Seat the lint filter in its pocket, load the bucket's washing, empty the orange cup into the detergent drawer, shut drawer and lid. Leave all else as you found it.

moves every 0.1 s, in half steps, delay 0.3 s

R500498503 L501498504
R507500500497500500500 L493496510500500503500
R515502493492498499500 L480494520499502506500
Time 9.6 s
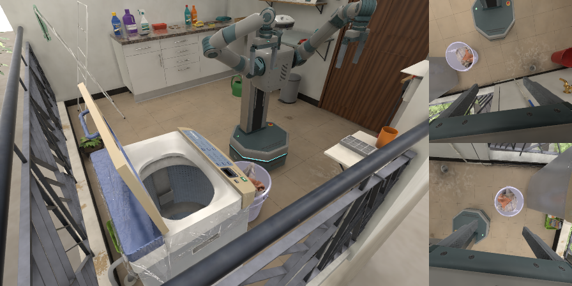C538 R563612552500600500412500452128e495585581 L679606554500600500588500548128e693560636

R532510483480498497500 L455490540500502510500
R552516473468496497500 L427484563501504517500
R574524458454496495500e514490495 L403472587497506525500e527460568
R593528447442494494500e520484493 L386458605494508532500e537452588
R597528443440492493500e524484492 L385442613486508538500e546452606
R594526445441492492500e526486488 L390426617479506541500e558456619
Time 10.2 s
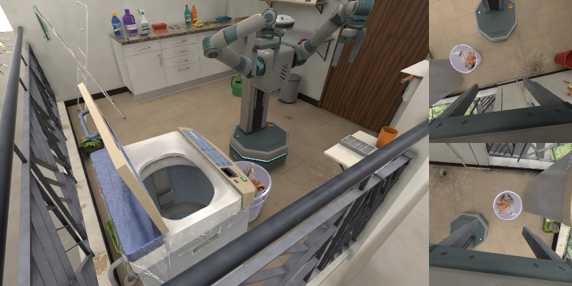C538 R567614550501600492413497452128e495584581 L673606559496600500588504547128e695558640

R577522456452494494500e523492485 L407414609472504542500e569466626
R558514468464496495500e521500481 L425406600469502542500e573476628
R537506482476496495500 L446414581470500536500
L468430560475500529500
R508500497 L482454536483500521500
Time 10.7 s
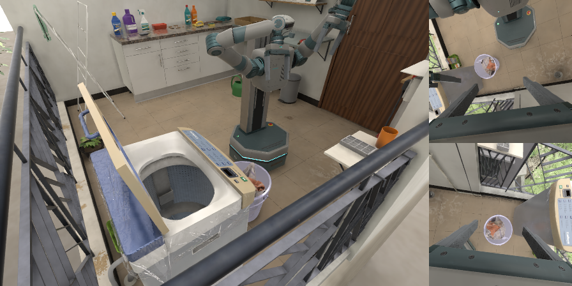C538 R585620539505590456414481452128e500581579 L651595579473596491586529541128e704548662

L493474520
hold
hold
L500498503500500500500
hold
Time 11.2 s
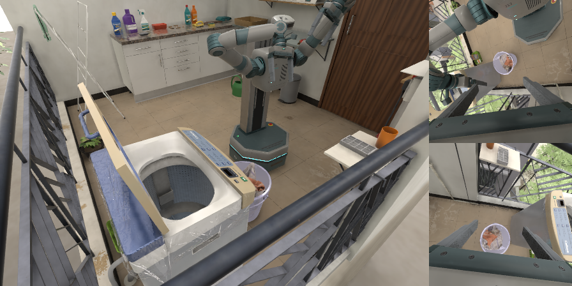C538 R589621536507585447415478453128e501582577 L644582590456586476579550535128e714547678

hold
L501498504
R501496504
L502496506
hold
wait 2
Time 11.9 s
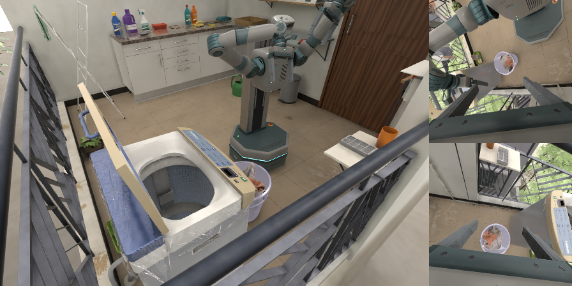C538 R589621536508585447415478453128e501582577 L644582591455586476579551535128e714547678

hold
R502492503 L501494504
R502480503e506480498 L501482504e500482500
R502462503e505462496 L501464504e500464500
R501442504e503446498 L501444504e499446498
R501430504e504438499 L501430504e498440497
R500428503e504436499 L500428503e496440495
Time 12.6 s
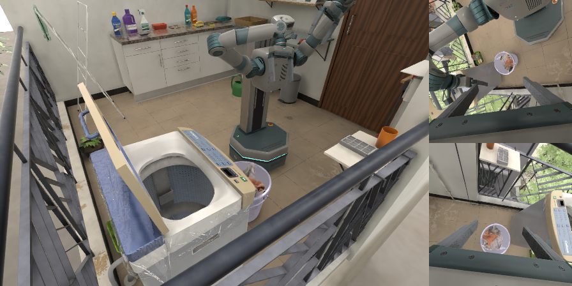C538 R589619536507585447415478453128e502579578 L644580591455586476579551535128e714545679

R501432502e504438499 L501432502e499442496
R501436502e504440499 L501436502e499442496
R501440504e503442498 L502440503e500444497
R501448504e502444496 L501450504e503444500
R501464504e502458496 L501466504e504456499
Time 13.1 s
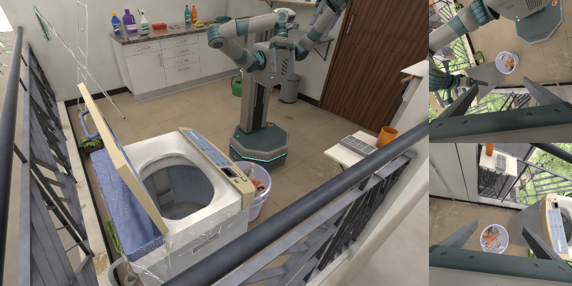C538 R589606536507585447415478453128e502567578 L644567591455586476579551535128e713533679

hold
hold
hold
hold
hold
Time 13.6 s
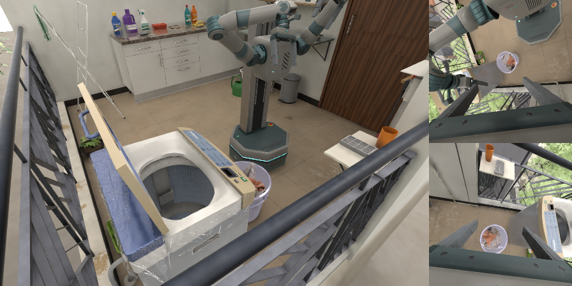C538 R589599537507585447415478453128e502560577 L644560591455586476579550535128e714525679

hold
B503501499
B509502496
B519504493
B528507490
B536509486
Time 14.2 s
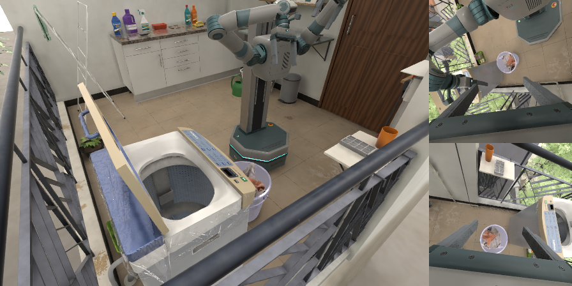C538 R589598536507585447414478453128e502560577 L644560591455586476579550535128e715525677

B544511483
B551512481
B556513479
B560513476
B563514475
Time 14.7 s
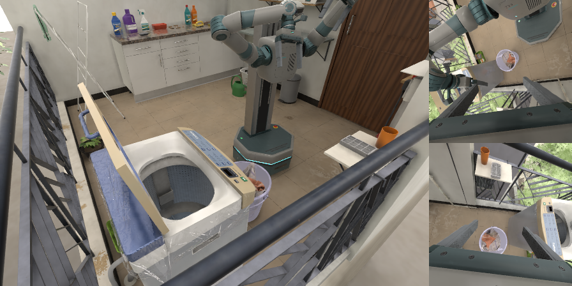C538 R593599525505585447413478456128e508560570 L651560577454586478580551531128e724525662

R500498503 B565515475
B566515475
B565515475
B563514476
B559513477
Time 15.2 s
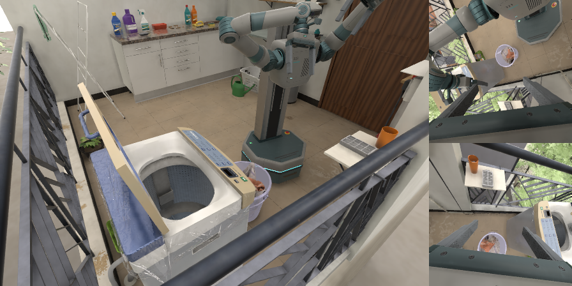C538 R600599503501585447409478464128e519560554 L662560549453586482583550525128e742525628

B555512479
B548512481
B542510484
B534508487
B526506490
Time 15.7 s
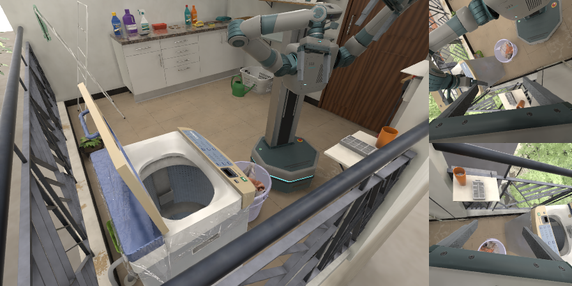C538 R605599477496585447406478472128e529560535 L671560518451586486585551517128e759525587

B516504493
B507502497
hold
hold
hold
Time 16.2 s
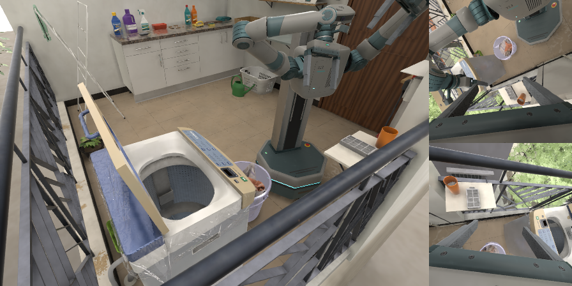C538 R607599466494585447405478476128e532560528 L674560505451586488585551514128e763525573

hold
R510502487501502502464
R519502475505504504500 L502498503
R537506449509508506500
R553512424516510508500e591460435
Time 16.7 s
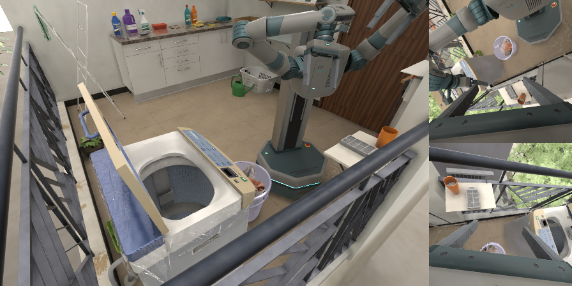C538 R607599466494585447405478476126e533560528 L674560505451586488585551514128e764525573

R573526401523508510500e620462413
R586538391529504511500e639472401
R595556394536498510500e645494394
R599570406540490507500e646516391
R603586421547480502500e638540391
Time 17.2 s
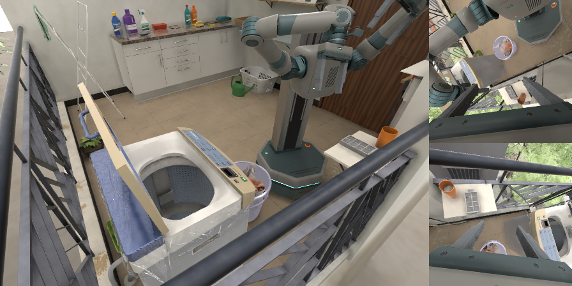C538 R616601453488589457405476478092e550553515 L674560505451586488585550514128e764525573

R603598437552472495500
R596604454554468491500
R587600469551466488500
R568582483541472488500
R548558491530478490500
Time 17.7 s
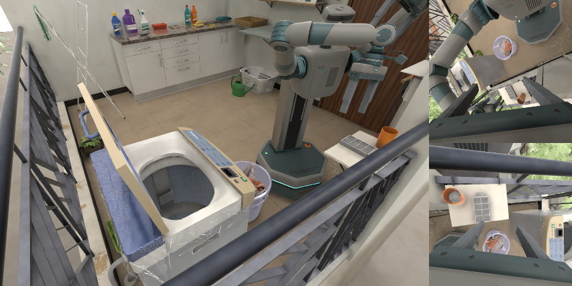C538 R635617436487598485409482462092e577560494 L674560505451586488585551514128e764525573

R527532499
hold
R504504502502498499500
hold
hold
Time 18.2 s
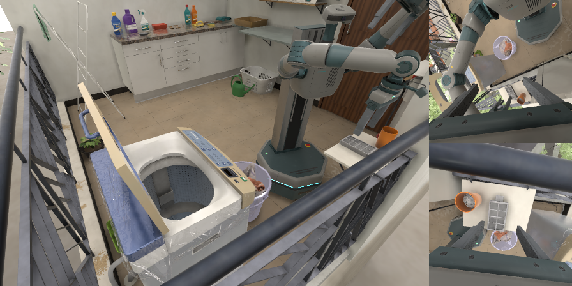C538 R646631432494599509416499446092e588571485 L674560505451586488585551514128e764525573

hold
R503504500500500500492
R506512498
R512530493502500499500
R519546488502500496500
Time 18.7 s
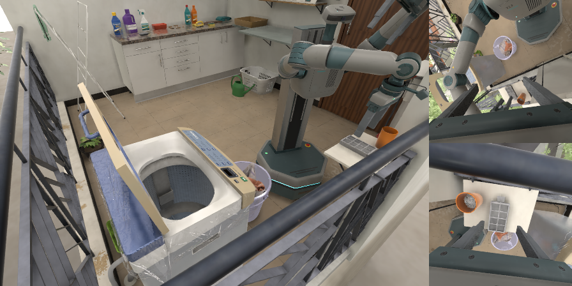C538 R647631432494599509416500445092e589571485 L674560505451586488585551514128e764525573

R522560486e521532481
R523564485502500496500
R520562490
R515554493500500497500
R509546498
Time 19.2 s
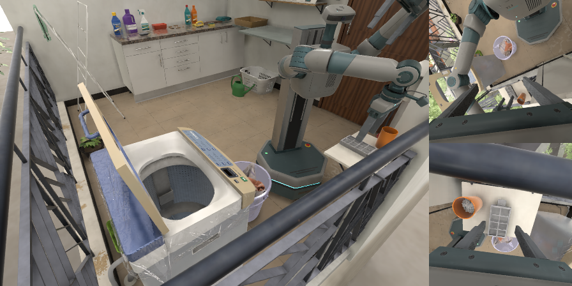C538 R649638430496599510416502445084e591575483 L674560505451586488585551514128e764525573

R503536500
R501526502
R500518500
hold
hold
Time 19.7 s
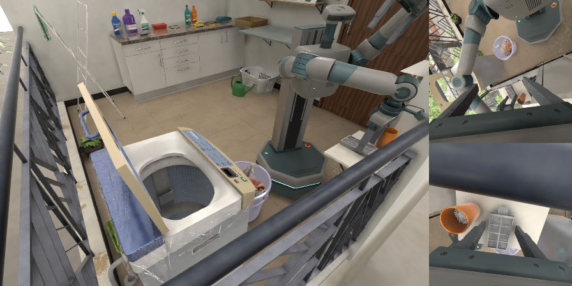C538 R652649429497599511416503445084e592580480 L674560505451586488585551514128e764524573

hold
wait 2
R500498503500500500493
hold
hold
R500498503500500500493
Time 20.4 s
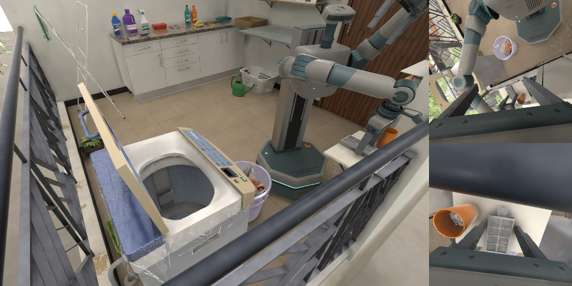C538 R652651428497599511416503445084e592582480 L674560505451586488585551514128e764524573

hold
R500498503500500500493
hold
R500498503500500500493
R500498503500500500504
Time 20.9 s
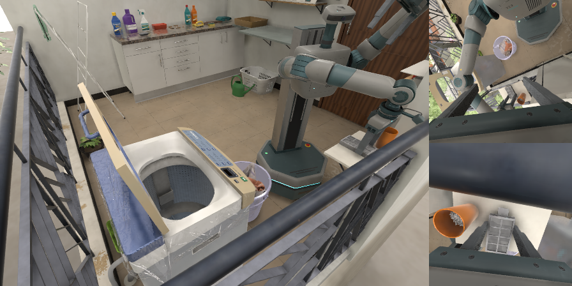C538 R652651428497599511416503445070e592582480 L674560505451586488585551514128e764525573

R501492504
R501486504
R498472507
R492458509
R480440513
R469430519e479464519
R461426522
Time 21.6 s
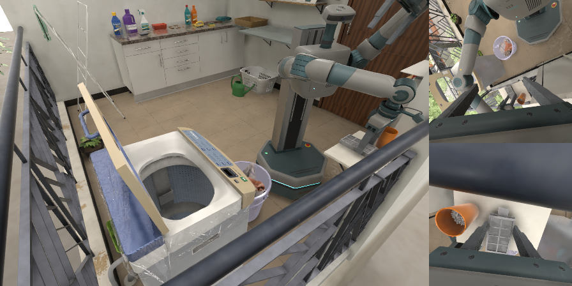C538 R652650429497599511416504445069e592581480 L674560505451586488585551514128e764525573

R460430523
R467444520
R477460515
R484476509
hold
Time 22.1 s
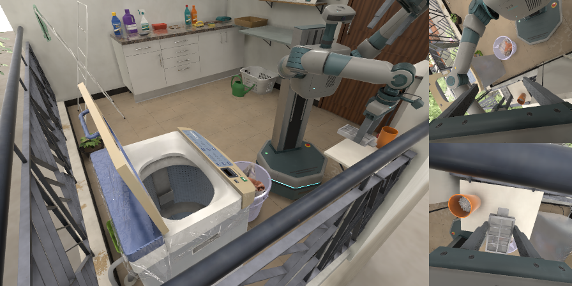C538 R645636432497599511416503445069e585573484 L674560505451586488585551514128e764524573

hold
hold
hold
R505496506501502494500
R507492512503506488500
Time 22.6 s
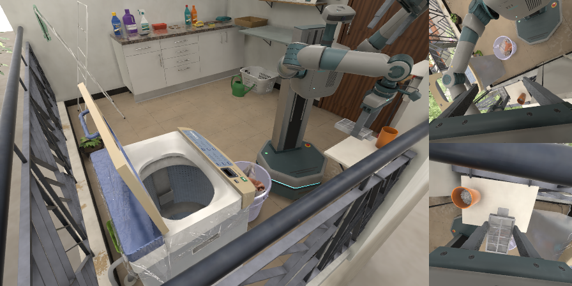C538 R643632433497599511416504445069e584572485 L674560505451586488585551514128e764525573

R513488520508512474500
R518482529511518461500
R524476537515524448500
R528470547520528437500e395544520
R531464550525530431500e388556525
R532458551527530427500e386564529
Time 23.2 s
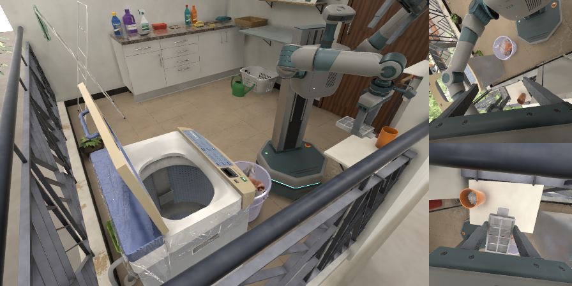C538 R645631436512598514414517451069e578574486 L674560505451586488585551514128e764525573

R531456550530530427500e389574532
R529454551532528427500
R528452549535526428500
R525452549536524429500
R523454543534520433500
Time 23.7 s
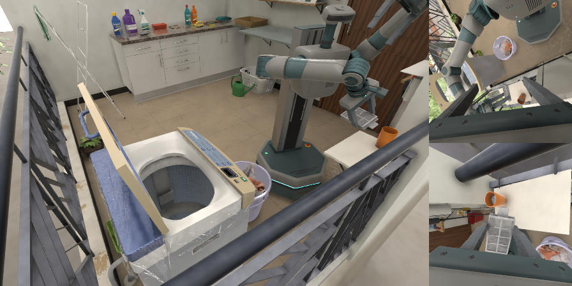C538 R651623446562575522428566477069e552587493 L674560505451586488585551514128e764525573

R519458538531516441500e440574531
R515466529523512455500
R509476521517508469500
R505486514509504483500
R503492508506502491500
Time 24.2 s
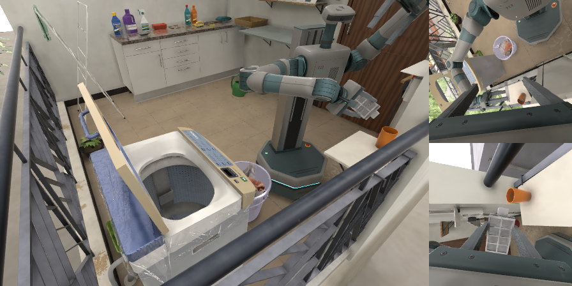C538 R656615454590537525461592503069e537602499 L674560505451586488585551514128e764525573

hold
hold
hold
hold
hold
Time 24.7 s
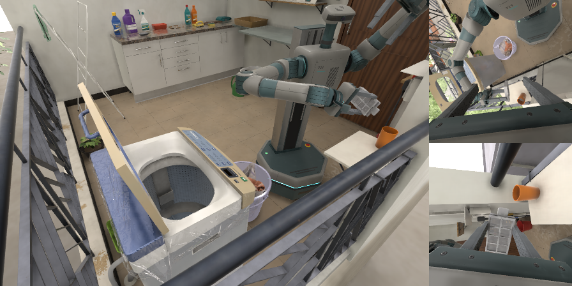C538 R656614455593528524469595508069e535605500 L674560505451586488585551514128e764525573

R501498504
R502498506
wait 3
B499499501
B493495505
B482487514
B469477524
B460469532
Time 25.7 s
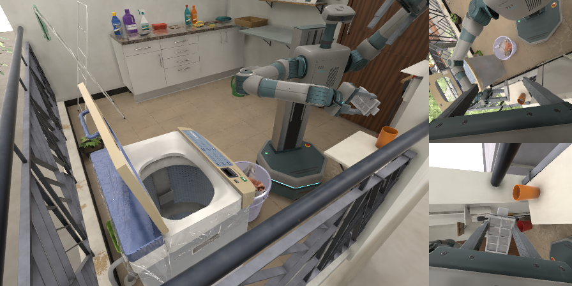C538 R656614456593528524469595508069e535605501 L674560505451586488585551514128e763525574

B454465536
B454464537
B458467534
B466473528
B477483519
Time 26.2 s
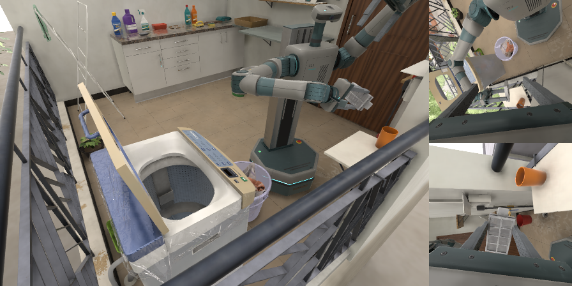C538 R653613471590528533468595504069e528605503 L666559522452586483583551522128e747525601

B489492509
hold
B500500500
B499499501
B497498502
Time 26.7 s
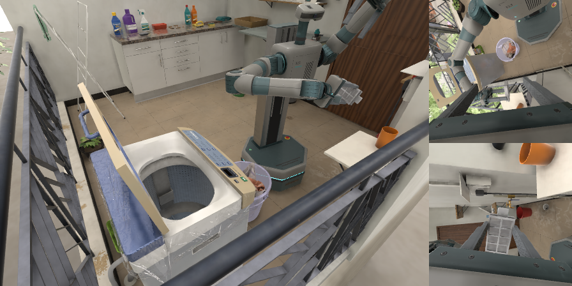C538 R651614480587528540468595502069e525605503 L660560532454586479582550528128e737525614

B496497503
B495496504
R504498502 B494496505
B494496505
B494495505
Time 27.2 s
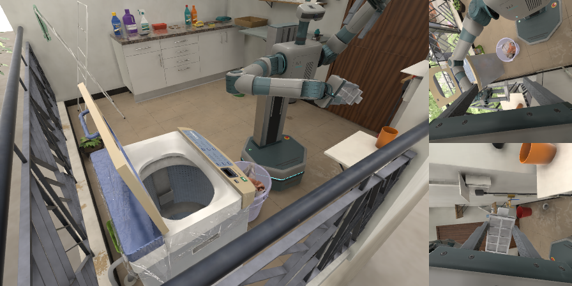C538 R650614481587528540468595502069e524605503 L659560533454586479581550529128e735525616

B493495505
B492494506
B491494507
B491494507
B491494507
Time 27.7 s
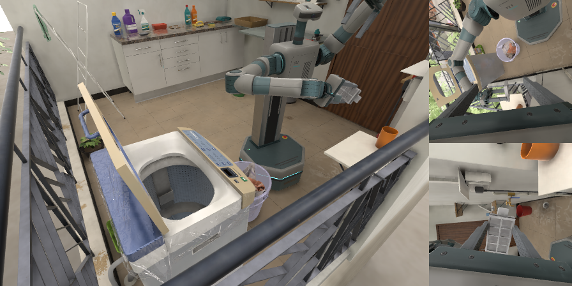C538 R650614483586528542468595502069e523605503 L658560535454586479581551530128e732525620

B491493507
B491493507
B491493507
B491493507
B491494507
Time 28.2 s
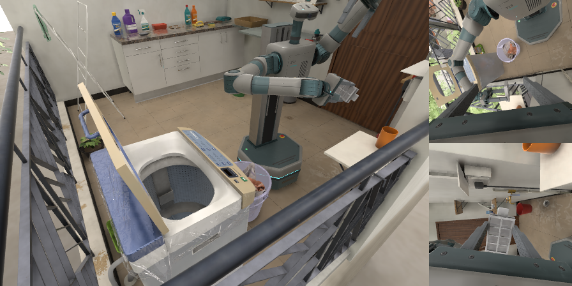C538 R649614486585529544468595501069e521605503 L656560538455586477580551532128e728525624

B492494507
B492494507
B492494506
B492495506
B493495505
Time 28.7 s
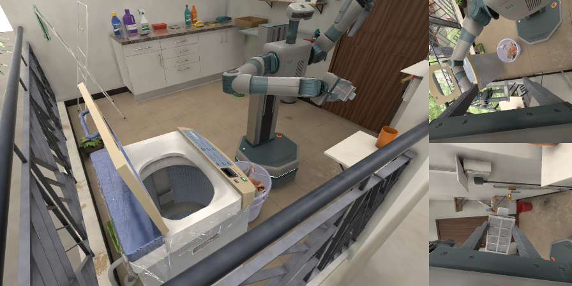C538 R648614490584528546468595500069e520605504 L653560542455586476579551534128e723525630

L501498504 B494495505
B495496504
B495497504
B496497503
B497498503
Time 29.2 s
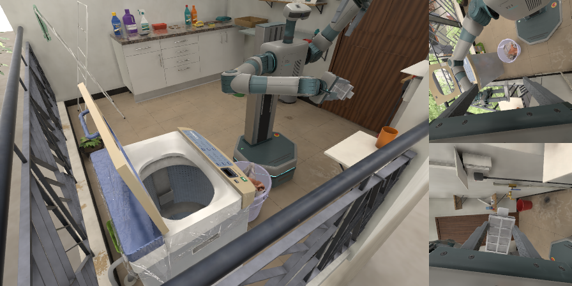C538 R647614493583528548468595499069e518605504 L651560545456586475578551536128e719525634

B498498502
hold
hold
hold
B499500500
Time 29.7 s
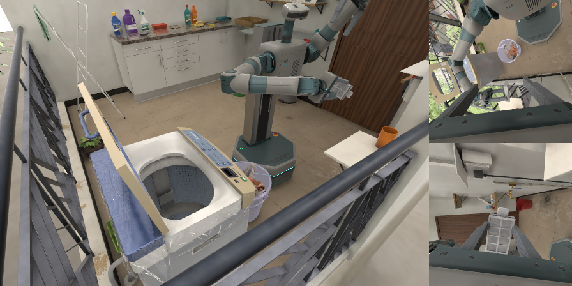C538 R646614494583528549468595499069e518605504 L650560546456586475578551537128e717525636

hold
B499499501
B499499502
B498498502
B498498501
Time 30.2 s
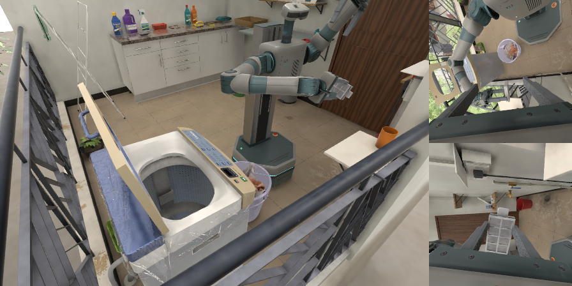C538 R646614494583528549468595499069e517605504 L649560546456586475578551537128e717525636

B498498502
B497499502
B497498502
B497498502
B497497503
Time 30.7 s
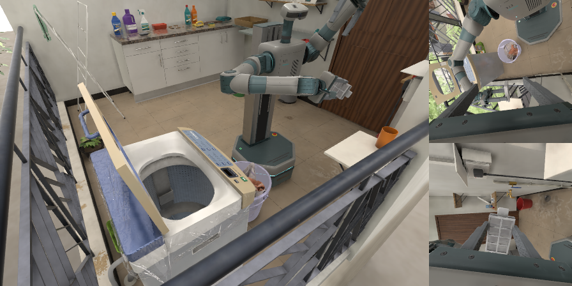C538 R646614495582528549468595499069e517605504 L649560547456586475578551537128e716525638

B496497503
B496497503
B496498503
B496497503
B496497503
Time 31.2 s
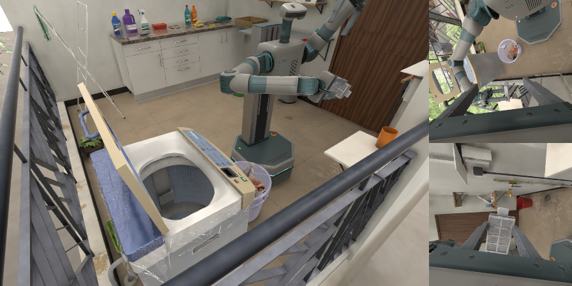C538 R645614496582528550468595499069e517605504 L648560548456586474578551538128e714525639

B496497504
B496497504
B495497504
B495497503
B495496503
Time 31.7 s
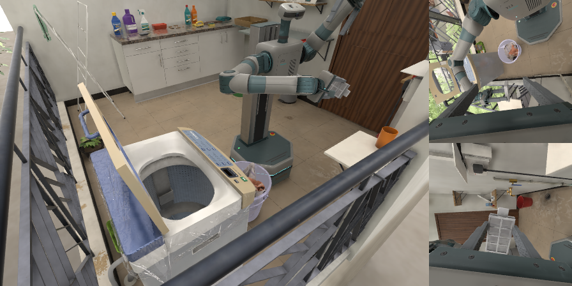C538 R645614497581528551468595498069e516605504 L647560550457586474577551539128e711525642

B495496504
B495496504
B496497504
B496497503
B496497503
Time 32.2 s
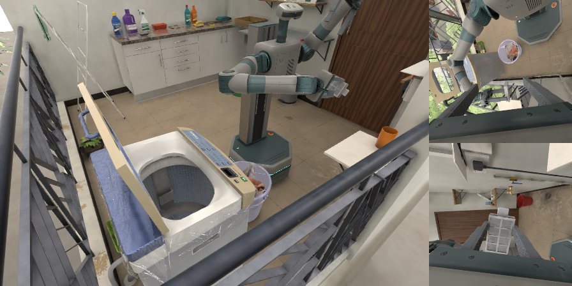C538 R644614499580528552468595498069e515605504 L645560552457586473577551540128e709525645

B495497503
B495497504
B496497504
B496497503
B496497503
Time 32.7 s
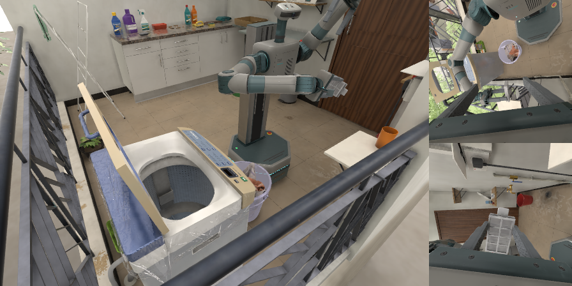C538 R643614501580528553468595497069e514605504 L644560553457586473576551541128e706525647

B496497503
B497497503
B497498502
B497498502
B497498502
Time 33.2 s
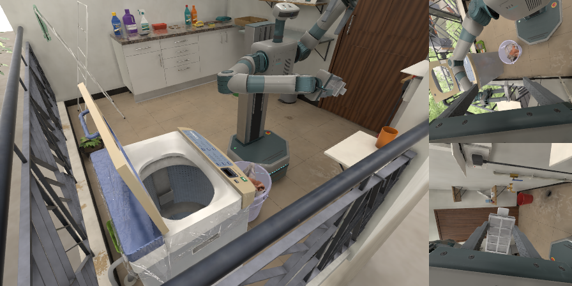C538 R642614502579528554468595497069e513605504 L642560555458586472576551542128e704525649

B497498502
B498498502
B498498502
hold
B498499501
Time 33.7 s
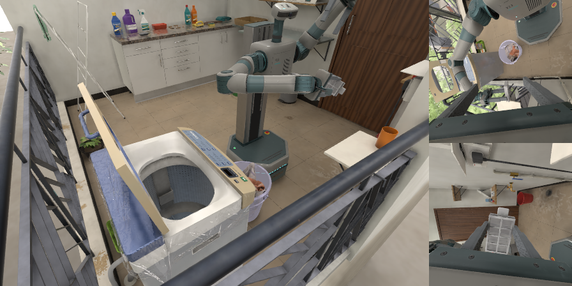C538 R642614503579528555468595497069e513605504 L641560556458586472575551542128e702525650

hold
hold
hold
B500500501
hold
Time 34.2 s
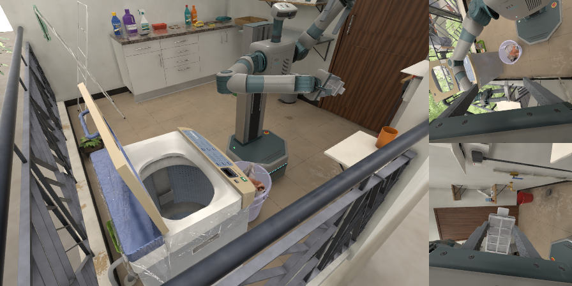C538 R641614504579528555468595497069e513605504 L641560556458586472575551542128e701525651

B498499501
B497498502
B496497503
B496497503
B495496503
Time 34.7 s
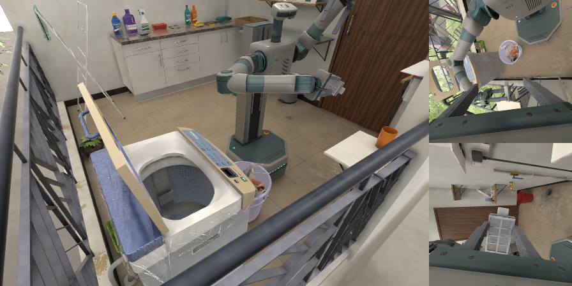C538 R642614504578528555468595497069e513605504 L641560556458586472575551543128e701525651

B495496504
B494495505
B493495506
B492495506
B492494506
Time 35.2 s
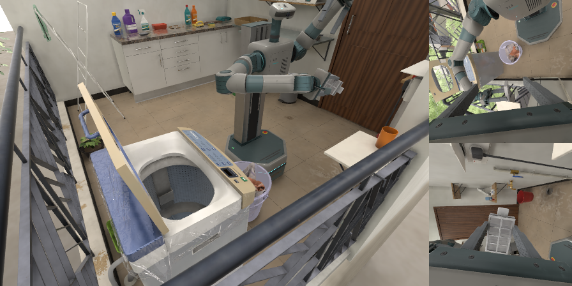C538 R640614506578528556468595496069e511605504 L639560558459586471574551544128e698525654

B492494507
B491493507
B491494507
B491493507
B491493508
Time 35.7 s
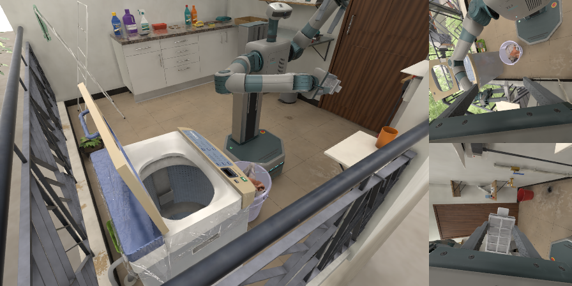C538 R639614509576528558468595495069e510605504 L636560561459586470573551545128e693525659

B491493507
B491494507
B491494507
B492494507
B493494506
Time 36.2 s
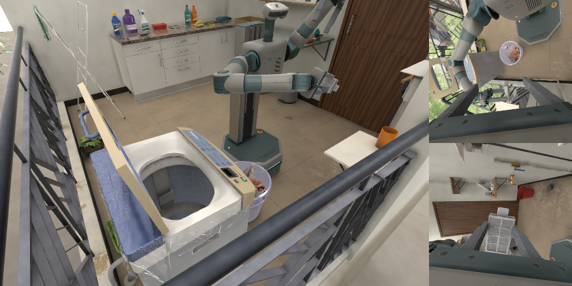C538 R637614512575528560468595494069e508605503 L633560564460586469572551547128e687525663

B493495505
B493495505
B494496505
B495496505
B495497503
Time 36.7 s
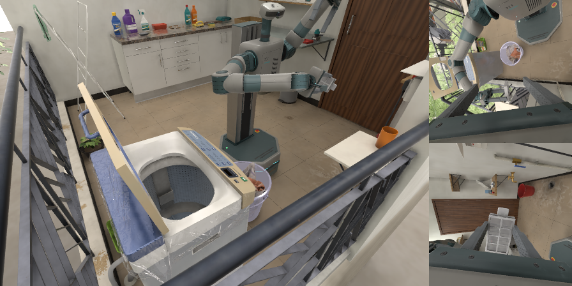C538 R636614514574528561469595494069e507605503 L630560566461586468571551549128e682525667

B496497503
B497498502
hold
B499499501
B497497503
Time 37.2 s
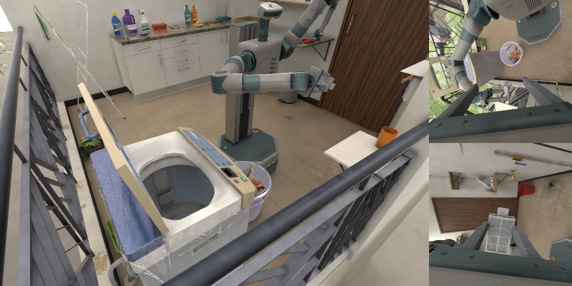C538 R635614516573528563469595493069e506605503 L629560568461586468570551550128e679525669

B489492509
B478484517
B468476525
B460469532
B453464537
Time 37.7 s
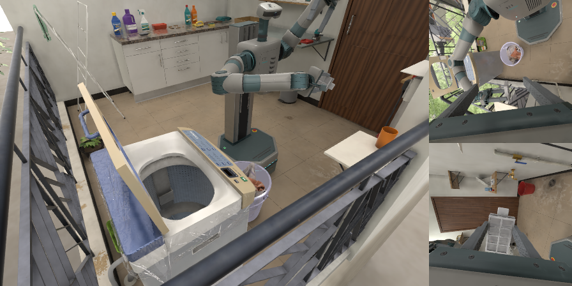C538 R634614518571529564468595493069e505605503 L628560569461586467569551551128e674525673

B449460541
B448459542
B449460541
B452463539
B458467534
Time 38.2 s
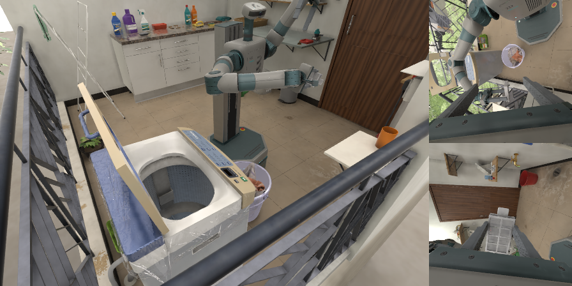C538 R624614531564529571470595489069e498605501 L611560582465586463564551558128e649525688

B465473528
B475481520
B485489512
B494495506
B497494506
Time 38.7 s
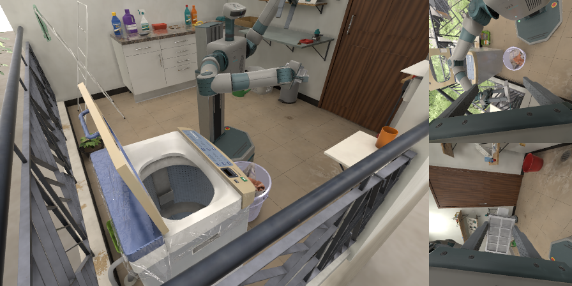C538 R610614545554528579472595485069e490605498 L590560593471586458555550567128e612525704

B495487511
B490477518
B485469524
B482461530
B480455536
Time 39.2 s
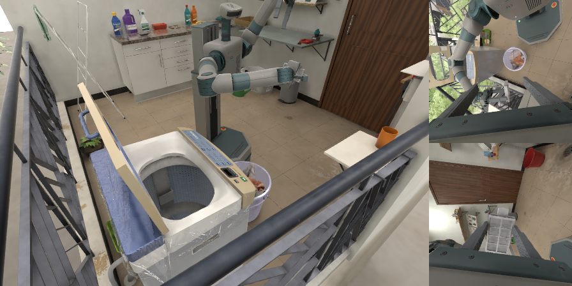C538 R609614546551529581471595484069e490605495 L589560594472586457552551568128e604525705

B478449541
B476444545
B474439549
B472435552
B471433554
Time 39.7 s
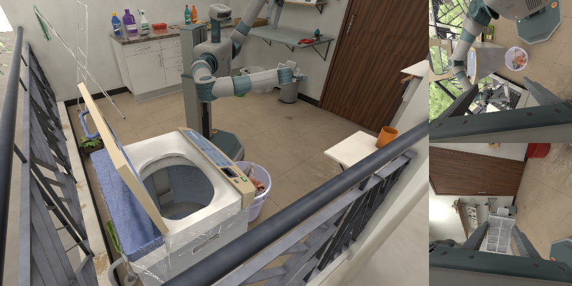C538 R602614546540529587474595481069e490605479 L575560591478586454544551574128e576525703

B471432554
B472432554
B472432554
B472434553
B473437550
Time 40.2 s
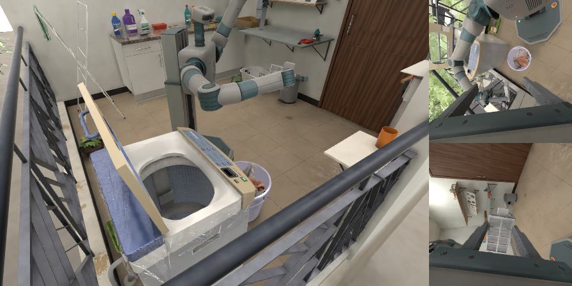C538 R592614544524528593478595476069e496605457 L557560583487586451529551581128e537525693

B475442547
B477447543
B479453539
B482459533
B485466528
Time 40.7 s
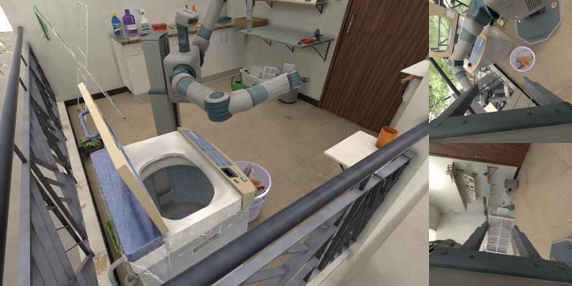C538 R584614541508528596482595473069e502605442 L543560574495586450515551585128e509525681

B488473521
B491481515
B495490508
hold
hold
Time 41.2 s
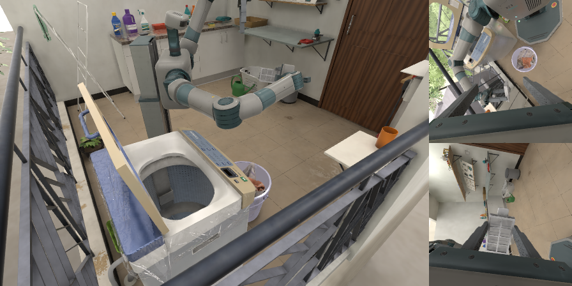C538 R579614538496528596486595471069e510605430 L535560566501586449505550586128e488525668

hold
hold
hold
hold
hold
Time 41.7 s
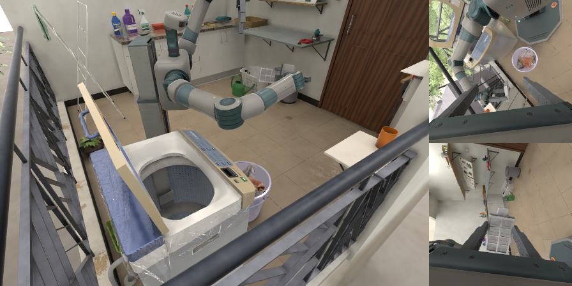C538 R579614539496529596486595471069e510605429 L535560566501586449504551586128e487525668

hold
R502490496505504504500
R506480485513510507500
R513462467527518515500
R521444451540526522500
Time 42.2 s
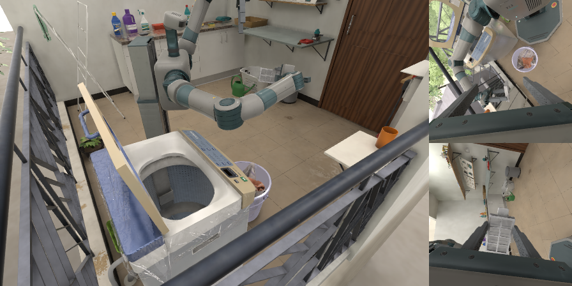C538 R579614538496528596486595471069e510605429 L534560566502586449504551586128e487525667

R529428435554530531500
R535416420564534537500
R539410412570534539500e443550465
R540410404574532541500e443546468
R536424399574530547500e442540471 L497498502
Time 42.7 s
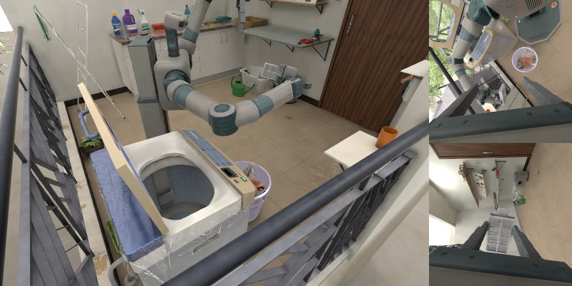C538 R583605530507506600470595496069e502612423 L534560565502586449504551586128e487525667

R534444390573526552500e438540472
R531472383569524563500e428530469
R525496375566520570500
R523516369567516574500
R519528367568514576500
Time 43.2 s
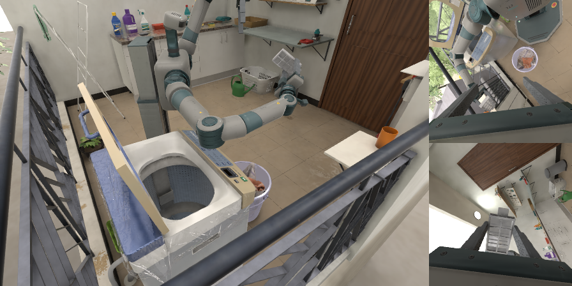C538 R590591513530469590450575543069e492619418 L534560565502586449504551586128e487525667

R516536367572512574500
R510540369573510572500
R496550377573504572500
R479558387574498574500
R456570403574492577500
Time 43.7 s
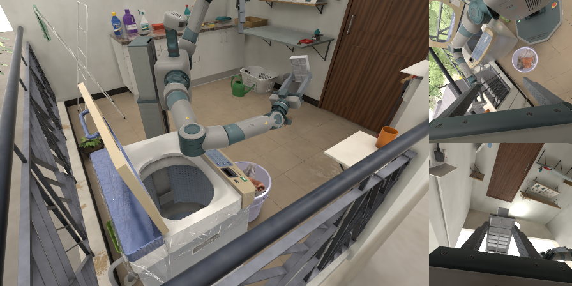C538 R595594484563454563432509573069e472622411 L534560565502586449504551586128e487525667

R437578415574486580500
R423584423575484581500
R415586429575484581500
R411582437574486577500e385444508
R405576445572486574500e393436514
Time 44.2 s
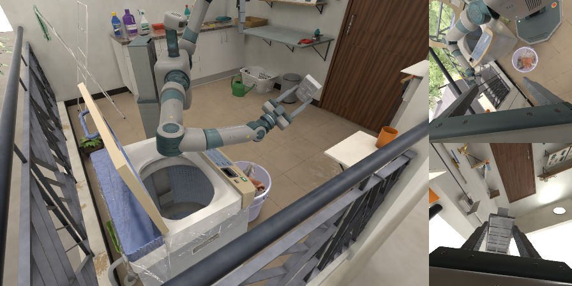C538 R589608462583466545445440557069e450615408 L534560565501586449504551586128e487525667

R397564458567482567500
R390552468560478562500
R377542481558472559500
R360536489559466561500
R341534493560462565500
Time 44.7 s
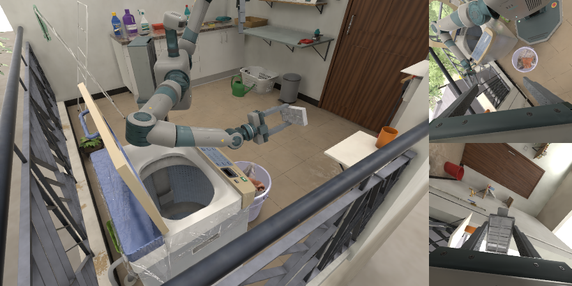C538 R571623450590489543483402512069e429601411 L534560565502586449504551586128e487525667

R330534495560460568500
R324532497555458571500
R321530496545456572500e528390544
R318528496532450571500e544408537
R312526495517444565500e552428528
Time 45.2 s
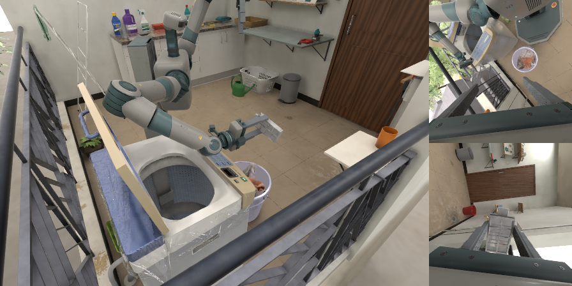C538 R542631447579505560527407473069e421575420 L534560565502586449504551586128e487525667

R310524495506438561500
R306522493498434557500
R304520491493432553500
R303520487489430554500
R304520484486430554500e551472511
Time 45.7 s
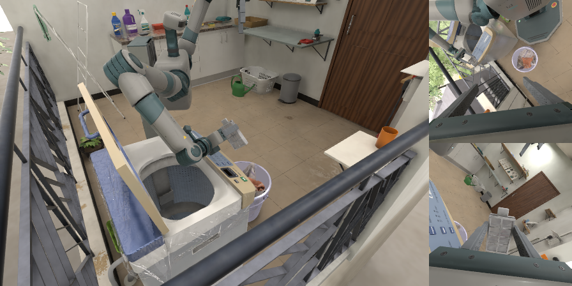C538 R506637446548524585573435477069e429559427 L534560565502586449504551586128e487525667

R301520481481432555500e553470513
R295532473475434562504e557466519
R289542465468434567504e561464521
R317534472472438552493
R349546480471448538500
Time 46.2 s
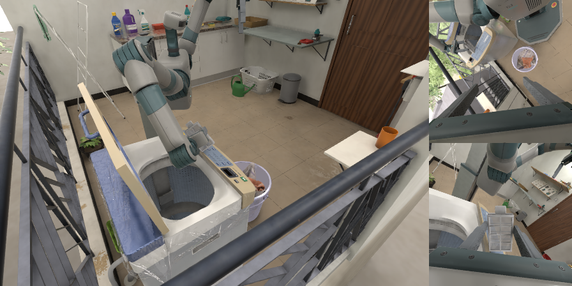C538 R470640444498539592590460519069e436554430 L535560567502586449504551586128e487525667

R386570486468460524500
R427604490469474509504
R460630490471484495500
R482648493471492485500
R495652496472496483500
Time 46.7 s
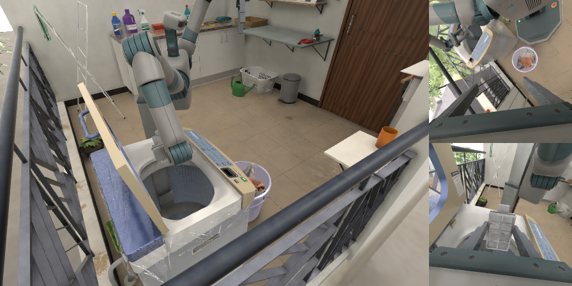C538 R438651439454549575585498553070e443550432 L534560566502586449504551586128e487525667

R500648503479500486504
R499638508494500495500
R493624513514500509500
R488612517533500523500
R484600522548500533500
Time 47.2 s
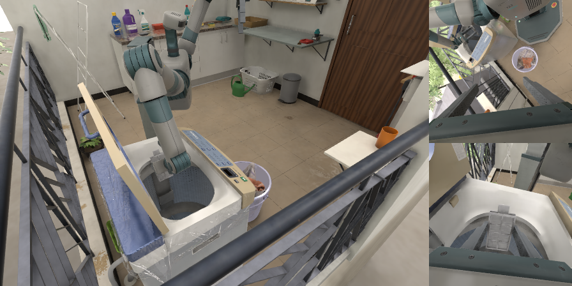C538 R435679438455563563582501557069e443562423 L534560565502586449504551586128e487525667

R485590524556500537500
R485578524556498537500
R487566520550498532500
R489548516538498526500
R493532510526500518500
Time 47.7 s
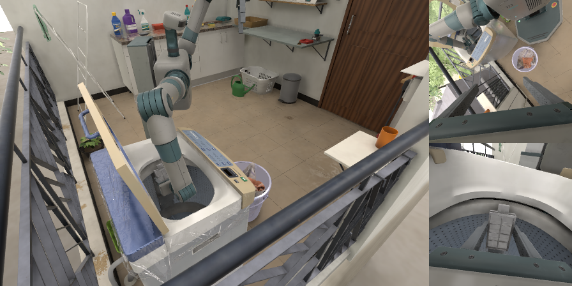C538 R433699440448541575582501557069e450591411 L535560565502586449504551586128e487525667

R496516508
hold
hold
hold
R498498501
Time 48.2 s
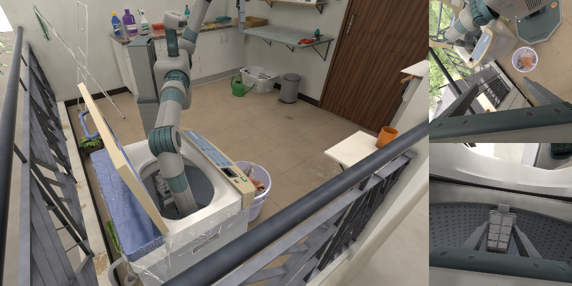C538 R431709443443511581582500557069e453621408 L534560565502586449504551586128e487525668

hold
hold
R499498498
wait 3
R498500504
R494502509499500498500
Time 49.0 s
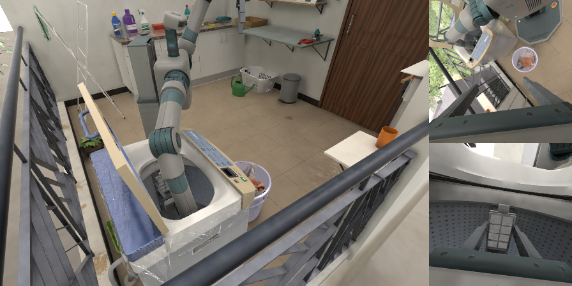C538 R431710443443510581582500557069e453622408 L534560565502586449504551586128e487525667

R489508516498500497500
R484512522495502496500
R481518527495502496500
R479520529495502496500
R482524526496502495500
R487526520
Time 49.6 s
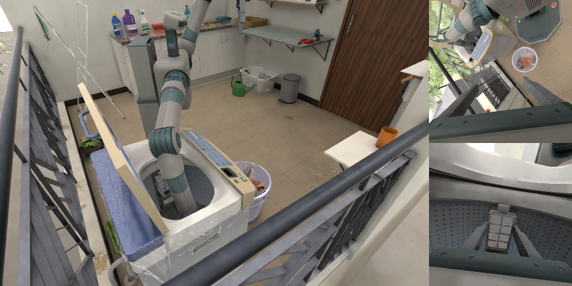C538 R430711445443512582582500557069e452622408 L534560565502586449504551586128e487525667

R493524513
R495522506499500498500
R495516504
R497512502
hold
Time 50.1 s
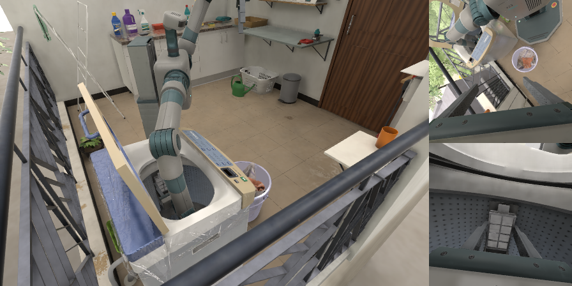C538 R427717449444514582583499556069e452624408 L534560565502586449504551586128e487525667

hold
hold
hold
R498500501
R497500502
R498504504
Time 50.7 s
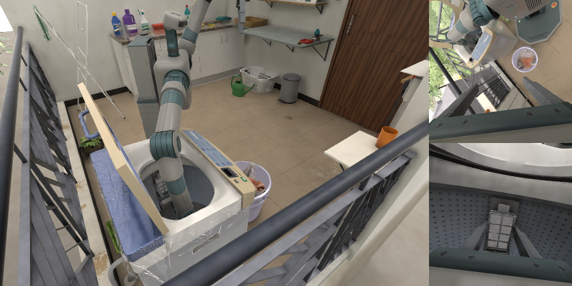C538 R427718449444515582583499556069e452625408 L534560565502586449504551586128e487525667

R496506505498500501500
R496512505
R498514504
R498518504
R498518501499500498500
R498514501
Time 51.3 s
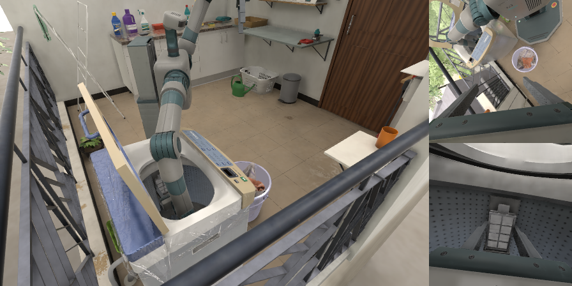C538 R427720450444515582583500556069e452627408 L534560565502586449504551586128e487525667

R498510501
hold
hold
hold
hold
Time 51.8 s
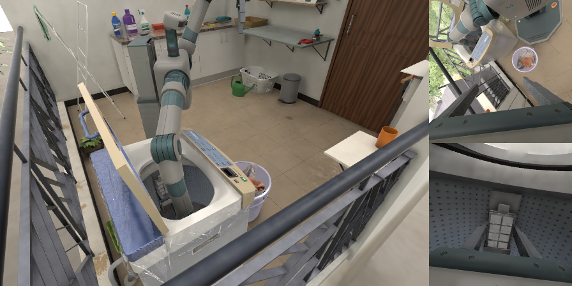C538 R427723450444516582583499556069e452630409 L534560565502586449504551586128e487525667

R498502501
R498506501
R498514501
R498522501
R498530501
R498536501
R500538500500500500500
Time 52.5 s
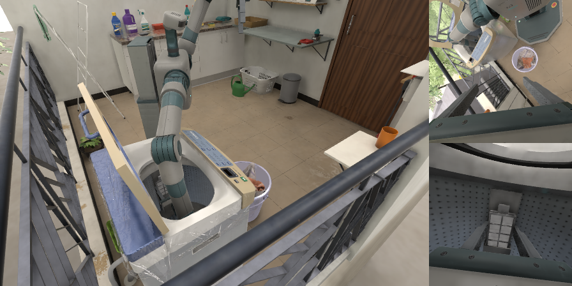C538 R427725450444516582583499556069e452632409 L534560565502586449504551586128e487525667

R500536500
R498532501
R498526501
R498520501
R498514501
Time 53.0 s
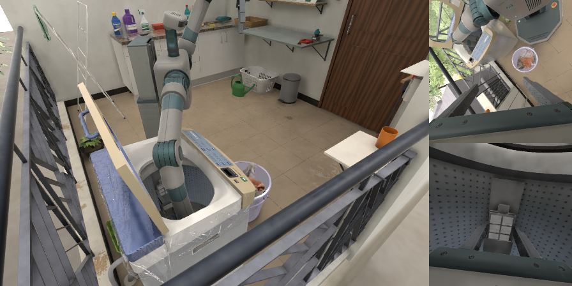C538 R427732450445515582583499556069e452640410 L534560565502586449504551586128e487525667

R500510503
R500506503
hold
hold
R498500501500500500517
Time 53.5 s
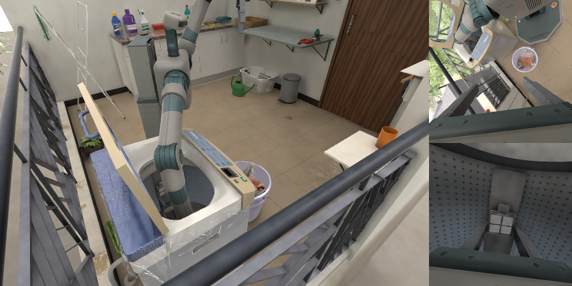C538 R427736450444515582583499556069e452643411 L534560565502586449504551586128e487525667

hold
hold
hold
hold
R498496501
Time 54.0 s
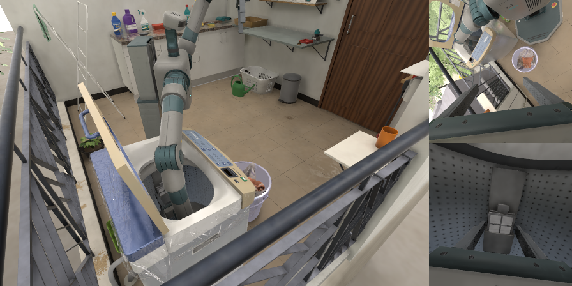C538 R427736450444515582583500556086e452644411 L534560565502586449504551586128e487525667

hold
hold
R500496500
R504494495
R507490490
R511488481
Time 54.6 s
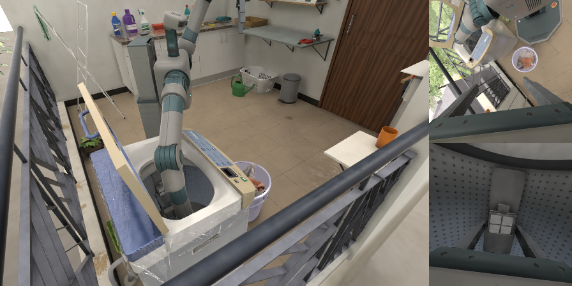C538 R427736450444515582583500556086e452643411 L534560565502586449504551586128e487525667

R515484476
R514484479
R512486483
R507492490
hold
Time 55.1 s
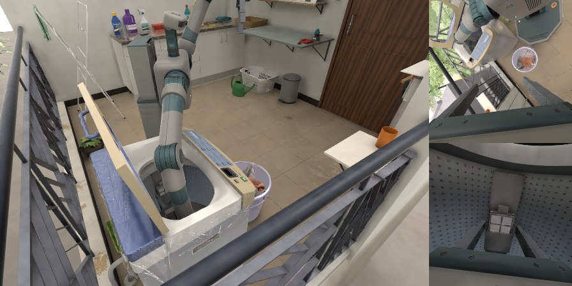C538 R429734446444515582583500556086e453642411 L534560565502586449504551586128e487525667

hold
hold
R497490502494500495500 L495506514496494505500
R497478502487500490500 L492518529493484513500e507520542
R496454501474500482500 L488536560486468531500e508540582
R497432500462500474500 L483554589480454546500
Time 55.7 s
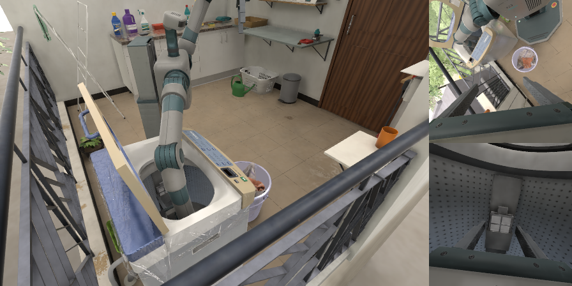C538 R430733445444515582583500556086e453642411 L534560565502586449504551586128e487525667

R504408492454500470500 L478568615475440562500e496580649
R511390481450500468500e489266511 L474580631473434573500e483598665
R518376468454502470500 L470586639472432582500e478616668
R526370458459502473500 L472588638476434587500e472632660
R529364452467502477500 L471582630479440587500e467632641
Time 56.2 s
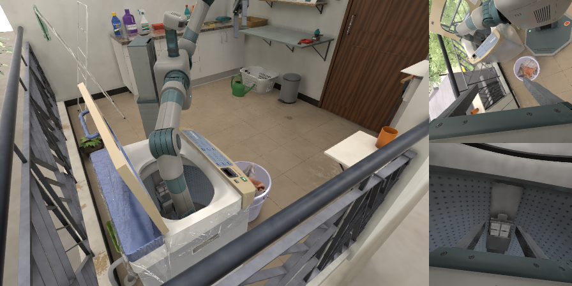C538 R430725445447535577582499557086e452618408 L533567577496581441474556579128e487532684

R529362452474500482500 L474574618484448581500e470632622
R525356461 L481556593487462565500e474608591
R519352473498500497500 L486540567492474546500
R512346483512502506500 L491522537495486526500
R507342492523500513500 L493510518
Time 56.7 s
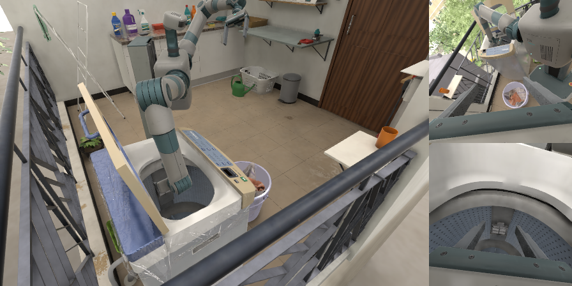C538 R435697436457565562582500557086e447570419 L527585605484561423415531542128e480562719

R508342497528500517500
R516346501531494514500
R538362506530484502500
R566384510529472488500
R600412519527454467500
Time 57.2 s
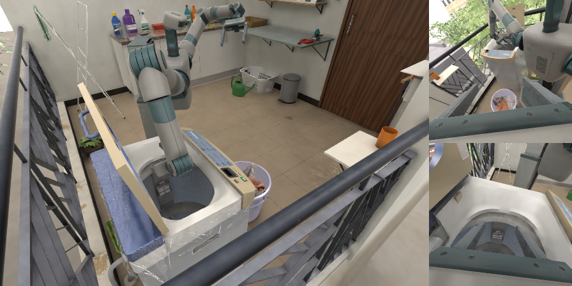C538 R438666433454558567582500557086e447555428 L526589611482556419407518533128e478568724

R628432528525440448500
R643442542524428433500e481484515
R644442556524422426500e474486512
R632434570524416423500
R617426584524410423500
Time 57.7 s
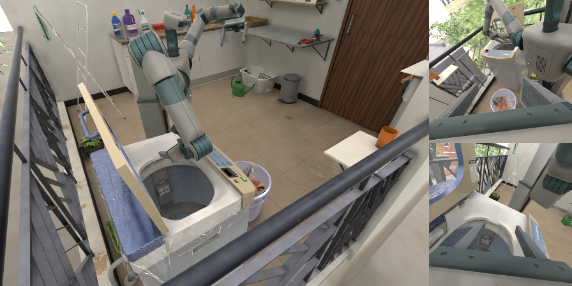C538 R455646436445555563562476575086e446549433 L526589611482556419407518533128e478568724

R595416598523406425500
R571408609520402427500e441490515
R544404617514404433500
R522404621508406441500e441506505
R503410619502412450500e451510502
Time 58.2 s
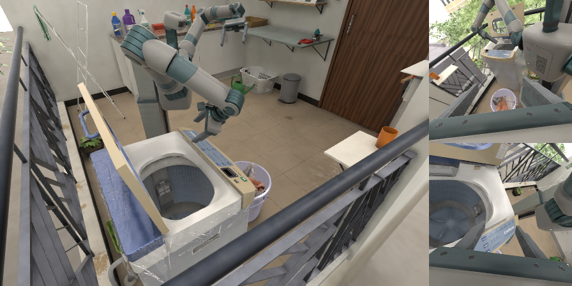C538 R478635448446573542499449586086e440547435 L526589611482556419408518534128e478567724

R490418609497420457500
R486436587496438468500
R486452564497456480500e489496506
R489472539500474490500e500502497
Re506508491
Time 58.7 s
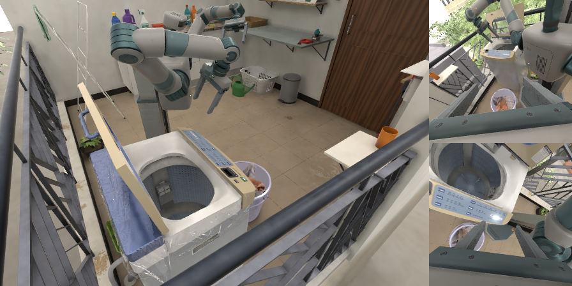C538 R483615473463592512427463557086e427545439 L526589612482556419408518534128e478568724

hold
hold
hold
hold
hold
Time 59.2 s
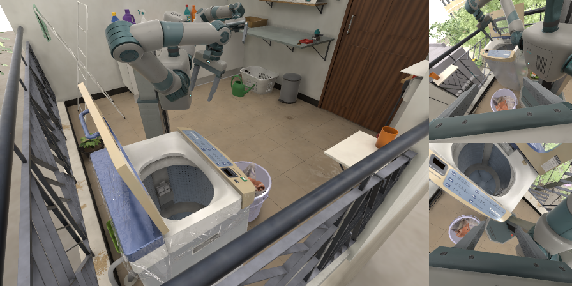C538 R482611479467594505416469545086e427545439 L526589612482556419408518534128e478568724

hold
L499498498
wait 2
B500500498
B499501493
B498502484
B498502474
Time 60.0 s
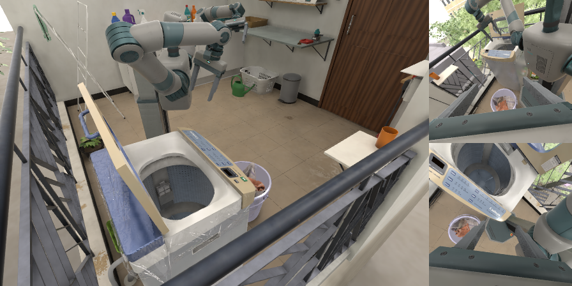C538 R482611479467594506417468545086e427545439 L526589611482556419408518534128e478568723

B497503465
B496504457
B495505448
R497498500499500498500 B495505441
B494506434
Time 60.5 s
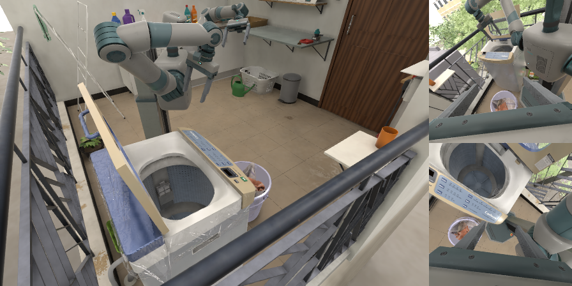C538 R472611476468594508421468552086e417545440 L528589604475556421411518541128e487568721

B494507428
B493508423
B493508419
B492508416
B492508414
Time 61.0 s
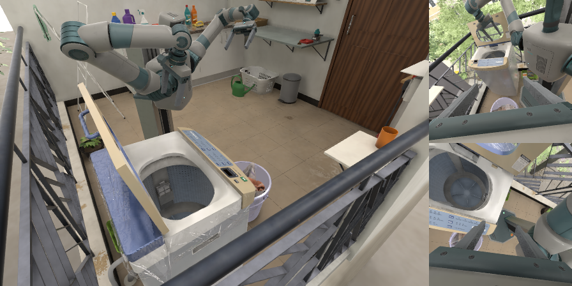C538 R443611472471594516437469571086e377545452 L529589581456556430424518563128e521567703

B492508414
B493508414
B493508415
L498500501 B493508417
B493508420
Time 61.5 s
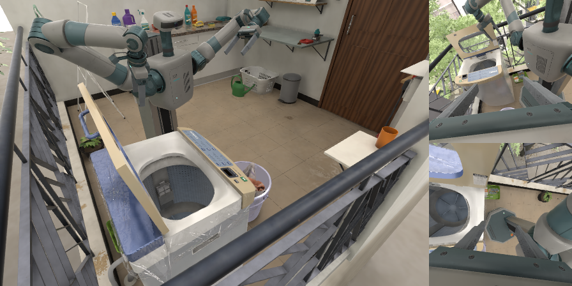C538 R407611476478595524461469587086e339545477 L522589555437556447447518583128e552567673

B493508425
B493507430
R500498503 B494506436
B495505443
B496504451
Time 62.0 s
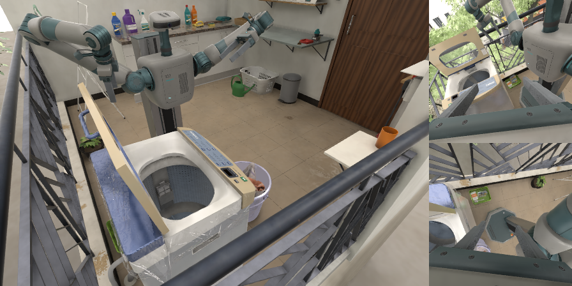C538 R377610490485595529486469594086e312545510 L510589534424556467472518594128e571567639

B496504459
B497503468
B498502477
B499501487
hold
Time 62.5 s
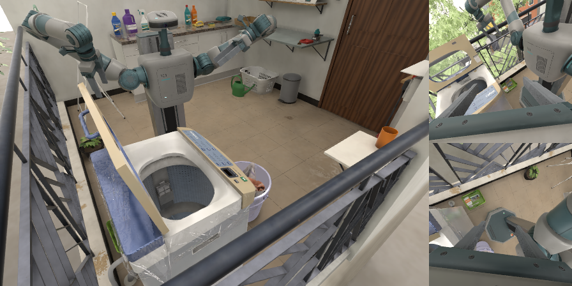C538 R363611501490595531501469595086e302545529 L500589523420556479487518598128e577567619

hold
hold
hold
R498502501 L500500503
R498510501e502510499 L498510501e499510498
R500526503e502526499 L498524501e500526497
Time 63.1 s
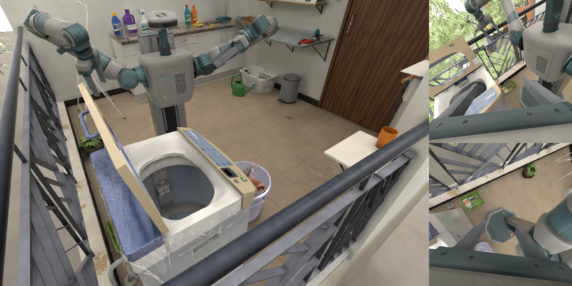C538 R360610504491595531504469595086e299545536 L498589521419556481490518598128e578568613

R500542503e502544499 L498544501e500544497
R500558503e499556496 L500558503e502558499
R498568501e498562494 L500568503e504564499
R498566501e498560494 L500566503e503562500
R498560501e499558496 L498560501e502558499
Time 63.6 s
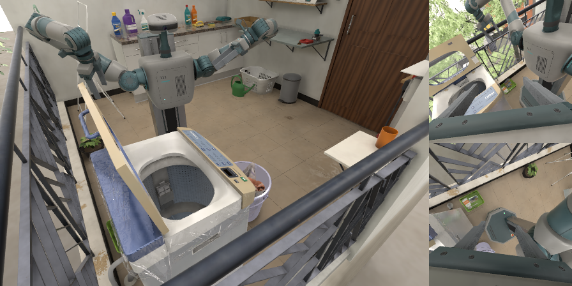C538 R360616504491595531504469595086e299551535 L498595521419556481490518598128e578573613

R500554503e502556499 L498554501e500556497
R500554503e502556499 L498554501e499556498
R500554503e502556499 L500554503e499558498
R498556501e502556499 L500554503e499558498
R498556501e502556499 L500554503e500558500
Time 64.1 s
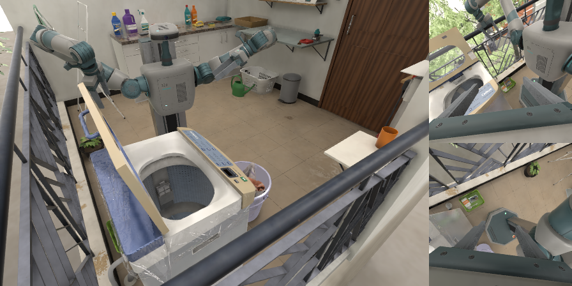C538 R360629504491594531504469595086e299562535 L498608521419556481490518598128e578585613

R498550501e503554500 L498548501e499554498
R500536503e505546504 L498536501e496544498
R500520503 L498520501
hold
L500502503
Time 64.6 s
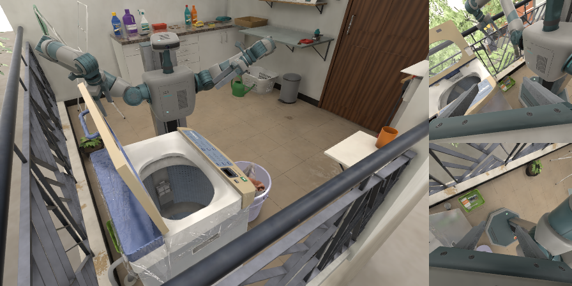C538 R360639504491594531504469595086e299573535 L498618521419556481490518598128e578596613

hold
hold
L513504507506496498477
L531508514512492493500
L563514527526482488500e504512522
L592520538538474481500e509522526
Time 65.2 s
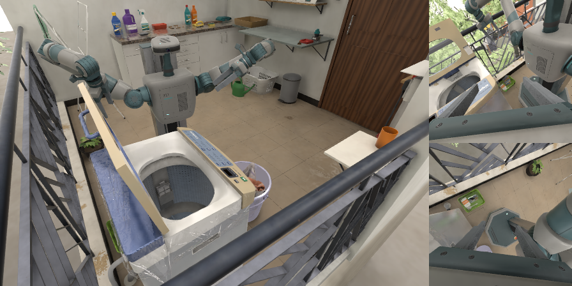C538 R360640504491595531504469595086e300575536 L498619521419556481490518598126e578597613

L622530548549464475500e510528530
L643540555555456470500e512530529
L651554556559450465500e509526531
L649568557559446462500e510528523
L642588550555442460500e509528521
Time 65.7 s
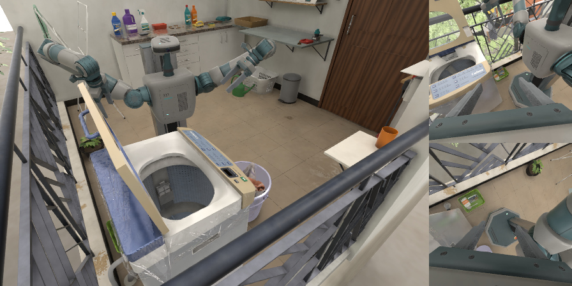C538 R360640504491594531504469595086e299575535 L516624528430570484473495596105e579602619

L632604545551440458500
L619620537546440458500e512538516
L604632531538440458500
L587646521532442460500
L572654515526444462500
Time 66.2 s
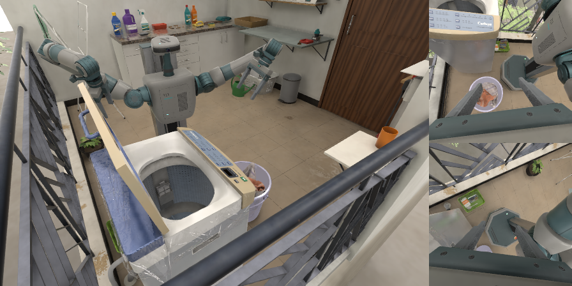C538 R360640504491595531504469595086e299575535 L544641538456589491435475572105e581608624

L556660507519446465500e517554502
L542662503514448469500
L528666497509452473500
L516666491505456476500
L507668487500458477500e513536480
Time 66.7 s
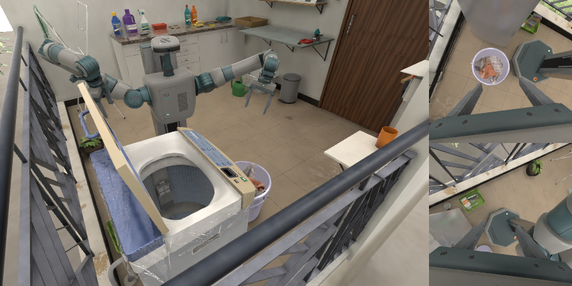C538 R360640504491595531504469595086e299575535 L559672540482598497408484536105e585618626

L501668484497460480500e511532469
L494666482494462482500e511526459
L489666479493464485500e513528445
L481664475490466487500e513534432
L474664472490468490500e514540419
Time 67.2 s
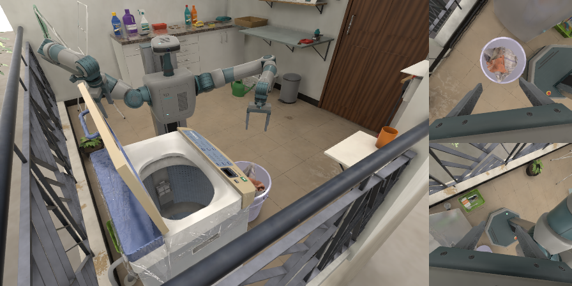C538 R360640504491595531504469595086e299575535 L561706538498600496400498507105e587626621

L467664470487470493500e511550409
L464662470487470493500e508562398
L463662468485472494500e504576396
L463660468485472494500e499592397
Re499498496 L464652470485476497500e493600409
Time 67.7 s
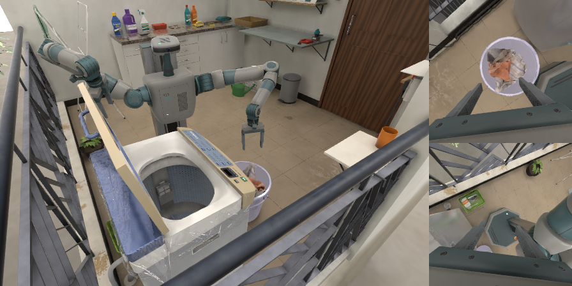C538 R360640504491595531504469595086e299575536 L557739532507599491401506484105e590633604

L467636473485478497500
L473606478488482497500e490596454
L481574485e493582480
L490542490494492499500
hold
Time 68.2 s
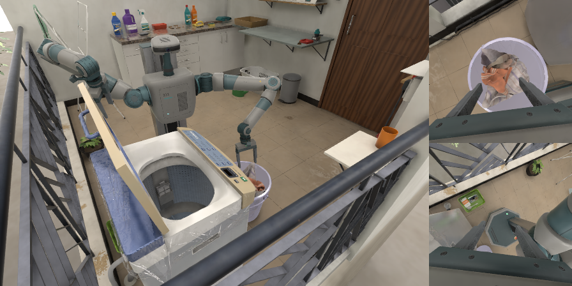C538 R360641504491595531504469595086e299575535 L550768527513598484406507467105e589652587

hold
hold
hold
hold
hold
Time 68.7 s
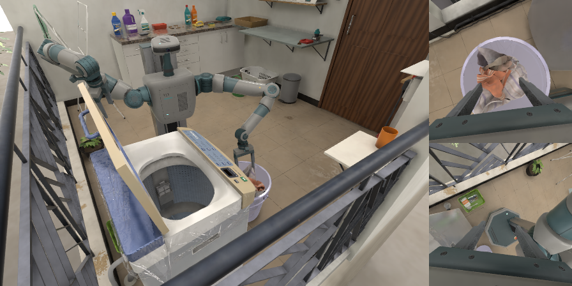C538 R360640504491595531504469595086e299575535 L549773525514597482407507464105e588658586

L502498499
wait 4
L501512504e499516506
L504528509502500499500e498536514
L511556517504500499500e495562524
L515582523506500501500e491572522
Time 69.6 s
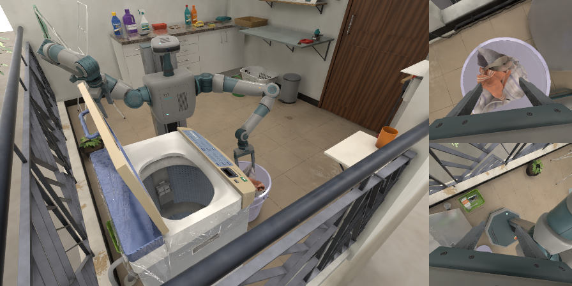C538 R360640504491595531504469595086e299575535 L549773525514597482407507464105e588659586

L523610533508500501500e487574510
L526630538510500503500e484570495
L527644542511500501500e479574486
L528648544510500503500e475574481
L527644542508500501500e472576476
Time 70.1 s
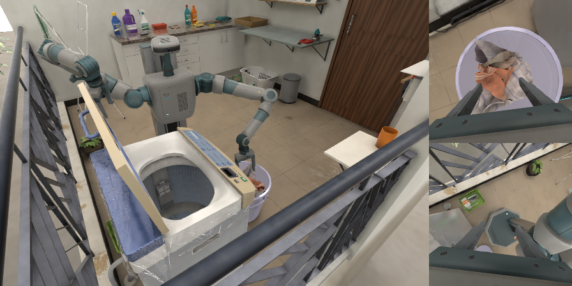C538 R360640504491595531504469595086e299575535 L552790529513598487407508464105e587671589

L526636538508500501500e471572475
L521622527e469574479
L519608518506500501500e467576493
L514592509
L512580503
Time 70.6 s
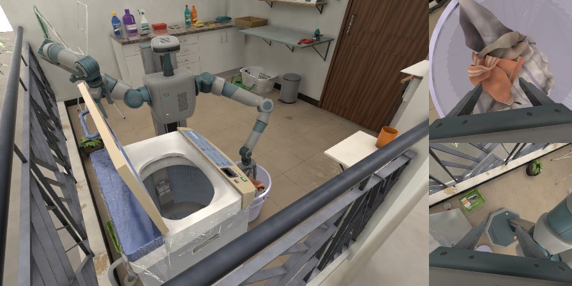C538 R360640504491595531504469595086e299575535 L557819537512599494407509465105e581686584

L508568501
L508558497
L504544499
L503532498
hold
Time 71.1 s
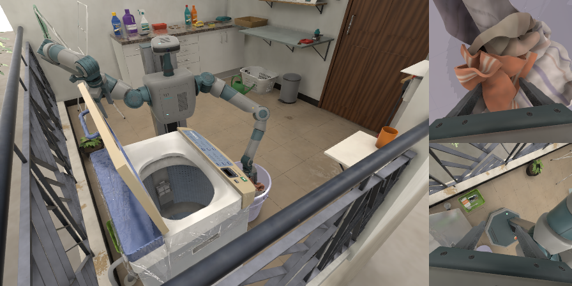C538 R360640504491595531504469595086e299575535 L560834538512599496407509465105e576696583

hold
hold
L500502500
hold
hold
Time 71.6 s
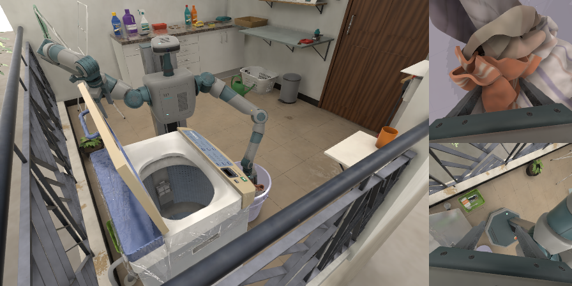C538 R360641504491595531504469595086e299575535 L560839538512599495407510465105e573701582

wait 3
L500500500498500501490
L500500500498500501490
L500500500498500501490
L497500500500500500490
L497500500500500500490
L497500500500500500490
L498500501498500501490
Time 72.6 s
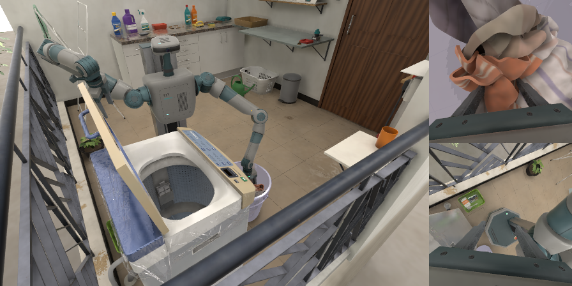C538 R360640504491595531504469595086e299575535 L561839538512599495407509465085e573701582

L498500501498500501490
L498500501498500501490
L499500498500500500490
L499500498500500500490
L499500498500500500490
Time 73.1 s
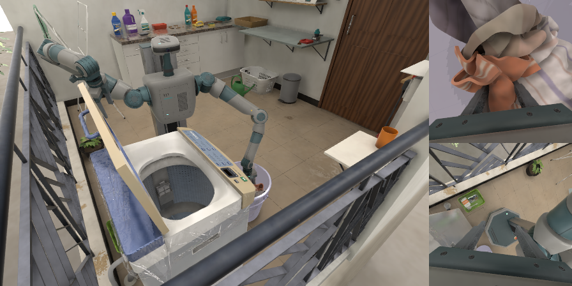C538 R360640504491595531504469595086e299575535 L561839538512599495407510465061e573701582

L497500500498500501490
L497500500498500501490
L498500501498500501490
L498500501500500500490
L498500501500500500490
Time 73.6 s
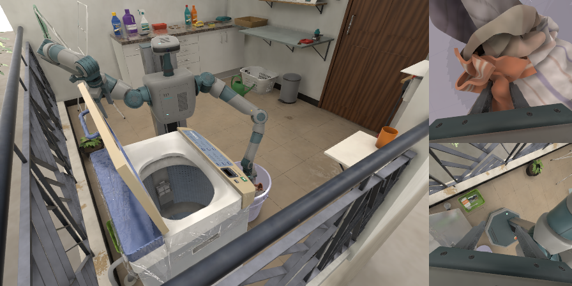C538 R360640504491595531504469595086e299575535 L560839538512599495407510465038e573701582

L497500500500500500490
L497500500498500501490
L499500498498500501490
L499502498500500500490
L499502498500500500490
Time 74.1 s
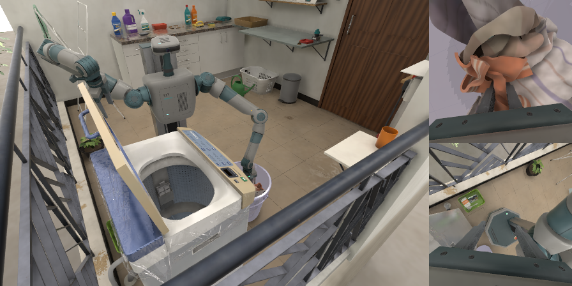C538 R360640504491595531504469595086e299575535 L561839538512599495407510464024e573701582

L499504498500502500490e497500490
L500506500
L499498498
L497484500
L495456496
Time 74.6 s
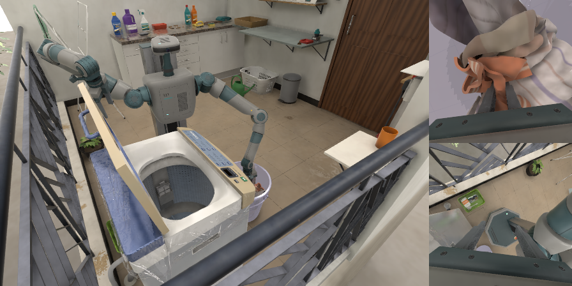C538 R360640504491595531504469595086e299575535 L561839538512599495407509465022e573701581

L492424493
L493390490e540430520
L491364489e545414523
L490348487500500500490e547404525
L489340489e542404528
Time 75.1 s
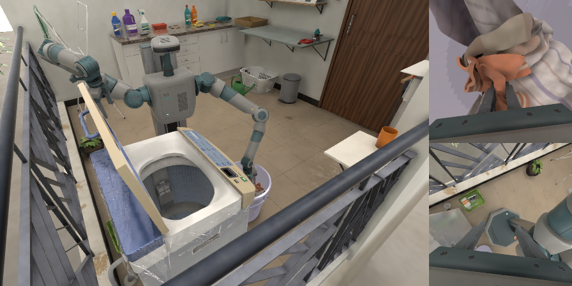C538 R360640504491594531504469595086e299575535 L560833537512599495407509465021e577695584

L487336490e538406529
L486336488e532408528
L486336488e528410529
L487334487502498499500e522416529
L492332486500496500500e519416531
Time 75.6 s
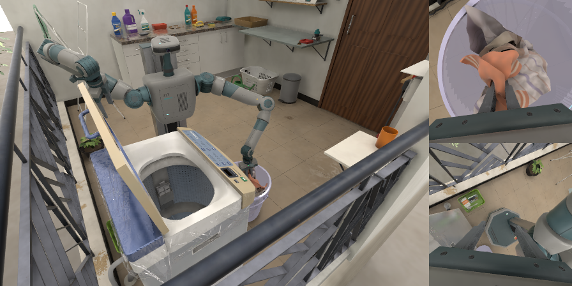C538 R360640504491594531504469595086e299575535 L558803534512599494407509465020e586676590

L495328484500492500500e516418531
L499324478497488500500e513418530
L502318476496484501500e509422531
L503314475494482499500e508420530
Re500500500 L505314474493480500500e503422528
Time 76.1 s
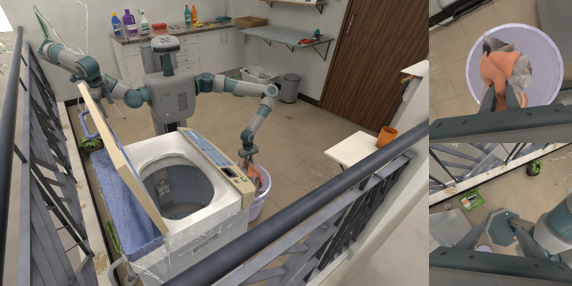C538 R360640504491594531504469595086e299575535 L556770531512599494408509463020e590659597

L507312472493478500500e500426520
L507312472494478502500e500426520
L507312472494478502500e498426514
L507312472492478503500e494428505
L507312472492478503500e492428499
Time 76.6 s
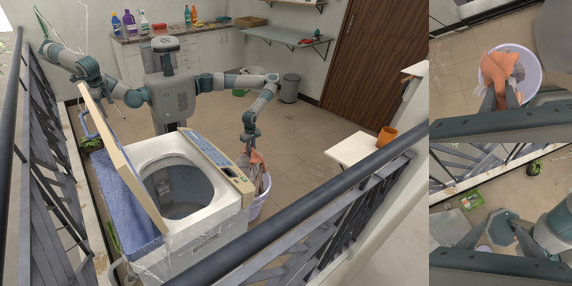C538 R360640504491594531504469595086e299575536 L557734526512599491413506452020e591644603

L507312472492478503500e490426497
L507312472491478502500e487424490
L507312472491476502500e484422482
L505320474493478500500e484424482
L505332476494480502500e482430476
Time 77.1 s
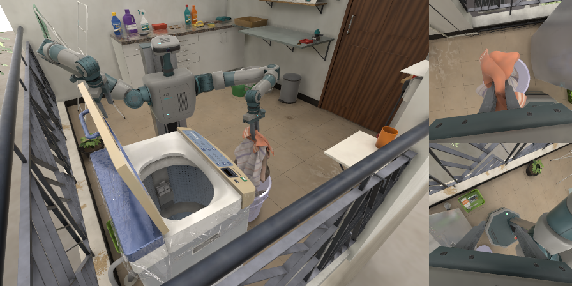C538 R360640504491594531504469595086e299575535 L558701521512599488419502441020e590632604

L503360480494482502500e483440478
L502394486e486454485
L501432492496490501500
hold
L502482499
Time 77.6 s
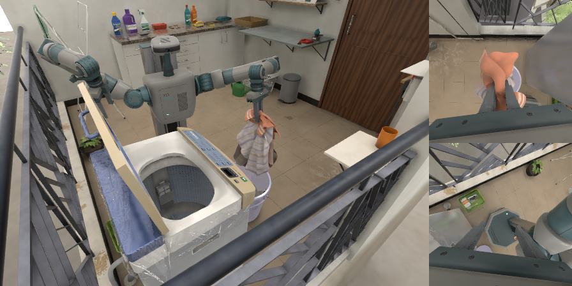C538 R360640504491594531504469595086e299575535 L560664515512598485428498430020e586616600

hold
hold
hold
L498498501500496500500
hold
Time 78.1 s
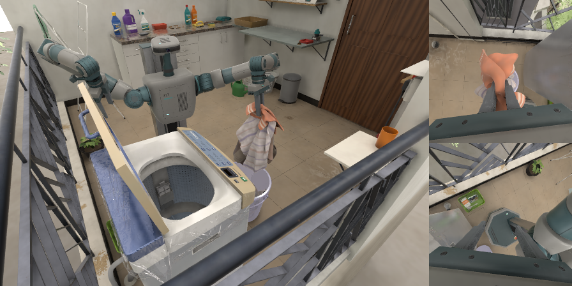C538 R360640504491594531504469595086e299575535 L560658514512598484430497429020e585614600

hold
hold
hold
hold
hold
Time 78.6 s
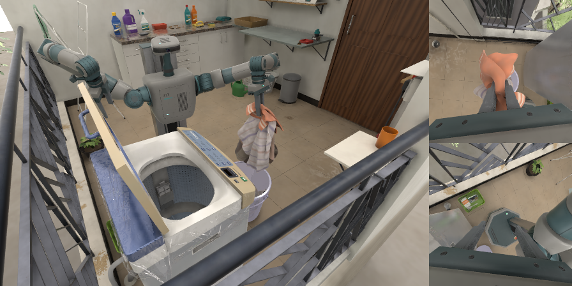C538 R360640504491595531504469595086e299575536 L560658514513598484431497428020e585614600

hold
hold
hold
hold
hold
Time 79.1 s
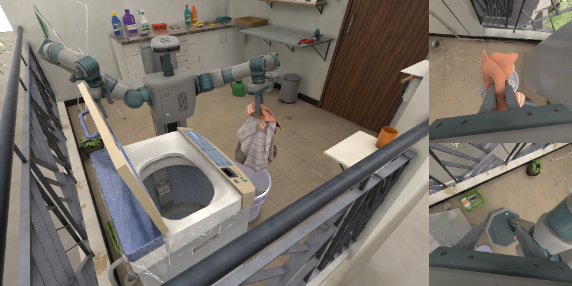C538 R360640504491595531504469595086e299575536 L560658514513598484431497428020e585614600

hold
hold
hold
hold
hold
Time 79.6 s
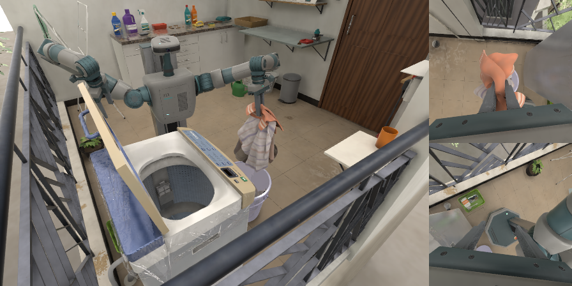C538 R360640504491595531504469595086e299575536 L560658514513598484431497428020e585614600

hold
hold
hold
hold
hold
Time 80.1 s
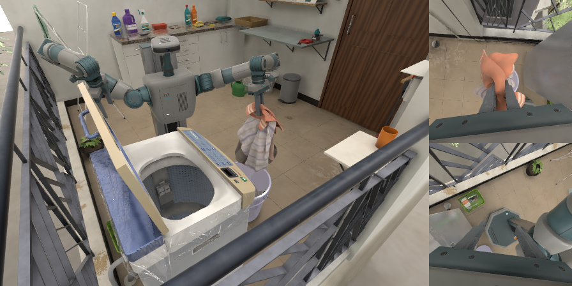C538 R360640504491595531504469595086e299575536 L560658514513598484431497428020e585614600

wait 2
L496482498497500500500
L491462494494502499500
L481428485489508499500
L472396476484512499500
L463364468479516499500
L458340462476520498500e473436481
L454328460474522495500e466428478
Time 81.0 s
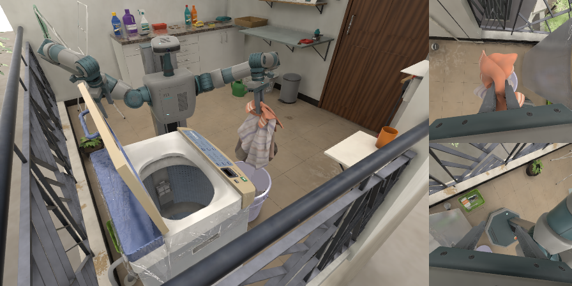C538 R360640504491594531504469595086e299575536 L558650512512597480428495431020e584611599

L453322458474524495500e462424476
L453320458472524493500e459426473
L453320458472524493500e455428471
L452322457471526492500e453430468
L449324453470526493500e449432466
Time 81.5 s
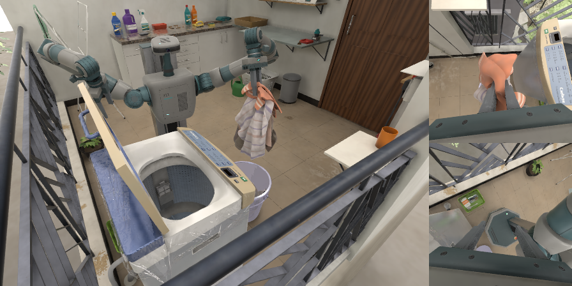C538 R360640504491595531504469595086e299575535 L549618504511592463419487443019e577597594

L446326446467528493500e446434463
L441328437465530494500e444438457
L438332429465532494500e441442452
L434336424462532494500e440446448
L432338421461532495500e437450447
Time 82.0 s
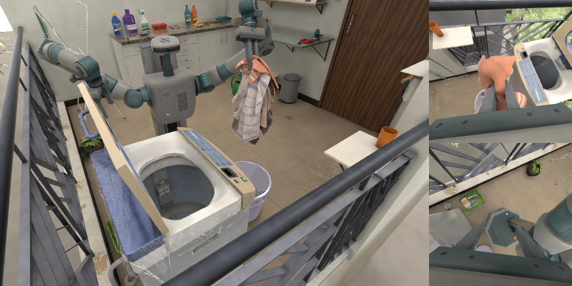C538 R360640504491595531504469595086e299575535 L540583494507583445410481461019e567583586

L430340418460532493500e433454446
L424344414458534494500e431458442
L421352410455534494500e433464438
L411368400454534495500e436476433
L404380392452536497500e440486428
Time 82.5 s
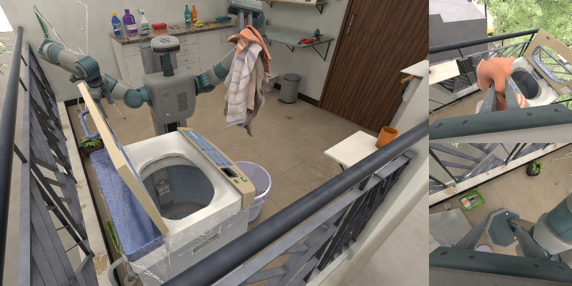C538 R360641504491595531504469595086e299575536 L526551478495567426403479487019e553572575

L398394384450536498500e444494420
L393402380450536498500e443504415
L388414380450534501500e446514413
L383430380450534501500e449524411
L379452381451532502500e458538409
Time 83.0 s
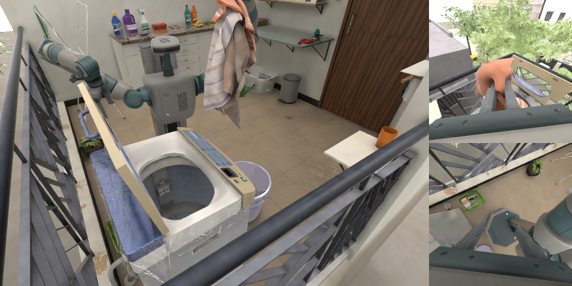C538 R360641504491595531504469595086e299575536 L507528455477544413403482516019e539568560

L374474382452530504500e465550406
L371492385454528505500e467558402
L370504386456528506500e458566399
L373516391458526504500e449570398
L382530399464524502500e443572403
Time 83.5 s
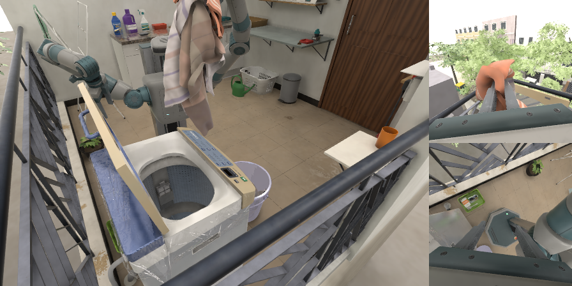C538 R360641504491595531504469595086e299575536 L483520431459516411409490540018e528574543

L401560417476520498500e460572418
L424590437491514494500e481568436
L451628459506510488500e513564457
L473658478519506483500e533556474
L486678488529504478500e539550485
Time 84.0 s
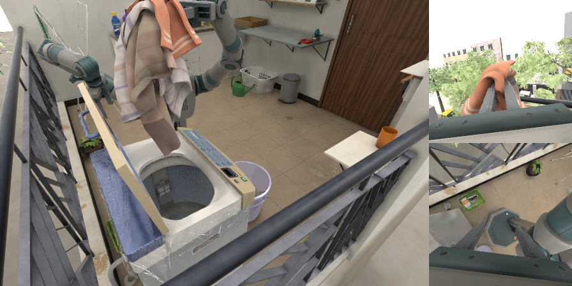C538 R360641503491595531504469595086e299575536 L462526412446499416416498554018e520584528

L491688494533502474500e536546488
L492692496536502475500e527542487
L496690498536502475500e522542486
L497688500536502475500e513540485
L498686501535502476500e508540481
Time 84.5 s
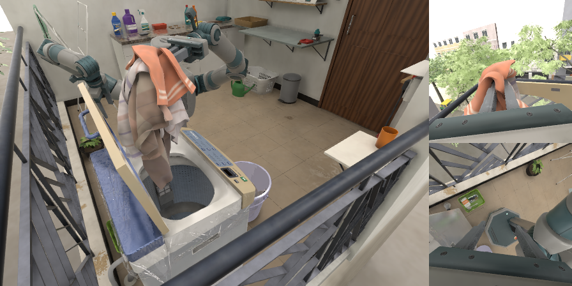C538 R360641504491594531504469595086e299575536 L456559406445518418417500556018e526595523

L500684503535502476500e503540480
L499682506535502476500e497540477
L500680507535502476500e491542474
L502678506533502474500e485542474
L502676506532502476500e480542470
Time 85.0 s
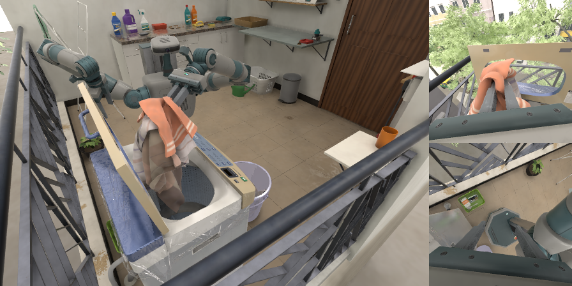C538 R360641504491594531504469595086e299575536 L456600405451548428417500556018e530604519

L502676506533502477500e474546467
L502676509533502477500e470550465
L503676508533502477500e462548464
L503674508533502477500e454550462
L503670508532500476500e447556460
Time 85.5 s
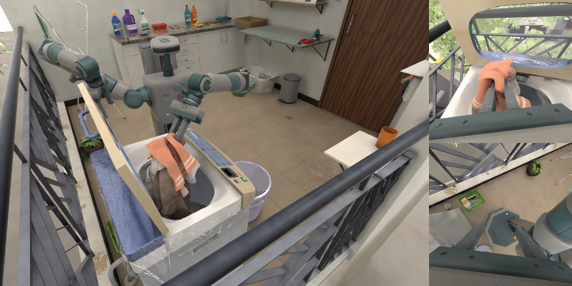C538 R360640504491595531504469595086e299575536 L456636406460571442417500556018e527613514

L504660509530500477500e444558460
L504642509527500479500e442552464
L503610508521500484500
L500576507514500489500
L502540506
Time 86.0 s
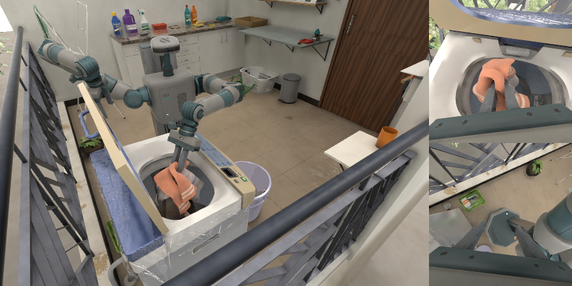C538 R360641504491595531504469595086e299575536 L456667407471586458418500557018e520621509

L501516504505502496500
hold
hold
L502496503500502500500
hold
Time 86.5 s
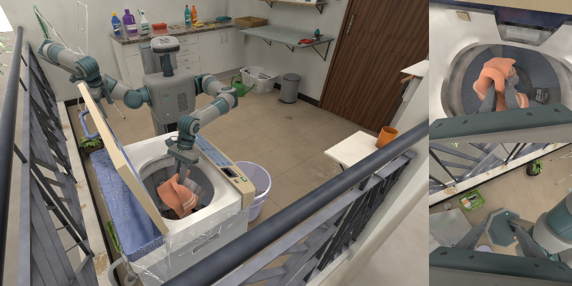C538 R360641504491595531504469595086e300575536 L456680407476591466418500557018e513627505

hold
L501496504500502500500
hold
L500496503
hold
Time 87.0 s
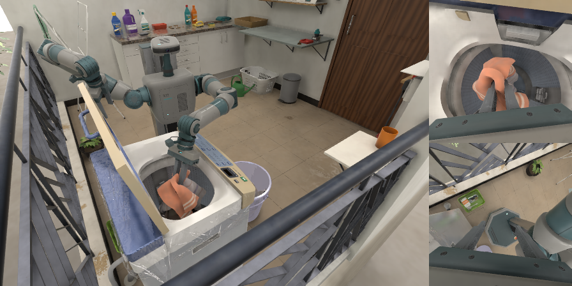C538 R360641504491594531504469595086e300575536 L457680407476591466418500557018e513627505

hold
hold
hold
hold
hold
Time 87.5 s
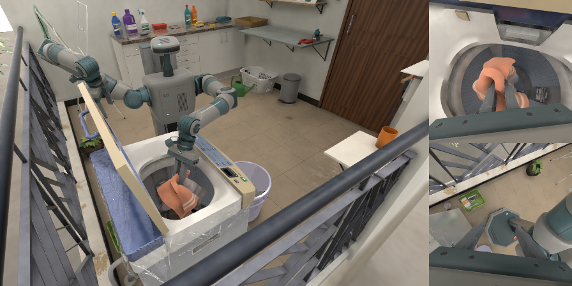C538 R360641504491594531504469595086e300575536 L456680407476591466418500557018e513627505

hold
hold
hold
hold
hold
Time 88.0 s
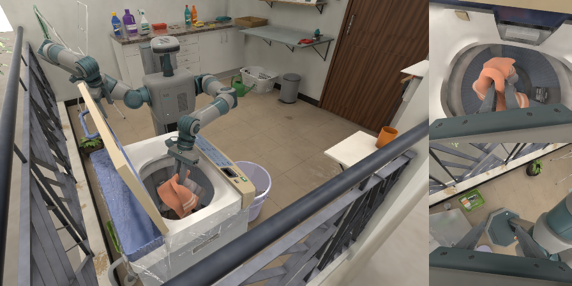C538 R360641504491594531504469595086e300575536 L456680407476591466418500557018e513627505

hold
hold
hold
L501498504500502500540
L501498504500502500540
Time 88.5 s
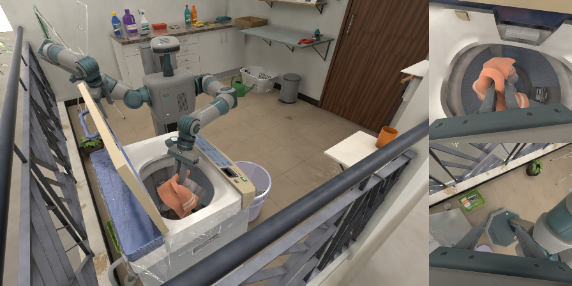C538 R360641504491594531504469595086e300575536 L456680407476591466418500557018e513627505

L501498504500500500540
L501498502500500500540
L501498502500500500540
L501498502500500500529
hold
hold
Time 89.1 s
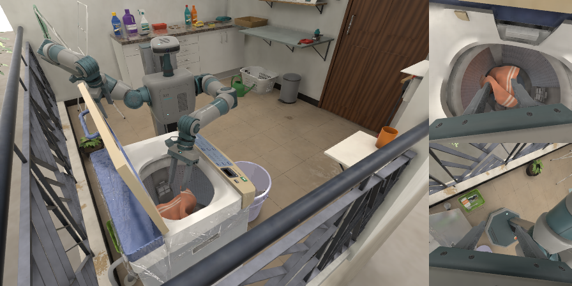C538 R360641504491595531504469595086e300575536 L456680407476591466418500558076e513627505

hold
L500496503
L501494504
L502478509
L502456516
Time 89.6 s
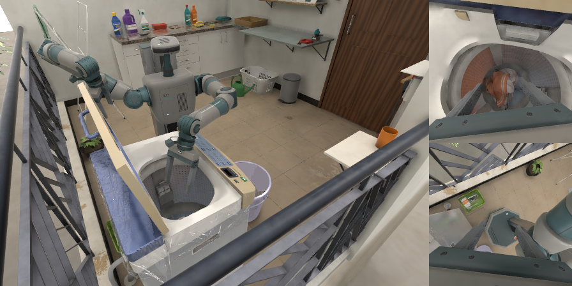C538 R360641504491594531504469595086e300575536 L457680407476591466418500557105e513627505

L505422526
L505390536
L508364544
L511350550
L523356556502498499500
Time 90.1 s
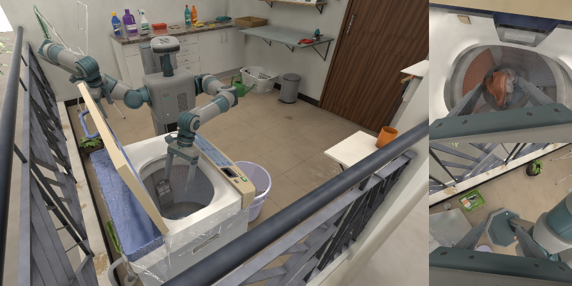C538 R360641504491594531504469595086e300575536 L457673409476591466418500558105e515622507

L540370562502494499500
L565400571503490498500
L592430581504484499500
L616458585506480498500
L632478590506476498500
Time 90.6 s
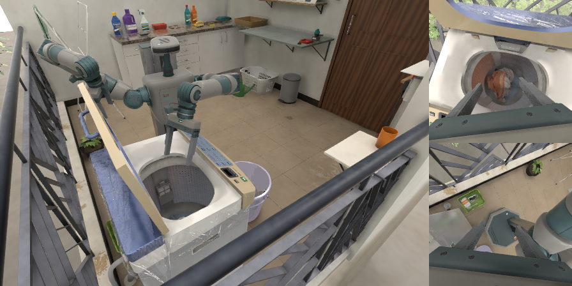C538 R360641504491594531504469595086e300575536 L461646419477591466417500556105e520606514

L639492593508474497500
L640504597508472497500
L633518602508472497500e608496588
L626532605508472497500e606504592
L620548607508472497500e600512595
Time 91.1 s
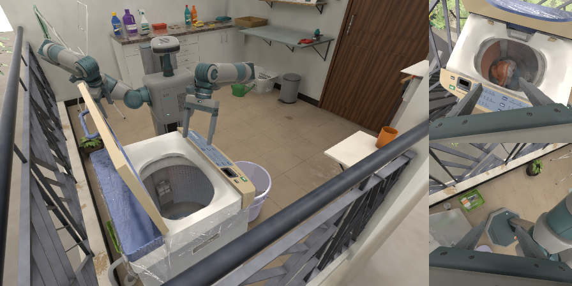C538 R360641504491594531504469595086e299575536 L484639436484592465410500543105e542601529

L615558611508472497500e596522595
L610568610509472498500e589528596
L604576609509472498500
L595588604509474498500
L585600601508474497500
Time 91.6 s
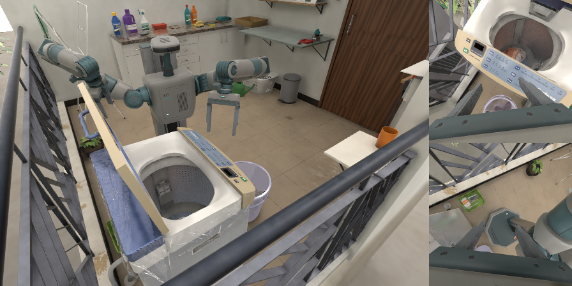C538 R360641504491594531504469595086e299575536 L509647456492594467403501525105e563604549

L573612595506476498500
L565622594506476498500
L559628591506478498500e550560572
L557630590506478498500e545560572
L554632587506478498500e540560568
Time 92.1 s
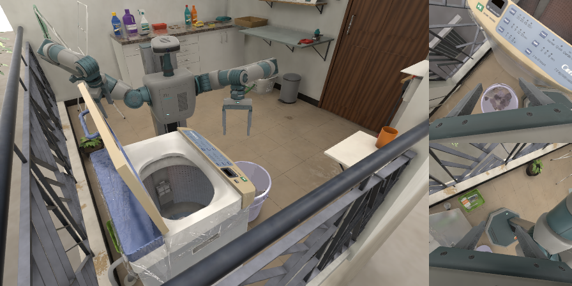C538 R360640504491594531504469595086e299575536 L526666476499595470400501507105e577614566

L550634585506478498500
L545638582506478498500
L540644575504480499500
L532648568504482499500
L526652563504484499500e518574537
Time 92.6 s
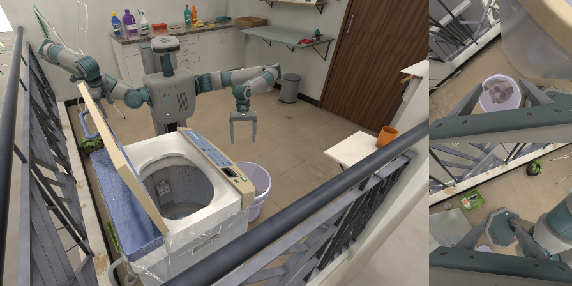C538 R360640504491595531504469595086e299575536 L538692493505596474400503491105e585626580

L523654560504484499500e513576530
L521656560503484498500e511574524
Re500496497 L522656559503484498500e508578524
L519656558502484499500e504576522
L521656560502484499500
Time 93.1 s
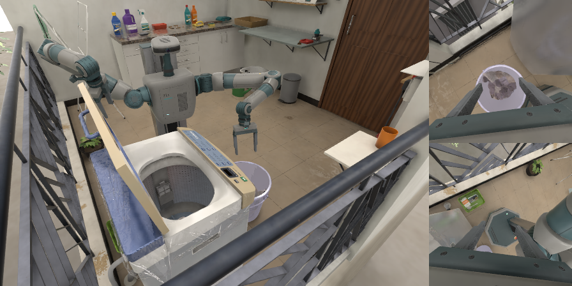C538 R360640504491595531504469595086e299576536 L543719505508597477402504480105e589639587

L521654557502484499500
L520646555502486499500
L519636551503488498500e495570514
L514608542502490499500e494550505
L510578530502492499500e494538502
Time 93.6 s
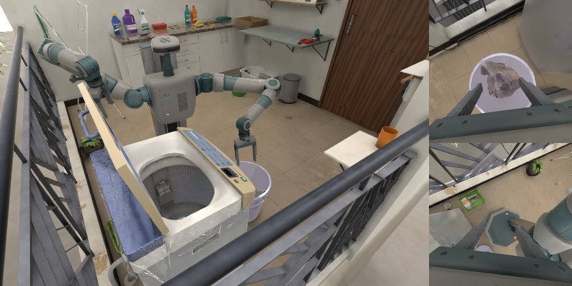C538 R360640504491595531504469595086e299575536 L548754517512597481405505469105e589658592

L506546518e497524502
L502522509e498514501
hold
hold
hold
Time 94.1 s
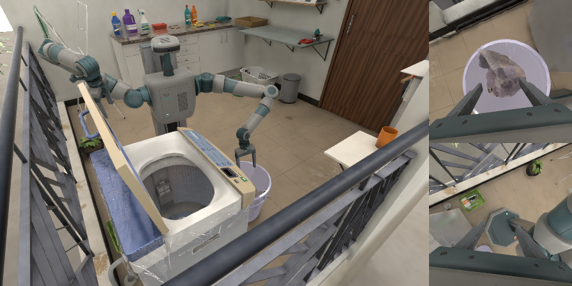C538 R360640504491595531504469595086e299575536 L551772524514598483407507463105e588665593

L505510496500494500500
L512526493501488502500
L525554483502478503500
L536580475504468505500e485540461
L547608466505456506500e477554444
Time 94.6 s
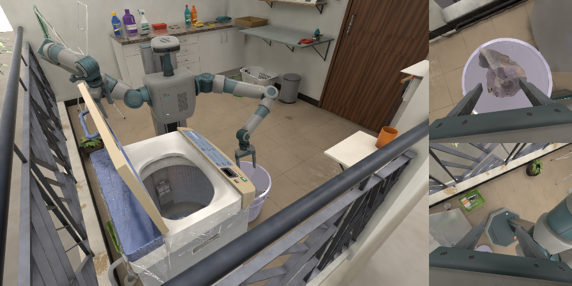C538 R360640504491595531504469595086e299575536 L551775524514598483408507461105e588667592

L554626461506448505500
L557632459506446505500
L555630460505448504500
L547620466504456502500
L537610476503468500500e457570447
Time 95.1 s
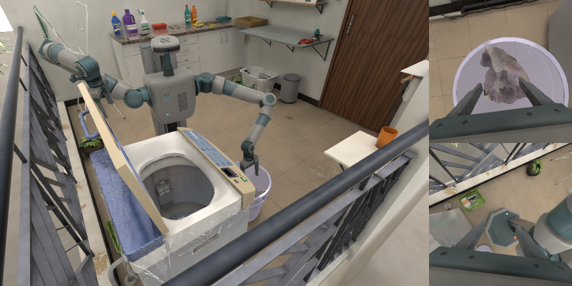C538 R360640504491595531504469595086e299575536 L560795517514599492423506437105e584677582

L526596485502480499500
L520586493
L514574495
L512564499
L506546498
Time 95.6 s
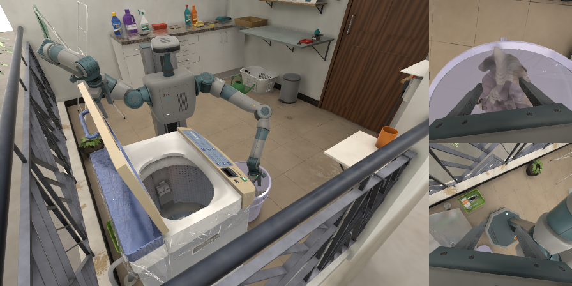C538 R360640504491595531504469595086e299575536 L567817512514599498438507422105e576691572

L506532501
L502516499
hold
hold
hold
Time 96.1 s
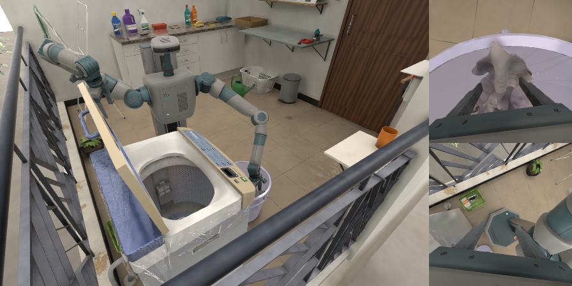C538 R360640504491595531504469595086e299575536 L569827512514599498439507421105e572697570

L500498500500500500460
L500498500500500500460
L501498502500500500460
L501498502500500500460
L501498502500500500460
L500500500500500500474
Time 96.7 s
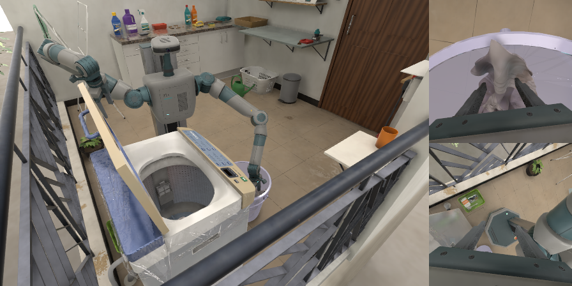C538 R360640504491595531504469595086e299575536 L569827512514599497439507421066e571698570

hold
hold
hold
hold
L500500500
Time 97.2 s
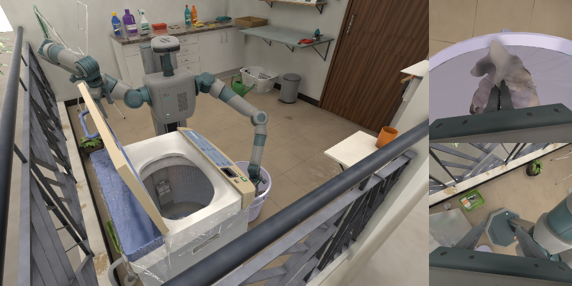C538 R360640504491595531504469595086e299575536 L569828512514599498439507421004e571698570

L500502500
L500504500
L498508501
L498512501
L497520502
L495530504
L493540508
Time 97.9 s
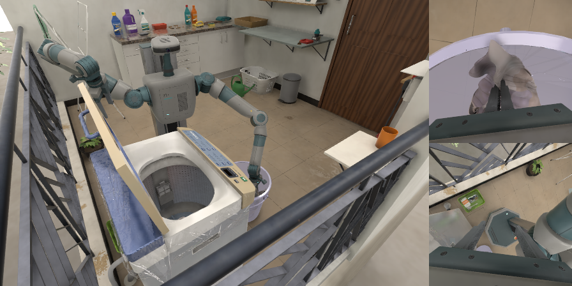C538 R360640504491595531504469595086e299575536 L569829512514599498439507421004e570699570

L492546509
L492552509e470534488
L492550506e469534486
L492550506e467534487
L492550506e467536490
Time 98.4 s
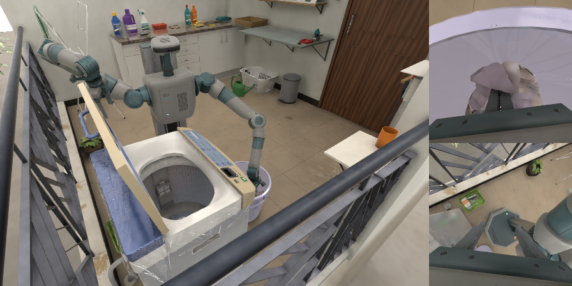C538 R360641504491595531504469595086e299575536 L568837513514599498439507421004e566704568

L492548506e467536490
L494542505e468532492
L494532505
L495516504
L494488505
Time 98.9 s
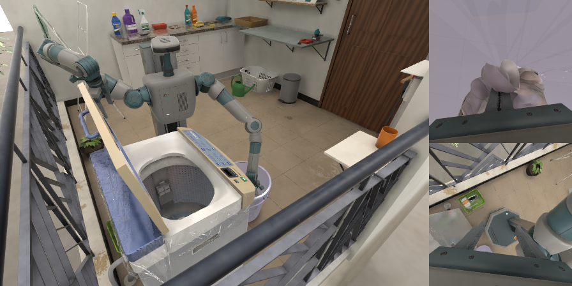C538 R360640504491595531504469595086e299575536 L567846514514599498439507421004e560711566

L492456506
L490416510
L486382511
L484356515e582400541
L481342515
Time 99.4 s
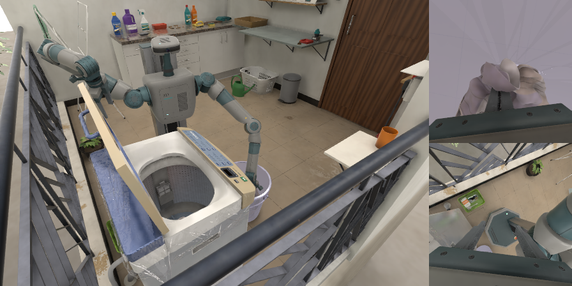C538 R360641504491594531504469595086e299575536 L565843515515599497439507421004e563709567

L482338516
L481336517
L481336515e553404543
L481334515e547404542
L483332513501502502500e542404541
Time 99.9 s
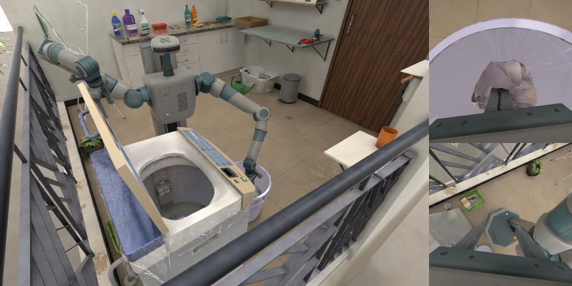C538 R360640504491594531504469595086e299575536 L562814518515599497439507421004e578690577

L485328514501504502500e537406545
L490322507501506502500e532406541
L494318502498510501500e527404542
L496312498498512501500e522404539
L498310497498514501500e519406541
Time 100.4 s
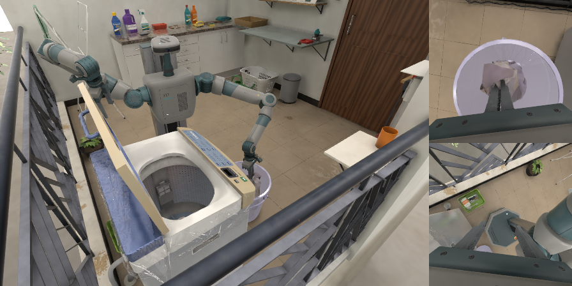C538 R360640504491594531504469595086e299575535 L559781520514599496437506422004e586671586

L499308496498514501500e514410537
L499306496498516501500e510414536
L499306496500516500500e506414531
L499306496500516500500e503420528
L498306494500516500500e500420520
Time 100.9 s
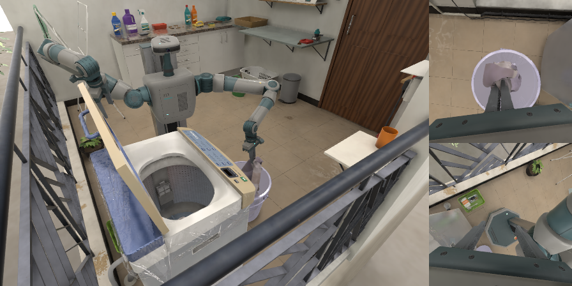C538 R360641504491594531504469595086e299575535 L558748519513599493432504427004e590656593

L498306494498516501500e497422520
L498306494498516501500e494422512
L499306496498516501500e492422509
L499306496498516501500e488422501
L498308494497516500500e486424495
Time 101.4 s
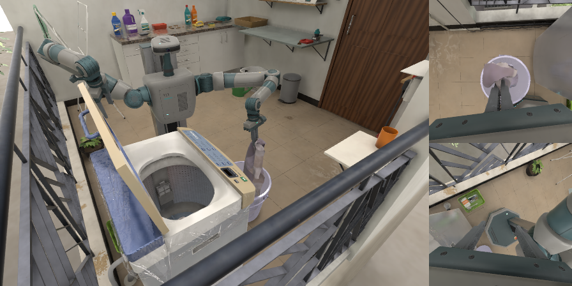C538 R360640504491594531504469595086e299575535 L558706518512599490424503436004e590637599

L498320497497516500500e484430489
L498338497499514498500e484432489
L499372498499510498500
L499408498500508500500
L499446498
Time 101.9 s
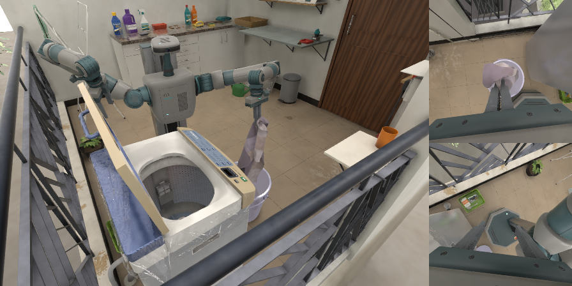C538 R360640504491594531504469595086e299575535 L558670517511599487417502444004e588623599

hold
hold
hold
hold
hold
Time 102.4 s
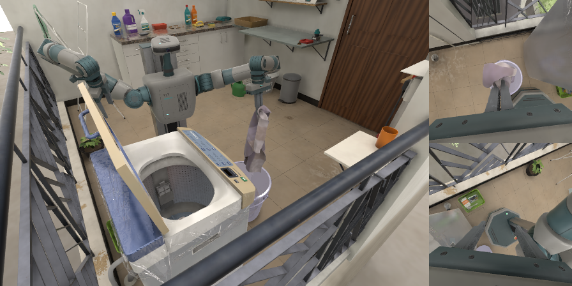C538 R360640504491594531504469595086e299575535 L558658516511599487415502447004e586617598

hold
hold
hold
hold
hold
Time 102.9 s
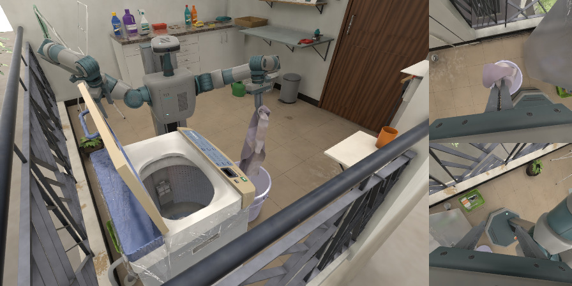C538 R360640504491595531504469595086e299575536 L558658516511599487415502447004e586617598

hold
hold
hold
hold
hold
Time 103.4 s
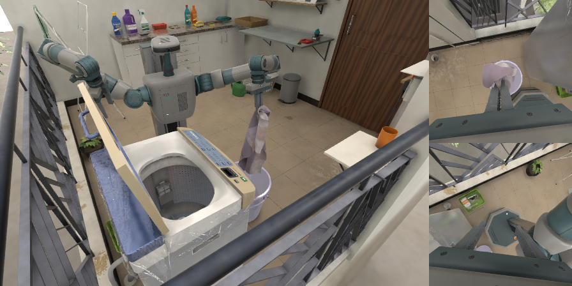C538 R360640504491595531504469595086e299575536 L558658516511599487415502447004e586617598

hold
hold
hold
hold
hold
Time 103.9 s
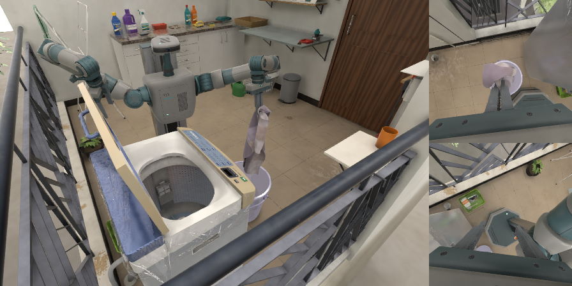C538 R360640504491595531504469595086e299575536 L558658516511599487415502447004e586617598

hold
hold
hold
hold
hold
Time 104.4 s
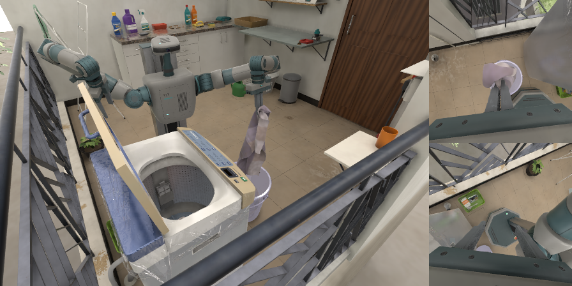C538 R360640504491595531504469595086e299575536 L558658516511599487415502447004e586617598

hold
hold
hold
hold
hold
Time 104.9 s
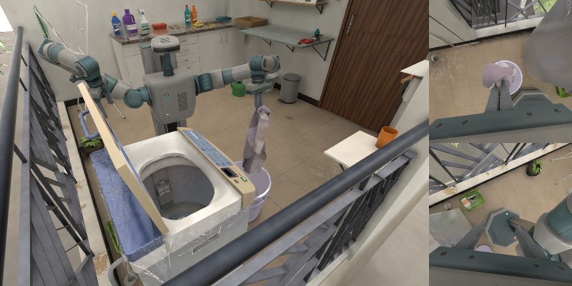C538 R360640504491595531504469595086e299575536 L558658516511599487415502447004e586617598

hold
hold
hold
hold
hold
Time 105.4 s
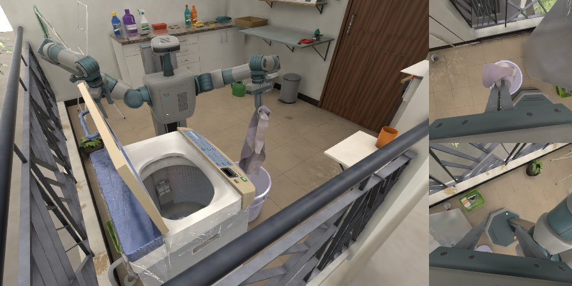C538 R360640504491595531504469595086e299575536 L558658516511599487415502447004e586617598

hold
hold
hold
hold
hold
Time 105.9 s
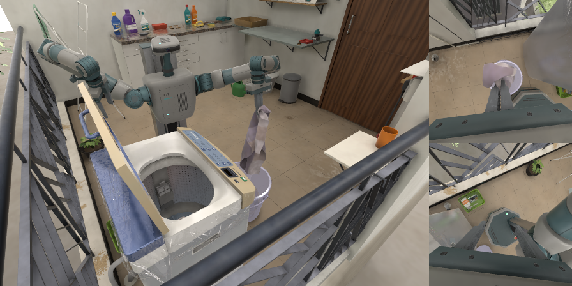C538 R360640504491595531504469595086e299575536 L558658516511599487415502447004e586617598

hold
hold
hold
hold
hold
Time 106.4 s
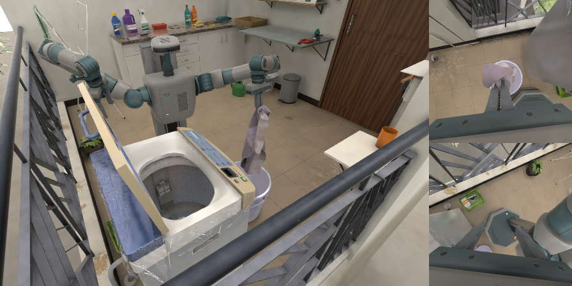C538 R360640504491595531504469595086e299575536 L558658516511599487415502447004e586617598

L494484499497502500500
L491466494494504499500
L481430485489510499500
L473398475483514498500
L464366467478518497500
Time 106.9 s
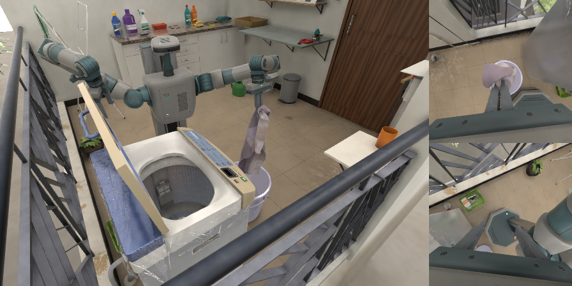C538 R360640504491594531504469595086e299575536 L558656516511598486415501447004e586617598

L460344460475520497500e474436479
L456330458472522496500e467428477
L454324457472522496500e462422474
L453324458471522495500
L454324457471522495500
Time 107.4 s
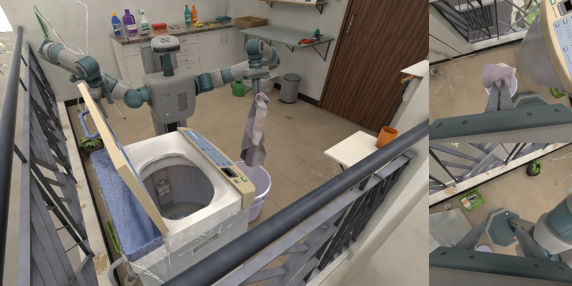C538 R360640504491595531504469595086e299575536 L553635510510596473410497456004e583610595

L453324455468522494500
L451326452468524494500
L446328443466524496500e446430463
L441332437465526497500
L437334427463528498500
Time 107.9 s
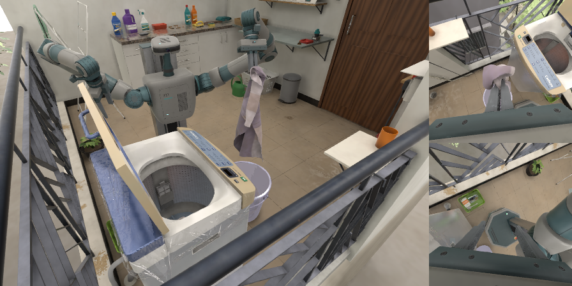C538 R360640504491594531504469595086e299575536 L543597500507587452404492473004e573592588

L433336423462528499500
L432336418460528500500
L431338417457528500500
L426344413456530501500
L419352408456530501500
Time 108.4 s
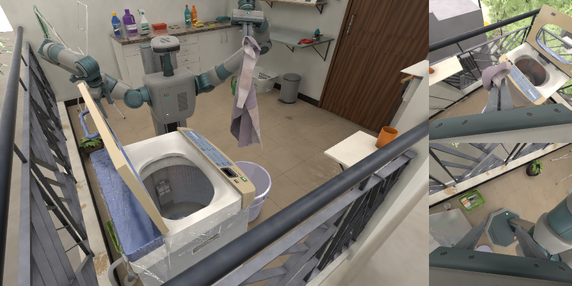C538 R360640504491595531504469595086e299575536 L530564485497574433401489493004e561579578

L412366399454530502500
L403380390452530504500
L396392383450532508500
L392402379450532508500
L388416377452532509500
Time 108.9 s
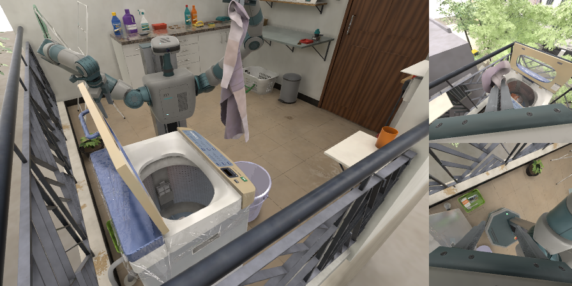C538 R360641504491595531504469595086e299575536 L514536466480552417402490517004e547571565

L384432378453530511500
L378454380454530512500
L374476382455528514500
L370494383458528514500
L370508386459526516500
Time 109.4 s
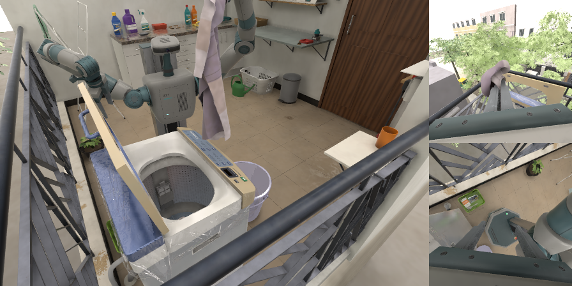C538 R360641504491595531504469595086e299575536 L491520442459524412409493540004e535574548

L372520389464524515500
L382534399469522512500
L403562416479518506500
L426592436493514498500
L451630459507510490500
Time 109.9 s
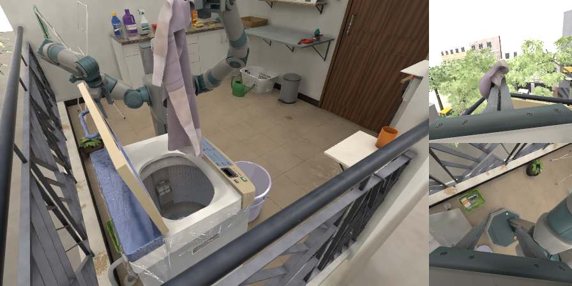C538 R360641504491595531504469595086e299575536 L468521421445500417417497555004e527583532

L472658476521506481500
L486678488527504477500
L492688493533502474500
L494692495535502473500
L495692496535500473500
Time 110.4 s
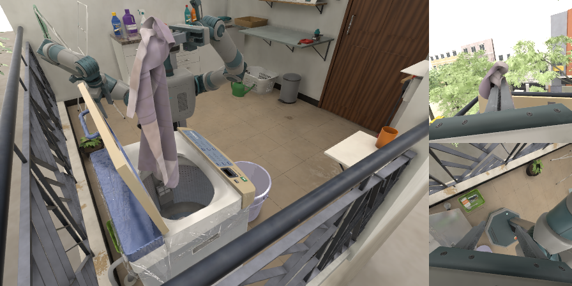C538 R360641504491595531504469595086e299575536 L455547408438505421421501562004e525599520

L496688498534500472500
L500688500534500472500
L501684502534500472500
L502682503535500473500
L502680503533500474500
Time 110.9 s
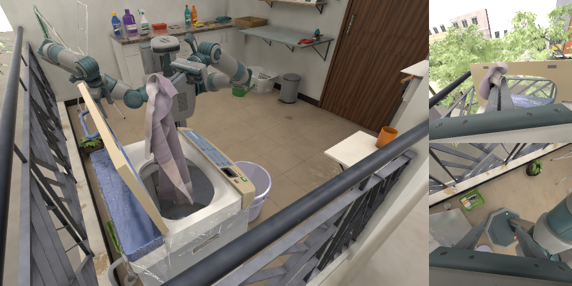C538 R360641504491594531504469595086e299575536 L454585407442533426421501562004e531607519

L504678505533500474500
L504678505533500474500
L505676506533500474500
L503678508532500473500e472536473
L503676508531502474500e468540472
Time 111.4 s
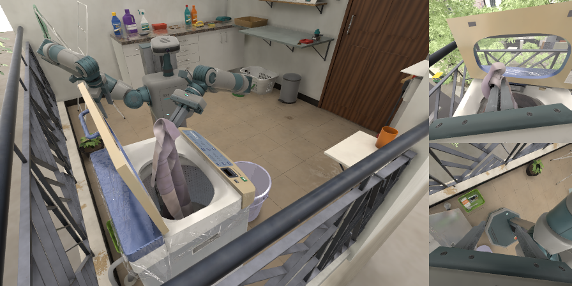C538 R360641504491595531504469595086e299575536 L455622407450559436421500562004e531615515

L505676506531500474500
L505674506532500476500
L505662506530500477500
L505644506526500478500
L505610506519500483500
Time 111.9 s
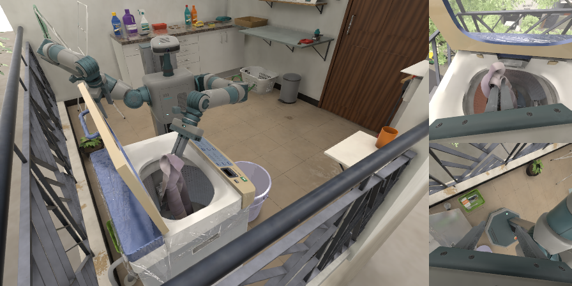C538 R360641504491595531504469595086e299575536 L455654407461577450422500562004e527621511

L502576506515500486500
L504542505
hold
hold
hold
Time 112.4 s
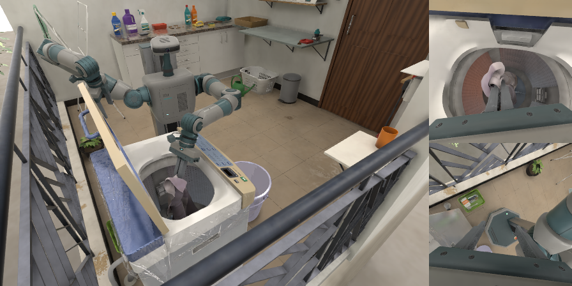C538 R360641504491595531504469595086e299575536 L456680408472589464422500562004e517630506

hold
hold
hold
hold
L499496506
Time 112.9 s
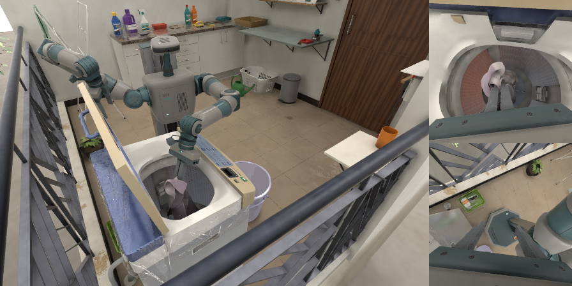C538 R360641504491595531504469595086e299575536 L456681408472589464421501562004e517631505

hold
hold
hold
hold
hold
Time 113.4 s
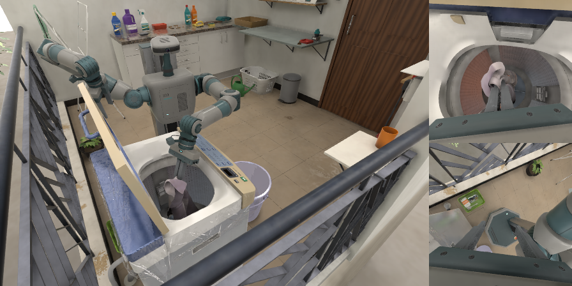C538 R360641504491594531504469595086e299575536 L456680408472589464422501562004e517630506

hold
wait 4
L501496502500500500540
L501496502500500500540
L501496502500500500540
L500498503500500500540
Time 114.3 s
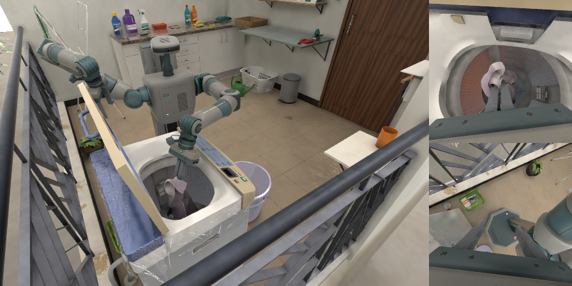C538 R360641504491594531504469595086e299575536 L456680408472589464421501562024e517630506

L500498503500500500540
hold
hold
L501496504
L501494504
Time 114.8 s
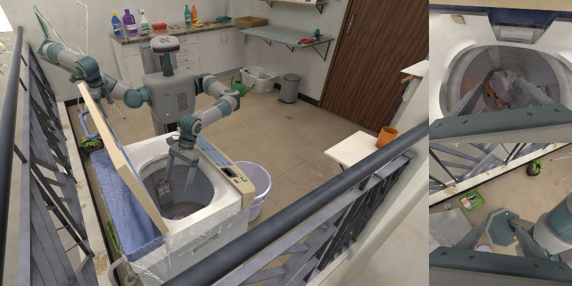C538 R360641504491594531504469595086e299575536 L456680408472589464421501562104e517630505

L503476510
L505452516
L506416528
L506382538
L508356547
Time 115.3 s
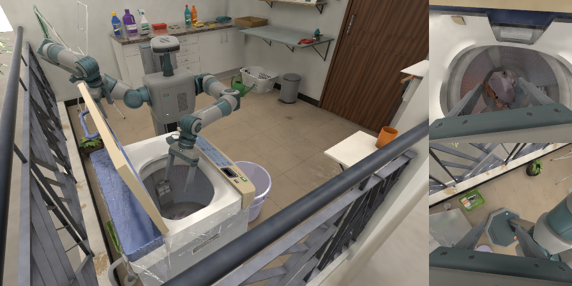C538 R360641504491594531504469595086e299575536 L456679409472589464421501562104e517630506

L513344553
L528354559502496499500
L548374566503492500500
L577408574504486499500
L607438584506480498500
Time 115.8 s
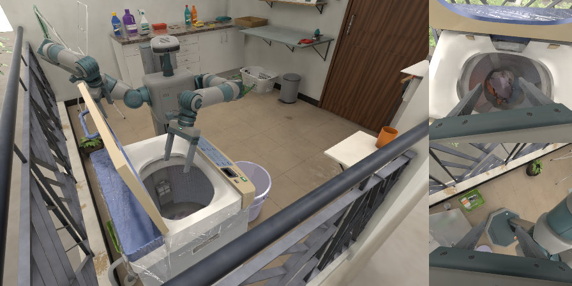C538 R360641504491594531504469595086e299575536 L458655416473589464421501562104e520617510

L629464590508474497500
L643480594508472497500
L644496596508470497500
L642510600508470497500e609492593
L636528605509468498500e606502595
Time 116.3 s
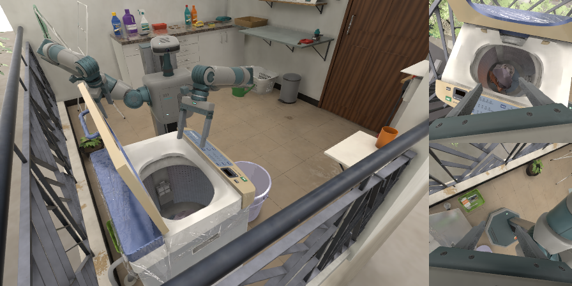C538 R360641504491594531504469595086e299575536 L478639433479591463413500550104e538605524

L630546610510468497500
L622562613510468497500
L618570614509468496500
L611580612509468496500
L602590611509470498500
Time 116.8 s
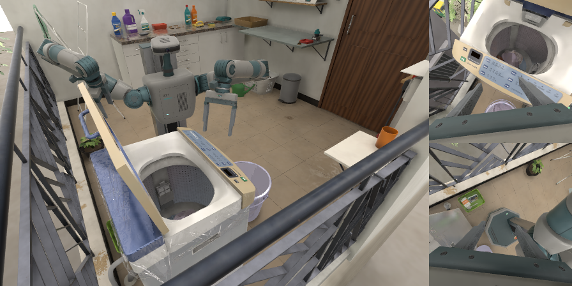C538 R360641504491594531504469595086e299575536 L505644453488593464405500530104e560606544

L589604606509472498500
L578618602509474498500
L570628598508474497500e555558581
L563634595508474497500e550558582
L559638593508476497500
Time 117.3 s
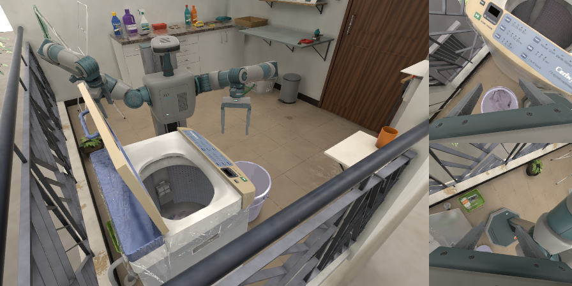C538 R360640504491594531504469595086e299575536 L524663474497594467401501510104e576615563

L556640593507476500500
L554642590507476500500
L549646586506478498500
L540650578506480498500e524572557
L532656571506480498500e518572547
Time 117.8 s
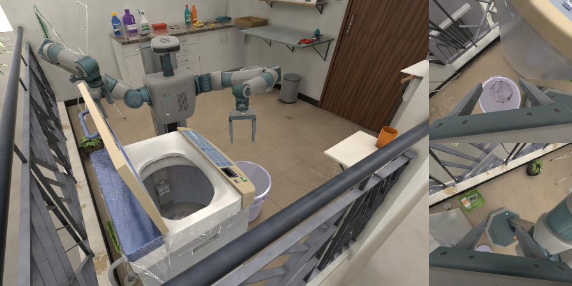C538 R360640504491595531504469595086e299575536 L537691492504596471400502493104e585629579

L525660566506482498500e515576539
L524662565504482499500e510580533
L521662564504484499500e506580531
L521662564503482498500e504582532
L520664563503484498500e502580529
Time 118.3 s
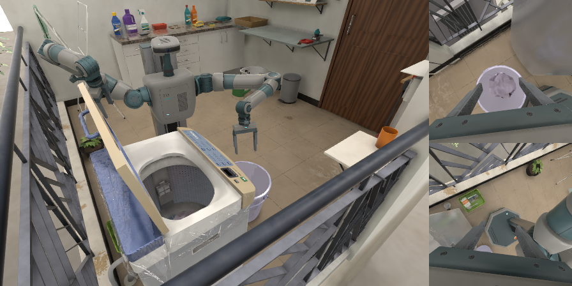C538 R360640504491595531504469595086e299575536 L543722506509597476402504480104e589644589

L523662563503484498500e497580525
L522658561503484498500e495574519
L521646557503484498500
L515618546502488499500
L511588534502490499500
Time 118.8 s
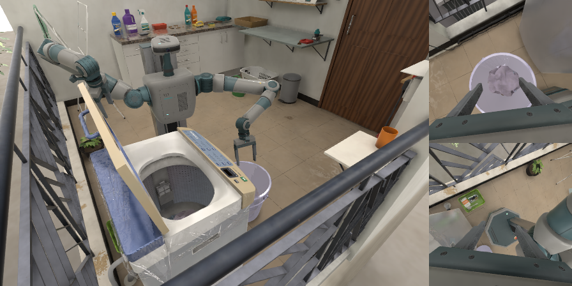C538 R360640504491595531504469595086e299575536 L548755519513597480405506468104e589660594

L507552522
L504526512
hold
hold
hold
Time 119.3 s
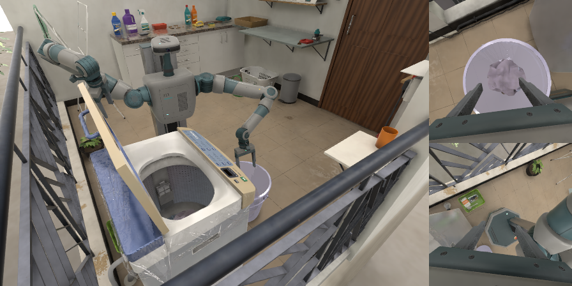C538 R360640504491595531504469595086e299575536 L550772525515597482408507462104e588668596

L498498501
hold
hold
L499500498
L499500498
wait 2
L498500501
L500510500
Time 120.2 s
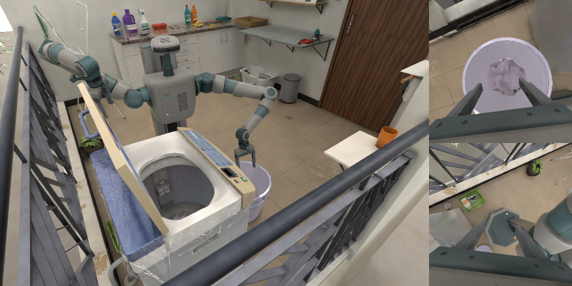C538 R360640504491595531504469595086e299575536 L550773525515597482408507462104e588669596

L500528500503500500500
L502558499506500501500e491526472
L502590496508500501500e484542457
L504620495510500500500e477556444
L504642495510500500500e468572439
L504654495511500501500e461582436
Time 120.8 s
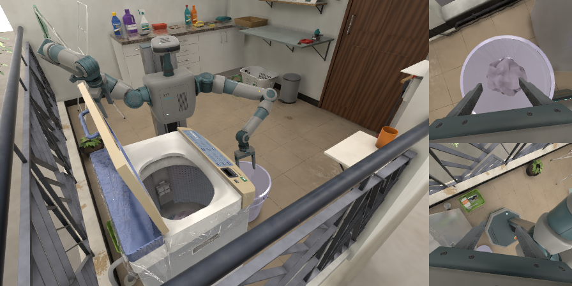C538 R360640504491595531504469595086e299575536 L551780525514598485408508462104e587672592

L504660495513500500500e453590435
L505660494513500500500e447592435
L505660494513500500500e439592433
L505656494510500500500e433592438
L505648494508500501500e429590444
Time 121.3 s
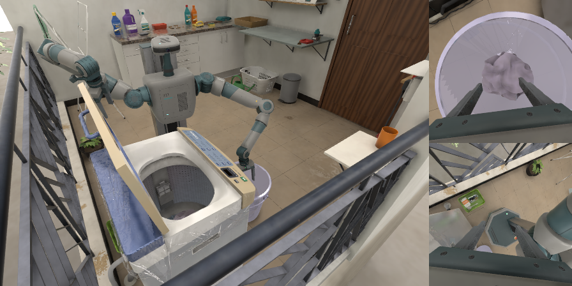C538 R360640504491595531504469595086e299575536 L551807524514599493408510463104e581684582

L506632495507500500500
L508614497
L509596498
L508584501
L508572501
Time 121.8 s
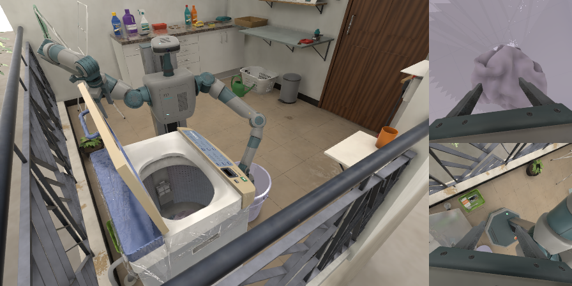C538 R360641504491595531504469595086e299575536 L553840522513599501408512464104e566705569

L508562501
L507546500
L506532501
L503518500
L501510502
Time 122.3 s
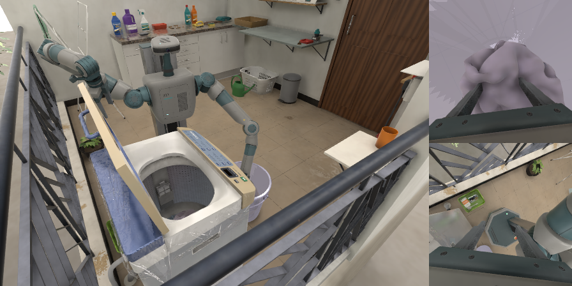C538 R360640504491595531504469595086e299575536 L554854522513599501408512464104e556716566

L501506502
hold
hold
hold
hold
L501502502500500500490
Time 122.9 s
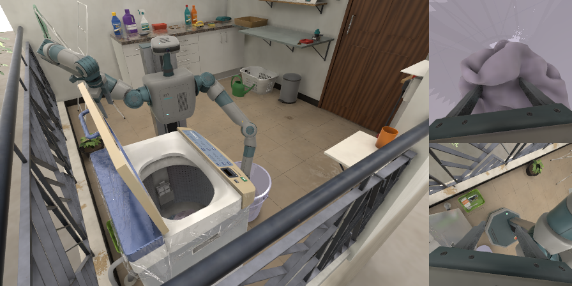C538 R360641504491595531504469595086e299575536 L555856522513599501408512464104e554717566

L501502502500500500490
L501502502502500499490
L502502503502500499490
L502502503502500499490
L502502503499500498490
L502502503499500498490
L502500503499500498490
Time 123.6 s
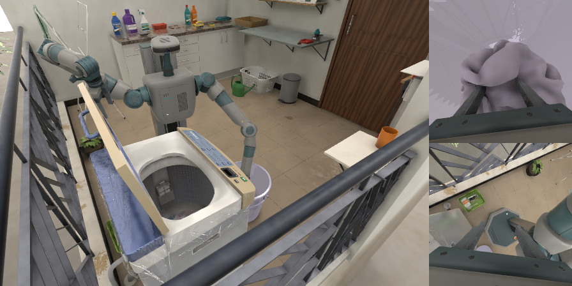C538 R360641504491594531504469595086e299575536 L554856522513599501408512464081e554717566

L502500503502500499490
L502500503502500499490
L502500503502500499490
L502500503500500500490
L504500502500500500490
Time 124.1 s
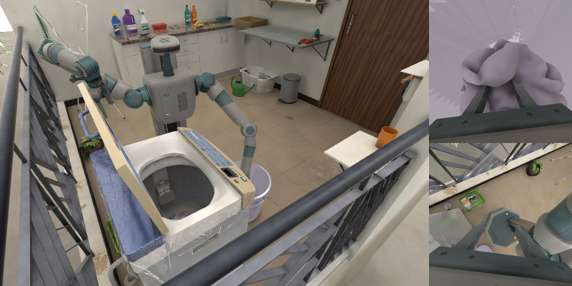C538 R360641504491595531504469595086e299575536 L554857522513599501408512464057e554718566

L504500502500500500490
L504500502500500500490
L501500502500500500490
L501500502500500497490
L501500502500500497490
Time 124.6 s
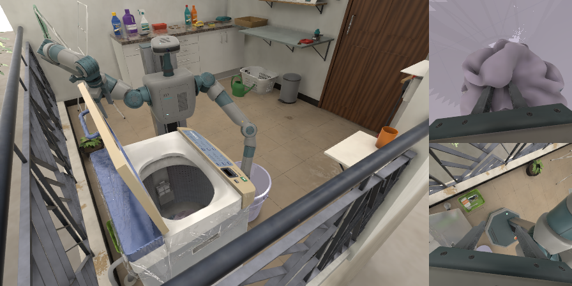C538 R360640504491595531504469595086e299575536 L555857522513599501408512464035e554718566

L501500502500500500490
L501500502500500500490
L504500502500500500490
L503500500500500500491
L503500500500500500491
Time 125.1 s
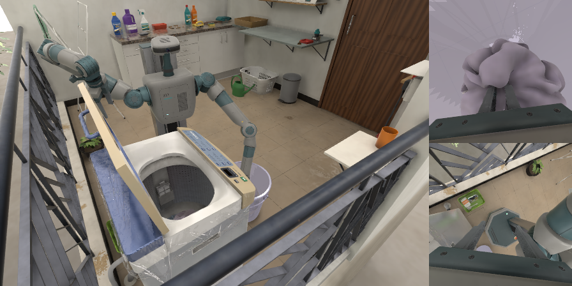C538 R360641504491595531504469595086e299575536 L554857522513599501408512464019e554718566

L503502500500500500491
L503504500499500498492
L504504502
L502496503
L502482503
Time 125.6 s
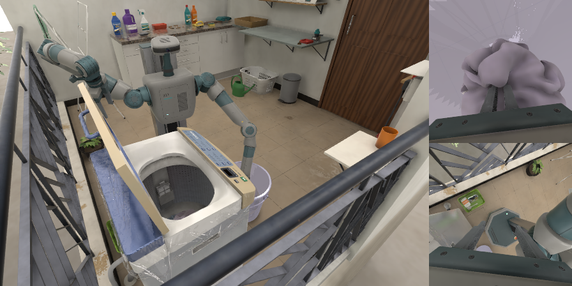C538 R360640504491595531504469595086e299575536 L554857522513599501408512464016e554718566

L501454502e534464502
L500422503e556440507
L497388502
L496362505
L496346505
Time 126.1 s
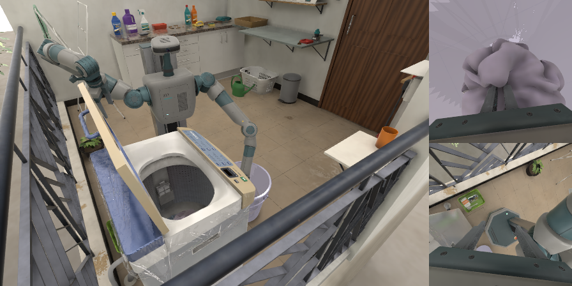C538 R360640504491594531504469595086e299575535 L555854522514599500408513463015e558714567

L494336505501500502500e580394532
L494332505e570394529
L494332505e563394530
L494330505e556398533
L494330505e548402533
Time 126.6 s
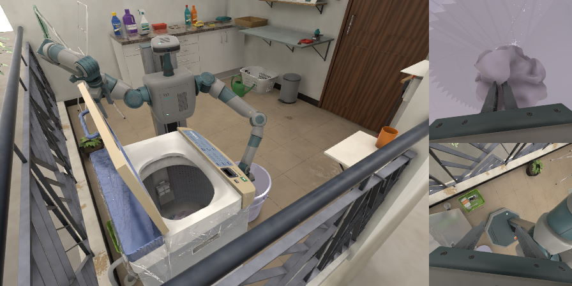C538 R360640504491594531504469595086e299575536 L554827523514599500408513463014e574695573

L494326502e544402537
L497322500498498501500e538400536
L501316494496496501500
L504312492496494501500
L504308489494494499500
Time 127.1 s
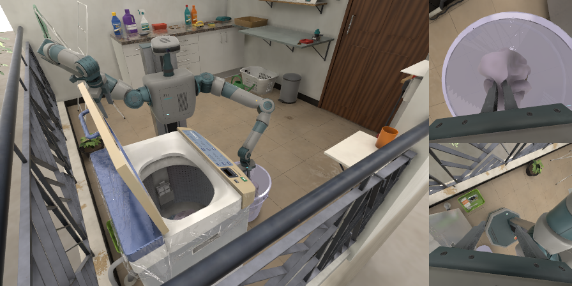C538 R360640504491594531504469595086e299575536 L553794524514599500408513463014e584675580

L504304489493494500500e520404543
L504304489493494500500e516406541
L506304488493494500500e513408540
Re502500496 L506306488494492502500e507412535
L506306488494492502500e504414532
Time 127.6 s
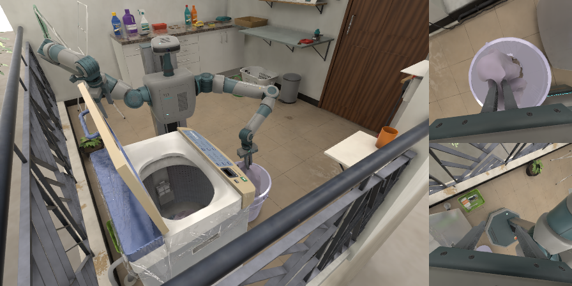C538 R360640504491594531504469595086e299575536 L554758522514599496409511460014e589657589

L507306490493492500500e499416526
L506306488493492500500e498418524
L506306488493492500500e496420521
L504306489493492500500e493424513
L504306489493492500500e489420509
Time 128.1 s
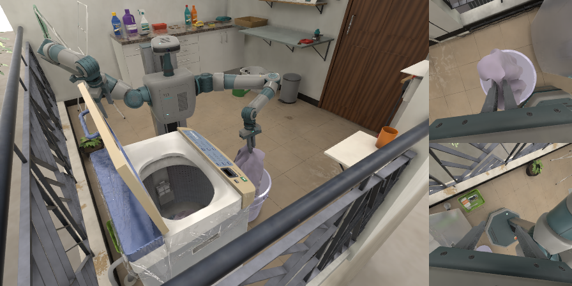C538 R360640504491594531504469595086e299575535 L555721519514599492411508455014e590640596

L504308489493492500500e487422503
L506316488493492500500e486424501
L504328489494494502500e485432497
L504356492494494502500e485444494
L502390493e488456494
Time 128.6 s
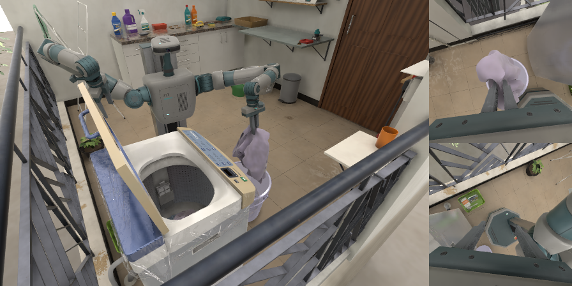C538 R360640504491594531504469595086e299575535 L556683516514598487413506450014e588625598

L500430497
L500462500497498500500
hold
hold
hold
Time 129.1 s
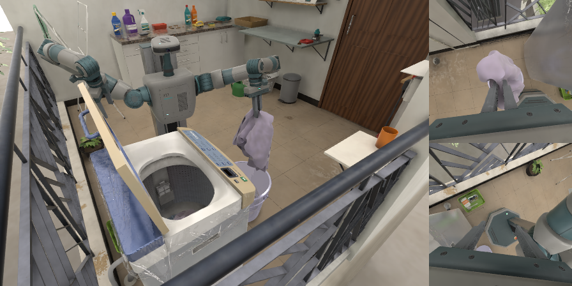C538 R360640504491594531504469595086e299575535 L557660514513598485415504448014e586617597

hold
hold
hold
L498496501498498501500
hold
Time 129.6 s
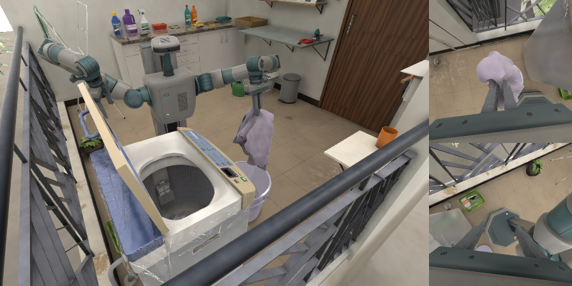C538 R360640504491595531504469595086e299575535 L557658514514598484415503448014e586616597

hold
hold
L498496501500498500500
hold
hold
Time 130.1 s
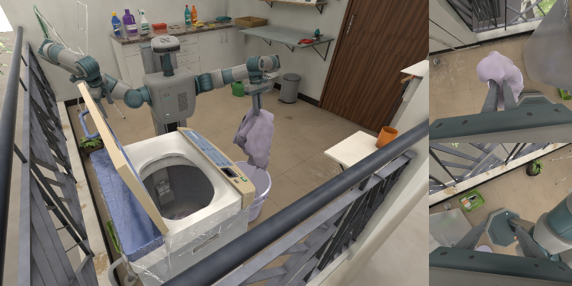C538 R360640504491595531504469595086e299575535 L557658514513598484415503448014e586616597

hold
hold
hold
hold
hold
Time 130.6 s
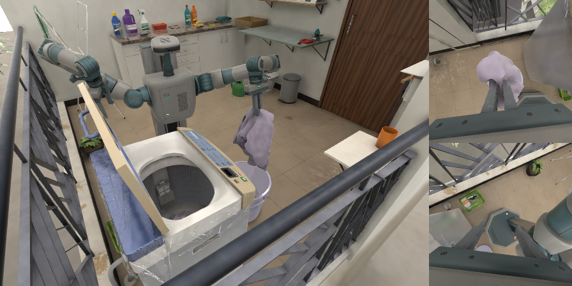C538 R360640504491595531504469595086e299575535 L557658514514598484415503447014e586616597

hold
hold
hold
hold
hold
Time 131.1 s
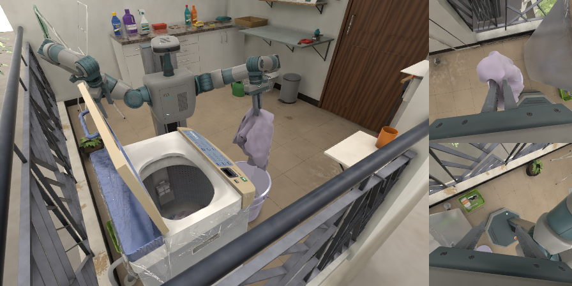C538 R360640504491595531504469595086e299575535 L557658514514598484415503447014e585616597

hold
hold
hold
hold
hold
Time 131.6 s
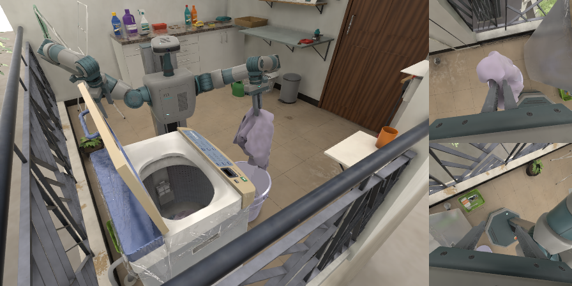C538 R360640504491595531504469595086e299575535 L557658514514598484415503447014e585616597

hold
hold
hold
hold
hold
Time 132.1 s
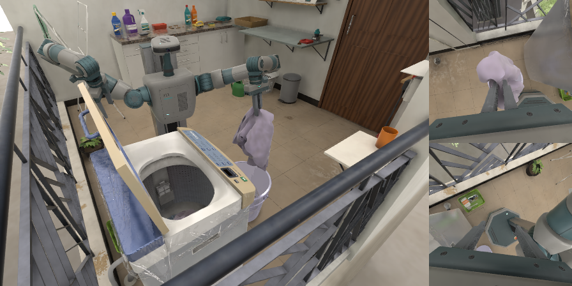C538 R360640504491595531504469595086e299575535 L557658514514598484415503447014e585616597

hold
hold
hold
hold
hold
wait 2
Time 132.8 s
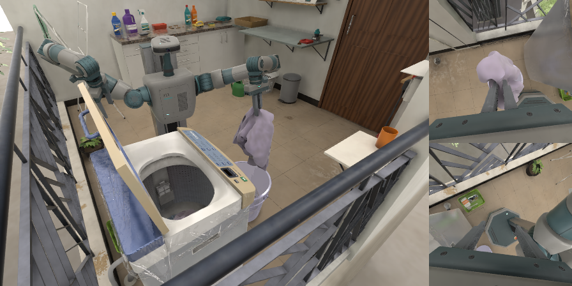C538 R360640504491595531504469595086e299575535 L557658514514598484415503447014e585616597

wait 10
L496482498497500502500
L491462494494504502500
L482424486488508501500
L471388479482514499500
L464354472477518500500e477442490
L457332467473522498500e473434488
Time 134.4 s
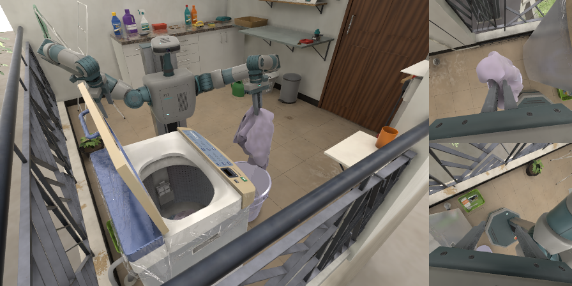C538 R360640504491594531504469595086e299575535 L557656514513598483414502448014e585615597

L455320464472524499500e468428484
L452314464470526498500e465428481
L452314464469526496500e461428479
L452312464469524496500e459430476
L451314462466524496500e454430472
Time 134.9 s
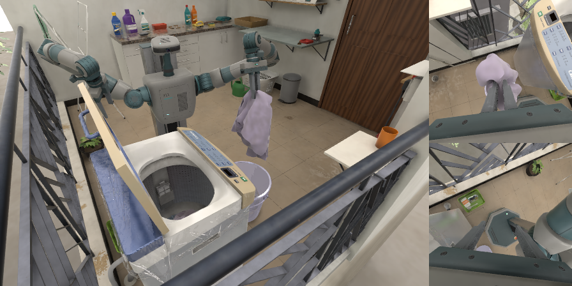C538 R360640504491595531504469595086e299575535 L549623507510593464408495461014e580602594

L450314461466524496500e451430469
L446316453465526497500e449432466
L443318445465528497500e445434461
L439322436460530498500e443440455
L435324429459532499500e439444451
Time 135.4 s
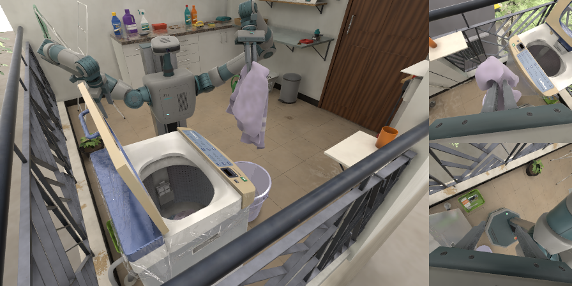C538 R360640504491594531504469595086e299575535 L539586498505583445403491479013e570587588

L433326426457530500500e437448447
L432326424457530500500e430448445
L428332419454530500500e431454442
L425340412454530500500e427460438
L416356400451530502500e432472431
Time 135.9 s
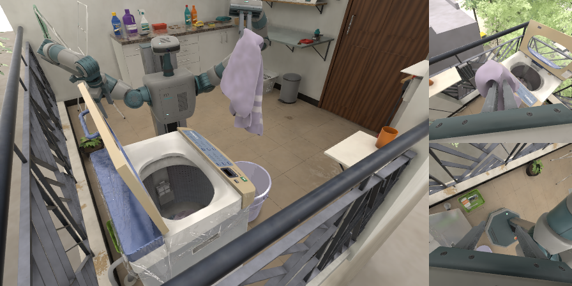C538 R360640504491594531504469595086e299575535 L528555486493569428401489499013e560577580

L406370391451532505500e433482423
L399384381449532506500e436494416
L395392376449532509500e433502410
L391408374450530511500e438514406
L387426372451528512500e440524402
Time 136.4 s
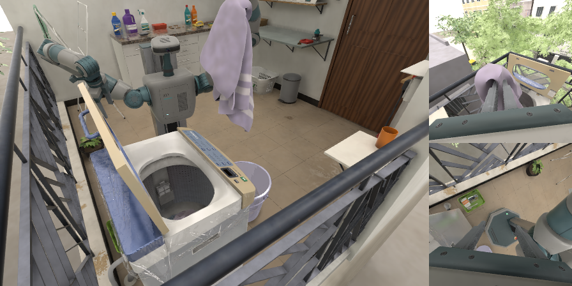C538 R360641504491595531504469595086e299575535 L509524464474542413403491525013e542568564

L380452373453526514500e451536399
L375476374457526516500
L373496373459524516500
L371508375461524518500
L376522381465522517500
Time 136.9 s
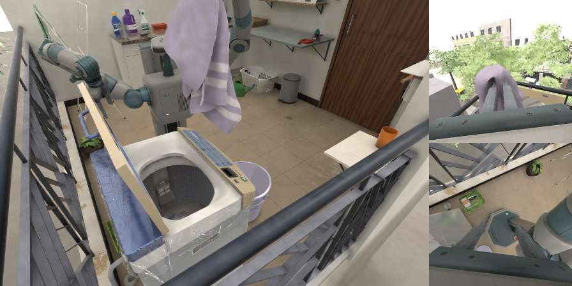C538 R360641504491595531504469595086e299575536 L486511437455513411411495544013e528572545

L386538391473520513500
L407570412484516505500
L432604434498512497500
L457642460511508489500
L476670478524506482500
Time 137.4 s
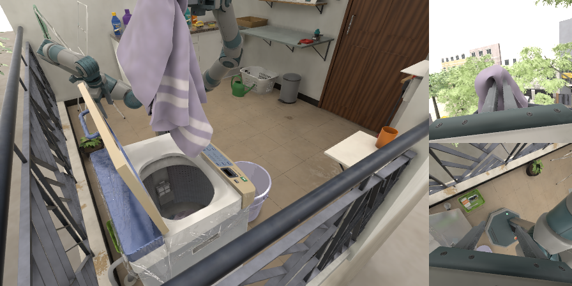C538 R360641503491594531504469595086e299575536 L462517413443491418418498557013e516584526

L488688491532504476500
L492696496535502473500
L493696498537502472500
L493696498537502472500
L496694498537502472500
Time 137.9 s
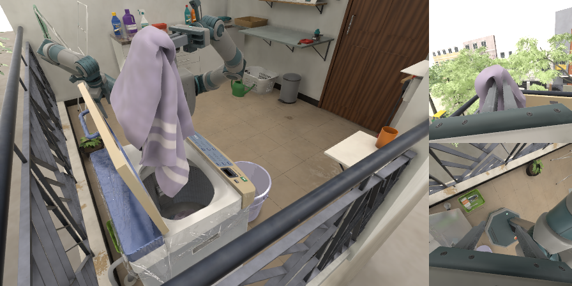C538 R360641504491594531504469595086e299575536 L457550407441509420419499559013e525596521

L497692500535502473500
L500690503535502473500
L501686504535502473500
L502684506535502473500
L502684506535502473500
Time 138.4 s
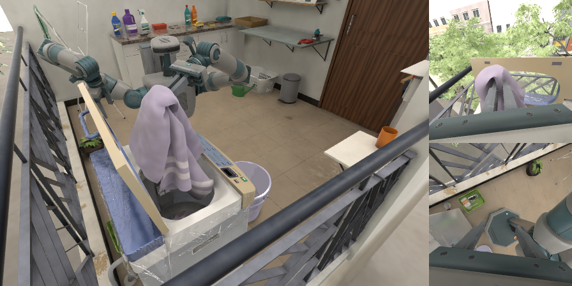C538 R360641504491594531504469595086e299575536 L455589405445539426419499559013e530605519

L503682508533500474500
L503682508533500474500
L503682508533500474500
L503682508535502473500
L503680508535502473500
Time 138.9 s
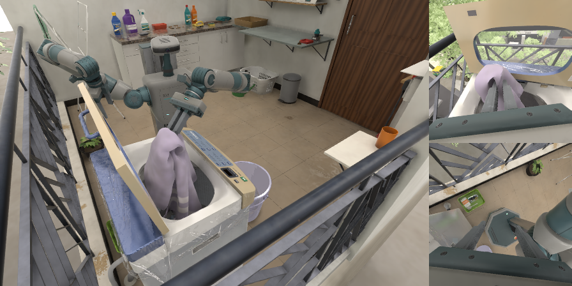C538 R360641504491594531504469595086e299575536 L456626406454564438419499559013e529613515

L503678508533500474500
L504666509532500476500
L504650509529500478500
L503614508522500483500
L503580508516500488500
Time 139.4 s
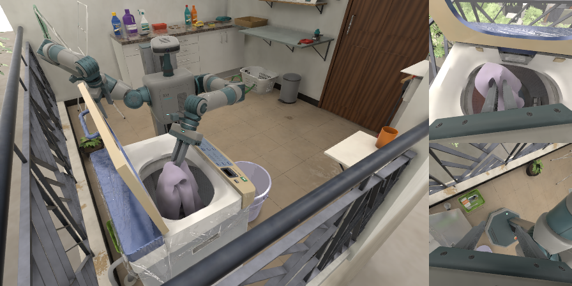C538 R360641504491595531504469595086e299575536 L456663406467583456419499559013e521623509

L502544506
hold
hold
L502498503502502499500
hold
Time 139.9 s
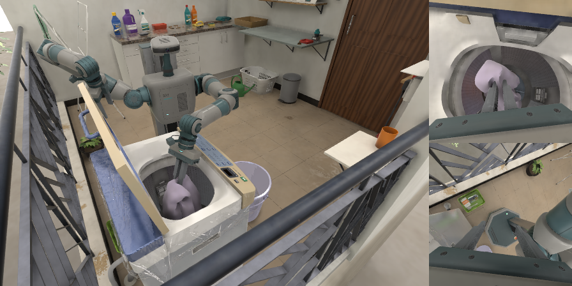C538 R360641504491595531504469595086e299575536 L456680407474590465419499559013e515629505

hold
hold
hold
hold
hold
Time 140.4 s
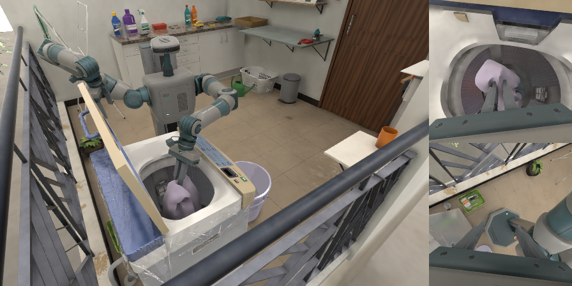C538 R360641504491594531504469595086e299575536 L457680407474590466420499559013e514629505

L501494504
L502494506
hold
hold
hold
hold
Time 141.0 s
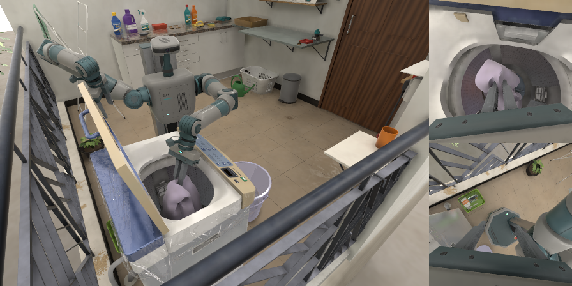C538 R360641504491594531504469595086e299575536 L457680407474590466420499559013e515629505

hold
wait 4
L500498503500500500540
L500498503500500500540
L500498503500500500540
L500498503500500500540
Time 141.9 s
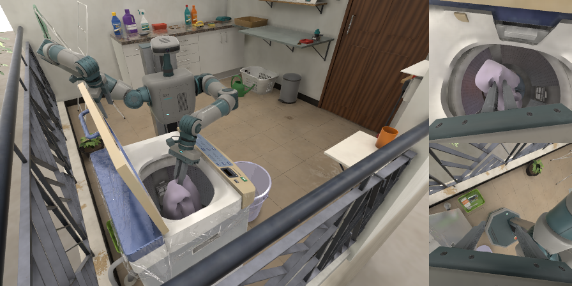C538 R360641504491594531504469595086e299575536 L457680407474590466420499559013e515629505

L501498504500502500540
hold
hold
L502496503
L501492504
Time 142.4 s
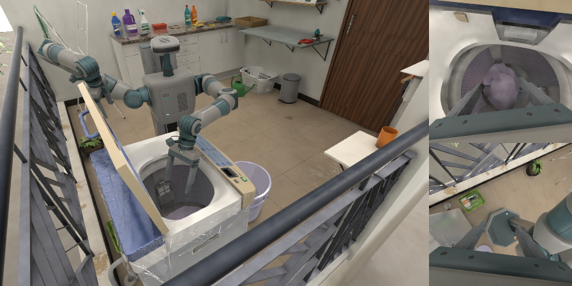C538 R360641504491595531504469595086e299575536 L456680408474590466420499560106e514629505

L502474509
L502450516
L506412528
L508380540
L509354548
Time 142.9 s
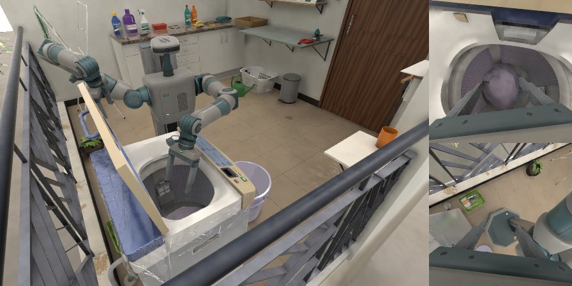C538 R360641504491594531504469595086e299575536 L457678408474590466420499560106e515627505

L511344554500498500500
L529354561502496499500
L550376568502490499500
L580410575504484499500
L609442583504480499500
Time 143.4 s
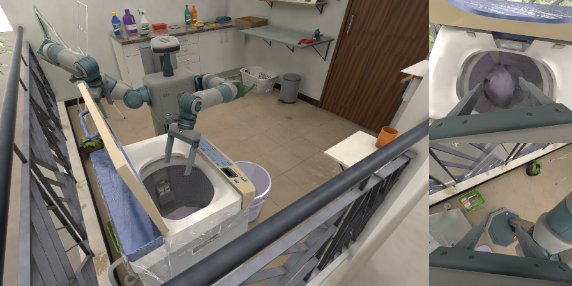C538 R360641504491594531504469595086e299575536 L458654416474590466420500560106e518612511

L629468590506476498500
L640482594506472498500e620480584
L644498599506470498500e619486590
L641512601506470498500
L634532606507470500500
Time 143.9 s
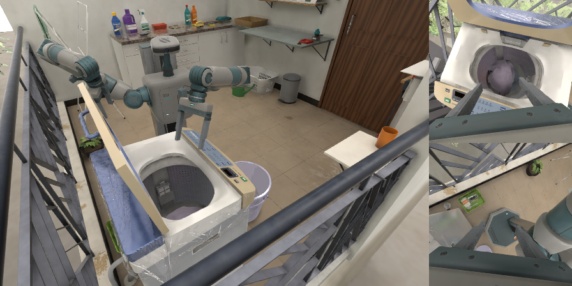C538 R360641504491594531504469595086e299575536 L473639429478591465414499551106e532604521

L627550609509470498500
L621564612509470498500
L615574614508470497500
L608584611508470497500
L600596610508470497500e578542599
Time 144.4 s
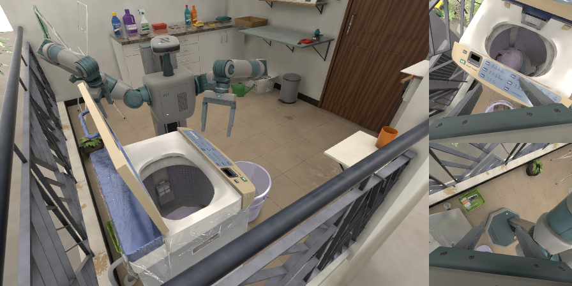C538 R360641504491594531504469595086e299575536 L503643451488593464405499530106e560605544

L589610606508472497500e570548595
L577622600508474497500e563554588
L567630597508476497500e556560580
L562636594507476500500e551568577
L559640593507476500500e544568574
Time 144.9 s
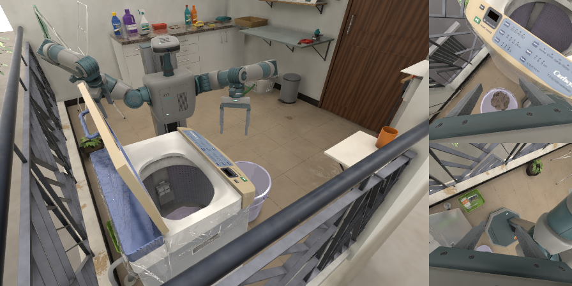C538 R360641504491594531504469595086e299575536 L522659470496594466401500512106e574612560

L556640593506476498500
L553644588506478498500
L547646585506478498500
L540652578506480498500e523574553
L532654571506482498500e518572544
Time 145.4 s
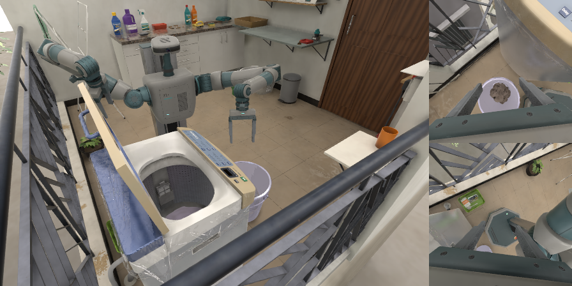C538 R360641504491595531504469595086e299575536 L536689490503595470400502493106e585627579

L525658566506484498500e514576535
L523658563506484498500e511580527
L523662563506484498500e507580525
L523662563505484496500e505582526
L523662563503484498500e501578524
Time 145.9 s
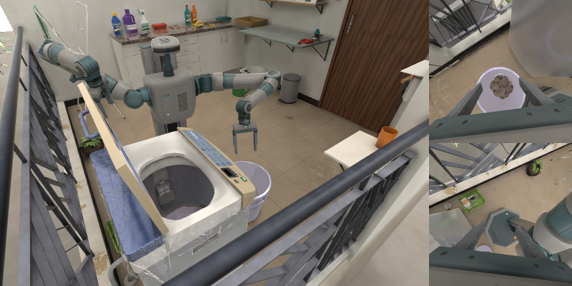C538 R360640504491595531504469595086e299575536 L543720505508596475402503480106e589643588

L520660563503484498500
L521652560503484498500
L518642557503486498500
L517614545503488498500e494554509
L511584534502492499500
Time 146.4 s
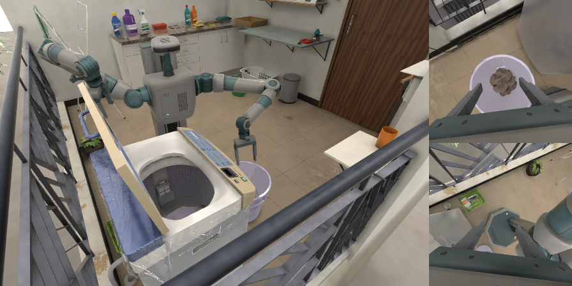C538 R360640504491595531504469595086e299575535 L547749515512597479405505471106e589655592

L507548520
L504524512
hold
hold
hold
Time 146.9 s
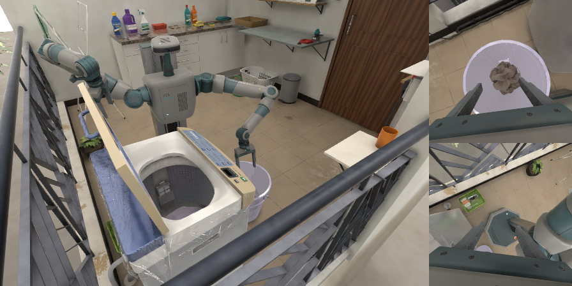C538 R360640504491595531504469595086e299575535 L550772524514597482407507464106e588667594

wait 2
L499498498
hold
L498500497
L499500498
hold
L500498500
hold
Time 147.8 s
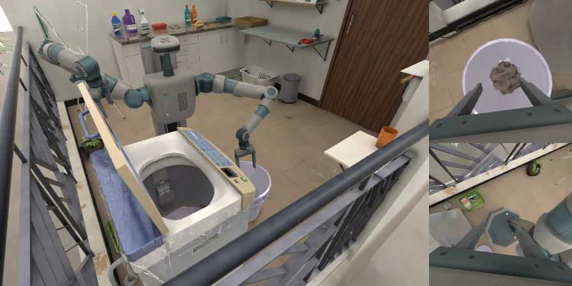C538 R360640504491595531504469595086e299575535 L550773524514597482407507463106e588667594

hold
L498510501
L498526501502498499500
L497558502503498498500
L498594504505498496500e482554463
L496628505505496496500e475572454
L496654505506496495500e464588447
L496668505506496495500e455600444
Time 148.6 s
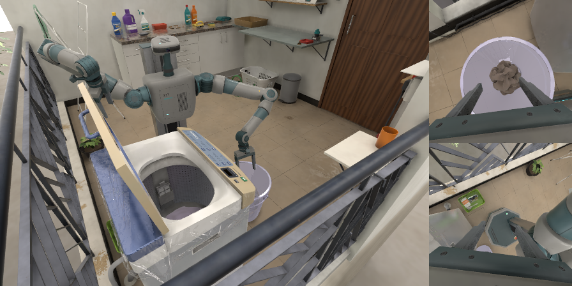C538 R360640504491595531504469595086e299575535 L550778524515597483407508463106e588669592

L496674505506496495500e447606445
L495676506505496494500e439610446
L495676506505496494500e430612448
L495674506505498494500e421612450
L496672505506498495500
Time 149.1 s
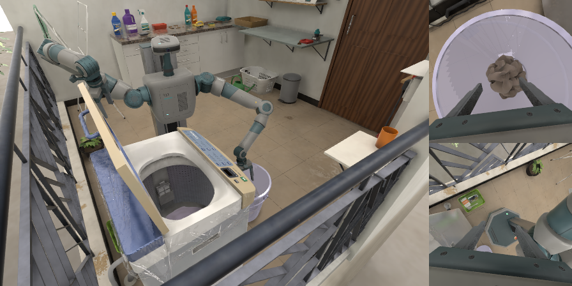C538 R360641504491595531504469595086e299575535 L550810525518598489409513461106e581686582

L498660504506498495500
L502644503
L508622501502498496500
L514602499e423570476
L515586496e432558477
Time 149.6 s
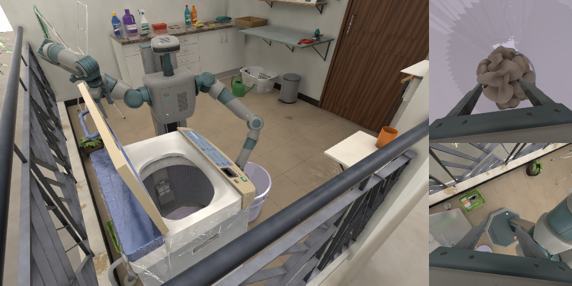C538 R360640504491595531504469595086e299575535 L549847526522597494410518460106e562712571

L516572495e436550479
L515556496
L510540497
L508524497
hold
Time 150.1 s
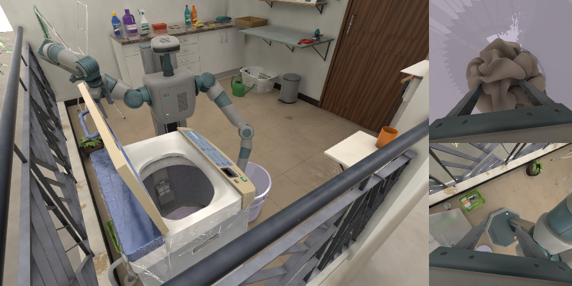C538 R360641504491595531504469595086e299575535 L552863525523597495411519459105e550722567

hold
L501506502
hold
hold
hold
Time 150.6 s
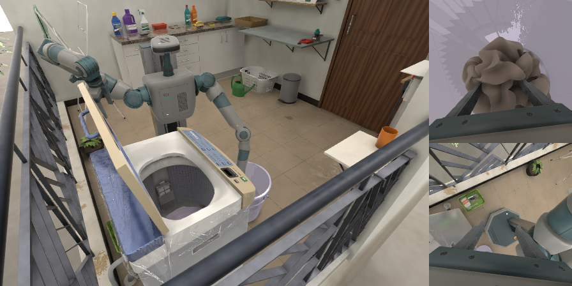C538 R360641504491595531504469595086e299575535 L553867525523597494410519459105e545726566

L501502502502500499490
L501502502502500499490
L501502502502500499490
L502502503500500497490
L502502503500500497490
L502502503500500497490
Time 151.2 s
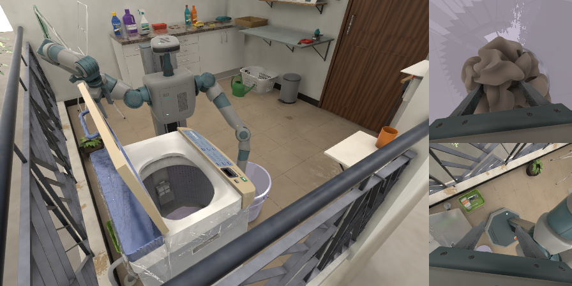C538 R360641504491595531504469595086e299575535 L553867525522597494410518460096e545726566

L502502503502498499490
L501502502502498499490
L502500503500500500490
L501500502500500500490
L502500503500500500490
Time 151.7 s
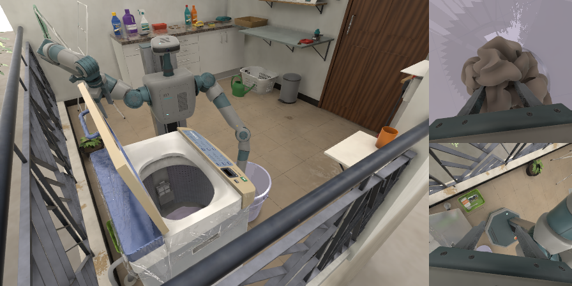C538 R360641504491595531504469595086e299575535 L553868525523597494410519460075e545726566

L501500502502500499490
L501500502502500499490
L500500503502500499490
L500500503500500500490
L500500503500500500490
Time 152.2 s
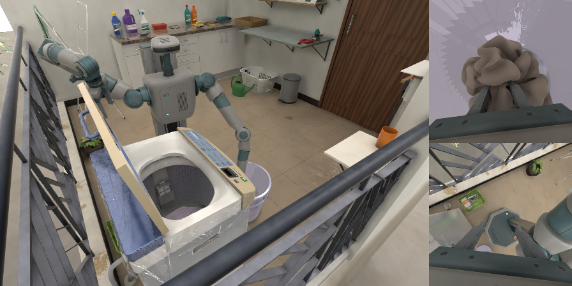C538 R360641504491595531504469595086e299575535 L553868525523597494410519460048e545726566

L500500500500498500490
L500500500500498500490
L500500500500498500490
L500500500500500500490
L501500502499500498490
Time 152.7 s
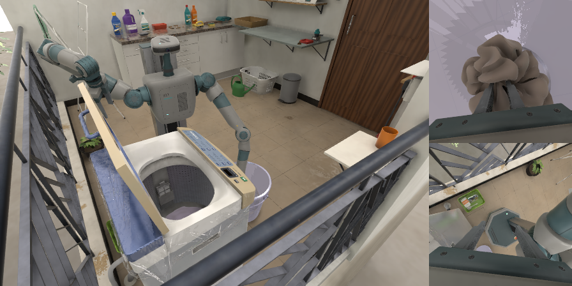C538 R360641504491595531504469595086e299575535 L553868525523597495411519460026e545726566

L501500502499500498490
L501500502499500498490
L503500500500500500491
L503502500500500500491
L503502500502500499492
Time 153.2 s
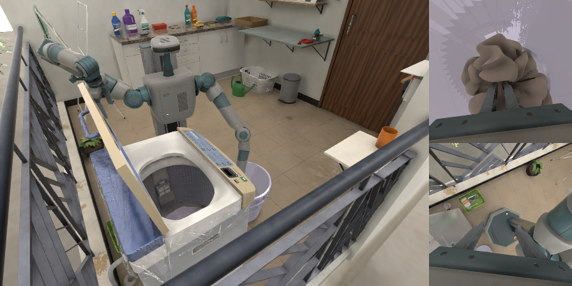C538 R360641504491595531504469595086e299575535 L553868525523597494411519459018e545726566

L503504500502500499492
L503506500502500499492
L504502502
L501488502
L501466502
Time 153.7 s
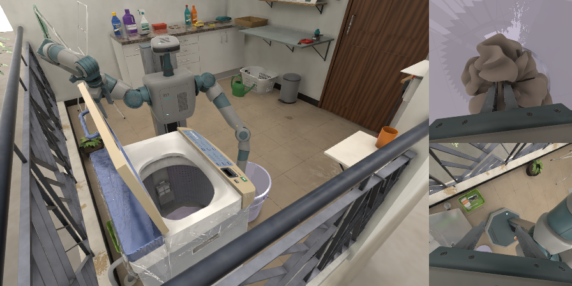C538 R360641504491595531504469595086e299575535 L553868525523597495411519460016e544727566

L501434502
L501402502e585430516
L500372500e600410519
L498352501e601400523
L497342502e595396525
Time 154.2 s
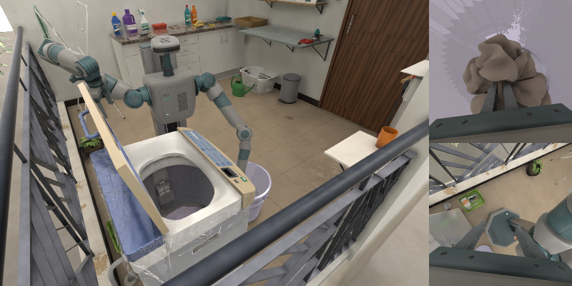C538 R360641504491594531504469595086e299575535 L553864525523597495411519460015e548724567

L497334502e586396527
L496334501e578398529
L496334501e568400526
L496334501e562398525
L497332500500500500500e556400527
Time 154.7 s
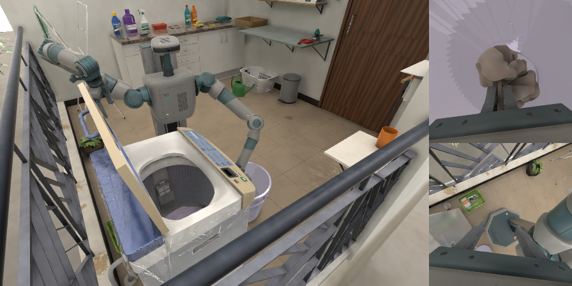C538 R360640504491594531504469595086e299575535 L552834525523597494411519459014e570701573

L500328497e550400529
L504322495498498501500e547400535
L506316491497498502500e542394536
L506314488496498501500e538396536
L506310485496498501500e533398540
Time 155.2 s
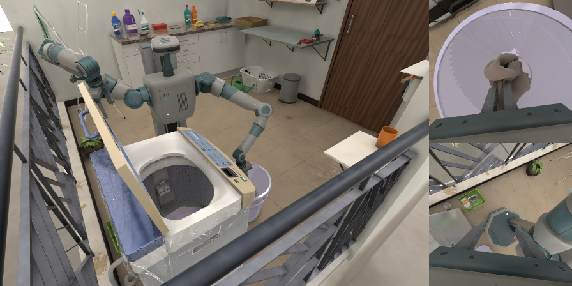C538 R360640504491594531504469595086e299575535 L552802525523597494411519459014e582682580

L508310484496498501500e528400539
L509308486495498504500e523400543
L509308486495498504500e518402539
L509308486494498502500e512404536
L506308485494498502500e511410534
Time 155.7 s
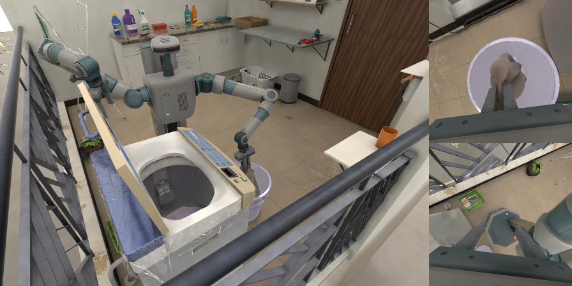C538 R360640504491594531504469595086e299575535 L553766522522597491411516458014e588662588

L508308484e505412529
L508310484495498504500e502416529
L508310484495498504500e498418524
L507310487494498502500e497418525
L507310487494498502500e493422518
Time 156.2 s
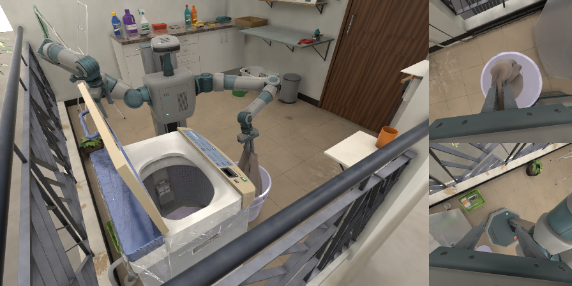C538 R360640504491594531504469595086e299575535 L555729519520597487411513456014e590644595

L506310485494498502500e491424512
L508310484495498504500e488424504
L506316485495498504500e487424503
L507328487495498504500
L504348489494498502500
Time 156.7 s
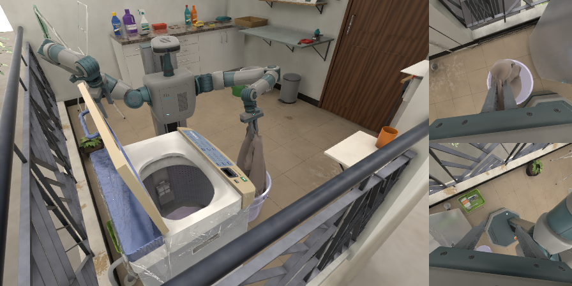C538 R360640504491594531504469595086e299575535 L557692515519597484411510455014e589629598

L504384492
L501420494
L500456497
hold
L498490501498500501500
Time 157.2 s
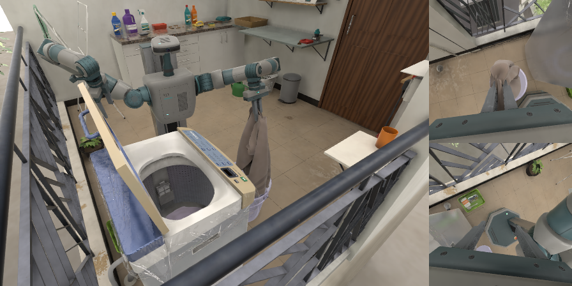C538 R360640504491594531504469595086e299575535 L558662513517597481412507454014e586617597

hold
hold
hold
L498496501498498501500
hold
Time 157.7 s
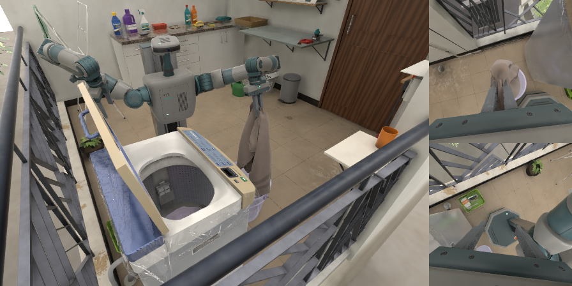C538 R360640504491594531504469595086e299575535 L558659512517597481412507454014e586617597

hold
hold
L498496501498500501500
hold
hold
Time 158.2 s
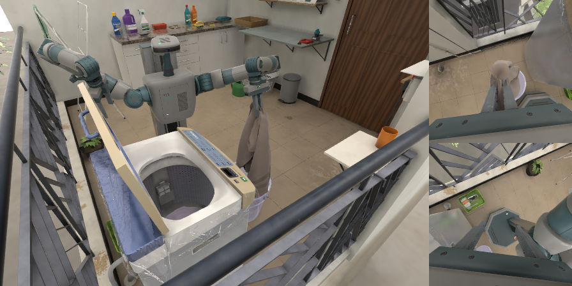C538 R360640504491595531504469595086e299575535 L558659512517597481412507453014e586617597

hold
hold
hold
hold
hold
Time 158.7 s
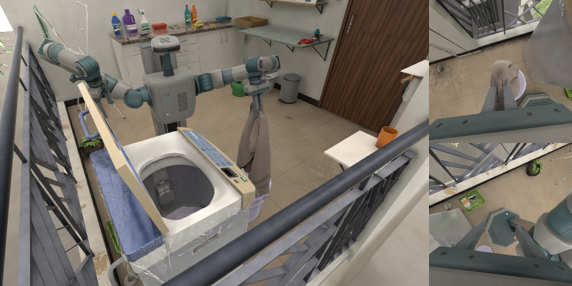C538 R360640504491595531504469595086e299575535 L558659512517597481412506454014e586617597

hold
hold
hold
hold
hold
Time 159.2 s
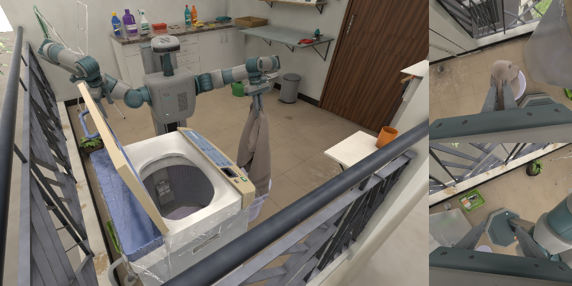C538 R360640504491595531504469595086e299575535 L558659512517597481412506454014e586617597

hold
hold
hold
hold
hold
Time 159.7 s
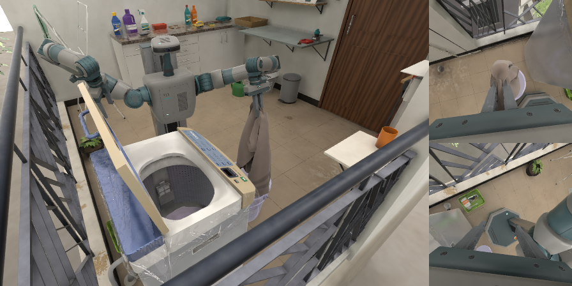C538 R360640504491595531504469595086e299575535 L558659512517597481412506454014e586617597

hold
hold
hold
hold
hold
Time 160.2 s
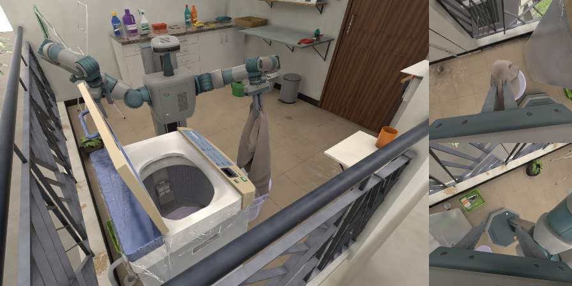C538 R360640504491595531504469595086e299575535 L558659512517597481412506454014e586617597

hold
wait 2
L496480498496500501500
L492460493493504500500
L483424485486508498500
L476390478482512496500e484454495
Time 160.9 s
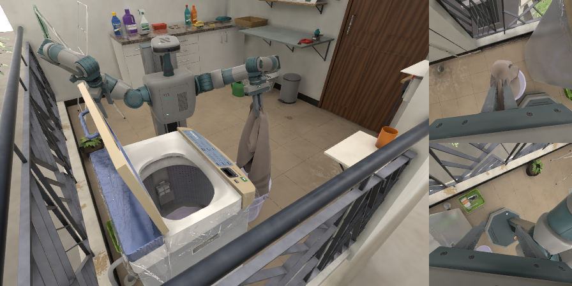C538 R360640504491594531504469595086e299575535 L558658512517597481412506454014e586617597

L467354470475514494500e477438493
L463332465471518492500e471430489
L461318462468518492500e469428486
L458314462467520490500e465428484
L458312462467520490500e463428481
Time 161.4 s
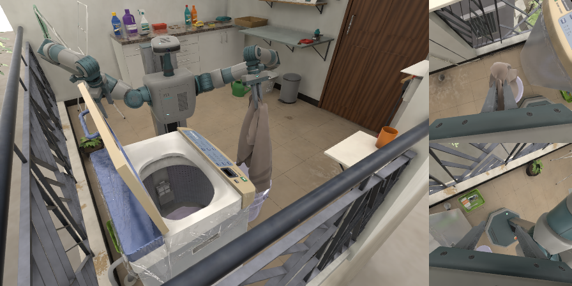C538 R360640504491594531504469595086e299575535 L554638507518593468409504460014e583608596

L459312463466520488500e459428479
L459310463467520487500e456428478
L458312462466520486500e452430477
L454312457465520487500e449432473
L451316452464520490500e447436470
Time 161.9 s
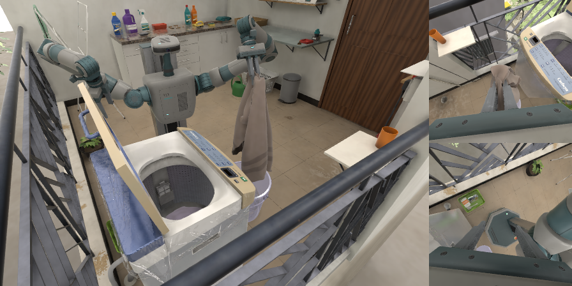C538 R360640504491594531504469595086e299575535 L546601499519583447404503471013e575593592

L445318444461522492500e446440466
L440322438461524495500e445444461
L436324430458526494500e446450459
L435326429458526497500e443452455
L431326427456526496500
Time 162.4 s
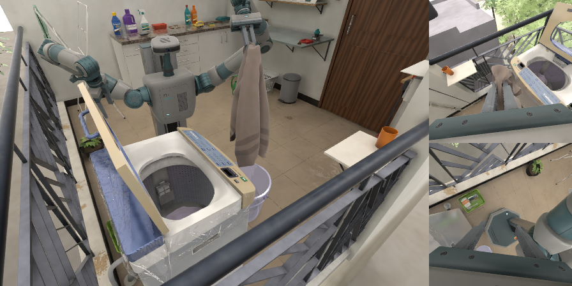C538 R360641504491594531504469595086e299575535 L537565489515567427401504484013e564580585

L430328425456526498500
L422336421456528498500
L416348413456528501500
L403364403455530504500
L393380393453532508500
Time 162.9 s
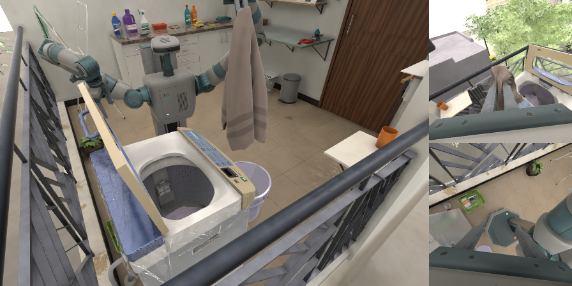C538 R360641504491595531504469595086e299575535 L525535475503548412400504498013e553571578

L385394386454534510500
L380406383456534511500
L376426384459534512500
L370450386463534514500
L366480388465534514500
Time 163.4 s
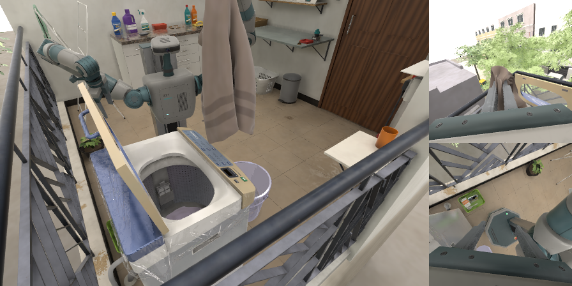C538 R360641504491595531504469595086e299575536 L502508452480519404402502520013e536567559

L364502388469534516500
L363520391474534515500
L364532395478532514500
L377552408484530509500
L398578422492524506500
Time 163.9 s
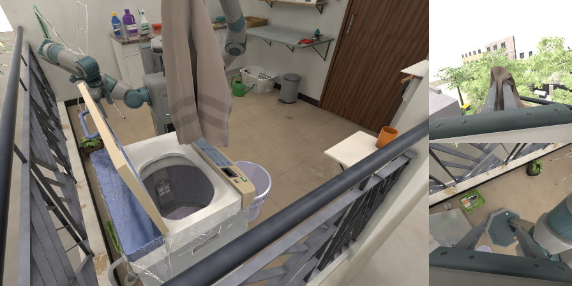C538 R360641504491595531504469595086e299575536 L476505428459496409409500541013e523574539

L431614442505516496500
L455644464517512489500
L473678475527508482500
L486688488531504478500
L495690496535502476500
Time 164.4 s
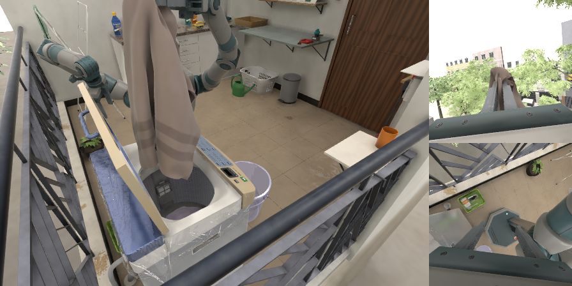C538 R360640504491595531504469595086e299575536 L457518414447491416415500553013e515583526

L495694496535502476500
L495694496536502475500
L498694497536500475500
L497690500536500478500
L500686503535500476500
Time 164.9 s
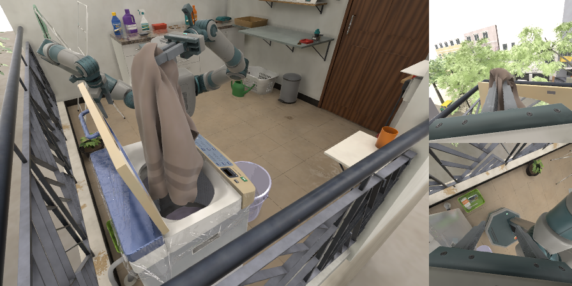C538 R360641504491595531504469595086e299575536 L454560410445519418417500556013e528597522

L501682504535500476500
L501682504535500476500
L502682506535500476500
L502682506534500479500
L503680508533500477500
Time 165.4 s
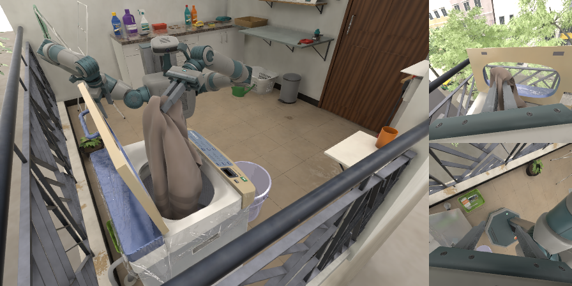C538 R360641504491594531504469595086e299575536 L453594409450543425417500556013e531604520

L503678508533500477500
L503678508533500477500
L505678506533500477500
L502678506533500477500
L505676506533500477500
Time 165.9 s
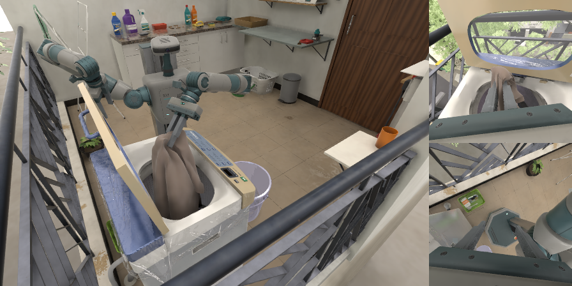C538 R360641504491595531504469595086e299575536 L454634409459568439417500556013e530615515

L503666508531498478500
L503648508528498481500
L503614508522500483500
L504578505516500488500
L504544505
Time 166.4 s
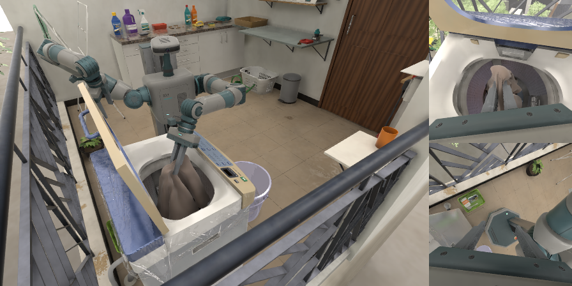C538 R360641504491595531504469595086e299575536 L454669410470585457417499556013e522626508

hold
hold
hold
hold
hold
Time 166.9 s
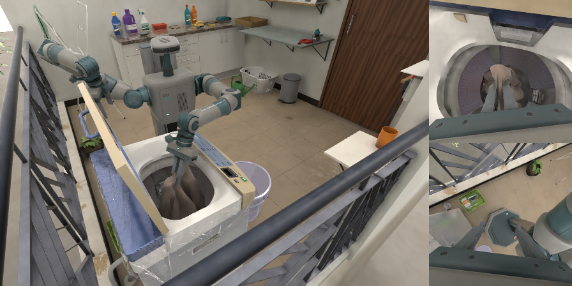C538 R360641504491595531504469595086e299575536 L454680410474589463417499556013e518630506

hold
L501496504500498497500
hold
hold
hold
L501496504500500500500
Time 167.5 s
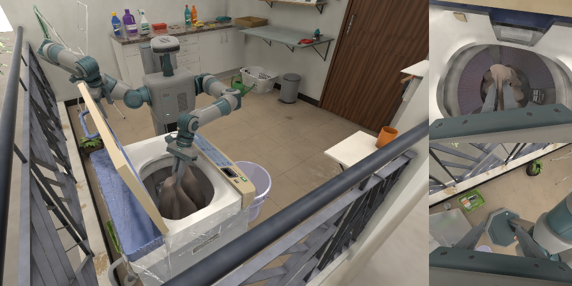C538 R360641504491594531504469595086e299575536 L454680411475589463417500556013e518629506

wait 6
L501496502500500500540
L501498502500500500540
L501498502500500500540
L501498502500500500540
L501498502500500500540
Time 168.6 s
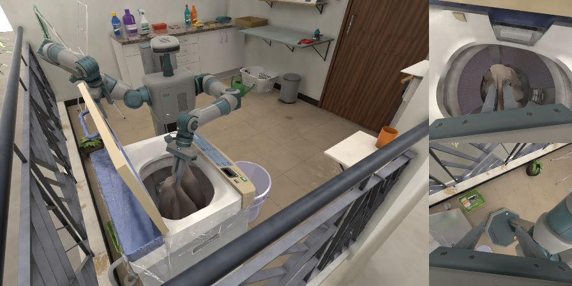C538 R360641504491594531504469595086e299575536 L454679411475589463417500556032e518629506

L500498503500500500519
hold
hold
hold
L502496503
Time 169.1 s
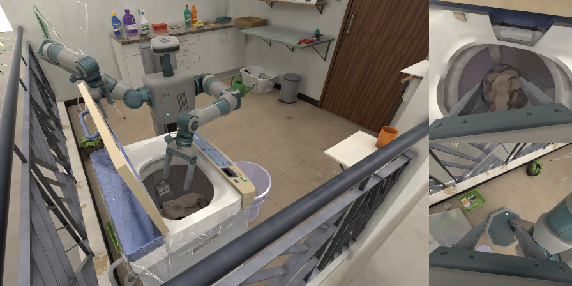C538 R360641504491594531504469595086e299575536 L454679411475590463417500556105e518629506

L502494503
L503478508
L504456515
L505422526
L505388536
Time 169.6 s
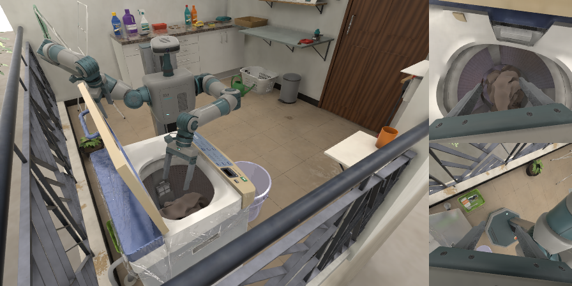C538 R360641504491594531504469595086e299575536 L454679411475590463417500556105e518629506

L507362545
L509346551
L513348553501502504500
L516358551502504509500
L518386544504506512500
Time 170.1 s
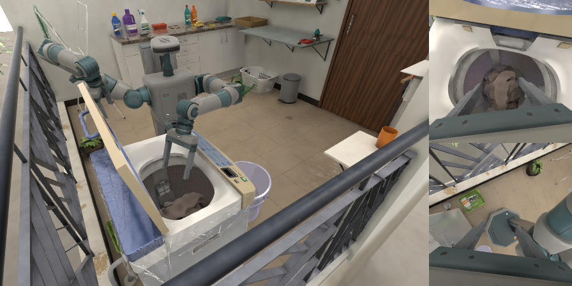C538 R360641504491594531504469595086e299575536 L455664415475589463417500556105e520620509

L518416534504506512500
L513448523503506510500
L505472514502504506500
L503488508
hold
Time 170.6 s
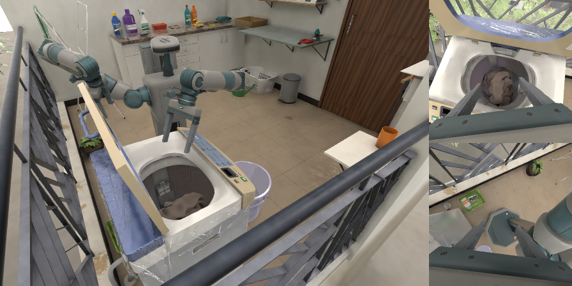C538 R360641504491594531504469595086e299575536 L458638425469588465419494558105e524608515

hold
hold
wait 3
L502498503 B500501498
B502505487
B505511470
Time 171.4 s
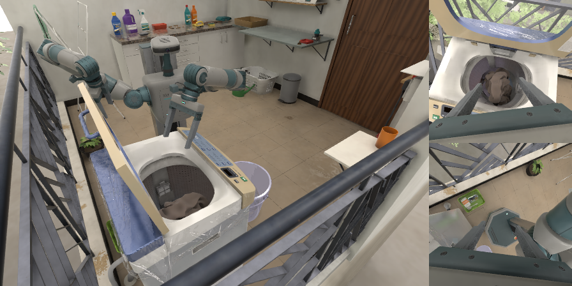C538 R360641504491594531504469595086e299575536 L459635425467588466419492559105e524607515

B507517455
B508519451
B507517458
L500498503 B504510474
hold
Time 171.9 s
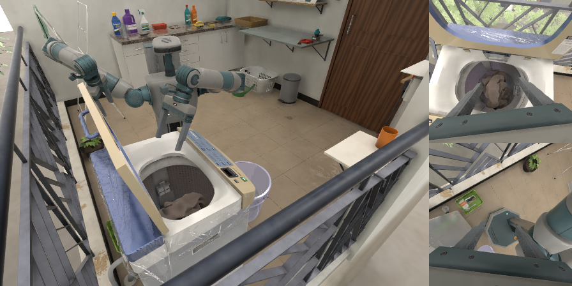C538 R357641512494594532515469594086e300575550 L447636423463588470426492567105e521607505

hold
hold
hold
hold
hold
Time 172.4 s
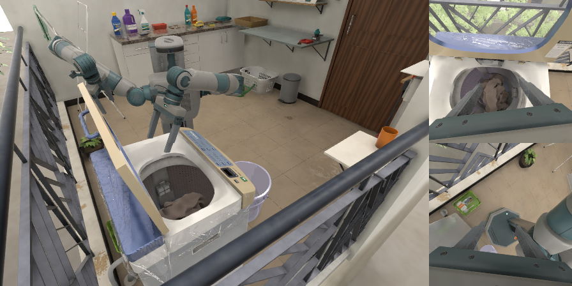C538 R355641515496595532519469593086e301575556 L441636422462588472430492571105e519607501

hold
L501498502500500500489
L504504495497502502500
L503512485494506505500
L503528468488510507500
L499542450483514511500
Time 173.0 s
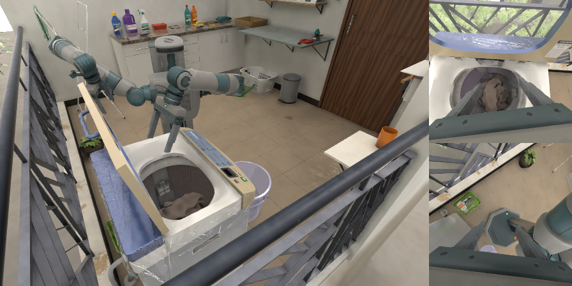C538 R355641515496594532519469593086e301575556 L441636422462588472430492571094e520608501

L492560433478518514500
L484570424475522517500
L477572424477520515500
L472564433480516513500
L475548451484510509500
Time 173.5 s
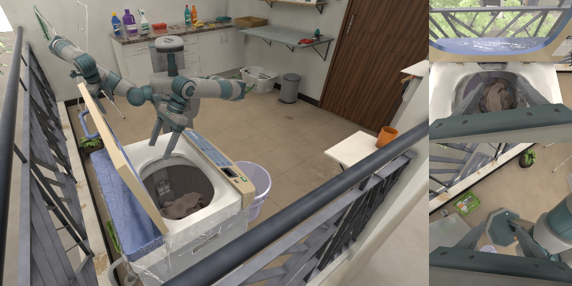C538 R356641515496595532519469593086e301575556 L441642415456584468435495576094e522615499

L480534467488506507500
L488518484
hold
hold
hold
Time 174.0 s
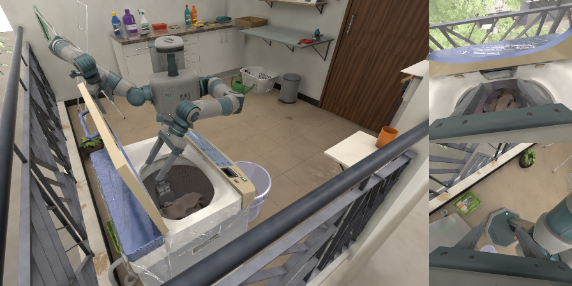C538 R356641515496595532519469593086e301575556 L436654402445575463444500583094e519629494

hold
L497504500
L491512494
L482526486
L473540478
L466548476
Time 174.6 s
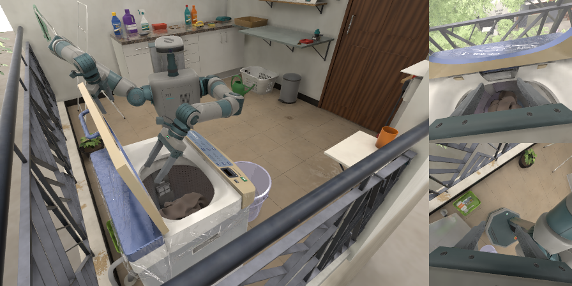C538 R356641515496595532519469593086e301575556 L436656401444574462444500583094e519630494

L463550475500500500500
L469544479
L475534484500500500500
L481522489
L490514493
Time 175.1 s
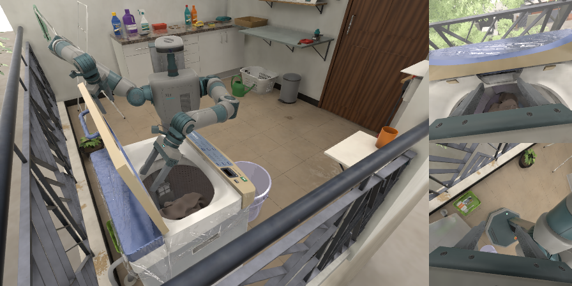C538 R356641515496595532519469593086e301575556 L430664397444574463444500583094e511634492

hold
hold
hold
hold
L500498503500500500494
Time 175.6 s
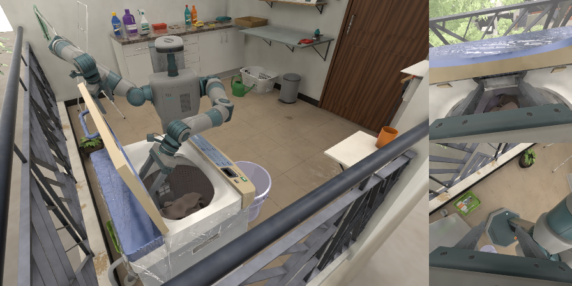C538 R356641515496595532519469593086e301575556 L426668394444574463445500583094e507636491

hold
hold
L502496503500500500494
L502496503
L504496502500500500494
hold
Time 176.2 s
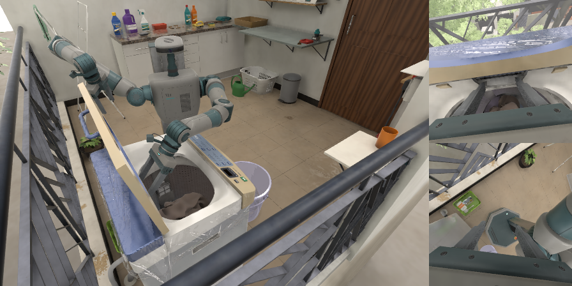C538 R356641515496594532519469593086e301575556 L426669394444574463444500583088e506636491

L504496499498500501494
L507496500
L510496503
L519496508
L528496514
L537496522
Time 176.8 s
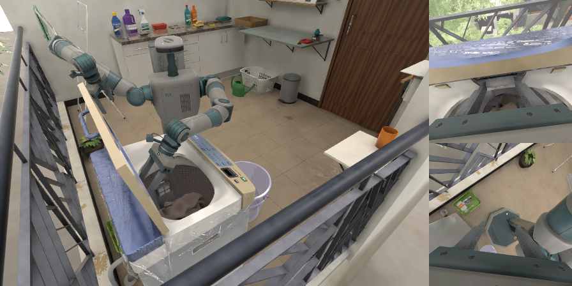C538 R355641515496595532519469593086e301575556 L426669395444574463445500583080e507636491

L545496526
L549496528
L552496531
L550496529500500500500
L546498528
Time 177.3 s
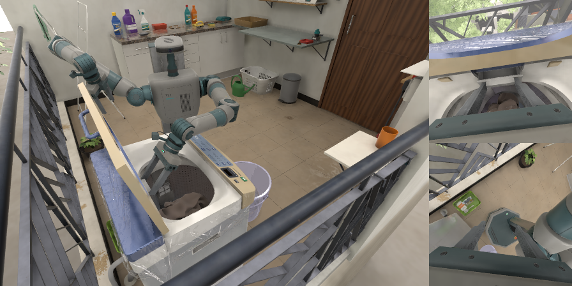C538 R356641515496594532519469593086e301575556 L432669399444574463444500583080e516637492

L540498522
L531498517
L521498511
L515498506
hold
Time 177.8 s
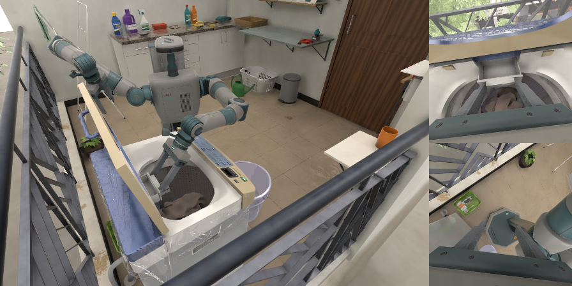C538 R356641515496595532519469593086e301575556 L439669404444574463444500583080e527638495

hold
hold
hold
L506498501500500500510
hold
hold
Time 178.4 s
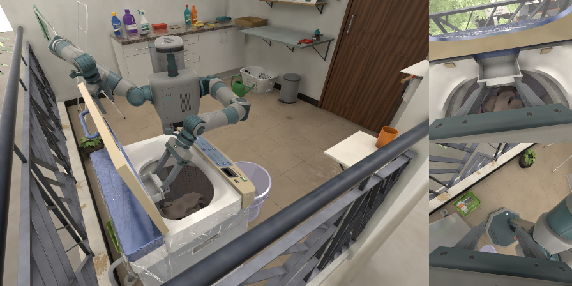C538 R356641515496595532519469593086e301575556 L440669404444574463444500583080e528638496

hold
L502494503
L506490505
L514480509
L522468516
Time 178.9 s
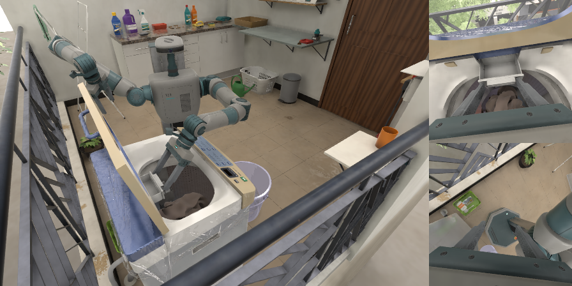C538 R356641515496594532519469593086e301575556 L441669404444574463444500583090e528638496

L533448520
L542428526
L552408531498500501500
L562398535497498502500
L578402533492494503500
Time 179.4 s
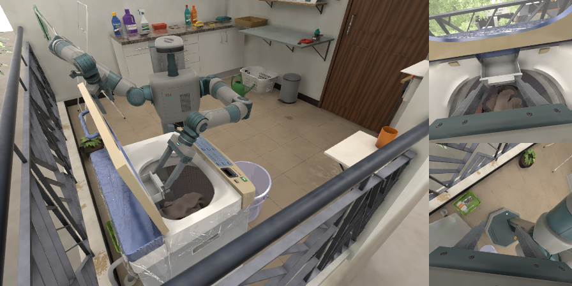C538 R356641515496594532519469593086e301575556 L445663406444574463444500583090e532634498

L598418533488488507500
L623442529480480510500
L645464528474474515500
L661480526469472519500
L666488526467470520500
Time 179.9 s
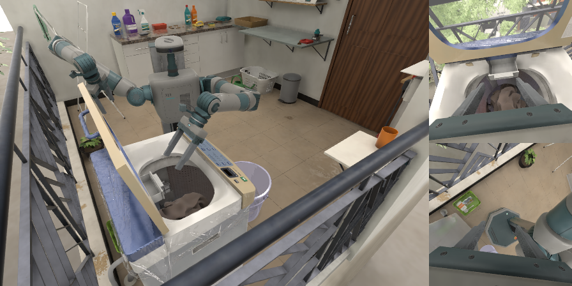C538 R355641515496594532519469593086e301575556 L457647411444572458442502581090e542628503

L669492524466468518500
L671494525468466517500
L672494524470464513500e601550619
Re502498496 L677494523472462509500e588540619
L677494523474460505500e574536612
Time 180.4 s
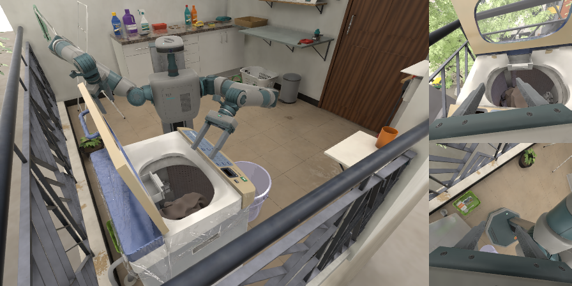C538 R356640515496594532519469593086e301575556 L487642416448555435426510567090e571636523

L678498522475458504500e563536608
L678494522475456504500
L679494524477454503500
L679494524481454502500
L679494524486452501500e526528571
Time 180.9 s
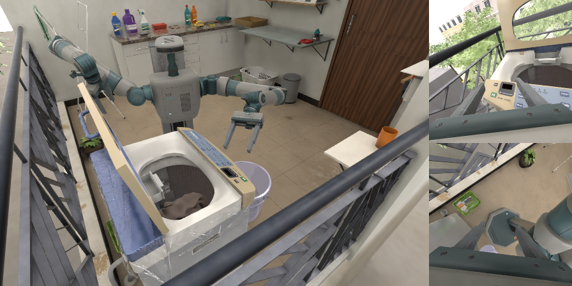C538 R356641515496595532519469593086e301576556 L526641420468535412410516540090e590646550

L679494524488452501500e521518560
L679492524491450502500e516512551
L679494527492450503500e513512543
L679492527492450503500e510514536
L680492528494450505500e508510530
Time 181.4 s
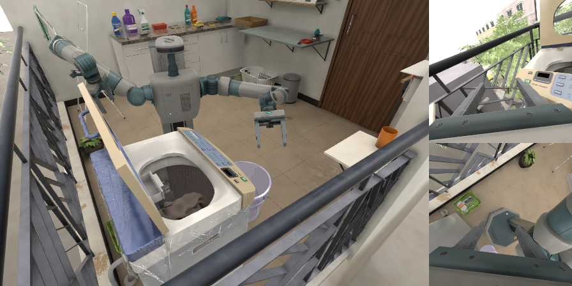C538 R356640515496595532519469593086e301576556 L561641425497524403402518507090e596651565

L679492529496450505500
L680490534499450508500
L678490538501450512500
L677488541503452513500e500488497
L677486543501452514500e499484488
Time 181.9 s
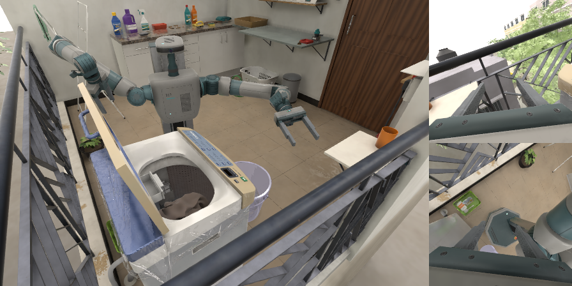C538 R356640515496595532519469593086e301575556 L597640430529521407405514474090e598653571

L677486543501452514500e497480482
L675486545501452514500
L667486543501452514500
L654488540500456513500
L627490534500464510500
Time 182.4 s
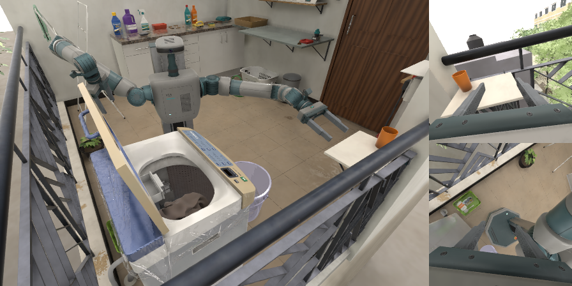C538 R356640515496595532519469593086e301575556 L633638438555526421417506444090e597650570

L593492527499472506500
L559492518500482503500
hold
hold
L501496502500498500500
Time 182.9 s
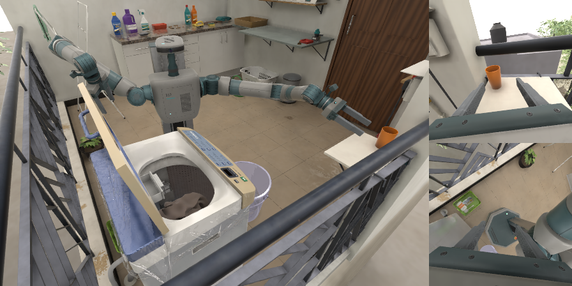C538 R356640515496595532519469593086e301575556 L659636444570531436433500426090e596648564

L498498501
L498498501
hold
hold
L496496501
hold
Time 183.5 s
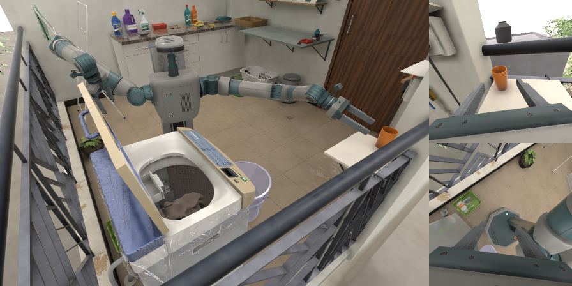C538 R356640515496595532519469593086e301575556 L663636445573531439436500423090e595648562

hold
L497496500
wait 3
L503500498
L511504491
L525510481
L538514471
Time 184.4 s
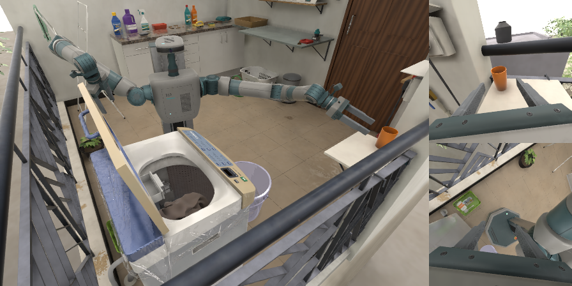C538 R356640515496595532519469593086e301575556 L662636445573531439436500423090e595648562

L549518462499500498500
L556520457
L556522457
L552520460
L544516466
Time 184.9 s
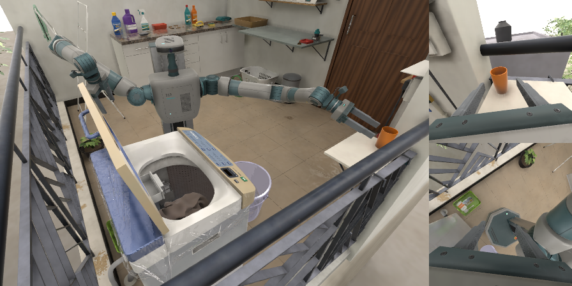C538 R356640515496595532519469593086e301575556 L668638440573531439436500423090e593647557

L535510473
L524506482
L514504489
L506500495
hold
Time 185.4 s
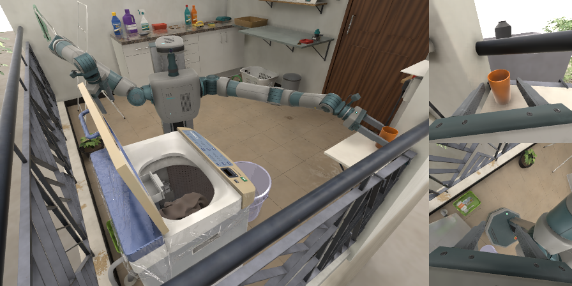C538 R356640515496595532519469593086e301575556 L678643432573531439436500423090e587645544

hold
hold
L498498501500500500460
L498498501500500500460
L498498501500500500471
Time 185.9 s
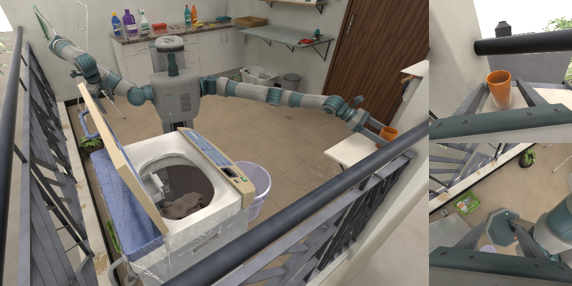C538 R356640515496595532519469593086e301575556 L680643431573531439436500423090e585644541

hold
L498496501
L498490501
L498484504
L490466510
L481450517
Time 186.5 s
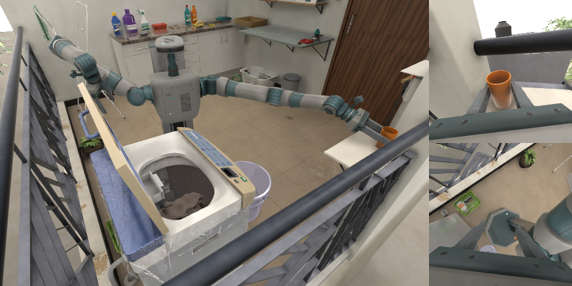C538 R356640515496595532519469593086e301575556 L680643431573531439436500423053e585644540

L468436527
L462432532
L464440532
L471454525
L482472516
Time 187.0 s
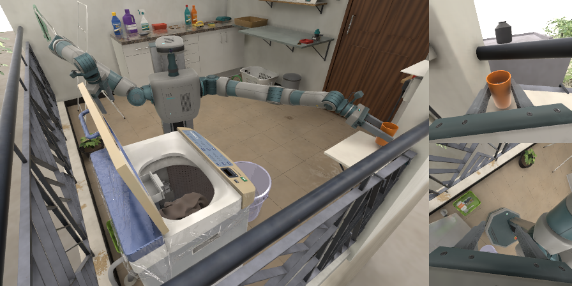C538 R356640515496594532519469593086e301575556 L677636433573531439436500423053e587642545

hold
hold
hold
hold
L483496498
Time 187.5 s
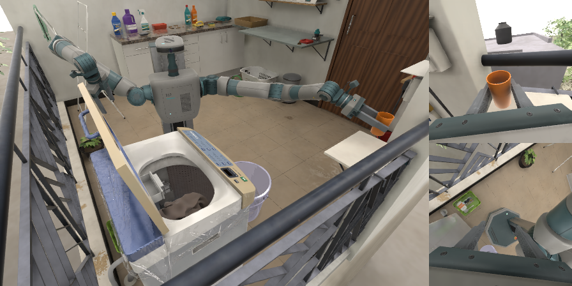C538 R356640515496594532519469593086e301575556 L673629437573531439436500423053e589641549

L465498494500504500500
L433498486502508499500e508508517
L405500477502514499500e511510521
L373498469503520498500
L354500464503522498500
L342502462504524499500
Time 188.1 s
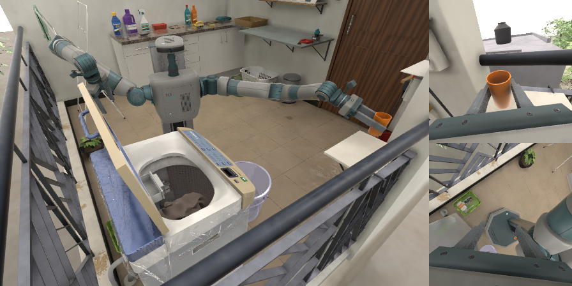C538 R356640515496594532519469593086e301575556 L667629435572531438434501425053e591642551

L337502461504524499500
L334502461503526498500
L334500461503526498500e494508489
L334502461503526498500e491506482
L334502461503526498500e488504474
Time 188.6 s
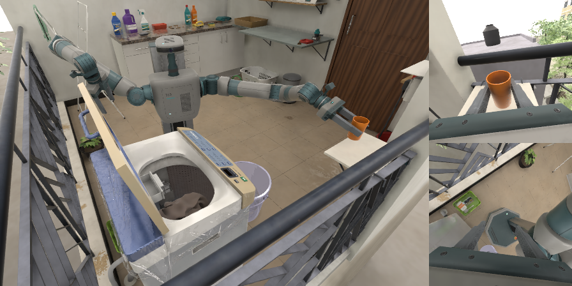C538 R356640515496594532519469593086e301575556 L638630428563531428424503435053e592645553

L334504464503528498500e488500474
L333504467503528498500
L334506468503528498500
L333508469503530498500
L334508468502530496500
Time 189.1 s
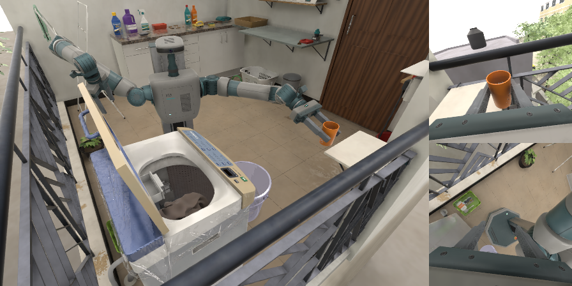C538 R356640515496594532519469593086e301575556 L606631420550531419414506450053e590645549

L334508471502530496500e474504457
L335506473502530496500e472500453
L334506471502530496500e467500447
L334508471502530496500e463502445
L334510471502530496500e461504442
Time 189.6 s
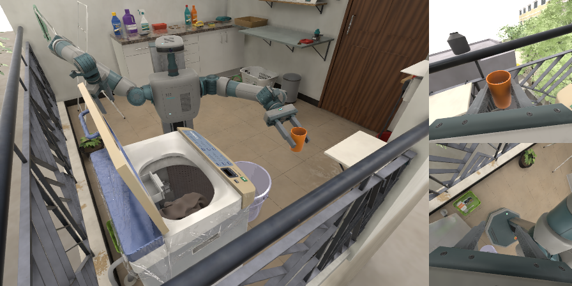C538 R356641515496594532519469593086e301575556 L573633413534532411406509468053e585647541

Re501498494 L334512471502532496500e458502442
L334512471502532496500e453504442
L335512473499532496500e451504439
L335512473499532496500e447506437
L335510473499532496500e441504437
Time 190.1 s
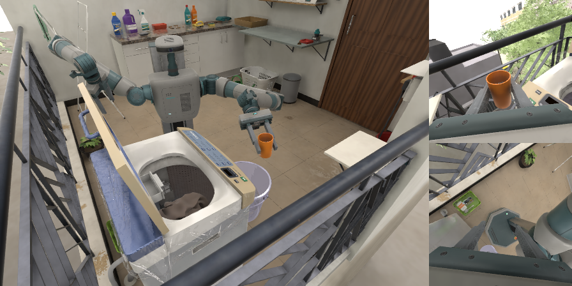C538 R356640515496594532519469593086e301575556 L540635407516533407402512488053e577647530

L335514473499530496500e435502439
L334516471499530496500
L334516471499530496500
L335516473499530496500
L335516473499530496500e420502438
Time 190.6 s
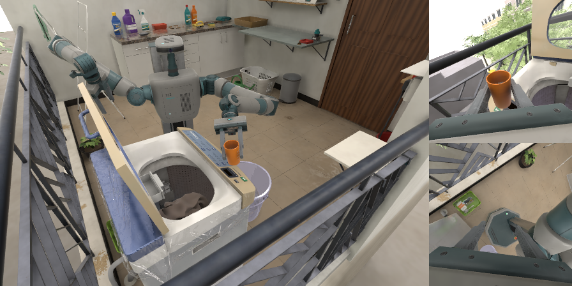C538 R356641515496594532519469593086e301575556 L510638402499533405401515507053e568647520

L335518473499530496500e417500440
L338516473499530496500e411498443
L344516474498528491500e411496450
L357518474495526484500e411492453
L382520474492524466500
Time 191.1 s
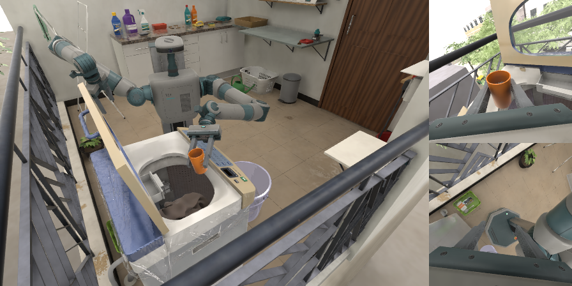C538 R356641515496595532519469593086e301575556 L474642394479533408406519528053e550647505

L411522473487522447500
L443522475481518426500
L467524477480516412500
L484522479478514406500
L491520484481512406500e443428488
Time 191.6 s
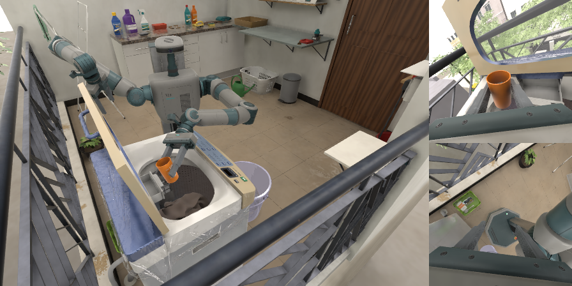C538 R356641515496594532519469593086e301575556 L449646388470535411418538542053e534642497

L493516488484508414500e443434491
L495514494487506427500e446444491
L498508497490504444500
L499506498492502460500
hold
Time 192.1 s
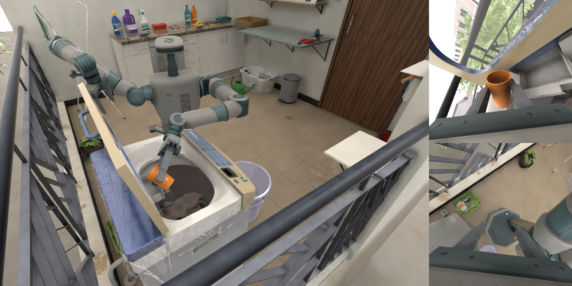C538 R356641515496594532519469593086e301575556 L445651384485537408461583540053e524629495

L501500502499500488500
hold
hold
hold
hold
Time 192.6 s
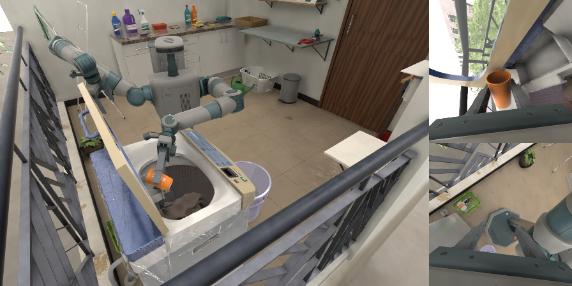C538 R356641515496594532519469593086e301575556 L445653383492536407481591537053e520626495

hold
L501496504
hold
hold
L502496503
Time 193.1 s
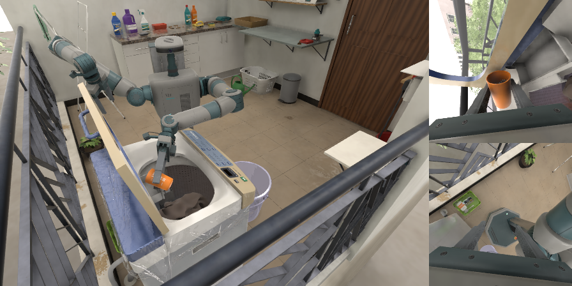C538 R356641515496594532519469593086e301575556 L445653384492536407481591537053e520626495

hold
hold
hold
L502498503499500498500
L501498504499500496500
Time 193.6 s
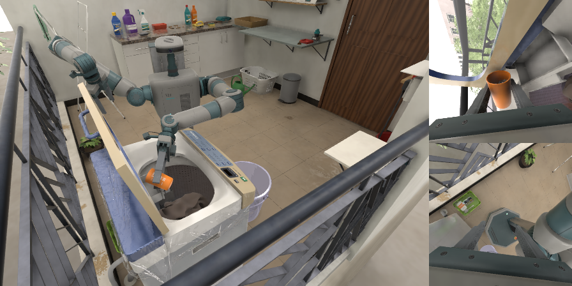C538 R356641515496594532519469593086e301575556 L445652384492536407481591537053e520626495

L501498504497500490500
L499498506496500485500
L500498507497502480500
L500498507496502475500
L500498507496502475500
L500498507496500475500
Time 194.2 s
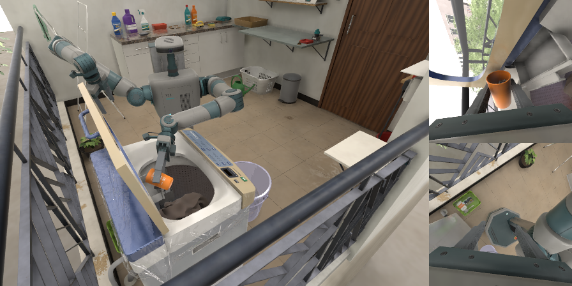C538 R356641515496594532519469593086e301575556 L445653384493535407485592536053e519625495

L500498507496500475500
L500498507496500475500
L499498508496500478500
L500498507497500480500
L499496506495500481500
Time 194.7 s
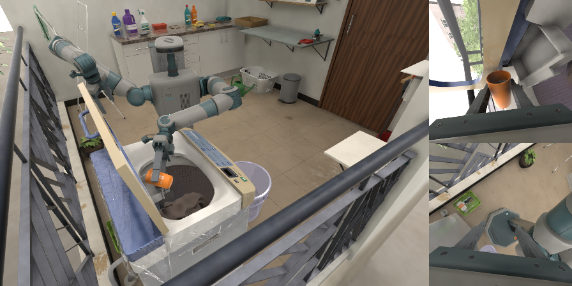C538 R356641515496594532519469593086e301575556 L445653385498534406501594534053e517622495

L501494504495500481500
L501496504497500482500
L499496506497500482500
L499496506497500482500
L500496507497498482500
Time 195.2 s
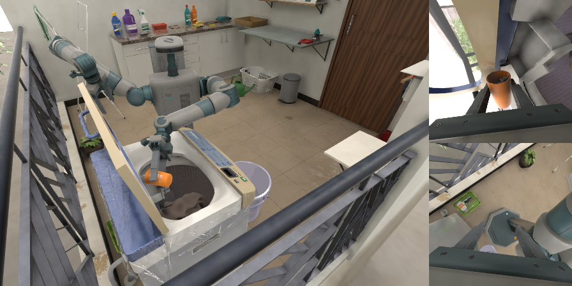C538 R356641515496594532519469593086e301575556 L444653386503531405516594531053e513619495

L502496506498498484500
L502496506499498486500
L501496504499500488500
L501496504498500491500
hold
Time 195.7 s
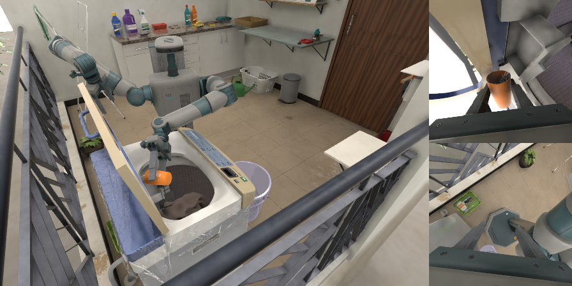C538 R356641515496594532519469593086e301575556 L444653386507529404527592529053e510617495

hold
hold
hold
L501498502
hold
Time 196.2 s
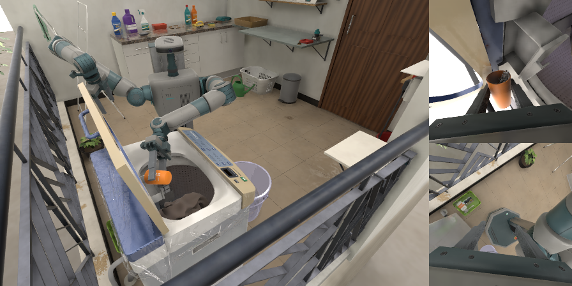C538 R356641515496594532519469593086e301575556 L444652387509528404531591529053e509616495

hold
hold
hold
hold
hold
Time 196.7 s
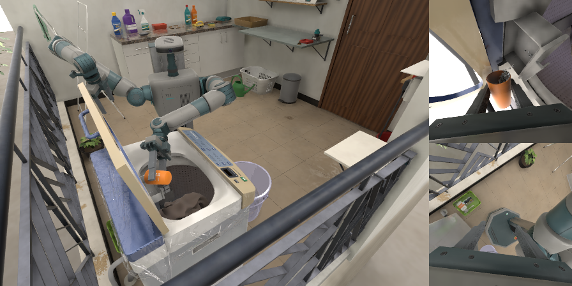C538 R356641515496594532519469593086e301575556 L444653386509528404531591529053e509616495

hold
hold
hold
hold
hold
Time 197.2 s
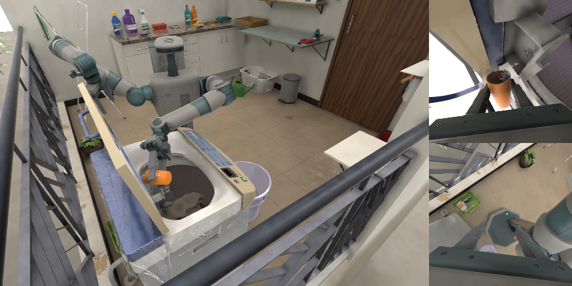C538 R356641515496594532519469593086e301575556 L444653386509528404531591529053e509616495

hold
hold
hold
hold
hold
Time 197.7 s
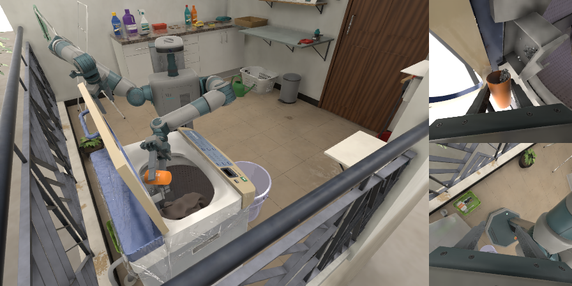C538 R356641515496594532519469593086e301575556 L444653386509528404531591529053e509616495

hold
hold
hold
hold
hold
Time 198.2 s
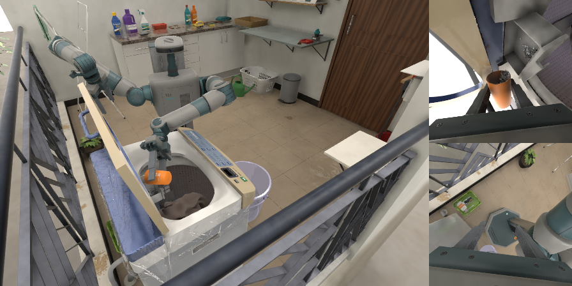C538 R356641515496594532519469593086e301575556 L444653386509528404531591529053e509616495

hold
hold
L500496503
L498496501
L497496500499500498500
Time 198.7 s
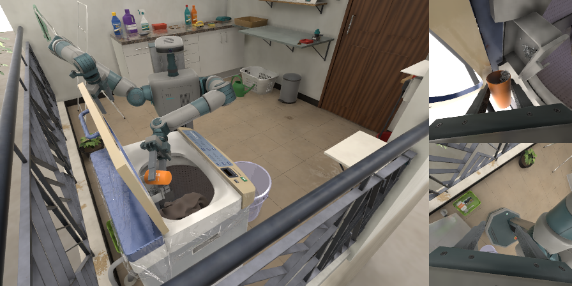C538 R356641515496594532519469593086e301575556 L444653386509528404531591529053e509616495

L497496500
L496498501499500496500
L497498502498500494500
L497496502498500491500
L498496504497500490500
L498494504497500487500
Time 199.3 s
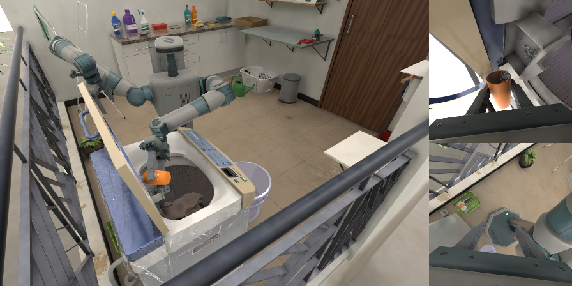C538 R356641515496594532519469593086e301575556 L443653386509527404533590529053e508616495

L499496506497500487500
L499494506497500487500
L499494506496500488500
L501494504496500488500
L501494504497498487500
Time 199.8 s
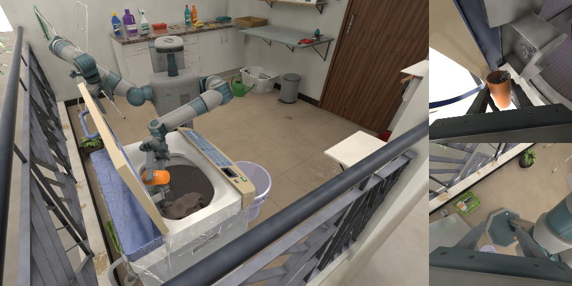C538 R356641515496594532519469593086e301575556 L443652386511525404540588527053e505615495

L501496504499498488500
L499496506499498488500
L499496506497498487500
L499494506497500487500
L499494506496500485500
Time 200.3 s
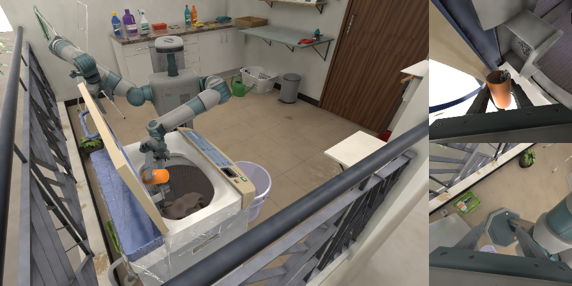C538 R356641515496594532519469593086e301575556 L442652387514522404547584526053e503614495

L499494506496498485500
L499494506496498485500
L499494506496498485500
L499494506498498484500
L499494506498498484500
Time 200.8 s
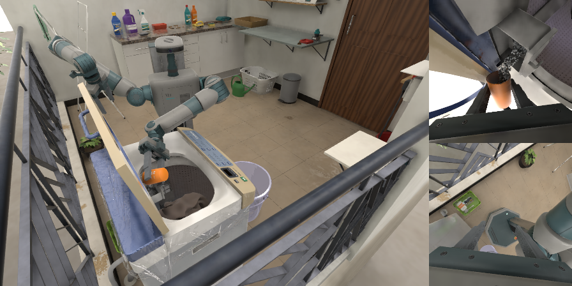C538 R356641515496594532519469593086e301575556 L442651387516519403554580525053e501613495

L498494507498498484500
L499494506497498487500
L499496506497500487500
L501496504497500490500
hold
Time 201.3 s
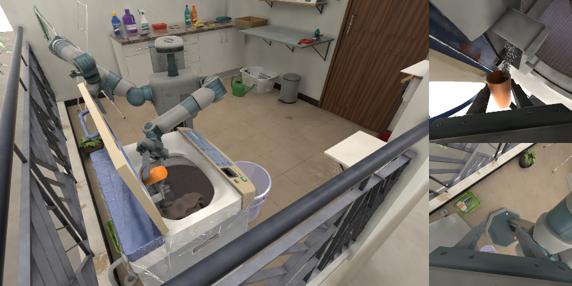C538 R356641515496594532519469593086e301575556 L441651388519515403562574524053e497612496

hold
hold
hold
hold
hold
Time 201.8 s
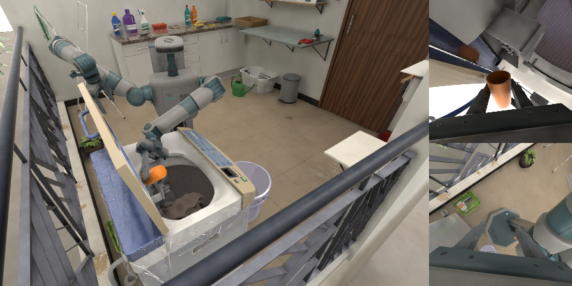C538 R356641515496594532519469593086e301575556 L441650388520513403566571523053e496611496

hold
hold
hold
hold
hold
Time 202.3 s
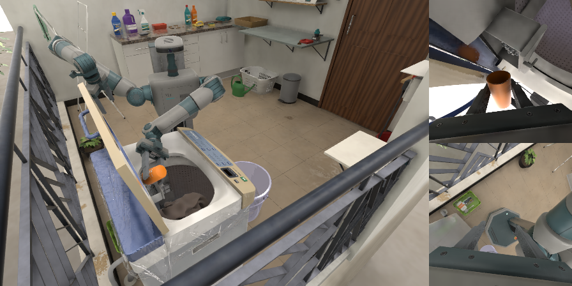C538 R356641515496594532519469593086e301575556 L441650388520513403566571523053e496611496

L504498502503500510500e506498501
L507500500504502525500
L513500497509504551500
L518504494513504576500
L521504491518504599500
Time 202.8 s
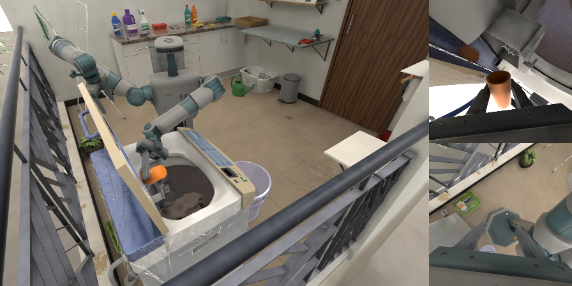C538 R355641515496595532519469593086e301575556 L442650388520515403563574524053e497611496

L519502488520504615500
L516496491521502625500
L511490494520498631500e602584502
L510482503521494633500
L511476511522490634500
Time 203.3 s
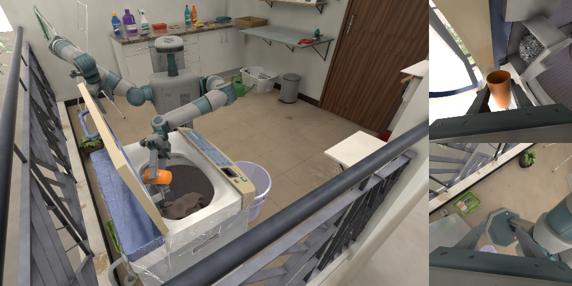C538 R356641515496595532519469593086e301575556 L445652386501534406507594534053e515620495

L517470519524486633500
L528466527525482627500
L553466533522480607500e573588522
L581468536517478585500e580568532
L616472537510474556500e586544540
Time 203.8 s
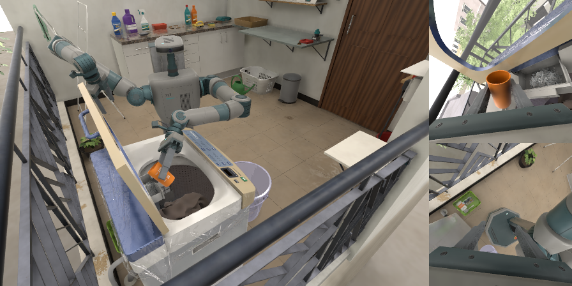C538 R356641515496595532519469593086e301575556 L447648388474537411429556543053e532638497

L645474538506472534500e592524548
L662476537502470516500e594512554
L672478537502470509500e593504559
L675480537501470504500e589500560
L678480538501468504500e584498564
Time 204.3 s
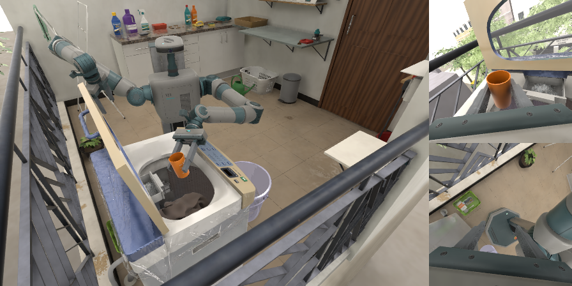C538 R356641515496594532519469593086e301575556 L469643395476533409407519532053e550648505

L678482538501468504500e581498566
L678482538501468504500e575500566
L676484536501468504500e568496566
L676484536501466504500e565500566
L678484535498466504500e560500565
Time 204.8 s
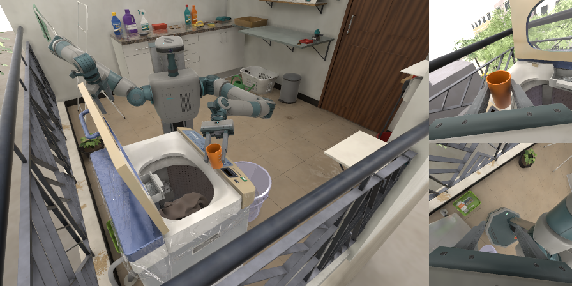C538 R356641515496594532519469593086e301575556 L504639402494533406402515511053e567648518

L676484536498466504500e555500566
L678484535498466504500e550502562
L676484536498466504500e547500562
L678484535498466504500e541498560
L678486535498466504500e537498555
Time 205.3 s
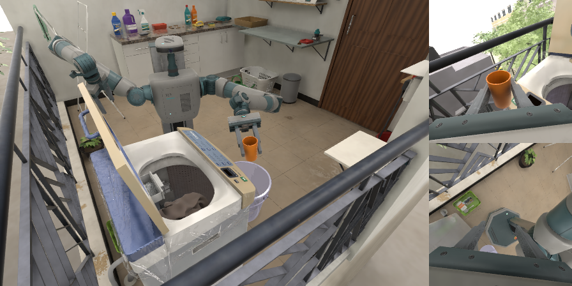C538 R356641515496594532519469593086e301575556 L535637408512533406401513491053e577647529

L678486535498468504500e532498551
L675486535498468504500e530496552
L675486535496468505500
L675484535496468505500
L676484536495468504500
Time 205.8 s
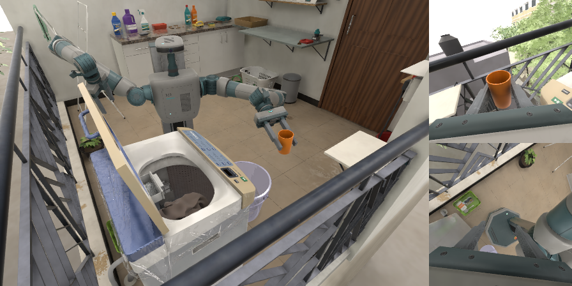C538 R356640515496595532519469593086e301575556 L571634414532532411405509469053e586647541

L675486537497470502500
L676486539497472502500e513492527
L673486541497472502500e512486526
L672484544497472502500
L671484545497472502500
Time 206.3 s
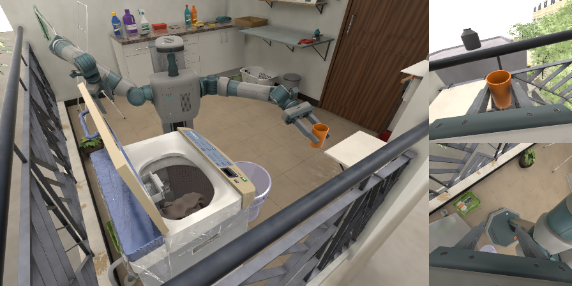C538 R356640515496595532519469593086e301575556 L609632422550532420414505449053e591646551

L671486545497474502500
L672484544497474502500
L670486544496474501500
L664488540496474501500
L647502531496478501500
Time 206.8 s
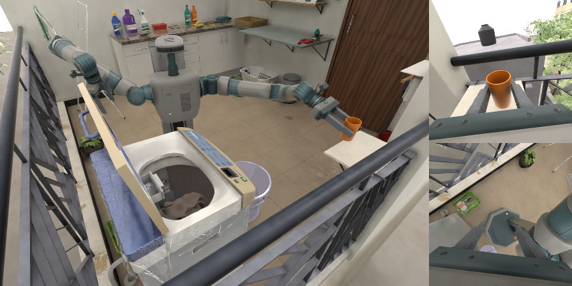C538 R356640515496595532519469593086e301575556 L644629430563532429425503434053e592644554

L627514518497482500500
L597534501497488500500
L573548487
L550556479499496498500
L531556478
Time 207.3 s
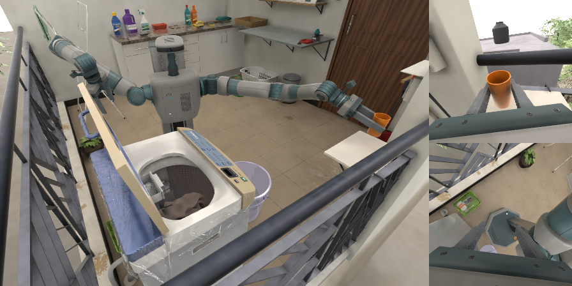C538 R356640515496595532519469593086e301575556 L671630435572532438434500425053e590641550

L518546484
L508534491
L503522498
L499514498
hold
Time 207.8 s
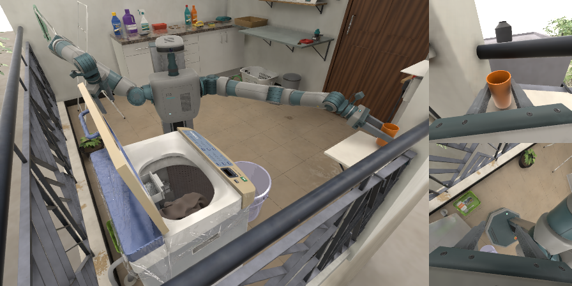C538 R356640515496595532519469593086e301575556 L680641432573531439436500423053e585642541

hold
hold
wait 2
L497496502
hold
L494496502
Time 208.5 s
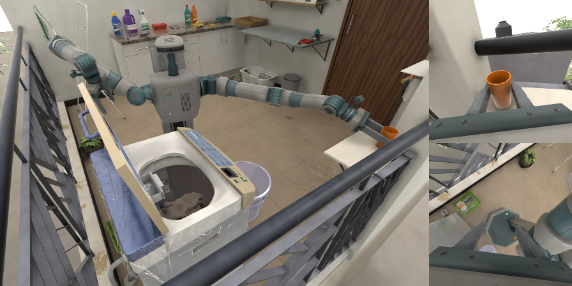C538 R356640515496595532519469593086e301575556 L680643431573531439436500423053e585643541

hold
hold
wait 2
L500496503500500500540
L500496503500500500540
L498496501500500500527
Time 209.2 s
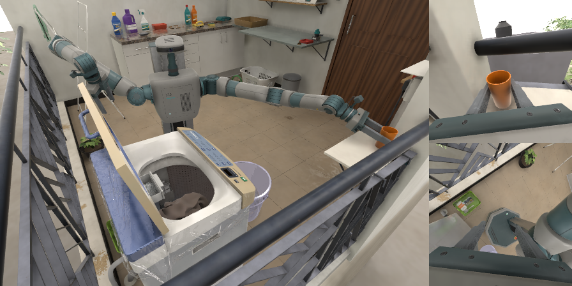C538 R356640515496595532519469593086e301575556 L680643431573531439436500423053e585644541

hold
hold
L496496505
L490492510
L477486520
L462476532
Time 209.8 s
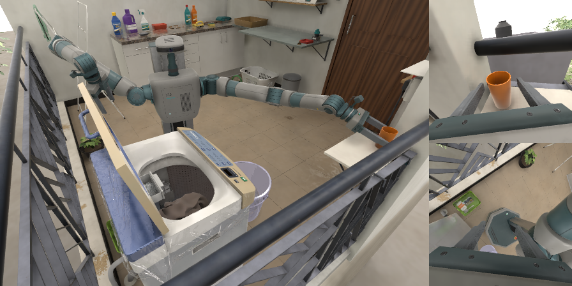C538 R356640515496595532519469593086e301575556 L680643431573531439436500423094e585643541

L444466548
L426462554500502500500
L408464551501506502500e536504583
L388472535503512500500
L369488513507520500500
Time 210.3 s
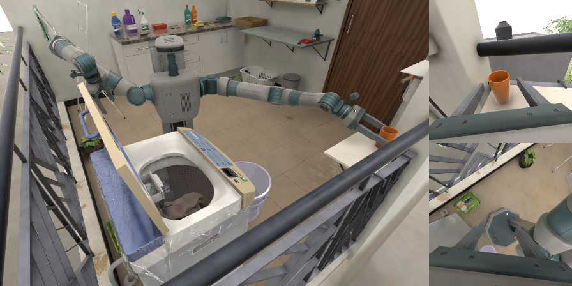C538 R356640515496594532519469593086e301575556 L674640436573531440436500423094e591646552

L350502492510526500500
L337516474511532501500
L328520466511534501500
L324522461511536501500e500502497
L323522459511538501500
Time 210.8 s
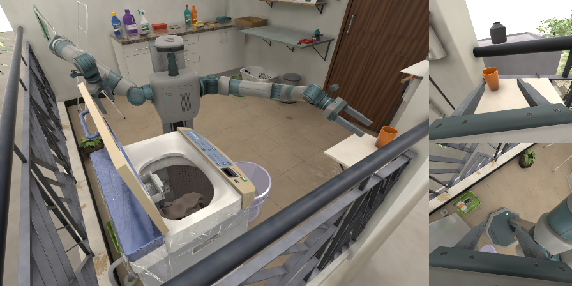C538 R356640515496594532519469593086e301575556 L653636441568532434430502428094e595647562

L323522459511540501500
L321522461511540501500
L319518465511540501500
L316516467513542500500e488494464
L317512472513544500500e486490463
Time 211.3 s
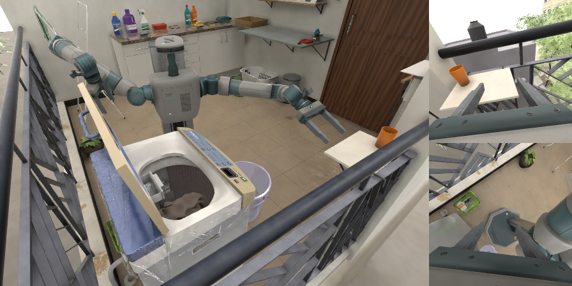C538 R356640515496594532519469593086e301575556 L619640433551537423415507447094e595648563

L318508473513546500500e484488457
L318506476514546502500e478486454
L319506478514546502500
L317506479513546500500
L316506480513548500500
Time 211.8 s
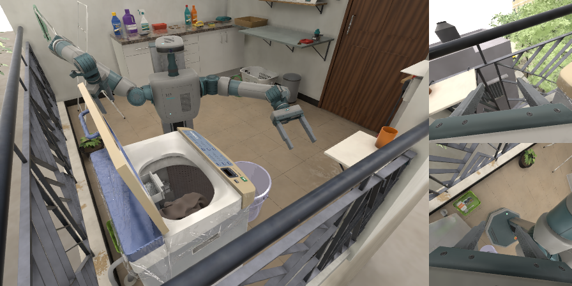C538 R356640515496594532519469593086e301575556 L584643426528544415404510474094e593648556

L316506480514548499500
L316506480516548501500e456480426
L316506480517550499500e447480417
L315506483517550499500e441478417
L315504483516550498500
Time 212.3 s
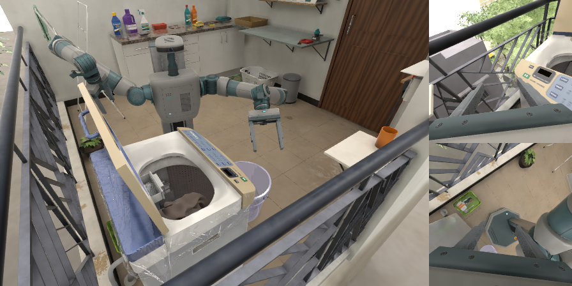C538 R356640515496594532519469593086e301575556 L544645421498553415401511509094e586645542

L318508483516550498500
L319510485516548498500
L322516485516548498500
L324520484516546498500
L327522484516546495500
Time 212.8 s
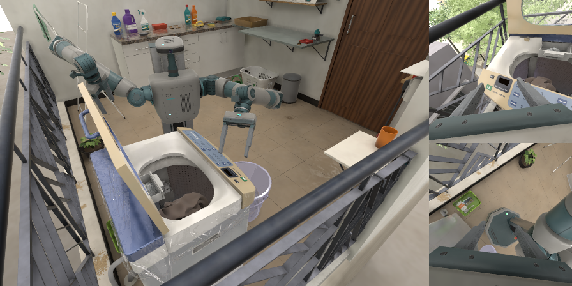C538 R356640515496595532519469593086e301576556 L508647417472563427410509543094e572641524

L327524484516546495500
L333524487515544496500
L346522487513540497500
L373516489509532498500
L406512492506524498500
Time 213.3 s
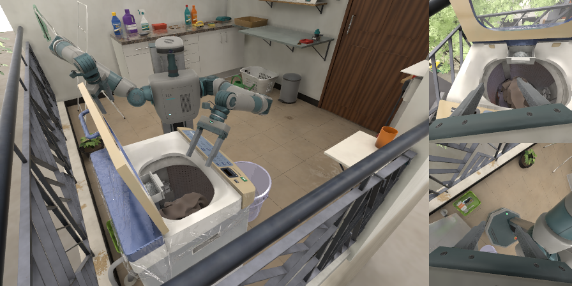C538 R356641515496595532519469593086e301576556 L476651413455571445426505567094e556639510

L439506496504516499500
hold
hold
hold
hold
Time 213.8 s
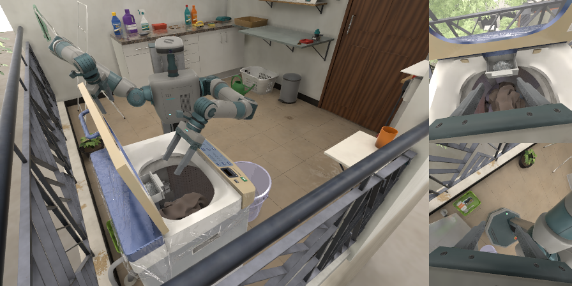C538 R356641515496595532519469593086e301576556 L451655411445575463444500583094e534638498

hold
hold
L502500503
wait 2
L502498503
hold
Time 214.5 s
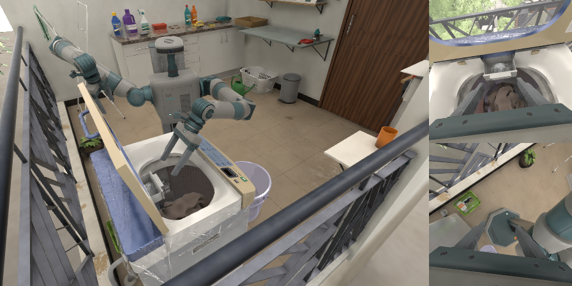C538 R356641515496594532519469593086e301576556 L450655411445575463444500583094e534638498

hold
L497504500
L492512496
L483526491498500501500
L475538484
L469546479
L467550477
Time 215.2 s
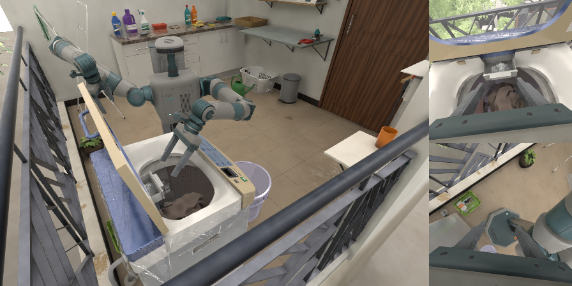C538 R356641515496595532519469593086e301576556 L449657410445575463444500583094e534639498

L471544482
L476534485
L486520491
L489512496
L493506498
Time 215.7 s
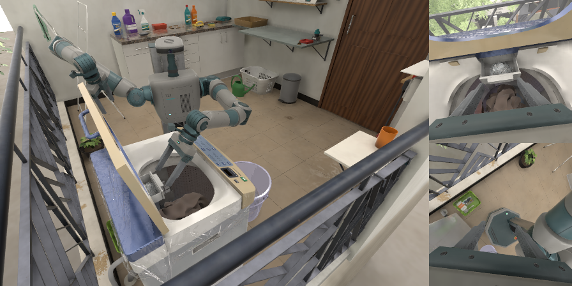C538 R356641515496594532519469593086e301576556 L443666406445575463444500583094e528644495

hold
hold
hold
hold
L502498503500500500494
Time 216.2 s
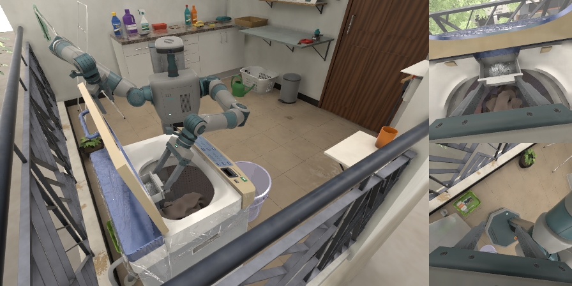C538 R356641515496595532519469593086e301576556 L441668405445575463444500583094e527645495

hold
L502498503500500500494
hold
L501496502498500501494
hold
L503496500498500501494
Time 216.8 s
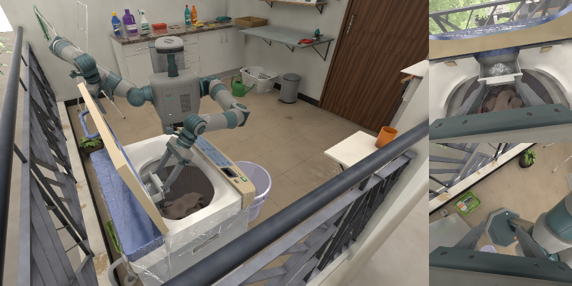C538 R356641515496595532519469593086e301576556 L441668405445575463444500583082e527645495

hold
L502496499
L498496497
L488496491
L481496485
L471496479
L463496475
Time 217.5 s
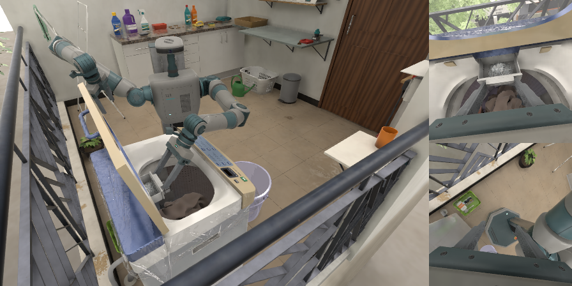C538 R356641515496595532519469593086e301576556 L441669405444574463444500583080e526645495

L461496472
L461496472
L463496475
L469496479
L474496482
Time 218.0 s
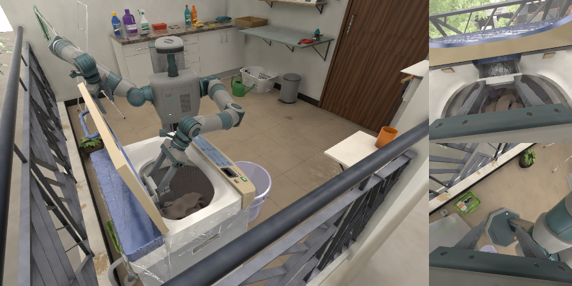C538 R356641515496595532519469593086e301576556 L434669400444574463445500583080e517644492

L479496486
L482496486
L484496489499498498500
L487496490
L492496493
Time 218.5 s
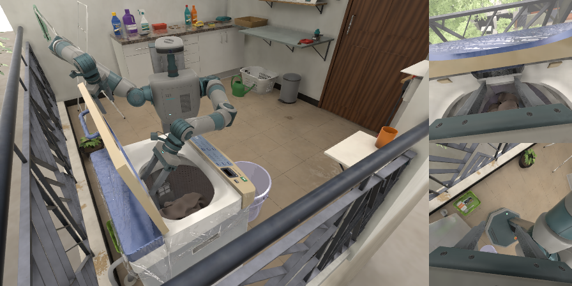C538 R356641515496595532519469593086e301576556 L429669397444574463445500583080e510642491

L496496495
L496496495
hold
hold
hold
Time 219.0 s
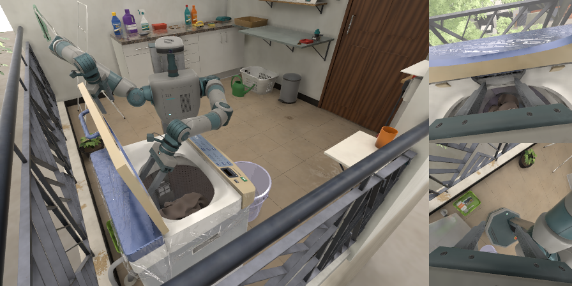C538 R356640515496595532519469593086e301576556 L427669395445575464445500583080e505641490

hold
R497498492495502494500 L496496495497498502514
R493500480489506489500
R486500458478512474500 L498496501
R479498440466516463500e426592532 L506488508
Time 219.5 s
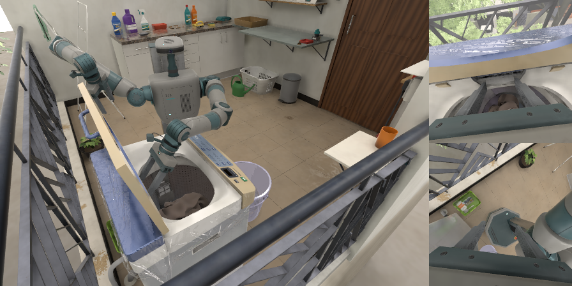C538 R356640515496595532519469593086e301576556 L427669395445575464445500584080e505641490

R473496422457522450500e420610554 L517476515
R467494407451524442500e427616569 L527462522
R463492400448528439500e434630571 L539442528
R461488396447528437500e440640563 L547422532
R457486394447528435500e448646557 L555406529
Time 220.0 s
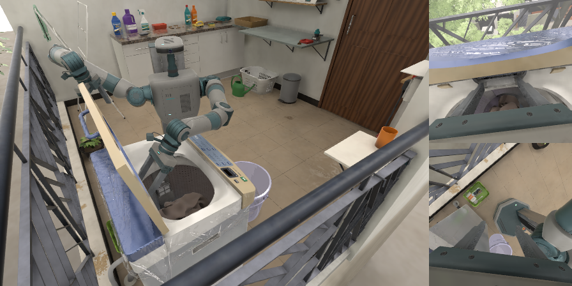C538 R352641504520597514523482596086e288593564 L427667395445574463444500583094e508640491

R458482396447526435500 L557400519497498502500
R457482402451526437500 L566414495491496502500
R460480412456524443500 L576430464484492505500
R468484432466520456500 L593450434475492504500
R478488451474514469500 L607460413467492503500
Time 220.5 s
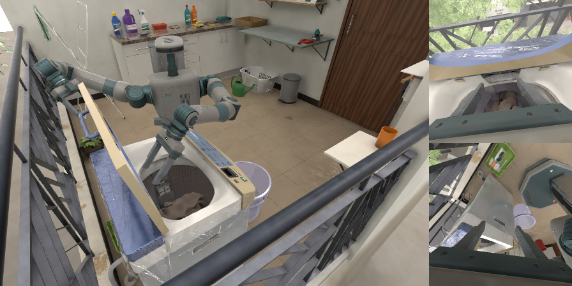C538 R344639484559576475537502593086e278621576 L437651400444574461444501583094e517632493

R487492473485508484500 L622454409459496496500
L628442417456500488500
L623430434457504483500
L612426449461506479500
L584438466471506482500
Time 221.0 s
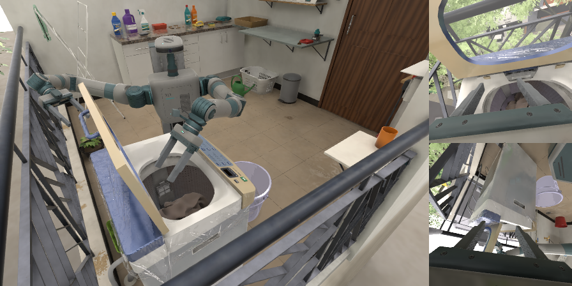C538 R339636472573552455548508587086e276633580 L456641386446564446440516579094e523630495

L560452479479504486500
L533472490
L518486497
hold
hold
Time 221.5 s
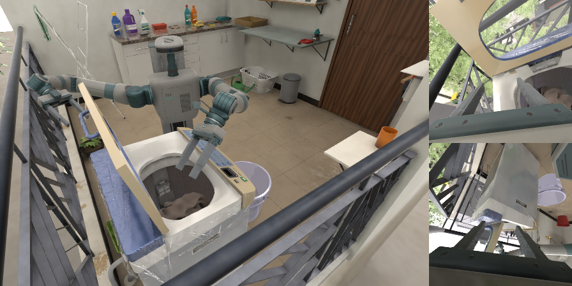C538 R338636471573552455548509587086e276633580 L474630377450558435447538575094e525626497

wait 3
R502498503
R504496505
hold
hold
R502498503
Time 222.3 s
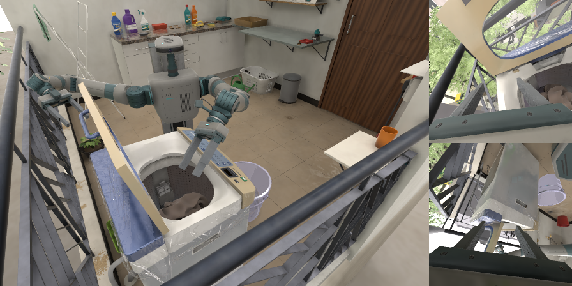C538 R338636472573552455548508587086e276633580 L476628376451557434447541574094e525625497

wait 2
R501496502 L501496504
R501488502e499492498 L501488504e495494496
R501476502e499480498 L501476504e495482496
R501464502e499466498 L501462504e493466498
R502452503e500456497 L500450503e492454499
R502438503e499448496 L501438502e489442499
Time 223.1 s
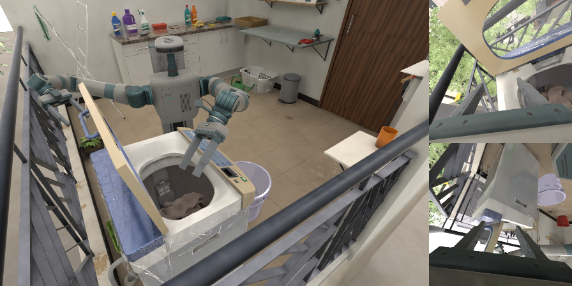C538 R339635472573552455548509587086e276632580 L476628376451557434447541574094e525624497

R501430504e499440496 L501430502e489434499
R500430503e499438496 L501430504e492434499
R500434503e500440497 L501434504e493438498
R501438502e500440497 L501440504e494442499
R501442502e500446497 L501444504e494444499
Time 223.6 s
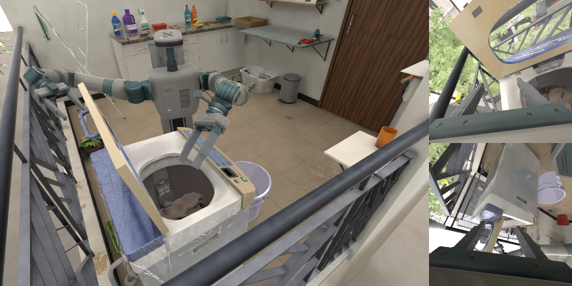C538 R339625472573552455548509587086e276622580 L476617376451557434447541574094e524613497

R502448503e500452497 L501450504e494450499
R502454503e499458498 L502452503e494456499
R502454503e499456498 L502452503e495456496
R501448502e499450498 L501448502e495450496
R501442502e499444498 L500442503e496444498
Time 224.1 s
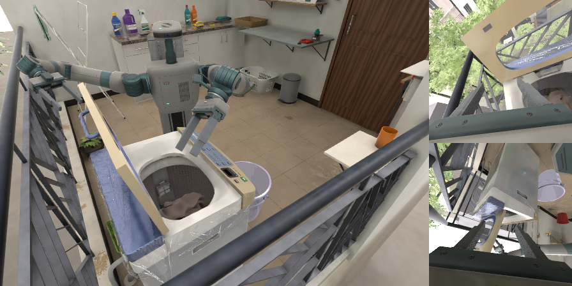C538 R338614472573552455548509587086e276611580 L476606376451557434447541574094e524602497

R501438502e500440497 L501438504e496440498
R502438503e500440497 L501438504e494440499
R502442503e500444497 L502442503e494444499
R501442504e499446498 L502444503e494446499
R500442503e500446497 L501442504e493444498
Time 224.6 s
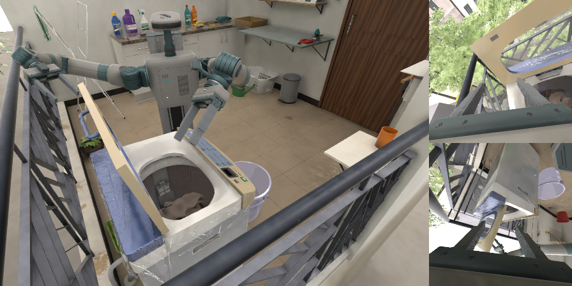C538 R339603472573552455548509587086e276600580 L476595376451557434447541574094e524591497

R500446503e499448498 L501446504e496448498
R501444502e499446498 L501442504e496446498
R502440503e500442497 L502440503e493442498
R502440503e500442497 L501440504e493442498
R502444503e499446498 L501444504e494446499
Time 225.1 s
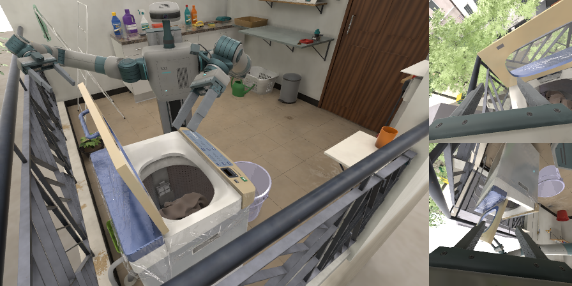C538 R338592472573552455548509587086e276589580 L476584376451557434447541574094e524581497

R502454503e500450500 L501454504e500454497
R502466503e500462500 L502466503e502466499
Re499478498
hold
hold
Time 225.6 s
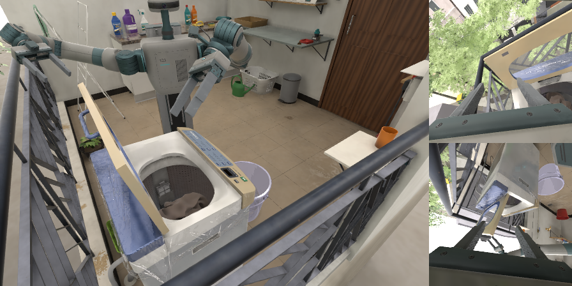C538 R339582472573552455548509587086e276579580 L476574376451557434447541574094e525570497

hold
hold
hold
R504496492501496494460
R506498475504490489460
R514500446509478478460
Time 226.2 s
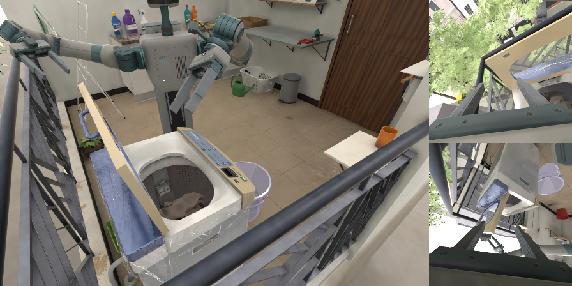C538 R339581472573552455548509587086e276578580 L476573376451557434447541574094e525570497

R521502419512468470480
R530504391516460462500
R539504374521458459500
R552506367526460462500
R563508366530464470500
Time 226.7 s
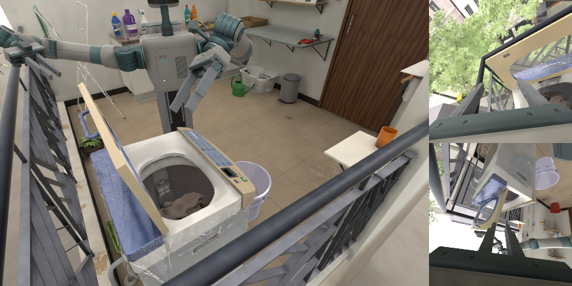C538 R340581463583544466538499593026e273582560 L476573376451557434447541574094e525569497

R575510367533470480500
R583510371533478490500
R592508374536486500500
R599506376537492512500e609514313 Le489498496
R606500378537500525500
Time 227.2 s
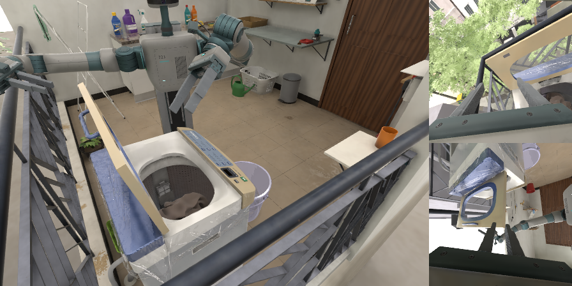C538 R349583439596528495512477597026e278588524 L476573376451557434447541574094e526570497

R610492383536508538500
R613484388532516551500
R611476395530524562500
R606466401525532569500
R597458413520538575500
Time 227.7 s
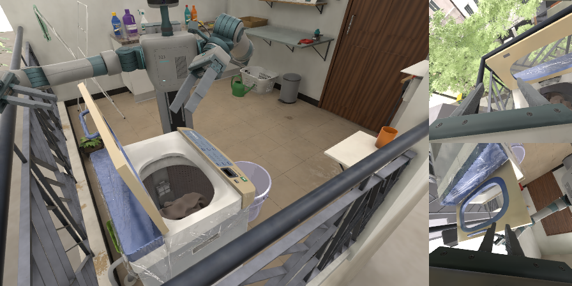C538 R368584413593535509509454588026e299590488 L476573376451557434447541574094e526570497

R586448424514544577500
R577442436508546577500
R564440446503546573500
R554442456499542564500
R540452467498534550500
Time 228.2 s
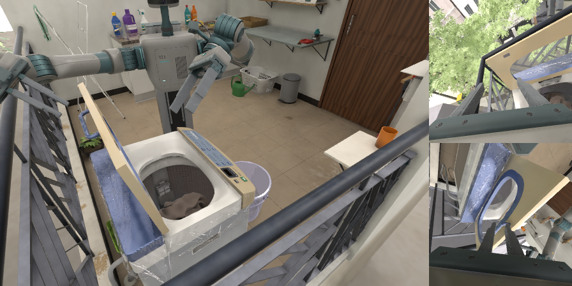C538 R390578392567575502551453572026e335565465 L476573376451557434447541574094e526569497

R526464478497526535500
R511478489497516522500
hold
hold
R501496504498502501500
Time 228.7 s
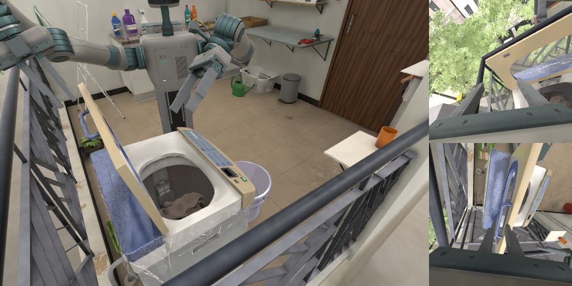C538 R400569384535593491579476556026e360547463 L476573376451557434447541574094e526569497

hold
hold
hold
R502504506
R503512508
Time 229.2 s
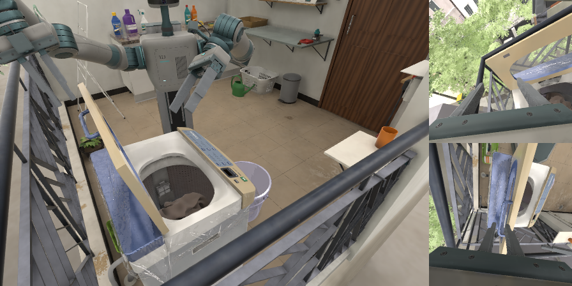C538 R400568383531594489581479554026e361547463 L476573376451557434447541574094e526569497

R506526508
R509538511
R511550511
R511558511
R511560511
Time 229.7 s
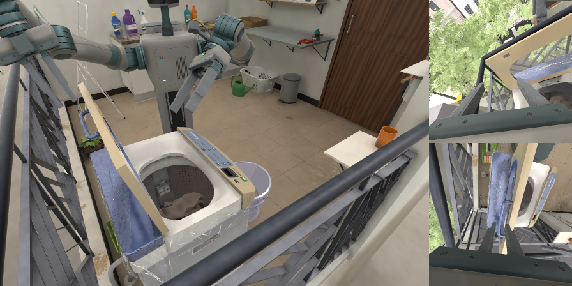C538 R400570384531594489581479554026e358548463 L476573376451557434447541574094e526569497

R511560511e471536495
R511552511
R511546511
R509532508
R506522508
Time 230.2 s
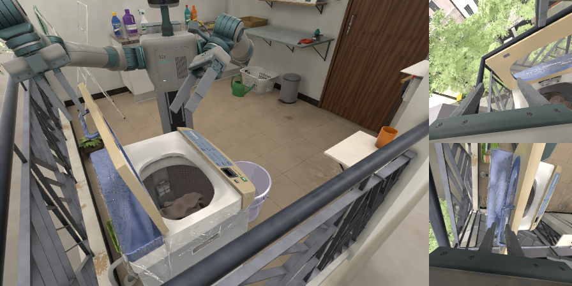C538 R403583385531594489581480554026e348557462 L476573376451557434447541574094e526569497

R504512505
hold
hold
hold
hold
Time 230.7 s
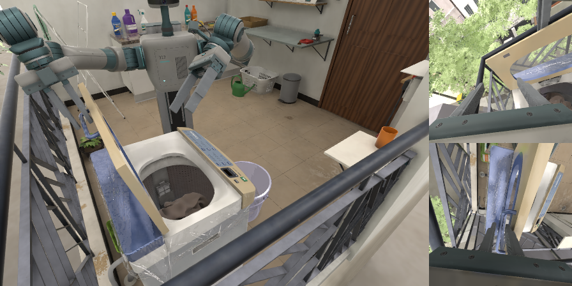C538 R404589386531594489581479554026e345560462 L476573376451557434447541574094e526569497

R501496504500500500493
hold
hold
R502498503500500500493
hold
R502498503500500500496
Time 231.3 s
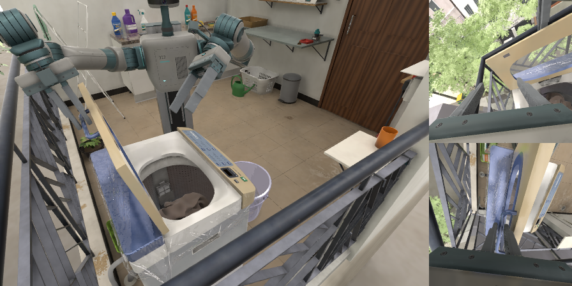C538 R404589386531594489581479554019e345560462 L476573376451557434447541574094e526569497

hold
R501498504500500500496
R506496508
R514494512
R531490524
R556486540
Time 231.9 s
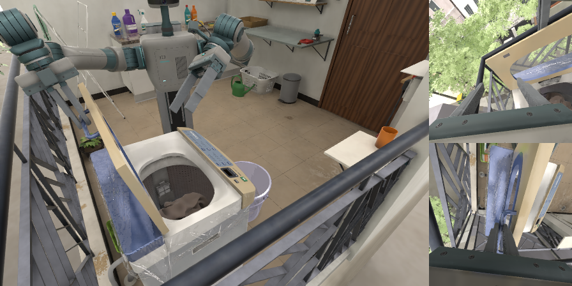C538 R404589386531594489581479554012e346560462 L476573376451557434447541574094e526569497

R578484556502498499500
R598486569
R607492574
R611500579503498498500
R611510579
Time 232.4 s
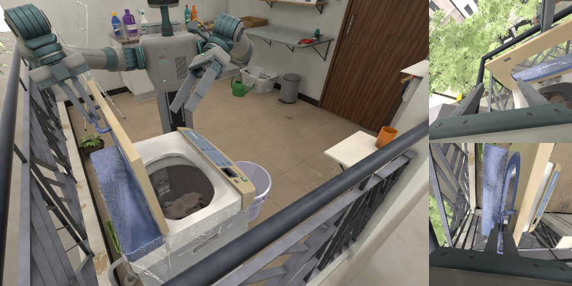C538 R412587391531595489582480554012e346559462 L476573376451557434447541574094e526569497

R610520577
R608528576503498498500e536502488
R604536574
R602546573
R599554570
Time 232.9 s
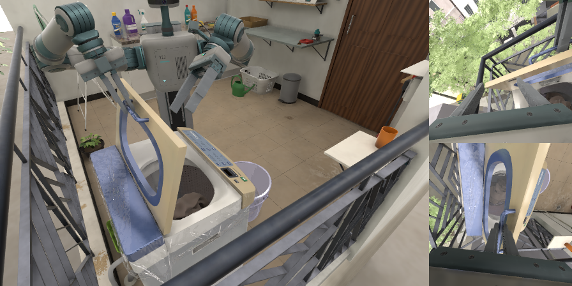C538 R433588406532594489581479554012e350559461 L476573376451557434447541574094e526569497

R594564567
R589570563503498498500
R582578561
R577586557
R570594552
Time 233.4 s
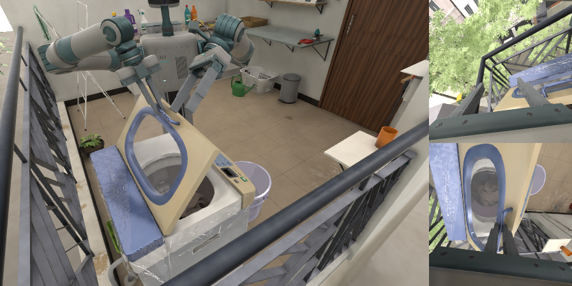C538 R453599419532594490581478554012e356560459 L476573376451557434447541574094e526569497

R564598547
R557604545
R550608539
R541612534502498499500e532556486
R535614529e526558488
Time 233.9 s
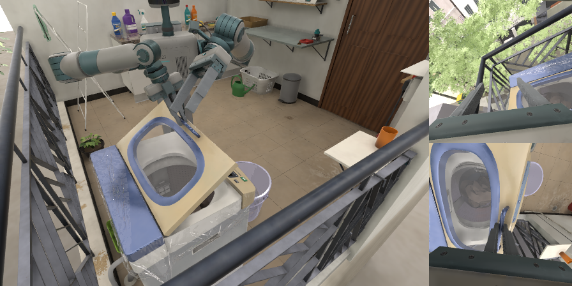C538 R470620430533594491581477554012e365569454 L476573376451557434447541574094e526569497

R525606523
R519596518
R511578514
R506558511
R503538508
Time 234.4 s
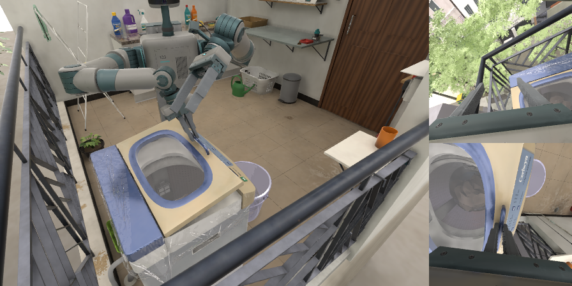C538 R477641435534594491581476554012e370578452 L476573376451557434447541574094e526569497

R500522507
R500508507
hold
hold
hold
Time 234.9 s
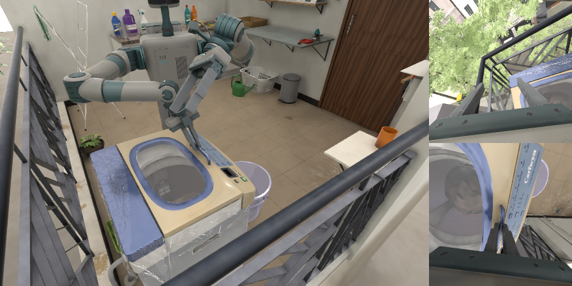C538 R478653436533594491581476554012e371586451 L476573376451557434447541574094e526569497

hold
R500490507502498499528
hold
hold
hold
R499498498
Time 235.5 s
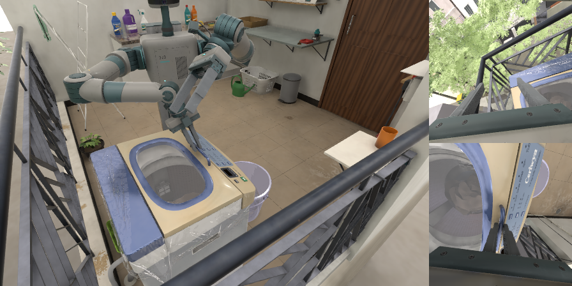C538 R479652437534594491580476554040e371586451 L476573376451557434447541574094e526569497

R497492500
R492482503
R489468506
R486450508
R483430508
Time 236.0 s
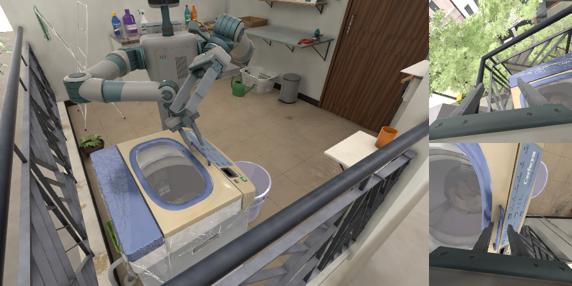C538 R478652436534594492580476555040e371585452 L476573376451557434447541574094e526569497

R480410507
R483394508
R488386507e494438509
R492388506
R494402505
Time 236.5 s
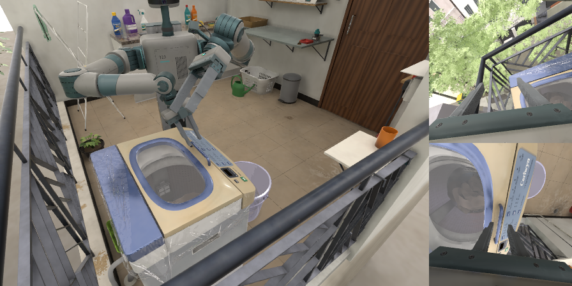C538 R475642437534594492580476555040e368581452 L476573376451557434447541574094e526569497

R498424504
R498450504
R500474503
hold
hold
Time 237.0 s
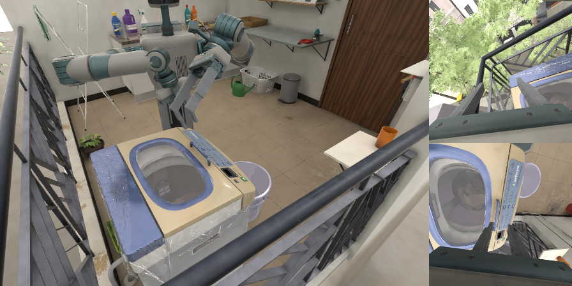C538 R473621438534594492580476555040e367568454 L476573376451557434447541574094e526569497

hold
hold
hold
hold
hold
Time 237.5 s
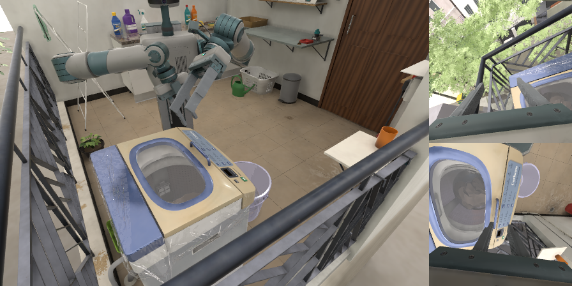C538 R473619438534594492580476555040e367568454 L476573376451557434447541574094e526569497

hold
hold
hold
hold
hold
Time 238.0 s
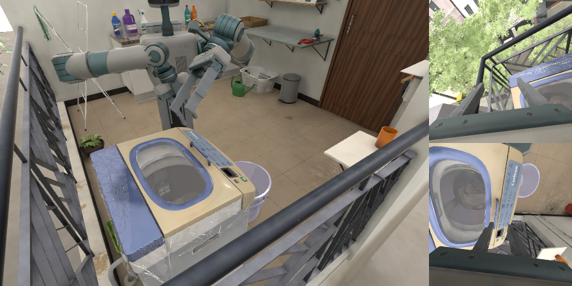C538 R473619438534594492580476555040e367568454 L476573376451557434447541574094e526569497

done
